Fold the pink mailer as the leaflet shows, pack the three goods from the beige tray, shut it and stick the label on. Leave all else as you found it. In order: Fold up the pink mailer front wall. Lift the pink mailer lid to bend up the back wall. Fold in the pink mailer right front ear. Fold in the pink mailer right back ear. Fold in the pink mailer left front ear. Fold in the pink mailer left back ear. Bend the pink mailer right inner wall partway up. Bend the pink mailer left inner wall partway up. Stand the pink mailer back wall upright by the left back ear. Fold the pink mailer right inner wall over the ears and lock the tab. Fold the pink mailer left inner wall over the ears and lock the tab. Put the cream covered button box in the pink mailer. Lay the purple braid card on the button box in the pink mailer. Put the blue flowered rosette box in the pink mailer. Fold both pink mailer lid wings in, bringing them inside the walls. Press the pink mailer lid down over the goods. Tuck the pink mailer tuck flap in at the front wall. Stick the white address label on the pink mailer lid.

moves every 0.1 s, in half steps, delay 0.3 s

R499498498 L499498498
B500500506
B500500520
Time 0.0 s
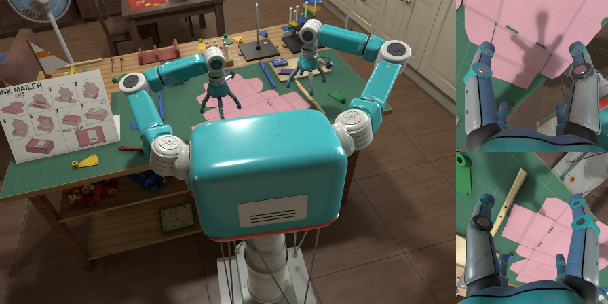C544 R560694538500600500401500489126t500427623i572500623m500572623r428500623e621651498 L475700514500600501599500510126t500573623i573500623m500427623r427500623e406658492

B500500535
L498496496 B500501539
B500503529
hold
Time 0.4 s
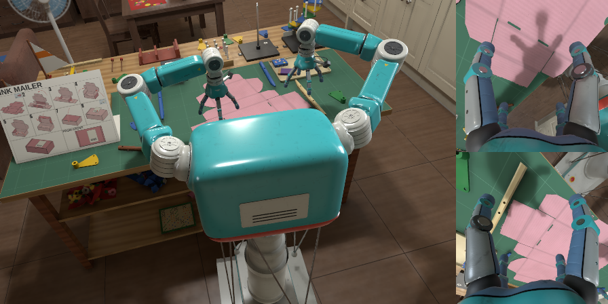C544 R556694540500600500401500486126t500427623i572500623m500572623r428500623e619652501 L472700513500600500599500514126t500573623i573500623m500427623r427500623e405658490

R504496498 L504496498
L503496496
hold
hold
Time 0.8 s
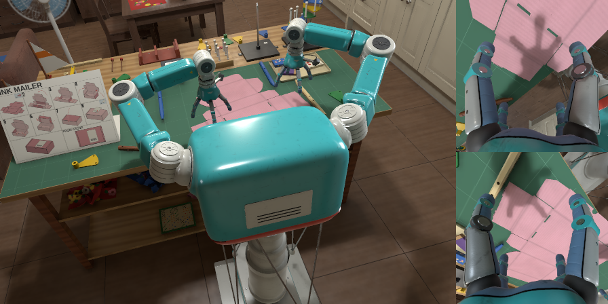C544 R549694543500600500402500479126t500427623i572500623m500572623r428500623e613652510 L466700511500600500598499520126t500573623i573500623m500427623r427500623e400658481

hold
hold
R503504501498506501500t500506500i494500500m500494500r506500500 L498500501499474498500t500494500i494500500m500506500r506500500 B500500500
R505510502499514503500t500512500i488500500m500488500r512500500 L495504504496450497500t500488500i488500500m500512500r512500500
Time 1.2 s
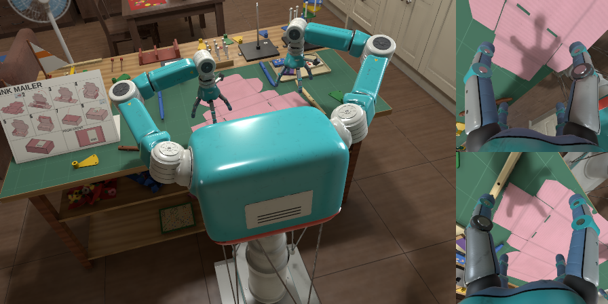C544 R549694543500600500402500479126t500427623i572500623m500572623r428500623e613651510 L466700511500600501598500520126t500573623i573500623m500427623r427500623e400658482

R506514504497516504500t500511500i489500500m500489500r511500500 L494506505496442497500t500488500i488500500m500512500r512500500
R506512504497516504500t500509499i490500499m500490499r510500499 L495506503497440499500t500491500i489500500m500511500r511500500
R506512504497516504500t500506499i490500499m500490499r510500499 L495506503497440499500t500494500i489500500m500511500r511500500
R506512504499518503500t500505500i489500500m500489500r511500500 L493506503496440497500t500495500i489500500m500511500r511500500
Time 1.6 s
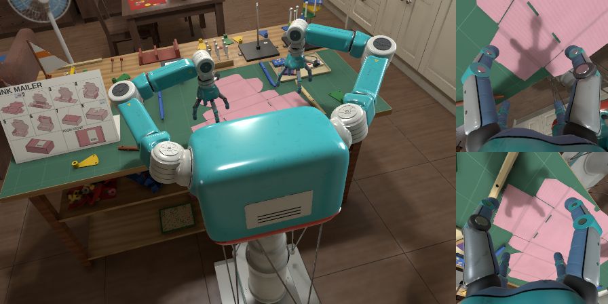C544 R549695544499600500401499485115t500436624i564500624m500564624r436500624e614652510 L466701512502600499590499543115t500564624i564500624m500436624r436500624e400659481

R506514504499518503500t500505500i488500500m500488500r512500500 L493506503496440497500t500495500i489500500m500511500r511500500
R506514504497516504500t500506500i488500500m500488500r512500500 L493506503496440497500t500494500i489500500m500511500r511500500
R506512504497516504500t500508500i488500500m500488500r512500500 L495506504496442497500t500493500i489500500m500511500r511500500
R506512504497516504500t500509500i488500500m500488500r512500500 L495506504497442499500t500492500i488500500m500512500r512500500
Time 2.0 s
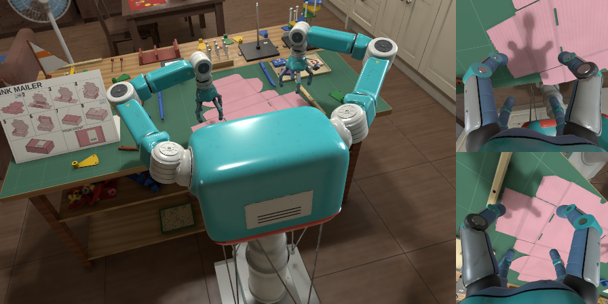C544 R551699545496600498400496498095t500444623i552500623m500552623r448500623e615654509 L464703513505600498562499578094t500556624i551500623m500449623r448500623e398659480

R506512504497516504500t500509500i495500500m500495500r505500500 L495504504497440499500t500491500i495500500m500505500r505500500
R505512502497516504500t500508500i495500500m500495500r505500500 L495504503498440496500t500491500i495500500m500505500r505500500
R505512502498516501500t500511500i497500500m500497500r503500500 L493506503498440496500t500489500i496500500m500504500r504500500
R506512504498516501500t500507499i487500497m500487497r513500497 L493506503496440497500t500497499i491500498m500509498r509500498
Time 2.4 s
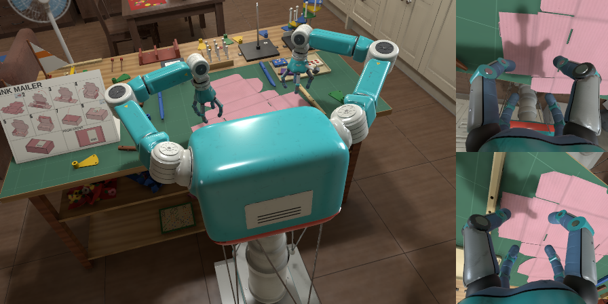C544 R552702546493600496401494511072t500453623i538500623m500538623r462500623e616656509 L463705514507600498522500598073t500547624i539500624m500461624r461500624e396660479

R506514504497516504500t500502500i498500500m500498500r502500500 L495506504496440497500t500487497i477500493m500523493r523500493
R506514504497516504500t500506499i492500498m500492498r508500498 L495506504496442497500t500496499i495500499m500505499r505500499
R504514503497516504500t500502500i504500501m500504501r496500501 L493506503497442499500t500498500i506500501m500494501r494500501
R504516503499514503500i504500501m500504501r496500501 L493506503497440499500i512500503m500488503r488500503
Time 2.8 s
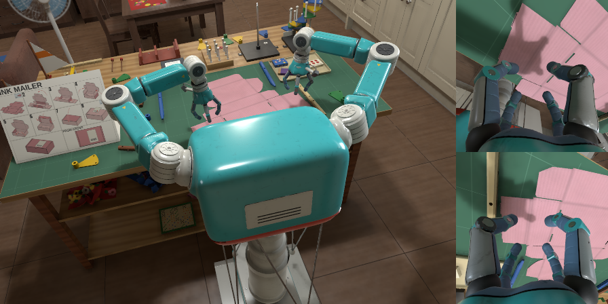C544 R553706547491599495403492523054t500464623i531500622m500531622r469500622e618657509 L462707515511599500477503597057t500538623i532500623m500468623r468500623e394660478

R505518502499512503500t500499501 L495506503496440497500t500502501
R504520500499508503500 L495506503496440497500
R502524499 L495506503496440497500
R502526499 L495510504496444497500
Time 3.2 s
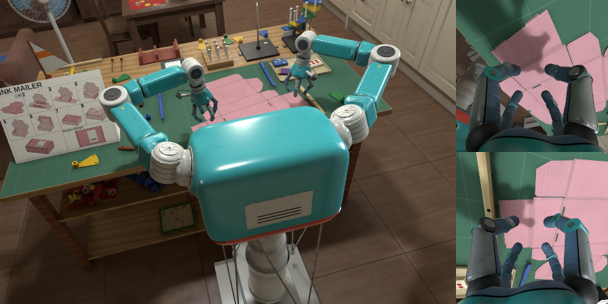C544 R554710548488599495406491534053t500466623i533500623m500533623r467500623e619659508 L460709516512599502437506577053t500534623i532500623m500468623r468500623e393660476

R500526500 L496536502497458499500e497512499
R499524498 L498558501499472498500e498520501
R501512497 L499544498e498520501
L501514497500496500500
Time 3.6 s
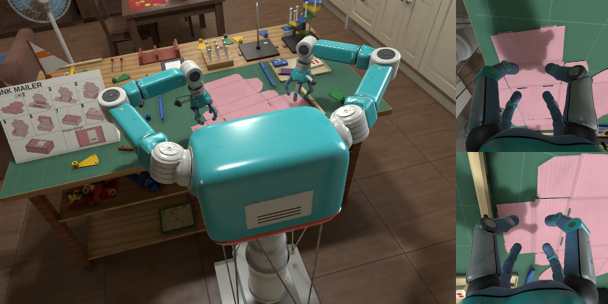C544 R554716549487599494407490536055t500465623i534500623m500534623r466500623e620663508 L459714518513599505410509542055t500535623i534500623m500466623r466500623e391661475

hold
R499496498
hold
hold
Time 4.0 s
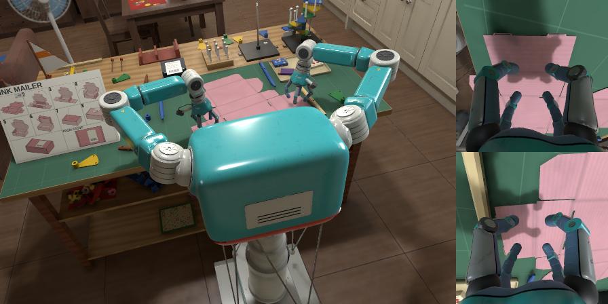C544 R554718548487599494407490536055t500465623i534500623m500534623r466500623e620664508 L459720518513599506407510536055t500535623i534500623m500466623r466500623e391664476

R501496497 L499496498
L499494498
hold
L501496497
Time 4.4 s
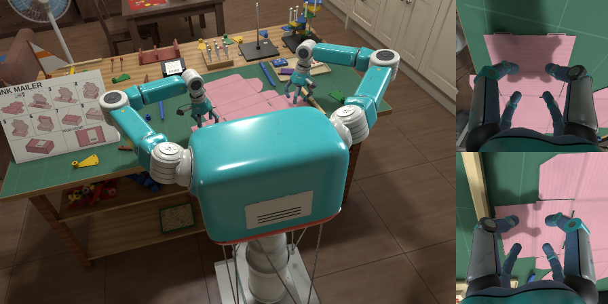C544 R554718548487599494407490536055t500465623i534500623m500534623r466500623e620664508 L459719518513599506407510536055t500535623i534500623m500466623r466500623e391663476

hold
hold
Rt500503501i499500501m500499501r501500501
Rt500517502i495500504m500495504r505500504
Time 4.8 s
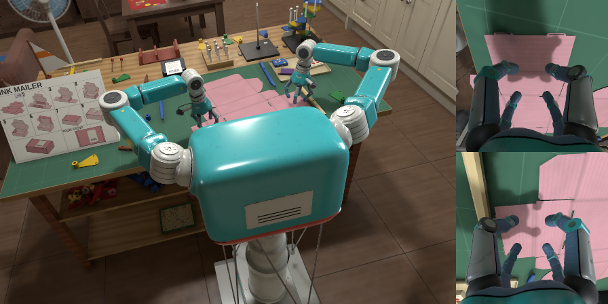C544 R554718548487599494407490536055t500465623i534500623m500534623r466500623e620664508 L459719518513599506407510536055t500535623i534500623m500466623r466500623e391663476

Rt500535499i490500506m500490506r510500506
Rt500548490i485500506m500485506r515500506
Rt500541486
Ri491500501m500491501r509500501
Rt500511493i496500500m500496500r504500500
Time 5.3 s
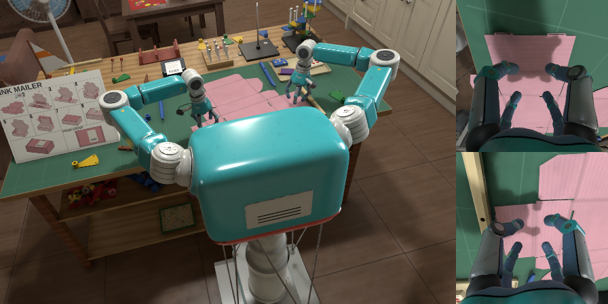C544 R554718548487599494407490536028t500488626i530500628m500530628r470500628e620664508 L459719518513599506407510536055t500535623i534500623m500466623r466500623e391663476

Rt500502499i498500499r502500499
Rt500497502i494500493m500492493r506500493
Rt500491505i495500480m500491479r505500480
Rt500487506i499500467m500496465r501500467
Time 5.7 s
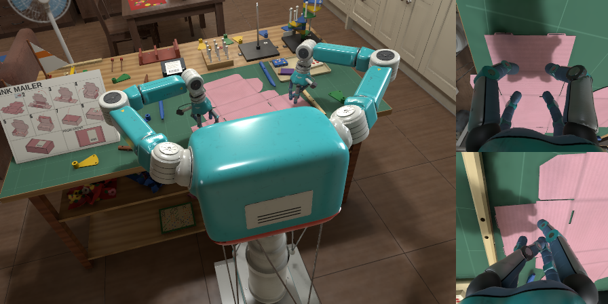C544 R554718548487599494407490536000t500518615i520500631m500523631r480500631e620664508 L459719518513599506407510536055t500535623i534500623m500466623r466500623e391663476

Ri505500470m500499467r495500470
Rt500487506i508500479m500497473r492500479
Ri506500491m500502490r494500491
Rt500495502i504500496m500502497r496500496
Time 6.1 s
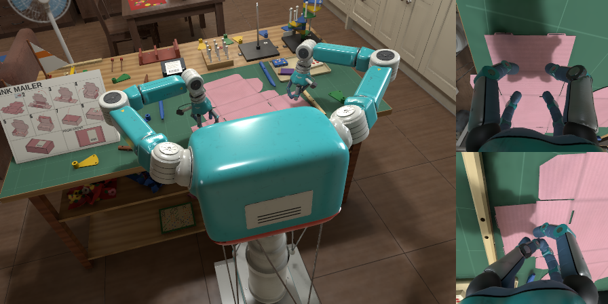C544 R554718548487599494407490536000t500515616i511500612m500522619r489500612e620664508 L459719518513599506407510536055t500535623i534500623m500466623r466500623e391663476

Rm500501497
R496498515504496498500t500498501i501500499r499500499e487496510 L489500514492502502500
R489502547508486494500e463496524 L468504540478502506500
R481506571510478493500 L455516554473502508500
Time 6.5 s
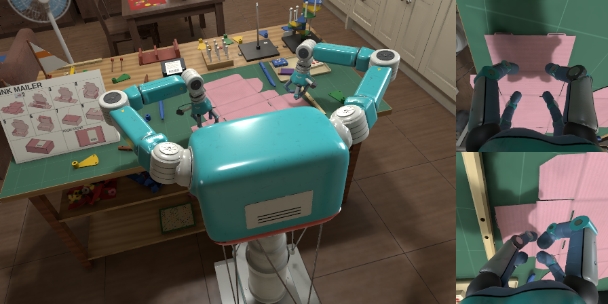C544 R554718548487599494407490536005t500501622i519500592m500519593r481500592e620664508 L459719518513599506407510536055t500535623i534500623m500466623r466500623e391663476

R479508576512474492500 L455534554475502507500
R482506575514474491500 L469532537482502504500
R484506574514474491500 L487516515492500502500
R483516568513478494500
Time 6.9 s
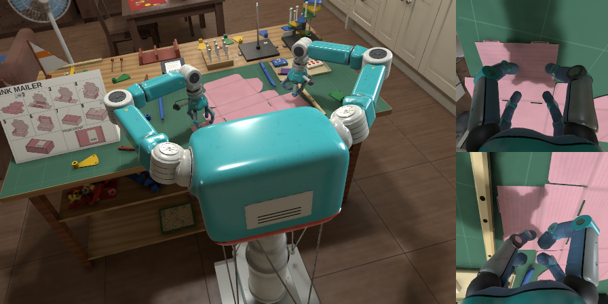C544 R551720560491600498403492524006t500500623i520500591m500519591r480500591e610664514 L452722526509599490407512536055t500535623i534500623m500466623r466500623e397666480

R483532559509482496500
R488538541505488497500 L501502497
R494530516504494498500 L501512497
R501518497 L502516495
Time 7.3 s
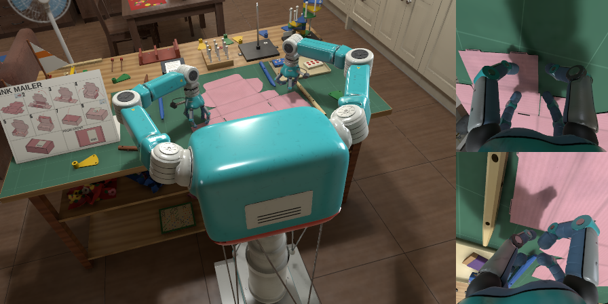C544 R548722574496600506400495508006t500500623i520500591m500519591r480500591e600667518 L449726529507598484407513535055t500535623i534500623m500466623r466500623e399668482

R505510491 L503510492
R500508487500502500500 L498510492498502501500
R494506478500504500500t500497502 L489510492498504501500t500499500
R489506472500506500500 L482508491497506499500
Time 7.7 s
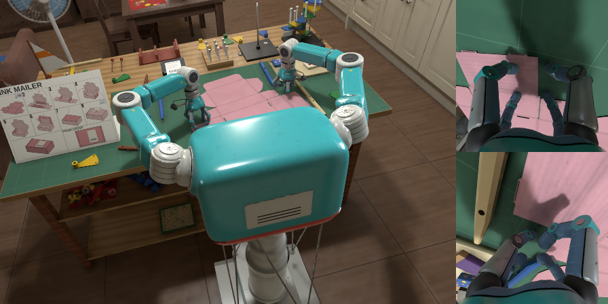C544 R546729579497600508400497502005t500501622i520500591m500519591r480500591e595671520 L449728529507599485407512535056t500535623i534500623m500466623r466500623e399669482

R488506470498508501500t500495503 L476508491497506499500
R485506469497506499500e509494496 L473508495496504502500t500501501
R485506469497506499500t500494504 L473508495496504502500
R488506470497506499500t500493504 L473508495498504501500t500503501r501500501
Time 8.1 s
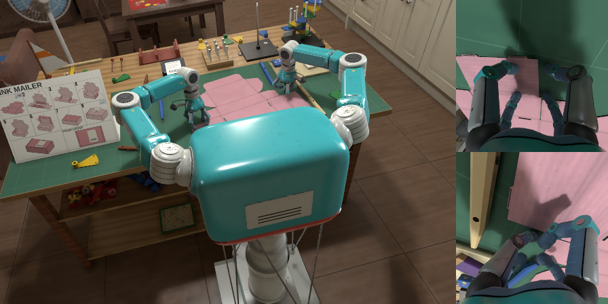C544 R545729576497600509400496505003t500503621i520500591m500519591r480500591e598671519 L447728528507599485409512539054t500533623i534500623m500466623r464500623e397669480

R488506470498506501500t500493504 L473508495498504501500t500504501
R488506470498506501500t500493504 L473508495496506502500t500505501
R487508468497506499500t500493504 L473508495496506502500t500506501r501500501
R485508469497506499500t500493504 L473508495496504502500t500506501
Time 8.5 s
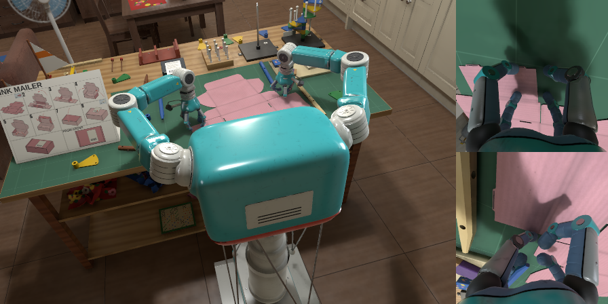C544 R543729570497600509401496509004t500502622i520500591m500519591r480500591e600669518 L443728528507599485410512543052t500531622i534500623m500466623r465500622e394669479

R485508469497506499500t500493504 L473508495496504502500t500506502r501500502
R488508470497508499500t500493504 L473508495496504502500t500506502
R488510470497508499500t500493504 L471508496498506501500
R487510468497506499500t500493504 L471510496498506501500t500506501
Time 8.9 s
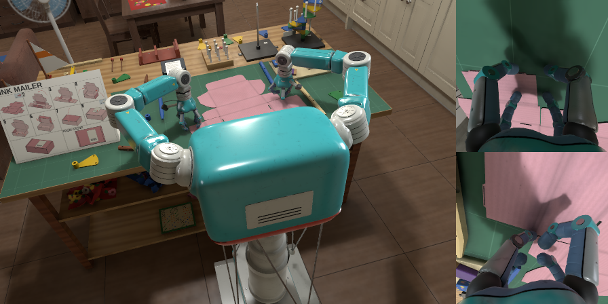C544 R541729566497600509401496513005t500501623i520500591m500519591r480500591e600669518 L439728528506599485412512547053t500533623i534500623m500466623r465500623e393669478

R486510467497506499500 L473510495496504502500
R490510474 L479510497496502502500
Rt500493503 L485510496r501500500
R497504493 L488502499
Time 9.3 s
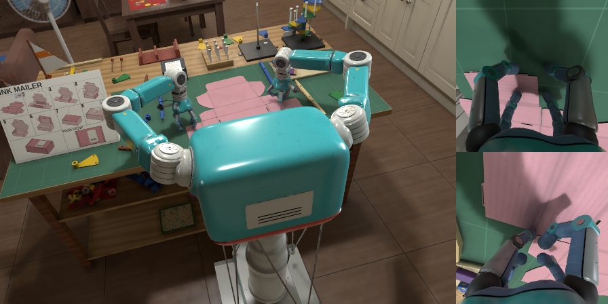C544 R538728561498600510402496518006t500500623i520500591m500519591r480500591e601668518 L435728527505599485415512551055t500534623i534500623m500466623r466500624e391668476

R496490495 L490488502
R497468484498504501500 L502470513501500502500t500492500i492500500m500508500r510500499
R500444458499510503500t500497501 L524452522507500501500t500487499i488500500m500512500r514500499
R494446436499516503500t500504498e522468490 L544456528511498499500t500485499i488500500m500512500r513500499
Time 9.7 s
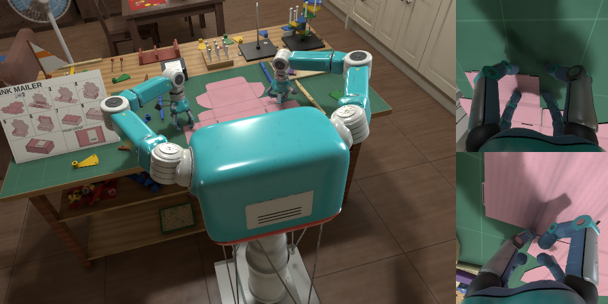C544 R537728559498600509402497520006t500500624i520500591m500519591r480500591e601668518 L433728527505599484416512552056t500535623i534500623m500466623r466500624e390668475

R482472429497526504500t500506497e511476495 L560476534514498498500t500486499i488500500m500512500r511500500
R474492431495534504500 L566494537517500499500t500495500i495500500m500505500r505500500
R472496431496536506500 L570496536520500500500t500495500i495500500m500505500r504500500
R471494430496536506500 L571496533520500500500t500494497i491500496m500509496r509500496
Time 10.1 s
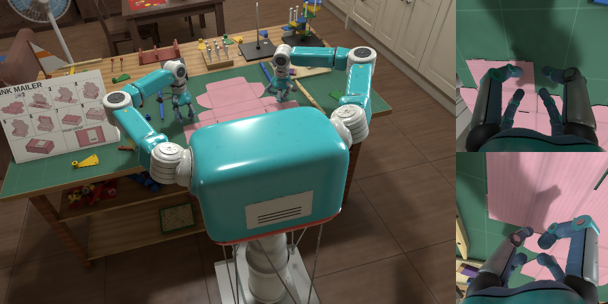C544 R536720551498600509404495526011t500495626i520500591m500519591r480500591e604663516 L437720532505599488415510552038t500526623i525500623m500475623r477500623e393665478

R470496428496536506500 L573498532519500498500t500483492i476500487m500524487r523500487
R469496430496536506500 L571500533519498498500t500496498i494500497m500506497r506500497e543496520
R472496431494536507500 L569500534519498498500t500493496i489500494m500511494r511500494
R471496430494536505500 L566512528516500497500t500507504i510500505m500491505r490500505
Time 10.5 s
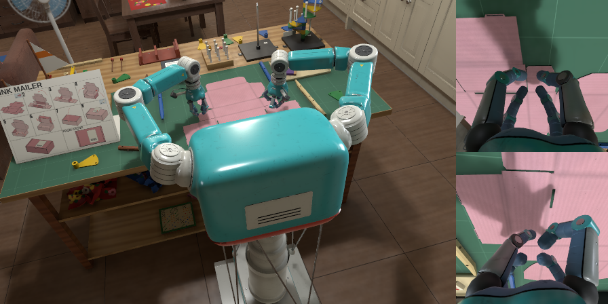C544 R530719536496600507414493550007t500500623i520500591m500519591r480500591e604662516 L452719540505600502415504553022t500517623i518500623m500482623r484500623e402665484

R471498430495536504500 L561534522508500498500i509500505r490500505
R470496432496536506500 L544534514504500500500
R471496430496536506500 L521516503m500496502
R469500430501536506500 Lt500501501r498500501
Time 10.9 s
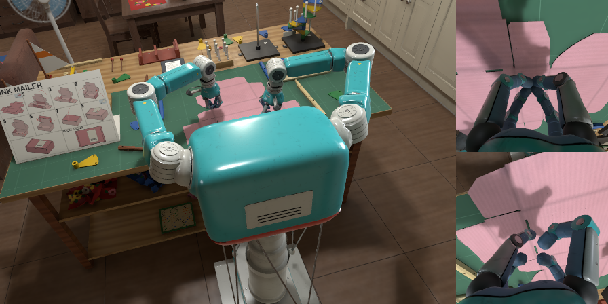C544 R524719520493600505431492572006t500500623i520500591m500519591r480500591e600661517 L467721548507599514415498553005t500510619i508500618m500491619r493500618e412666488

R466508432506534508500
R467516434511532510500
R467518436514532511500
R471534443513528509500 L501504497
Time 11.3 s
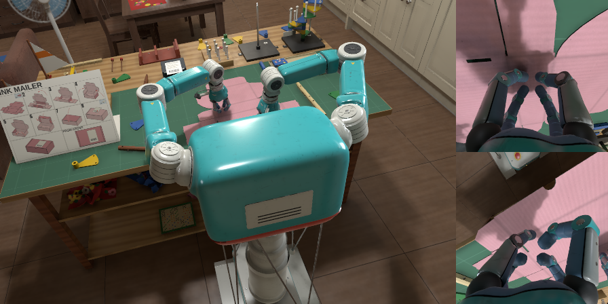C544 R516719504490599507456489589006t500500623i520500591m500519591r480500591e590661520 L473726550507598516415497552019t500516623i516500623m500484623r484500623e417668490

R478560457510518506500 L501518497
R487558473504510505500 L502522499
R496528486 L500512500
Li502500502
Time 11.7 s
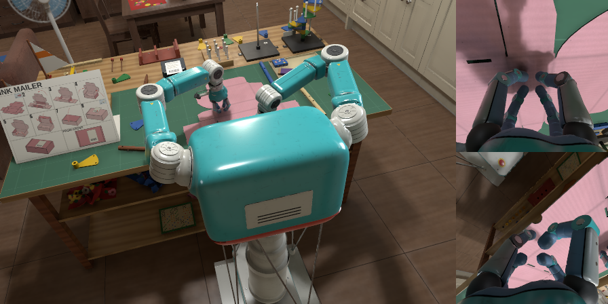C544 R510724493485597519475478594006t500500623i520500591m500519591r480500591e579664522 L473726550507598516415497553019t500516623i516500623m500484623r483500623e417669490

Li503500502
hold
Li503500503m500499501
Li504500503
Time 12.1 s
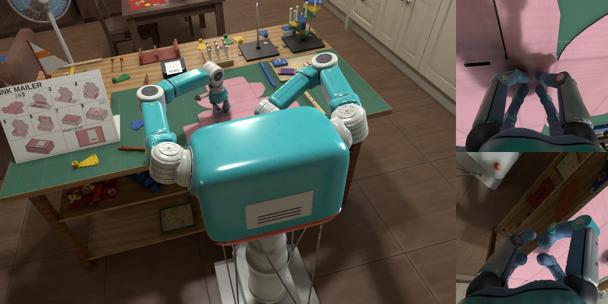C544 R508732489484596521479476595006t500500623i520500591m500519591r480500591e573670522 L473728550507598516415497553019t500516623i515500622m500484623r483500623e417670490

R499498503
R500498504 Li505500504
hold
Li506500504
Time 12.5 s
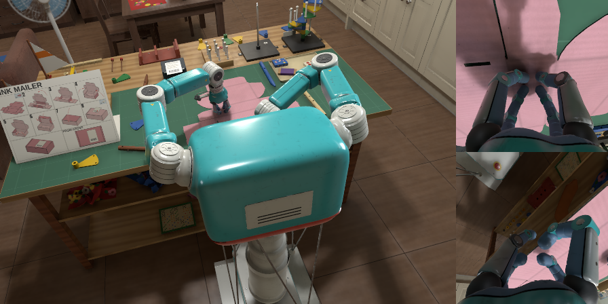C544 R508732489484596521479476595006t500500623i520500591m500519591r480500591e574670522 L473728550507598516415497553019t500516623i515500622m500484623r483500623e417670490

hold
R503498501 Li507500504
R519502511500496500500 Li508500504
R531506523500494500500 Lm500498501
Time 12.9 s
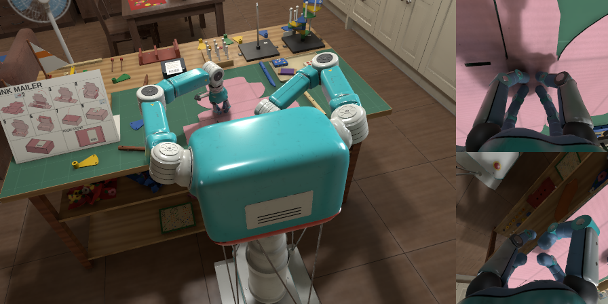C544 R508732490484596521479476595006t500500623i520500591m500519591r480500591e574670522 L473728549507598516415497553019t500516623i514500622m500484623r483500623e417670490

R521504526 Li509500504
R501498526 Li509500504
R493490523 Li510500505
R495482518
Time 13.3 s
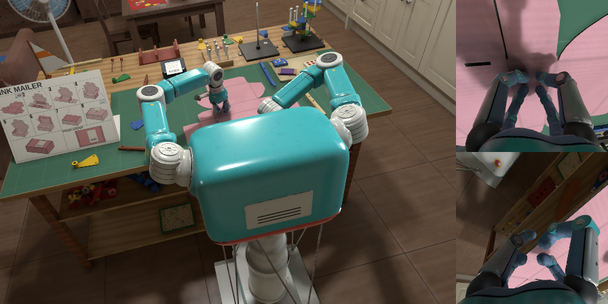C544 R512733492484596521477476594006t500500623i520500591m500519591r480500591e579670522 L473728549507598516415497553019t500516623i514500622m500484623r483500623e417670490

R496470515 Li511500505
R496460515
R496442515t500502499
R493426519 Li512500505
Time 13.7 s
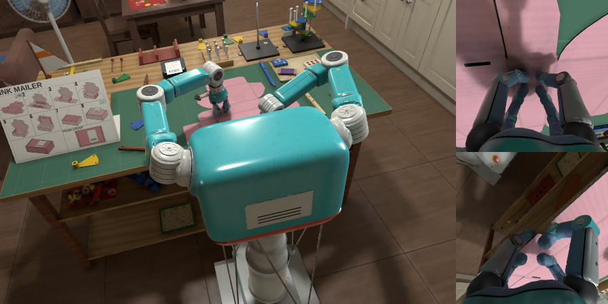C544 R512731496484597521477476594007t500499624i520500591m500519591r480500591e582669522 L473728550507598516415497553019t500516623i515500622m500483623r483500623e417670490

R492418526t500504498e511440490
R489416534 Li513500505
R488416541 Lm500499500
R488420545t500504498 Li514500505
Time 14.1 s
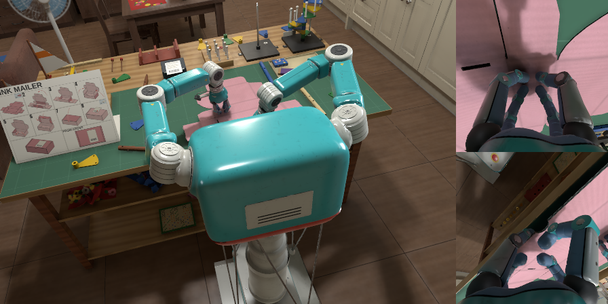C544 R511720499484597521477476594008t500498624i520500591m500519591r480500591e584661521 L473728550507598516415497553020t500516623i515500622m500483623r483500623e417670490

R486428551t500505498
R485436553 Li515500505
R487450548t500507496 Lm500501500
R489464538
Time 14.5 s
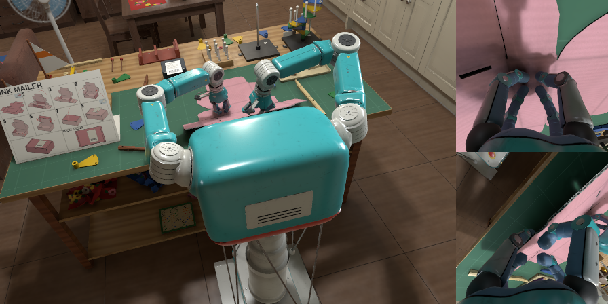C544 R509702507484597521477476594008t500498624i520500591m500519591r480500591e587650519 L473728550507598516415497553020t500516623i515500622m500483623r483500623e417670490

R494480520 Li516500505
R499496503t500510495
R505524473t500511494r500500501 Li516500506
R513552447t500512493 Li517500506
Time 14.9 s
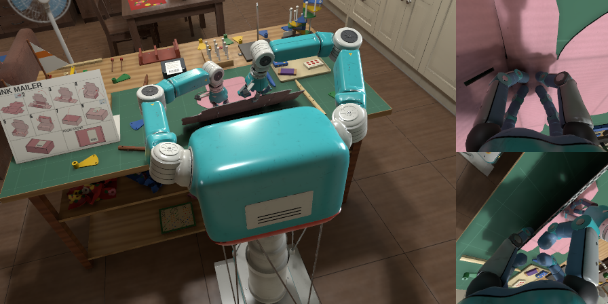C544 R506692517484597520476477594011t500495626i520500591m500519591r481500590e586646518 L473728550507598516415497553020t500516623i515500622m500483623r483500623e418670490

R515574438
R515586442500500500500t500511493
R514592449 Li518500506
R516594459t500509494
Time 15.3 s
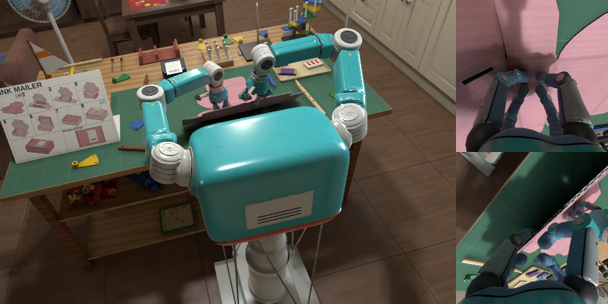C544 R507696512484597521476476594009t500497625i520500591m500519591r480500590e587648518 L473728550507598517415497553019t500516623i515500622m500484623r483500623e418670490

R528582476t500508495e512544507
R541562489r500500502 Li519500506
R533532495
R516510497t500506497 L504510498t500496500i507500505m500504500r504500500
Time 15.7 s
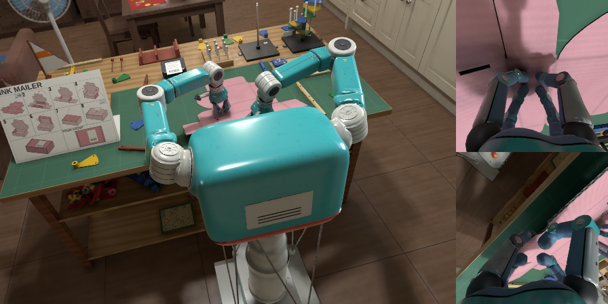C544 R511715501485597521476476594005t500501622i520500591m500519591r481500590e585658520 L473728550507598517415497553019t500516623i515500622m500484623r483500623e418670490

Rr499500502 L529498502498498501500t500495498i498500500m500506498r506500498
L556482502497496499500t500486493i482500491m500520489r520500489
Rr499500501 L554464483495496494500t500478486i468500478m500530478r530500478
Rt500494503r499500499 L528452460492498488500t500481487i471500478m500526479r526500480
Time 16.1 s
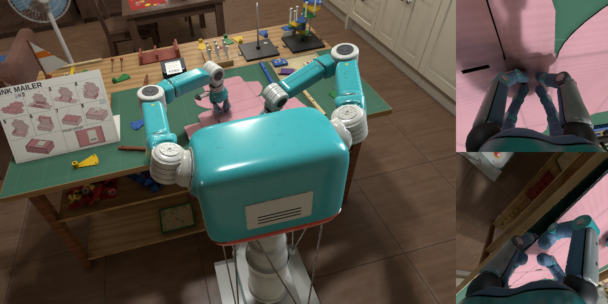C544 R516724500485597521476476594000t500507619i520500591m500519591r482500591e589662520 L474727550507598516415497552016t500515623i515500623m500485623r485500623e420670491

Rt500492504 L514462454486502480500t500488492i481500486m500518487r519500487
Rt500493504r500500499 L514480460479504474500t500507503i505500503m500494503r494500503
L516490464476502472500t500505503i503500502m500496503r496500503
L514490465476502474500t500504502r496500502
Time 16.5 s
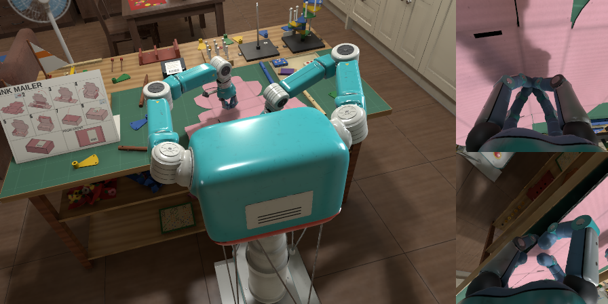C544 R516724500484597521476476594000t500507619i520500591m500519591r481500592e590662520 L483722546511599512414503550000t500506619i506500619m500495619r494500619e422667492

L507492477486502484500t500499499i497500498m500502499r502500499
Lt500492495i488500493m500511493r511500493
L501498497t500490494i485500491m500515491r515500491
Lt500491495m500514491
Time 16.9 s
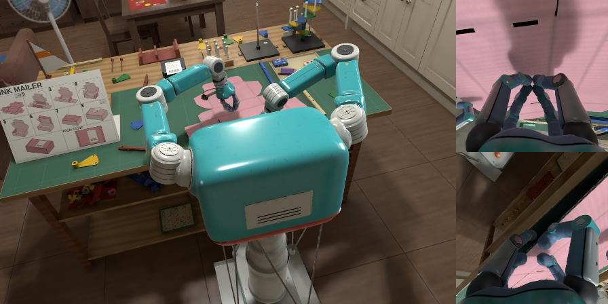C544 R516724500484597521476476594006t500500623i520500591m500519591r481500591e590662520 L486719538530595496418528550006t500510622i509500621m500491621r490500621e417671490

Lt500498500i496500498m500505498r504500499
Lt500503502i503500502m500497502r496500502
hold
R500498496 Lt500504502i506500503m500494503r495500503
Lm500496502
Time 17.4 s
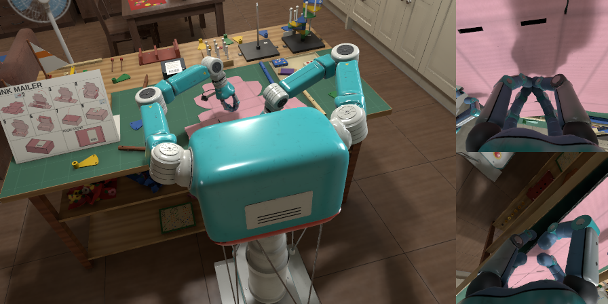C544 R516724500484597521476476594006t500500623i520500591m500519591r481500591e590662520 L487718537532594494419531549001t500507620i506500620m500493620r493500619e417672490

hold
Li501500501
hold
L505506487497500495500i499500500m500501500
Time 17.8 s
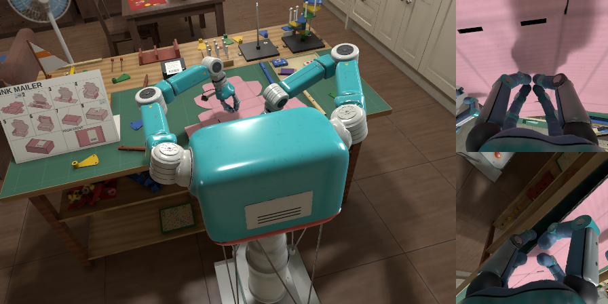C544 R516724500484597521476476594006t500500623i520500591m500519591r481500591e590662520 L487718537532595494419531550010t500511622i511500623m500488623r488500623e417672490

L510522469492502488500
R499502498499500503500 L510532464490502489500
R501508497498500505500 L507530477
R503512496498500505500 L504524489
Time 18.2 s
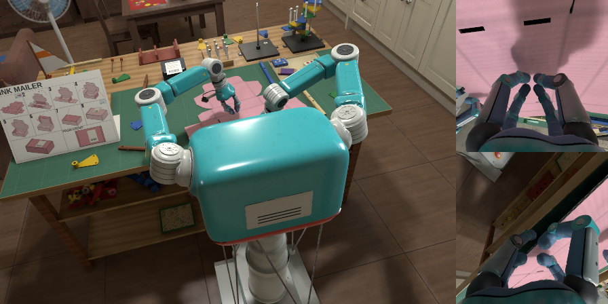C544 R516724500484597521476476594006t500500623i520500591m500519591r481500591e590662520 L488721534536593491420536549011t500512623i512500623m500488623r488500623e415674489

R503514496 L502522495
R501510497501500502500 L499522498
R500500500 L501522497t500502502
R498486505504500503500 L501520497
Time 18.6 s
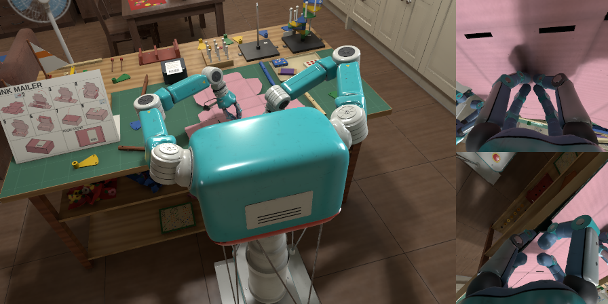C544 R516727499481596519477477594007t500499624i520500591m500519591r481500591e591664520 L489726531538592489421538548009t500511622i512500623m500488623r488500623e414678489

R497468512506500508500t500503498 Lt500504503
R496458520509500509500t500505497 L501516497t500506504i502500501
R493458528510500506500t500507496 Lt500507504
R488462536511500504500 Lt500509504i502500502
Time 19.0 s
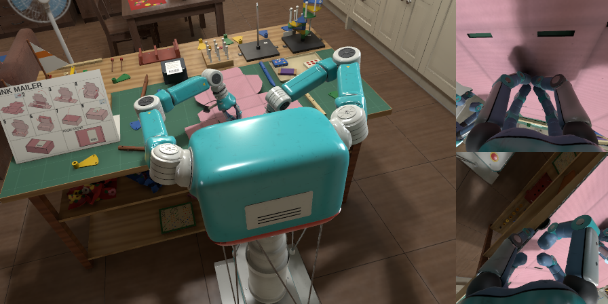C544 R516725501478595522478474594011t500495626i520500591m500519591r481500591e593664520 L488728531538592489421538549006t500508621i511500622m500488623r488500623e414679489

R489470543512500503500t500508496 Lt500510505
R487480548 Lt500511505i503500502
R486490551t500509495 Lt500511505
R488498550497502499500t500510495 Lt500512505i504500502
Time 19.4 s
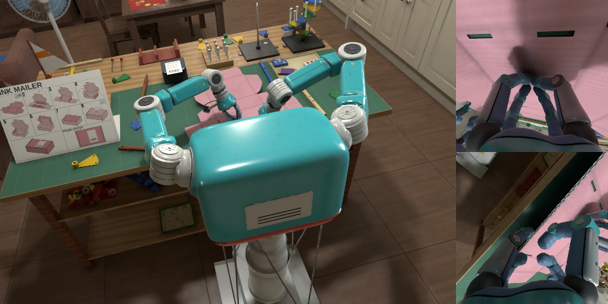C544 R515719506475593528478467592011t500495625i520500591m500519591r481500591e595661519 L488728531538592490421538549005t500507621i511500622m500488623r488500623e414679489

R491506546493502499500t500508495 Lt500513506
R493512541492500497500t500507496 Lt500514506i504500503
R496514533495500498500e498506501 Lt500515506i505500503
R498512523496500497500e498500501 Lt500516507
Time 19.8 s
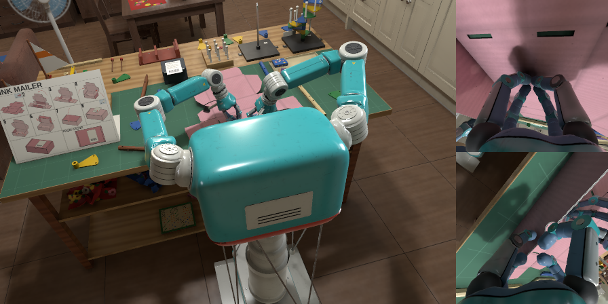C544 R512717516475593528479466592005t500501623i520500591m500519591r481500591e595660519 L488728531538592490421538549006t500508621i511500622m500488623r488500623e414679489

Rt500503498 Lt500517507
R503498492503500501500 Lt500518507i506500503
R509488467507502501500t500502499 Lt500518507
R514486449508502503500t500501500 Lt500519507i506500503
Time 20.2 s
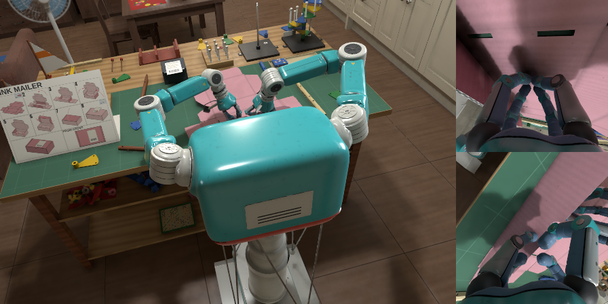C544 R511719521476594525478470593003t500503622i520500591m500519591r481500591e595661519 L489728531538592490421538549006t500508621i511500623m500488623r488500623e414679488

R515494442507500501500t500500501 Lt500520507
R516506444500500500500t500499501 Lt500521507i507500503
R514516449493500499500 Lt500521507
R519498460492498497500t500497501 Lt500522507i507500503
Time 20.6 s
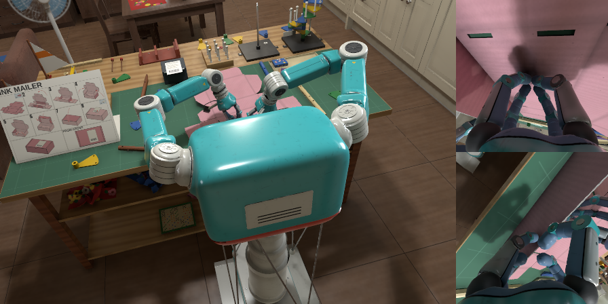C544 R513717513475592529479465591002t500504621i520500591m500519591r481500591e596659519 L489728531538592490422538549006t500508621i511500623m500488623r488500623e414679488

R530456470495496498500
R543430488496490500500t500497501 Lt500522508i508500503
R552434515494478501500 Lt500522508
R556446538492468502500
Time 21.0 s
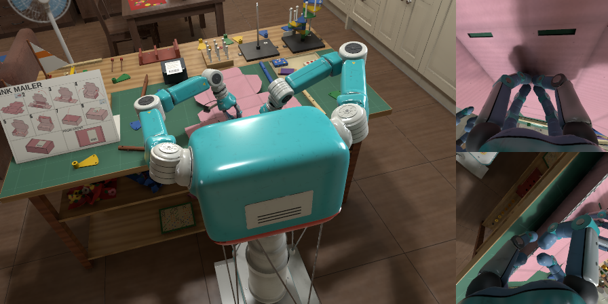C544 R517717503475593526478468592004t500502622i520500591m500519591r481500591e595660519 L489728531538592489422538549007t500509621i511500623m500488623r488500623e414679488

R558452548493466503500
R556456558495466504500 Lt500522507
R550464569501466506500
R546468578505466506500
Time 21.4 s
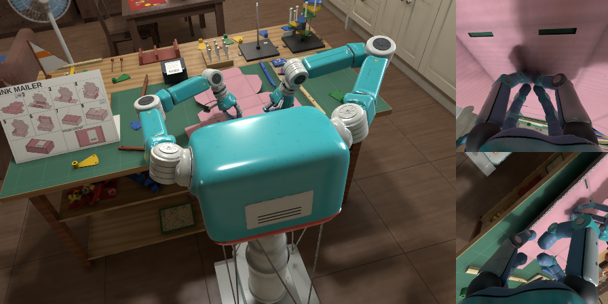C544 R528704507471594517462472588006t500500623i520500591m500519591r481500591e613652510 L489728531538592489422538549008t500510622i512500623m500488623r488500623e414679488

R543470581506464508500
R533478564505472506500 Lt500522508i506500503
R517490532
hold
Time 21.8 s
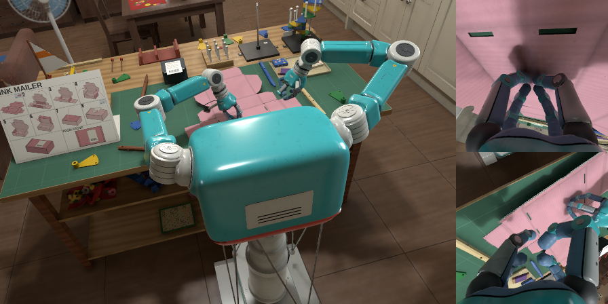C544 R539696522463592509443469576006t500500623i520500591m500519591r481500591e628653499 L489728531538592489422538549008t500510622i513500623m500488623r488500623e414679488

Li505500502
hold
hold
hold
R497500504 Lt500522507
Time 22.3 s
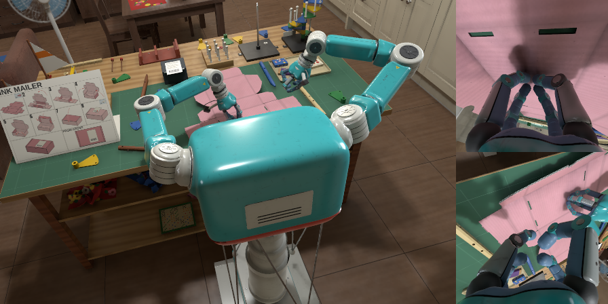C544 R542694528460591507437467570006t500500623i520500591m500519591r481500591e630654497 L489728531538592489422538549008t500510622i513500624m500488623r488500623e414679488

hold
hold
Li504500502
hold
Rm500500501 Li504500501
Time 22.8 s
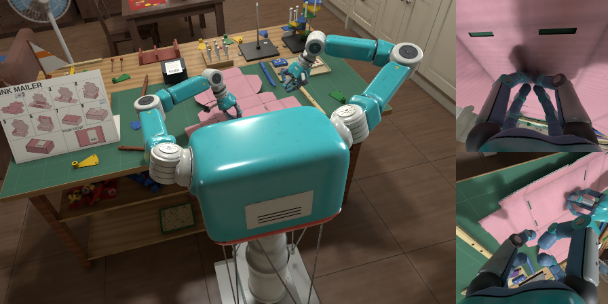C544 R542694528460591507437467570006t500500623i520500591m500519591r481500591e630654498 L489728531538592489422538549008t500510622i513500624m500488623r488500623e414679488

Rt500490504i503500509m500503509r497500509
Rt500466508i517500526m500517526r483500526
Rt500443504i539500532m500539532r461500532
Rt500440496i547500522m500548522r452500522 Li503500501
Ri535500509m500535509r465500509
Rt500479493i521500499m500521499r479500499 Li502500501
Rt500492497i509500499
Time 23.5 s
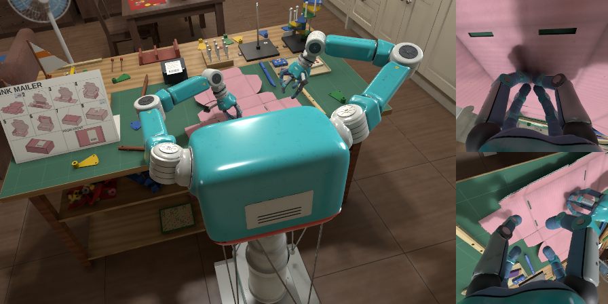C544 R542694528460591507437467570072t500458631i543500621m500543621r457500621e630654498 L489728531538592490422538549008t500510622i513500623m500488623r488500623e414679488

Rt500497499m500504499
L499518498
R498498501500498500500 L504518494i501500501 B502500503
R495498503 L507518488498502501500 B506500507
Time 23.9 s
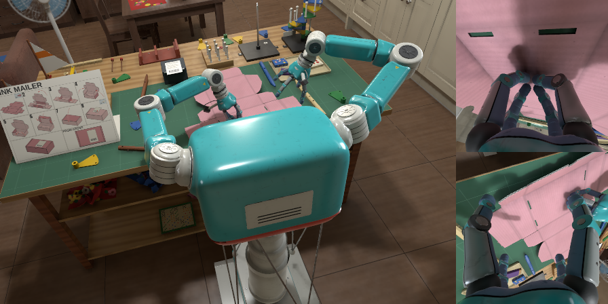C544 R542694529460591507437467570126t500428623i572500623m500572623r428500623e630654498 L489728531538592490422538549008t500510622i513500623m500488623r488500623e414679488

R489500505500498500500 L509520482 B509500512
R486500504500496500500 L510520480i500500501 B510500515
R487498502 L508518479499502503500 B510501516
R491498500 L504518480i500500501 B509502513
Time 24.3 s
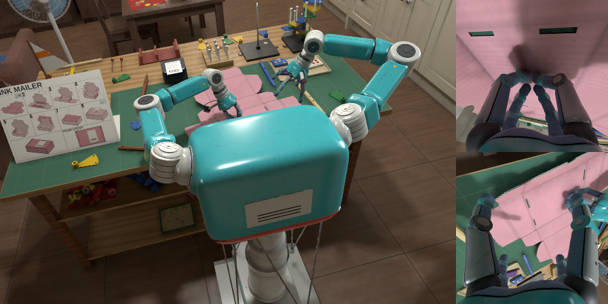C544 R540694531460591507435467569126t500427623i573500623m500573623r427500623e629654500 L489728531539592489422539549009t500511622i514500624m500488623r488500623e413679489

R497498499 L505518487499504503500 B507502507
R507496497500502500500 L506518495499504503500
R513496494500504500500 L506518499499504503500i502500500
R512498497 L507518501
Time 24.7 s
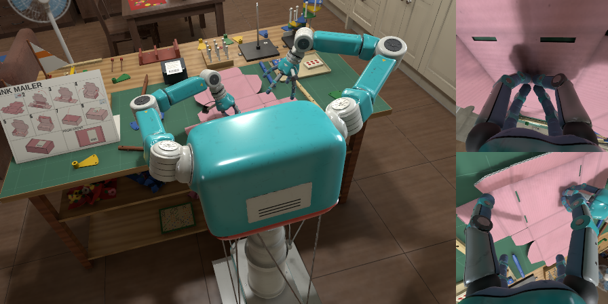C544 R532694537460591504431467565126t500427623i573500623m500573623r427500623e623654511 L487728531539591490420539546008t500510622i511500624m500488623r488500623e410679489

R507500501 L508520503t500521507i501500500
hold
Li499500499
Lt500520507
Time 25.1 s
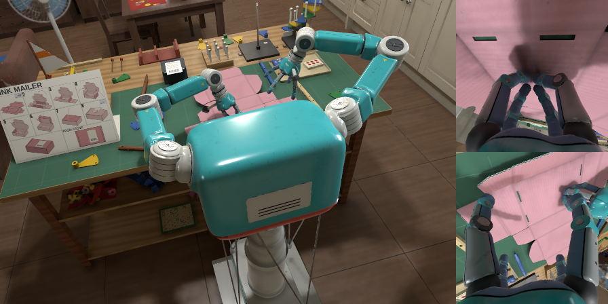C544 R534694536460591505433467566126t500427623i573500623m500573623r427500623e624654511 L488728531538592489421538548009t500511622i513500624m500488623r488500623e411678490

R501500502
hold
hold
R492510539503496501500t500505500i495500500m500495500r505500500 L510500506509488500500 B500500500
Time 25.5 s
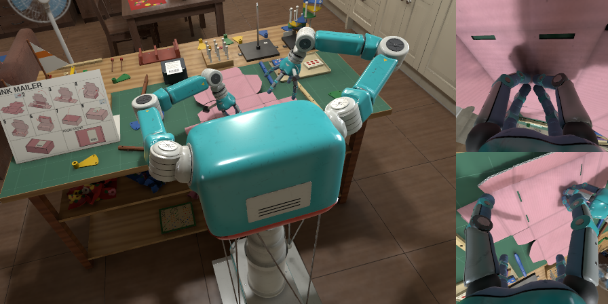C544 R534694536460591505432467566126t500427623i573500623m500573623r427500623e624654511 L488728531538592489421538548009t500511622i512500623m500488623r488500623e412678490

R481520577504490503500t500512500i488500500m500488500r512500500 L518500509519478502500
R477524591504488505500t500512500m500488500r512500500 L512506507522482500500
R476522589506488504500t500510500i490500500m500489500r511500500 L504510498522490500500t500513505
R477522588506490504500t500506500i490500500m500489500r511500500 L501510497522494500500t500511504
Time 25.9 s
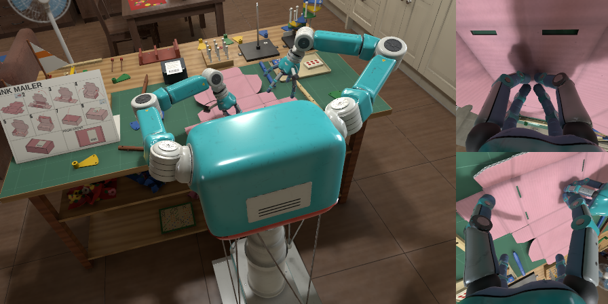C544 R533695541459591505431465564126t500430623i570500624m500570623r430500623e623655512 L489726531538593496418535545014t500516624i512500623m500488623r488500623e411678490

R477524591506490504500t500505500i489500500m500489500r511500500 L501512497521496501500t500510504
R477524591506488504500t500505500i490500500m500489500r511500500e443522534 L501512497521496501500t500509503
R478524590505488502500t500506500i497500500m500496500r504500500e438520532 L501510497523496502500t500508503
R477520588506490504500t500507500i496500500m500496500r504500500e434518529 L501510497523496502500t500507502
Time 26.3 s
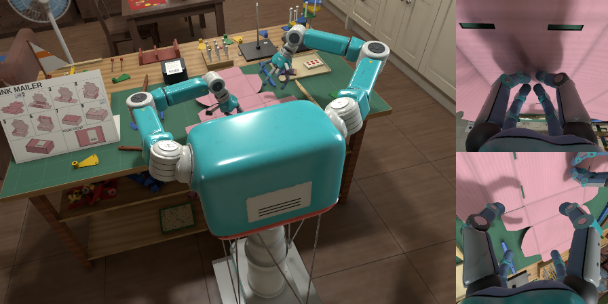C544 R527701563455589504427461555097t500443624i555500624m500554623r447500624e611663522 L490726532536592516414526544015t500517625i512500623m500488623r488500623e407675489

R477524588506490504500t500503500i500500499m500499500r501500500 L501508497521494501500t500506502
R477530586505490506500t500505500i486500499m500485499r515500499 L499508498521494501500t500504502
R478538579503492512500t500500499i498500500m500498500r501500500 L499506498521496501500t500503502
R483542561501494515500i498500500m500499500r501500500 L499506498518496500500t500503501
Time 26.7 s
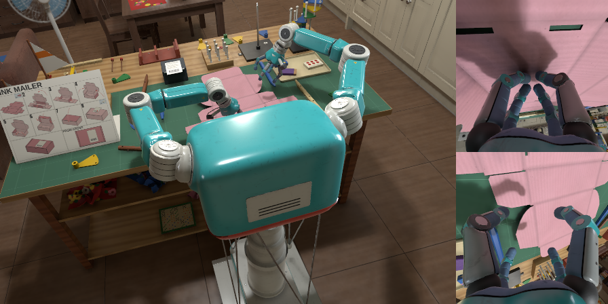C544 R522706580453588503423458548085t500450624i550500624m500548623r452500623e600667527 L490727531534589531413518545014t500516625i512500623m500488623r488500623e405674488

R489542543499496516500t500502500i503500500m500505500r495500500 L501504497515496499500t500502501
R492542535497498517500r497500500 L501504497513498500500i501500501
R488536521495498518500 L500502496514498502500t500501500
R482528504496498520500 L500502496519496502500t500499500
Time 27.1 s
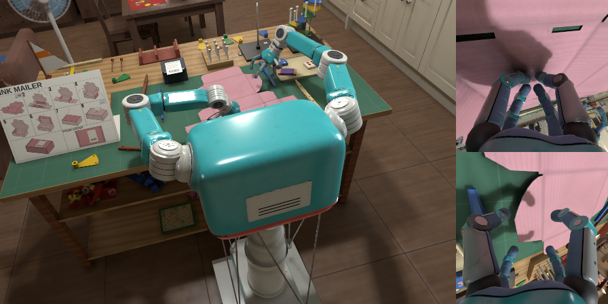C544 R517716596444583500425449543079t500451623i545500623m500544623r456500623e579675531 L490727531532583546411511544014t500516625i511500622m500488623r488500623e403676487

R477516493496498520500m500501500 L501502497516496501500t500499499i503500502e499522498
R467504487496498515500 Lt500497498i504500502
R469496486503498512500t500499500 Lt500497498i505500502
R483490488513498509500t500498500 L500500500t500497499i506500503
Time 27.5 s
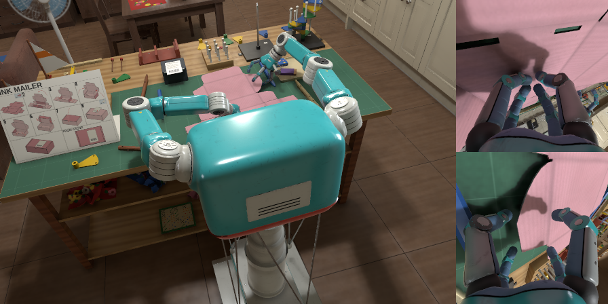C544 R513722599434575496431442543078t500454623i546500623m500545623r454500623e570678531 L490727531531578555410505544014t500516625i509500622m500488623r488500623e403678487

R498484487521500508500 Li507500503
R499478485524500509500e580510491 Li507500503
R505458478529496510500 Li507500503
R511438468538492511500 Li508500503
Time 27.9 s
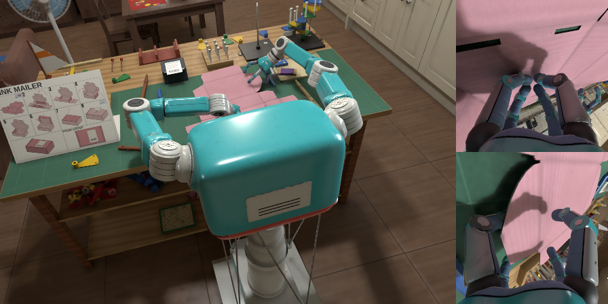C544 R508721596428570499436434539079t500454623i546500623m500546623r454500623e575682531 L490727531530577556410504543011t500512623i509500622m500488623r488500623e403679487

R518432458543492511500
R518432454544494513500 Li509500503
R517440448546496514500
R518446440547496515500t500501500e588492456
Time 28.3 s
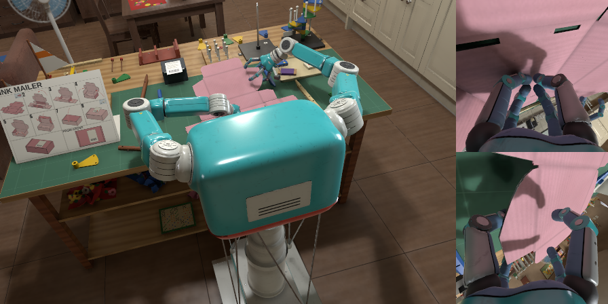C544 R510711591423563513440422518080t500453623i546500623m500546623r454500623e593683528 L490727531531577556410504543010t500512623i510500623m500488623r488500623e403679486

R520452435546498518500 Li510500503
R521458432546498518500t500502500
R521468428546498518500 Li511500503
R522476425545500516500
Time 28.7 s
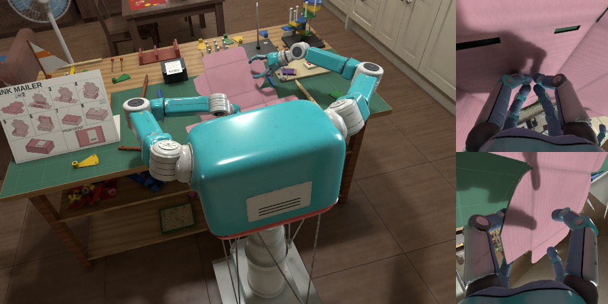C544 R514699581417546531449415488080t500452623i546500623m500546623r454500623e613682520 L491727531531577556410504544010t500512623i510500622m500488623r488500623e403679487

R521482422545498516500 Li511500504
R520490420545496516500t500503500
R521500424545498516500
R522506425546500518500
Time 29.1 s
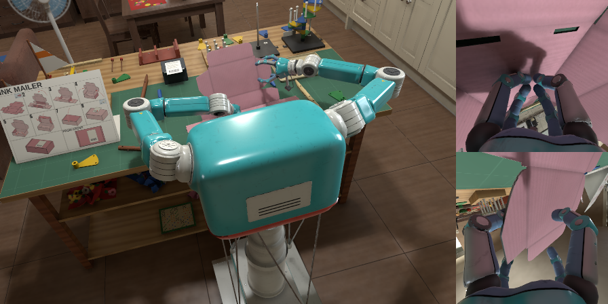C544 R520692566412522543460418459080t500452623i546500623m500546623r454500623e628681509 L491727531531577556410504543010t500512623i511500622m500488623r488500623e403679487

R523516427549500519500 Li510500504
R525524431548500517500r501500499
R517518452533500513500 Li510500504
R507508481
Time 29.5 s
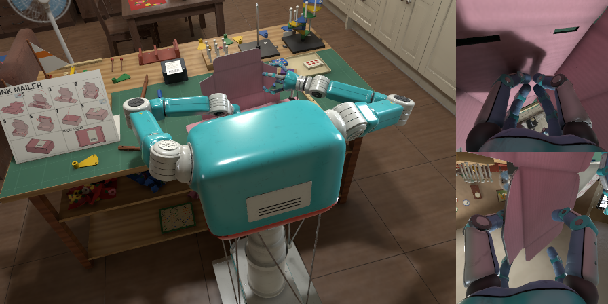C544 R525693550411495545470433433079t500453623i546500623m500546623r453500623e636701493 L491727531531577556410504543010t500512623i512500623m500488623r488500623e403679487

R490490527484502494500r499500500
R475476569455500484500
R468474591441500479500e485388609
R468482592441502477500e473384601
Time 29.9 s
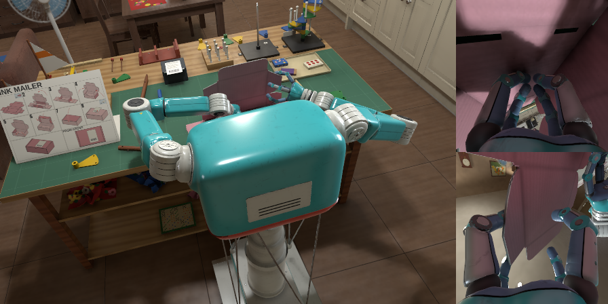C544 R528695542412481543474444421078t500454623i546500623m500546623r454500623e637713480 L491727530531577556410504543010t500512623i512500623m500488623r488500623e403679487

R469496590442502476500e459396590
R473508592443502478500e446440577
R472516591441502479500e431482568
R470528583441500479500e415494569
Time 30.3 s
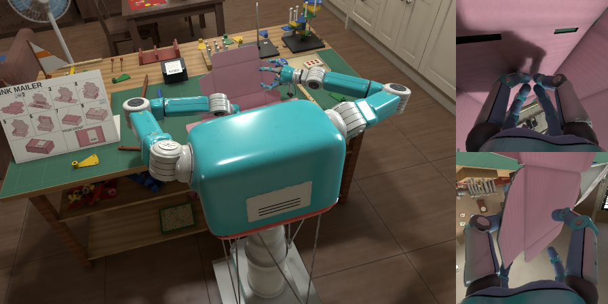C544 R520692563412517543462420454078t500454623i546500623m500546623r454500623e631688505 L491727530531577556410504543010t500512623i512500623m500488623r488500623e403679487

R475536574444500480500
R492540563454502482500t500499500
R514532553467506482500
R537516536486514480500
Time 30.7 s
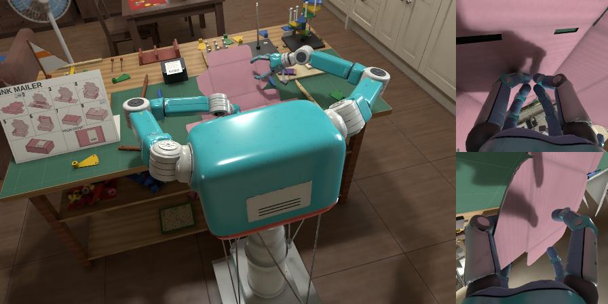C544 R514698579416544531450415485078t500455623i546500623m500546623r454500623e618685516 L491727530531577556410504543010t500512623i512500623m500488623r488500623e403679487

R553496510500518480500
R564480472503512488500
R562472440503502492500t500497500i503500500m500503500r497500500 Li511500504
R550480419503490483500
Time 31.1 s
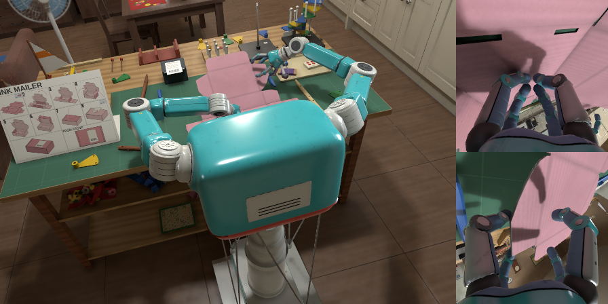C544 R519704589425561527438421505078t500454623i546500623m500546623r454500623e608683523 L491727531531577556410504543010t500512623i512500623m500488623r488500623e403679487

R536490408504480471500e546458467
R525498404504476467500e536452472
R522502401505476464500e526458476
R519506400504476463500
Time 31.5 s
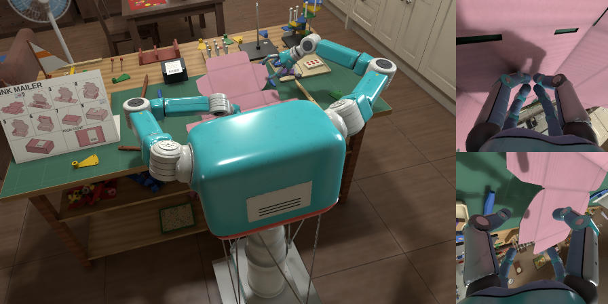C544 R531700576432568527430429502083t500452623i548500623m500548623r452500623e621676515 L491727531531577556410504543010t500512623i512500623m500488623r488500623e403679487

R519504400506474462500
R519504400504474461500
R520502402504476463500 Li512500504
R520504402504476463500
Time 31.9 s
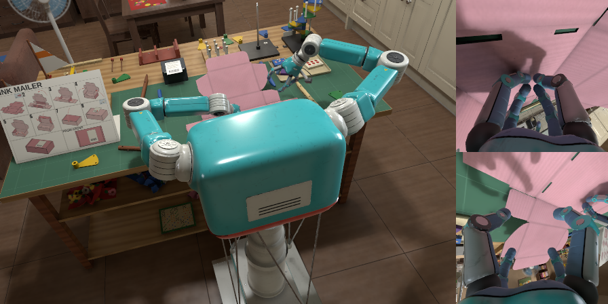C544 R536702554449583520414451485084t500451623i548500623m500549623r451500623e628667510 L491727531531577556410504543010t500512623i511500623m500488623r488500623e403679486

R519504414504478467500
R510502451502488481500
hold
hold
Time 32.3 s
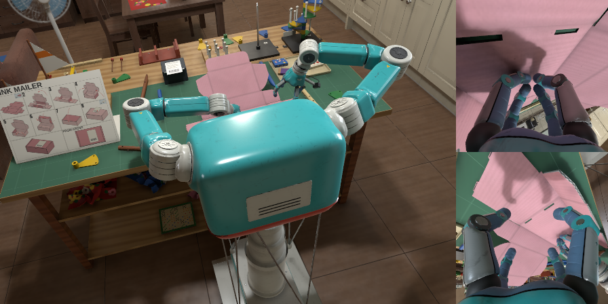C544 R542704533471594517408478467084t500451623i549500623m500549623r451500623e628661509 L491727531531577556410504543010t500512623i511500623m500488623r488500623e403679486

R501532479500508500500 L500508500e499522498
R504566463500516500500e505520497 L500512500i513500504e498532496
R504572476500512500500 L500516500e500534496
R500558500 L500518500e500530496
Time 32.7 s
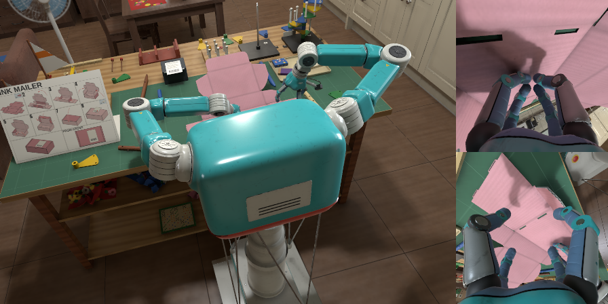C544 R542705529475595517408483465084t500451623i549500623m500549623r451500623e627660509 L491727531531577556410504543010t500512623i511500623m500488623r488500623e403679486

R499540521497500499500 Li515500505e498520496
R498520538495498498500 L499516503i517500506
R492498557493486494500 Li518500506
R479482568490474494500t500501500i499500500m500499500r501500500 Li519500506
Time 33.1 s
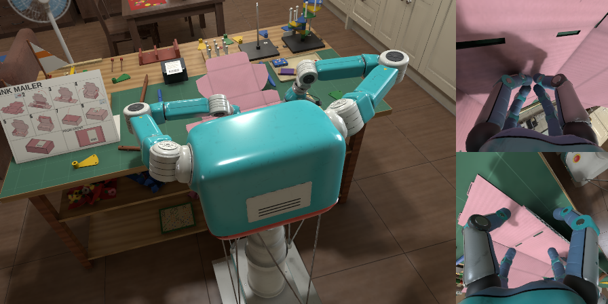C544 R543719525477596519406483472084t500451623i549500623m500549623r451500623e628666510 L490728530531577556410504544010t500512623i508500622m500488623r488500623e403683486

R466482558490468494500t500506500i491500500m500492500r509500500
R458490542490468494500t500513499i479500498m500481498r519500498 Li520500507
R449492522490478494500t500522496i467500493m500469493r531500493 Li521500507
R443492507492490497500t500521495i468500491m500470491r530500492 Li522500507
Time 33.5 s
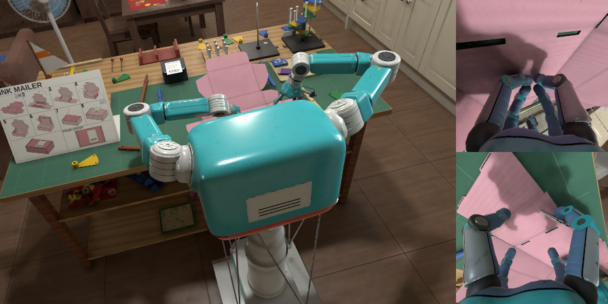C544 R540719537479597510409484461083t500452623i550500623m500548623r451500623e623668514 L490728530531577556410504544010t500512623i508500622m500488623r488500623e403684486

R443494492t500495501i507500501m500509501r492500502
R447496476i521500505m500519505r481500505 Li523500507
R452502468499500498500i528500505 Li524500507
R456508463i520500502
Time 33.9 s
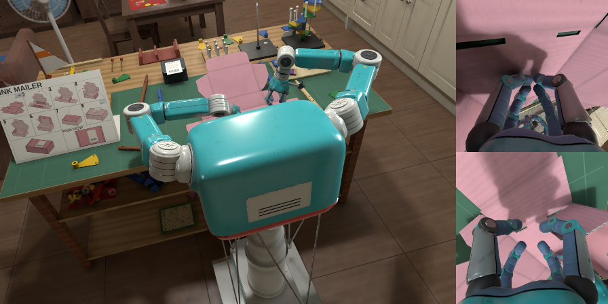C544 R528717540482598500415484449032t500474620i520500618m500519617r481500617e610671522 L490727530531577556410504544010t500512623i508500622m500488623r488500623e403684486

R466516461i513500500 Li525500507
R476518463 Li526500507
R489512476i504500500
R501502497i501500500 Li527500507
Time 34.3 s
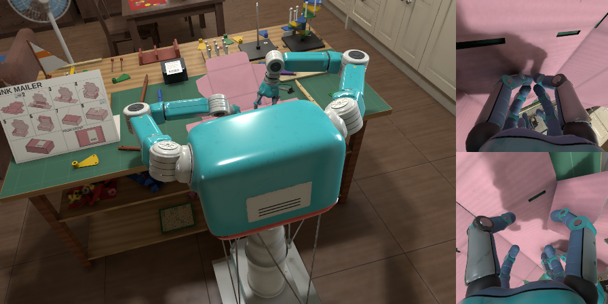C544 R518719533483598500415485449067t500459623i546500624m500540623r460500623e601672527 L490727530531577556410504544010t500512623i509500622m500488623r488500623e403684486

R520486528i498500500 Li528500507
R541474549i497500500
R569476543i495500500e563476475 Li529500507
R590482526501500502500t500494500i499500500m500506500r495500500
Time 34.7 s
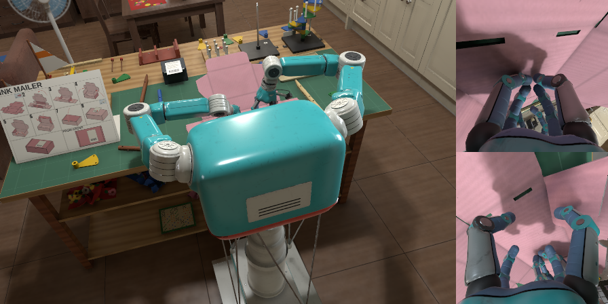C544 R517721530482598500415485449068t500459623i550500624m500541623r459500623e598674527 L490727530531577556410504544010t500512623i509500622m500488623r488500623e403684486

R596482521505506502500t500487500i507500500m500514500r487500500 Li529500507
R586478528506514504500 Li529500507
R556482540496518502500t500492500 Li530500507
R528490549484518499500
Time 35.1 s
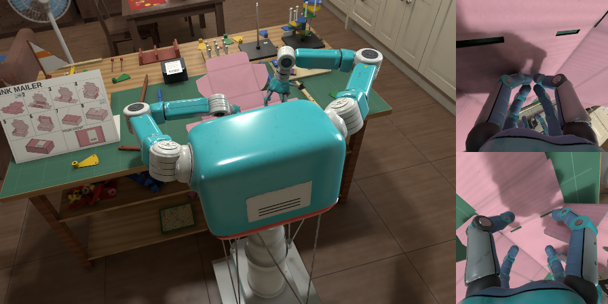C544 R535715539481598502414485451078t500454623i548500624m500546624r455500623e615668519 L490727530531577556410504544010t500512623i510500622m500488623r488500623e403683486

R508494554477520498500 Li531500507
R500496555475520499500
R498496556472520498500 Li532500507
R498496556472520498500
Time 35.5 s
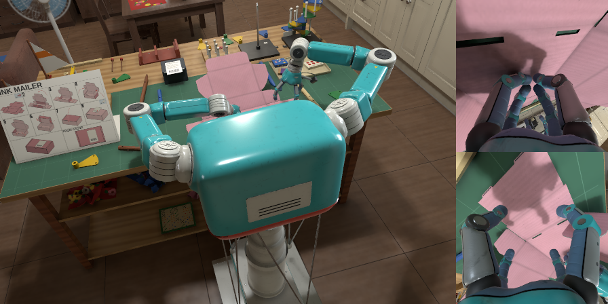C544 R543713547481598498409481462095t500446623i554500624m500554623r447500623e620667517 L490727530531577556410504544010t500512623i510500622m500488623r488500623e403683486

R499496554473520499500
R498502552475518499500 Li533500507
R486524544486510498500
R472546533496504500500
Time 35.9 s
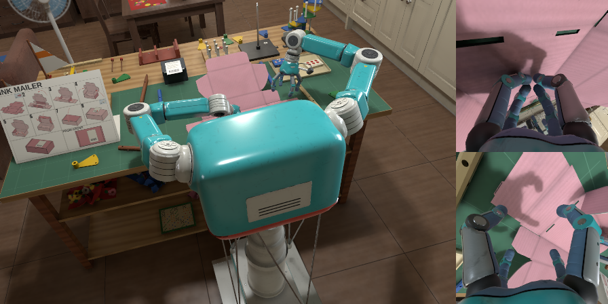C544 R543712558480596480405477481095t500446623i554500624m500554623r446500623e610669522 L490727531531577556410504544010t500512623i510500622m500488623r488500623e403683486

R465548510e468520513 Li534500507
R465540488502498499500
R477522466509490500500 Li535500507
R496506453513484500500
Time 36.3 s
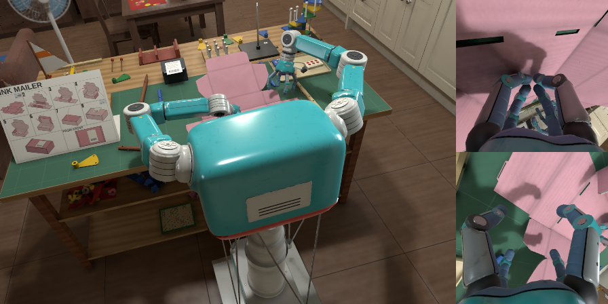C544 R538719566479594472404475490095t500446623i554500624m500554623r446500623e599673527 L490727531531577556410504544010t500512623i510500622m500488623r488500623e403683486

R507480446516488497500
R507460444514496491500t500502500i498500500m500497500r502500500 Li535500507
R493458448512510488500t500506500i495500500m500495500r507500500 Li536500507
R478468457510522489500t500512500i486500500m500486500r517500500
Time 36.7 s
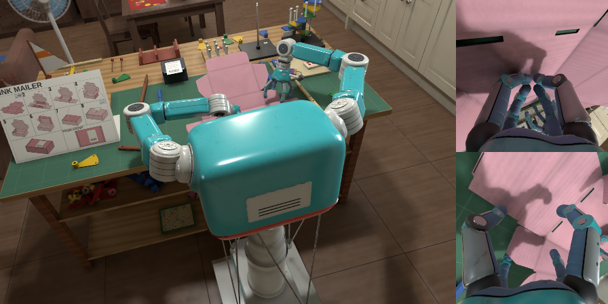C544 R535722557483596479405478480095t500446623i554500624m500554623r445500623e604674526 L490727531531577556410504544010t500512623i510500623m500488623r488500623e403684486

R462478467507530492500t500521498i473500497m500473497r530500497
R452486474505530496500t500521497i471500495m500471495r531500495e470484512
R445496482504518498500t500517496i475500494m500475494r528500493 Li537500507
R440502491t500492501i510500501m500511501r490500501
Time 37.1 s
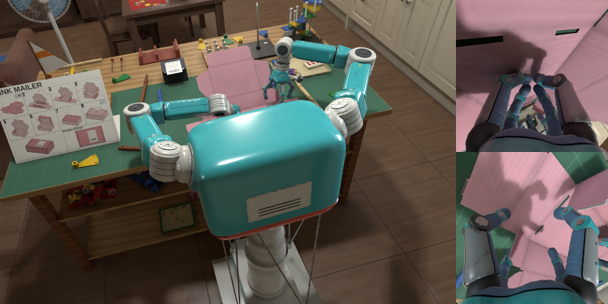C544 R531715547488599489401487492070t500458623i542500623m500542623r457500623e605669525 L490727531531577556410504544010t500512623i511500623m500488623r488500623e403684486

R441512501t500485502i520500503m500520503r477500503
R444520509t500494503i513500504m500512504r480500505
R453528513t500497501i508500501m500508501r482500502 Li537500506
R463530515 Li538500506
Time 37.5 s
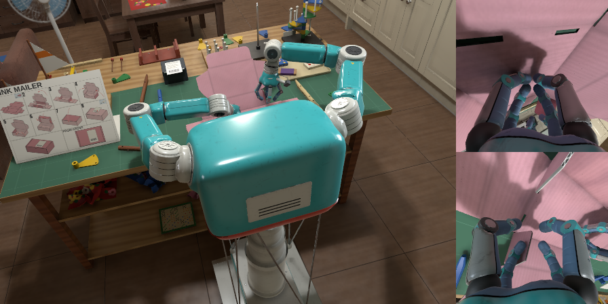C544 R520715545488599492401488500049t500466622i528500621m500528621r472500621e598668528 L490727531531577556410504544010t500512623i511500623m500488623r488500623e403683486

R480520509m500503500r491500500
R499502503r496500499
R529478495t500499500r499500499
R556460496r501500500
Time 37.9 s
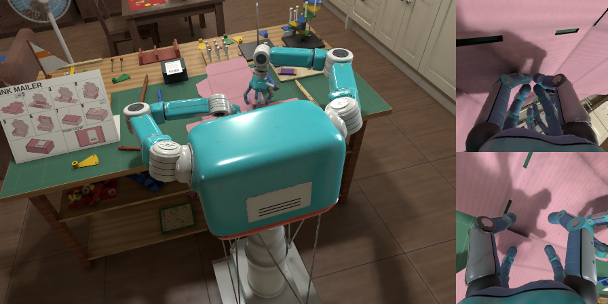C544 R511721547488599491401488500067t500460623i540500623m500540623r452500624e588671530 L491727531531577556410504544010t500512623i511500623m500488623r488500623e403683486

R576466515500496500500r503500500
R580482533498492501500r506500500 Li538500506
R553494528r507500500
R519498511r506500500
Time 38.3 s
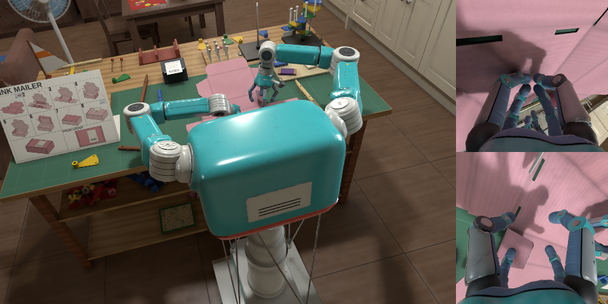C544 R519716547488599492401488499068t500459623i541500623m500541623r451500623e593670529 L491727531531577557410504544010t500512623i511500623m500488623r488500623e403683486

Li538500507
hold
hold
hold
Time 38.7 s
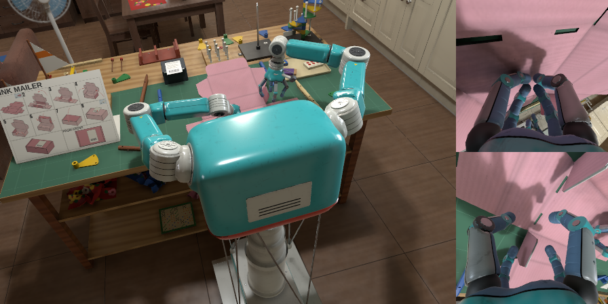C544 R528715551488599490401487496068t500459623i541500623m500541623r458500623e601669527 L491727531531577556410504544010t500512623i511500623m500488623r488500623e403683486

R510460493t500505500i496500500m500496500r504500500e509476496
R516426488500502500500t500512500i488500500m500488500r512500500e516460492
R507436481501514502500t500512500i488500500m500488500r512500500e517468490
R490468478501524506500t500513500i488500500m500488500r513500500e513482494
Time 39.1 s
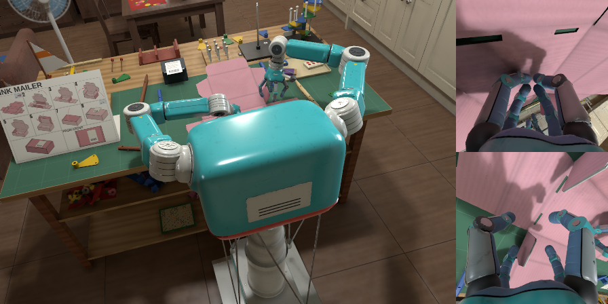C544 R528714551488599490401488496068t500459623i541500623m500541623r459500623e601669527 L491727531531577557410504544010t500512623i511500623m500488623r488500623e403683486

R478484477503530507500t500513500i488500500m500488500r513500500e510488498 Li539500506
R473494475503532507500t500511500i488500500m500488500r513500500
R471494476502532510500t500506500i494500500m500494500r506500500 Li539500506
R473494475502532510500t500503500i494500500m500494500r506500500
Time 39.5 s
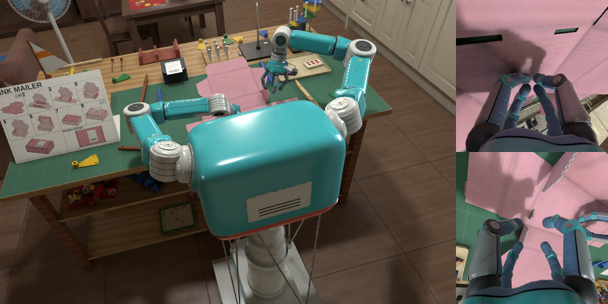C544 R528703547484598493402485508042t500474624i528500623m500528623r471500624e604662525 L491727531531576557410504544010t500512623i511500623m500488623r488500623e403683486

R474494477502532508500t500506498i493500497m500493497r508500497
R471496476503532507500t500501500i497500500m500497500r503500500
R463510473503528505500i499500500m500499500
R457528474500520504500r498500501
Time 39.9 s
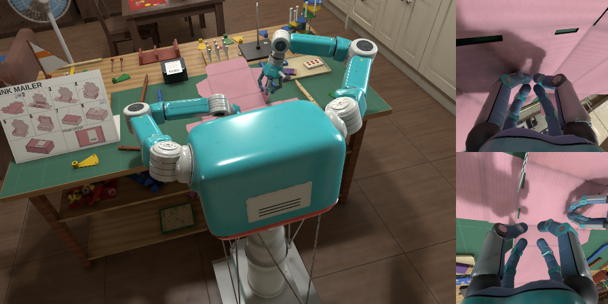C544 R522702542477597501408478531024t500482624i519500624m500519623r481500624e605661525 L491727531531576557410504544010t500512623i511500623m500488623r488500623e403684486

R456552477499510503500t500499500
R457572480 Li540500506
R472586487
R487588495
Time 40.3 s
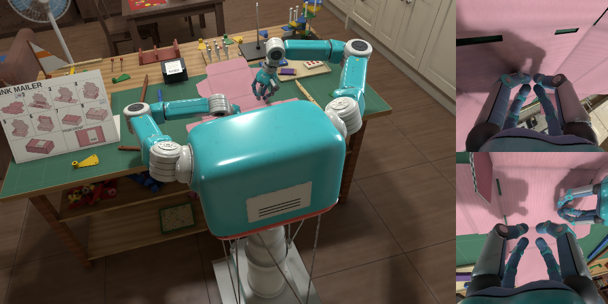C544 R512708535474596506416474547021t500483623i517500623m500517623r483500623e599664527 L491727531531576557410504544010t500512623i511500623m500488623r488500623e403684486

R497566499
R500540500 L497516499
R500526500e502510499 L490498498
R500518500e502506499 L482472495t500504500i544500504m500496500r496500500
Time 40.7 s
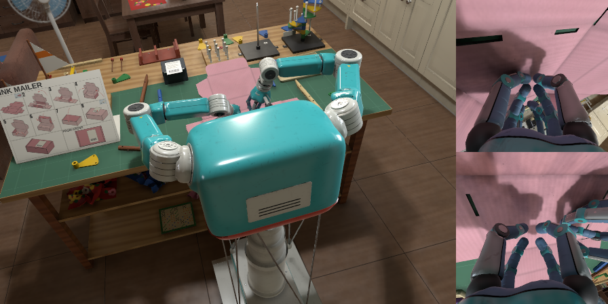C544 R508724534474596506416474548021t500483623i517500623m500517623r483500623e595672528 L491727531531577557410504544010t500512623i511500623m500488623r488500623e403684486

R498516501t500497502e500506500 L470442492t500512500i549500499m500487500r488500500
R498516501500500500500t500495502 L464424488499502503500t500504500i529500499m500496500r497500500
Rt500494503 L469438481498512510500t500509500i503500497m500490500r491500500
Rt500493504 L476470472497522517500t500513500i484500497m500486500r486500500
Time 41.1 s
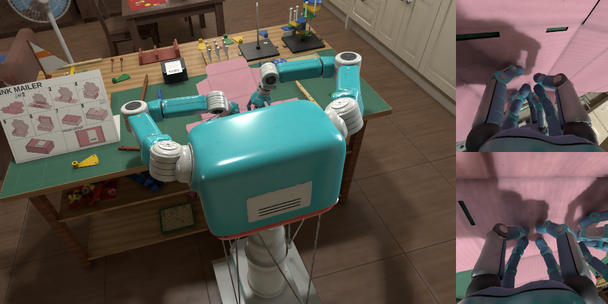C544 R509728534474596507416474547017t500487621i517500623m500517623r483500623e596674528 L487720530530577556410504543017t500516623i543500628m500485623r484500623e400679485

Rt500493504 L479486470496528520500t500522500i489500497m500478500r478500500
Rt500492505r499500501 L479488470495528522500t500525500i501500497m500474500r474500500
Rt500491505 L479488470495528522500
Rt500490505 L480490467495528522500
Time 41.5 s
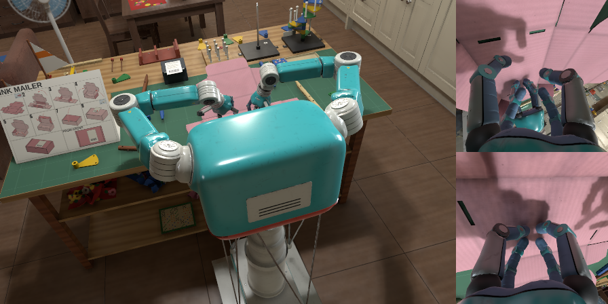C544 R509728534474596507416473547017t500487621i517500623m500517623r483500623e596674528 L482712525530581551415497553040t500527624i545500625m500474623r474500623e396671482

Rt500489505 L478490468495528522500
Rt500488505r498500501 L481488469493528523500i501500500e495466494
Rt500487506 L481488469493528523500e497468495
Rt500487506 L481488469495528522500e497472493
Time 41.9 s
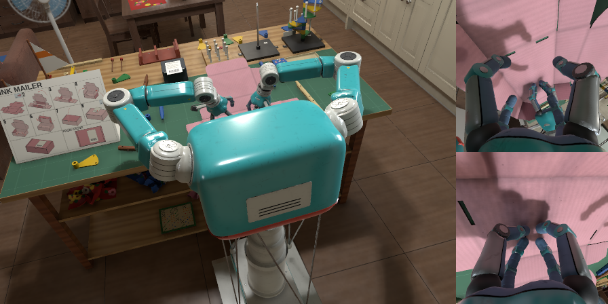C544 R509728534474596507416474547017t500487621i517500623m500517623r483500623e595674528 L477710517525587543430486570082t500548624i548500623m500453623r453500623e393665480

Rt500486506 L481488469495528522500e495474494
Rt500486506 L480490467495528522500e499474494
Rt500485506r499500500 L481488469494528520500
Rt500485506r501500500 L481496469494526520500
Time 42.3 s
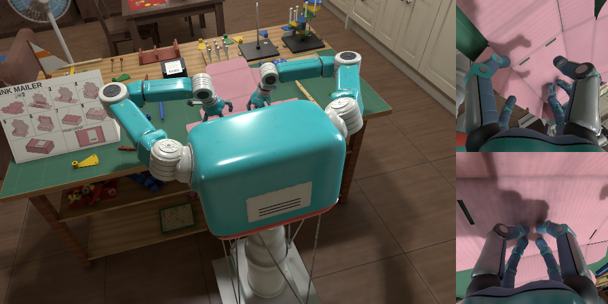C544 R508727534474596507416473547018t500486622i517500623m500517623r482500623e595674528 L473708510518592535450479584084t500549624i549500623m500452623r452500623e392658479

Rt500484506 L488528475497516512500
Rt500484506 L493564481
Rt500483506 L495572494
L494560507
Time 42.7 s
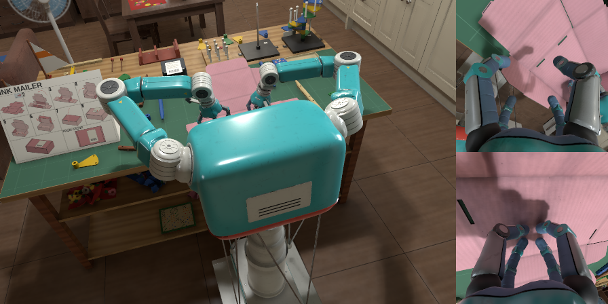C544 R508727534473596507416473547018t500485622i517500623m500517623r482500624e595674528 L469707503510595529471475592084t500549624i549500623m500452623r452500623e392653477

Rt500482506 L491536522497500499500
L483514535496502500500
L480488551492512502500
L486472564489526501500t500498500i497500500m500502500r502500500
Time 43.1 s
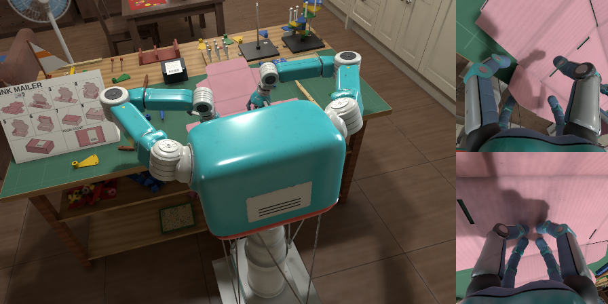C544 R508727534473596507416473547019t500485622i517500623m500517623r483500624e595674528 L468721502510596528471476593084t500549624i549500623m500452623r452500623e391662479

L502472565487532500500t500494500i491500500m500509500r509500500e517486512
L518480556487532500500t500487499i480500498m500521498r519500498e531492523
L536484543488522499500t500479496i469500493m500534493r531500493e541498530
L546488531493512499500t500479494i471500491m500533490r529500490
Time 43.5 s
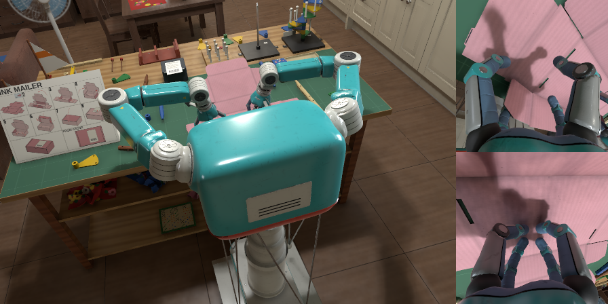C544 R508727534473596507416473547019t500485622i517500623m500517623r483500624e595674528 L465719514512597520484482597084t500548624i548500623m500451623r452500623e390662478

L555494518496504500500t500505501i509500502m500493501r491500502
L560498509i520500505m500478505
L560504500m500471505
L556514491m500479501r490500501
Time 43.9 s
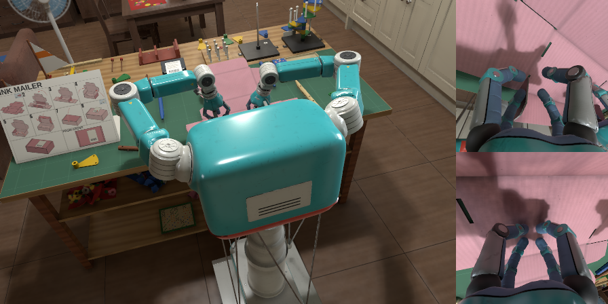C544 R508727534473596507416473547020t500484622i517500623m500517623r483500624e595673528 L473716522515598510498490599032t500526619i518500617m500481617r482500617e398661484

L547520487m500486500
Rt500483505 L537522485
L522514490m500496500
L504502498m500500501
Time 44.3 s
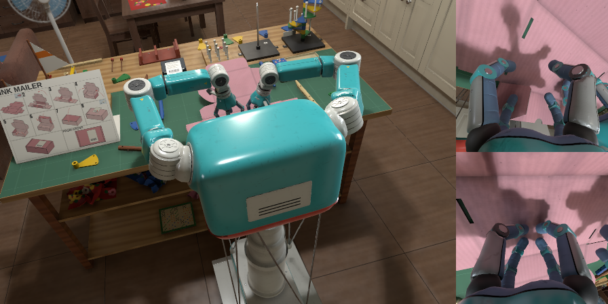C544 R508727534473596507416473547020t500484622i517500623m500517623r483500624e595673528 L485718521514598510497490600073t500541623i540500623m500454623r460500623e409662489

L472482511m500503500
Rt500483506 L440468517m500505500
L418474505m500506500
L407488486t500505500i505500500m500501500r494500500
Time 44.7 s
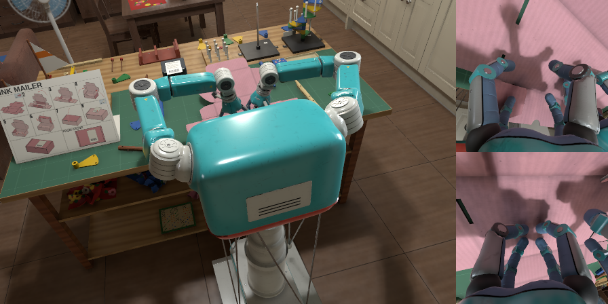C544 R508727534473596507416473547020t500484622i517500623m500517623r483500624e595673528 L488720520514598510497490600078t500541623i541500623m500450624r459500623e412663491

L403486482504494500500t500513500i513500500m500492500r487500500
L407480486507486501500
L430484507498482496500
L454492529485478492500r496500500
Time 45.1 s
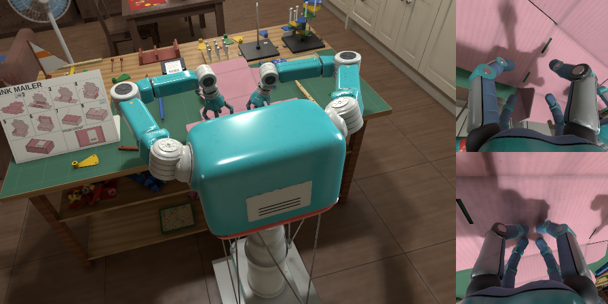C544 R508727534473596507416473547020t500484622i517500623m500517623r483500624e595673528 L470716520515598511497490599076t500543624i543500623m500454624r457500623e399661484

L469498541477478489500
Rt500483507 L475500545474478488500
L476500547476478487500
L476500547476478487500
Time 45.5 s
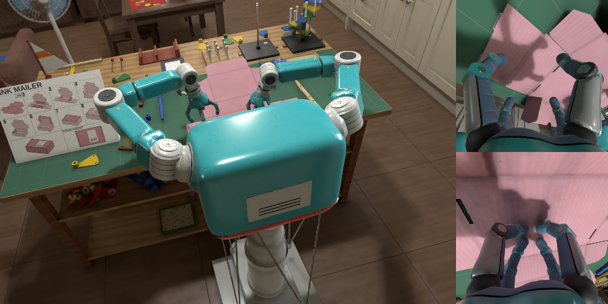C544 R508727534473596507416473547020t500484621i517500623m500517623r483500624e595673528 L456713522517598508482495598094t500554624i553500623m500446624r446500623e388660476

L475500545477478489500
L477500544477480489500
L487498528486486493500
L495498509
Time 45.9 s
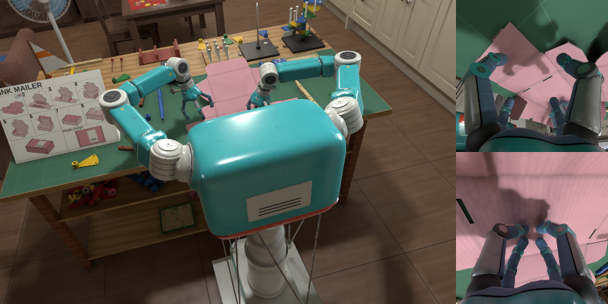C544 R508727534473596507416473547019t500484622i517500623m500517623r483500624e595673528 L451713532527596494466515593095t500554623i554500623m500446624r446500623e390664478

L498498501
hold
L502504504
L504526518500502500500
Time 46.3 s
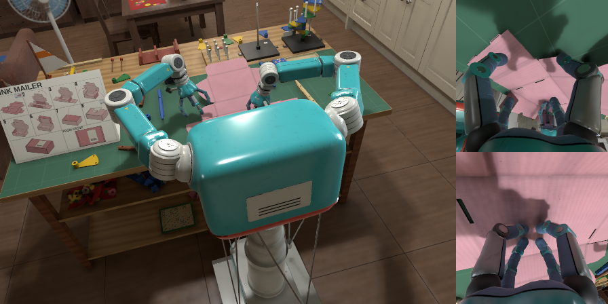C544 R508727534473596507416473547019t500484622i517500623m500517623r483500624e595673528 L448713536532594488460525588095t500554623i554500623m500446624r446500623e394666481

Rt500483505 L510548531499502498500
L525552524
L537542507503504501500
L535526486508516503500
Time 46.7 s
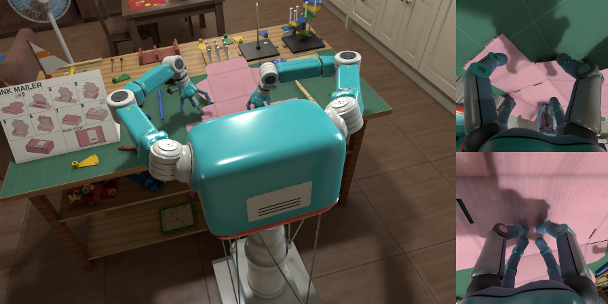C544 R508727534473596507416473547019t500484622i517500623m500517623r483500624e595673528 L449717539532594488461525588095t500554623i554500623m500446624r446500623e395667482

L527508467514524507500
L522480457511518510500
Rt500484506 L524458453508506512500t500496500i498500501m500503500r502500500
L530454466505490515500t500490500i491500500m500507500r508500500
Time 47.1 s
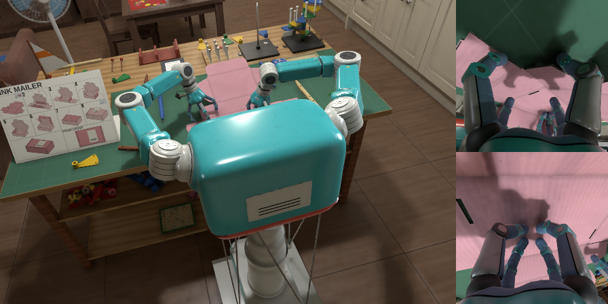C544 R508727534473596507416473547020t500484622i517500623m500517623r483500624e595673528 L456725538528595490469519593096t500555623i554500623m500446624r446500623e399671484

L539462479503478516500t500485499i481500499m500517499r518500499
L548472495502472513500t500477497i469500495m500529496r530500496
L554482506503472507500t500478496i470500493m500530494r530500494e541472521
L555494514502482504500t500505501i509500501m500493501r492500501
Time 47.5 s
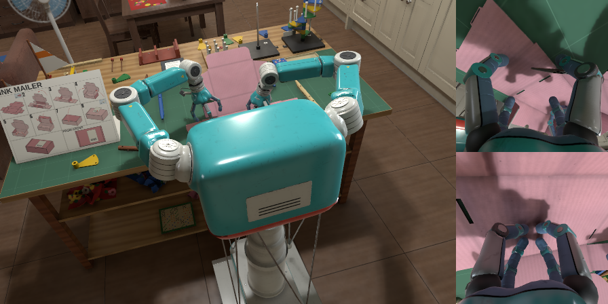C544 R508727534473596507416473547020t500484622i517500623m500517623r483500624e595673528 L461718531519598494465512593087t500550623i549500623m500450623r450500623e397665483

L556502520t500509502i514500503m500488502r487500502
L551512529500498500500t500515503i519500504m500483503r482500503
L546522531t500505501i505500501m500496500r495500500
L537530531t500503500i502500500m500499500
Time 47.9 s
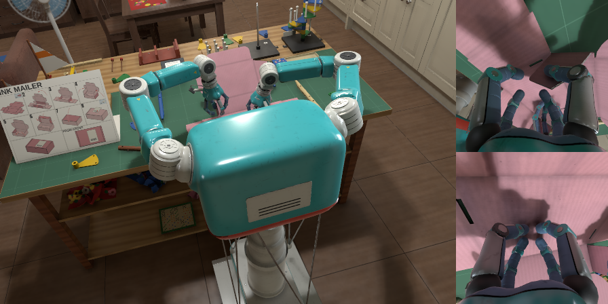C544 R508727534473596507416473547019t500484622i517500623m500517623r483500624e595674528 L474715533515599498450509586063t500540623i535500623m500464623r464500623e409660489

L528532527
L514520516t500499500
L499504503t500498500
L476476487t500498500
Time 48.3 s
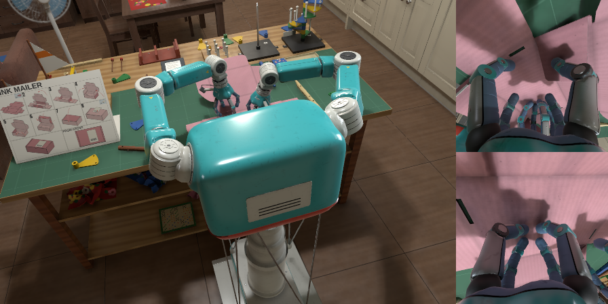C544 R508727534473596507416473547019t500484622i517500623m500517623r483500624e595674528 L482720539515599498450509586073t500545624i541500623m500459623r459500623e417663492

L453458471500502500500t500498500
L428462470500504500500t500498500
L417474475500506500500t500496500i496500500m500504500r504500500
L437456474t500488500i488500500m500512500r512500500
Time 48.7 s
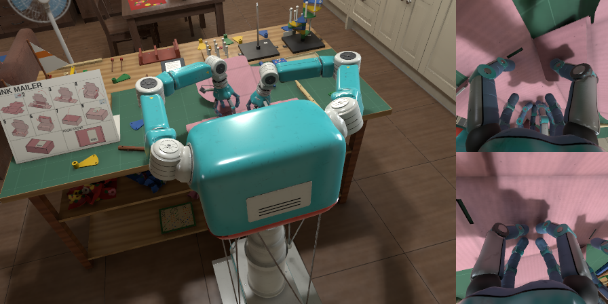C544 R508727534473596507416473547019t500484622i517500623m500517623r483500624e595674528 L479719538515599499450509586071t500543623i541500623m500459623r459500623e417663493

L468432471500500500500t500488500i488500500m500512500
L501438469502486499500t500487500i488500500m500512500r512500500
L519464465503474496500t500496499i496500499m500504499r504500499
Rt500484507 L527480463503468496500t500487495i482500494m500518494r517500494
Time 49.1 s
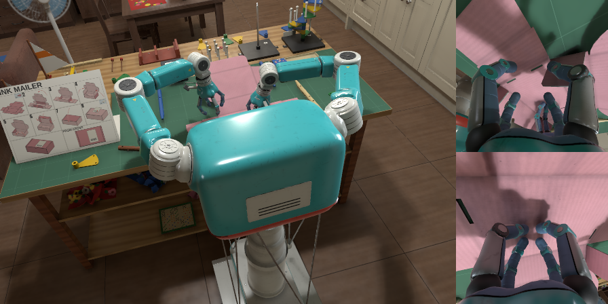C544 R508727534473596507416473547019t500484622i517500623m500517623r483500624e595674528 L465710532515599499452508588057t500536624i535500623m500465623r465500623e403658486

L531482463503466496500t500495500i495500500m500505500r504500500
L533484462505466496500t500497501
L533484462505466496500t500497500i495500499m500505499r505500500
L531486463503466496500t500485493i478500489m500522489r521500490
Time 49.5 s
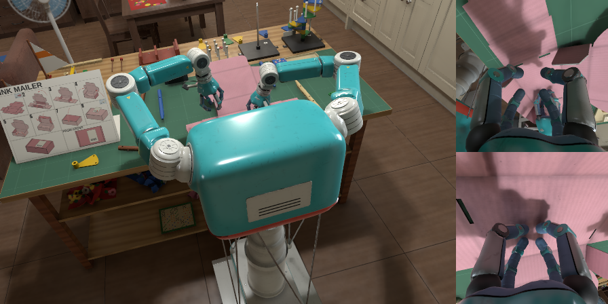C544 R508727534473596507416473547019t500485622i517500623m500517623r483500624e595674528 L469702524517598504437507577031t500523621i522500621m500478621r478500621e399652482

Rt500483505 L534488464505468497500t500501500i502500501m500498501r499500501
L542502458508474498500
L550518452513482498500
L557536448515490499500
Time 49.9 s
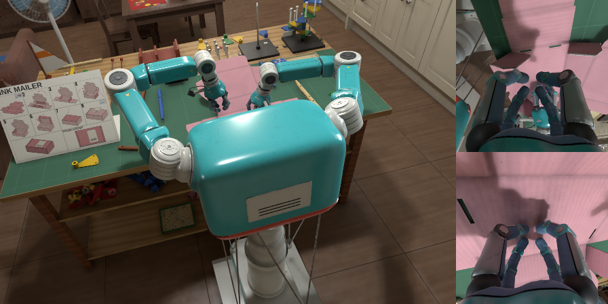C544 R508727534473596507416473547019t500485623i517500623m500517623r483500624e595674528 L476699516518598512419507559011t500514619i511500618m500490618r488500618e400647481

L561546447518496500500
L563550446518498500500
L557546451518498500500
L535528470512498501500
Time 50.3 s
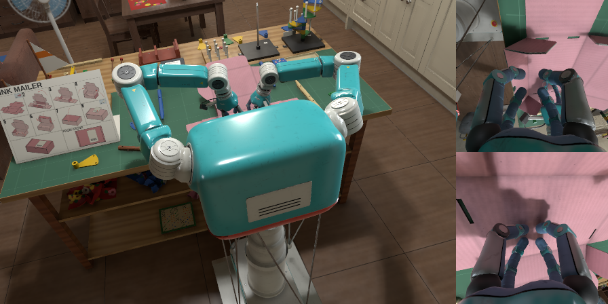C544 R508727534473596507416473547019t500485622i517500623m500517623r483500624e595674528 L490706504516595526413501550032t500523623i523500623m500478623r478500623e409644486

hold
L500498500
Rt500483505 Le499494498
L501498502
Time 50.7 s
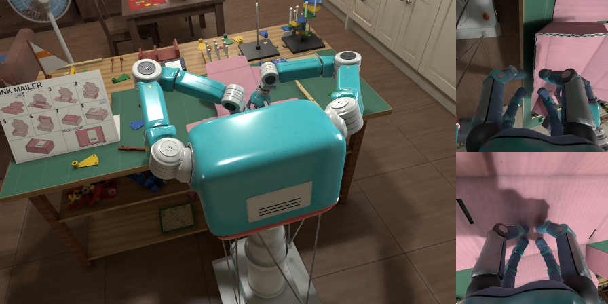C544 R508727534473596507416473547019t500485622i517500623m500517623r483500624e595674528 L498713497515593535413496549032t500523623i523500623m500477623r477500623e420646490

hold
hold
hold
L499500503
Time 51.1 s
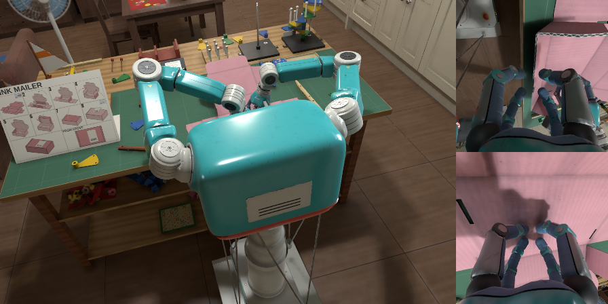C544 R508727534473596507416473547019t500484622i517500623m500517623r483500624e595674528 L498713497515593535413496549032t500523623i523500623m500477623r477500623e420645490

hold
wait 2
Rt500484506 L503520512t500499500i496500499m500504499r503500499
L507538523t500493498i489500496m500511496r511500496
L504542527t500496500i495500500m500505500r505500500
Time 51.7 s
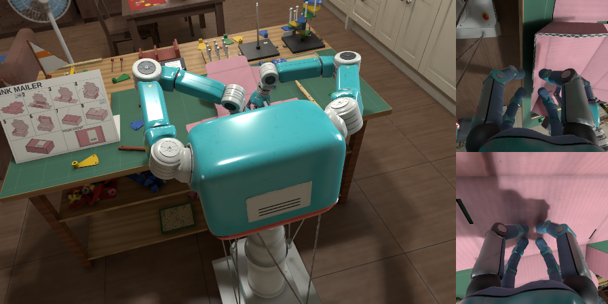C544 R508727534473596507416473547020t500484622i517500623m500517623r483500624e595674528 L498713497515593534413496549032t500523623i523500623m500477623r477500623e420645490

L498532523t500497501i497500501m500503501
Rt500483507 L496518515t500498501i499500502m500501502r501500502
R504510498t500479506i505500500m500505500r495500499 Lt500497501i497500501m500503501r503500501
R504476498t500468504i513500500m500513500r487500499 L500498500t500495500i495500500m500505500r504500500
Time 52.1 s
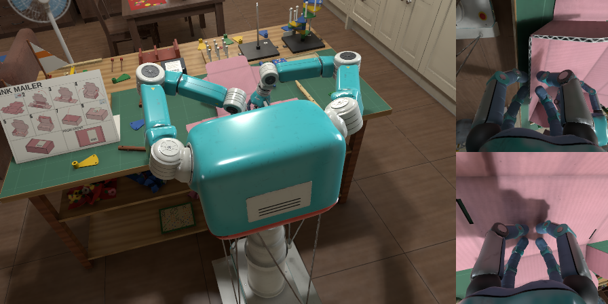C544 R508727534473596507416473547019t500484622i517500623m500517623r483500624e595674528 L498721502515593534413496549022t500518622i517500622m500483622r483500622e421651492

R504436500t500466503r487500500 Lt500495500i495500500m500505500r505500500
R509408500t500478499 Lt500495500i494500500m500506500r505500500
R516402501t500506498 Lt500499500i494500500m500501500r505500500
R529418506493500503500t500515498i502500500m500502500 Lt500501500i494500500r505500500
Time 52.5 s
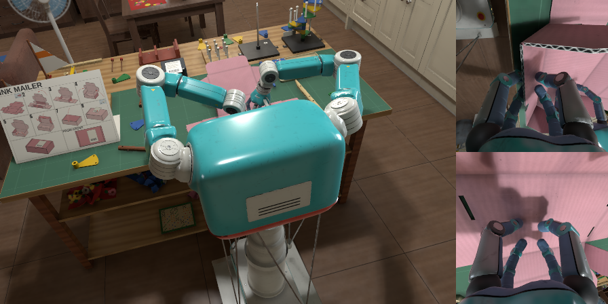C544 R508721534474596506416474548054t500458626i526500623m500526623r474500623e596671528 L498722503515593534413496549014t500514623i513500623m500487624r486500623e421652492

R545440510484502508500t500515498 Li494500500m500500499r506500500
R561464511477502513500t500508499 Lt500495498i494500497m500508497r506500497
R565484511472502515500 L499498498t500486493i482500488m500520489r517500489
R560492514469502515500 L492500502t500479487i472500477m500530479r527500478
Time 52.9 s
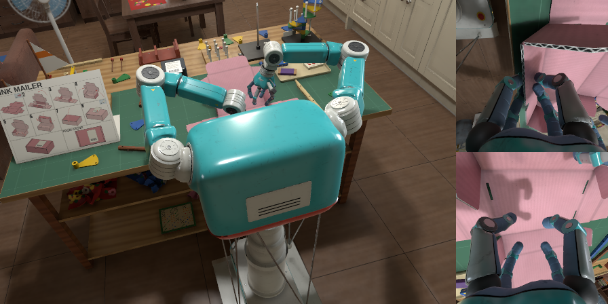C544 R513705535472596503417474549053t500464624i530500623m500530623r470500623e599664527 L498722503515593534413496549013t500514624i509500624m500487624r490500624e420652492

R549492519469502515500t500501500 L480500505t500479486i470500474m500531476r531500474
R541492521470502516500 L469502506t500481487i471500475m500529477
R537492522470502516500 L463500511496500500500i472500476m500528478e463498487
R535494523471502514500e514514491 L456486528490500498500i473500478m500527479r529500476e452490478
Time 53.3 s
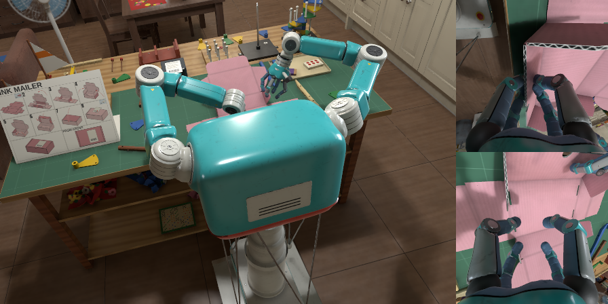C544 R526702538462591484420476555048t500469623i530500623m500530623r470500623e612665521 L497721504515592535413496549005t500510622i507500623m500491623r491500623e420652491

R535496523473502513500 L452468543483500497500
R544506523480502509500 L459454544475498494500
R560520525487500506500 L470452534470498492500
R574530525 L480456527472500491500
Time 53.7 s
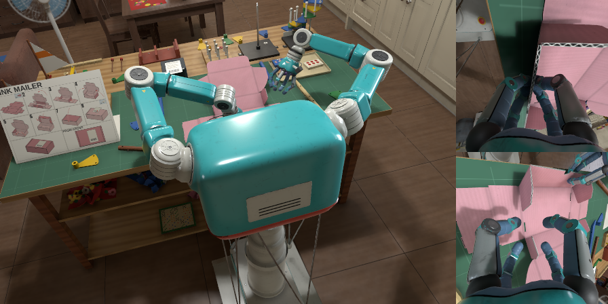C544 R535700543450578463424481562047t500469623i530500623m500530623r470500623e618670518 L487718510517594529413500549003t500509621i506500622m500492622r493500622e408649487

R576538520 L488462521474500492500
R551556505 L496472515480500496500
R521572492 L500482509488500497500
R504570489e507522492
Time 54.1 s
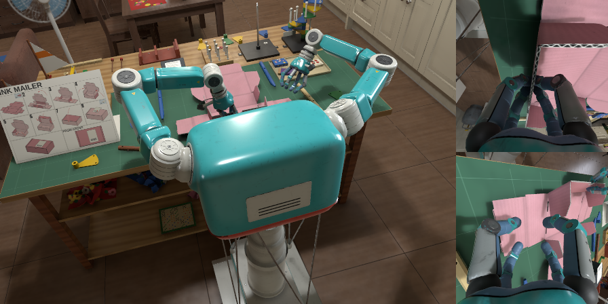C544 R547705548448574458424482563047t500470623i530500623m500530623r470500623e621672515 L483710515522597511413514547003t500509621i506500622m500492622r493500622e403649484

R500556491
R489530490
R475508490
R470496492
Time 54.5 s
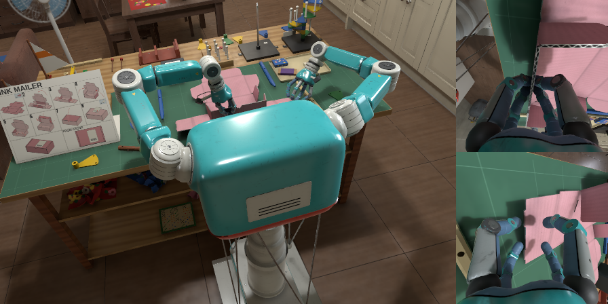C544 R552720547448575458424482563047t500470623i530500623m500530623r470500623e625677512 L482707517524597503413520546003t500509621i506500622m500492622r493500622e404650485

R472492493502500499500 L501500497502500499500
R482488495513500498500 L504512489511500504500
R490484494522498496500 L504524480520500506500
R495486494525496493500 L505526478520500506500
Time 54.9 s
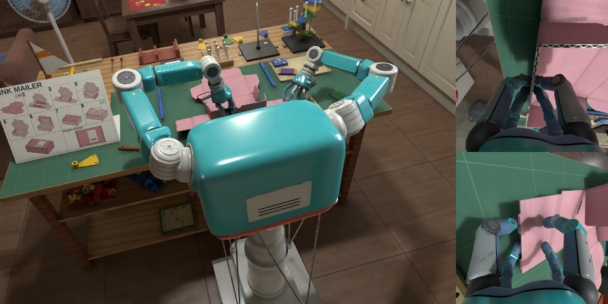C544 R547722546448575459424482563047t500469623i530500623m500530623r470500623e624679513 L482707517524597504413519546003t500509621i506500622m500492622r493500622e404650485

R495492494523496492500 L505522482518500505500
R497496493521498492500 L504522485518500505500
R498496490521498492500t500500499 L504524485518500505500
R496494486522498496500 L504534485520500506500i474500480r528500478
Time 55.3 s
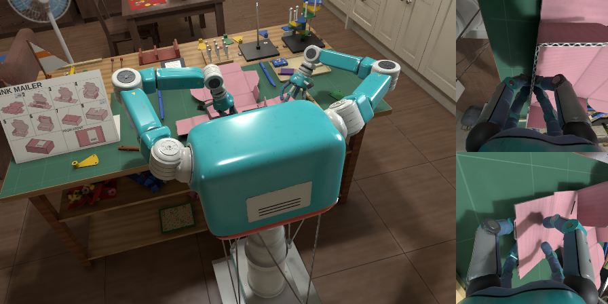C544 R545720545453583471422476557048t500469623i530500623m500530623r470500623e625676512 L483712514520596518413509548003t500509621i506500622m500492622r493500622e404649484

R491488486523500502500 L504542485520500506500e519506511
R481462487512502512500t500501500 L504528489514500502500
R468432489499500521500 L502508495
R455426488492500526500
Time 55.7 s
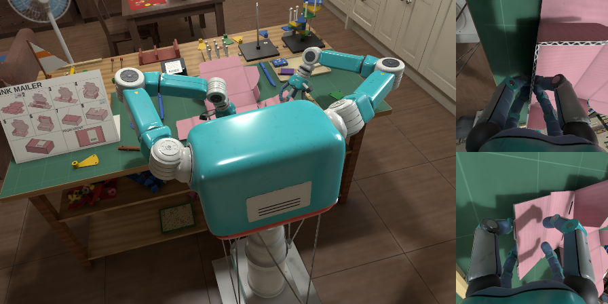C544 R544720544455588483421470553048t500469623i530500623m500530623r470500623e627674511 L484719511516594530413499549003t500509621i506500622m500492622r493500622e405649485

R447430487492500526500e493494508
R439440483495500518500e482490517
R432448481498500510500
R426460480499500507500r502500499
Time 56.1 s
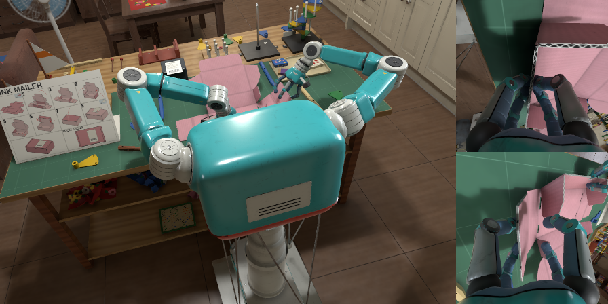C544 R536707541442580484427458553047t500470623i530500623m500530623r469500624e628671510 L484720510516592535413497549003t500508621i506500622m500492622r492500622e407649486

R426472480
R428484479498500505500r503500499
R431492480
R447500485
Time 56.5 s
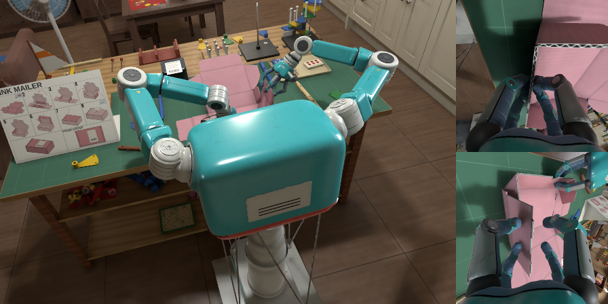C544 R521697537436575482430453554047t500470623i530500623m500530623r468500623e622670515 L484720510516592535413496549003t500508621i506500622m500492622r492500622e407649486

R472502491
R523496507r503500499
R570488518t500503500i496500500m500496500r505500500
R593476524501500497500i495500499m500495499r504500500e561480460 L500502500
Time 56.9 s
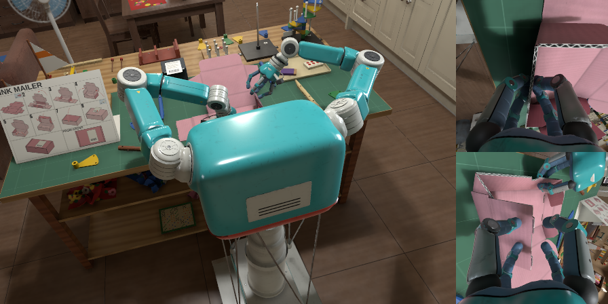C544 R508696533435574482431453554047t500470623i530500623m500530623r469500623e612671522 L484720510516592535413497549003t500508621i506500622m500492622r492500622e407649486

R585466522503500492500t500509497i486500495m500486495r512500496e549466464
R550462512504500485500t500515494i479500491m500479491r520500491 L500500500
R508466498505498482500t500512495i483500493m500483493r517500493
R464480471503498488500t500509497i488500496m500488496r511500496 L499502498498500501500
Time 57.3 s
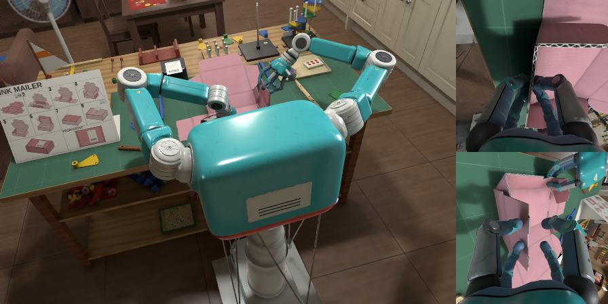C544 R522693537436575483430453554041t500473623i527500623m500527623r473500623e620669517 L484720510516592535413496549003t500508621i506500622m500492622r492500622e406649486

R437492446504500494500t500506499i493500498m500493498r507500498
R440514440514504491500t500491506i514500508m500514508r487500508
R456532445525508488500
R470544450530508484500i514500506m500514506r487500506
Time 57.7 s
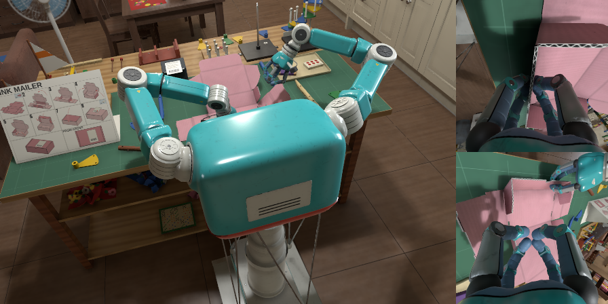C544 R521688534444581484426459553009t500487617i508500616m500508616r491500616e619663517 L484720511516592535413496549003t500508621i506500622m500492622r492500622e407649486

R475548452532508483500t500496501
R474550455532508483500
R474550455532508483500
R474550455532508483500
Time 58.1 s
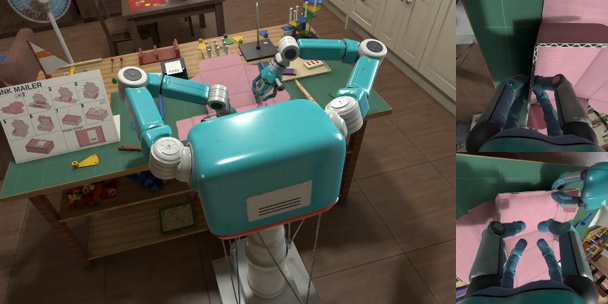C544 R513696523452588503424457549031t500477623i521500623m500522623r479500623e611661521 L484720510516592535413496549003t500508621i506500622m500492622r492500622e407649486

R478546457529508486500e405500527 Lm499527479r528500477
R485528474518506491500e435498517
hold
hold
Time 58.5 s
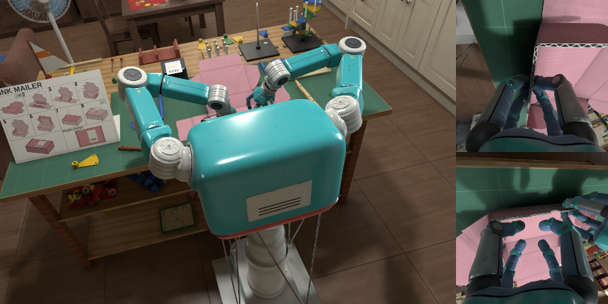C544 R507709513466589530421455542033t500477623i523500623m500523623r477500623e591660529 L484720510516592535413496549003t500508621i506500622m500492622r492500622e407649486

R502498499500500500500
hold
R499500498i499500500m500499500
R495516503498504501500t500505498i493500497m500493497r507500497
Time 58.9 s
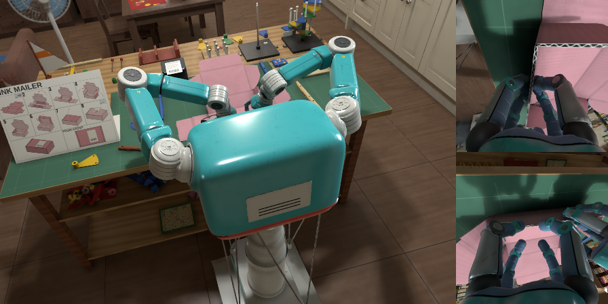C544 R506710512467589533421455542033t500477623i523500623m500523623r477500623e587660530 L484720510516592535413496549003t500508621i506500622m500492622r492500622e407649486

R488534508498510501500t500503500i497500500m500497500r503500500 Lt500482487i475500481m499527479
R490540511t500504500i496500500m500496500r504500500 Lm499527479
R494534512t500503501i498500501m500498501 Lm499527479
R497518508t500504501i496500501m500496501r504500501 Lm499527479
Rt500504500i496500500m500496500 Lm499527479
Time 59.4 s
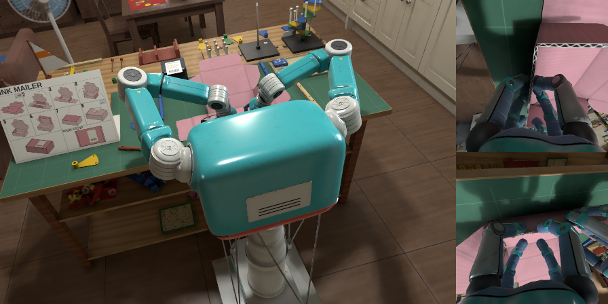C544 R504715513468589533423455545026t500480622i519500622m500520622r481500622e586663530 L484720510516592535413496549003t500508621i506500622m500492622r492500622e407649486

R499498498t500505500i495500500m500495500r504500500 Lm499527479
Rt500505500i499500500m500494500r506500500 Lm499527479
Rt500505500 Lm499527479
Rt500500499m500495500r505500500 L500500500t500486491i480500487m499522485r522500484
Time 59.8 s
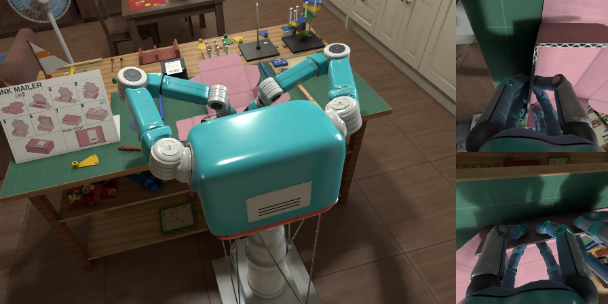C544 R504719515468589533423455545019t500484623i517500623m500516623r484500623e585666531 L484720510516592535413496549003t500508621i506500622m500492622r492500622e407649486

Rm500494500r506500500 L500496500t500495497i493500496m500508496r508500495
Rm500494500r506500500 L499492498t500501500i501500500m500499500r499500500
Rm500494499r506500499 Lt500502500i502500500m500498500r498500500
Rt500501500i497500499m500497498r503500498 Lt500503500i503500500m500497500r497500500
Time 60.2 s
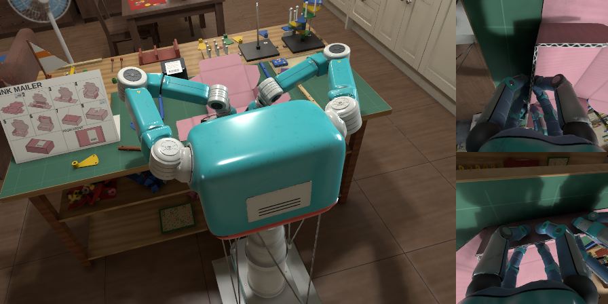C544 R504719515468589533423455545011t500487623i516500624m500511624r489500624e585667531 L484720511515592535413496549003t500509621i506500622m500492622r492500622e407649486

Rt500509496i485500493m500486491r514500491 L500496500t500503500i503500500m500497500r496500500
Rt500512494i480500489m500481487r519500487 L500494500t500514501i517500500m500486500r484500500
Rt500512494m500481487r520500487 L497482495t500523500i522500500m500477500r480500500
Rt500512493i481500488m500478485r522500485 L494468487t500518500i518500500m500482500
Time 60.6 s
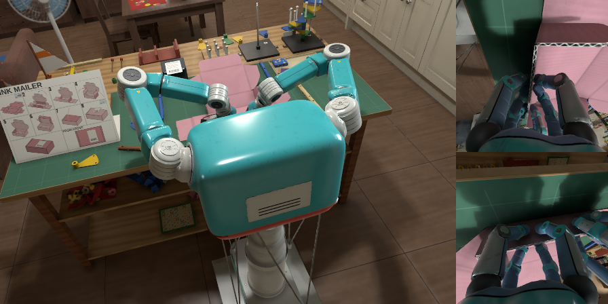C544 R504719515468589533423455545007t500486623i515500623m500507624r492500624e585666531 L484720510515593534413497549010t500512622i509500623m500489622r490500623e407649486

Rm500478484r522500484 L494458483t500507500m500490500
Ri481500488r523500484 L489450481m500497501
Rt500512493m500477483r523500483 L459448488t500498501m500500501
Ri480500487r524500482 L428448497e429476443
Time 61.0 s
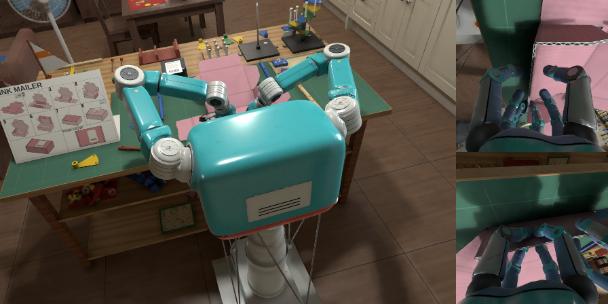C544 R504719515468589533423455545002t500490621i511500621m500506622r494500623e585666531 L483714509515593534413497549049t500532622i529500623m500470622r471500623e405645484

Rt500512492m500476482 L420460505492502493500e417490433
Rm500475481r525500481 L427472510486504484500e419508432
Rt500513492i479500486m500475480r526500480 L438486518481502478500
Rm500474480 L446492521477502475500
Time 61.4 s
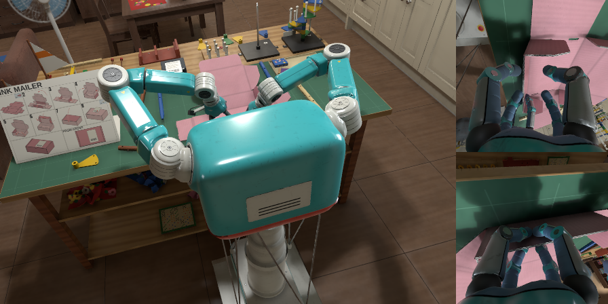C544 R504719515468589533423455545002t500491621i511500621m500506622r494500623e585666531 L472705507516593534413497549048t500530623i530500623m500469623r469500623e396641477

Rt500513491i478500485m500474479r527500479 L449496522476504474500
Rt500514491r527500478 L449496522476504474500
Rm500473478r528500478 L449496522476504474500
Ri477500484m500472477r528500477 L449496522478504473500
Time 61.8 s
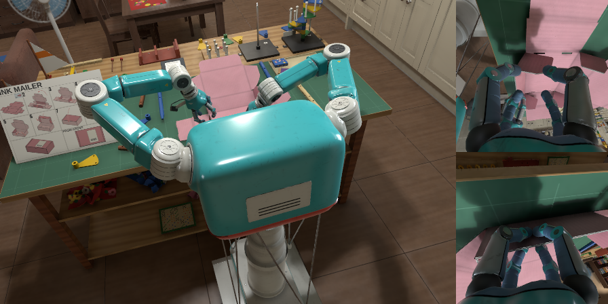C544 R504719515468589533423455545001t500491621i510500621m500505622r494500622e585666531 L459702511532593519415520549047t500530623i530500623m500470623r469500623e381645464

Rt500515490r529500476 L449498522478504473500
Ri476500483m500471476 L448498520478504473500
Rm500471475r530500475 L444502518479504474500
L437508512481504478500
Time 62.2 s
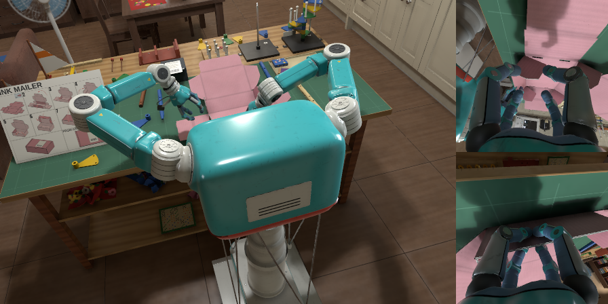C544 R504719515468589533423455545001t500491621i510500621m500505622r494500622e585666531 L448702516551586502423545546047t500530623i530500623m500470623r469500623e375654459

L426522497488502488500
L422532486
L449522486
L482508495
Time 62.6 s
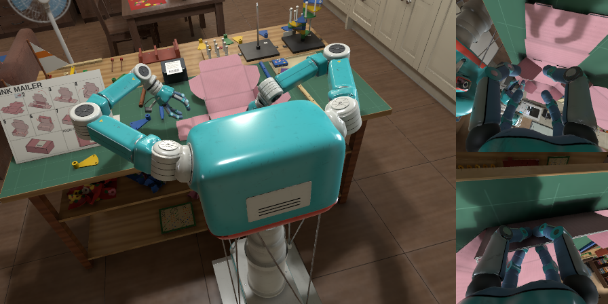C544 R504719515468589533423455545001t500491621i510500621m500505622r494500622e585666531 L433704519566574488434564539047t500530623i530500623m500470623r469500623e372662457

hold
hold
L501496497
hold
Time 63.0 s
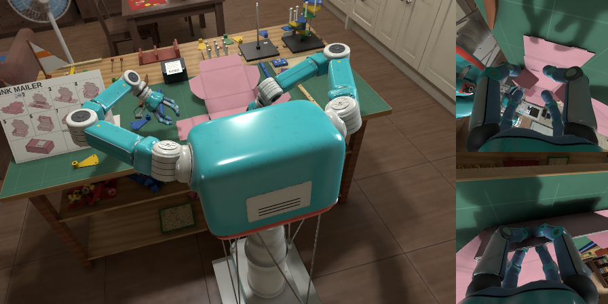C544 R504719515468589533423455545001t500491621i510500621m500505622r494500622e585666531 L426708517566574488434564539047t500530623i530500623m500470623r469500623e370664454

Ri476500484m500470474r530500474 L503494496
R503496496
hold
L501496497
hold
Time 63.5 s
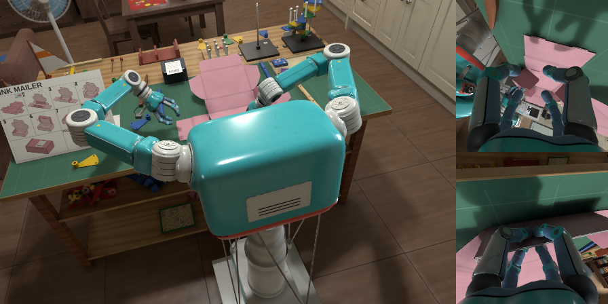C544 R504719515468589533423455545001t500491621i510500622m500505622r494500622e585666531 L426707517566575488434564539047t500530623i530500623m500470623r469500623e370664454

hold
R500488504492502497500
R498474510485502496500
R496464515478500495500
R497458517475500494500t500514491i477500484m499470473r531500473
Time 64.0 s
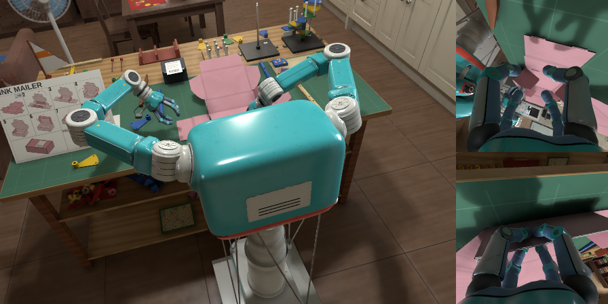C544 R504719514468589533423456546001t500491621i510500622m500505622r494500622e585666531 L426707517566575488434564539047t500530623i530500623m500470623r469500623e370663454

R496458520473500495500
R496464520476500496500 L501504497
R496472515483500497500 L506530493502500499500
R497482508490500498500 L509558487
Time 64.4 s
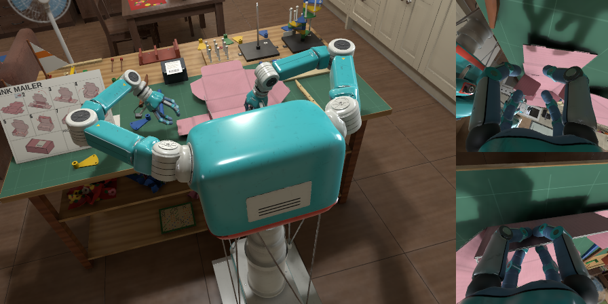C544 R503711518472595517421467552001t500491621i510500622m500505622r494500622e588662530 L426707517566575488434564539047t500530623i530500623m500470623r469500623e370663454

R499492503 L507566488
R500496500498500501500 L506554493
L514530498
L523508502
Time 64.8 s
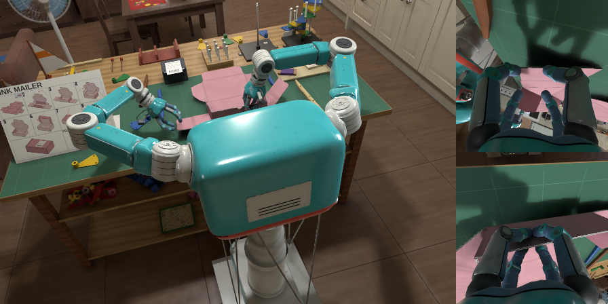C544 R503707520474596506421476556001t500491621i510500622m500505622r494500622e588660530 L427718515566574488434564540047t500530623i530500623m500470623r469500623e370668453

L529496506
R501500497502500499500 L528492507
R503514488512500501500i478500485m499469472r531500472 L519488502510502506500
R504526480521500503500 L511484499518504516500
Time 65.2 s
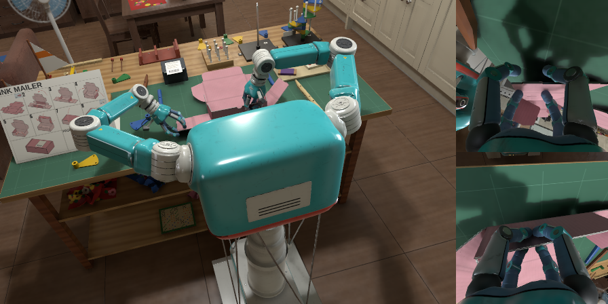C544 R503706520474596505421476556001t500491621i510500622m500505622r494500622e588661530 L431722516566574489434564539047t500530623i530500623m500470623r469500623e370670454

R505528478521500503500r528500476 L507486497519502517500
R505524482518500505500e499502503 L507492497517502516500e501470493
R504524485517500503500 L506498495515502517500e499474498
R505524487517500503500 L508496494515502517500
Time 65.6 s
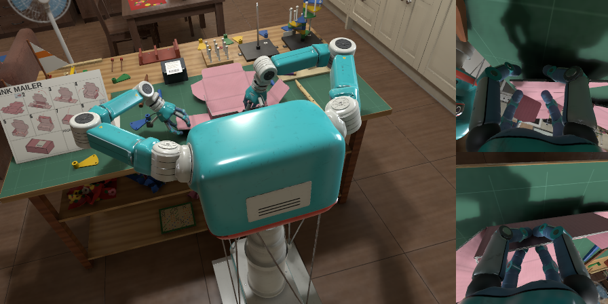C544 R503711518472595517421468552001t500491621i510500622m500505622r494500622e588662530 L434720517559581495430554547048t500531623i530500623m500470623r469500623e371667455

R502534486520500504500 L509496491518502516500
R502542486522500505500m499469471 L512488492522500509500
R503528488515500504500 L522460496517500494500
L535430503510500480500
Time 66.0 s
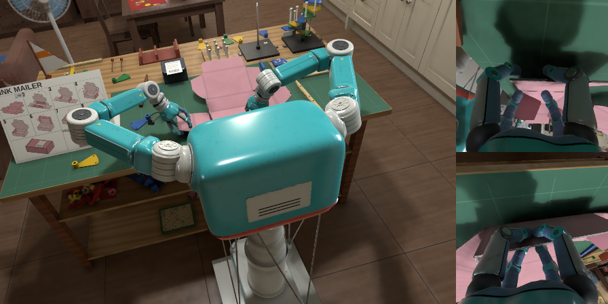C544 R504716516470591528422460548001t500491621i510500622m500505622r494500622e587663530 L436720516549587503425541552048t500531623i530500623m500470623r469500623e371663454

R501506502492500497500t500516489i474500481m500472477 L546424509506500475500
R499504507482500495500 L552430511506500475500
R499502512475500494500 L561440513504500480500
R498502514470500492500 L567448515
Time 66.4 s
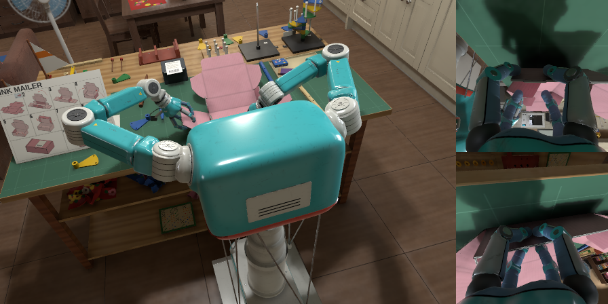C544 R504720514467587536424453544001t500491621i510500622m500505622r494500622e584667531 L441710516555582513428540557048t500531623i531500623m500470623r469500623e369660451

R498502519467500491500 L572458517500500496500
R498502519465500492500 L577470517500500496500i498500501
R498502519465502492500 L577484517502500495500i498500501
R497504517468502493500 L571494515502500495500i497500500
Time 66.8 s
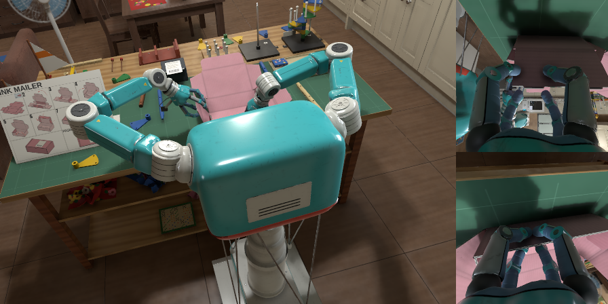C544 R504720516471594520422465551001t500491621i510500621m500505622r494500622e587666530 L455698519564576515433546558048t500531623i532500623m500470623r469500623e372658456

R499504512478500495500 L553500513
L528500507i497500499
R502506499504500500500 L478496495
R503506492515500504500e499492498 L432490483t500496500i495500500m500504500r503500501
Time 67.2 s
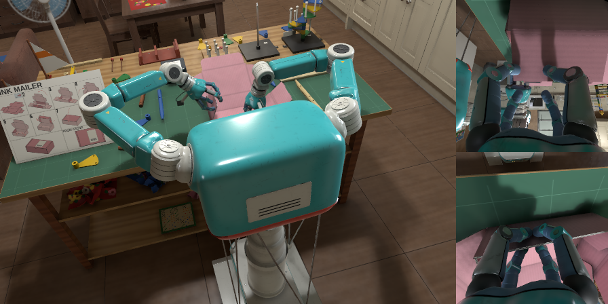C544 R503719519476597498420482558001t500491621i510500621m500505622r494500622e588667530 L472695523567573515434548558047t500531623i531500624m500470623r469500623e381657468

R503506488520500504500 L425486482498500501500r504500501
R503506488520500504500 L445482486499500503500t500499500i499500500m500501500r502500500
R503506488517500503500 L455480490500500504500t500494498i491500497m500509497r508500497
R503506488517500503500 L458478491499500507500t500496500i496500500m500504500r505500500
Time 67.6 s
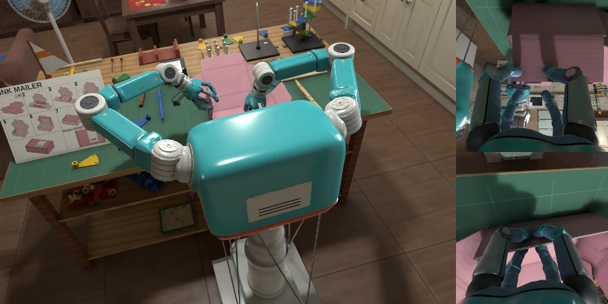C544 R503719519474596505421476556001t500491621i510500621m500505622r494500622e588666530 L464694521567573515434548558044t500529623i528500623m500471623r470500623e378657464

R501504493510500502500 L476474496497500512500t500495499i492500498m500507498r507500498
L500470504495500518500t500495499i493500498m500507498r507500498
L522476532496500515500t500501501i501500501m500499501r499500501
L530488559496502511500t500502501
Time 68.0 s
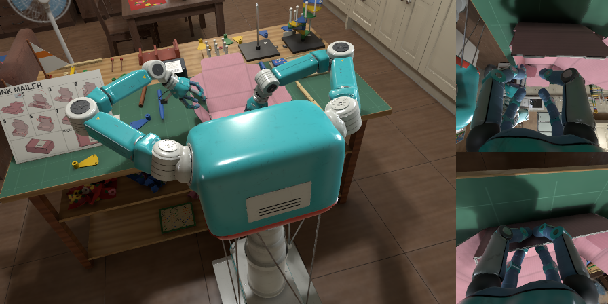C544 R503720517471594518422466552001t500491621i510500621m500505622r494500622e588665530 L454690519563576514432546557033t500524623i523500623m500477622r476500622e373655456

L524506564492504517500i505500502r496500502
L510520555490506525500
L503526547489508527500
L500528547487508528500
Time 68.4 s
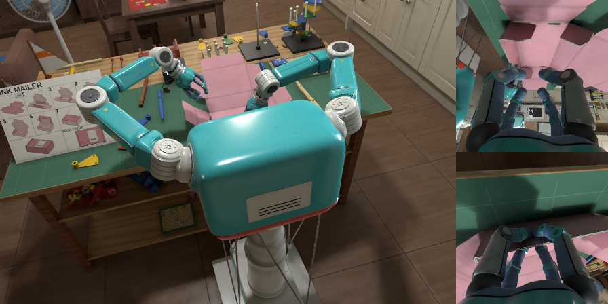C544 R503720517471594519422465552001t500491621i510500621m500505622r494500622e588665530 L458687527555583511428540557032t500523623i522500623m500478623r477500623e380651465

L500530547488508530500
L500528547488508530500
L500528547488506530500
L500530547488506530500
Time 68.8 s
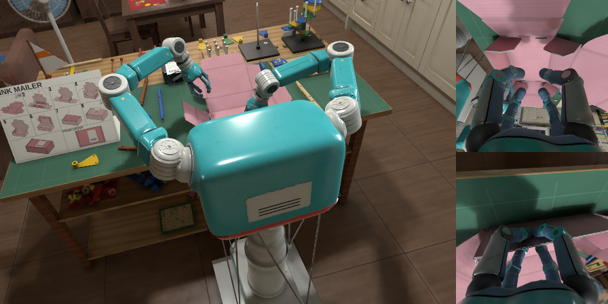C544 R503720517471594519422465552001t500491621i510500621m500505622r494500622e588665530 L458693538537593499424530557034t500524623i524500623m500477623r476500623e394650478

L503530547487508528500
L501528544489508527500
L501516526495504518500
L499502507
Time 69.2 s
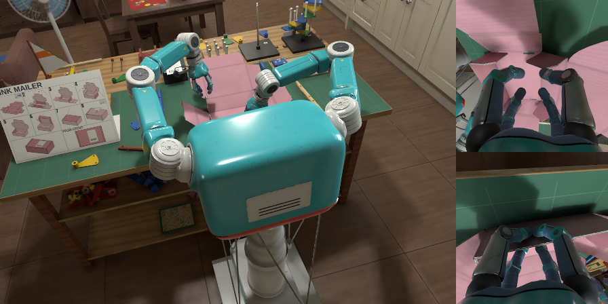C544 R503720517471594519422465552001t500491621i510500621m500505622r494500622e588665530 L458700548515598488422519559034t500524623i524500623m500477623r476500623e413651489

hold
hold
hold
hold
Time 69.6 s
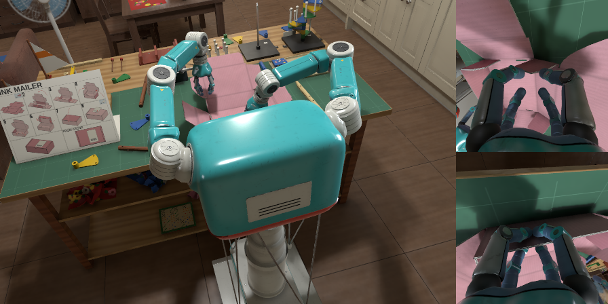C544 R503720517471594519422465552001t500491621i510500621m500505622r494500622e588665530 L458704552504599484422513561034t500524623i524500623m500477623r476500623e429654494

L500498500
L498498501
hold
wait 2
Rt500517488i473500478m500470474r530500474 L500522504500502500500t500499500i499500500m500501500r501500500
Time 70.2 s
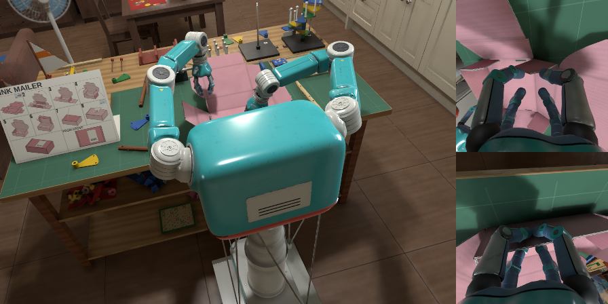C544 R503720517471594519422465552001t500491621i510500621m500505622r494500622e588665530 L457704553504599484422513561034t500524623i524500623m500477623r476500623e428654494

Ri472500478m500470473 L500544509499504498500t500496500i495500500m500505500r504500500
L501550502t500495500i494500500r505500500
L502542495t500495500i494500500m500505500r505500500
L500524496t500499499i498500499m500502499r501500499
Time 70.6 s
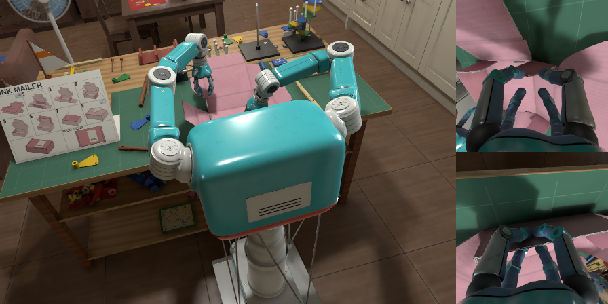C544 R503720517471594519422465552001t500491621i510500621m500505622r494500622e588665530 L457707554504599484422513562033t500523623i523500623m500477623r477500623e429655494

L501506497t500493497i490500495m500511495r510500496
Lt500498500i499500500m500502500r502500500
Lt500495498i492500497m500508497r508500497
Lt500501502i501500502m500498502r499500502
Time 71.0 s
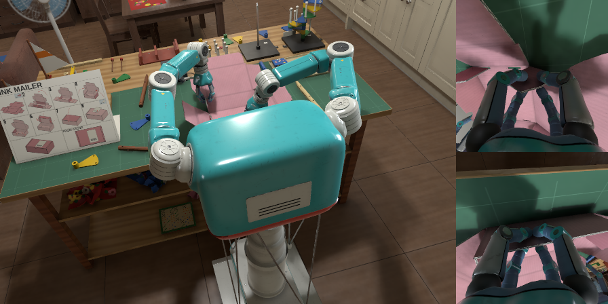C544 R503720517471594519422465552001t500491621i510500621m500505622r494500622e588665530 L457715553504599483423514562023t500519623i518500623m500482623r481500623e428660495

Lt500498501i498500501m500502501r502500501
Li499500502
Lt500496500i497500501m500503501r503500501
Lt500495500i496500500m500504500r504500500
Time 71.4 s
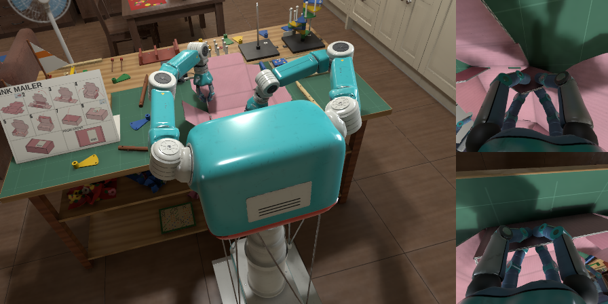C544 R503720517471594519422465552001t500491621i510500621m500505622r494500622e588665530 L457715553504599483423514562015t500515623i513500622m500487622r486500622e428660495

Lt500495500i495500500m500504500r504500500
Lt500501500i494500500m500505500r505500500
Lt500501500i494500500m500500499r505500500
Li499500499m500500499r505500500
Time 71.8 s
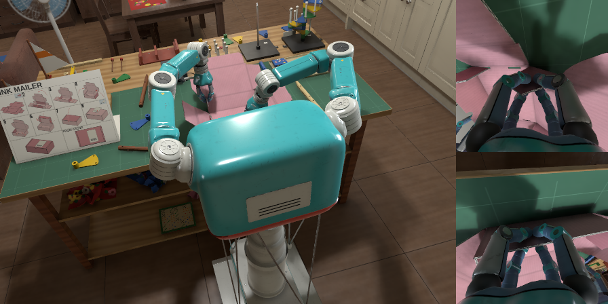C544 R503720517471594519422465552001t500491621i510500621m500505622r494500622e588665530 L457715553504599483423514562009t500512623i511500623m500489623r489500623e428660495

Lt500493497i489500494m500510495r509500495
Lt500484491i477500484m500523486r521500485
Lt500477484i467500472m500532475r530500473
Lt500478484i466500471m500532474r530500473
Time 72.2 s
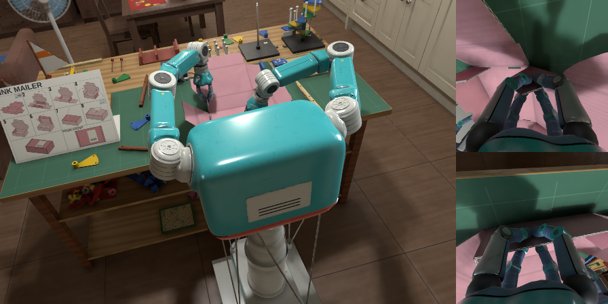C544 R503720517471594519422465552001t500491621i510500621m500505622r494500622e588665530 L457715553504599484423514562010t500512624i509500624m500489623r491500624e428660495

Lt500479485
hold
R501502497t500513492i478501484m500475481r525500482 Li468500472r529500474
R501498497499500498500t500505498i492500496m500491495r509500495
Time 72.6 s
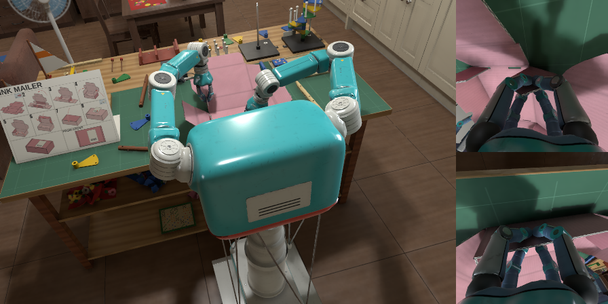C544 R503720517471594519422465552001t500491621i510500621m500505622r494500622e588665530 L457715553504599483423514562003t500508622i507500623m500492622r494500622e428660495

R502494499t500499500i501500500m500501500r499500500
Rt500498500i502500500m500502500r498500500 Lt500480486m500532474r529500475
Rt500497499i503500499m500503499r497500499 L501496497501500502500
Rt500496499i504500499m500503499r497500499 L502496490504500505500
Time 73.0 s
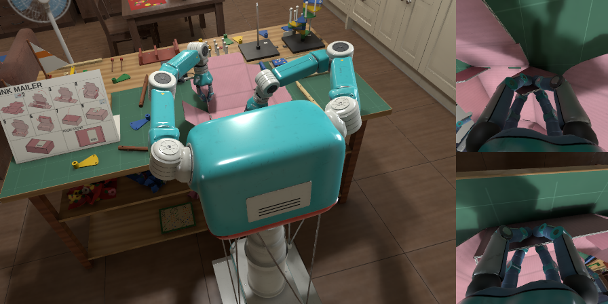C544 R504719516472594519421466552003t500490621i511500622m500506623r493500623e588664530 L457715553505598483423514562003t500508622i507500623m500492622r494500622e428660495

R499494498t500485501i514500501m500518500r482500500 L504496480507500506500
R505482496t500479502i522500501m500523501r476500500 L504498476514500507500
R508468494t500484502i523500501m500519501r481500501 L505500473521500508500
R513454490t500494501i518500500r490500501 L507502472524500509500
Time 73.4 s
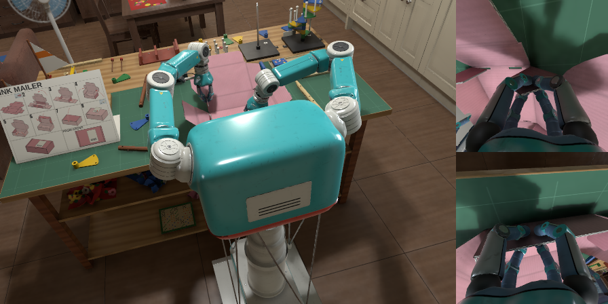C544 R504719517472594518421466552010t500486621i515500621m500510622r490500622e588664530 L458715552503599486422511562003t500508622i507500623m500492622r494500622e427659494

R515448489500498500500t500504500i504500500m500496500r504500500 L506504471524500509500e465468483
R522446499504486498500t500501500i502500500m500495500r504500500 L507508472523500507500m500532473r528500476
R530444508507474497500t500499500i501500500r505500500 L507512472523500507500
R533444513511468495500i501500500m500495500r505500500 L506514471521498508500
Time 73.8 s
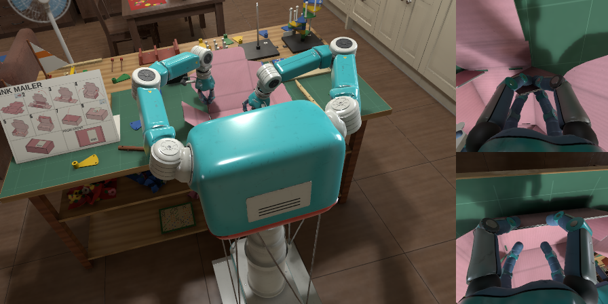C544 R506712515472594518421466552048t500469623i538500623m500530623r470500623e589661529 L459714548497600502422497562002t500508622i507500623m500492622r494500622e416653491

R533444513510466493500 L506516471521498508500
R531446514508464494500t500504499i495500499m500496498r504500498 L505518473521498508500
R529446515509466496500t500513496i482500496m500486493r514500493 L505520473521498508500
R526450523511466495500t500505500i494500500m500500501r501500500 L506522475521500508500
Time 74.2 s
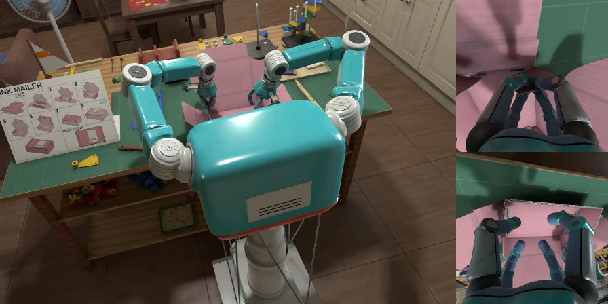C544 R512700517471594518412466533041t500469623i538500623m500523623r476500623e597654526 L460715543492598521421481559002t500508622i507500623m500492622r494500622e410647487

R522456532510466493500t500502501i490500501m500503502r498500502 L504524476521500508500i468499472m500532472r528499477
R515462541508466494500t500500502i493500502 L502526477521500508500
R512466545508466494500t500503501i495500501m500503501 L504526480519500507500
R511468546511466495500i496500501 L503520488509500505500
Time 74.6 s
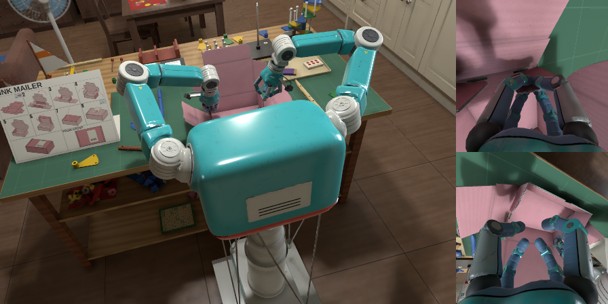C544 R518689521470594517405468507027t500477622i528500621m500517621r483500620e605649522 L461717539488591539422467553002t500508622i507500623m500492623r494500622e409643485

R511468548511466495500t500506498i492500497m500491497r509500497e505494496
R511470550510466493500t500513494i481500491m500480491r520500491e501492497 Lt500481487i467499472m500533471r527499478
R511474550511466495500t500499500i499500500m500501500r499500500
R508482549511464495500i505500503m500508503r492500503
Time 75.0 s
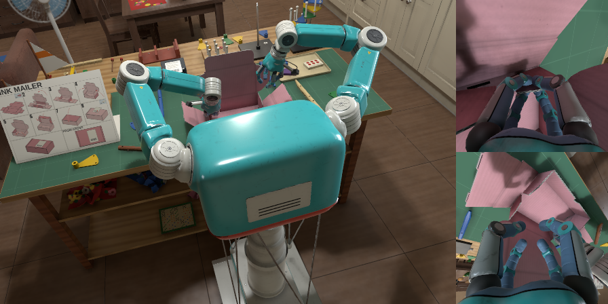C544 R521682531470594516406473481029t500478623i523500623m500521623r479500623e608649520 L462719536485585551423458547002t500508622i507500623m500492623r494500622e409643485

R507486552511466495500m500512505r488500505
R506490555508466494500
R504490556508466494500
R505490553511466495500
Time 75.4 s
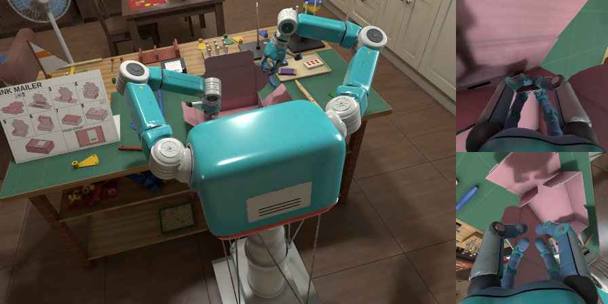C544 R523678542470594515413479455024t500480622i518500622m500517622r483500622e608648520 L462719536485585551423458547002t500508622i507500623m500492623r494500622e409643485

R505490548511468495500 Li467499471m500533470r527499478
R504494531507480497500 Li467499471r527499479
Li467499471r527499479
Li467499471r527499479
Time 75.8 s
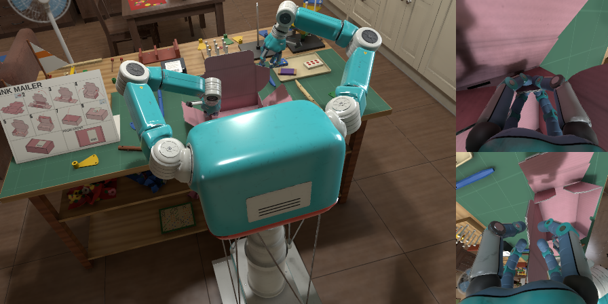C544 R524676554470594513427486433029t500478623i521500623m500521623r479500623e604650522 L462719536485585551423458547002t500508622i507500623m500492623r494500622e409643485

Li467499471m500533469r527499479
R499500498500500500500 Lt500482488i469499473m500532471r525499481
R493520499500498500500 Lt500485490i471499477m500529475r522498484
R485542501i499500500m500499500r501500500 Lt500486492i473498480m500528478r519498487
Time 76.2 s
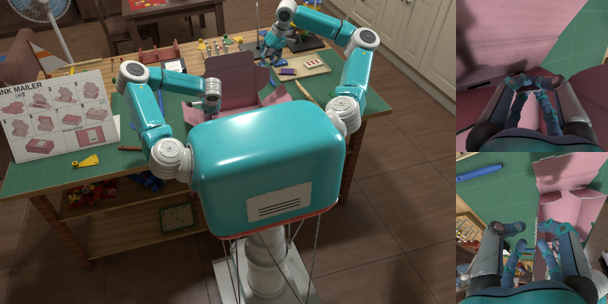C544 R524676557470594514431488429029t500478623i521500623m500521623r479500623e603651523 L462719536485585551423458547002t500508622i507500623m500492623r494500622e409643485

R485546501500498500500t500504499i494500498m500494498r506500498 Lt500488493i475498482m500526480r518498489
R488538503t500503500i496500500m500496500r504500500 Li476498483m500525481r516498490
R493524503t500504500i495500500m500495500r505500500 Lt500489494i477498483r515498490
R495512503t500503501i496500501m500497501r503500501 Li477498484m500524482r515498491
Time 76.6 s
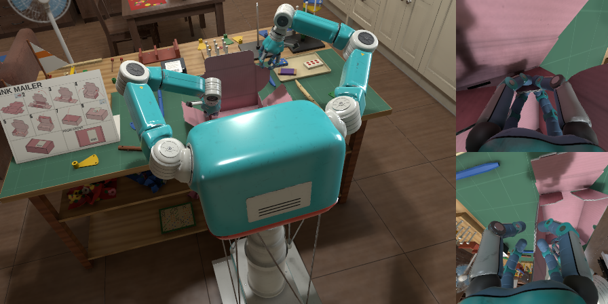C544 R522682557470594513431488428029t500478623i521500623m500521623r479500623e603653524 L462719536485585551423458547003t500508622i507500623m500492623r494500622e409643485

Rt500504500i495500500m500495500r504500500 Lt500490494i478498484r514498491
Rt500504500i495500500m500495500r505500500 Lt500490495i478498485r513498492
Rt500505500i494500500m500494500r505500500 Li478498485m500523483r513498492
Rt500504500i494500500m500499500r505500500 Li478498485r513498493
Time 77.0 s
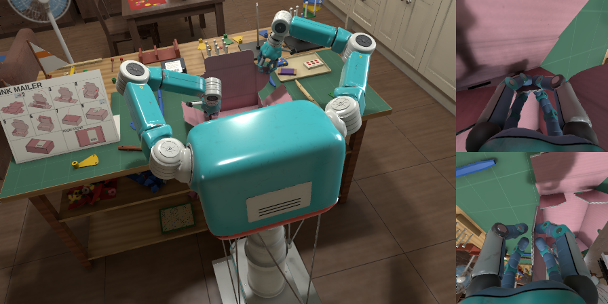C544 R520686557470594513432488428020t500483623i515500623m500516623r484500623e602656525 L462719536485585551423458547003t500509622i507500623m500492623r494500622e409643485

Rt500504500i494500499r505500499 Li478498485r513498493
Rt500505500i498500499r506500500 Li478498485r513498493
Rr502500500 Lt500490495i478498485r513498492
R500498500500496500500t500502499i493500497m500495498r504500498 Li478498485r513498493
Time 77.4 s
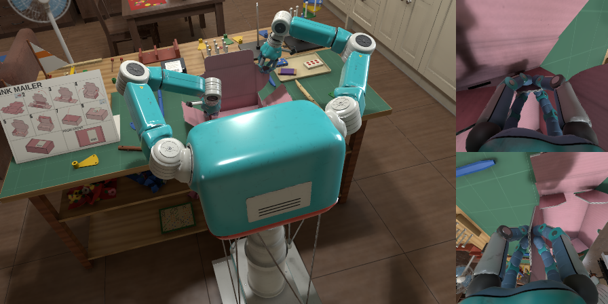C544 R520687557470594513432488428011t500488623i511500624m500512624r489500623e602656525 L462719536485585551423458547003t500509622i507500623m500492623r494500622e409643485

R499498507501478497500t500506496i484500492m500487494r511500493 Li478498485r513498493
R499498516502460495500t500511493i478500487m500481489r518500488e485498505 Li478498485r512498493
R497498521501450493500t500512492i478500486r519500487 Li478498485r512498493e506502504
R496496520501448493500r519500487 Li478498485r512498493
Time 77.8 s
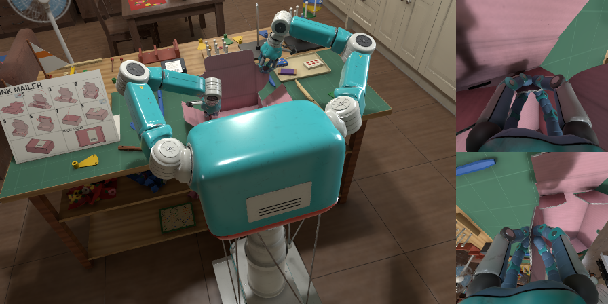C544 R520687558470595512434489426008t500491623i510500624m500512623r491500624e602656525 L462719536484585551423458547003t500509622i507500623m500492623r494500622e409643485

R495496518502448495500 Li478498485r512498493
R492498517504448494500i480500487 Li478498485r512498493
R488496517503448492500t500510494m500486492 Li478498485m501523482r512498493
R487496515503448492500 Li478498485r512498493
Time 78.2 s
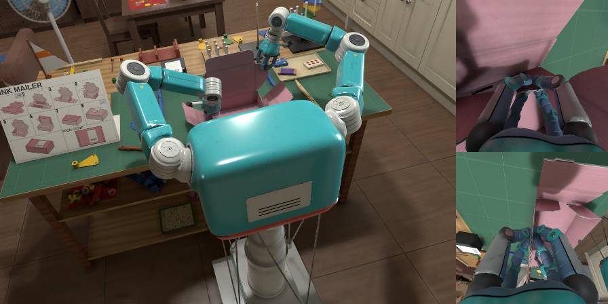C544 R519687562472596502465492407003t500492622i508500623m500508622r492500623e597656527 L462720536485585550423458548003t500509622i507500623m500492623r493500622e409642485

R486496513502448495500 Li478498485r512498493
R485498511502452495500 Li478498485m501524482r511498494
R490498507502468495500i479499486r518499488 Li478498485m501524482r511498494
R496498500502492499500 Li478498485m501524482r512498493
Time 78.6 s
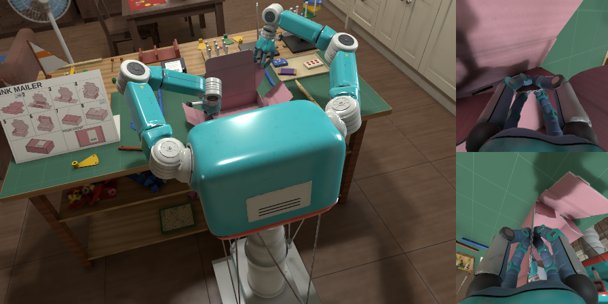C544 R517686565478597493502494400002t500492622i508500623m500508622r493500623e588656529 L462720536485585550423458548003t500509622i507500623m500492622r493500622e409642485

R506498493502520504500 Li478498485m501524482r512498493
R512500488501540506500 Li478498485m501524482r512498493
R513500485499550507500i479499486m501487492r518499487 Li478498485m501524482r511498494
R512498483499552507500i479498486r518498487e548496489 Li478498485m501524482r511498494
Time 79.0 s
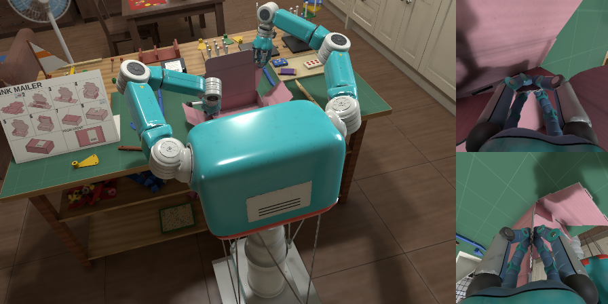C544 R516686566481598491518494402003t500492622i508500623m500508622r493500622e582656530 L462720536485585550423458548003t500509622i507500623m500492622r494500622e409642485

R509498482499552507500i479498486m501487492r518498487 Li478498485m501524482r512498494
R509496482499550507500i479498486m501487492r518498488 Li478498485r512498494
R507496481497550508500i479498486r518498488 Li478498485m501524482r512498493
R507498481499548507500t500508495i484498490m501490494r514498491 Lt500491495i478498485m501524482r512498493
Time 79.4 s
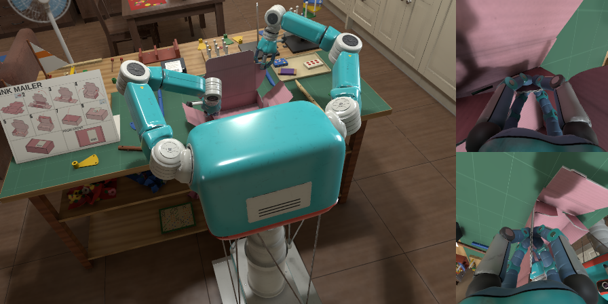C544 R519687563474597499481494402003t500492622i508500623m500508622r492500622e591657528 L462720536485585551423458548003t500509622i507500623m500492622r493500622e409643485

R503498488500530504500t500503498i494499497m500496498r505499497 Li478498485m501524482r512498493
Rt500499500i501500500m500501500r499500500 Li478498485m501524482r511498494
Rt500498500i502500500m500502500r498500500 Li478498485m501524482r511498494
Rt500497500i503500500m500503500r497500500 Li478498485m501524482r511498494
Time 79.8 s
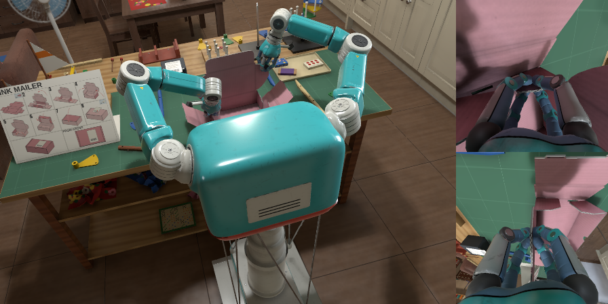C544 R520687560470595508449491414003t500492622i508500623m500509622r492500622e599656526 L462720536485585550423458548003t500509622i507500623m500492622r493500622e409643485

Rt500496500i504500500m500504500r496500500 Li478498484m501524482r511498493
Rt500491500i510500499m500510500r490500500 Li478498484m501524482r511498493
R502498499t500490500m500510500 Li478498484m501524482r511498493
R502498499500502500500t500490500i507500500m500506501 Li478498484m501524482r512498493
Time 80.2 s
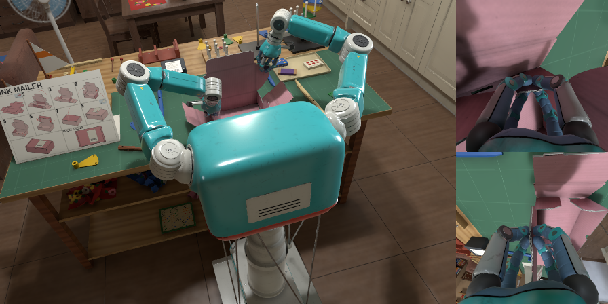C544 R520687559470595508448491415009t500488622i511500624m500511622r489500622e600656526 L462720536485585550423458548003t500509622i507500623m500492622r493500622e409643485

Rt500496500 Li478498485m501524482r512498494
Rt500500501r499500501 Li478498485m501524482r512498494
Rt500502500 Li478498485r512498494
Rt500502500 Li478498484m501524482r512498493
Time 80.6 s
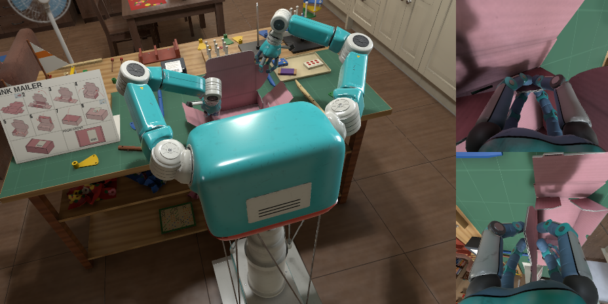C544 R520687559470595508447491416029t500478623i520500623m500520623r480500623e600656526 L462720536485585550423458548003t500509622i507500623m500492622r493500622e409643485

Rt500502500 Li478498484m501524482r512498493
Li478498484m501524482r512498493
Rt500502500 Li478498484m501524482r512498493
R502494499t500501500i501500500m500501500r499500500 Li478498484m501524482r512498493
R507476497t500499500 Li478498485r511498494
R515456495497502499500t500496500i504500500m500504500r496500500 Li478498485r511498494
R533450485490510502500t500486500i512500500m500512500r488500500 Li478498484r512498493
R548458475483520506500t500479499i519500500m500519500r481500500 Li478498484m501524482r512498493
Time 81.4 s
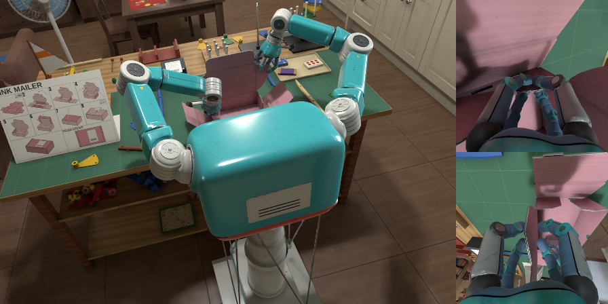C544 R520686559470595508447491416027t500479623i520500623m500520623r480500623e600656526 L462720536485585550423458548003t500509622i507500623m500492622r493500622e409643485

R559484466476528509500t500485499i516500500 Li478498484m501524482r511498494
R563504459468536513500t500493500e571508467 Li478498484r512498493
R564514458464540513500e577506457 Li478498485r511498494
R564516457464540513500e574508452 Li478498484m501524482r511498494
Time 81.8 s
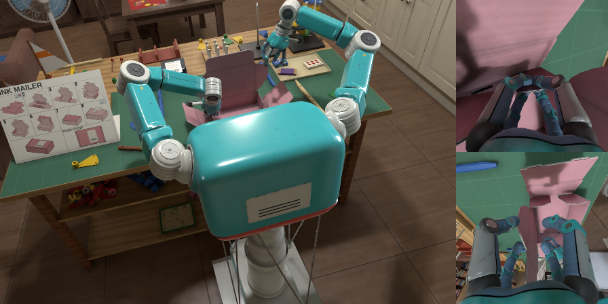C544 R528677555468595503439481423056t500463623i533500623m500533623r467500624e604653523 L462720536485585550423458548003t500509622i507500623m500492622r493500622e409643485

R558528459466538512500 Li478498484m501524482r511498494
R553536462466538512500 Li478498484r512498493
R547542464464538513500 Li478498484r512498493
R545548465464538513500 Li478498485r511498494
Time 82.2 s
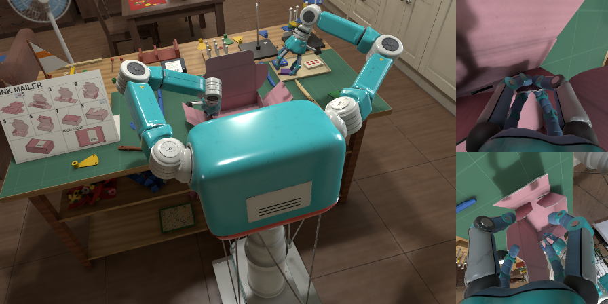C544 R542681546458590490423458452067t500460623i540500623m500540623r460500623e620654514 L462720536485585550423458548003t500509622i507500623m500492622r493500622e409642485

R544550466466538512500 Li478498484m501524482r511498494
R539552466466540512500 Li478498484r511498493
R533554471467540514500 Li478498484r512498493
R529558477467538514500 Li478498484m501524482r512498493
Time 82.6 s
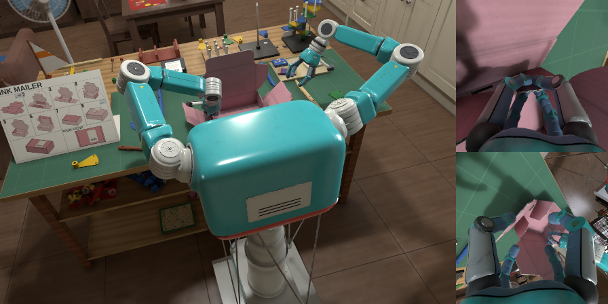C544 R552691538445581481419442489067t500460624i540500623m500540623r460500623e634657502 L462720536485585550423458548003t500509622i507500623m500492622r493500622e409642485

R525562482466538512500 Li478498485r512498494
R521562483466538512500 Li477498485r512498494
R519562484466540512500 Li477498484r512498493
R517558485468536511500 Li477498484r512498493
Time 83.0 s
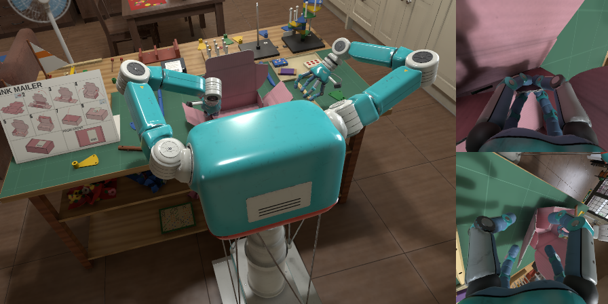C544 R559703533431570480428437528067t500460624i540500623m500540623r460500623e642656489 L462720536485585550423458548003t500509622i507500623m500492622r493500622e409642485

R511536490481522507500 Li477498484r512498493
Li477497484r511498494
R500498500 Li477497484r512498494
Li477497484r511498494
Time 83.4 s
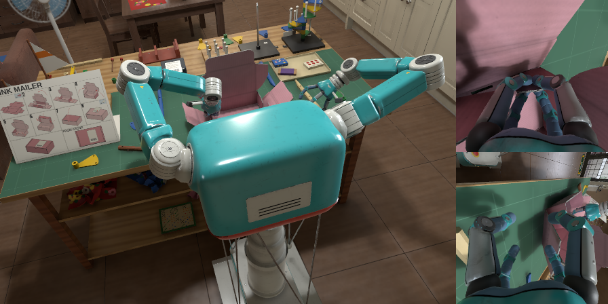C544 R563717530421559485446443561067t500460624i540500623m500540623r460500623e645657483 L462720536485585550423458548003t500509622i507500623m500492622r493500622e409642485

R500498500500500500500 Li477497484r512498493
Li477497484r512498494
R487500500500498500500t500499500i501500500m500501500r499500500 L498504501494500501500t500484490i469498473m501531472r521499486
R465506501500494500500 L496496506486500498500t500478485i463498463m500537462r529499477
R448508502500492500500 L496494506484500499500t500478484i462498461m500537460r530499475
R444510504500492500500i501500500e481526544 L499496503i463498462r530499475
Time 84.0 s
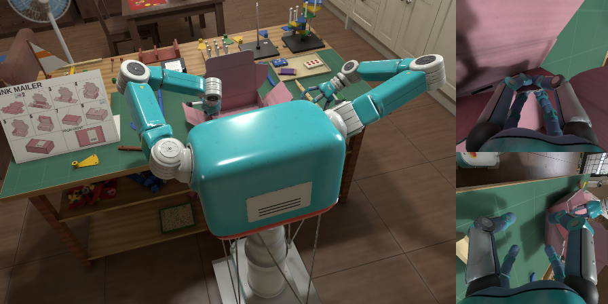C544 R563717530420559485446443562067t500460624i540500623m500540623r460500623e645657483 L462720536485585550423458548003t500509622i507500623m500492622r493500622e409642485

R444498498500494500500t500497500i503500500m500503500r497500500e484520536 L500500500i463498462r530499475
R441474488501498497500e484504527 L500500500498500501500i463498462r530499475
R439460478501500493500t500495500i505500500m500506500r495500500 Li463498463r530499476
R434460478503500488500r496500500 Li463498463r530499476
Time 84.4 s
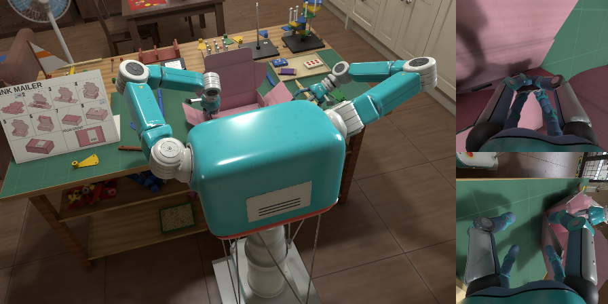C544 R553719530421559481443443559068t500459623i540500623m500540623r460500623e642662490 L461719537486589544422462550002t500508622i507500623m500492622r494500622e409642484

R430468478505500482500t500496500i505500500m500506500r496500500 Li463498462r530499475
R423476477506500480500i503500500r497500500 Li463498462r530498475
R431484480506500480500m500505500 L498506496502500504500i463498462m500538459r529498475
R451492486505500478500 L499514494509500505500i463498462r529498475
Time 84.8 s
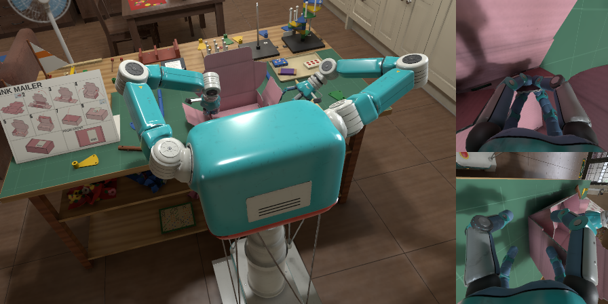C544 R540713527425563480439445558076t500455624i544500623m500544623r456500623e638662497 L461718537486589544422463550002t500508622i507500623m500492622r494500622e409642484

R474500492512498483500t500496500i504500500m500509500r496500500 L501516493512500506500i463498462r529498475
R487506500523494493500m500511501 L500514496i463498463r529498476
R495510504530492499500m500512501 Li463498463r529498476
R499512507533490500500m500510500 Li463498462r529498476
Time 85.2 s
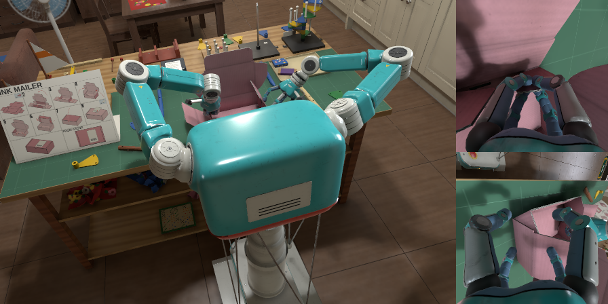C544 R526710523436575484431453555079t500452623i547500623m500545623r453500623e629661508 L462719536486587548422460549002t500508622i507500623m500492622r494500622e409642485

R499514507534488502500 Li463498462r529498476
R499514507534490502500e505498496 Lt500479485i463498463r529498477
R498512505533492500500t500495500i505500500m500509499r495500500e497496499 Li463498463r529498477
R497510504533494495500 Li463498462r529498476
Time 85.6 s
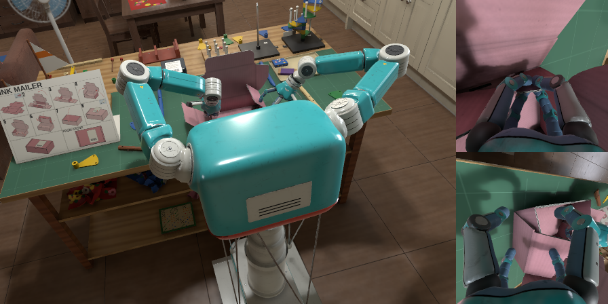C544 R524712524438579499427443538091t500449624i551500623m500554623r450500623e628660509 L462719536485585551423458547002t500508622i507500623m500492622r494500622e409643485

R499510503531498492500 Li463498462m500538458r529498476
R499510503530500493500m500502500 Li463498462r529498476
R495506504528500493500t500508500i496500500m500491501r504500500 Li463498462r529498476
R493504508524500491500t500507500i489500501m500486501r509500500 Li463498463r529498477
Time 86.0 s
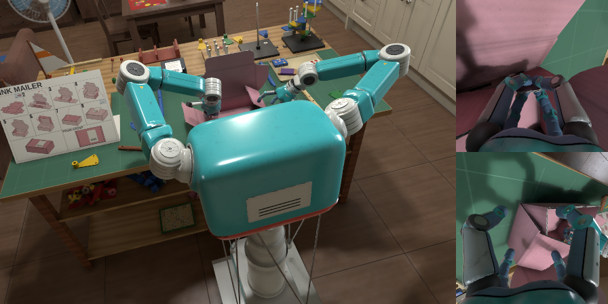C544 R524714525438577513425437520101t500445624i554500623m500560623r447500624e628659509 L462719536485585551423458547002t500508622i507500623m500492622r494500622e409643485

R487504510521500488500t500504500i486500502m500486501r504500500 Li463498463r529498477
R484506514519500489500i486500502m500487501r504500500e475554527 Li463498463r529498477e504506505
R486508522513504485500t500505499i495500502m500494500r504500499e468582531 Li463498462r529498477
R487510528498510477500t500499500m500495500r504500500e454554539 Li463498462r529498477
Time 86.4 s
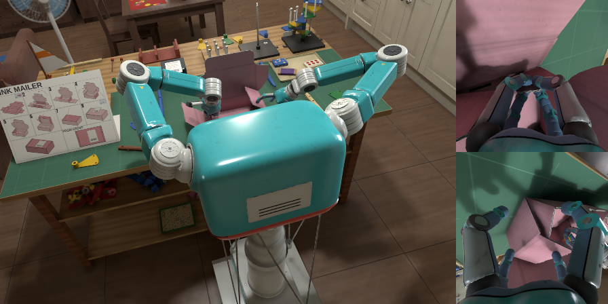C544 R523713526441575528423437507096t500450624i560500621m500558623r448500624e626661511 L462719536485585551423458547002t500508622i507500623m500492622r494500622e409643485

R483510530491514471500t500493500m500495500r505500500 Li463498462r528498477
R481510525493514472500i492500503m500495500r505500500 Li463498462m500538457r528498477
R486512518495514476500i491500504m500494501 Li463498462r528498477
R492516515494512478500t500509500i480500505m500491500r509500499 Li463498462r528498477
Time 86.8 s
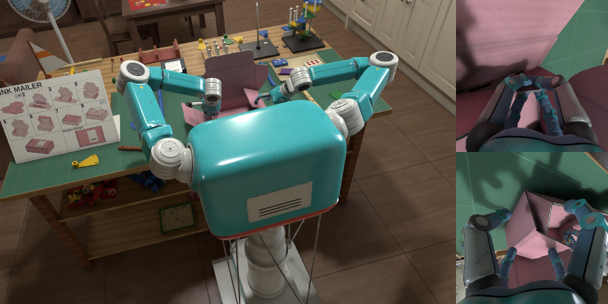C544 R520712527448579531417444504083t500452623i566500620m500549623r454500623e620669516 L462719536485585551423458547002t500508622i507500623m500492622r494500622e409643485

R495518513492510479500t500521498i463500503m500477496r523500495 Li463498462r528498477
R497520512491508480500t500532494i446500497m500463487r536500486 Li463498462r528498477
R498522514489508476500t500521495i452500498m500470490r526500490 Li463498462r528498477
R501530517487508468500t500493501i485500502m500515503r481500504 Li463498462r528498477
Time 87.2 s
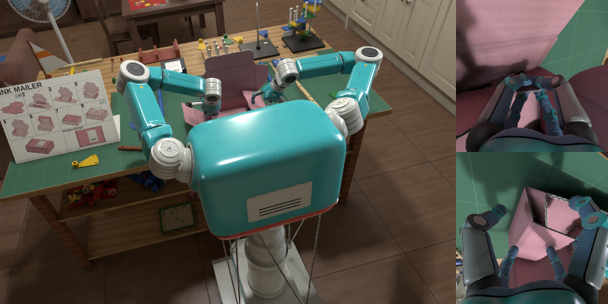C544 R517712529464589526410459514080t500449624i569500619m500543623r461500623e608667524 L462719536485585551423458547002t500508622i507500623m500492622r494500622e409643485

R499524512490508465500i501500502m500532509r468500510 Li463498462r528498477
R501528511497508466500t500484503m500539509r461500510 Li463497462r528498477
R503536507500508476500t500496501i498500502m500529504r460500510 Li463497462m500538456r528498477
R507544506498506486500t500501500i497500501m500518500r455500509 Li463497462r528498477
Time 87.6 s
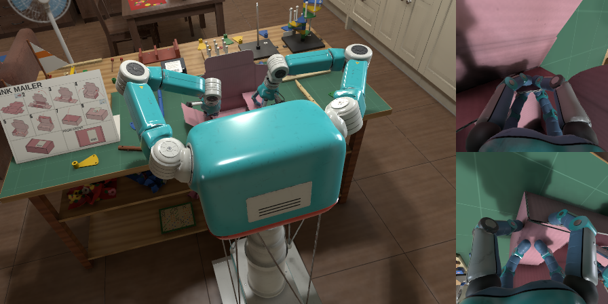C544 R516713530477596518405474519031t500471620i540500622m500515614r487500613e601666527 L461719536485585551423458547002t500508622i507500623m500492622r494500622e409643485

R509550505494506492500t500505500i499500500m500501500r484500512 Li463497462r528497477
R511558504491506495500t500505500i500500499m500498499r489500511 Li463497462r528497478
R513562500490506498500t500505500r491500512 Li463497462r528497478
R517566494488506499500t500505500i499500500m500495500 Li463497462r528497478
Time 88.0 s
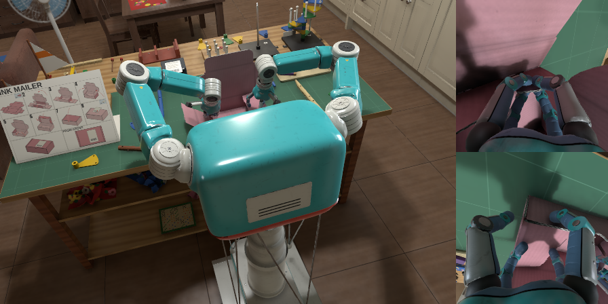C544 R515714530494598520403489524083t500458623i542500624m500554624r481500612e591664529 L461719536485585551423458547002t500508622i507500623m500492622r494500622e409643485

R500500504499500498500t500496500i495500500m500486500r472500515 L500500504500500500500i463497462r528497478
Rt500495500i494500500m500484500r467500517 Lt500479486i463497462r528497478
R503508505498500501500i493500500m500484500r462500512 Li463497462r528497478
R507516501r465500506 Li463497462r528497478
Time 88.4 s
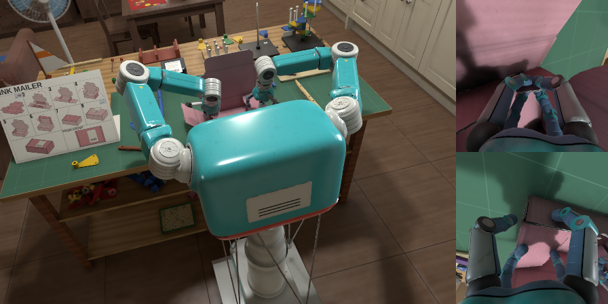C544 R515715531494597522404488527075t500464623i546500623m500552623r483500609e590664530 L461719536485585551423458547002t500508622i507500623m500492622r494500622e409643485

Ri495500500m500499500r468500503 Li463497462m500538455r528497478
Ri495500500m500504500r475500501 Li463497462r528497478
R506514504501506497500m500507500r479500499 Li463497462r528497478
R510510502513514494500t500502500i496500500m500498500r488500500 Li463497462r528497478
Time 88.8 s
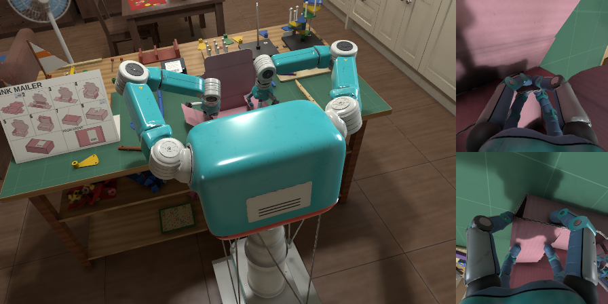C544 R515713531494597524404488525066t500457623i543500623m500537623r461500622e590664530 L461719536485584552422458547002t500508622i507500623m500492622r494500622e408643485

R510508502515518495500t500502500i498500500m500498500r495500500 Li463497462r528497478
R511506504507516501500t500501500i499500500r506500499 Li463497462r528497478
R512506506500512504500t500496500i503500500m500503500r505500500 Li463497462r528497478
R511506508497510504500m500503500r505500500 Li463497462r528497478
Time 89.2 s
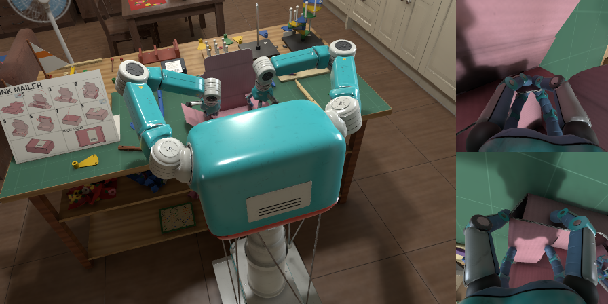C544 R515714531497596529405489527072t500455623i543500623m500540623r448500625e588663530 L461719536485584551422458547002t500508622i507500623m500492622r494500622e408643485

R510506506498508501500i501500500m500502500 Li463497462r528497478
R508506507497506499500t500497500i501500500m500502500r501500500 Li463497462r527497478
R508506507495504498500t500494500i506500500m500513500r496500499 Li463497462r527497478
R509506509491502500500t500495500i506500500m500515500 Li463497462r527497478
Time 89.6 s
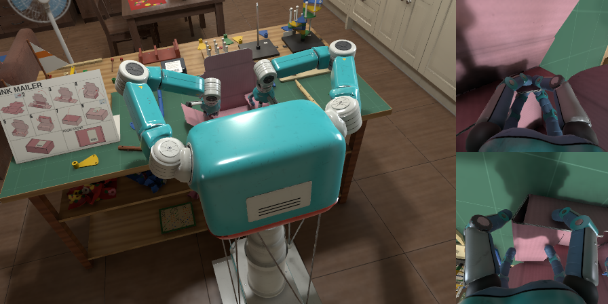C544 R516714532497595532408485536075t500452623i548500623m500541623r451500624e589663530 L461719536485584551422458547002t500508622i507500623m500492622r494500622e408643485

R508508507491502504500t500496500i507500500m500517500r495500499 Li463497462r527497478
R508506507493500508500m500512499 Li463497462m500539454r527497479
R504504505494498507500 Li463497462r527497479
Li463497462r527497479
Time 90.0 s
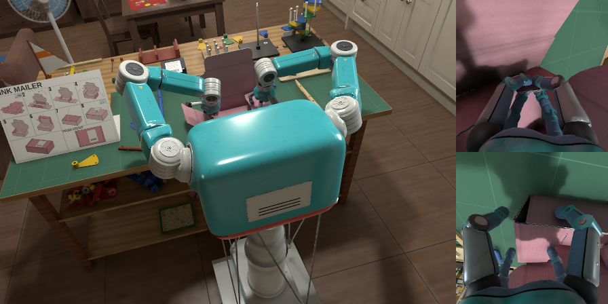C544 R517715533497596529408486538092t500447623i554500623m500552623r448500624e592664529 L461719536485585551422458547002t500508622i507500623m500492622r494500622e408643485

Ri498500501m500501500r499500500 Li463497462r527497479
Ri497500501m500499501 Lt500480486i463497462r527497479
Rm500497501 Li463497462r527497479
R501500502497498504500t500499500i496500501m500496501r499500500 L500504500i463497462r527497479
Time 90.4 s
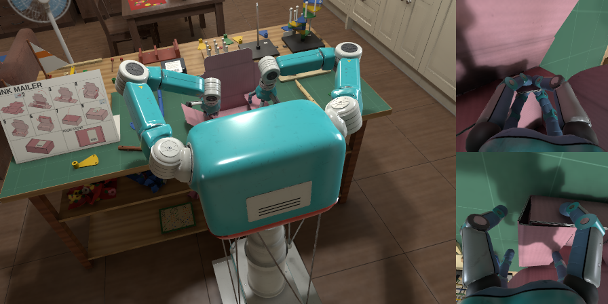C544 R518715534493596526409483537102t500446623i558500623m500561622r446500623e594665529 L461719536485585551422458547002t500508622i507500623m500492622r494500622e408643485

R502502504494494510500m500495501 Li463497462r527497479
R503504505492492515500i495500501m500495501 L502506499i463497462r527497479
R501506506492492517500m500494501 Li463497462r527497479
R500504504495492513500t500502500i499500500m500494500r502500500 L500508500i463497462m500539453r527497479
R498500501496494506500i501500500 L500510500i463497462r527497480
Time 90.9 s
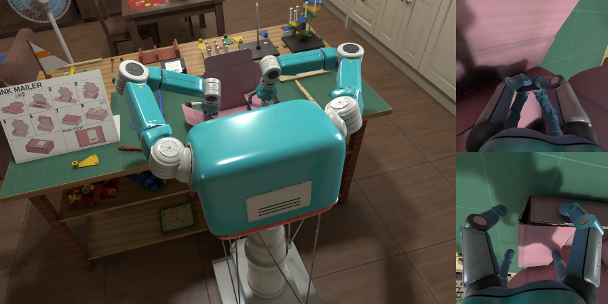C544 R518716534489597523409481536101t500446623i558500623m500560623r446500623e597666528 L461719536485584552422458547002t500508622i507500623m500492622r494500622e408643485

R496500497499494498500t500503500m500495500r505500500 L500510500i463497462r527497480
R496498495502494495500m500495500 Li463497462r527497480
R497498495502496495500t500502500m500494500r505500500 Li463497462r527497480
R499500494502496495500t500497500r500500499 Li463497462r526497480
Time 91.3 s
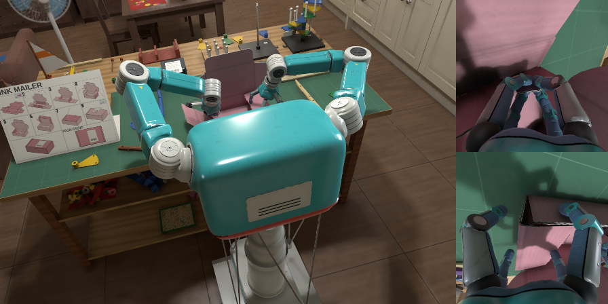C544 R518717535479596518409474531096t500447623i559500623m500556623r446500623e602669526 L462720536485584552422458547002t500508622i507500623m500492622r494500622e409643485

R499502494503494492500m500494501r500500499 Li463497462r526497480
R499502494502494490500r501500500 Li463497462r526497480
R497502495500494487500r501500501 Li463497462r526497480
R497504495499492478500m500495500 Li463497462r526497480
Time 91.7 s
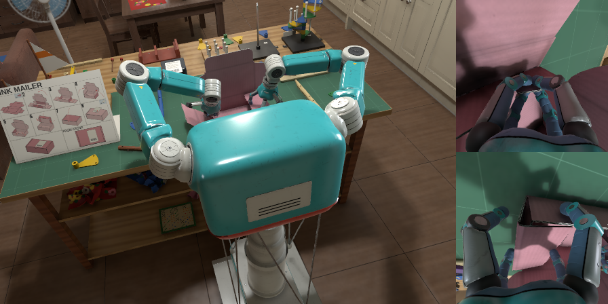C544 R517716534481596519407477528092t500448623i559500623m500553623r448500623e600668527 L462720536485584552422458546002t500508622i507500623m500492622r494500622e409643485

R498510496497494479500t500501500m500492500r502500500 Li463497462r526497480
R498518496495498489500t500509500i488500501m500488500r514500500 Li463497462m500539452r526497480
R502524495496502495500t500518499i475500500m500476498r527500498 Li463497462r526497480
R503524492496502497500t500527495i460500494m500462491r541500491 Li463497462r526496480
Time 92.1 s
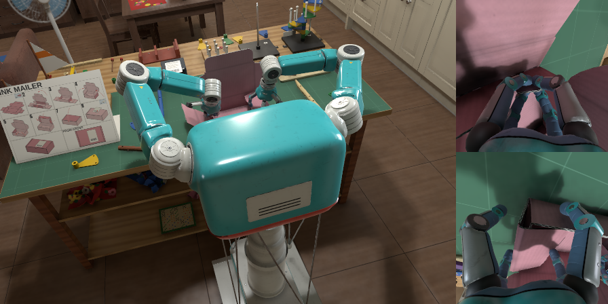C544 R517717533490598519404486523094t500445623i559500623m500553623r445500623e595667528 L462720536485584552422458546002t500508622i507500623m500492622r494500622e409643485

R505522491496504497500t500526494i462500490m500459488r541500488 Li463497462r526496480
R506518493498506501500t500514497i473500493m500474492r530500491 Li463497462r526496480
R506516493498506501500t500518494i467500486m500476489r535500485 Li463497462r526496481
R506514493498506501500i469500486m500483492r533500485 Li463497462r526496481
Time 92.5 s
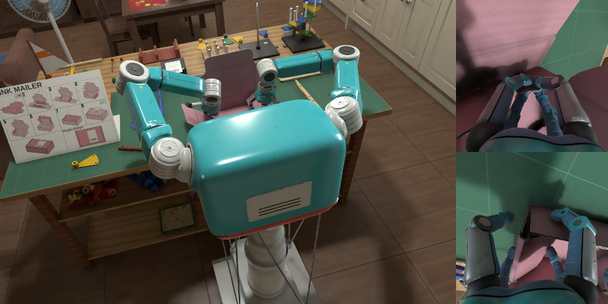C544 R518722532495599517404491525049t500467621i538500623m500529620r465500622e593669529 L462719536485584552422458546002t500508622i507500623m500492622r494500622e409643485

R501510493493510499500t500511495i471500486m500486493r530500485 Li463497462r526496481
R499510494486518498500i472500486m500487493r528500484 Li463497462r526496481
R498510492480524496500t500507496i472500486m500485492r528500484 Li463497462r526496481
R499510489478528495500i473500486 Li463497462r526496481
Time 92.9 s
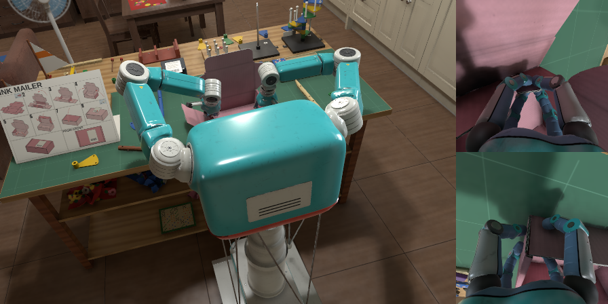C544 R519724530496599515405491530016t500484617i528500620m500513615r476500620e594671529 L462720536485584552422457546002t500508622i507500623m500492622r494500622e409643485

R500510491483524497500t500506497r523500486 Li463497462r526496481
R499508494491512500500t500504498r518500489 Li463497462r526496481
R502506495500512500500r517500490 Li463497462r526496481
R505504496510524502500e504494498 Li463497462r526496481
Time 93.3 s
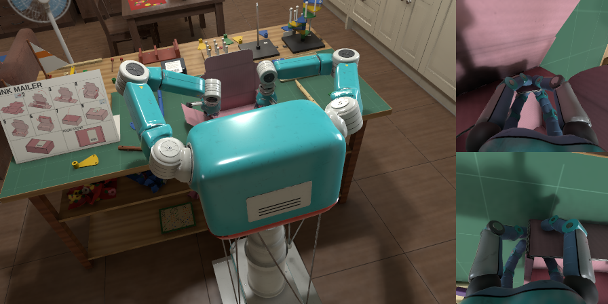C544 R520725529500600503411498545012t500486615i526500620m500511615r484500618e593672529 L462719536485584552422457546002t500508622i507500623m500492622r494500622e409643485

R505504496512530503500m500485491 Li463497462r526496481
R502504499512528501500r516500490 Li463497462r526496481
R501506502509524500500 Li463497462r526496481
R501506502511524499500 Li463497462r526496481
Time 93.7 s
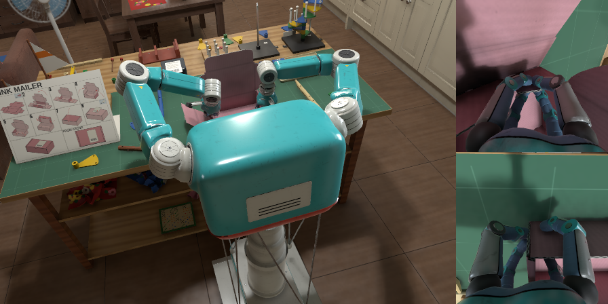C544 R520725528499600503416497554013t500487615i525500620m500513616r486500617e594671529 L462719536485584552422458546002t500508622i507500623m500492622r494500622e409643485

R500506504513528498500 Li463497462r526496481
R500502504514534498500i481500490 Li463497462r525496481
R500500504509522500500t500503499i483500491m500483489r520500488 Li463497462r525496481
R500498504498496501500t500510497i478500488m500477486r527500483 Li463497462r525496481
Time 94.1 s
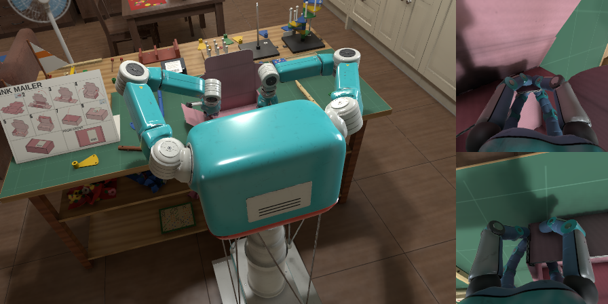C544 R521725527499599511425492565015t500487615i520500618m500515617r487500617e594671529 L461719536485584552422457546002t500508622i507500623m500492622r494500622e409643485

R501498506491480500500r528500482 Li463497462r525496481
R500500504494486501500i479500487m500478485r529500481 Li463497462r525496482
Rm500477483r530500480 Li463497462r525496482
R500502504t500505497i482500488r530500479 Li463497462r525496482
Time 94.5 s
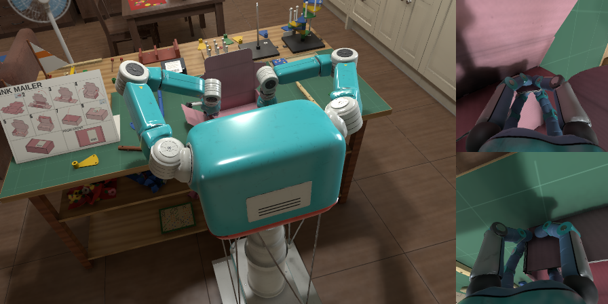C544 R521726527501599515432490572004t500493613i514500616m500510616r484500618e593671529 L461719536485584552422457546002t500508622i507500623m500492622r494500622e409643485

Li463497462r525496482
R500498500500500500500m500477482 L500498500500500500500i463497462r525496482
Li463497462r525496482
Rm499476481 Li463497462r525496482
Rm499476481 Lt500481487i463497462r525496482
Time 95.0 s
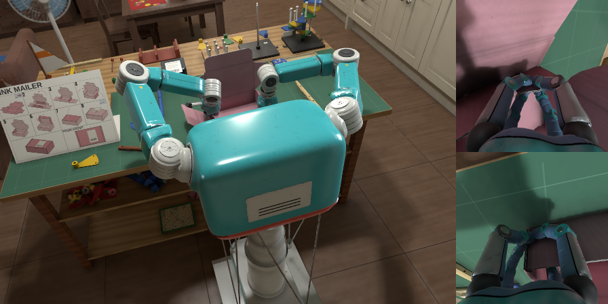C544 R521725527500599512427491568000t500496613i511500617m500509617r484500619e593671529 L461719536485584552422457546002t500508622i507500623m500492622r494500622e409643485

Rm499476481 Li463497462r525496482
Ri483501488m499476481r530501478 Li463497462r525496482
R499500503498496501500i483501488m499476481r530501478 L501502497i463497462r525496482
R499502507496492500500i483501488m499476481r530501478 L502506495496502502500i463496462r525496482
R499504507494488501500i482500487m500477483r529500480 L502508495i463496462r525496482
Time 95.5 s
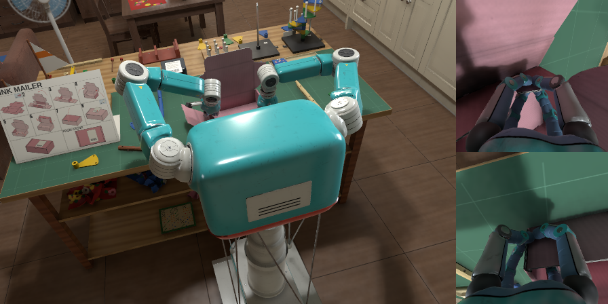C544 R521725527500599512427492568000t500496614i510500617m500509617r485500619e593671529 L461719536485584553422458546002t500508622i507500623m500492622r494500622e408643485

R498504505491484500500 Li463496462r525496482
R498504505488476499500m500477482r529500479 Li463496462r525496482
R495504504484470499500 Li463496462r525496482
R495504504488476499500i485500488 Li463496462r525496482
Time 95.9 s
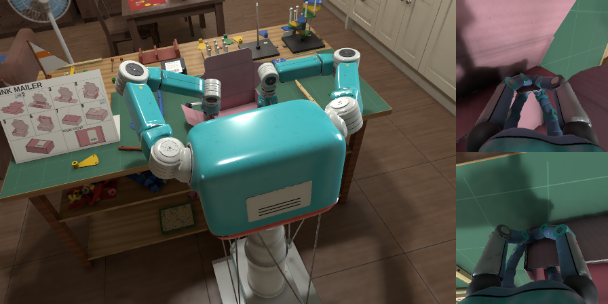C544 R521725528499600508421495562000t500496614i509500616m500510618r485500619e594671529 L461719536485584552422457546002t500508622i507500623m500492622r494500622e408643485

R495504503494488501500 Li463496462r525496482
Li463496462r525496482
Li463496462r525496482
Lt500482488i465498467m500537460r523498484
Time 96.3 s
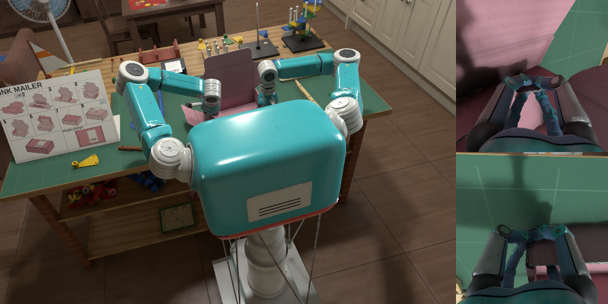C544 R521725528501600501414500550002t500495614i507500616m500511618r485500619e594671529 L461719536485584552422457546002t500508622i507500623m500492622r494500622e408643485

R494506501t500504497i487500490m500477483r528500481 L501504497t500492495i481498488m500521484r511498494
R494508501t500504498i488500491m500478484r527500482 L501500497t500501500i501500500m500499500r499500500
Rt500503498m500479485r526500483 L502498499t500502500i502500500m500498500r498500500
R494510501i489500491 L502498499t500503500i503500500m500497500r498500500
Ri489500492 Lt500503500i503500500m500497500r497500500
Rm500480486r525500484 Lt500509500i511500499m500490500r489500500
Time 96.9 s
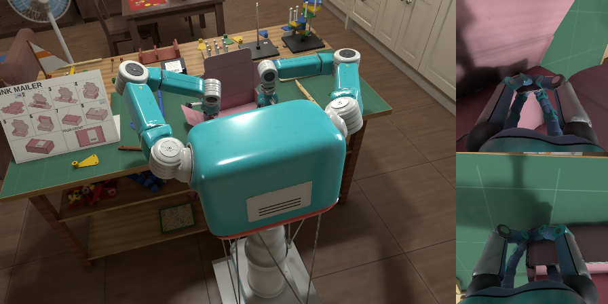C544 R521725528500600501414500550002t500495614i508500616m500511618r485500619e594671529 L461719536485584552422458546005t500510622i508500624m500491623r492500623e408643485

L500490496t500510500i512500499m500489500
L503476488t500510500i509500500
L505464482t500502500i504500500m500496500
L508462479t500499501i500500501m500500501r501500501
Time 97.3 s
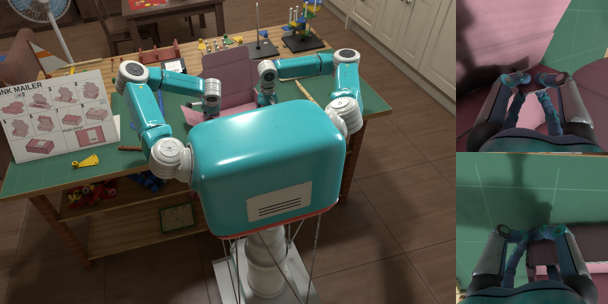C544 R521725528500600501413500550002t500495614i508500616m500511618r485500619e594671529 L462719535485585551423458547018t500517623i514500623m500485623r487500623e408643485

L514468487498502490500t500496500i496500500m500504500r504500500
L521478503495502476500t500496500m500504500r505500500
L526486512496504469500t500495500i495500500m500505500r506500500e475508490
L528488513497504466500t500496500i495500500m500505500r505500500
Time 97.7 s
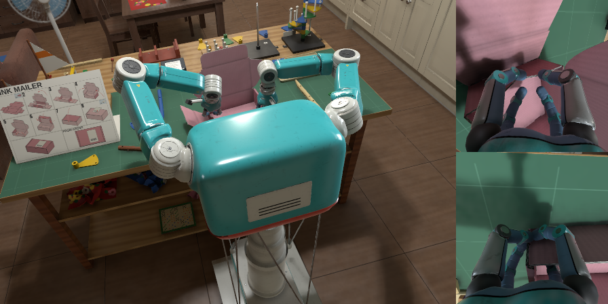C544 R521725528500600501413500550002t500495614i508500616m500511618r485500619e594671529 L463712531486585551422459548028t500521623i520500623m500479623r481500623e408639483

L530486512495504465500t500496500i495500500m500505500r505500500
L531486514495504465500t500495500i495500500m500505500r506500500
L528488513495504467500i495500500m500505500r506500500
L528488513495504467500t500495500i495500500m500505500r506500500
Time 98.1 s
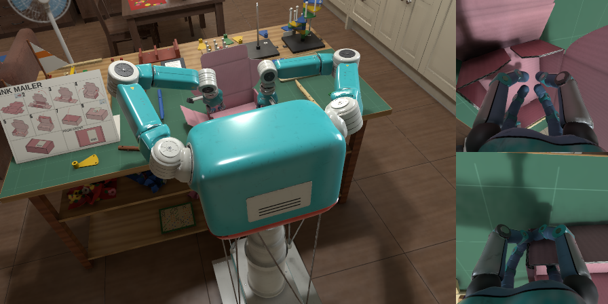C544 R521725528500600501413499550002t500495614i508500616m500511618r485500619e594671529 L470709533508587549416479551018t500516623i515500623m500485623r487500623e403640480

L528486513495504467500t500495500i495500500m500505500r506500499
L530488512495504467500t500495500i495500500m500506500
L530488512495504467500t500495500i494500500m500506500r504500499
L530488512495504467500t500494499m500506499
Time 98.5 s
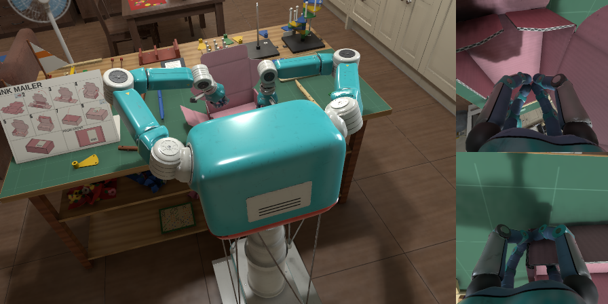C544 R521725528500600501413500550002t500495614i508500616m500511618r485500619e594671529 L477707536531584545416503554007t500511623i509500623m500490624r493500624e398646480

L528488513497504466500t500497498i496500497m500506497r505500497e489532501
L530488512496504464500t500494497i491500495m500510495r509500495
L531488514495504465500t500494497m500510495
L533490513495504467500
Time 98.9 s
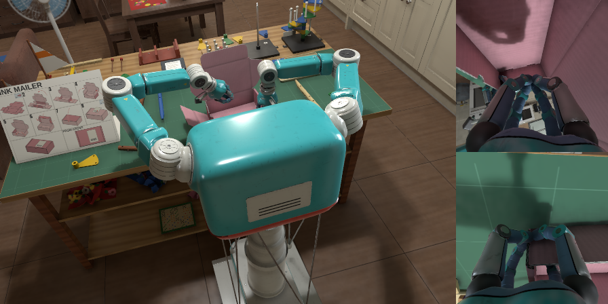C544 R521725528500600501413500550002t500495614i508500616m500511618r485500619e594671529 L484704539552575541421525556003t500508625i507500625m500492625r494500625e395653480

L547492520497504475500
L565498529499502483500
L581502535
L586508537
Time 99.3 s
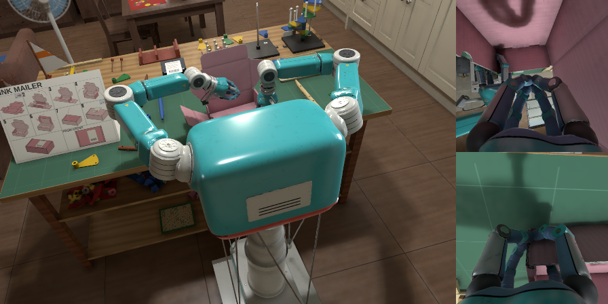C544 R521725528500600501413500550002t500495614i508500616m500510618r485500619e594671529 L493702543572560536432547557002t500508624i506500624m500492625r494500624e395664482

L581520537500500500500r508500496
L573536532m500509495
L547538520
L519530508t500495497
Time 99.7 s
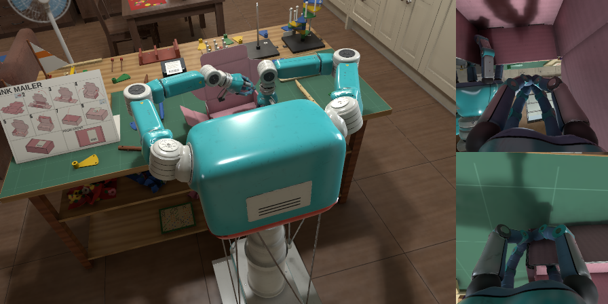C544 R521725528500600501413499550002t500495614i508500616m500511618r485500619e594671529 L509703550574557536434549557002t500508624i506500624m500492625r494500624e407666489

L501522502i492500496
L497520499
L496526500m500508495
Rt500502499i490500493 L496530502t500495497
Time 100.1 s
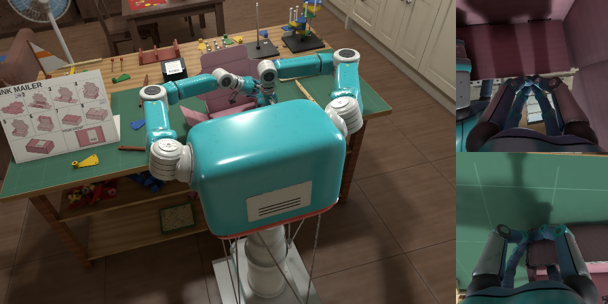C544 R521725528500600501413499550002t500495614i508500616m500511618r485500619e594671529 L518710553574556536435549557002t500508624i505500624m500492625r494500624e419672493

L496532502i496500497r508500496
L497536504t500495497
Lr508500495
Lt500494497i496500497m500511495r510500494
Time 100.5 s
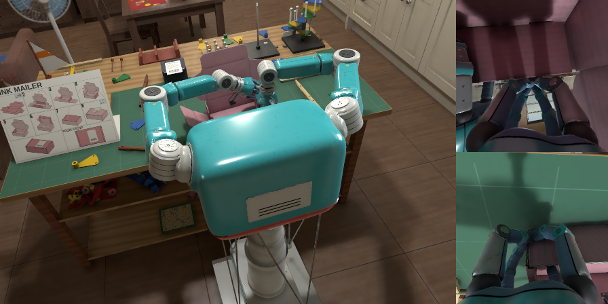C544 R521725528500600501413499550002t500495614i508500616m500511618r485500619e594671529 L518711553575556536435550557004t500509624i502500623m500491625r493500625e419672493

Lt500484491i484500488m500524485r524500484
L495534504t500476483i474500476m500534472r534500471
Lt500474481i472500472m500536468r537500467
Li473500473m500536469r536500468
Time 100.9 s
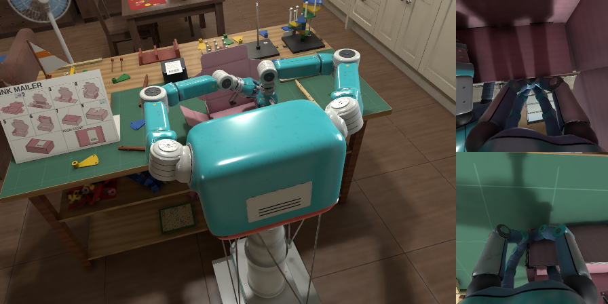C544 R521725528500600501413499550002t500495614i508500616m500511618r485500619e594671529 L518711553574556536435550557004t500509624i501500622m500491625r492500625e419673493

Li473500474
R499510498 L496514506t500482487i480500482m500529477r530500476
R499514498 L495488504t500502497i504500497m500505493r505500493
R499516498 L482458486t500518500i529500502m500479499r479500499
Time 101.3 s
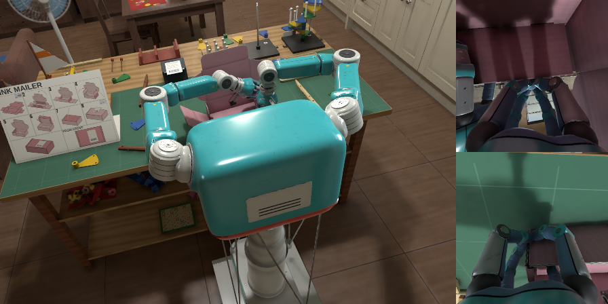C544 R521725528500600501413499550002t500495614i508500616m500511618r485500619e594671529 L518711553574556536435550557001t500507623i499500621m500493624r493500624e419673493

Rr525500485 L463432460t500522500i531500502m500473499r472500499
L449426444t500523501i530500504m500476501
L441432441e427442464
L429452447496502500500
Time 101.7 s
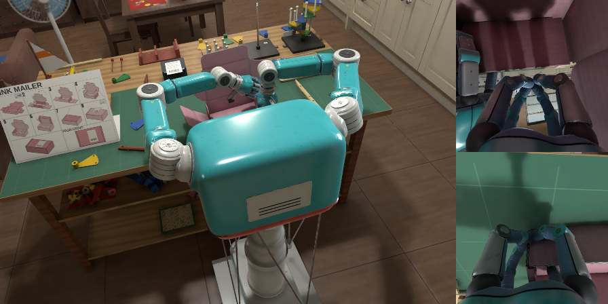C544 R521725528500600501413499550002t500495614i508500616m500511618r485500619e594671529 L514703549574557536434549557027t500521623i518500622m500480623r481500623e413666491

L415472452493504499500t500502500i503500500
L405486454493504499500
L404486457493504499500
L404488457493506499500
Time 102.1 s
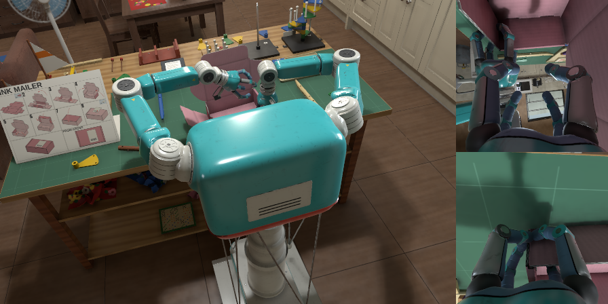C544 R521725528500600501413499550002t500495614i508500616m500511618r485500619e594671529 L501693538574558535435550557055t500534623i534500623m500466623r466500623e401658485

L405488459493506499500
L405488459491504500500
L405488459490504498500
L404492461
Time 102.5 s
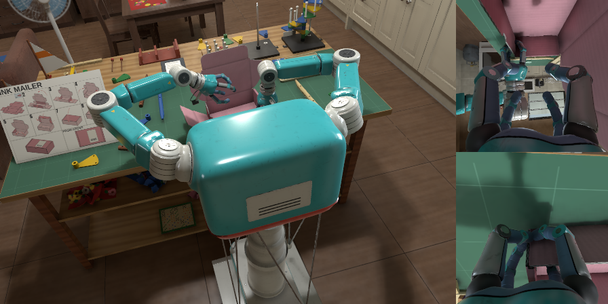C544 R521725528500600501413499550002t500495614i508500616m500511618r485500619e594671529 L480691528576558529437554556055t500535623i534500623m500466623r465500623e383660471

L402498467497502499500
L400502470
L399506473
L404520475
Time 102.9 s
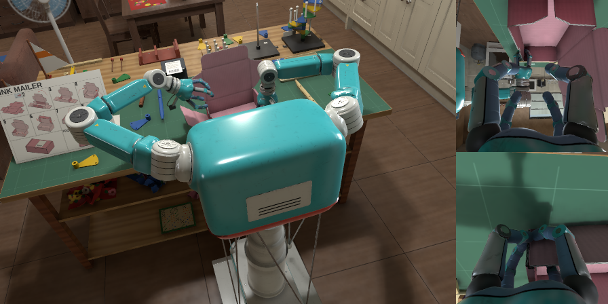C544 R521725528500600501413499550002t500495614i508500616m500511618r485500619e594671529 L456689519577559525438557555055t500535623i534500623m500466623r465500623e369663450

L411540476
L423558477
L436572482
L459586488
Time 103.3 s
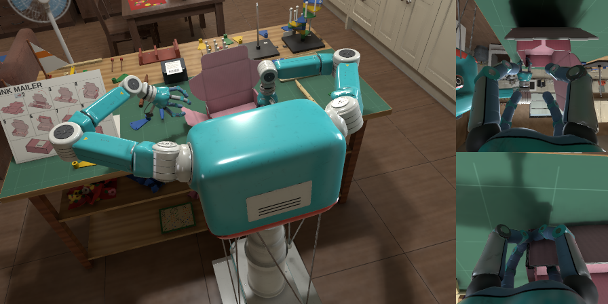C544 R521725528500600501413499550002t500495614i508500616m500511618r485500619e594671529 L437692513577559525439557555055t500535623i534500623m500466623r465500623e364663437

L482596495
L497572499
L500530500
hold
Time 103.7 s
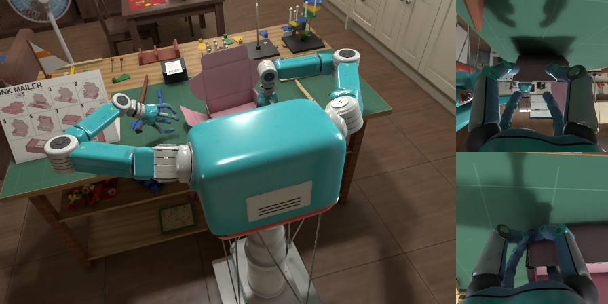C544 R521725528500600501413499550002t500495614i508500616m500511618r485500619e594671529 L425709509577559525439557555055t500535623i534500623m500466623r465500623e362667428

hold
Rt500504498i488500491m500478484r527500483 L523504507
Rt500505497i486500489m500476482r529500480 L545512512499498498500
L555514514499496498500
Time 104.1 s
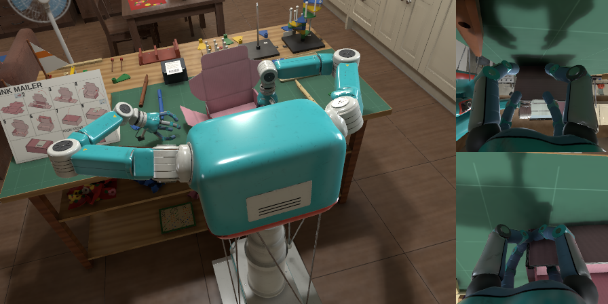C544 R521725528500600501413499550002t500495614i508500616m500511618r485500619e594671529 L425716509577559525438557555055t500535623i534500623m500466623r465500623e362672428

Rm500476481 L557508513t500501500i502500500m500498500r499500500
L566480518499498503500
L574454525
L573456528500500504500
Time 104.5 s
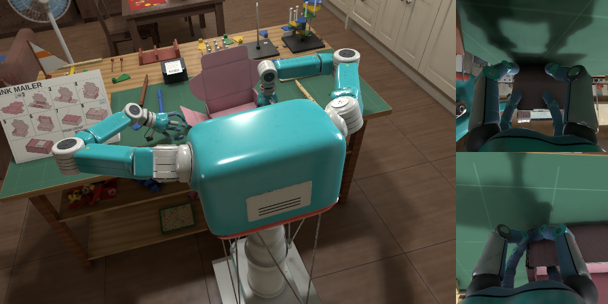C544 R521725528500600501413499550002t500495614i507500615m500511618r485500619e594671529 L435719511577559526438558553055t500535623i534500623m500466623r465500623e363674433

L569470525498500505500
L569482525497500508500
L569490525496500511500e537474573
L559498521495500513500
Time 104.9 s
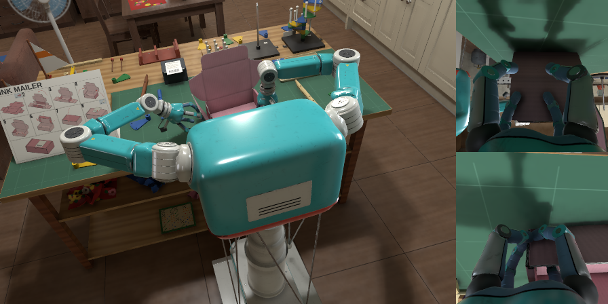C544 R521725528500600501413499550002t500495614i507500615m500511618r485500619e594671529 L452711517575561525436556553057t500535623i536500623m500465623r465500623e367671447

L543504515496500515500t500502500i501500500m500498500r497500501
L532510511495500518500m500497500
L527514510492500521500t500504500i504500500m500494500r492500501
L519518507491500524500t500504500i504500500r490500501
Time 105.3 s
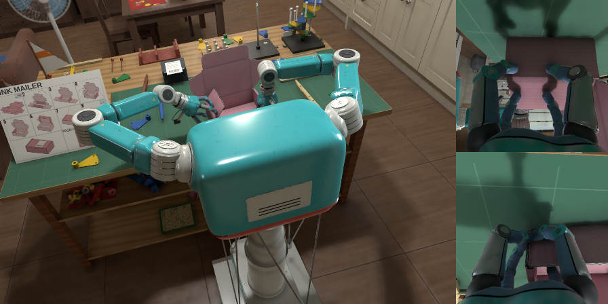C544 R521725528500600501413499550002t500495614i507500615m500511618r485500619e594671529 L463710521570568524432552551057t500536623i536500623m500465623r466500622e373667458

L518522505490500525500t500504500i503500500r490500501
L516524506490500525500t500503500i501500500r491500501
L513522505490500525500t500501500i499500500m500500501r495500501
L511522504489500527500t500499500m500502500r500500501
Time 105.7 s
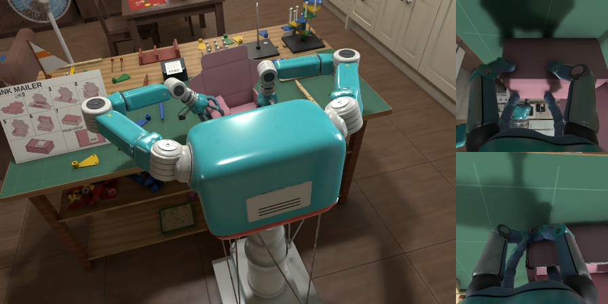C544 R521725528500600501413499550002t500495614i507500615m500511618r485500619e594671529 L467713522557579520424543549066t500540623i542500623m500460623r460500623e379662467

L509522505490500529500t500492499i490500499m500510499r512500498
L506520504490500529500
L505520502490502529500
L504520500490502527500m500506499r504500499
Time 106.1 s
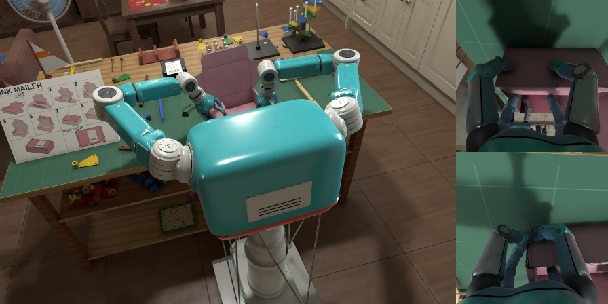C544 R521725528500600501413499550002t500495614i507500615m500511618r485500619e594671529 L469717523540591514416530546070t500542623i543500623m500459623r455500624e387657475

L503518501491500522500m500503500r500500501
L500520500492500517500t500495500i494501500m500503500r503500500
L497520499493502514500t500495499i493501499m500505499r505500499
L496518497495502509500t500491499i488501498m500510498r510500498
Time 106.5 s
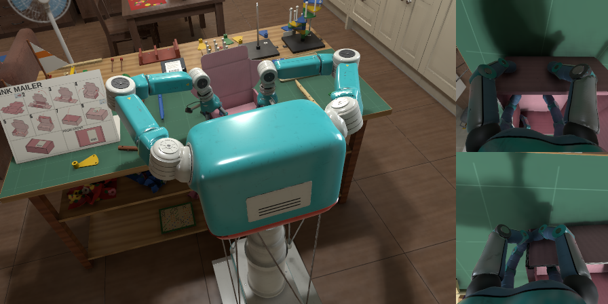C544 R521725528500600501413499550002t500495614i507500615m500511618r485500619e594671529 L469720523520598507411514544059t500538622i538500622m500465622r465500622e397653482

L496516495498500505500t500490499i487501498m500512498r511500498
L494514496t500489498i487501497m500512497r511500497
L494512496501502502500t500489498i487501497m500512497r511500497
L493510494513500505500t500489497i486501496m500512496r511500497
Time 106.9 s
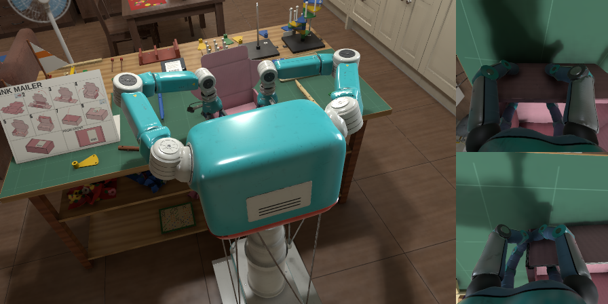C544 R521725528500600501413499550002t500495614i507500615m500511618r485500619e594671529 L468724523510599504410507543047t500532622i532500621m500471621r471500621e402653485

R499514498m500476482 L495508494524500509500t500489497i486501497m500512497r510501498
R498510496t500498501i494500496m500485490r520500489 L495506494519500507500i486502496m500513496r511501497
R496508497t500483507i511500504m500505501r499500500 L495506494t500490496i485502495m500514495r510501496
R496508497t500473509i524500508m500520505r484500504 Lt500489496i483500494m500516493r513500494
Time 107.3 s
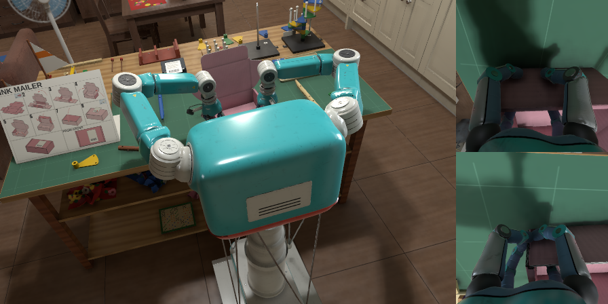C544 R521725528500600501413499550002t500495614i508500615m500511618r485500619e594671529 L467725523507599511410502543035t500525621i526500620m500477620r477500620e402653484

Rt500475507i526500507m500524505r481500504 Lt500488495i482500493m500517492r514500493
Rm500522504r480500503 Li481500493m500518492r515500493
Rt500495501i509500501m500510501r491500501 Lt500487494i480500491m500519491r516500492
R499496498i503500500m500503500r497500500 Lt500486494i479500491m500520490r518500491
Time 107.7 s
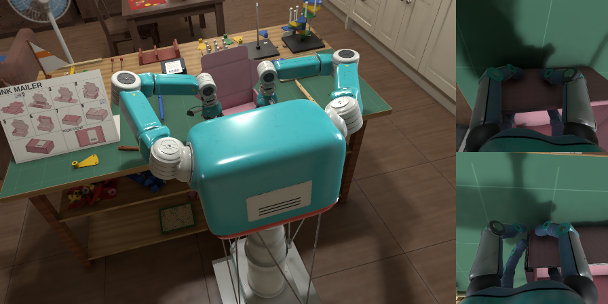C544 R520726528500600500413500549038t500472622i525500622m500524622r475500622e593672529 L467725522506599516410499543033t500524622i525500621m500477621r478500621e401651483

Rr501500500 Lt500486493i478500490m500521489r519500490
Rm500499500 Lt500485493i477500489m500522489r520500490
Lt500485492i477500488m500522488r519500489
Li477500488m500521489r518500490
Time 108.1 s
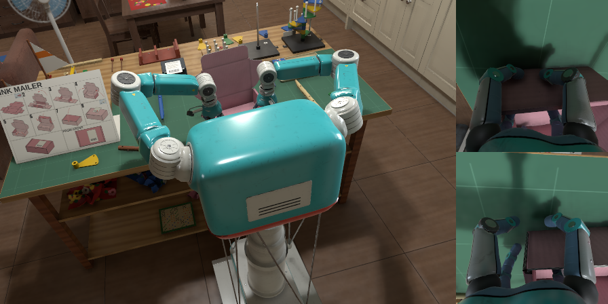C544 R520726528500600500413500549053t500467623i533500623m500534623r466500623e593672529 L467725522506599516410499543032t500523621i525500621m500478620r479500620e401651483

hold
hold
Lt500496498i488500494m500511494r508500496
R502496499 Lt500498499i490500495m500508495r506500497
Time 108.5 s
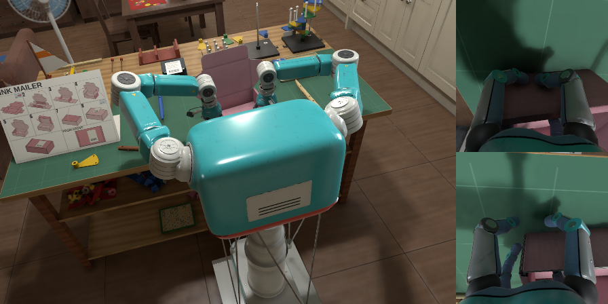C544 R520726528500600500413500549053t500467623i534500623m500533623r466500623e593672529 L466726522505599516410498543013t500514617i515500617m500488617r488500616e401651483

R502488510502492499500 Lt500498500i491500496m500507496r505500498
R501476522502484499500
R501452515500488500500 L499498498t500498499i492500496m500506497r504500498
R500430504 Li492500497
R500410500 Li493500497
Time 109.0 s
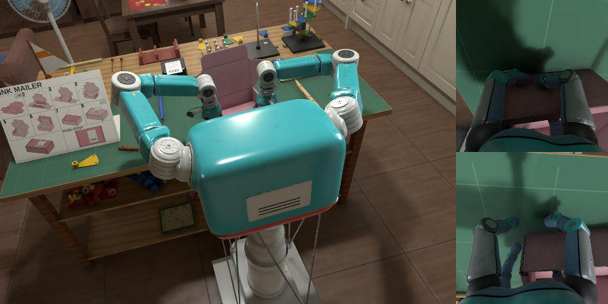C544 R520725529500600500412500547053t500467623i534500623m500533623r466500623e593672529 L466726522505599516410498543013t500515618i515500618m500488617r488500616e401651483

R497404499501500502500t500504500i497500500m500496500r504500500
R482434504501500515500t500505500i496500500 Lt500499500r504500498
R468470511498500528500t500505500m500496500r504500500
R463490515497500535500t500505500i496500500m500496500r504500500
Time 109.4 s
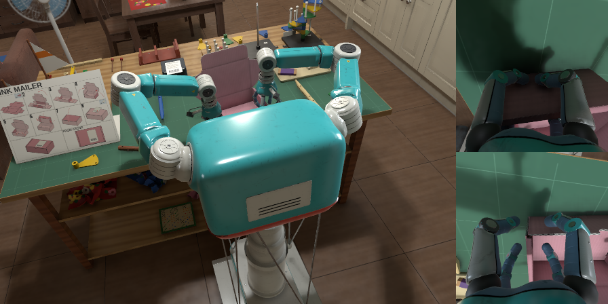C544 R520709531500600500409500542052t500467623i534500623m500533623r467500623e593662529 L466726522505599516410498543014t500515618i515500618m500488617r488500617e401651483

R460490514497500537500t500505500i496500500m500496500r504500500 Lt500497499i492500496m499507496r505500498
R460490514497500537500t500505500i496500500m500496500r504500500 L501496497503498492500t500495497i489500494m499510494r508500495
R460490514497500535500t500505500i496500500m500496500r504500500 L503496496506498484500t500493496i486500492m499513492r511500493
R459490513498500534500t500505500i496500500m500496500r504500500 L501496497507500481500t500499500i493500497m499506497r504500498
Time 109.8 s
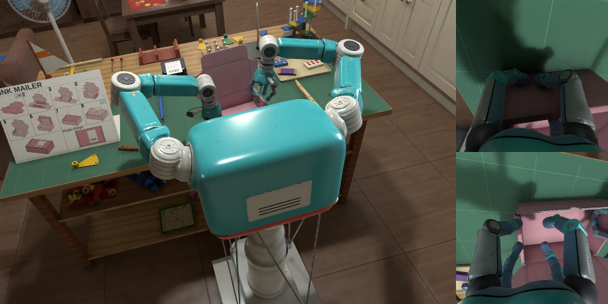C544 R514703533483598499411485542043t500473623i530500623m500529623r471500623e595663528 L466726522505599516410498543014t500515618i515500618m500488617r488500617e401651483

R461490512499500536500t500505500i496500500m500496500r504500500e514526496 L499496498508500481500m499506497
R461492512497500537500t500505500i496500500m500496500r504500500 L499496498505500487500m499506497
R460492514497500535500t500505500i496500500m500496500r504500500 L501496497502500495500t500499499m499506496
R460492514497500535500t500505500i496500500m500496500r504500500 Lm499507496
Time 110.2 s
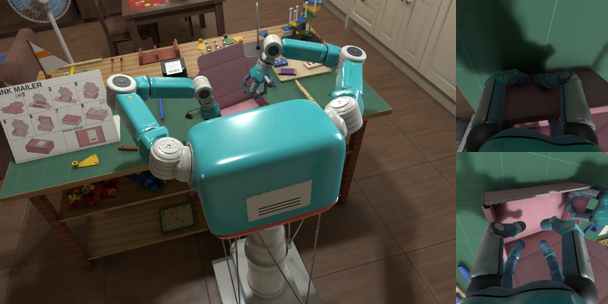C544 R504701537457590496418463543032t500479623i525500623m500524623r475500623e597669528 L466726522514597519410504543013t500515618i515500618m500488617r488500617e397653481

R459490513497500537500t500505500i496500500m500495500r504500500 Lm499507496
R457492512497500537500t500505500i496500500m500495500r504500500 Lm499507496
R451494508498500534500t500505500i496500500m500495500r504500500 Lm499507496
R431502499499500521500t500505500i496500500m500495500r505500500 Lm499507496
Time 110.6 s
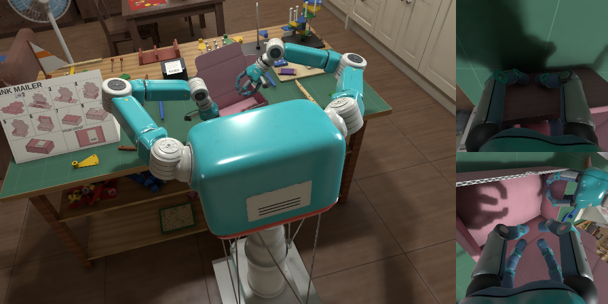C544 R495699540435576494430444544022t500485623i521500623m500520623r480500623e599677527 L467725522519596521410509543014t500515618i515500618m500488618r488500617e394654479

R412510491t500505500i496500500m500495500r505500500 L499498498m499507496
R400514485t500505500i496500500m500495500r505500500 Lm499507496
R404516484t500505500i495500500m500495500r505500500 Lm499507496
R415530485i495500500m500495500r505500500e425506505 Lt500499500m498507496
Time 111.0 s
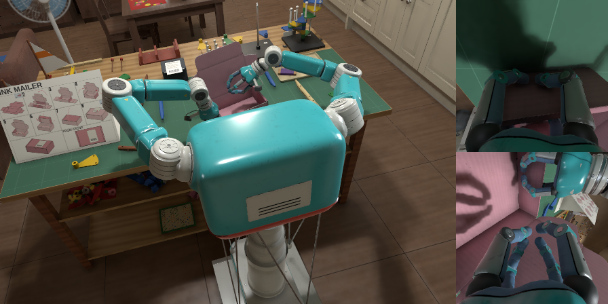C544 R483698542420559493444430545010t500491623i517500623m500515623r484500623e594686527 L467725522519596521410509543014t500515618i515500618m500488618r488500617e394654479

R430544489i495500500m500495500r505500500 Lm498507496e502492499
R462542494i495500500m500494500r506500500 Lm498507496
R489530496t500501499i494500499m500494499r507500499 Lm498507496
R501520497i493500499m500495499r507500499 Lm498507495
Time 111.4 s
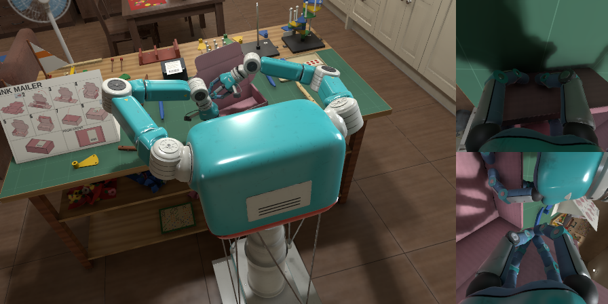C544 R462703539420559492444430545000t500496624i512500623m500509623r489500624e575687530 L466725522519596521410509543014t500515618i515500618m500488618r488500617e394654479

R501518497i493500499 Lm498507495
R501522497t500505497i493500496m500492496r507500496 Lm498507495
R504526498t500513492i482500488m500481488r518500488 Lm498507496
R505530497t500520486i472500478m500470477r529500478 Lt500497499i490501495m498510494r507500496
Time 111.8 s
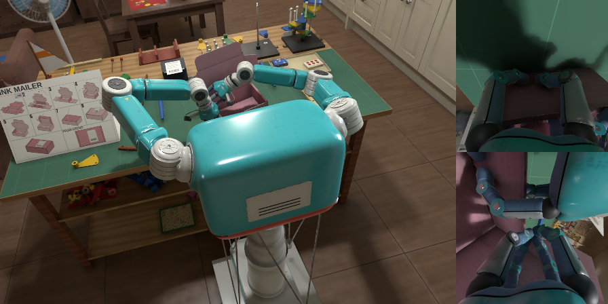C544 R457710538419558493445430545000t500495624i510500624m500507625r492500625e571691529 L466725522519596521410508543014t500515618i515500618m500488618r488500617e394653479

R505532497t500525480i466500470m500465468r534500469 Lt500494497i487501493m498513492r510501494
Rt500524481i467500472r534500471 Lt500497499i490501495m498510494r507501496
Ri468500472m500466469 Lt500495497i487501492m498513491r510501494
Rr533500471 Lt500493496i484501490m498515489r512501492
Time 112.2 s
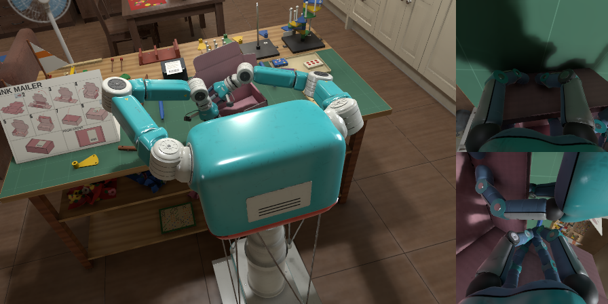C544 R457710538418557494446428544000t500496623i507500623m500506624r494500624e571692529 L466726522519596521410509543014t500515618i515500618m500488618r488500617e394653479

Lm498515489
Lm498515489
Lm498515489
R507526497 Lm498515489
R510504498 Lt500494497m498515489
R518476496i469500473m500467470r533500472 Lm498516489
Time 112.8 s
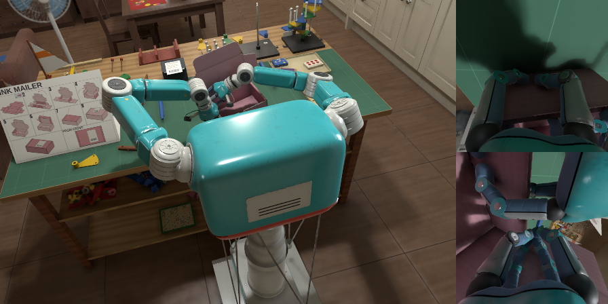C544 R456710538418557494447428544000t500497623i507500623m500505624r494500623e571692528 L466726522519596521410509543013t500514618i515500618m500488617r488500617e394653479

R541450489t500514488i478500482m500477480r523500481 Lt499500500i492501496m497509494r505501497
R563434483t500495497i499500495m500499494r502500494 Lt500501501i493501497m497507496r503501499
R563448483502500499500t500482500i514500500m500516499r485500499 L502496499497500508500m497507495
R550462485501500497500t500482501i516500501m500518501r484500501 L503496501494500516500m497507496r503501498
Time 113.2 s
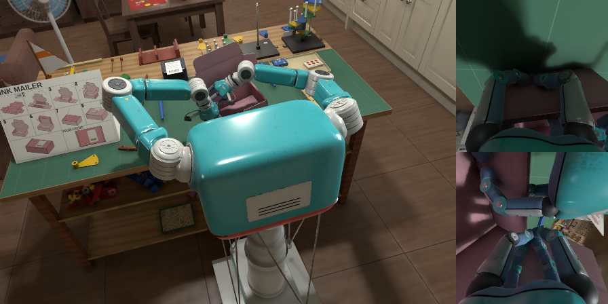C544 R459708538420559493445430545000t500497623i507500623m500505624r494500624e572691529 L467726522519596521410509543013t500514618i515500618m500488617r489500617e394653479

R543468488500500496500t500485502r486500502 L503498501493498519500t500499499m497507495r504501497
R543466488500500496500e537470498 L501496502495500518500m497507495r504501497
R560460487503502488500 L492490515496510511500m497507496r504501498
R580454487505506478500 L482486533499520503500i493501497m497507496r504501498
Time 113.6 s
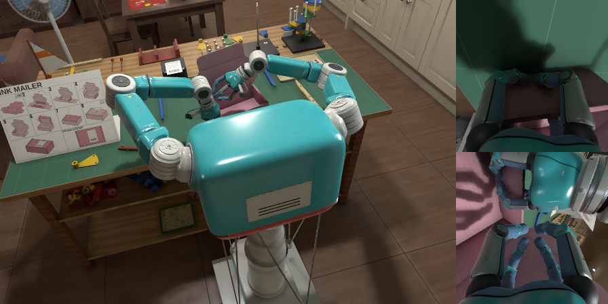C544 R472698535420560494444430545023t500481623i518500622m500518622r482500622e583685530 L467725522512598518410503543014t500516619i515500618m500488617r488500617e397652481

R588452485506506475500 L476490542500524500500i494501497m497507496r504501498
R589452487506506475500 L475496545502526499500i494501497m497507495r504501498
R589452487505506473500 L477502544502526499500i494501497m497507495r504501498
R587450488505504473500 L479508539502524499500i493501497m497507495r504501498
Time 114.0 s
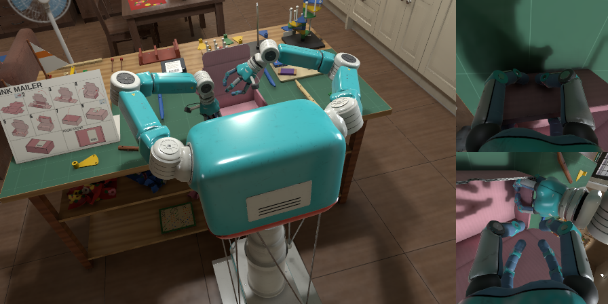C544 R486689533428569498438436545033t500477623i523500623m500523623r477500623e593676529 L464724527507599515414498551014t500515618i515500618m500488617r488500617e401651483

R587450488505504473500 L486508522502516499500i494501497m497507495r504501497
R589452487507506472500 L496502506i495501498m498505497r503501498
R588452485507506472500 L500498500i498500499m499502499r501500499
R588450485506506475500 Lt500501500i501500500m500499500r499500500
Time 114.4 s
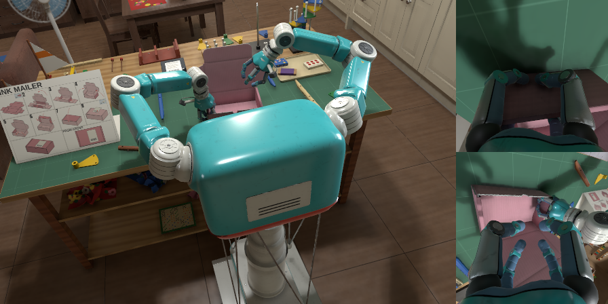C544 R506680531442582504428447545033t500477623i523500623m500523623r477500623e604663525 L459725536509599514425498566014t500515618i515500618m500488617r488500617e400654483

R588452485506506475500 Lt500502500i502500500m500498500r498500500
R589452487505506473500 Lt500504500i504500500m500497500r497500500
R587452488505506473500e531458463 Lm500497501r496500501
R581454488506504475500 L501498502t500503501i503500501
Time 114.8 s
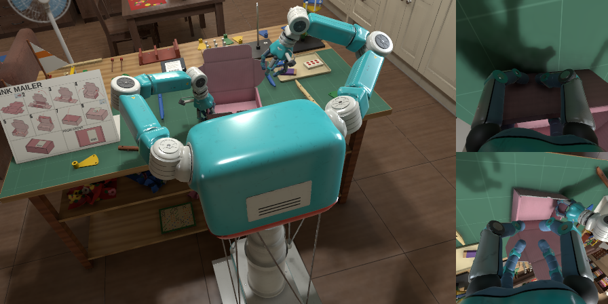C544 R526670528459591510421459546033t500477623i523500623m500523623r477500623e613653519 L459726537510599514425498566015t500516618i516500618m500487618r487500617e400655484

R551472491504502485500 L500496504t500501500m500498500
R518490496 L500496504t500503502i503500502m500494502r495500502
R502498499499502498500 L501494506t500506503i506500503m500491503r492500504
L501488506t500507504i507500503m500490504r491500504
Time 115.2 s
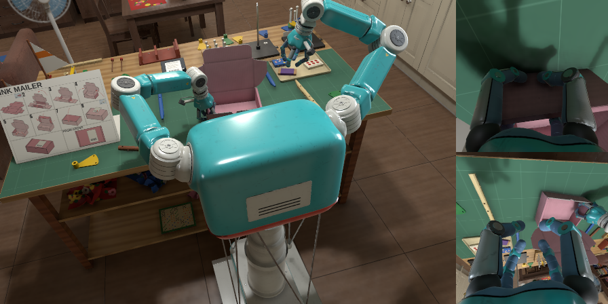C544 R544660526477596516417472547033t500477623i523500623m500523623r477500623e620644511 L459726537510598514425498566022t500520618i519500618m500484618r483500618e400655484

R499498498500500500500 L499468503t500506503i506500503m500492503r492500503
L496450500i505500502
L495430498t500502501m500497501r497500501
L495418498m500498501r498500501
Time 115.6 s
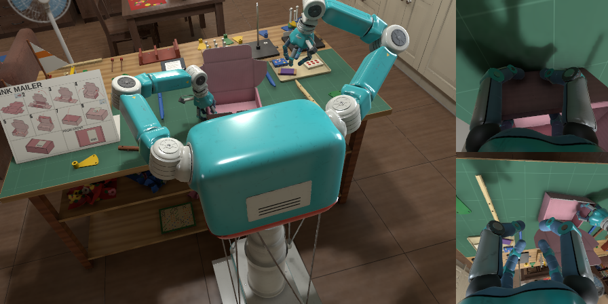C544 R545660526478596516417473548033t500477623i523500623m500523623r477500623e620643510 L459724538510598514425498566037t500526622i525500621m500476621r476500621e400655484

L488420494t500501500
L481428487t500496500i496500500m500503500r503500500
L469434466500496500500t500495500m500505500r505500500
L460436444502494499500i495500500
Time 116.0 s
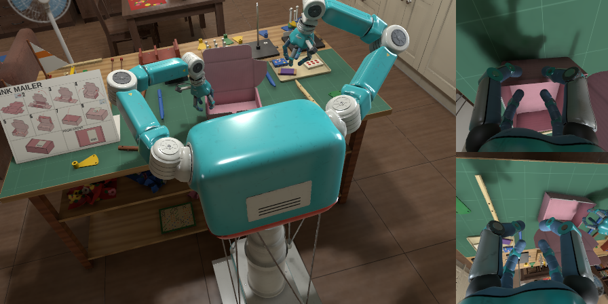C544 R545660526478596516417473548033t500477623i523500623m500523623r477500623e620643510 L457709538510598515425498566043t500528623i529500623m500472623r472500623e400649482

L458434434504492498500t500497499i495500499m500505499r505500499
L458434434503490496500t500490496i485500494m500515494r515500494
L456434435503490496500t500497499i496500499m500504499r504500499
L456434435504492498500t500502501i503500501m500497501r497500501e459470427
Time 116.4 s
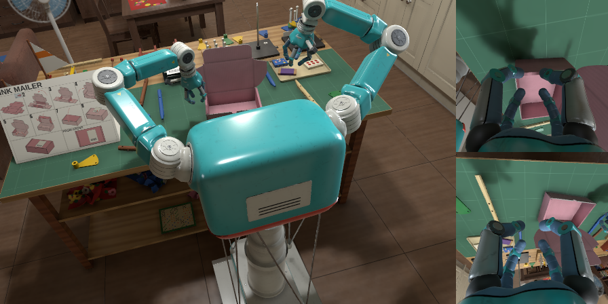C544 R545660526478596516417473548033t500477623i523500623m500523623r477500623e621643510 L449693528510598516423497563034t500524623i524500623m500476623r476500623e390639470

L458434434504492498500i507500503m500493503r493500503e464472424
L458434434501492497500e467478425
L458436436501492497500
L457436436504492498500
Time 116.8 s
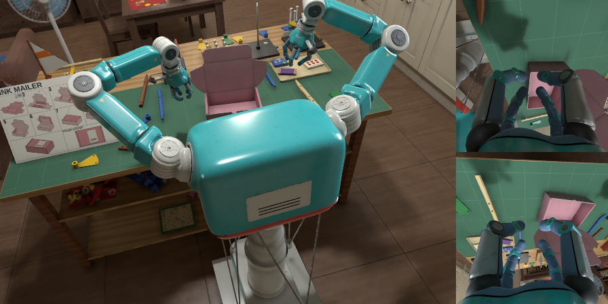C544 R545660526478596516417473548033t500477623i523500623m500523623r477500623e621643510 L440681516511597520419497558027t500521622i520500622m500480622r480500622e382634458

R501498497 L458436434504490498500
L460438439504492498500
L476460463
hold
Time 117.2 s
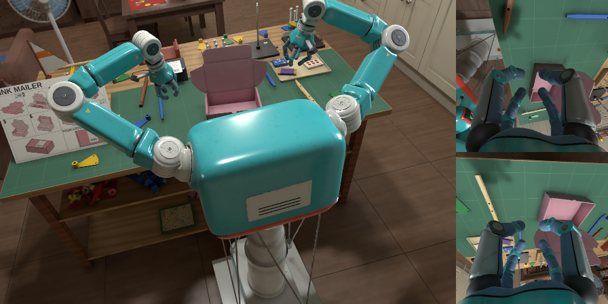C544 R545660526478596516417473548033t500477623i523500623m500523623r477500623e621643510 L431667502511597523415497553032t500523623i523500623m500477623r477500623e375631441

L500498500
hold
hold
L501498497500498500500 B500500503
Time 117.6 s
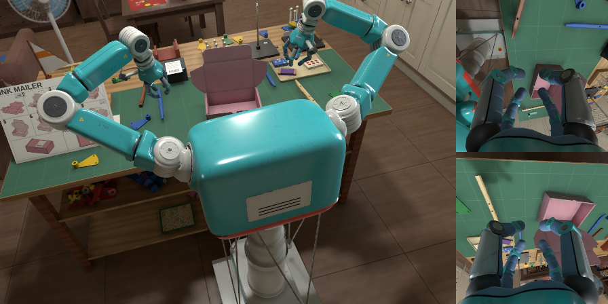C544 R545660526478596516417473548033t500477623i523500623m500523623r477500623e621643510 L427660495511596524414497551032t500523623i523500623m500477623r477500623e373630432

L502498499 B499500507
B499500514
B499500520
B498501525
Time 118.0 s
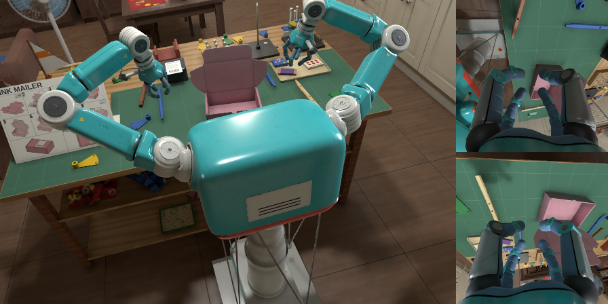C544 R545660526478596516416473548033t500477623i523500623m500523623r477500623e621643510 L427661495511596524413498550032t500523623i523500623m500477623r477500623e373631432

L499498498 B497502529
R499498498 B497503534
B497504539
R498498501 B496505544
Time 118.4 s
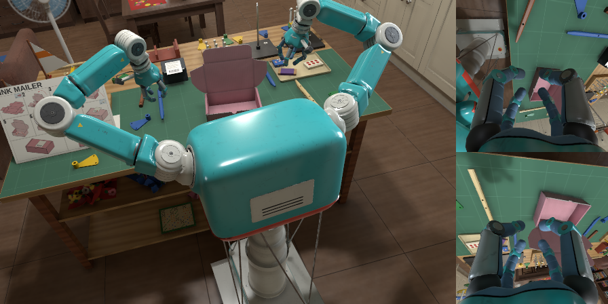C544 R540660527477596514414473543033t500477623i523500623m500523623r477500623e617643515 L423661489510596525411498545032t500523623i523500623m500477623r477500623e373630425

L500498500 B496506549
B496507555
L499498498 B495508559
B495510565
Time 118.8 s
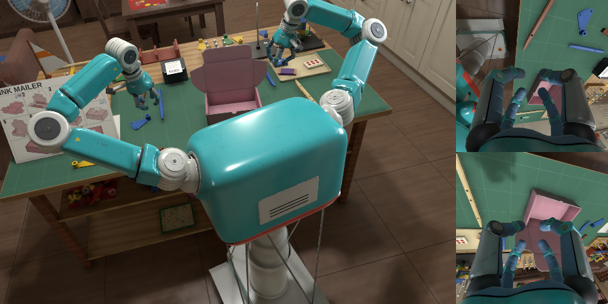C544 R529660529476596512410473533033t500477623i523500623m500523623r477500623e608643525 L418661478507596526406498534032t500523623i523500623m500477623r477500623e375631409

B495511571
R497498499 B496513575
B496515580
L499498498 B496516583
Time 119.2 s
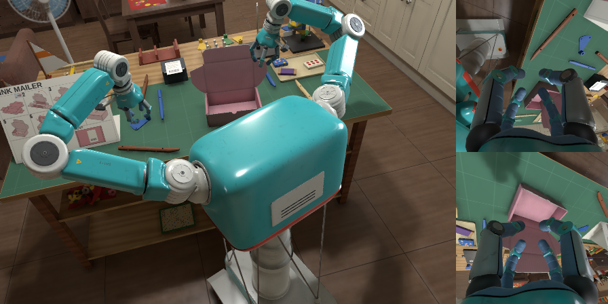C544 R512660529474596507405473516033t500477623i523500623m500523623r477500623e588643541 L412660458502596527401498517032t500523623i523500623m500477623r477500623e383631381

B497518587
B497520590
L497498499 B497522589
B496524589
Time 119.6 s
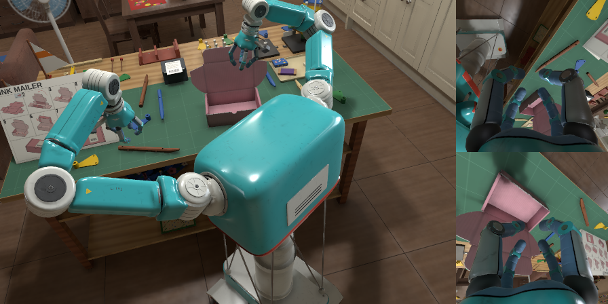C544 R495660526473596502404473498033t500477623i523500623m500523623r477500623e571643550 L409661438497596527400497498032t500523623i523500623m500477623r477500623e393631360

R500498500 B496527590
B496529592
B495531593
B495533589
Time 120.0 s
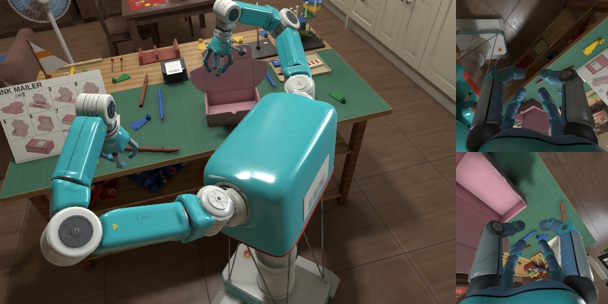C544 R472660518473596496407473475033t500477623i523500623m500523623r477500623e540643560 L410660413491596525403498474032t500523623i523500623m500477623r477500623e414631333

R503496501 B494536591
L499498498 B494539590
B494541587
B494543586
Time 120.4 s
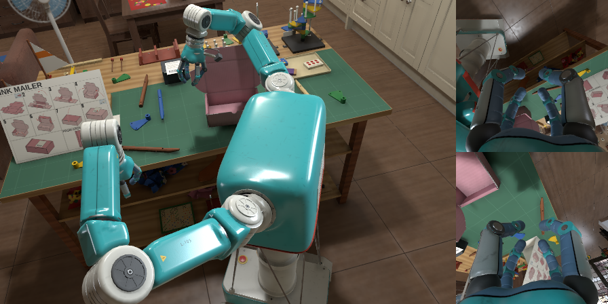C544 R449660504475596489417473452033t500477623i523500623m500523623r477500623e505643562 L418660386484596522414497450032t500523623i523500623m500477623r477500623e441631310

B494546578
B493549575
B493552574
B492554574
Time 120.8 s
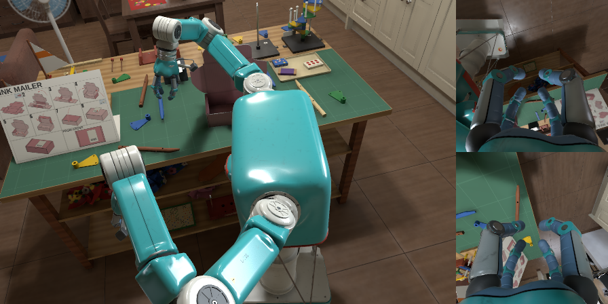C544 R430660484479596483432473431033t500477623i523500623m500523623r477500623e468643555 L431660362479596517430498429032t500523623i523500623m500477623r477500623e475631295

B492556573
L500498500 B492559571
B493561569
B493564562
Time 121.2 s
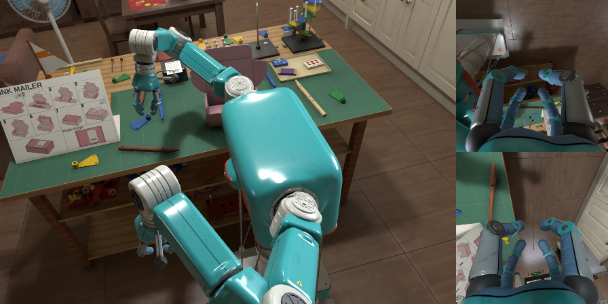C544 R418660462484596478452473417033t500477623i523500623m500523623r477500623e432643537 L449661343476596511450498413032t500523623i523500623m500477623r477500623e512631290

B494566564
B495566579
B498568582
R498500496 L498500496 B500569580
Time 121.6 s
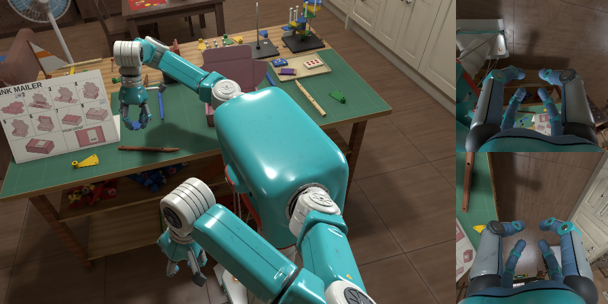C544 R414660449487596476463473411033t500477623i523500623m500523623r477500623e420643527 L460661336475596508462498408032t500523623i523500623m500477623r477500623e528631291

B504570562
B508572526
L495498503 B506574513
R502498504 B504575510
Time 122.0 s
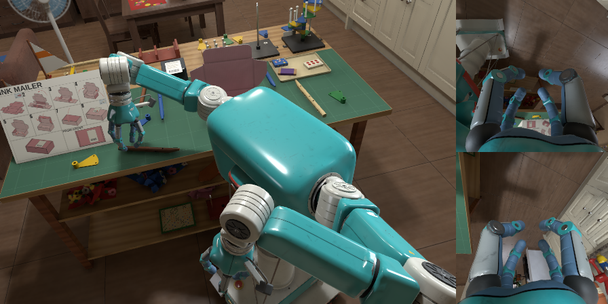C544 R412660424493596474486473405033t500477623i523500623m500523623r477500623e401643504 L484660326473596502485498401032t500523623i523500623m500477623r477500623e559631298

B503575513
L504496505500500500500 B502575521
B502576519
B502577514
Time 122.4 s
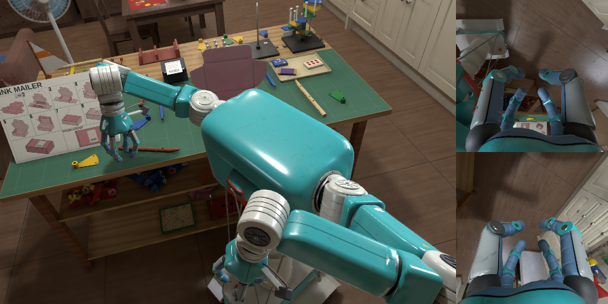C544 R411660417495596474492473404033t500477623i523500623m500523623r477500623e392643492 L489661323473596500492498400032t500523623i523500623m500477623r477500623e568631301

B503577509
hold
hold
L496500500
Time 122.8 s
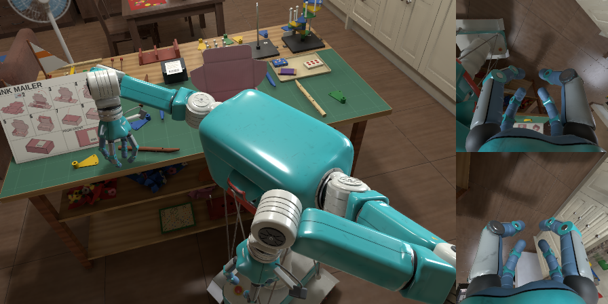C544 R411660412497596473497473404033t500477623i523500623m500523623r477500623e389643486 L493661322474596499497498400032t500523623i523500623m500477623r477500623e574631304

R501496506 L498496505
hold
L505496497
hold
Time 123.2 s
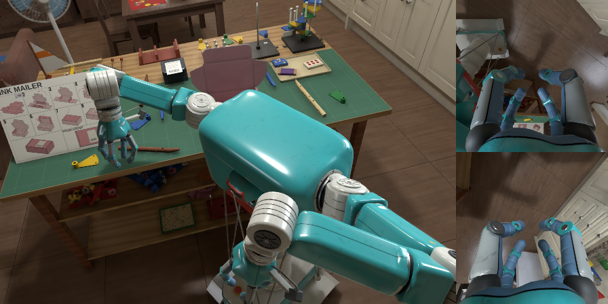C544 R410660415496596474493473404033t500477623i523500623m500523623r477500623e389643487 L489661322474596500493498400032t500523623i523500623m500477623r477500623e572631303

hold
hold
hold
B499499507
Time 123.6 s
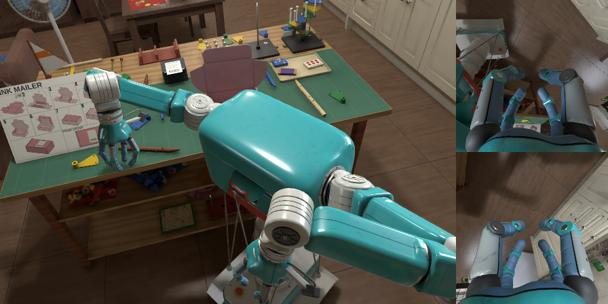C544 R412660407497596473501473404033t500477623i523500623m500523623r477500623e387643481 L498660320473596498501498400032t500523623i523500623m500477623r477500623e579631306

R503498501 B501496529
B500495511
B501496466
B502496448
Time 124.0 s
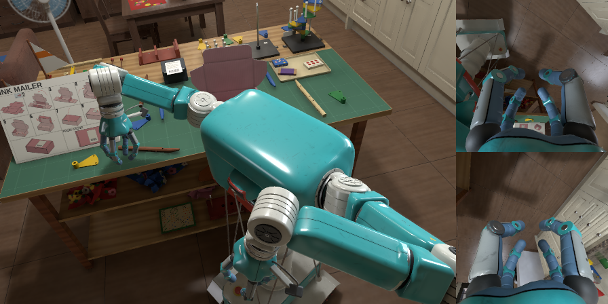C544 R411660411496596472497472404033t500477623i523500623m500523623r477500623e390643487 L494660322474596498497497400033t500523623i523500623m500477623r477500623e572631302

R499498503 L498498501 B502494438
B502494429
R499498503 B501492425
R502498504 L499496503 B501490426
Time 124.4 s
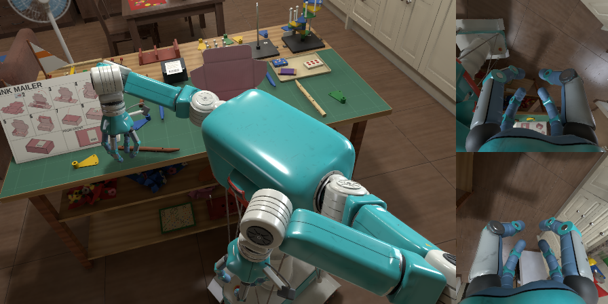C544 R411660419494596473490473404033t500477623i523500623m500523623r477500623e392643491 L486660323473596501489498401033t500523623i523500623m500477623r477500623e569631300

B501487428
B501485432
B500483440
B498480451
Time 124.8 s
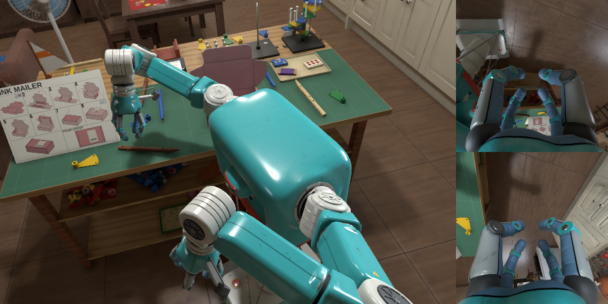C544 R412660441488596475468473409033t500477623i523500623m500523623r477500623e410643515 L463660330474596507467498406033t500523623i523500623m500477623r477500623e539631290

L504498498 B497478459
B497477463
B497475472
R497498499 B497474485
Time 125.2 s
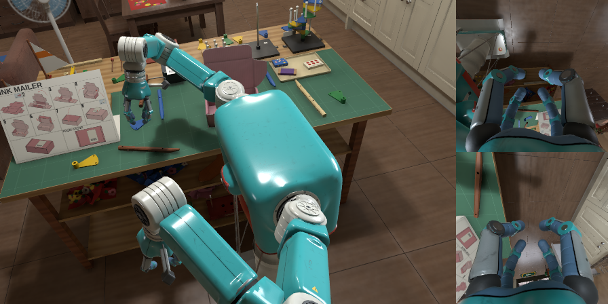C544 R416660459484596478452473417033t500477623i523500623m500523623r477500623e431643534 L445660340476596512450498414033t500523623i523500623m500477623r477500623e508631286

B493474491
B483473492
B471475479
B461477471
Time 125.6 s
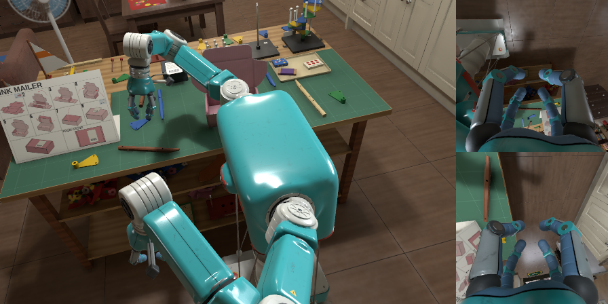C544 R416660462484596479448473419033t500477623i523500623m500523623r477500623e435643537 L442661343477596512446498416033t500523623i523500623m500477623r477500623e502631286

B452478468
B445480465
B440481463
B436482462
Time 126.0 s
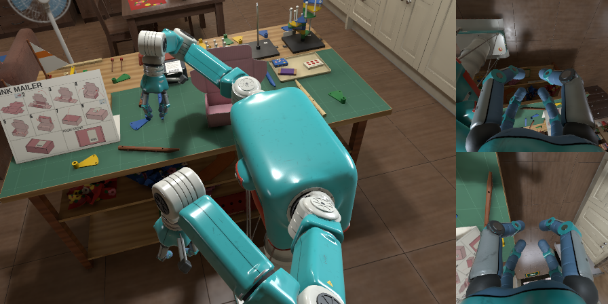C544 R430660464484596478450473418033t500477623i523500623m500523623r477500623e444643538 L457660345476596512448498415033t500523623i523500623m500477623r477500623e517631289

B436483462
B439484463
B444485463
B451485463
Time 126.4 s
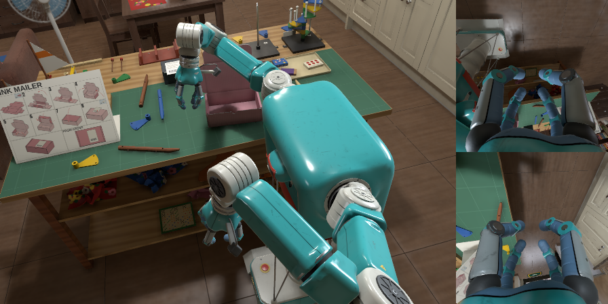C544 R457660472483596479448473419033t500477623i523500623m500523623r477500623e472643546 L481660352477596513446498416033t500523623i523500623m500477623r477500623e539631295

B461485465
B473486467
B485485468
hold
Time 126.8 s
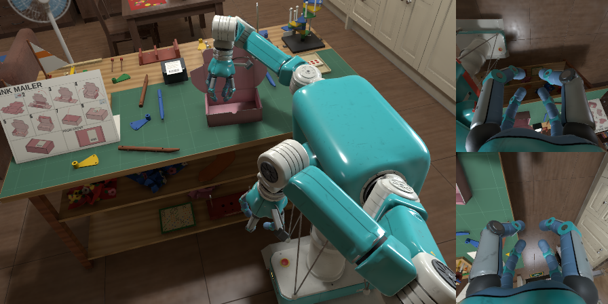C544 R480660479483596479446473420033t500477623i523500623m500523623r477500623e498643552 L502660358477596513444498417033t500523623i523500623m500477623r477500623e560631300

hold
hold
R505496496 L505496496
hold
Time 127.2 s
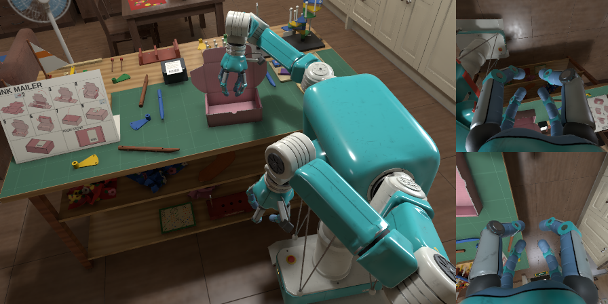C544 R488660485482596480442473423033t500477623i523500623m500523623r477500623e511643557 L504660364477596514440498420033t500523623i523500623m500477623r477500623e561631302

hold
hold
L502498499
hold
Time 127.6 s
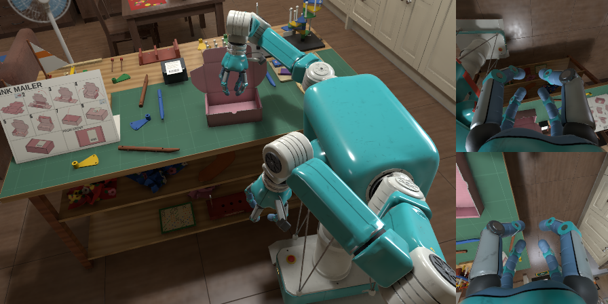C544 R488660485482596480442473423033t500477623i523500623m500523623r477500623e513643558 L503660364478596514439498421033t500523623i523500623m500477623r477500623e559631302

hold
B496500500
B486500500
B472500502
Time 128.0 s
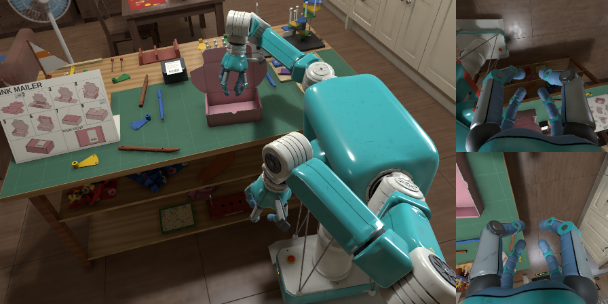C544 R488660485482596480442473423033t500477623i523500623m500523623r477500623e513643558 L503660363478596514439498421033t500523623i523500623m500477623r477500623e559631302

B460500499
B450502491
B446502492
B446502493
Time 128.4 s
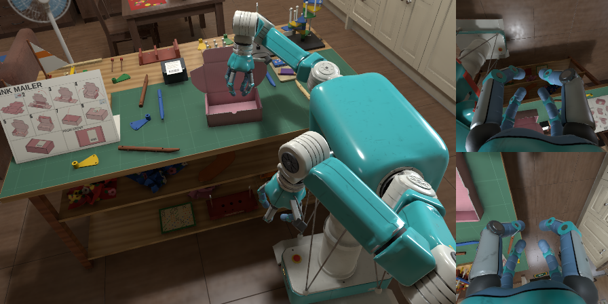C544 R496660484482596480443473422033t500477623i523500623m500523623r477500623e517643558 L513660363478596514441498420033t500523623i523500623m500477623r477500623e568631303

B450502494
B459502495
B473502496
B488502497
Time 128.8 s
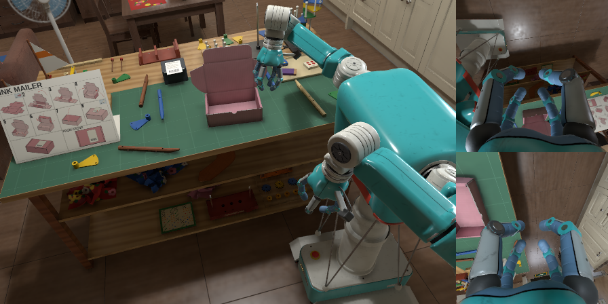C544 R522660489482596480442473423033t500477623i523500623m500523623r477500623e546643562 L538660368477596514440498420033t500523623i523500623m500477623r477500623e595631307

hold
hold
hold
hold
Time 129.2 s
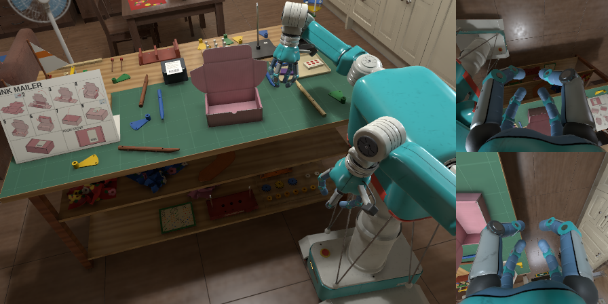C544 R530660491481596480442473423033t500477623i523500623m500523623r477500623e553643564 L545660369477596514440498420033t500523623i523500623m500477623r477500623e601631308

hold
hold
R484498541501512497500t500491500i508500500m500509500r491500500 B500500500
R470498581500524496500t500483500i517500500m500517500r483500500
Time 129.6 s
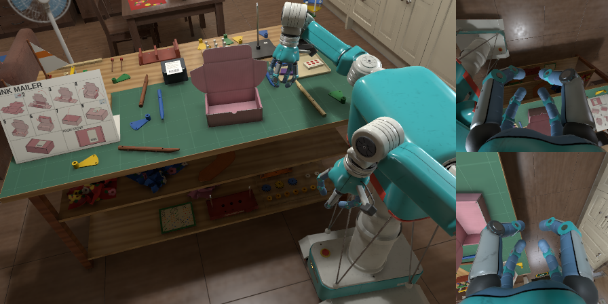C544 R530660491482596480442473423033t500477623i523500623m500523623r477500623e554643564 L545660370478596514439498421033t500523623i523500623m500477623r477500623e601631308

R464498597499530494500t500476500i524500500m500524500r476500500
R463500595502530495500t500477500i525500500m500524500r476500500
R467500595502528495500
R478500599502528495500
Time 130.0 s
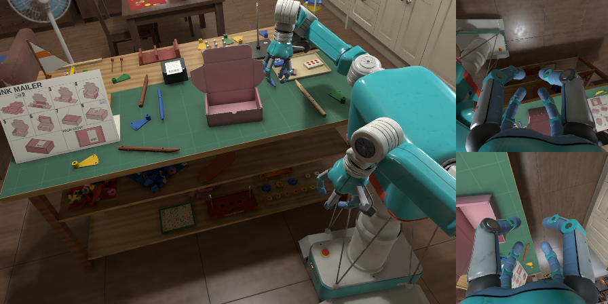C544 R525660502482597482433475431055t500465623i533500623m500533624r467500623e558644568 L545660370478596514439498421033t500523623i523500623m500477623r477500623e601631308

R491502604502526495500m500504499
R500502602502526495500
R503502600502526495500
R504504602502526495500
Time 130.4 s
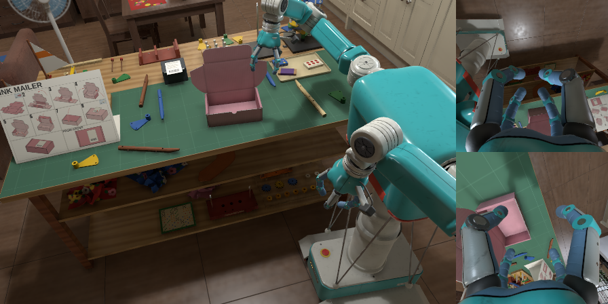C544 R518661523483598487418479447093t500447623i553500623m500553624r447500623e569646576 L545660370478596514439498421033t500523623i523500623m500477623r477500623e600631308

R504506602502526495500
R508508600502526495500
R521516596502524495500r499500500
R534524590500522496500
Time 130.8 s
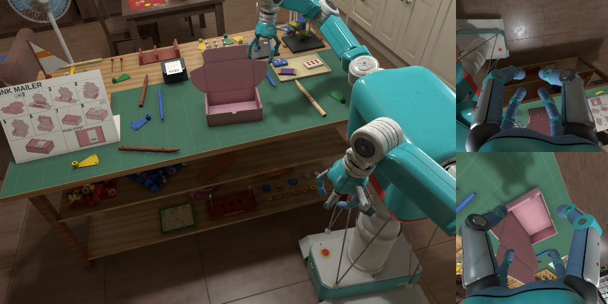C544 R519662546485598490408483464094t500446623i554500623m500554623r447500623e581645581 L545660369478596514439498421033t500523623i523500623m500477623r477500623e600631308

R543528586501522497500
R545532587503522496500e569486501
R545532585502522495500e558488497
R543532586500522496500e550488494
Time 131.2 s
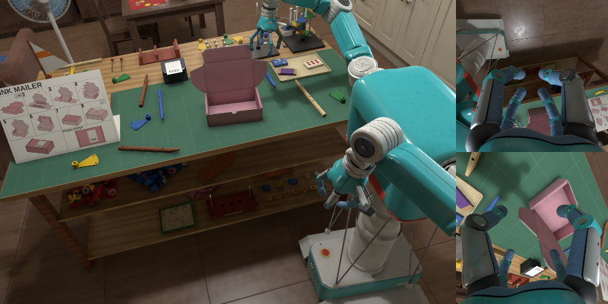C544 R524667567488599493403486481094t500446623i554500623m500554623r446500623e594642583 L545660369478596514439498421033t500523623i523500623m500477623r477500623e600631308

R545534585502522495500
R548532583502522495500
R554536576502520495500
R562540570501520497500
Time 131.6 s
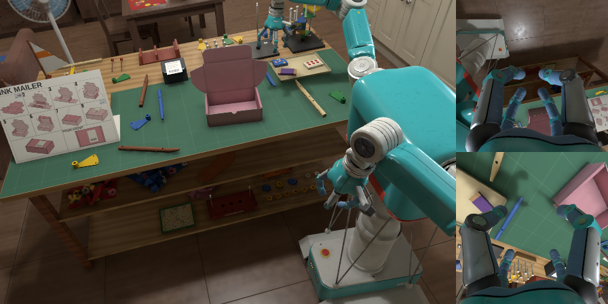C544 R533675586490599496401490497094t500446623i554500623m500554623r446500623e608639582 L545660369478596514439498421033t500523623i523500623m500477623r477500623e600631308

R567540563501520497500
R569540562500518496500
R568544561500518496500
R570544560502518495500
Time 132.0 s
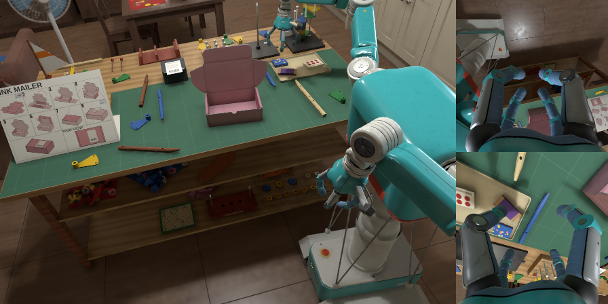C544 R545684602493600498401493513094t500446623i554500623m500554623r446500623e617637580 L545660369478596514439498421033t500523623i523500623m500477623r477500623e600631308

R573542556502520495500
R576540553501520497500
R579538549501518497500
R583536545500518496500
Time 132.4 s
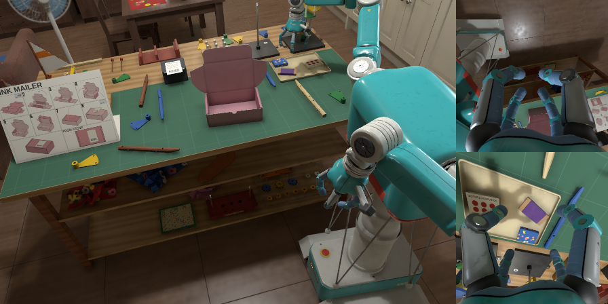C544 R562695617496600499404497528094t500446623i554500623m500554623r446500623e625635578 L545660369478596514439498421033t500523623i523500623m500477623r477500623e600631308

R587536543502518495500
R581532539503516496500
R549518523501510497500
R517506508
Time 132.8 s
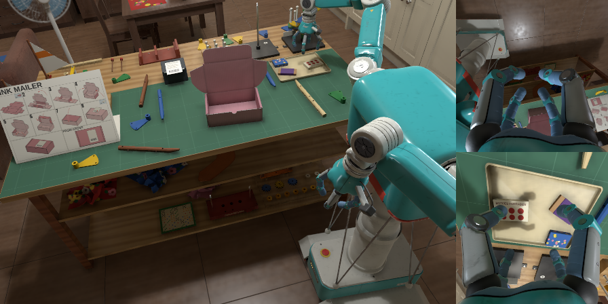C544 R578703626499600499408499540094t500446623i554500623m500554623r446500623e629635576 L545660369478596514439498421033t500523623i523500623m500477623r477500623e600631308

hold
hold
hold
hold
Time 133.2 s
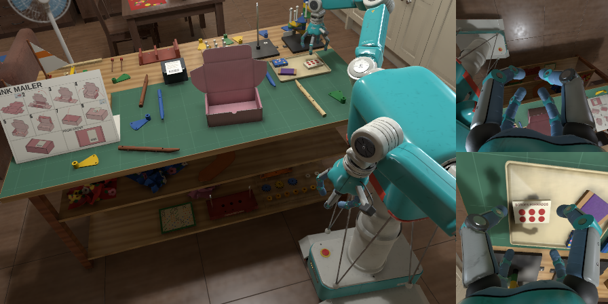C544 R586707631500600500411500545094t500446623i554500623m500554623r446500623e632636576 L545660369478596514439498421033t500523623i523500623m500477623r477500623e600631308

hold
R497498499
hold
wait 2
R504540498i499500500r501500500
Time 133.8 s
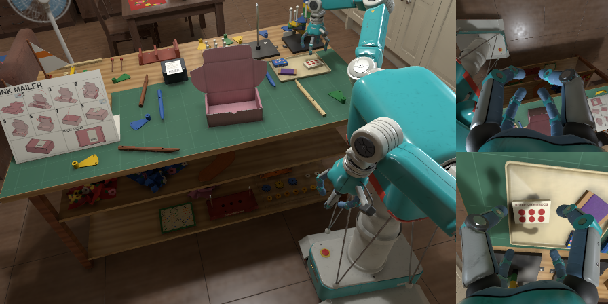C544 R586707630500600500411500545094t500446623i554500623m500554623r446500623e631636576 L545660369478596514439498421033t500523623i523500623m500477623r477500623e600631308

R506580495499498503500
R505582496
R504562498
R502542499
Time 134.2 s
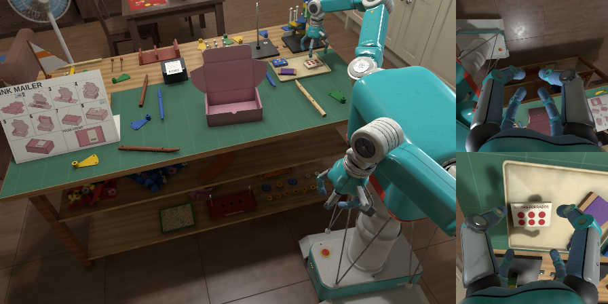C544 R586713630500600500411500545094t500446623i554500623m500554623r446500623e631637576 L545660369478596514439498421033t500523623i523500623m500477623r477500623e600631308

R500530500
R501516502
R501506502
R500502500
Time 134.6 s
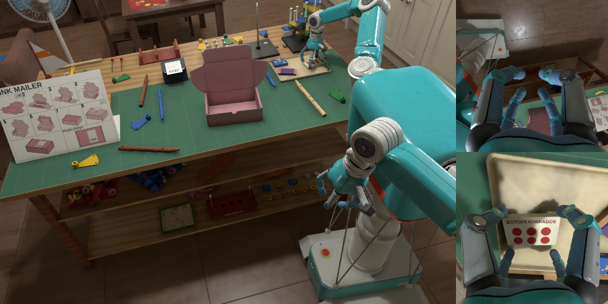C544 R587726630499600500410500544094t500446623i553500623m500554623r447500623e629640579 L545660369478596514439498421033t500523623i523500623m500477623r477500623e600631308

hold
hold
Rt500504500i496500500m500495500r504500500
Rt500512500i488500500m500488500r511500500
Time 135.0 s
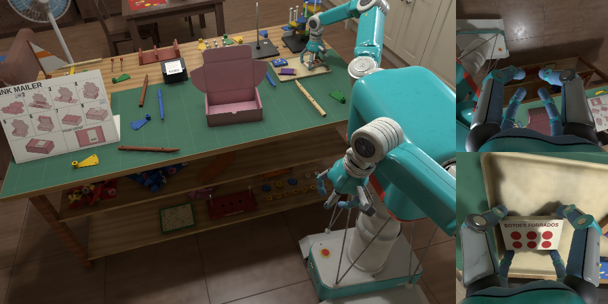C544 R587728630499600500410500544094t500446623i553500623m500554623r447500623e628641579 L545660369478596514439498421033t500523623i523500623m500477623r477500623e600631308

Rm500488500r511500500
Rt500509500i489500500m500489500r511500500
Rt500495500i498500500m500498500r502500500
Rt500499500i493500499m500492499r507500499
Rt500503500i490500499m500489499r510500499
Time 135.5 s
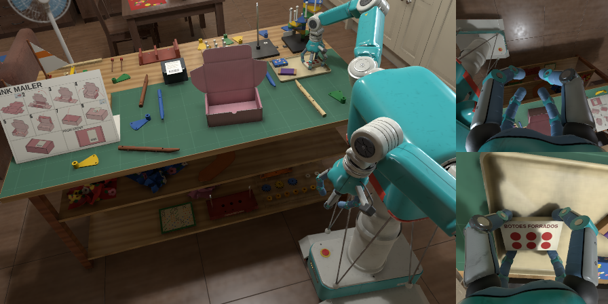C544 R587728630499600500410500544078t500454623i546500623m500546623r454500624e628641580 L545660369478596514439498421033t500523623i523500623m500477623r477500623e600631308

Rm500491499r509500499
Rr507500499
hold
Ri490499499r506499499
Ri490499499r506499500
Ri490499499r506499500
Ri490499499r507499500
Ri491499499r507499499
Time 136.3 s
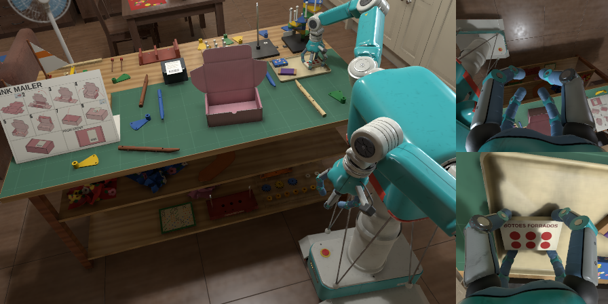C544 R587728630499600500410500544079t500453624i545500623m500545623r456500623e628641579 L545660369478596514439498421033t500523623i523500623m500477623r477500623e600631308

Ri491498499m501491499r507498499
Ri490498499m501491499r507498499
R502496499i490498499m501492499r506498499
R502486499i490498499m501492499r506498499e508502498
R500470500i490498499m501492499r506498499e511498495
R500438500i490498499m501492500r507498500e515486489
R498412496i490498499m501492500r507498500e520478482
R484418470i490498499m501492500r506498500e519474480
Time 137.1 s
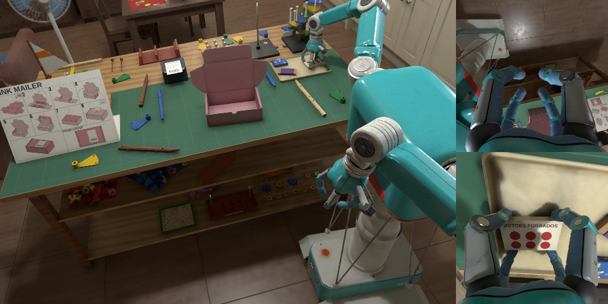C544 R587726630499600500410499544078t500453624i545500623m500545623r456500623e630641579 L545660370478596514439498421033t500523623i523500623m500477623r477500623e600631308

R466440443500502500500t500504499i490497499m501492499r506497499e517474479
R455464424499504498500i490497499m501492499r506497499e511476481
R448482414500506500500i490497499m501492499r506497499
R447488412500506500500i490497499m501492500r506497500
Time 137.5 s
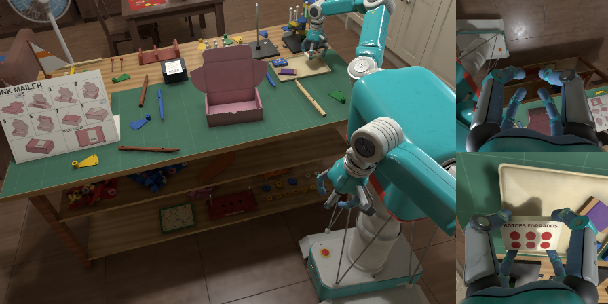C544 R584710625499600500411499545079t500453624i545500623m500545623r456500623e634636575 L545660370478596514439498421033t500523623i523500623m500477623r477500623e600631308

R447488412500504500500i490497499m501492499r506497500
R447488412498504501500i490497499m502492499r506497500
R447490412498506501500t500505500i490497499m502492499r506497499
R447488412498506501500i490497499m502493499r506497499
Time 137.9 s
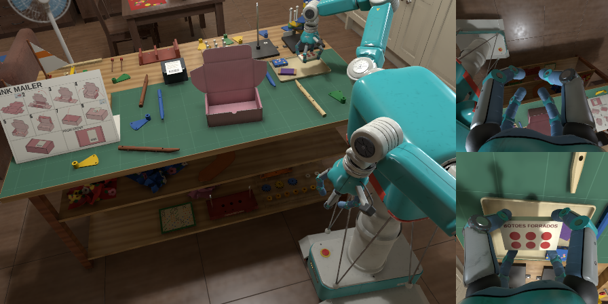C544 R575707609500600500412500548078t500453623i545500623m500545623r456500623e634632572 L545660369478596514439498421033t500523623i523500623m500477623r477500623e600631308

R446488413500504500500i490497499m502493499r506497499
R447488412500504500500i490497499m502493500r506497500e468506517
R447490410498506501500i490497499m502493500r506497500
R446490413498506501500i490497499m502493500r506497500
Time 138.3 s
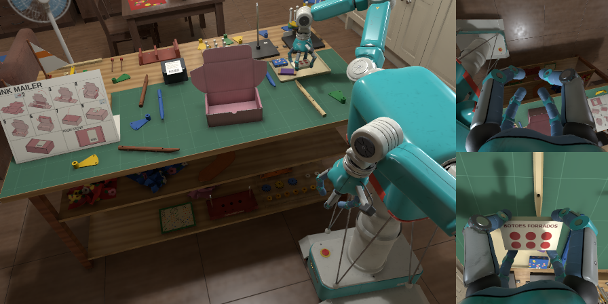C544 R563704590500600500414500551078t500453623i545500623m500545623r456500623e631630572 L545660370478596514439498421033t500523623i523500623m500477623r477500623e600631308

R444494414500506500500i490497499m502492500r506497500
R444496414500506500500i490497499m502492499r506497499
R442498415i490497499m502493499r506497499
R442498415498504501500i490497499m502493499r506497499
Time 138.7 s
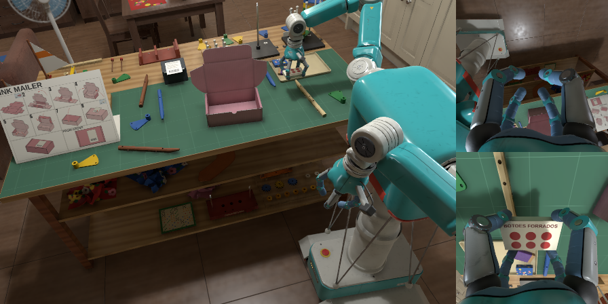C544 R551702570500600500416500554078t500453623i545500623m500545623r456500623e622631576 L545660370478596514439498421033t500523623i523500623m500477623r477500623e600631308

R440498420498506501500i490496499m502493500r506496500
R428498441498506501500i490496499m502493500r506496500
R411498467500506500500i490496499m502493500r506496500
R403498491500506500500i490496499m502493499r506496499
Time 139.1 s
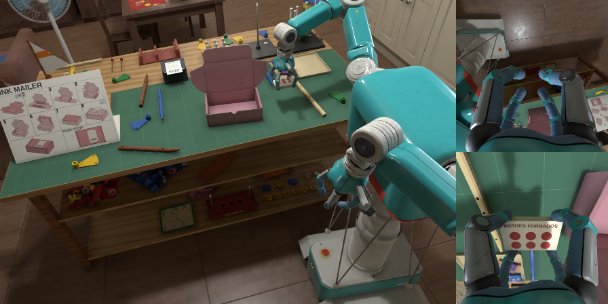C544 R537702549500600500418500557078t500453623i545500623m500545623r456500623e598641583 L545660369478596514439498421033t500523623i523500623m500477623r477500623e601631308

R399498506501506502500i489496499m502493499r506496499
R398498513501504502500i489496499m502493499r506496499e417536475
R398498513501504502500i489496499m502493500r506496500e421532469
R398496513501504502500i490496499m502493500r506496500e419532461
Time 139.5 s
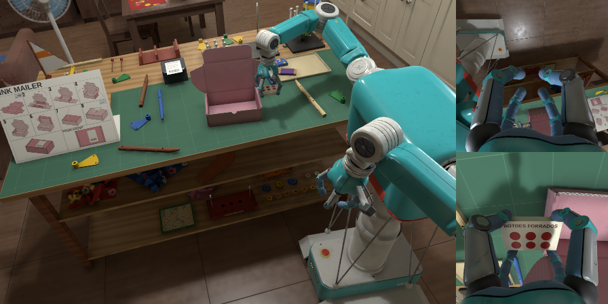C544 R520702543501600500421501561078t500453623i545500623m500545623r456500623e581651583 L544660369478596514439498421033t500523623i523500623m500477623r477500623e601631308

R407498513500504500500i490496499m502493500r506496500e427528457
R444498509i490496499m502493500r506496500
R481498502501502502500i489496499m502493499r506496499
R501496502i489496499m502493499r506496499
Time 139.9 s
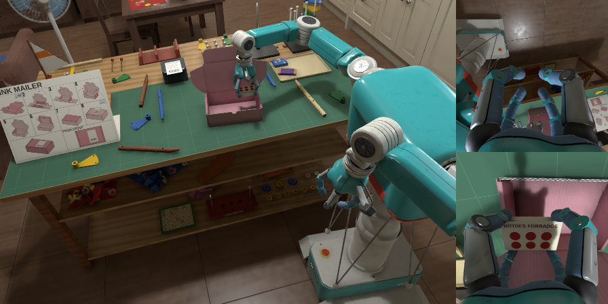C544 R498702545500600500423500564078t500453623i545500623m500545623r455500623e563659576 L545660369478596514439498421033t500523623i523500623m500477623r477500623e601631308

Ri489496499m502493499r506496499
Rt500505500i489496499m502493500r506496500
Ri489496499m502493500r506496500
Ri489496499m502493500r506496500
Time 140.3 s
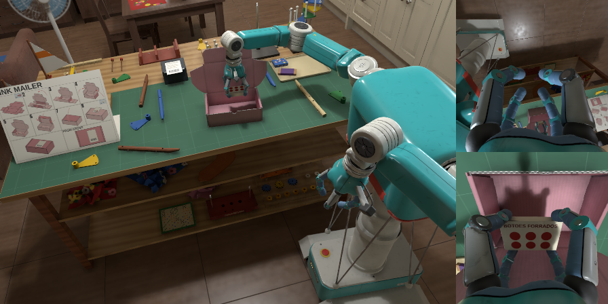C544 R490702546500600500424500565078t500453623i545500623m500545623r456500623e557661572 L545660369478596514439498421033t500523623i523500623m500477623r477500623e601631308

R503496501i489496499m502493499r506496500
Ri489496499m502493499r506496500
Ri489496499m502493499r506496500
Ri489496498m502493499r506496499
Ri489496498m502493499r506496499
R504512500i490496498m502493499r506496499
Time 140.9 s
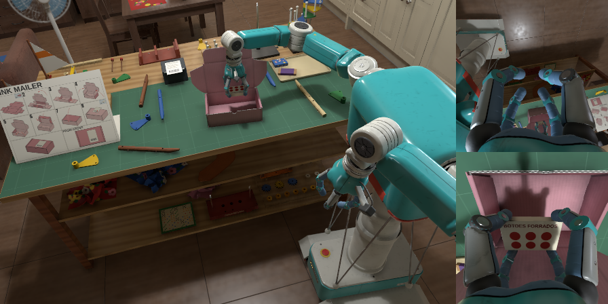C544 R490702546500600500424500565078t500454623i545500623m500545623r455500624e557661572 L544660369478596514439498421033t500523623i523500623m500477623r477500623e600631308

R508536498503500501500i490496499m502493499r506496499
R510554498505500502500i490496499m502493499r506496499
R509560496504498500500i490496500m502493500r506496500
R511560495504498500500i489496500m502493500r506496500
R509560496504500500500i489496499m502493500r506496500
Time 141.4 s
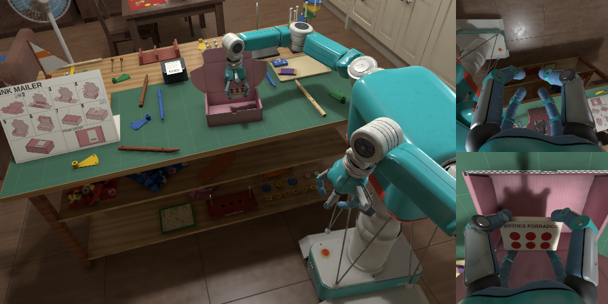C544 R491706546500600501424499565078t500454623i545500623m500545623r455500623e558663573 L545660369478596514439498421033t500523623i523500623m500477623r477500623e600631308

R507554497503500501500i489496499m502493500r506496500
R504542498i489496498m502493499r506496499
R504530500i489496498m502493499r506496499
R503518501i490496498m502493499r506496499
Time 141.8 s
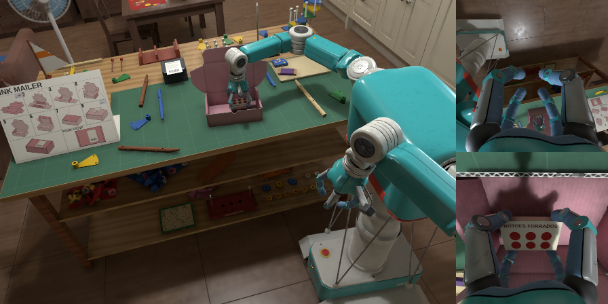C544 R493719545500600505423497564078t500454623i545500623m500545623r455500623e559667574 L545660369478596514439498421033t500523623i523500623m500477623r477500623e600631308

R502510499t500502500i495498500m501497500r503498500
R500502500t500501500i500500501m500500501r500500501
Rt500498500i502500500m500502500r499500500
Rt500497500i503500500m500503500r498500500
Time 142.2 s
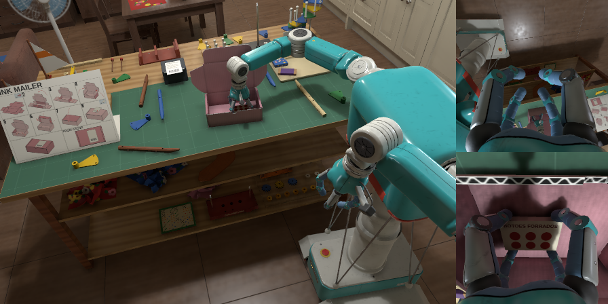C544 R493727545499600505423496564078t500454623i545500623m500545623r455500623e559670574 L545660369478596514439498421033t500523623i523500623m500477623r477500623e600631308

Rt500496500i504500500m500504500r496500500
Rt500493500i508500501m500506500r493500500
Rt500495500i510500501m500506500r493500500
Ri510500500m500504500r496500500
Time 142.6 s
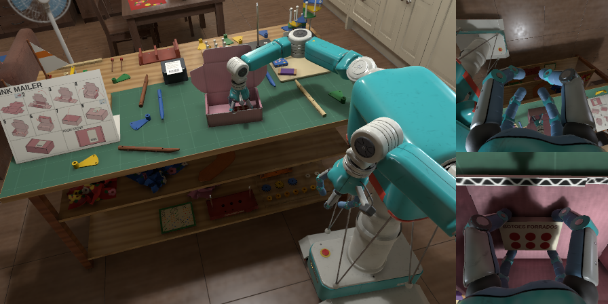C544 R493728545499600505423496564082t500452623i546500623m500548623r453500623e559670574 L545660369478596514439498421033t500523623i523500623m500477623r477500623e601631308

Ri510500500m500501500
Ri508500499
Ri507500499
hold
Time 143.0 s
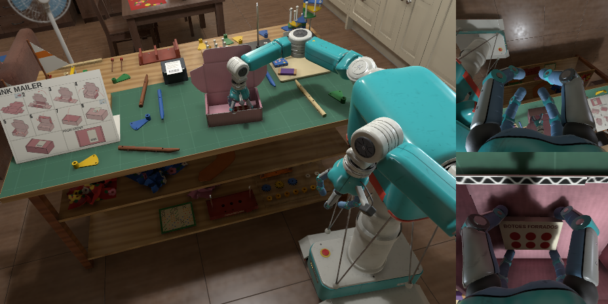C544 R493727545499600505423496564094t500446623i551500624m500553623r447500624e559670574 L545660369478596514439498421033t500523623i523500623m500477623r477500623e600631308

hold
Ri502500500
Rt500501500i500500501
Ri499500501
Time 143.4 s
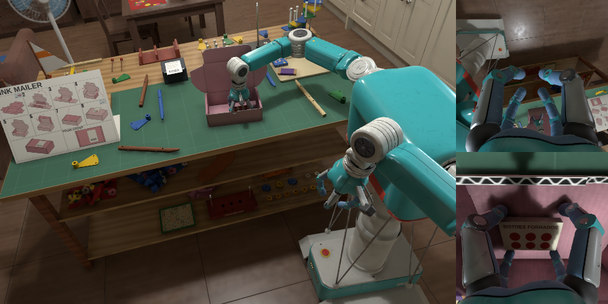C544 R493728545499600505423496564094t500446623i558500623m500554623r447500624e559670574 L545660369478596514439498421033t500523623i523500623m500477623r477500623e600631308

R502492499i498500501
R503480501t500503500i495500501m500496500r504500500
R500458500t500506500i489500501m500490500r510500500
R500438500t500507500i488500500m500489500r511500500
R506424499t500502500i497500499m500497500r503500500e502466499 Le502500499
R514412498i498500499
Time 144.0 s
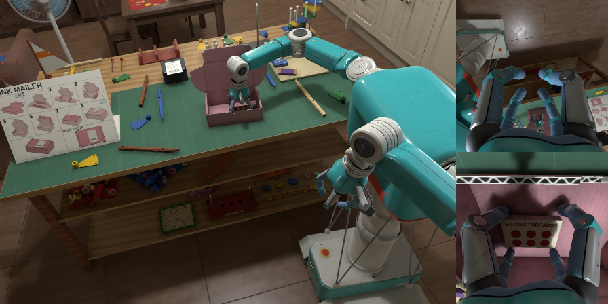C544 R493725545499600505423496564090t500448623i555500624m500552623r448500624e559670574 L544660369478596514439498421033t500523623i523500623m500477623r477500623e600631308

R538422495500502500500t500499500
R570452493500506500500t500499500i495500500m500497500r503500500
R593478491500508500500t500501500i499500500m500501500r499500500
R600488488497506499500i501500500
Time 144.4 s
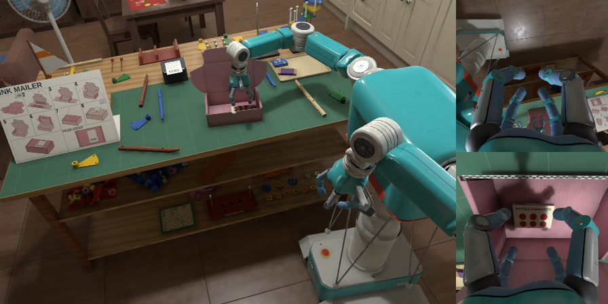C544 R495709545499600505423496564081t500452623i548500623m500546623r454500624e560663574 L544660369478596514439498421033t500523623i523500623m500477623r477500623e601631308

R600490488497506499500i502500500
R600488488497508499500
R598490500497508499500
R590490522497506499500
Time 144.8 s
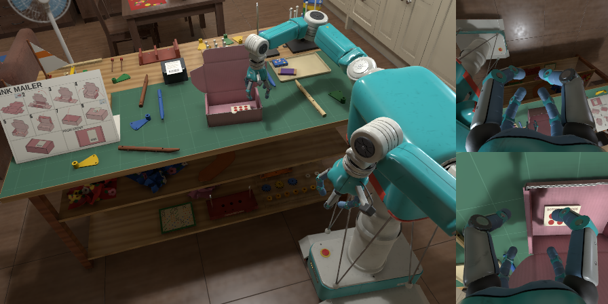C544 R517704542499600504427496568081t500452623i547500623m500547623r454500624e578653582 L545660369478596514439498421033t500523623i523500623m500477623r477500623e601631308

R579494546499506498500
R567496568499508498500
R557496579497508499500e598454478
R555496583498506501500
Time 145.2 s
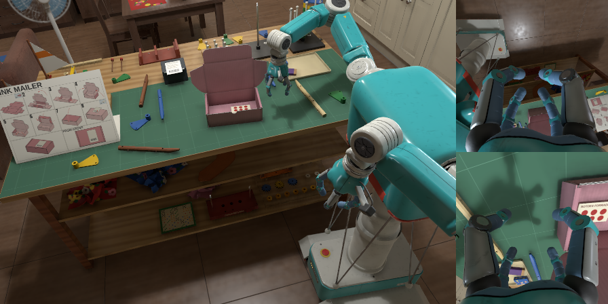C544 R535702545499600503430497572081t500452623i547500623m500547623r453500624e593644583 L545660369478596514439498421033t500523623i523500623m500477623r477500623e601631308

R550498587500506500500
R543500590500506500500
R529504595500508500500
R515506597500508500500
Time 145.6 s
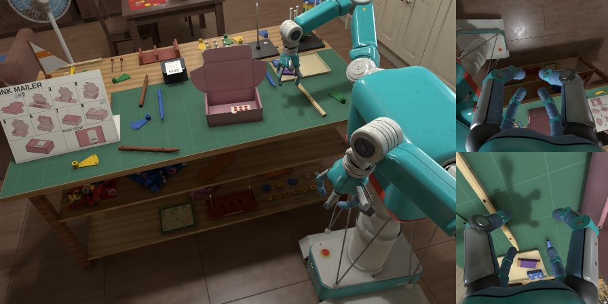C544 R547702562499600502434498575081t500452623i547500623m500547623r453500624e615633579 L545660370478596514439498421033t500523623i523500623m500477623r477500623e601631308

R507506599499506498500
R505506599499506498500
R507508599500506500500
R507508599500506500500
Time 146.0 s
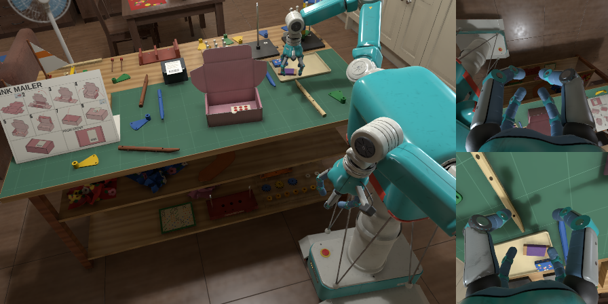C544 R553704583499600501438499579081t500452623i547500623m500547623r453500624e623630575 L545660369478596514439498421033t500523623i523500623m500477623r477500623e601631308

R507506599500508500500
R507506599500508500500
R505504577
R502502537
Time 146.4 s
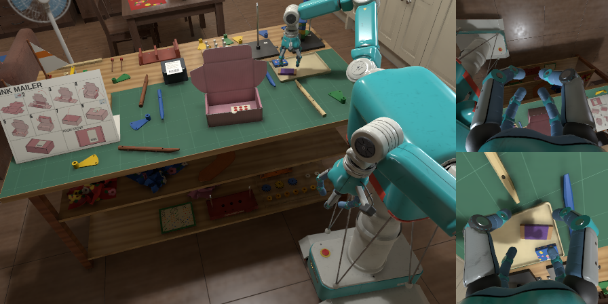C544 R554706607500600500443500582081t500452623i547500623m500547623r453500624e618633578 L545660369478596514439498421033t500523623i523500623m500477623r477500623e601631308

hold
hold
hold
R502540495500502500500t500501500
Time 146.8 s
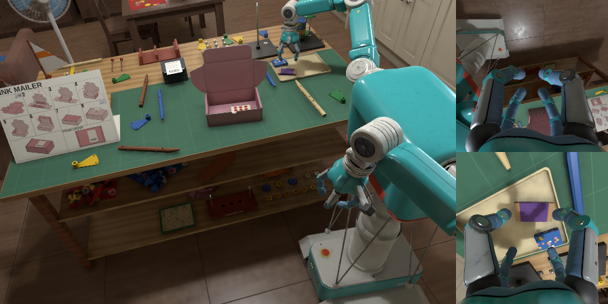C544 R554707618500600500444500583081t500452623i547500623m500547623r453500624e614636580 L545660370478596514439498421033t500523623i523500623m500477623r477500623e601631308

R503578492
R502580495
R501562497
R502542499
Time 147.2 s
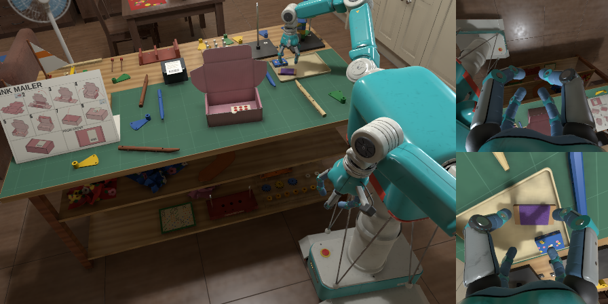C544 R554713617500600500445500584081t500453623i547500623m500547623r453500624e614636580 L545660369478596514439498421033t500523623i523500623m500477623r477500623e601631308

R502530499
R501516502
R500508500
hold
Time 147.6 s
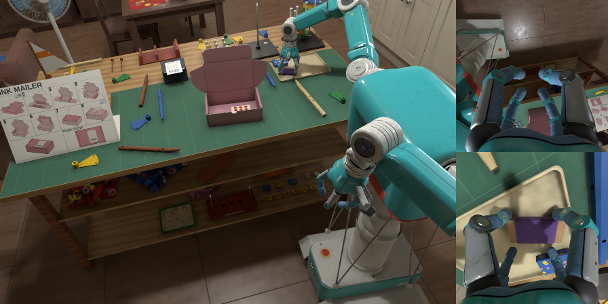C544 R554726616500600500445500584080t500453623i547500623m500547623r453500624e610639582 L545660369478596514439498421033t500523623i523500623m500477623r477500623e601631308

hold
Rt500504500i496500500m500496500r504500500
Rt500512500i488500500m500488500r511500500
Rt500512500i488500500r511500500
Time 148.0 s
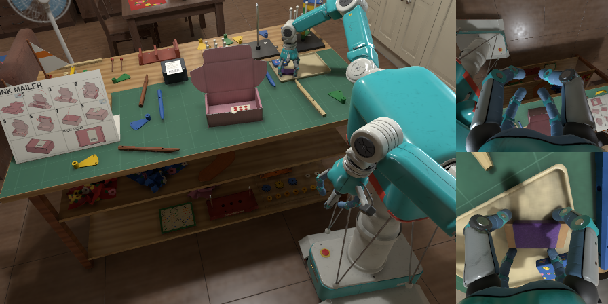C544 R554728616500600500445500584080t500453623i547500623m500547623r453500624e609639582 L545660369478596514439498421033t500523623i523500623m500477623r477500623e601631308

Rt500511500i488500500m500488500r512500500
Rt500501499i497500499m500496499r504500499
Rt500505498i492500498m500491498r509500498
Ri491500497m500490497r510500497
Ri491500498
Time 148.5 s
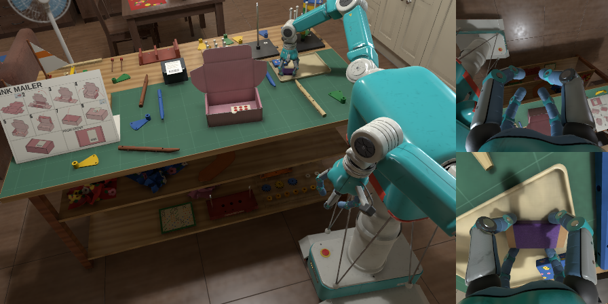C544 R554728616500600500445500584066t500461624i540500624m500540624r460500624e609639582 L545660369478596514439498421033t500523623i523500623m500477623r477500623e601631308

Rt500506499m500491498
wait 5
R502486499
R502470499
R502438499e526490494
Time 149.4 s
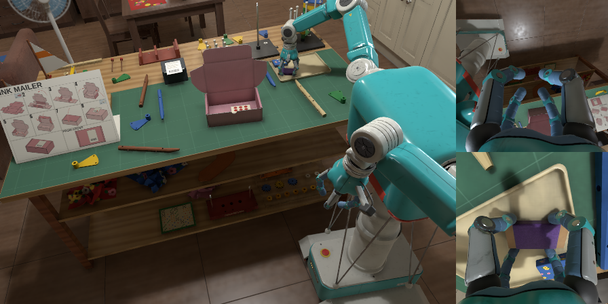C544 R554728616500600500445500584065t500461623i540500623m500540623r460500623e609639582 L545660369478596514439498421033t500523623i523500623m500477623r477500623e601631308

R499412494
R498416468501498502500
R497438437500496500500
R495460414500494500500
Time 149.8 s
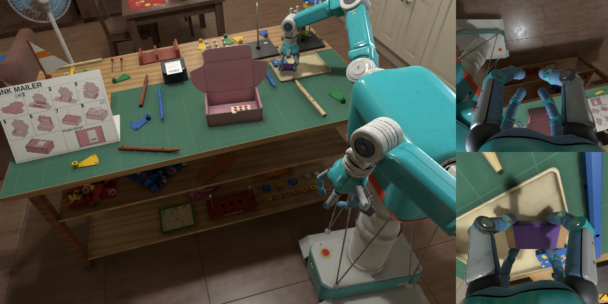C544 R554719616500600500445500584065t500461623i540500623m500540623r460500623e612638582 L545660370478596514439498421033t500523623i523500623m500477623r477500623e601631308

R494476403502494499500
R494484399502494499500
R494484399500494500500
R493484397498492501500
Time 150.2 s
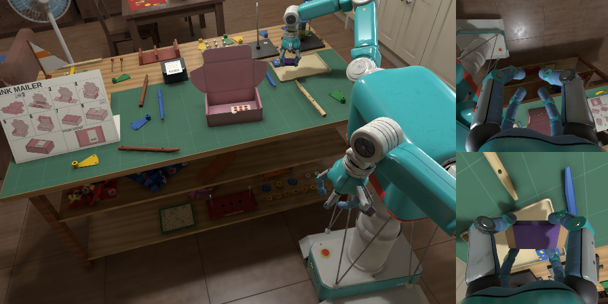C544 R553707599500600501442499581065t500461623i540500623m500540623r460500623e620632577 L545660369478596514439498421033t500523623i523500623m500477623r477500623e601630308

R492484400500492500500
R482486402500494500500e484508508
R470490404500494500500
R455494409500492500500
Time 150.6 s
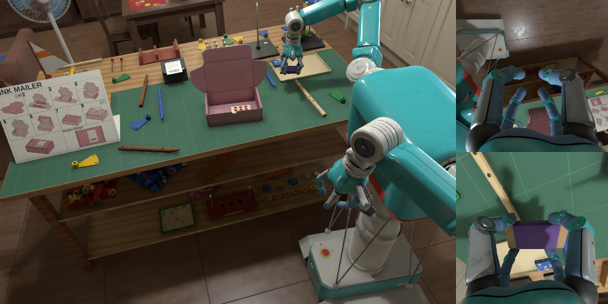C544 R552704579500600502438498578065t500461623i540500623m500540623r460500623e622630575 L545660369478596514439498421033t500523623i523500623m500477623r477500623e601630308

R448498414500492500500
R443498416500494500500
R440498420500494500500
R430498436500492500500
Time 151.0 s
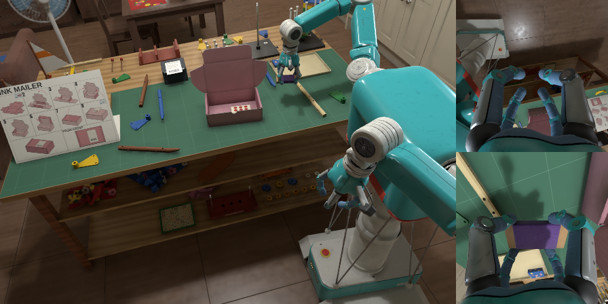C544 R545702558500600503434497575065t500461623i540500623m500540623r460500623e615633578 L545660369478596514439498421033t500523623i523500623m500477623r477500623e601631308

R416498458500492500500
R406498485502492499500
R401498505503492501500
R400498512501494502500e421542478
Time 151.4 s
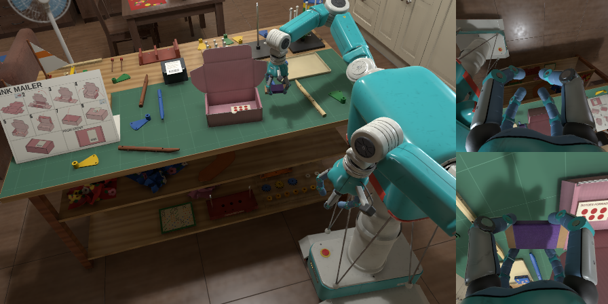C544 R528702542500600503430497571065t500461623i540500623m500540623r460500623e586648583 L545660369478596514439498420033t500523623i523500623m500477623r477500623e601631308

R400498514501494502500e424532470
R400498512503492501500e422528462
R406498511503492501500
R443498509
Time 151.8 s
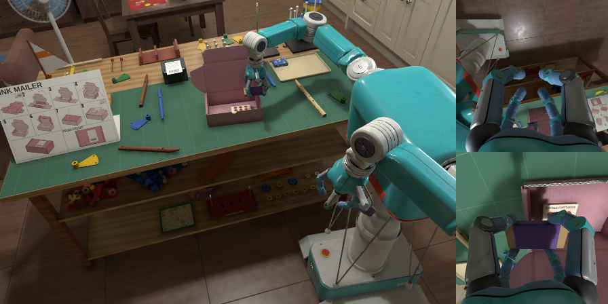C544 R508702543500600504427497568065t500461623i540500623m500540623r460500623e572657580 L545660370478596514439498421033t500523623i523500623m500477623r477500623e601631308

R482498504
hold
hold
R503530501
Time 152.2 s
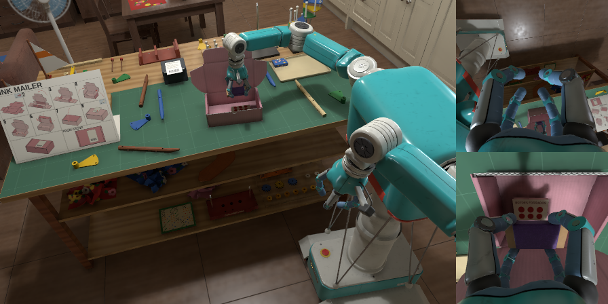C544 R492702545500600505424496565065t500461623i540500623m500540623r460500623e558662573 L544660369478596514439498421033t500523623i523500623m500477623r477500623e601631308

R504562500
R506574499
R504570500498498501500
R503556501
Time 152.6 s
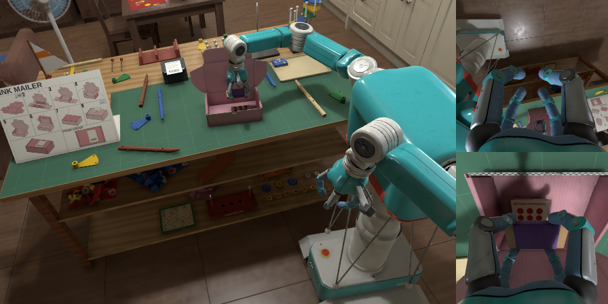C544 R492707545499600506424496565065t500461623i540500623m500540623r460500623e558662573 L544660369478596514439498421033t500523623i523500623m500477623r477500623e601631308

R502540499
R502524499
R502514499t500504499i493500499m500493499r507500499
Rt500501500i498500500m500498500r502500500
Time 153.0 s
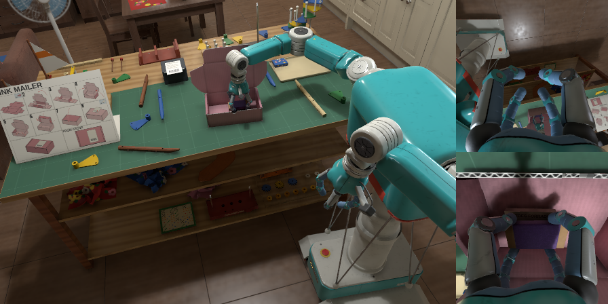C544 R493721545499600505423496564065t500461623i540500623m500540623r460500623e559668574 L544660370478596514439498421033t500523623i523500623m500477623r477500623e601631308

Rt500499500i501500500m500501500r499500500
Rt500498500i502500500m500502500r498500500
Rt500497500i503500500m500503500r497500500
Rt500496500i504500500m500504500r496500500
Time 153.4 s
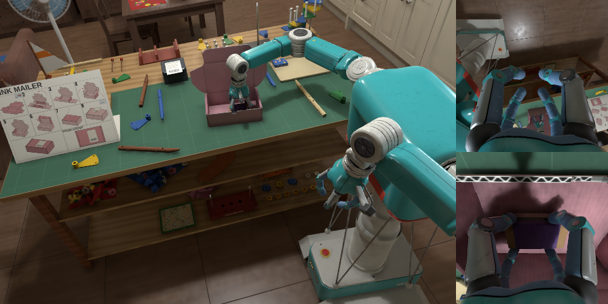C544 R493724545499600505423496564068t500460623i541500623m500541623r459500623e559670574 L545660369478596514439498421033t500523623i523500623m500477623r477500623e601631308

Rt500494500i506500500m500506500r495500500
Ri504500500m500504500
Rm500502500r498500500
Rt500499500
hold
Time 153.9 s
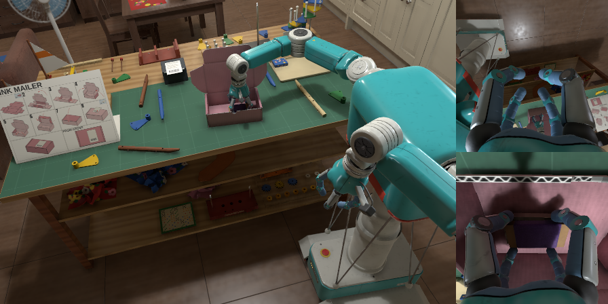C544 R493724545499600505423496564077t500455623i545500623m500546623r455500623e559670574 L545660369478596514439498421033t500523623i523500623m500477623r477500623e601631308

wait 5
R502496499
R502484499
R500468500
R501448502
R506434499500502500500t500496500i504500500m500504500r496500500
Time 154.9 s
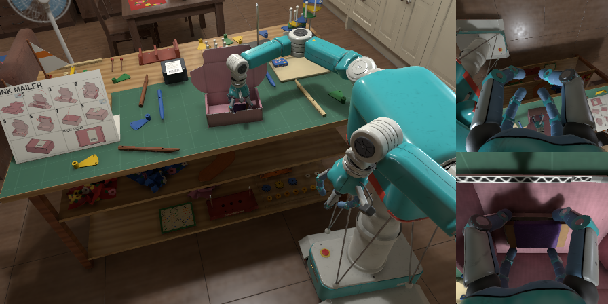C544 R493724545499600505423496564080t500453623i547500623m500547623r454500623e559670574 L544660369478596514439498421033t500523623i523500623m500477623r477500623e601631308

R525428497501506502500t500488500i513500500m500512500r487500500
R548432495501512502500t500484500i516500500m500516500r484500500
R577452490502520504500t500488500
R596476488502526504500
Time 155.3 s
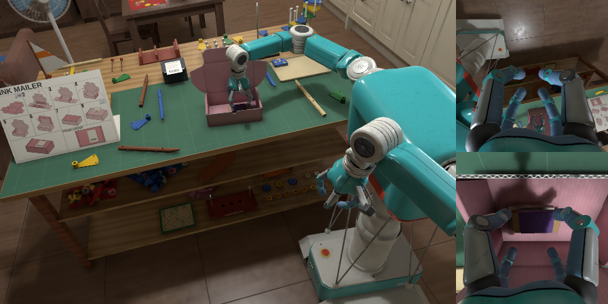C544 R494712545499600505424496565084t500451623i548500623m500548623r452500623e559666574 L544660369478596514439498421033t500523623i523500623m500477623r477500623e601631308

R605488488502528504500
R605490488502528504500
R605488492502530504500
R601490503502530504500
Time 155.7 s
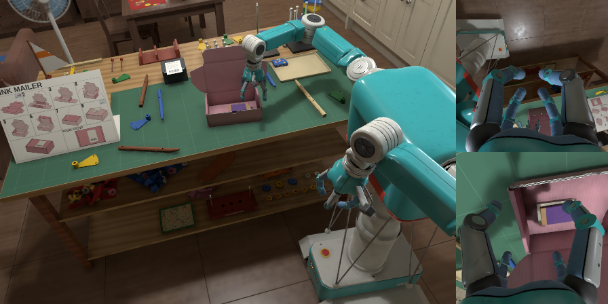C544 R511704543497600507435493576112t500437623i562500623m500562623r438500623e570658580 L545660369478596514439498421033t500523623i523500623m500477623r477500623e601631308

R589492533502530504500
R574494562502530504500e615430486
R564496580502528504500e612440476
R558498585503528505500
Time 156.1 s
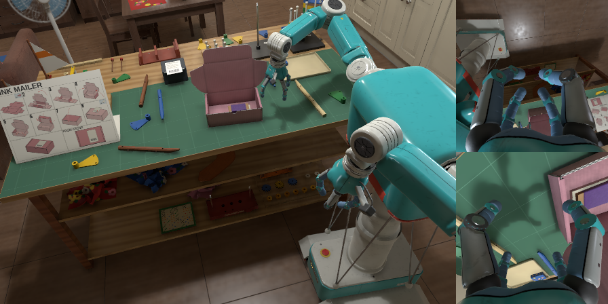C544 R533703543495599509454489588112t500437623i563500623m500563623r438500623e590646583 L545660369478596514439498421033t500523623i523500623m500477623r477500623e601631308

R553498590503528505500
R547498591502528504500
R527502595502528504500
R506506601503528505500
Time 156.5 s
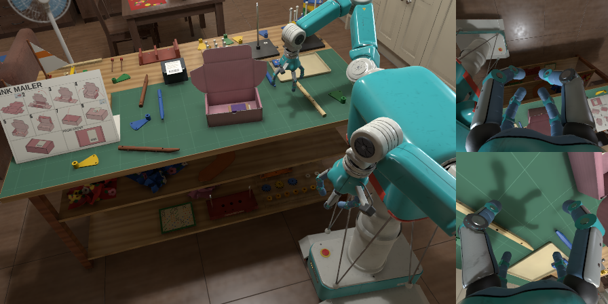C544 R546703561494599512475487596112t500437623i563500623m500563623r438500623e614632578 L545660369478596514439498421033t500523623i523500623m500477623r477500623e601631308

R494508605504528505500
R491510604504528505500
R493510603504528505500e481514516
R493508603503528505500e479518517
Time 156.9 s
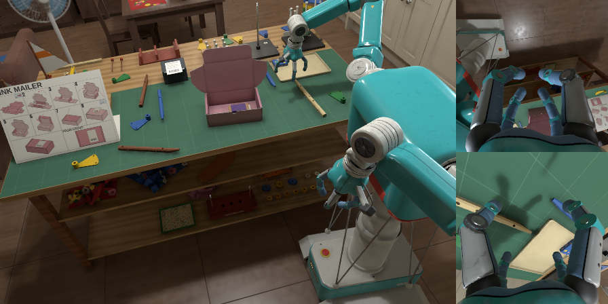C544 R551704582493599514497485599112t500437623i563500623m500563623r438500623e624628573 L545660369478596514439498421033t500523623i523500623m500477623r477500623e601631308

R493508603503528505500e473518517
R492508601504528505500
R491508602504528505500
R491510604503528505500
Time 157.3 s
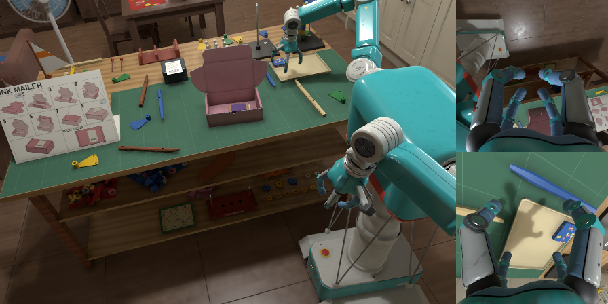C544 R549707605493598517518484597112t500437623i563500623m500563623r438500623e620630576 L545660370478596514439498421033t500523623i523500623m500477623r477500623e601630308

R493508603503526505500
R493508603504526505500
R491508604504528505500
R493508596504526505500
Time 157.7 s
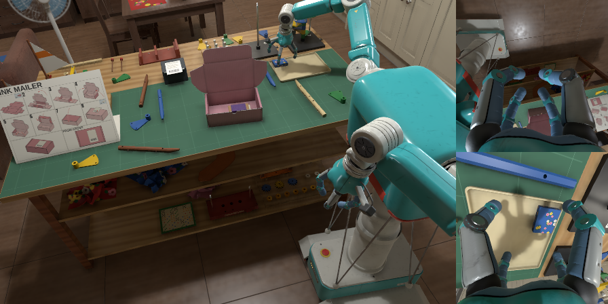C544 R546709630494598521541484590112t500437623i563500623m500563623r438500623e609637581 L545660369478596514439498421033t500523623i523500623m500477623r477500623e601630308

R497502559504516503500
R501498522
hold
hold
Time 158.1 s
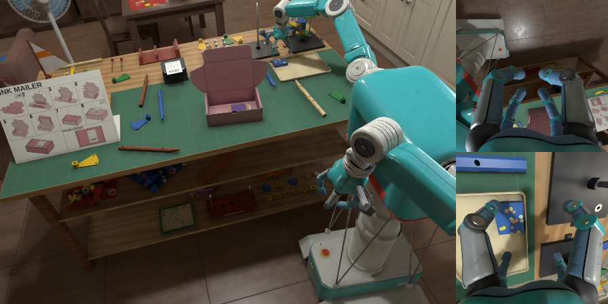C544 R545712649495597523556483581112t500437623i563500623m500563623r438500623e597646585 L544660370478596514439498421033t500523623i523500623m500477623r477500623e601630308

R504526500
R506552499
R506554499500502500500
R502538499
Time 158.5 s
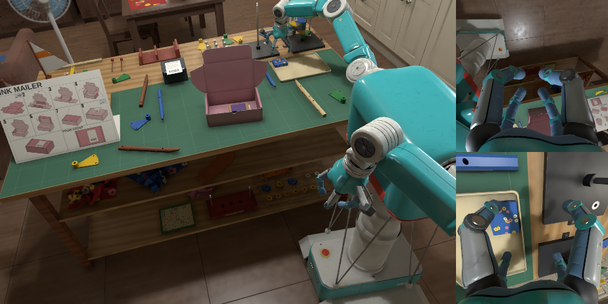C544 R545712649495597524556483581112t500437623i563500623m500563623r438500623e597646585 L545660369478596514439498421033t500523623i523500623m500477623r477500623e601630308

R502524499
R502516499
R503510501
R503506501
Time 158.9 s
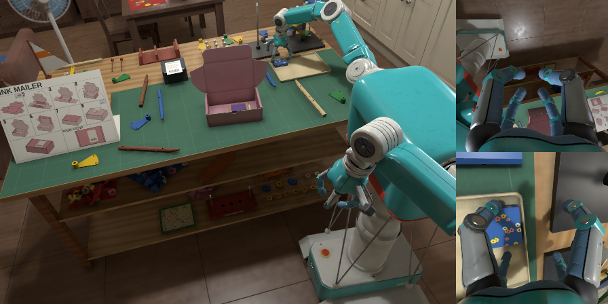C544 R546723649495597524557483580112t500437623i563500623m500563623r438500623e596648585 L545660369478596514439498421033t500523623i523500623m500477623r477500623e601630308

R503502501
R503502501
R503500501
hold
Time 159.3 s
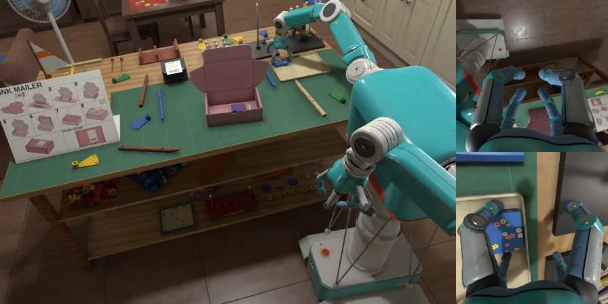C544 R546725649495597524557483580112t500437623i563500623m500563623r438500623e595649586 L545660369478596514439498421033t500523623i523500623m500477623r477500623e601630308

Rt500506500i495500500m500496500r504500500
Rt500514500i488500500m500488500r512500500
Ri488500500m500488500r512500500
Rt500501500i498500500m500498500r502500500
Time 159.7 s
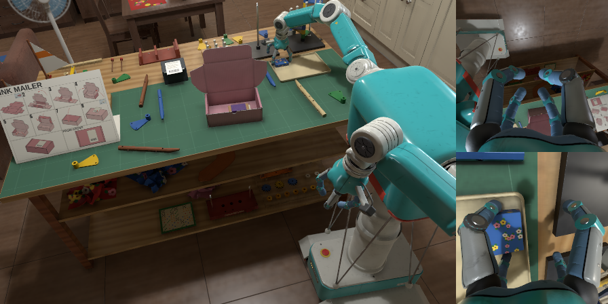C544 R546726649495597524557483580112t500437623i563500623m500563623r438500623e595649586 L545660369478596514439498421033t500523623i523500623m500477623r477500623e601630308

Rt500500501i497500501m500497501r506500501
Rt500503500i494500501m500495501r510500501
Rt500505500
Rt500510500i490500500m500491500r512500500
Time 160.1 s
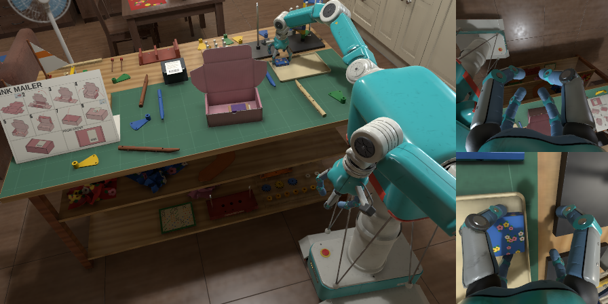C544 R546726649495597524557483580096t500444623i553500623m500554623r442500623e595649586 L545660369478596514439498421033t500523623i523500623m500477623r477500623e601630308

Rt500511500m500492499r512500500
Rt500510500
Rt500509500
hold
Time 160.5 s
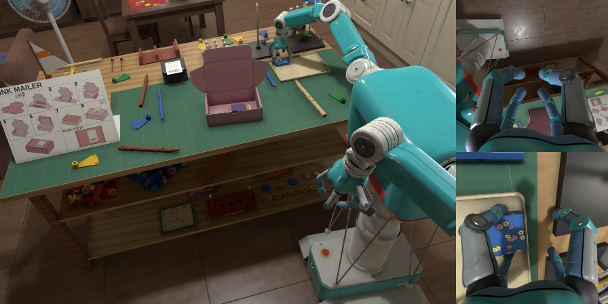C544 R546726649495597524557483580089t500445623i545500624m500547624r445500623e595649586 L545660369478596514439498421033t500523623i523500623m500477623r477500623e601630308

Rt500507500i501500499m500502500r511499500
Rt500505500i504500499m500504500r508499500
Rt500504500i506500500m500506500r506499500
Rt500503500i506500500m500506500r505499500
Rr505499500
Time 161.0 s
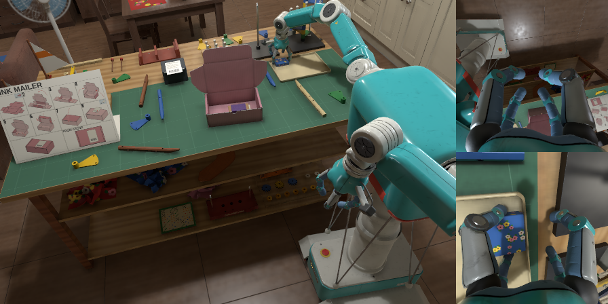C544 R546726649495597524557483580085t500445623i542500623m500543623r445500623e595649586 L545660369478596514439498421033t500523623i523500623m500477623r477500623e601630308

R502496499t500508500i497500500m500498500r511499500
R501486497t500509500i494500500m500494500r513499500
R501470497r513499500
R500438491t500508501r513499500
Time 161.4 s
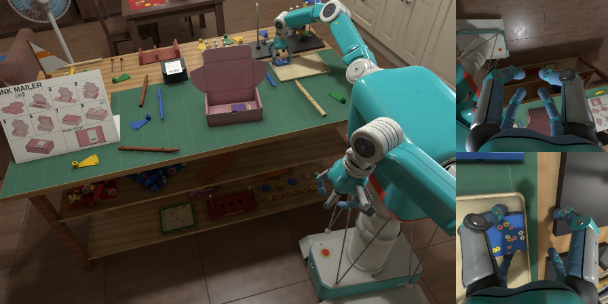C544 R546725649495597524557483580091t500445623i548500623m500549623r444500623e595649585 L545660369478596514439498421033t500523623i523500623m500477623r477500623e601630308

R503412479500498500500m500499500r512499500
R506418451500490500500t500506501i502500501m500502501r510499501
R506444424500482500500t500505500i504500500m500505500r507499500
R507468406500476500500t500504500i506500500m500506500r505499500e565458478
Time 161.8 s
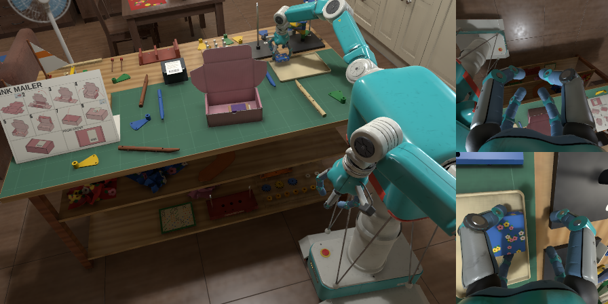C544 R546716648495597524557483580085t500445623i543500623m500543623r445500623e597646585 L544660370478596514439498421033t500523623i523500623m500477623r477500623e601630308

R507484397500474500500i505500500m500505500r505499501e562466477
R509492392497472499500t500506501i501500500m500499500r509498501
R509494392497472499500t500508501i495500500m500495500r513498501
R510494394500472500500i494500500m500494500r514498501
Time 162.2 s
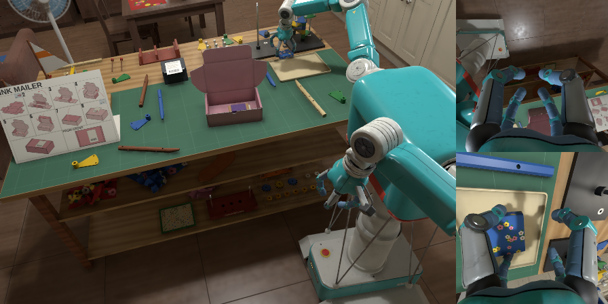C544 R548706631492597524545482588090t500445623i547500624m500548623r444500623e610636581 L545660369478596514439498421033t500523623i523500623m500477623r477500623e601631308

R510494394500472500500t500508500r513498500
R507492393497472499500r513498500
R507492393497472499500r512498500
R508492395499472498500t500507500i501500500m500501500r510498500e527494487
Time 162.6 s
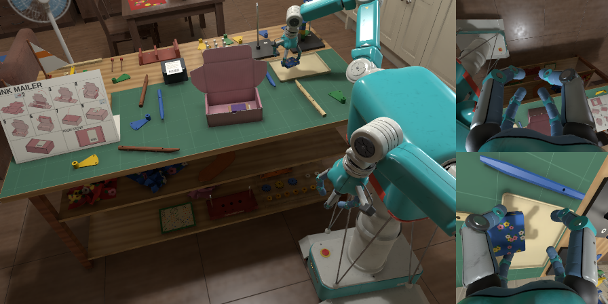C544 R549704607487597522526481595086t500445623i544500624m500544624r445500623e621630575 L545660369478596514439498421033t500523623i523500623m500477623r477500623e601631308

R508492395499472498500t500505500i504500500m500504500r507498500
R503494395500472500500t500504500i506500500m500506500r505498500
R495494396500472500500t500503500i506500500m500506500r504498500
R474494402497472499500t500505501i502500500m500502500r507498501
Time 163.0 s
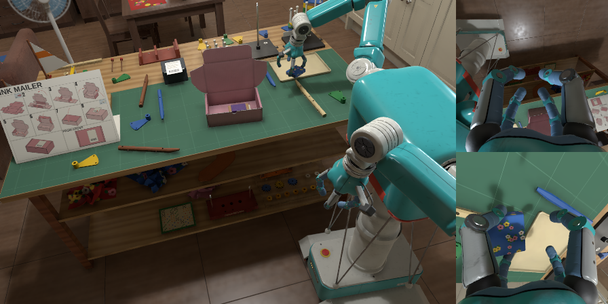C544 R551703584484597519505481598085t500445623i543500624m500543624r445500623e628626571 L545660369478596514439498421033t500523623i523500623m500477623r477500623e601631308

R455498409497472499500t500508501i496500500m500496500r513498501
R443500412499472498500i494500500m500494500r514498501
R439498414500472500500t500509500r514498500
R433498423500470500500r513498500
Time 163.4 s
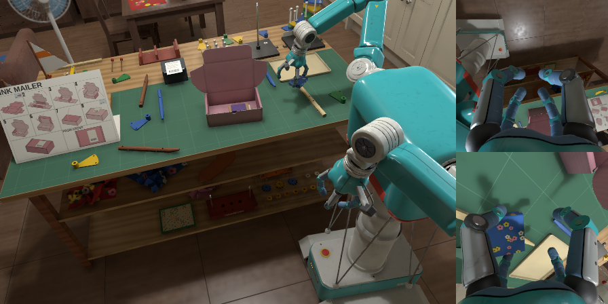C544 R546702559480597515481481596089t500445623i547500624m500548624r444500623e622628574 L545660369478596514439498421033t500523623i523500623m500477623r477500623e601631308

R424498438500470500500t500508500r512498500
R409498468500472500500t500507500i501500500m500501500r511498500
R399496492500472500500t500505500i504500500m500504500r508498500
R394494506500472500500t500504500i506500500m500506500r506498500
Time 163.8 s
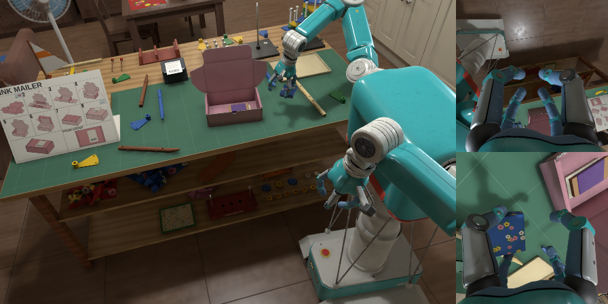C544 R533702544478597511463481591084t500445623i543500624m500543624r445500623e605635580 L545660369478596514439498420033t500523623i523500623m500477623r477500623e601631308

R394494510500472500500t500503500i506500500m500506500r504498500e421550491
R394494510501472502500t500505501i502500500m500502500r507498501e423540481
R396494509501472502500t500508501i496500500m500496500r513498501e424542476
R396496509501472502500t500509500i494500499m500494499r514498500
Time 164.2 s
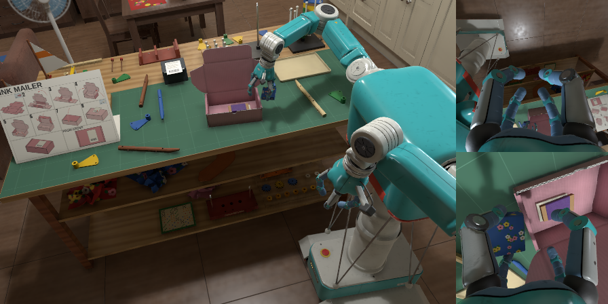C544 R511701542477597506444482581089t500445623i546500624m500547624r444500623e583651583 L545660370478596514439498421033t500523623i523500623m500477623r477500623e601631308

R402494509501474502500m500495500r514498500
R441494506500484500500r513498500
Rt500508500r512498500
Rt500506500i502500500m500502500r509498500
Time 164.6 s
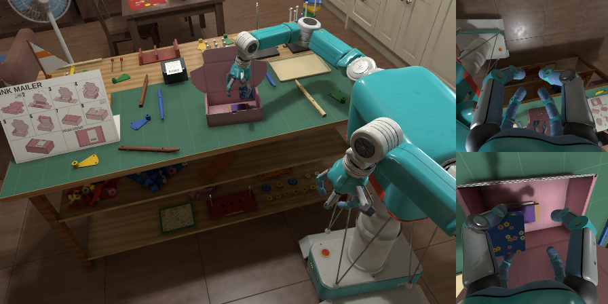C544 R488701543476597501428481567086t500445623i544500623m500544623r445500623e566661578 L544660370478596514439498421033t500523623i523500623m500477623r477500623e601631308

R503498501501500502500t500505501i505500501m500505500r507498501
Rt500503501i506500501m500506500r505498501
R502502499t500502500i506500500m500506500r504499500
R503520501t500506500i500500499m500501500r509498500
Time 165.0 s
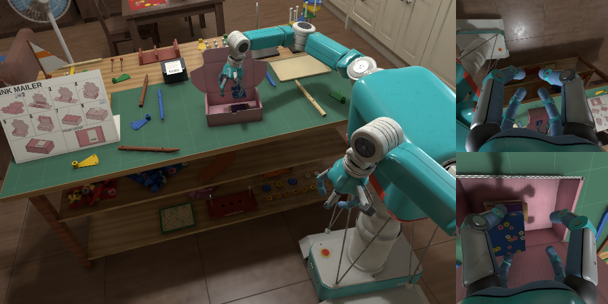C544 R483700544476597500425481564085t500445623i543500623m500544624r445500623e560663575 L545660369478596514439498421033t500523623i523500623m500477623r477500623e601631308

R502540504t500509500i495500500m500495500r513498500
R499550503i494500500m500494500r513498500
R498550501r513498500
R500544500m500497500r513498500
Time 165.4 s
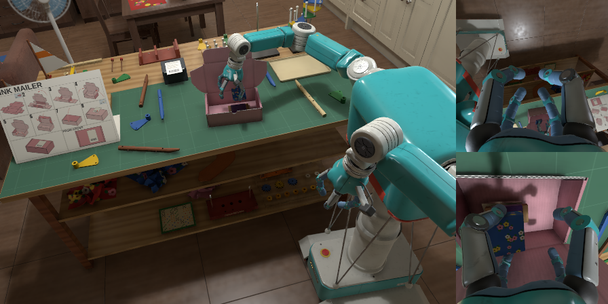C544 R483705544476597500425481564090t500445623i547500623m500548624r444500623e561665575 L545660369478596514439498421033t500523623i523500623m500477623r477500623e601631308

R503536501m500499500r512498500
R503524501t500507500i502500500m500501500r510498501
R502514499t500504500m500502500r506499501
Rt500501500i501500500m500501500r502500500
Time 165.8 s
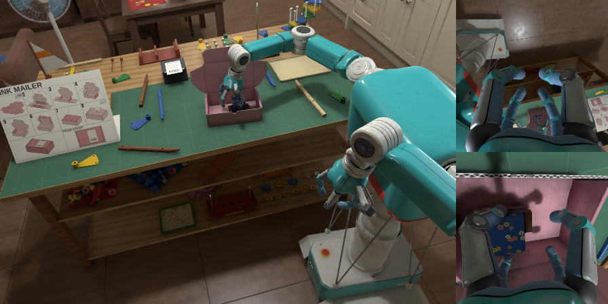C544 R483716544476597500425481564085t500445623i543500623m500543624r445500623e561668576 L544660369478596514439498421033t500523623i523500623m500477623r477500623e601631308

Rt500499500r500500499
Rt500498500i501500500m500502500r499500500
Rt500497500i503500500m500503500r498500500
Rt500496500i505500500m500505500r497500501
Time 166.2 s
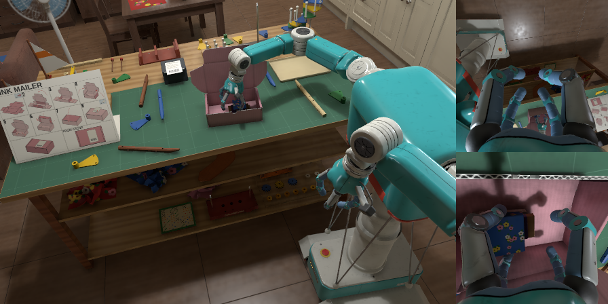C544 R483718544476597500425481564087t500444623i544500623m500544624r443500623e561669576 L544660369478596514439498421033t500523623i523500623m500477623r477500623e601631308

Rt500488500i518500500m500517500r489500501
Rt500493500r491500501
Rt500499500m500512499r497500500
Rr504500500
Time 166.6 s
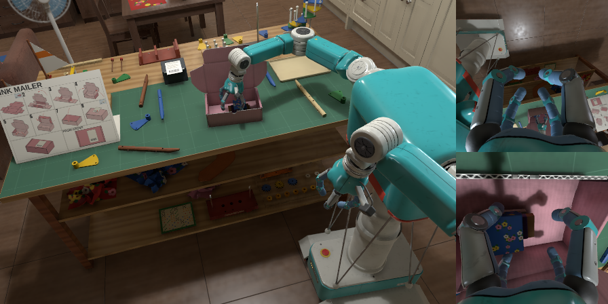C544 R483718544476597500425481564094t500440623i547500623m500548624r440500623e561669576 L545660369478596514439498421033t500523623i523500623m500477623r477500623e601631308

Rt500503500
Rr503500500
hold
hold
hold
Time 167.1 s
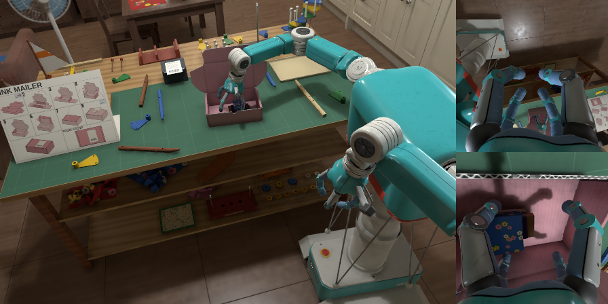C544 R483718544476597500425481564112t500437623i562500623m500562623r437500624e561669576 L545660369478596514439498421033t500523623i523500623m500477623r477500623e601631308

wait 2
R500484500
R502468499t500504500i497500500m500496500r503500500
R506442495501496502500t500512500i489500500m500488500r511500500
R512424488501490502500i489500500m500488500
R518432478503480501500t500509500i489500500m500488500r511500500
R528452469504470500500t500505500i489500500m500488500r511500500
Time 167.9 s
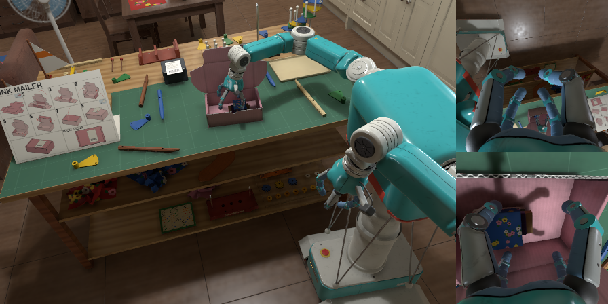C544 R483714544476597500425481564108t500439623i561500623m500560623r439500624e561668576 L544660369478596514439498421033t500523623i523500623m500477623r477500623e601631308

R531462463504466503500t500504500i489500500m500488500r511500500
R532464460504466503500t500505500i489500500m500488500r511500500
R533464462504466503500t500507500i488500500m500488500r512500500
R533464462504466503500t500508500i488500500m500488500r512500500e507478501
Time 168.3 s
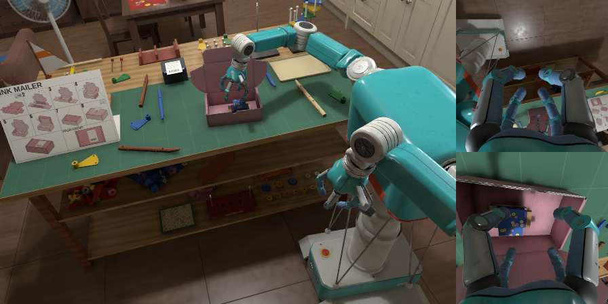C544 R487701539474597498416479549082t500451623i547500623m500546623r453500624e562663576 L544660369478596514439498421033t500523623i523500623m500477623r477500623e601631308

R533464462504466500500t500511500i487500500m500488500r513500500
R532464460503466501500t500512500i488500500m500490500r513500500
R532464460504466503500t500512500i494500500m500495500r506500500
R531464463504468503500t500512500i495500500m500496500r506500500
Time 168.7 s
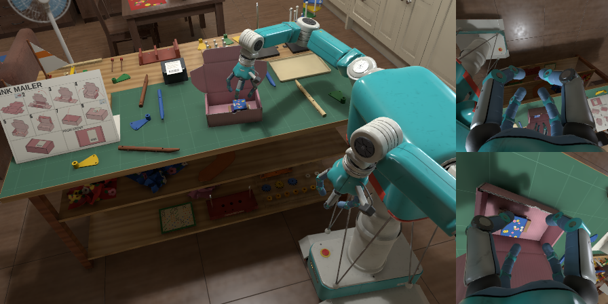C544 R494693530473596495406475525060t500459623i534500624m500532623r466500624e564660577 L544660370478596514439498421033t500523623i523500623m500477623r477500623e601631308

R533464462503468501500t500503499i494500498m500494498r506500498
R533464462504466500500t500505498i488500496m500489496r512500496
R533464462505466502500t500501500i498500499m500499500r502500499
R530464461504466503500t500505499i496500499m500497499r504500499
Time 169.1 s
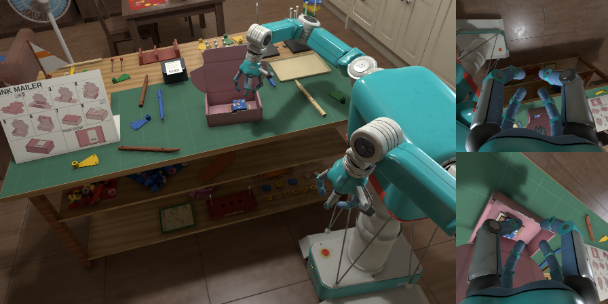C544 R501686522473596491404473501038t500473623i525500624m500525623r475500624e564657576 L545660369478596514439498421033t500523623i523500623m500477623r477500623e601630308

R530464461503466501500t500500501i505500502m500505502r495500502
R533464462503466501500t500501500i501500500m500500501r499500500
R533464462504466503500t500500501i504500501m500504501r496500501
R532464460504466503500
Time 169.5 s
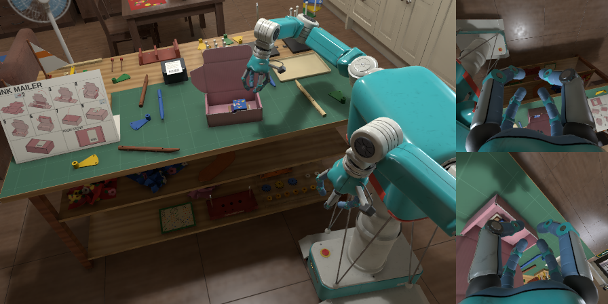C544 R509678512475596487408472472030t500477622i519500622m500519622r481500622e561655574 L545660369478596514439498421033t500523623i523500623m500477623r477500623e601630308

R530464461504466503500
R531464463504466503500
R533464462503466501500e481482478
R533464462504466500500e488468479
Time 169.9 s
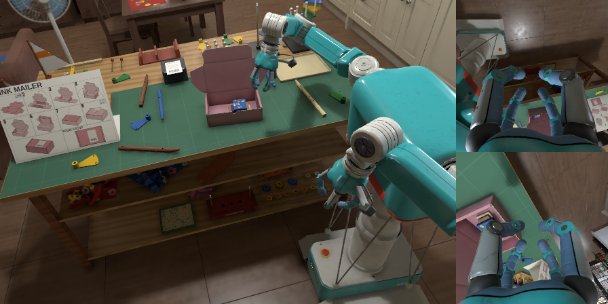C544 R515671505477596484418472451033t500476623i522500622m500523623r478500623e558654571 L545660369478596514439498421033t500523623i523500623m500477623r477500623e601630308

R530464461505466502500e487468477
R529466464504470503500e488474479
R518478478501482502500
hold
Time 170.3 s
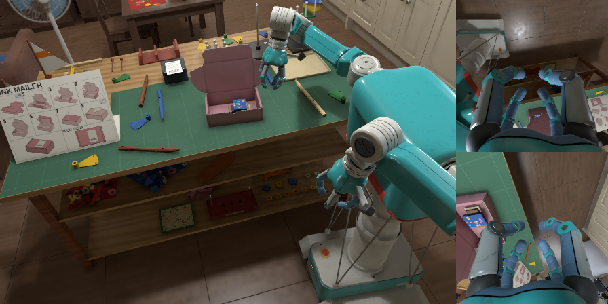C544 R522664496480596482433473430033t500477623i523500623m500523623r477500623e554649567 L545660369478596514439498421033t500523623i523500623m500477623r477500623e601630308

hold
hold
R503498501500500500500
B504500501
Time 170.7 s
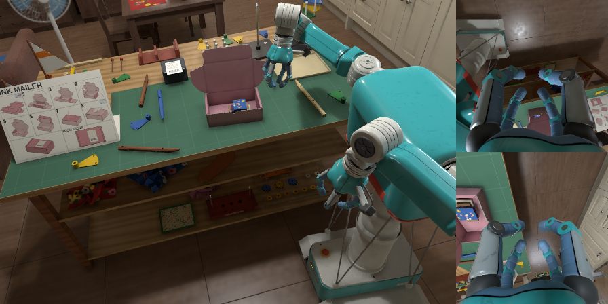C544 R525661492481596480442473423033t500477623i523500623m500523623r477500623e552646564 L545660369478596514439498421033t500523623i523500623m500477623r477500623e601631308

B512500502
B521500504
B529500506
R497498499 B537500509
B545501510
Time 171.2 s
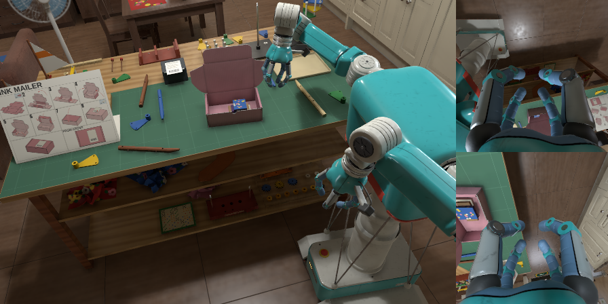C544 R522660492481596480442473423033t500477623i523500623m500523623r477500623e547646563 L541660369477596514439498421033t500523623i523500623m500477623r477500623e596631308

B552501510
B557502509
B562502509
B565502507
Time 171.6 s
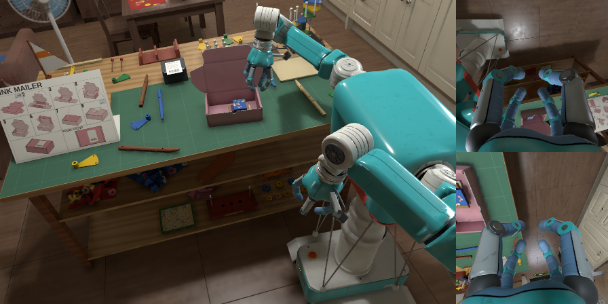C544 R506660488482596480444473422033t500477623i523500623m500523623r477500623e532646560 L528660366477596514441498419033t500523623i523500623m500477623r477500623e585631306

B568502506
B570503507
B570503506
B569503503
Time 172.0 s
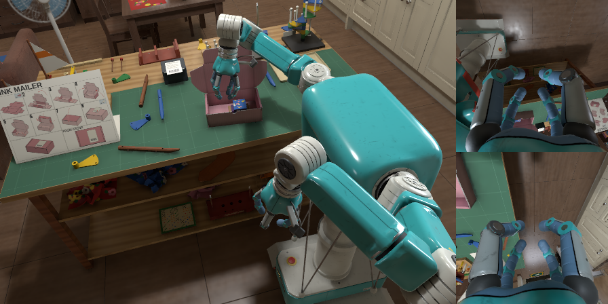C544 R478661480483596479447473420033t500477623i523500623m500523623r477500623e501646553 L505660358477596513444498417033t500523623i523500623m500477623r477500623e564631301

B566503502
B563503500
B559503496
B554503495
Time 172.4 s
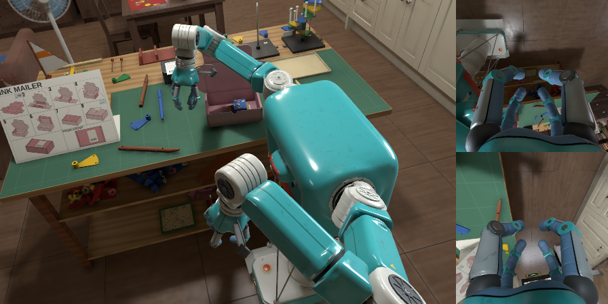C544 R446661469484596478450473417033t500477623i523500623m500523623r477500623e466646543 L478660349476596512448498415033t500523623i523500623m500477623r477500623e541631294

B547503495
B540503493
B533503491
B525503489
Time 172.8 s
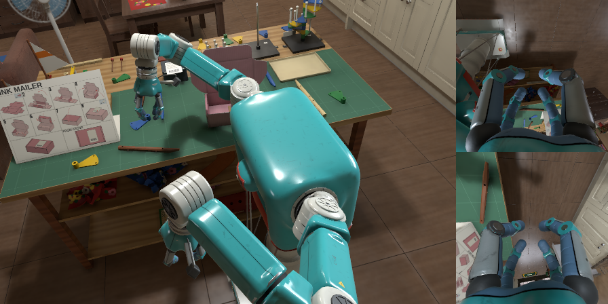C544 R419661459484596478453473416033t500477623i523500623m500523623r477500623e437646534 L456660340476596511451498413033t500523623i523500623m500477623r477500623e520631288

B516503488
hold
B501502489
B500502490
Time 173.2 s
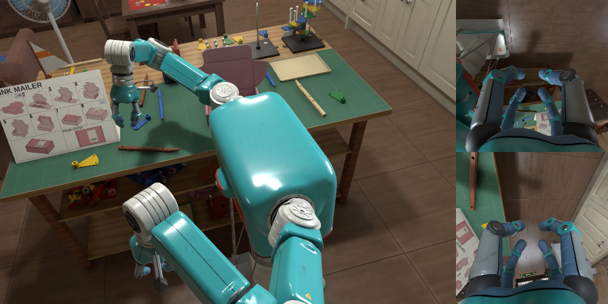C544 R405661454485596478455473415033t500477623i523500623m500523623r477500623e421646529 L443660335476596511452498412033t500523623i523500623m500477623r477500623e508631284

B500501486
B499501479
R504498503 B499500474
B500499469
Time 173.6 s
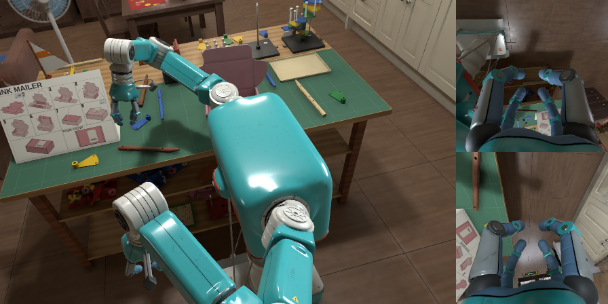C544 R405660457484596478452473417033t500477623i523500623m500523623r477500623e424646531 L439660337476596512449498414033t500523623i523500623m500477623r477500623e501631283

L500498500 B500498463
B500497457
R501498502 L499498503 B501496451
B501495447
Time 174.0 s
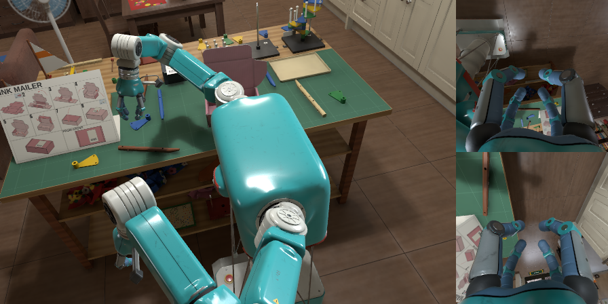C544 R408660464482596479446473420033t500477623i523500623m500523623r477500623e432646536 L434660342477596513443498418033t500523623i523500623m500477623r477500623e493631283

B500493442
B500492438
B501490434
R499498503 B501488431
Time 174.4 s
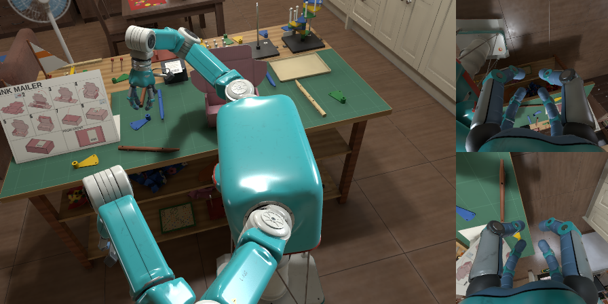C544 R415661477480596482435473429033t500477623i523500623m500523623r477500623e449646545 L423660352479596516432498426033t500523623i523500623m500477623r477500623e473630286

L499498503 B500486428
B501484425
B502481420
B503479418
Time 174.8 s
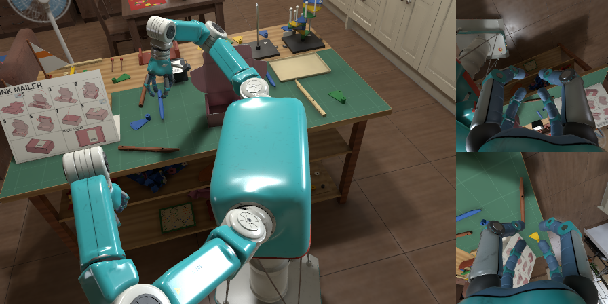C544 R428661493477596486423473443033t500477623i523500623m500523623r477500623e474646553 L411660369483596520419498441033t500523623i523500623m500477623r477500623e448630295

B504477420
B504475424
B504472429
B503470428
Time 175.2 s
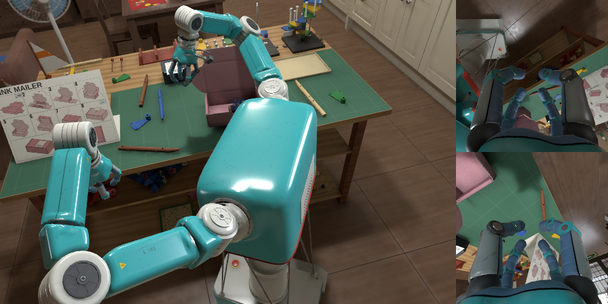C544 R448661509474596492411473463033t500477623i523500623m500523623r477500623e508646556 L402660393488596524407498462033t500523623i523500623m500477623r477500623e419630312

B502468427
B502465428
B502463428
R501498502 B502460434
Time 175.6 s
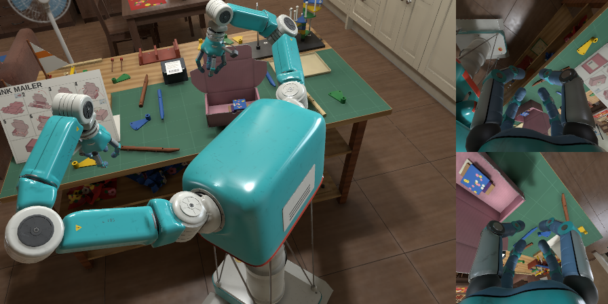C544 R471661521473596499405473487033t500477623i523500623m500523623r477500623e541646551 L397660421495596526401498487033t500523623i523500623m500477623r477500623e392630338

B502458440
B501455445
B501453447
B500450450
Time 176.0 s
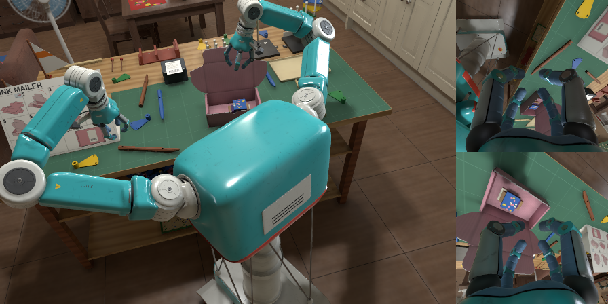C544 R496661527474596506404473512033t500477623i523500623m500523623r477500623e572646538 L399660450501596527401498513033t500523623i523500623m500477623r477500623e373630371

B500448454
B500445459
B499443463
B498441466
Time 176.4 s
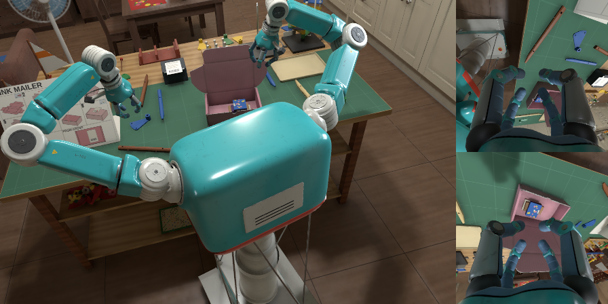C544 R518661527476596512410473533033t500477623i523500623m500523623r477500623e594646522 L406660473507596526406498535033t500523623i523500623m500477623r477500623e363630402

B498439472
B498437478
B497436483
R500498500 B497434486
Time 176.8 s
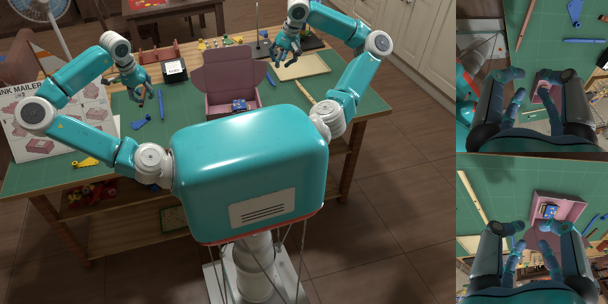C544 R536660524478596517418473550033t500477623i523500623m500523623r477500623e611646502 L416660493512596524415498553033t500523623i523500623m500477623r477500623e360630434

L498496492 B497435474
B497435460
L505498502 B500435469
B502434481
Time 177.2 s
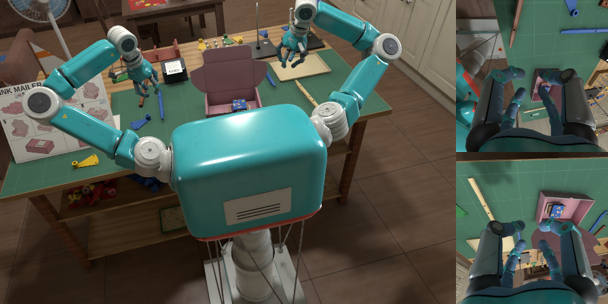C544 R539661524479596517419473552033t500477623i523500623m500523623r477500623e612646501 L417660497513596523416498555033t500523623i523500623m500477623r477500623e360630436

R499496498
hold
L495496494
hold
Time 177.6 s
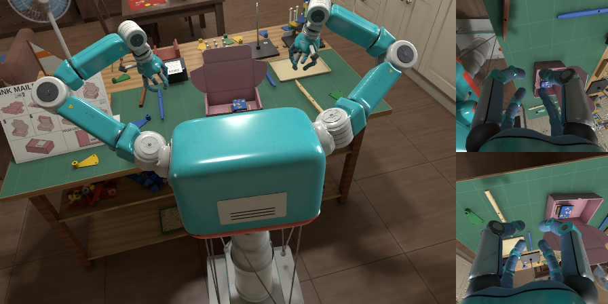C544 R550660518481596520426473561033t500477623i523500623m500523623r477500623e620646487 L426660504515596522423498564033t500523623i523500623m500477623r477500623e362630452

hold
hold
hold
hold
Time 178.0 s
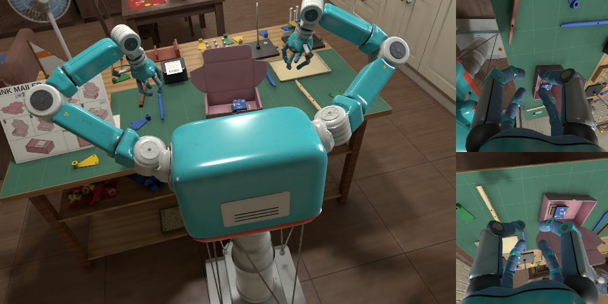C544 R545660520480596518422473557033t500477623i523500623m500523623r477500623e616646493 L422660499514596523420498560033t500523623i523500623m500477623r477500623e361630443

R497496495
hold
B500501491
B498500486
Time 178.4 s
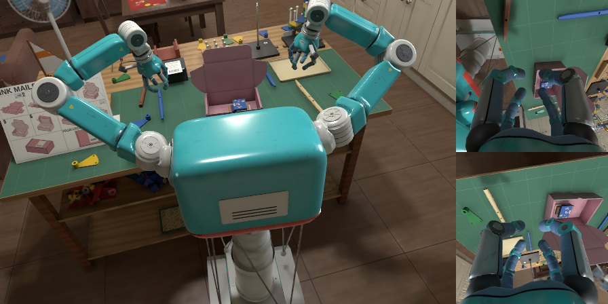C544 R547661521480596518423473558033t500477623i523500623m500523623r477500623e618646492 L424660502514596522421498561033t500523623i523500623m500477623r477500623e362630446

B496500483
B496499486
B498499484
hold
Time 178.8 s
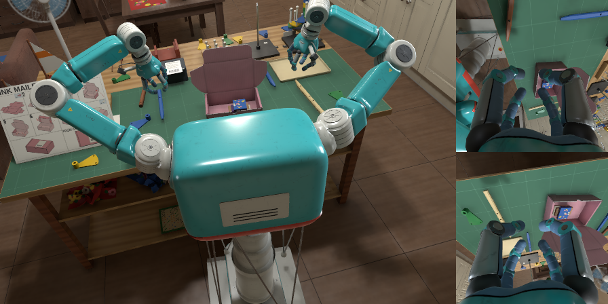C544 R549661518481596519424473560033t500477623i523500623m500523623r477500623e619646488 L425661500515597522422498562033t500523623i523500623m500477623r477500623e363630446

hold
hold
hold
hold
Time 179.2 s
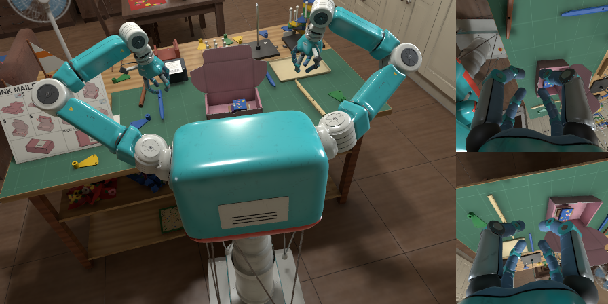C544 R551661515481596519426473561033t500477623i523500623m500523623r477500623e620646484 L427660501515596522423498564033t500523623i523500623m500477623r477500623e363630448

hold
hold
hold
R489504514505478497500t500502500i499500500m500498500r501500500 L509504520504522503500t500498500i498500500m500502500r502500500 B500500500
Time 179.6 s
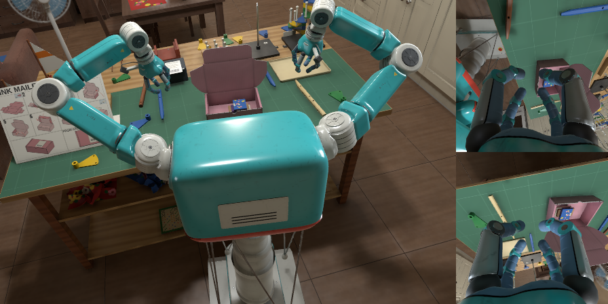C544 R551661514481596520426473561033t500477623i523500623m500523623r477500623e621646484 L427660501515596522423498564033t500523623i523500623m500477623r477500623e363630448

R476510533509456496500t500503499i497500499m500497499r503500499 L520512542510544506500t500497499i496500499m500504499r504500499
R471514542511448495500t500506498i492500497m500492497r509500497 L525516552511552508500t500498500i498500500m500501500r501500500
R470512541511448495500t500501500i499500500m500499500r501500500 L524514551511554508500t500497499i496500498m500504498r504500498
R471510538511448495500t500503499i496500499m500496499r504500499 L522512547512554507500t500501500i501500500m500499500r499500500
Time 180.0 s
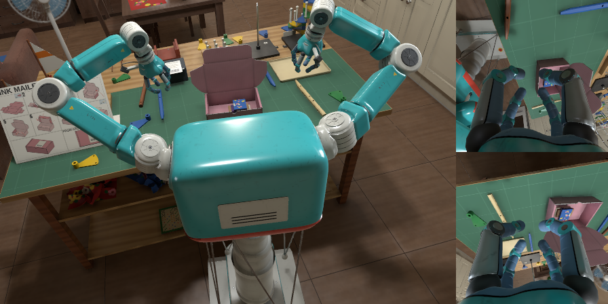C544 R550661515481596520422473556033t500477623i523500623m500523623r477500623e620646485 L428661502516596522428496569032t500523623i523500623m500477623r477500623e364631450

R471510538510448493500t500499501i502500501m500502501r498500501 L523514549512552506500t500501501i501500501m500499501r499500501
R472512540511450495500t500498501i503500502m500502502r497500502 L524514551510552506500t500501501
R472512540511450495500i503500502 L523514549511552508500
R473510537513448494500m500502501 L523514549512552507500e524510537
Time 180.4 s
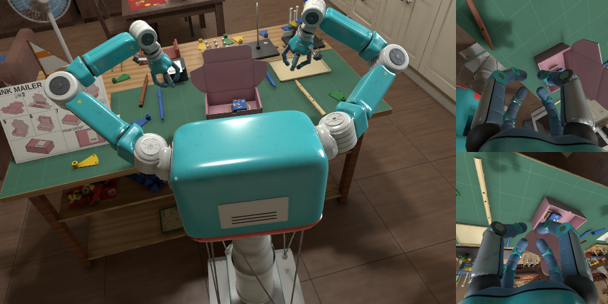C544 R543664525477595519406473520025t500481622i519500622m500519622r482500622e614651492 L433664514519596523461486591026t500520622i519500622m500480622r481500622e368633459

R471510538513448494500r499500500 L523514549512552507500e526510536
R471512538511448495500 L523512549512554507500e527514538
R472512540511448495500 L523512549511554508500
R472510540511448495500 L523514549511552508500
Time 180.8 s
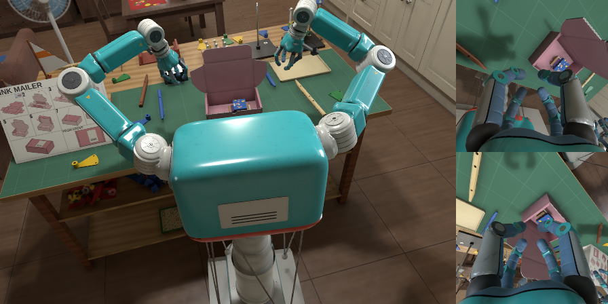C544 R537667534474595517404478481029t500479623i521500623m500521623r479500623e607654498 L438668525522595522499478597029t500521623i521500623m500478623r479500623e373635468

R471510538513448494500 L523514549512552507500
R471510538513448494500 L518512558512546506500
R472510540511450495500 L512510567509536505500
R475510550509456496500 L505508582504522503500
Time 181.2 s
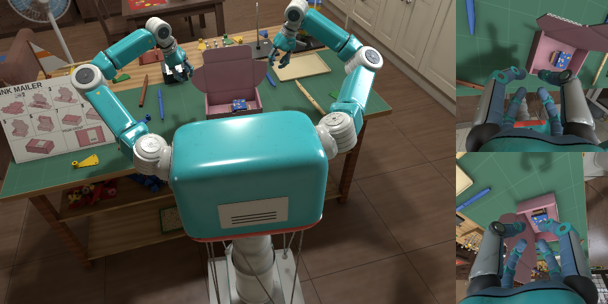C544 R530671544472595513422485440029t500479623i521500623m500521623r479500623e597658504 L444672538524595520543471585029t500521623i521500623m500479623r479500623e381640479

R478510561509464496500 L498506585
R484508578505480497500 L495502555
R490504582
R495500551
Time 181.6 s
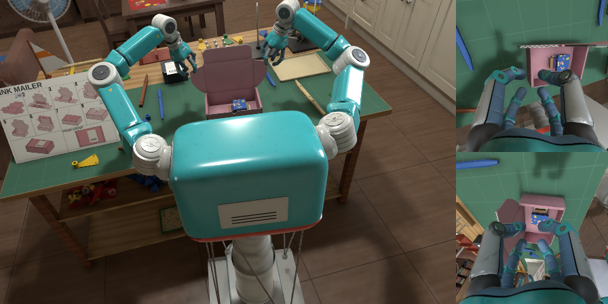C544 R525673552472595510444492417029t500479623i521500623m500521623r479500623e590658507 L446675552526595519562469572029t500521623i521500623m500479623r479500623e389643486

hold
hold
hold
R491522495503502501500e512514501 L504524500502496499500
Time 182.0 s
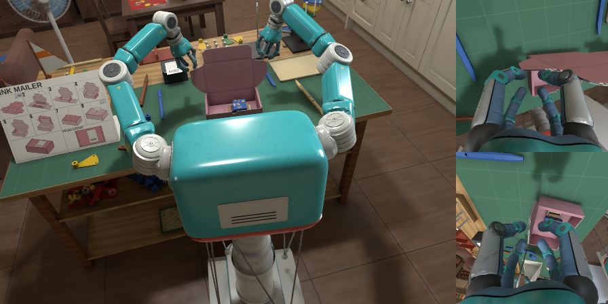C544 R522675567472596509452494413029t500479623i521500623m500521623r479500623e577656510 L445675559526595519562469572029t500521623i521500623m500479623r479500623e394644489

R483546492503504501500t500501500i498500500m500499500r501500500e516526501 L512550501502494499500t500499500i498500500m500502500r501500500e492512502
R485550496t500504499i493500498m500494498r506500498 L513552505t500496498i493500497m500507497r507500497e495522504
R487538500t500503500i496500500m500497500r503500500 L512538506t500497500i496500500m500504500r504500500
R491524500t500505500i495500500m500496500r504500500 L508526503t500501500i495500500m500505500r504500500
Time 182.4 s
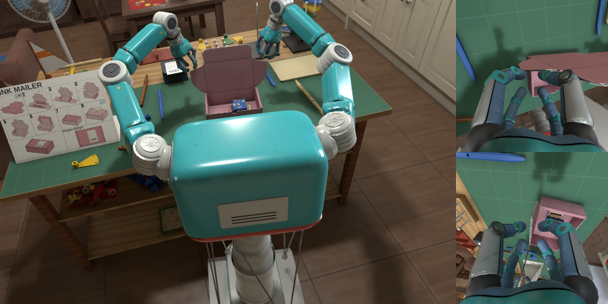C544 R521677567472595511451495413029t500479623i521500623m500521623r479500623e578657510 L446677559526595520561468573029t500521623i521500623m500479623r479500623e394645489

R496510500i496500501m500497501r503500501 L504510500t500502501r502500501
Rt500504500i495500500m500496500r504500500 Li496500500m500504500r504500500
Rt500505500i495500500m500495500r505500500 Li495500500m500505500r505500500
Ri494500500m500495500r505500500 Li495500500m500505500
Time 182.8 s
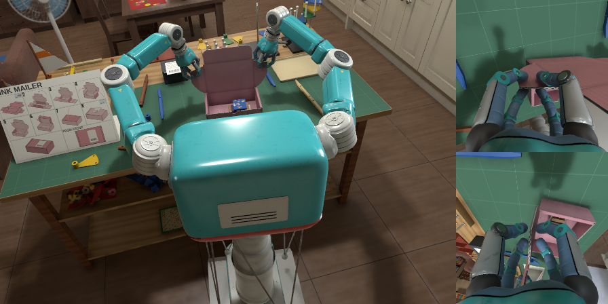C544 R518686567472595511450495413022t500482623i517500623m500518623r482500623e579662511 L448687560526595520560468573022t500519623i517500623m500483623r483500623e394649491

Rt500505500i494500500m500495500r505500500 Li495500500m500505500r505500500
Rt500505500i494500499m500495500r505500500 Li501500500m500505500r505500500
Rt500501500i499500499m500495500r505500500 Lm500505500r505500500
Rt500499500i499500499m500494500r501500500 Lm500502500r505500500
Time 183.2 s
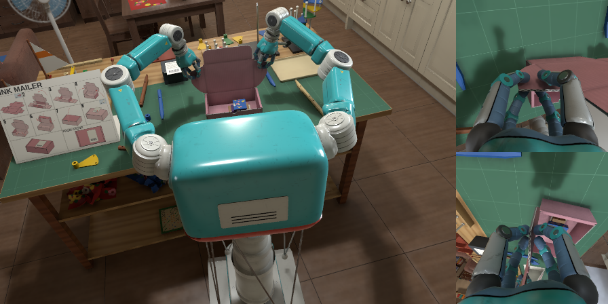C544 R518687568472595511450495413011t500488623i511500624m500513623r488500623e579662511 L448687560526595520560468573018t500520623i512500624m500488623r487500623e394649491

R500498496500502500500t500504498i493500497m500496498r505500497 L499498498500498500500m500500499r505500500
R500500491499516503500t500509495i486500493m500490493r511500493 L500498491501486497500r506500500
R501500484498530505500t500514493i482500490m500486490r517500490 L502500486502472495500t500495498i492500497m500508496r507500496
R501500479499536507500i483500490m500484490r517500490 L502500481501466493500t500491496i486500493m500515493r512500492
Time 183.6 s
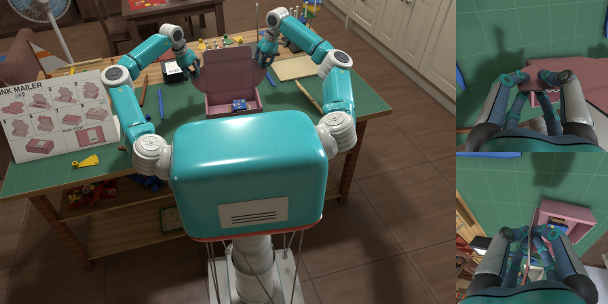C544 R518687567472595511450495414007t500489624i510500624m500509624r489500624e579662511 L448687560526595520560468573015t500520623i514500624m500491624r492500624e394649491

R501500479501536506500 L504500480499466494500t500488495i482500490m500519490r516500488
R500502480501536506500 L505502482500466496500t500492496
R498502481499538507500 L508500483500466496500t500496498
R496502482499538507500 L508500485499466494500
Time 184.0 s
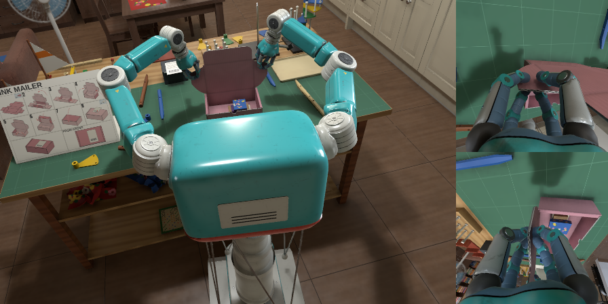C544 R519687565471594516435493424004t500491623i508500623m500509623r491500623e583664510 L449688558525593525546466582009t500516622i512500623m500493623r494500624e390648489

R494502483499538507500 L508502485501466493500
R493502481500536509500 L508502485501466493500
R491502482500536509500 L511502486501466493500
R490502483499538507500 L511500486500466496500
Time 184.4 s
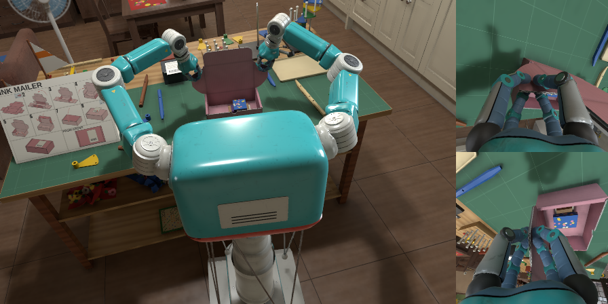C544 R518687561472593524417489445004t500491623i507500623m500508623r492500623e588666509 L450688555522593531522464591004t500512620i511500622m500494622r494500623e388647487

R490502483499538507500 L512500488500466496500t500498499
R488502484499536507500 L514502487501466493500
R488502484499536507500e496498502 L514502487501466493500
R486502484499536507500e495496503 L513500490499466494500i484499491e512486501
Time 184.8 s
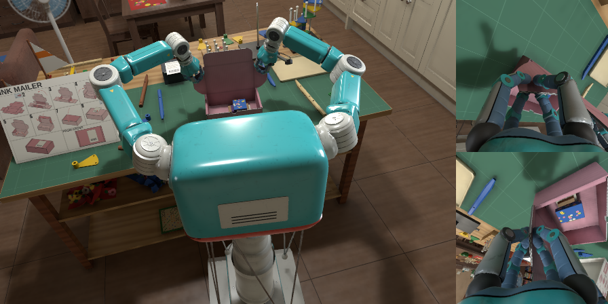C544 R518688558475592531406484470003t500491623i507500623m500508623r492500623e590667508 L451688552517591537497463593004t500512620i511500622m500494622r494500623e387645485

R486502484499536507500 L514500491499466494500
R484502485499536507500 L514500491502466495500i485499492
R482502486499536507500 L514500491502468495500i484499491
R483502488501536506500 L514500493499466494500i484499491
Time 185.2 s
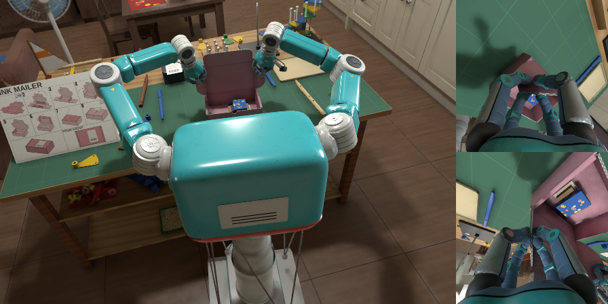C544 R516688555480591537402479498003t500492623i507500623m500508623r492500623e589666508 L454689550512591541472464589004t500512620i511500622m500494622r494500623e388643485

R484502490501536506500 L514500493499466494500i485499491
R482502491499536507500 L514500493502466495500i485499491
R482502491499536507500 L515500495502466495500i485499491
R482502491499536507500 L514500496499466494500i485499492
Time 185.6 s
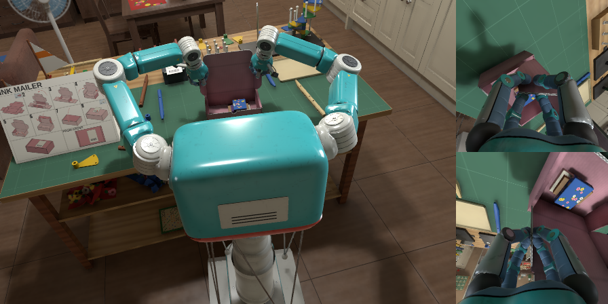C544 R514689553486590542407474524003t500492623i507500623m500508623r492500623e586666509 L456689548506590543449465579004t500512620i511500622m500494623r494500623e392641487

R481502493499536507500 L514500496499466494500i485499492
R481502493499536507500i484499491r515499491e471480505 L514500498502466495500i485499492
R483502492501534506500i484499491r515499491e481476502 L514500496504468494500i485499491
R490508483511520504500i484499490r515499490e496492500 L509508487512480497500i485499491e509492500
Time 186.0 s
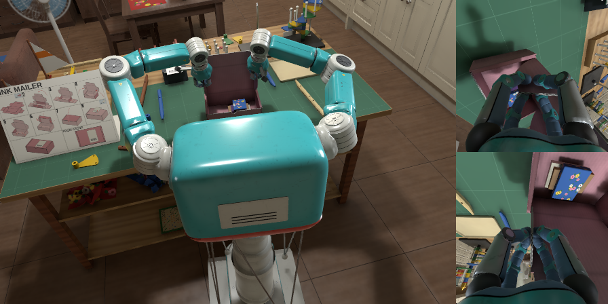C544 R511689551494590544420469552003t500492623i507500623m500508623r492500623e579666511 L459690547498590544427468560004t500512620i511500622m500494623r494500623e398639489

R494518474521506503500i484499490r515499491e513512498 L504516476522494500500i485499492
R499522470528500502500i484499490r515499491e521516497 L503520470528500502500i485499492
R498526468528500502500i484499490r515499491 L502524468528500502500i485499492
R498526472528498502500i484499490r515499491 L502524472528500502500i485499491
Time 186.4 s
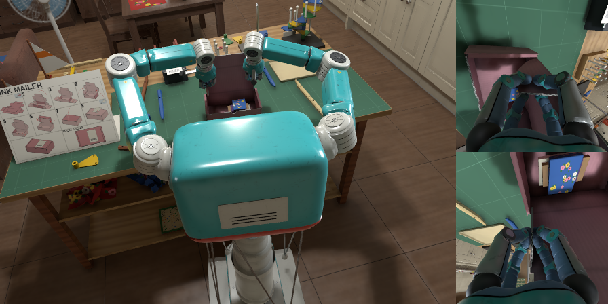C544 R508690549500588548433464566002t500492623i507500623m500508623r491500623e578663511 L461691546492588547416469545004t500512620i510500622m500494623r494500623e400638490

R500528471529498502500i484499490r515499491 L503524474528500502500i485499491
R499528474529498502500i484498490r515498491 L502526477528500502500i485499491
R500530476527498501500i484498490r515498491 L502526477529502504500i485499491e507528514
R499532478527498501500t500511493i484498490r515498491 L501528479529502504500i485499491e509548520
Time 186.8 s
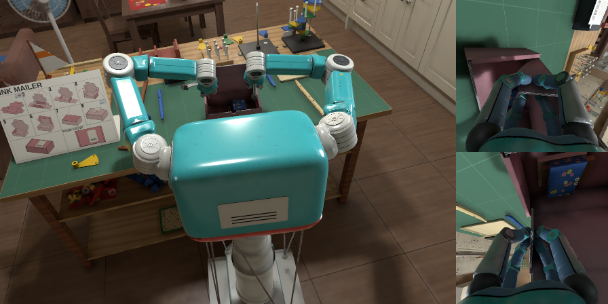C544 R509695544498576565435450557002t500492623i507500623m500507623r491500623e582667510 L462696540490576564417458537004t500512620i510500622m500494623r494500623e398638489

R498530481527500501500i484498490r515498491 L502526481528500502500i485499491e508560523
R498518486516500501500i484498490r515498491 L503516488i485499491
Ri484498490r515498491 L502504495506500499500i485499491
R498500496i484498490r515498491 Li485499491
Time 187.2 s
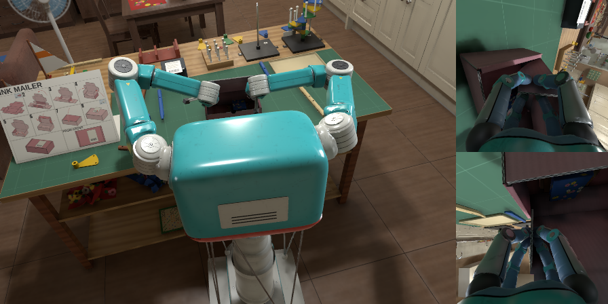C544 R509701539497560580436438545002t500492623i507500623m500507623r491500622e582672510 L462702536489560579418449527004t500512620i510500622m500494623r494500623e400644492

R497500499499498498500i484498490r515498491 Li485499491
R497500499i484498490r515498491 Li485499491
Ri484498490r515498491 Li489499494m500512493r512500493
Ri484498490r515498491 Lt500499500i496500498m500504498r504500498
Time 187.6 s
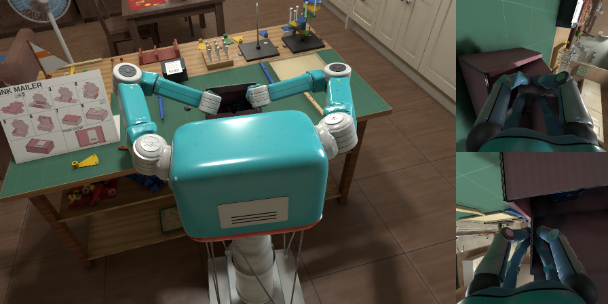C544 R509703538497554584437434540002t500492623i507500623m500507623r491500622e582674510 L462704535489554584418448523004t500512620i510500622m500494623r494500623e400650494

Ri484498490r515498491 Lt500501500i501500500m500499500r499500500
Ri484498490r515498491 Lt500502500i502500500m500498500r498500500
Ri484498490r515498491
Ri484498490m500485490r515498491
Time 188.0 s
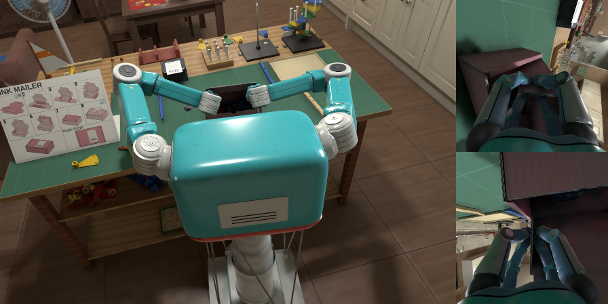C544 R509703538497554584437434540002t500492623i507500623m500507623r491500622e582674510 L462704535489554584418448523005t500512620i511500623m500494623r494500623e400650494

Ri484498490r515498492 L500496500
Ri484498490r515498492
Ri484498490r515498492
Ri484498490r515498492
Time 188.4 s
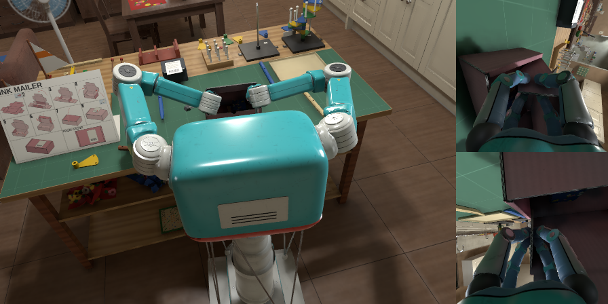C544 R509703538497554584437434540002t500492623i507500623m500507622r491500622e582674510 L462704535489554584418448523009t500514620i513500623m500492623r491500623e400650494

Ri484497490m500486491r515497492 L500494496t500501500i499500499
Ri484497490r515497491 L503484479
Ri484497490r515497491 L505472460
Ri484497490r515497491 L505466454
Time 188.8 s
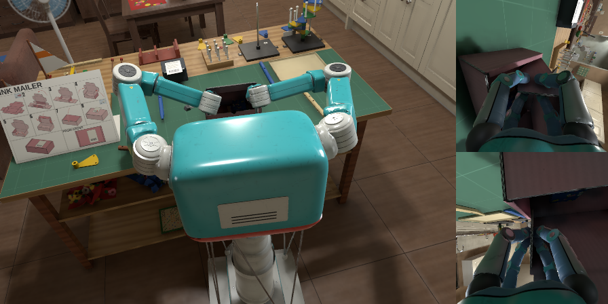C544 R509703538497554584437434540002t500492623i507500623m500507622r491500623e582674510 L462704535489554583418448523009t500514620i513500623m500492623r491500623e400649494

Ri484497490r514497492 L495468456496500502500t500504503m500502499r503500499
Ri484497490r514497492 L468474469485502501500t500500501i492500496m500509495r509500495e459472473
Ri484497490r514497492 L443482483471504498500t500497499i490500495m500510494r510500494e420470452
R497500499i484497490r514497492 L441484497463504497500t500499501i500500501m500497500r497500500
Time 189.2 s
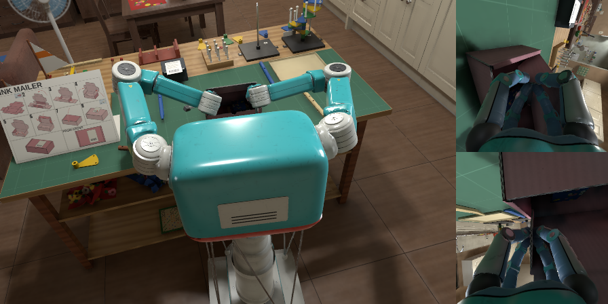C544 R509703538496554584437434540003t500492623i507500623m500508622r492500622e582674510 L463700528489554583418448523011t500516620i514500623m500492623r491500623e401647493

Ri484497490r514497492 L455484512462504498500t500499502i501500503m500496501
Ri484497490r514497492 L472482529462504498500t500499502r497500501
Ri484497490r514497492 L483482539463504497500t500497501
R499506498505496497500i484497490r514497492 L488482541463506497500t500495500
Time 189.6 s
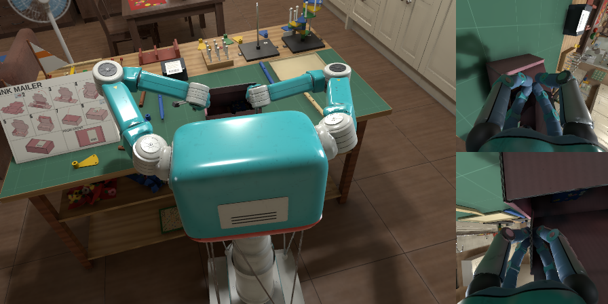C544 R509703538496554584436434540003t500492623i507500623m500508622r492500622e582674510 L454696524491569572418454534009t500515621i509500620m500493622r493500622e388641485

R501512497511492495500i484497490r514497492 L492484544463506497500t500498499i496500498m500503499r503500499
R503518496515494495500i484497490r514497492 L508490549463506497500t500494497i490500495m500510496r510500496
R502520495517498499500i484497490r514497492 L526496556463506497500t500498499i497500499m500502499r502500499
R500520496516500501500i484497490r514497492 L542500562464504499500t500495498i493500496m500506496r506500496
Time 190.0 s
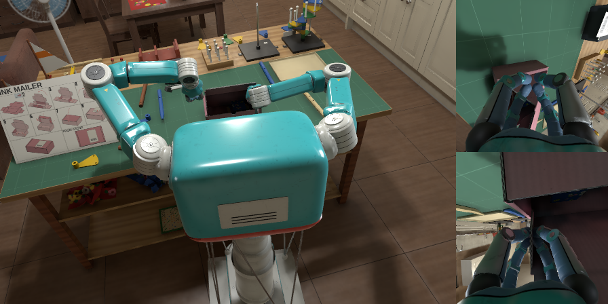C544 R509704538495551586435433536003t500492623i507500623m500508622r492500622e582675510 L449692532495588547419469550009t500512623i510500623m500490623r490500623e384640482

R500516496513500500500i484497490r514497492 L550504563464504499500i495500497m500506497r505500497
Ri484497490r514497492 L550504558466504498500t500493497i490500494m500510494r509500494
R499502498502500499500i484497490r514497492 L547504553471504498500t500499500i498500499m500502499r502500499
Ri484497490r514497492 L558512539479504499500
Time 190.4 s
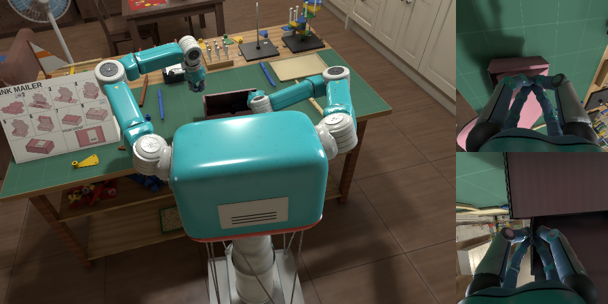C544 R509707537494542591434430528003t500492623i507500623m500508622r492500622e582678510 L454692542498597525421484559004t500510622i507500622m500492622r493500622e394643489

Ri484497490r514497492 L578526521488502499500t500502502i504500502m500498502r496500502
Ri484497490r514497492 L572536508t500501501
Ri484497490r514497492 L546536503m500499501
Ri484497490r514497492 L518530500
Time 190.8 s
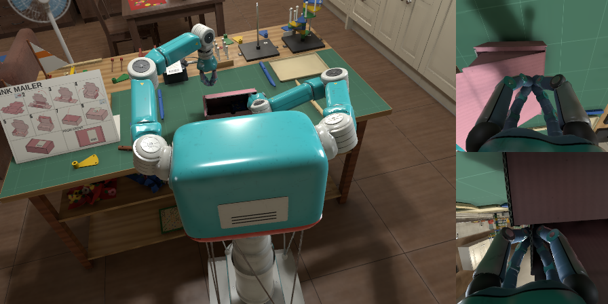C544 R509708537494539592434429525003t500492623i507500623m500508622r492500622e581679510 L466695553500600502423499564004t500509622i507500622m500492622r493500621e417648498

Ri484498491m500486492r513497493 L506520499
Rt500505497i492498496m500493496r506498497 L501510497
Rt500499500i501500500m500501500r499500500
Rt500498500i502500500m500502500r498500500
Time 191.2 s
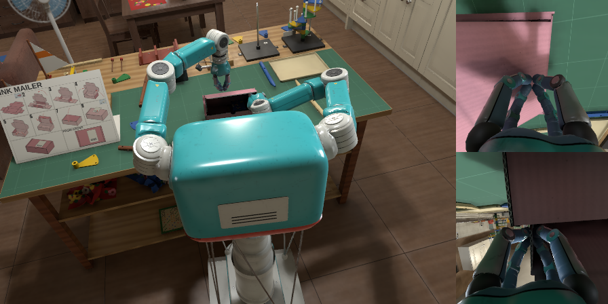C544 R509708537494539592434429525003t500492623i507500623m500508622r492500622e581679510 L477703554500600500423500564006t500510623i510500623m500490623r490500623e429653499

Rt500498500i503500500m500503500r497500500
Rt500497500i504500500m500504500r497500500
Rt500495500i508500499m500506500r495500500
Rt500494500i506500499
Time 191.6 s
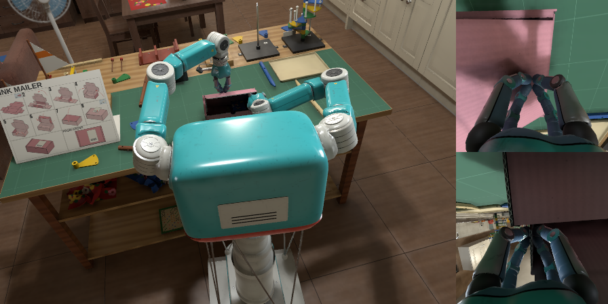C544 R509708537494539592434429526006t500490623i509500624m500509623r490500623e581679510 L477704554500600500423500564006t500510623i510500623m500490623r490500623e428654499

Rt500495500i504500500 Lm500499500
Rt500496500m500502501
hold
hold
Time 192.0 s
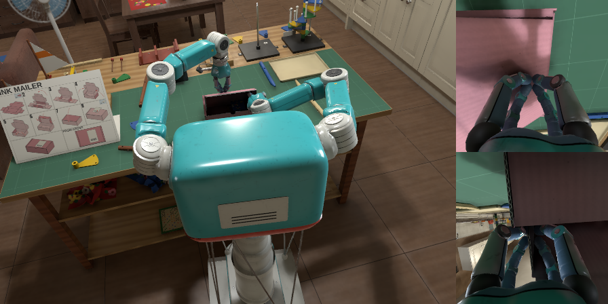C544 R509708537494539592434429526016t500485623i514500623m500514622r486500623e581679510 L477704554500600500423500564006t500510623i510500623m500491623r490500623e428654499

hold
hold
Rt500498501
R501492484e496494502
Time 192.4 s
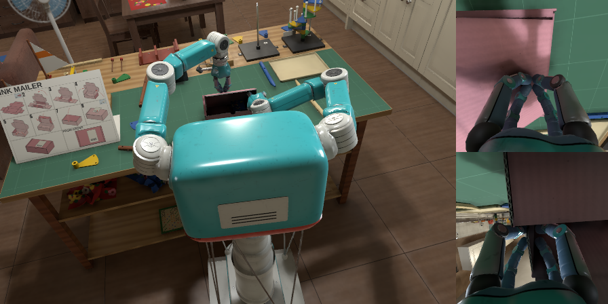C544 R509708537494539592434429526020t500483622i516500623m500516623r484500623e581679510 L477704554500600500423500564006t500510623i510500623m500490623r490500623e428654499

R502484462t500498502e488492503 Li501500500
R505476449e484492503
R507474450t500499500i499500500m500499500e483474506 Li502500501
R529478464493500499500t500505498i494500498m500494498r505500498e513456500 L501502497m500498501
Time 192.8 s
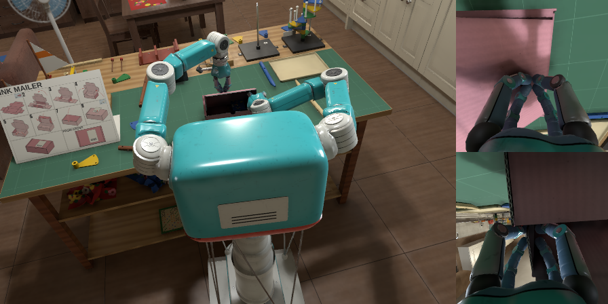C544 R509708535494539592434430526022t500481623i516500623m500516623r484500623e580678510 L477704554500600500423500564006t500510623i509500623m500491623r490500623e428654499

R559482483479498497500t500509495i488500494m500488494r511500495e571454486 L500506496
R565484493469496495500t500504500i499500500m500499500r501500501 L500510491
R548486493466496494500t500502499i497500499m500497499r502500499 L501516488
R522486490467496496500t500498502i506500503m500506503r495500503 L501518488m500497502
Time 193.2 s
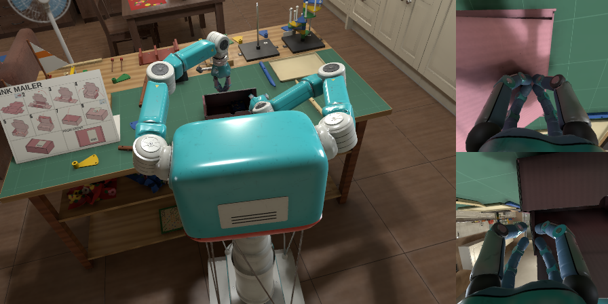C544 R512704526494541591434430527020t500481623i515500623m500515623r485500623e580673511 L477704554500600500423500564006t500510623i509500623m500491623r490500623e428654499

R507486488467496496500 L501518488i503500502
R503488488466498494500 L500518491
R503488488466498494500 L500518491m500496502
R501488488467496496500 L500518491i504500502
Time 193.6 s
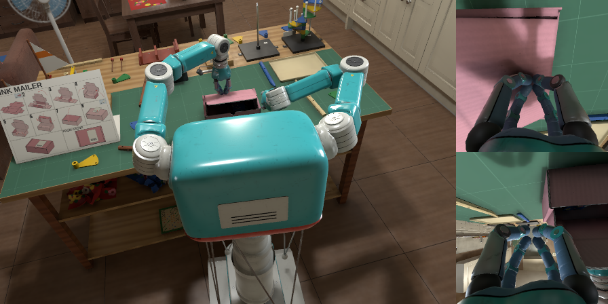C544 R522702524493562578430441540011t500487622i510500621m500511622r489500621e595666506 L477707552500600501423500564006t500510623i509500622m500491622r490500623e426654500

R498488487467496496500 L501516493
R475494485471496496500 L499512494
R440504484476496496500 Li505500502m500495502
R414512483480498496500
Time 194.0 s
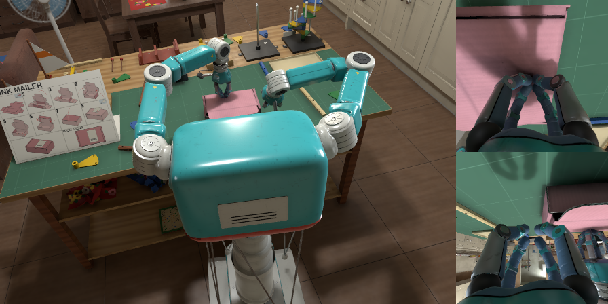C544 R523700521494580560427456552016t500485623i514500623m500515623r486500623e597662505 L477710551500600501423499564005t500510623i509500623m500491623r490500623e425656500

R406514485486498498500e402500526
R405514485486498498500
R404514484486498498500
R422520486491500500500 Lm500495503
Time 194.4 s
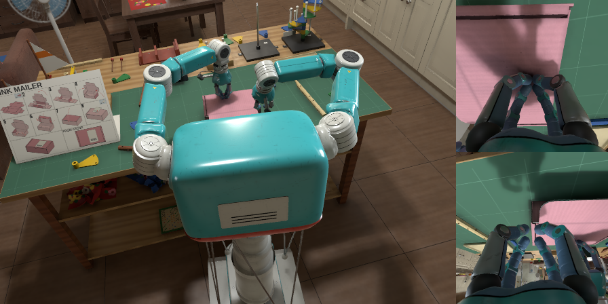C544 R512701518496590544424469557016t500485623i514500623m500515623r486500623e585662509 L477711551500600501423500564006t500510623i509500623m500491623r490500623e425656500

R451532490 Lr500500501
R476528496 Lt500500501i505500503
R490512498
Li505500502
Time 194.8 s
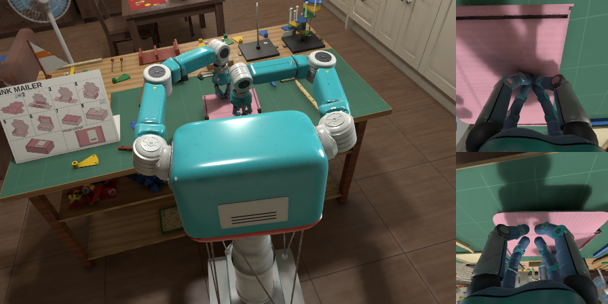C544 R492705514497594535423476559016t500485623i514500623m500515623r486500623e565663512 L477711551500600501423500564006t500510623i509500623m500490623r490500623e425656500

hold
hold
R499498498499498498500 L497506504498498501500t500501500
R499498498497496499500 L493506514498496501500t500501499m500494502
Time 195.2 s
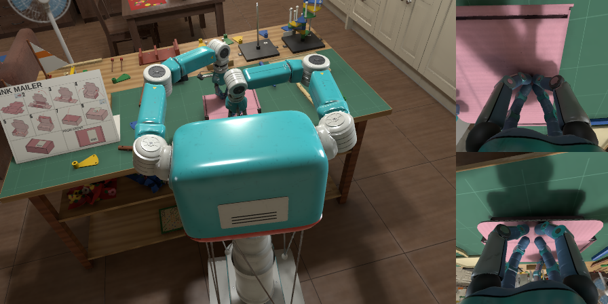C544 R489709514496594535424475559016t500485623i514500623m500515623r486500623e562665512 L477710551500600501423500564006t500510624i510500623m500490623r490500624e425656500

R497498499498496501500 L490506529500496500500
L491508542i502500501m500496501
L493512537m500498500r500500499
L496520520i499500500m500500501
R501504497504500498500 L496522511m500501500
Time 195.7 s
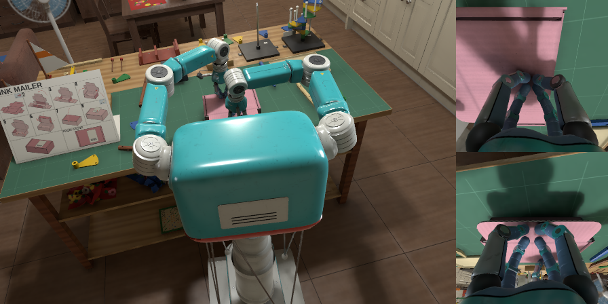C544 R489709514496594534422476558016t500485623i514500623m500515623r486500623e562665512 L476710554500600500422500562010t500510623i513500624m500487624r490500624e427657500

R501514493509500500500 L496522506i498500500m500502500
R501526493512498501500
R500538496512498503500 Li497500500m500503500
R500542500514500502500t500498501 Li496500500m500504500
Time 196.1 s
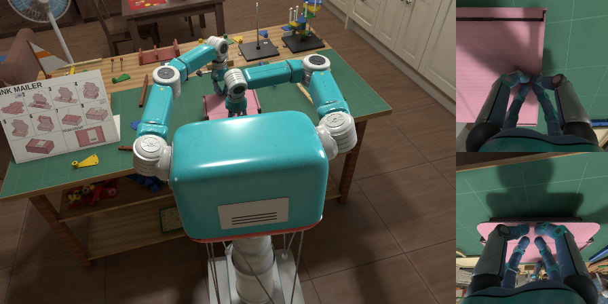C544 R489710513496594535422475558016t500486623i514500623m500515623r486500623e562666512 L476710558500600500422500562011t500511623i513500624m500486624r490500623e432658500

R500540504516500501500 Lm500505500
R500536509516500501500t500498501i502500501 Li496500499m500505499
R501532515513500500500 Li497500499m500505499
R499524516509500500500 Lm500505499
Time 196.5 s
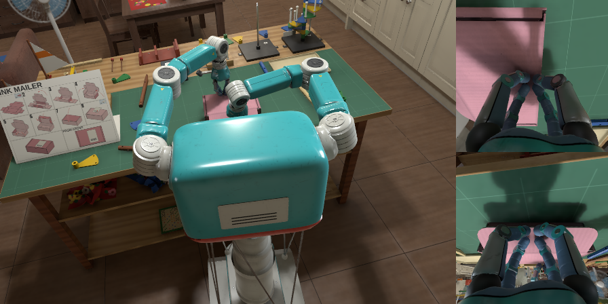C544 R489716512494589544422468554015t500487622i513500622m500515623r486500623e561669512 L476710558501600500422500562011t500511623i513500624m500486624r490500623e432658500

Rr498500501
R496504502507502501500
R495494494516502501500 Lt500498499i496500498m500504498r504500498
R491486486523500502500m500502502r497500502e471478498 L494520507t500495498i492500496m500508496r508500496
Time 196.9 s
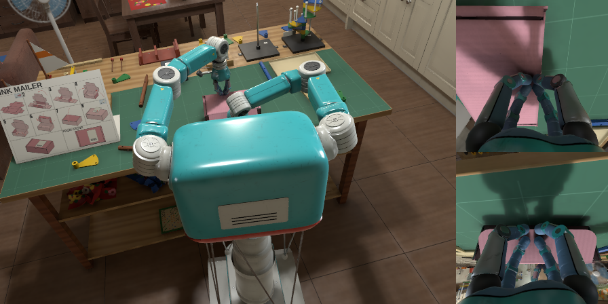C544 R489721514493584554422462550015t500485623i515500623m500513622r487500622e560671512 L476711558501600500422501562006t500511623i509500623m500491623r490500623e432659500

R488480484526500503500m500503502r497500502e461460496 Lt500493496i489500494m500510494r511500494
R490484489521500503500r497500501e463464493 Lt500493497i489500494m500511494r511500494
Lt500494497i489500494m500511494r511500494
Rm500500499 Lt500494497i489500494m500512494r511500494
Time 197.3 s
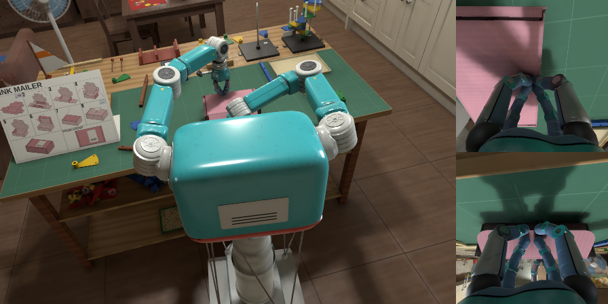C544 R488720512493577563423455546015t500485623i515500623m500514623r486500623e556670512 L476711558500600500422500562002t500509622i507500621m500493621r492500622e432659500

Rr501500500 Lm500511494
Rm500499499r502500499 Lr510500494
Lt500495497i490500494
Li491500495m500510495r509500495
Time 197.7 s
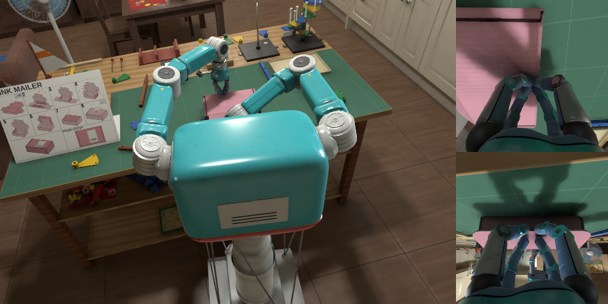C544 R487718510491571570424450541017t500485623i515500623m500516624r484500624e551665511 L475711558500600501422500562000t500507621i506500621m500493621r494500621e432659500

R499500503503500501500e495494498 L496516502
R498500505509500500500r502500500e488482497 L496516500i490500495
R498502510519500502500e474476492 Li490500494m500511494r510500494
R497500512526500503500t500501500i499500500r501500500e472480493 L495514498t500494497
R498486514523500502500e473470490 L496514495
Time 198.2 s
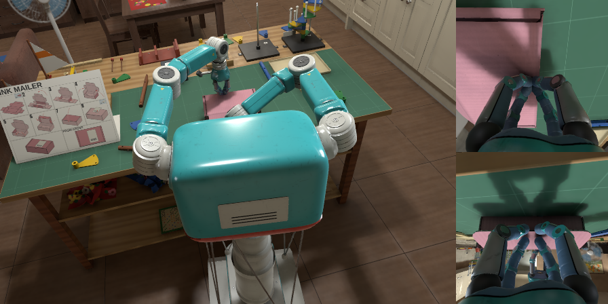C544 R487718511491570571424449541017t500485623i515500623m500515623r485500623e551664511 L475711558500600501422500562001t500507621i506500621m500493621r494500621e432659500

R498474514519500502500i498500499e482454491 L497512495i489500494
R499464516514500502500t500502499e484446485 L497510493m500511494r511500494
R498462519512502501500r499500500e489444485 L497510495
R498458523509502500500t500503499e502456490 L496510497i490500495
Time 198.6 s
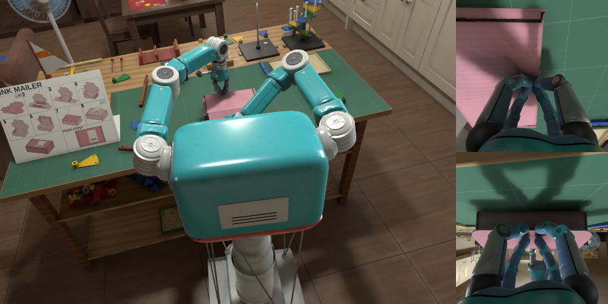C544 R486716512490556582425442531018t500484624i516500624m500515623r486500623e545656509 L475711558500600501421500562000t500507621i506500620m500494620r494500621e431658500

R497458526507500501500t500503499i497500499e510468493 L497510499i491500495m500510495r510500494
R498474519 Lt500495497m500509495
Lm500509496r509500495
Rt500503499r499500501 Li492500496
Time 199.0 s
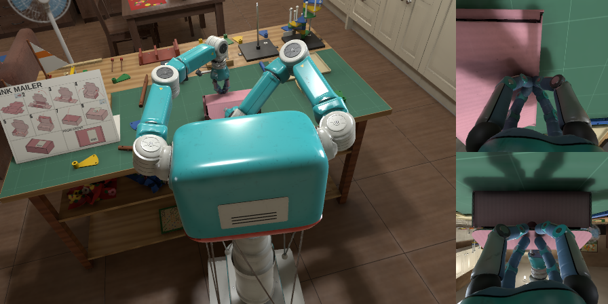C544 R486709515490552585425440528017t500484624i516500623m500515623r486500623e544648507 L475710559501600501421500562000t500507621i505500620m500494620r494500621e431658500

R500498500500500500500 L500498500500500500500
Ri497500499 Lm500508496
Li492500495
Rr499500500
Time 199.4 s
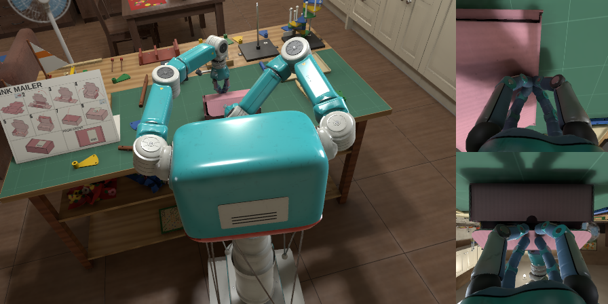C544 R486707516490551585425439527017t500485623i515500623m500515623r486500623e545646507 L475710559500600501421500562000t500508621i506500620m500494620r493500621e431658500

R499498503 Lm500508495r508500495
R499492507503500501500 L501504497t500503502i506500502m500495502r495500502
R497480521507502501500t500503499i498500500 L500512496498502501500
R498472532512502503500 L502518495496502500500m500494503
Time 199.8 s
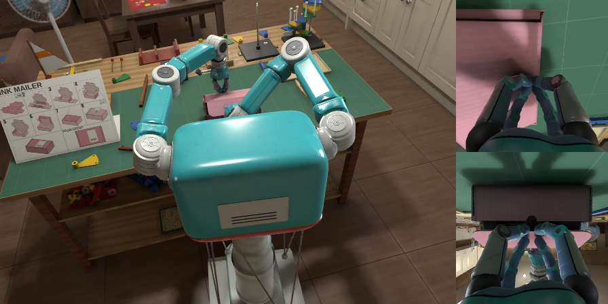C544 R486707516490551585425440527016t500485623i514500623m500515623r485500623e545646507 L475709559500600502421499562000t500508621i506500621m500494621r493500621e432658500

R498474532515502504500r500500501 Li506500504
R498482532519502502500 L500520496i507500504m500493504
R497488530526500503500m500500501 Li508500505m500492505
R497494526524500504500 L502522495i509500505m500491505r501500500
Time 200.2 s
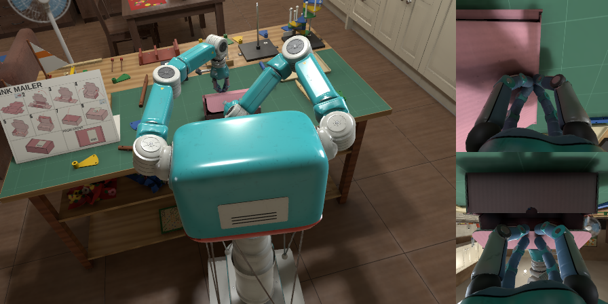C544 R486704519489546588426437524016t500485623i515500623m500515623r485500623e545645506 L475709560501600501422500562003t500510623i507500620m500494620r489500623e432658500

R497498526514502502500t500502498 Li510500506m500490506
R498502523e497500499 Li511500506m500489506
R500508518i497500498 Li512500507m500488507
R499516512r498500500 Li513500507m500487507
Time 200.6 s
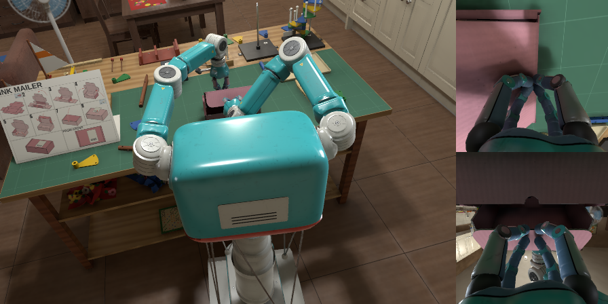C544 R485702524489532594427433514015t500486623i515500624m500515623r486500623e543645506 L475708560501600501422500562003t500510623i506500620m500494620r489500623e433658500

R499524507t500500501i496500497m500501500 L502526490i514500507m500486507
R499524503497500499500t500498501i495500497 L502528490i515500507m500484507
R501516502488500499500i499500500 Li516500507m500484507
R500506500479500499500t500499501i501500501 L502524490i517500508m500483508
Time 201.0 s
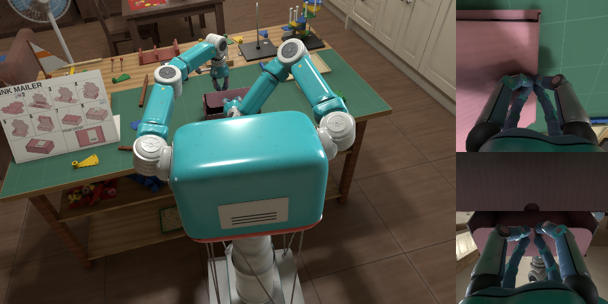C544 R485706526489531594427433514012t500487622i514500623m500512622r487500622e542648506 L475709560501600501422500562004t500511623i507500621m500493621r489500623e433658500

R501500502477500498500i502500501m500504501r496500502 Lm500482508
R501500502475500499500m500504502 L502524490i518500508m500481508
R501498502470500497500m500505502r495500503e530486503 Li519500508m500480508
R501498502465500497500 Li520500508m500479508
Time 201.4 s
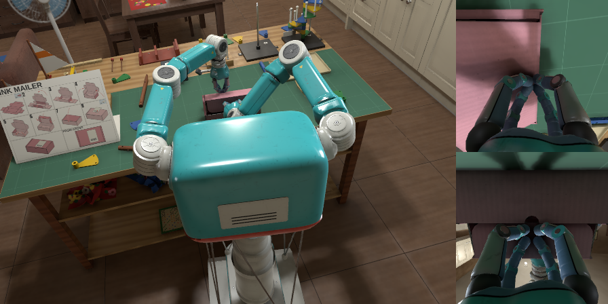C544 R485709525490543590426436522014t500486623i514500623m500512622r487500622e545648507 L475709559501600501422500562004t500511623i507500621m500493621r489500623e432658500

R499498503465500497500m500505503r494500503 L502524490i521500508m500478508
R500502500470500497500m500505503 Li522500508m500477508
R500502500479500499500m500506503 L502524490i523500508
R499504503487500500500r493500503 L501524488i524500509m500476509
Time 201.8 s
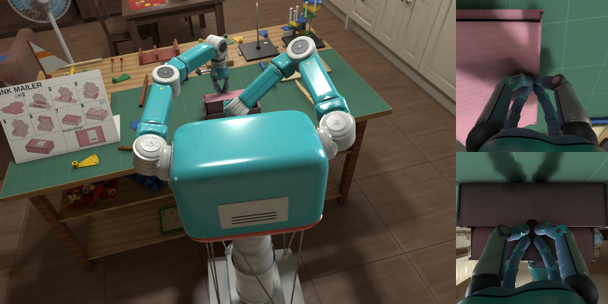C544 R485710524491561579425444535014t500486623i514500623m500513622r487500622e550646508 L475709559501600501422500562004t500511623i507500622m500493622r489500623e432658500

R499504503 Li525500509m500475509
R499502503m500507503 L501524488496502502500i526500509m500474509
R500500504500502500500m500507502 Lt500499500i527500508m500473508
Rr493500502 Li527500508m500472508
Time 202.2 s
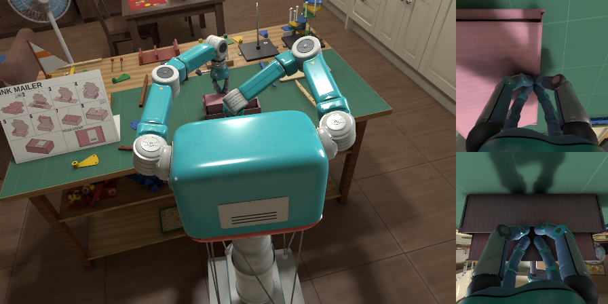C544 R485712524492572569424451542014t500486623i514500623m500513623r487500623e554647509 L475710559501600501421500562004t500511623i507500622m500493622r489500623e431658500

Li528500508
Rm500507502 Lm500471508
L503518488i529500508
Rr493500502 L509502482i530500508m500470508
L518488467i529500508
L527478441i524500506m500476506
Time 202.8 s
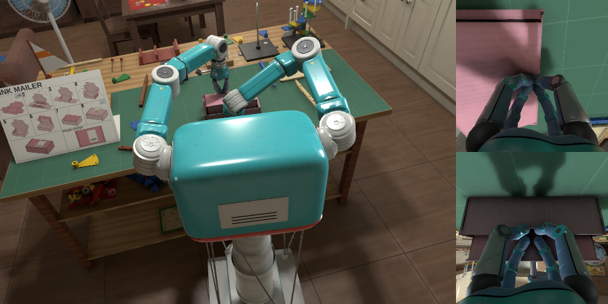C544 R485713523492572569424451543015t500486623i514500623m500514623r486500623e554647509 L475710559501600502422499562004t500510623i507500622m500493622r489500623e431658500

L532476418i517500504m500483504
Rm500508502 L531478410i509500502m500491502
R500492504 L526488424i503500501m500497501
R499484503 L517506452i498500500m500501500
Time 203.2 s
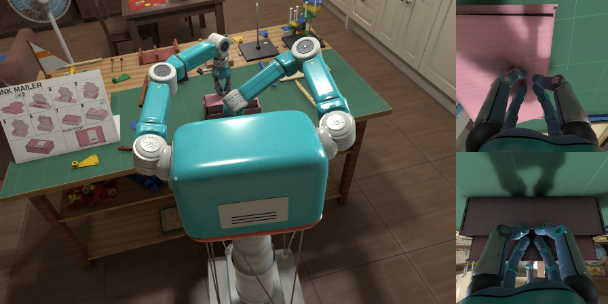C544 R485713523492572569424451543015t500486623i514500623m500514623r486500623e554647509 L478705553500600501422500562019t500510623i522500628m500477628r490500623e428654500

R503476492 L509520476i494500499m500505499
R510474475r496500501 L503526488i491500497m500508498
R528472460m500501501r501500500 L502528490i490500496m500510497
R560460463m500495499r505500499e549462492 L502530490i490500496m500511496
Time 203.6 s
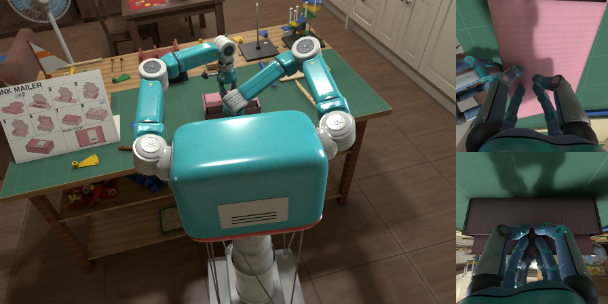C544 R485712523492572569424451543018t500486623i514500623m500517624r483500624e554647509 L483703539500600500422500563022t500510623i525500629m500475629r490500623e423650499

R569456472m500494498r505500498 L501530493i493500497m500510496
R542474487 L500528496i495500498m500509496
R511492495m500497499r502500499 L498522496m500507497
L497518499
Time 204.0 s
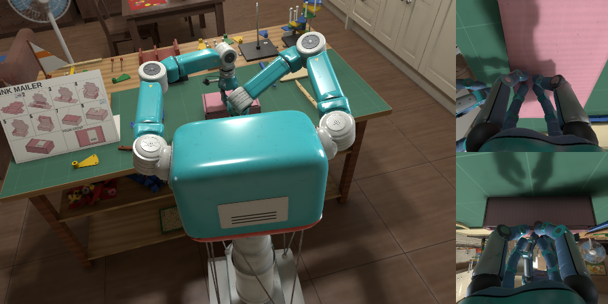C544 R492705517492572569424451542021t500486623i514500623m500520625r481500625e559641508 L484709537500600500422501563012t500510623i515500626m500484626r490500623e422653499

L497518499m500500499
Lt500501501i499500500m500498501
hold
Lt500502501m500498501
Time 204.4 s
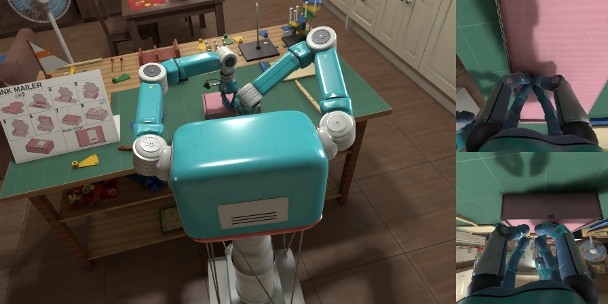C544 R497702515492572569424451543016t500486623i514500623m500515623r485500623e564639507 L484712536500600500422500563003t500509623i511500623m500493622r490500623e421654499

Li499500500r500500501
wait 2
R499500503 Lm500498500
Lt500503501
R499498503 Lt500503502
hold
Li498500500m500500501
R503496501 Lt500507502i501500500m500498500r496500502
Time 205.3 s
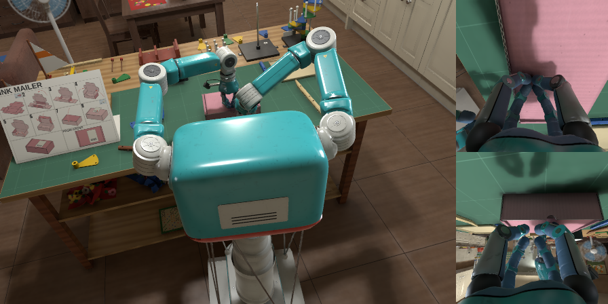C544 R497702515492572569424451543016t500486623i514500623m500515623r485500623e564639507 L484712536501600501422500563005t500509622i510500623m500490623r490500623e421654499

R526480512 L499496498t500516501i510500500m500490500r488500501
R554458525500498500500t500498500i503500500m500502500r498500500 L496468502t500512502i505500500m500496500r493500502
R556458535496482497500t500491500i509500500m500509500r492500500 L476462520511518499500t500516501i510500500m500491500r486500501
R538474538494464492500r492500500 L449478537528542498500t500503499r494500499
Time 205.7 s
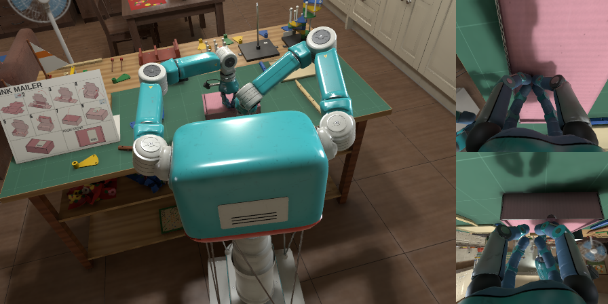C544 R498702516492572569424451543016t500486623i514500623m500515623r485500623e564639507 L484712536501600501422500563007t500510623i510500623m500489623r490500623e421654499

R520490542493452490500 L430496549537552498500t500499499r496500499
R512498543490448489500m500503500 L426500555538554500500r500500499
R513500542490448489500 L428500554537554504500
R512498543492448488500e549508481 L430500553540552510500
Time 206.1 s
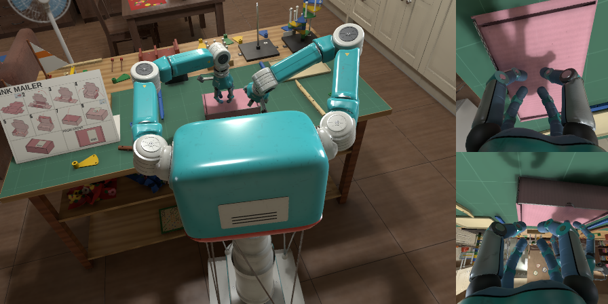C544 R508695525480575563414456526031t500477623i522500623m500522623r478500623e588637502 L474707544503599517440489579031t500524623i520500623m500480623r478500623e411652497

R510498544492446488500e535508486 L428502554542552513500
R511498546492446488500e527512492 L430500553541550516500
R512500545493448490500e513520500 L430502553540548519500
R510498544493448490500e503522507 L430500553542546522500
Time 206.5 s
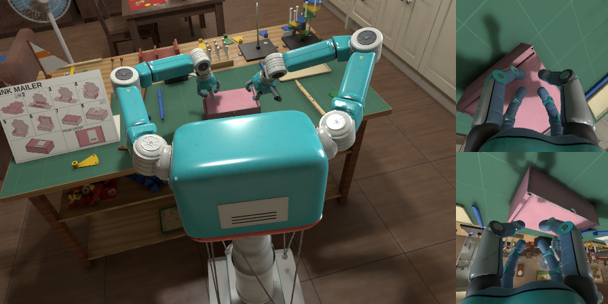C544 R510695533467581549407464498033t500477623i523500623m500523623r477500623e597639499 L461707555508592539471464589029t500521623i521500623m500479623r479500623e399653494

R510500544492446488500e492526515 L428502554543544526500
R510498544492446488500 L428502554544540528500
R510500544492446488500 L428502554545538530500
R510500544492446488500 L428502554544536532500
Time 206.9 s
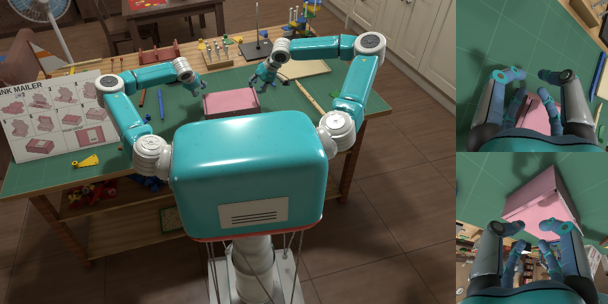C544 R512696544458587526413470460033t500477623i523500623m500523623r477500623e600644499 L443708569513575565515434574029t500521623i521500623m500479623r479500623e383656486

R508500545492446488500 L429500556546532536500
R507498543493448490500 L430500557547528538500
R507498528497464493500 L432500557547526540500
L433500554546522540500e486576489
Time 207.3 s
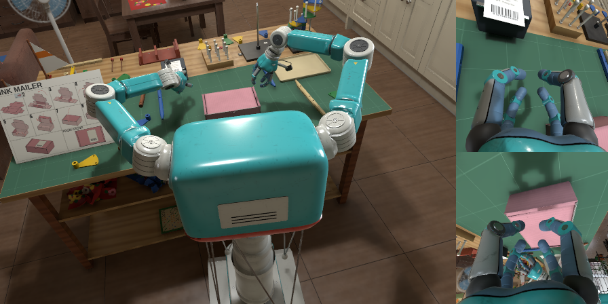C544 R514696554460592503433473430033t500477623i523500623m500523623r477500623e591651505 L428708582517554583549423540029t500521623i521500623m500479623r479500623e376662482

Re497492499 L454500533531514528500
L481498511
L498492501504500503500
hold
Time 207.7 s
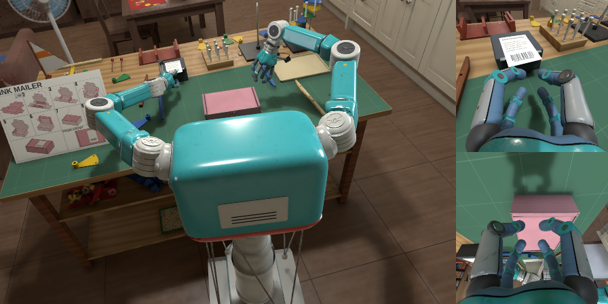C544 R515696557463593495445473421033t500477623i523500623m500523623r477500623e585653508 L415709593519534592572431510029t500521623i521500623m500479623r479500623e374671480

hold
hold
R499498498
hold
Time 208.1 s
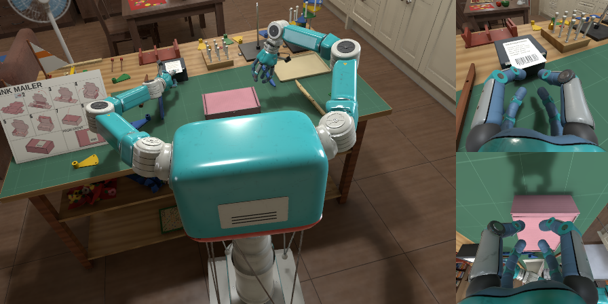C544 R515696557463593495444474421033t500477623i523500623m500523623r477500623e585652508 L414708593519531593574433508029t500521623i521500623m500479623r479500623e373674480

L501496497
hold
L501496497
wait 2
L501510535502502499500t500498500i498500500m500501500r502500500e527524520
L502524570t500495498i493500498m500507498r507500498e559538545
L508524574t500495500i496500500m500504500r504500500e571526546
L511510557500502500500t500496500i496500500m500504500r504500500e565508544
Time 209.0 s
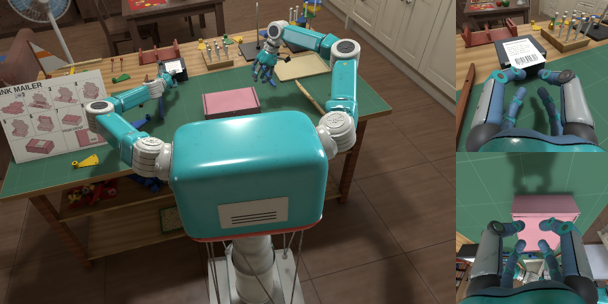C544 R515696557463593495444474421033t500477623i523500623m500523623r477500623e585651508 L414708594519531593574433507029t500521623i521500623m500479623r479500623e375676481

L507498534t500497501i497500501m500503501r503500501e547500529
L503500516t500496501i496500501m500504501r504500501e527500514
Lt500495500i496500500m500504500r504500500e512500506
Lt500495500i495500500m500505500r505500500
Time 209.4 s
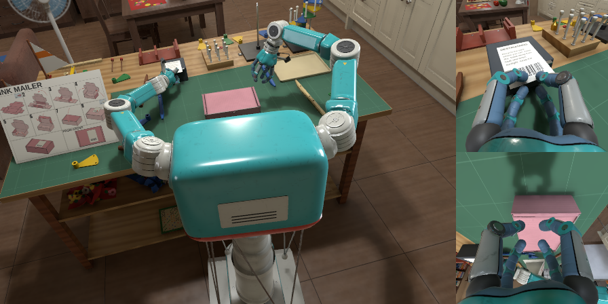C544 R515696558463593495444474421033t500477623i523500623m500523623r477500623e585652508 L416713607521531593574433506020t500517623i517500623m500483622r483500623e387679489

L501498497t500500499i500500499m500505500r506500500
Li501500500m500505500
Lm500505500r506500500
Lm500506500r506500500
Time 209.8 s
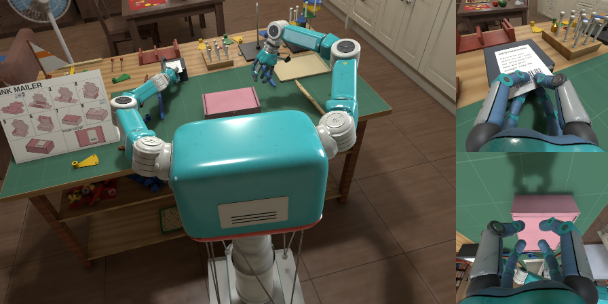C544 R515696557463593495444474421033t500477623i523500623m500523623r477500623e585651508 L416713610521531593574433506011t500512624i513500624m500488623r488500623e390679491

Lm500506500r506500500
L499496498t500499500i496500499m500503498r504500498
L498488501t500495498i491500496m500508494r509500494
L499480503
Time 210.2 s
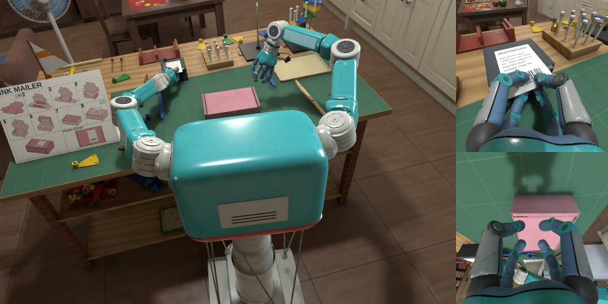C544 R515696557463593495444474421033t500477623i523500623m500523623r477500623e585651508 L416713610521531593574433506008t500514623i515500623m500492624r493500624e390679491

L498470505t500495498i493500497m500509495r509500495
L499462507t500496498i494500497m500510495r510500494
L498460510497500499500t500495497i494500497m500512494r512500493
L496462511493498499500t500493496i493500496m500514492r514500491
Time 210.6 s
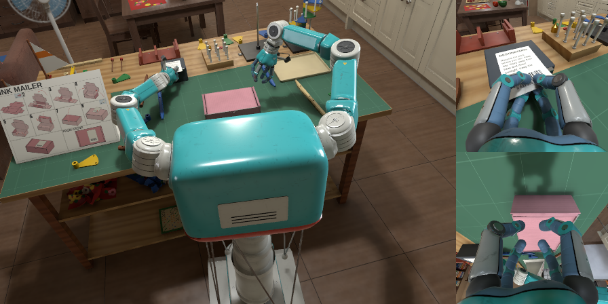C544 R515696557463593495444474421033t500477623i523500623m500523623r477500623e585651508 L416711610521531593574433506004t500511622i510500622m500493623r494500623e390677491

L497460512492498497500t500494497i492500496e553426519
L494456512492500497500m500514491r515500491e560436518
L492454511491500500500i491500495m500515491e556454511
L492450506491498500500e544464508
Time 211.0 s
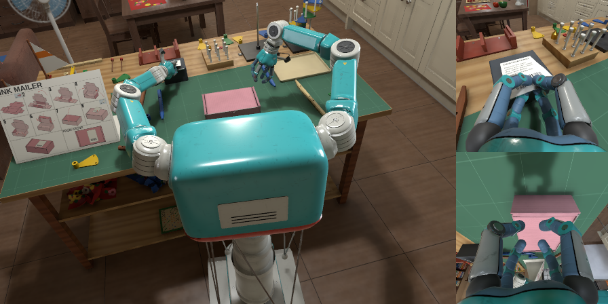C544 R515696558463593495444474421033t500477623i523500623m500523623r477500623e585651508 L416704613521533592573432508002t500509621i508500621m500493623r494500623e395666494

L496462502493498499500t500494497r516500490e532478507
L497480499
L499492498i490500495
Li490500494m500516490
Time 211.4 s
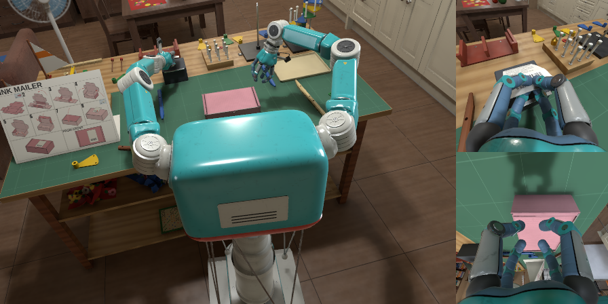C544 R515696557463593495444474421033t500477623i523500623m500523623r477500623e585651508 L415694615521538590572432511002t500509621i508500621m500494623r494500623e407655497

Lt500494496r517500489
Lt500493496
hold
R500496496 L499498498
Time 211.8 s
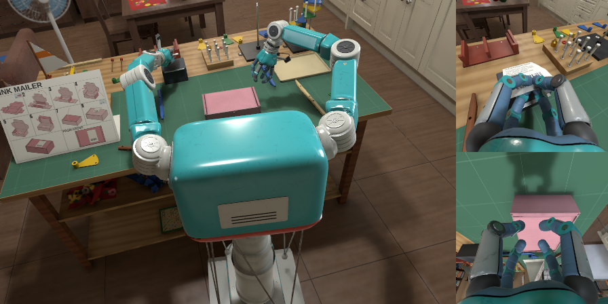C544 R515696557463593495444474421033t500477623i523500623m500523623r477500623e585652508 L415692615521539590572432513001t500508621i507500621m500494623r494500623e408653497

L499498498
R501496497
hold
hold
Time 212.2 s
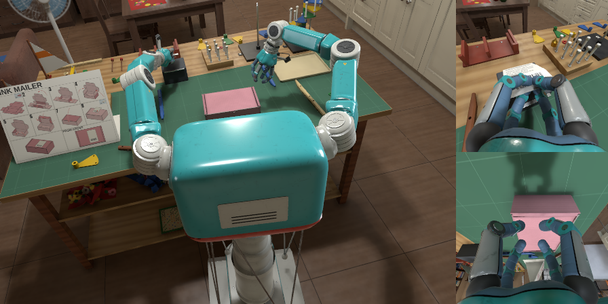C544 R515696557463593495444474421033t500477623i523500623m500523623r477500623e585652508 L415692615521539590572432513001t500508621i507500621m500494623r494500623e408654497

R499498498500498500500 L528496469488500499500
R497498499 L558496440479502497500
R499496498500498500500 L571490425483502497500
R499498498 L569498425490502498500
L570502427
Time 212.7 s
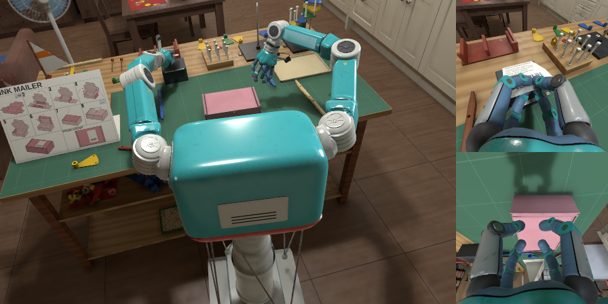C544 R514696557463593495445474421033t500477623i523500623m500523623r477500623e585652508 L419692611522544587572432516001t500508621i507500621m500494623r494500623e409644495

L571500426500504500500
L571496426503504501500
L570494427
L570496427503502501500
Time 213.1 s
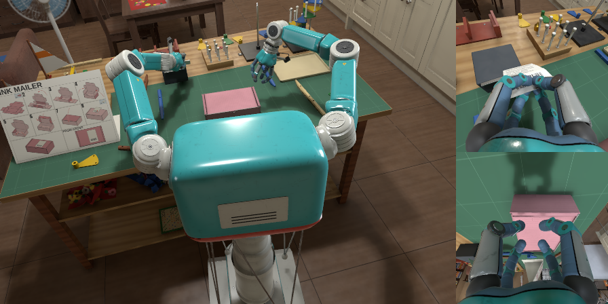C544 R514697557463593494445474420033t500477623i523500623m500523623r477500623e584652508 L434693596523549584571432520001t500508621i507500621m500494623r494500623e398636488

L568498428503504501500e491500495
R499496498 L566498429502502499500e502496499
L568496428502502499500e507494501
L570498427503502501500e516494506
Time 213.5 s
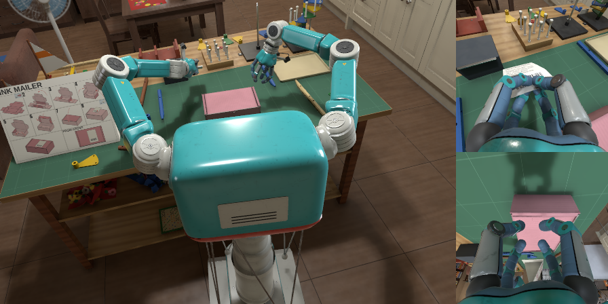C544 R514696557463593494445474420033t500477623i523500623m500523623r477500623e585652508 L449692580524547585572433517001t500508621i507500621m500494623r494500623e392637485

L569498430503502501500e522494509
L569498430503502501500e527494511
L568498428502504499500e535494512
L568498428502504499500e542492513
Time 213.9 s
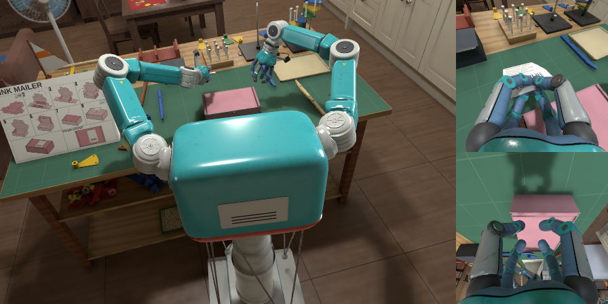C544 R514696557463593494445474420033t500477623i523500623m500523623r477500623e584652508 L462692567525546585572432515001t500508621i507500621m500494623r494500623e394636486

L569496430503502501500e550494516
L568498428503502501500e559494517
L563498433503502501500e560494514
L538498458e539498508
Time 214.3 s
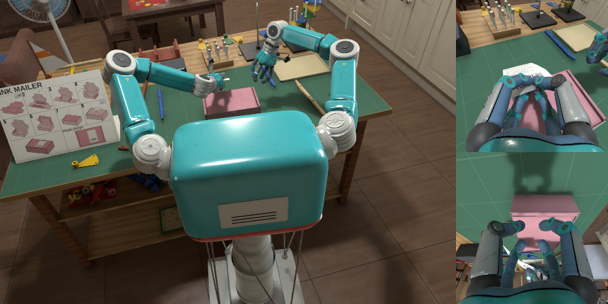C544 R514696557463593494445474420033t500477623i523500623m500523623r477500623e584652508 L477693551527544585572432512001t500508621i507500621m500494623r494500623e401634488

L513498485
hold
hold
hold
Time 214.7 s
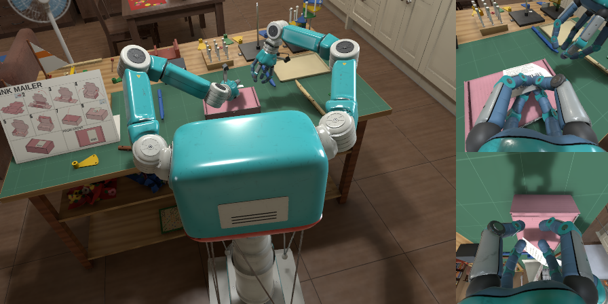C544 R514696557463593494445474420033t500477623i523500623m500523623r477500623e584652508 L490693539528543586573432510001t500508621i507500621m500494623r494500623e412633491

hold
hold
hold
L502496499502500499500
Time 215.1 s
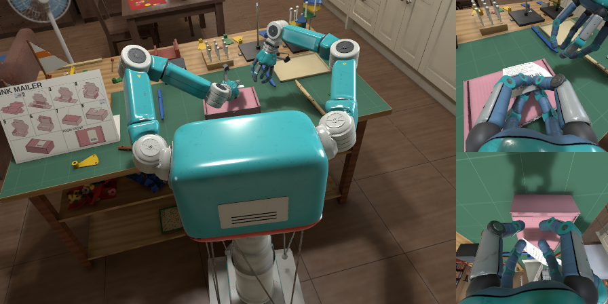C544 R514696557463593494445474420033t500477623i523500623m500523623r477500623e584652508 L490693539528543586573432511001t500508621i507500621m500494623r494500623e412633491

hold
hold
L499498498
L496508502496500500500
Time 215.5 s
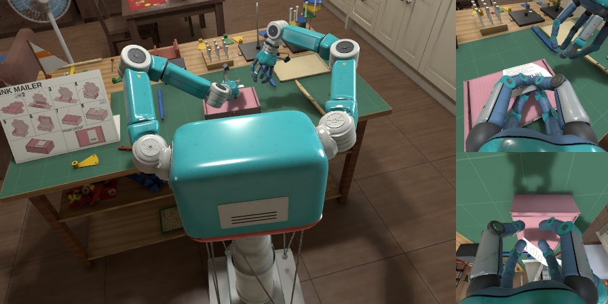C544 R514696557463593494445474420033t500477623i523500623m500523623r477500623e584652508 L490693539528543586572432510001t500508621i507500621m500494623r494500623e412633491

L494528510488502499500
L494538507488502499500
L497538495
R486500498501500493500 L501534484e510520511
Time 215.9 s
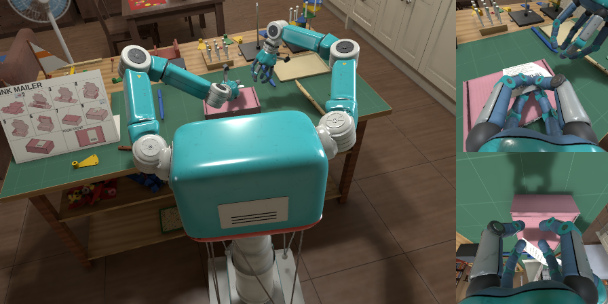C544 R514696557463593494445474420033t500477623i523500623m500523623r477500623e584652508 L489694539528544585572432511001t500508621i507500621m500494623r494500623e412634491

R457508498502500481500 L502532481500500500500
R436512499503500474500 L500528487
R429514500506500471500 L500524491
R431514499505502469500 L501514493
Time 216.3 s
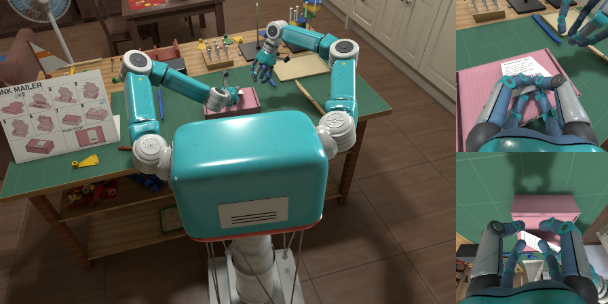C544 R513697557465594495445475420033t500477623i523500623m500523623r477500623e583651508 L489702539529548583572432514001t500508621i507500621m500494623r494500623e411639493

R433516499505502469500
R430518491503500474500
R430522478503500483500
R446526475503500492500
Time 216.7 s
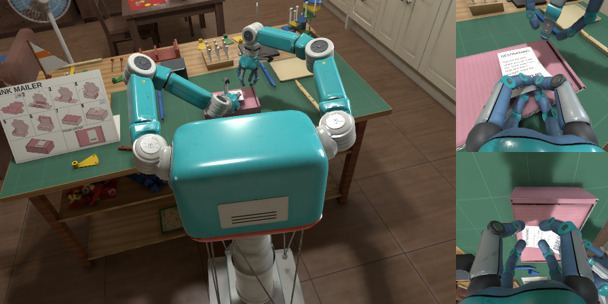C544 R499701558486599498441490420033t500477623i523500623m500523623r477500623e561650510 L489708537529548583572432514001t500508621i507500621m500494623r494500623e412643495

R475530485
R496530495e495508503 Lt500497498i495500497m500509495r509500495
R502524499e501504502 Lt500501500i499500500m500501500r501500500
R499514498e501506502 Lt500502500i502500500m500498500r499500500
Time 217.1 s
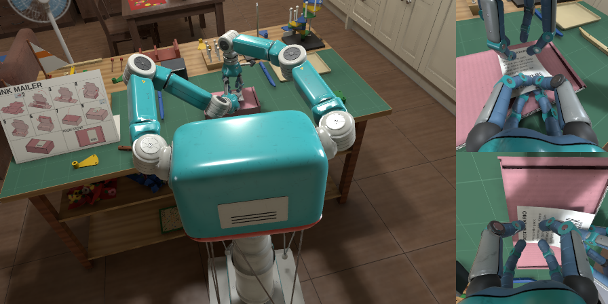C544 R485706554500600500440500420033t500477623i523500623m500523623r477500623e541653508 L489708537529548583572432514001t500508621i507500621m500494623r494500623e412643495

R501510497e500510504 Lt500502500i503500500m500497500r497500500
R499510498i500500501 Lt500503500i504500500m500496499r497500499
Rm500502501 Lt500506500i506500500m500491499r491500499
Lt500507501i505500501m500490499
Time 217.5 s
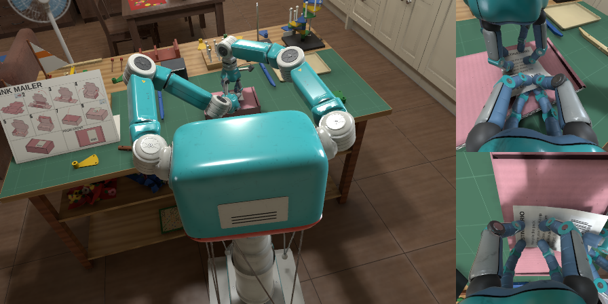C544 R485711554500600500440500420032t500477623i523500623m500522623r477500623e541655508 L489708537529548583572432514004t500510621i508500621m500492624r493500624e412643495

R501510497i501500501 Lt500504502i505500502m500490500r493500500
R501510497 Lm500492500
hold
Ri502500501r499500501 L499496494496500500500m500496500
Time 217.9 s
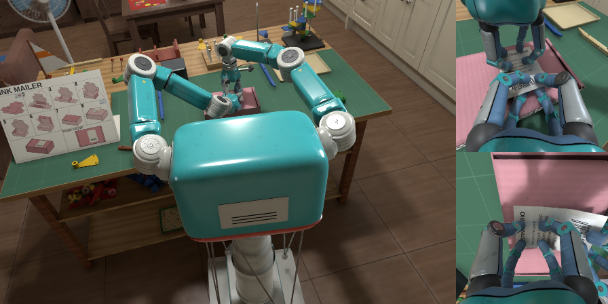C544 R485711554500600501440500420032t500478623i522500623m500523623r477500623e541655508 L489708537529548583572432514016t500515621i513500621m500486622r487500623e413643495

Rt500498501 L498494487491500500500i501500500
Rt500497501 L499494483486500498500m500499500
L500494480483500497500m500501500
Rr498500501 L500494480481500498500m500503499e498478490
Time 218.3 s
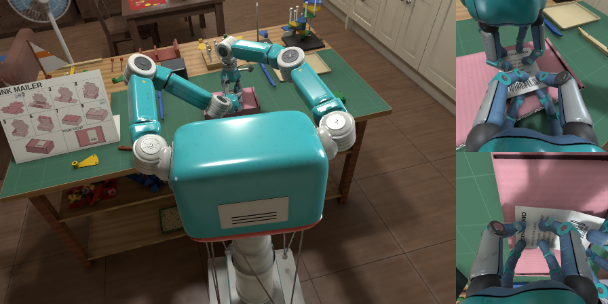C544 R485711554499600501440500420032t500478623i522500623m500523623r477500623e541655508 L490708537529549582572432514023t500517623i516500623m500480623r483500623e412643495

Rm500499500 L501492479479500499500m500505498
Rt500496502r497500502 L503492479479500499500m500507497
Rt500495502r496500502 L503492483481500498500m500508497
Ri502500500 L502492486484500499500m500509497
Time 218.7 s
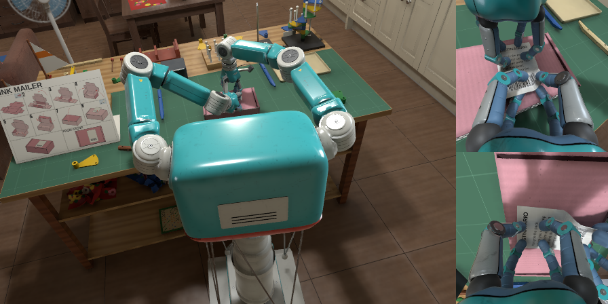C544 R485711554500600500440500420032t500479622i523500623m500524623r479500622e541655508 L489708534530558575571433523027t500517623i517500623m500476625r483500623e411639493

Rr495500502
Rt500495502i501500500 Lm500502500
Rr494500502
Rt500494502 Lm500498501
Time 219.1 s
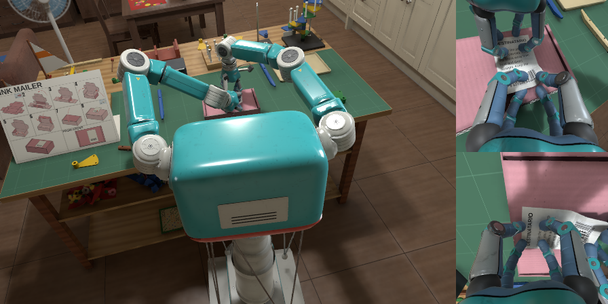C544 R484711554500600500440500420032t500478623i524500623m500523623r479500623e541655508 L490707531531566568570436531022t500517623i517500623m500481623r483500623e410637492

hold
Rr493500502
Rt500493502 L501500502
Ri500500501
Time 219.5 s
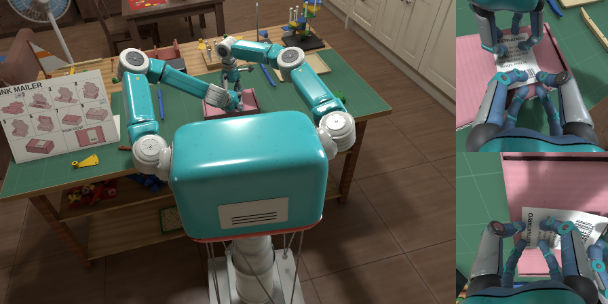C544 R484711554500600501440500420031t500478623i524500623m500523623r479500623e541655508 L490707531531567568570436531020t500517623i517500623m500483623r483500623e410636492

Rm500501500r492500503
Rt500493503
hold
Ri499500500r492500502 L495498498t500496500i496500500m500504500r504500500
Rr492500502 L460492486508504503500t500495500m500505500r505500500
Rm500499500 L424488474517506508500t500495500i496500500m500505500r505500500e433490474
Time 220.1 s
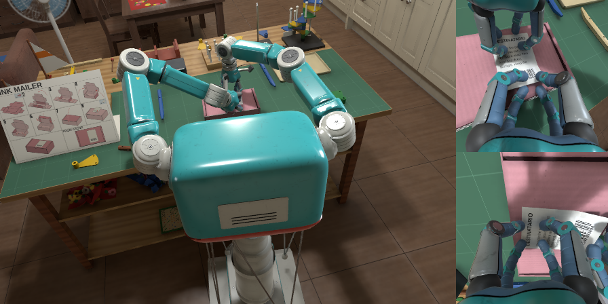C544 R485711554500600501440500420033t500477623i524500623m500523623r478500623e541655508 L490707531531567568570436531021t500517623i517500623m500483623r483500623e410636492

L403490477522510509500t500496500i495500500m500505500r505500500e417494464
L400498490523512511500t500496498i495500498m500506497r506500497e408508459
L409516508521510512500t500499500i497500500m500502500r503500500e416528467
Rt500493502r494500502 L425530520518508509500t500496499i496500498m500505498r505500498e433540476
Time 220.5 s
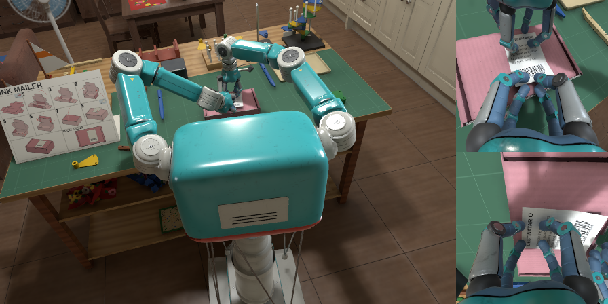C544 R485711554500600501440501420033t500477623i523500624m500524623r476500623e541655508 L479705527531562572573436524011t500512623i513500623m500487623r487500623e397635487

R501512493 L457528516511504504500t500501501i500500501m500499501r499500501e455544488
R499512485 L486518507e478538500
R502512471r495500502 L498508501e495522503
R505512458t500497501 Le499510503
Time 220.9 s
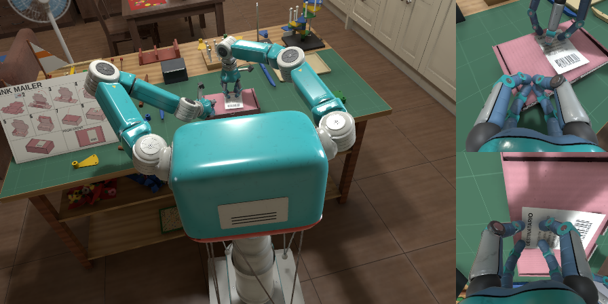C544 R485711554500600501440501420033t500477623i523500624m500523623r476500623e541655508 L462709529532554578579439510005t500509623i509500622m500491623r491500622e384640482

R508512452r499500501 L501506502498500501500m500495503
R507512450t500502500r502500501 Lm500494503r499500501
R507512450t500506498i496500498m500496498r507500498 Lm500493503
R506512453t500511496i491500496m500491496r514500495 Lm500493504
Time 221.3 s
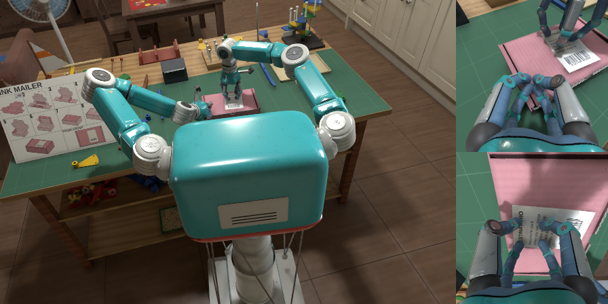C544 R485710549500600502440501420039t500470625i523500624m500523623r471500624e546652508 L460710529532552579579439508003t500510623i510500623m500494621r491500623e381645481

R506510457t500512495i488500495m500488495r516500494 Lm500492504r498500501
R504506463i491500497m500491497 Lm500491504
R503502470t500498502i507500503m500507503r495500502 Lm500490504
R502498477t500494504 L500502500
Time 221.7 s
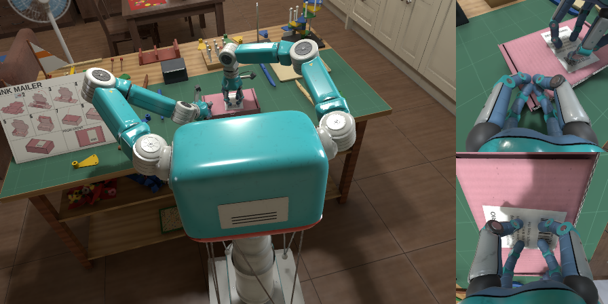C544 R486711538500600502440501420027t500477622i518500621m500518621r479500622e554649509 L460710529532553579579440508003t500510623i511500623m500494622r491500623e381645481

R502482486t500492504i510500503e503484496 L500488500m500489504
R502470495t500494503i508500502m500507502 L500474500m500489504
R502472499t500498501i503500501m500503501 L502474499m500491503r500500499
R501486497t500501499 Lm500502499
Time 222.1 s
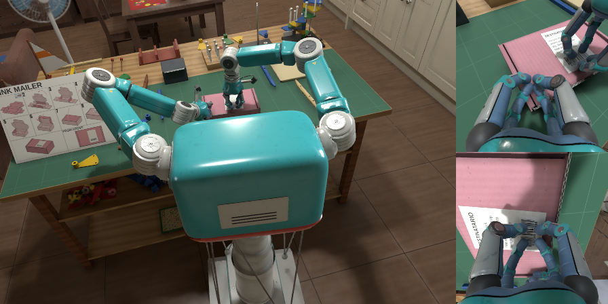C544 R487711533500600501440500420027t500479623i519500622m500519622r479500622e555647509 L460710530532553579579440508004t500510623i511500623m500492622r490500624e381644481

L502496499m500506498
hold
R504492498t500497500i504500500m500504500r496500501 L497492499t500504500i504500500m500500498r496500500
R521464501t500491500i510500500m500509500r490500501 L483466497t500513500i513500500m500489499r488500500
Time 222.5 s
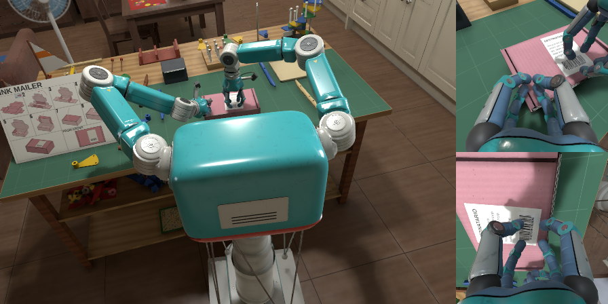C544 R487707532500600500440500420035t500475624i524500623m500524623r477500623e556646509 L460706530532553579579440509014t500510623i510500623m500483626r490500623e381642480

R539436504t500491500r491500500 L466440498r488500501
R558436506 L447436505e456458430
R572450508 L436446515r495500500e454468427
R582466510 L429456523e454482427
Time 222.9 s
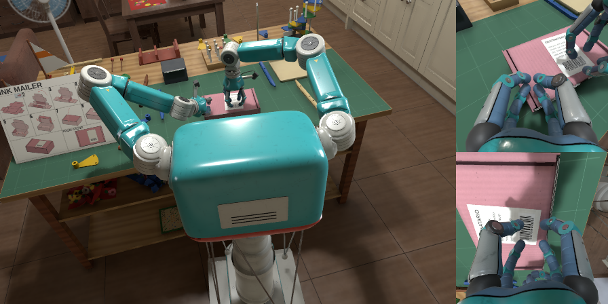C544 R489705533500600500440500420040t500473623i527500624m500527623r474500623e557644508 L458704530532553579579440509015t500515623i513500623m500486623r486500623e379640477

R585474511 L426460522e458490429
R587476510 L426460522e464492433
R587476510 L430462520e475492443
R588478509 L457476512
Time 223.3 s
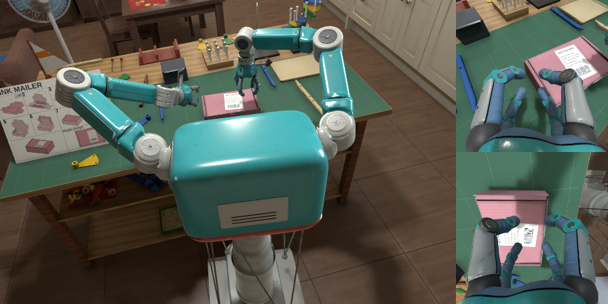C544 R504694535499600500440500420052t500467623i533500624m500532624r467500623e571639506 L445692533532553579579440509033t500523623i523500623m500477623r477500623e369633462

R581478508e560492476
R551486505 L500498500
hold
hold
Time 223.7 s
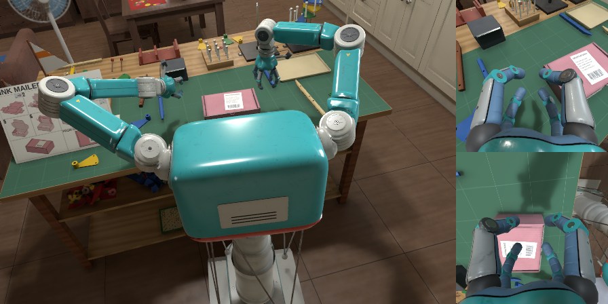C544 R523689538499600500440500420052t500467623i533500624m500533624r467500623e587637502 L431685537532553579579439508033t500523623i523500623m500477623r477500623e363631450

hold
hold
hold
L500498496
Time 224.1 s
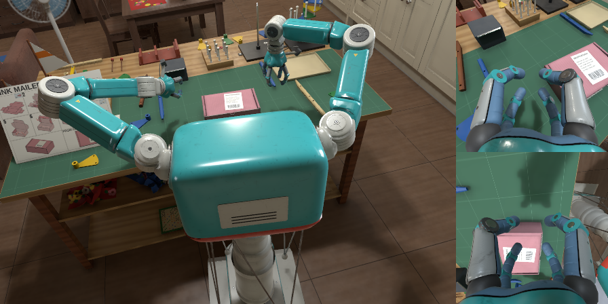C544 R529688538500600500440500420052t500467623i533500624m500533624r467500623e592636500 L431685537532553579579440509033t500523623i523500623m500477623r477500623e363631450

hold
hold
hold
hold
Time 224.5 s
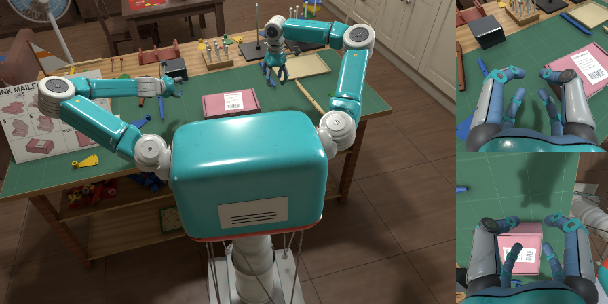C544 R529688538500600500440500420052t500467623i533500624m500533624r467500623e591636500 L431685537532553579579440509033t500523623i523500623m500477623r477500623e363631450

hold
hold
hold
hold
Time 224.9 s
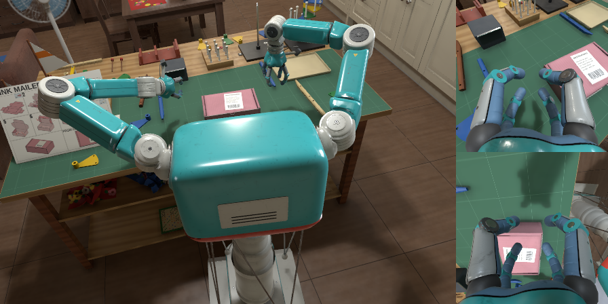C544 R529688538500600500440500420052t500467623i533500624m500533624r467500623e591636500 L431685537532553579579440509033t500523623i523500623m500477623r477500623e363632450

hold
hold
hold
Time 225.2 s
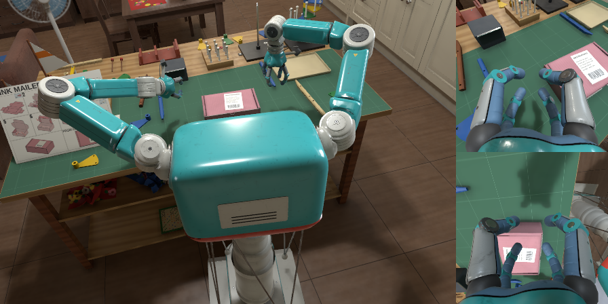C544 R529688538500600500440500420052t500467623i533500624m500533624r467500623e591636500 L431685537532553579579440509033t500523623i523500623m500477623r477500623e363632450

hold
hold
hold
hold
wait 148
done
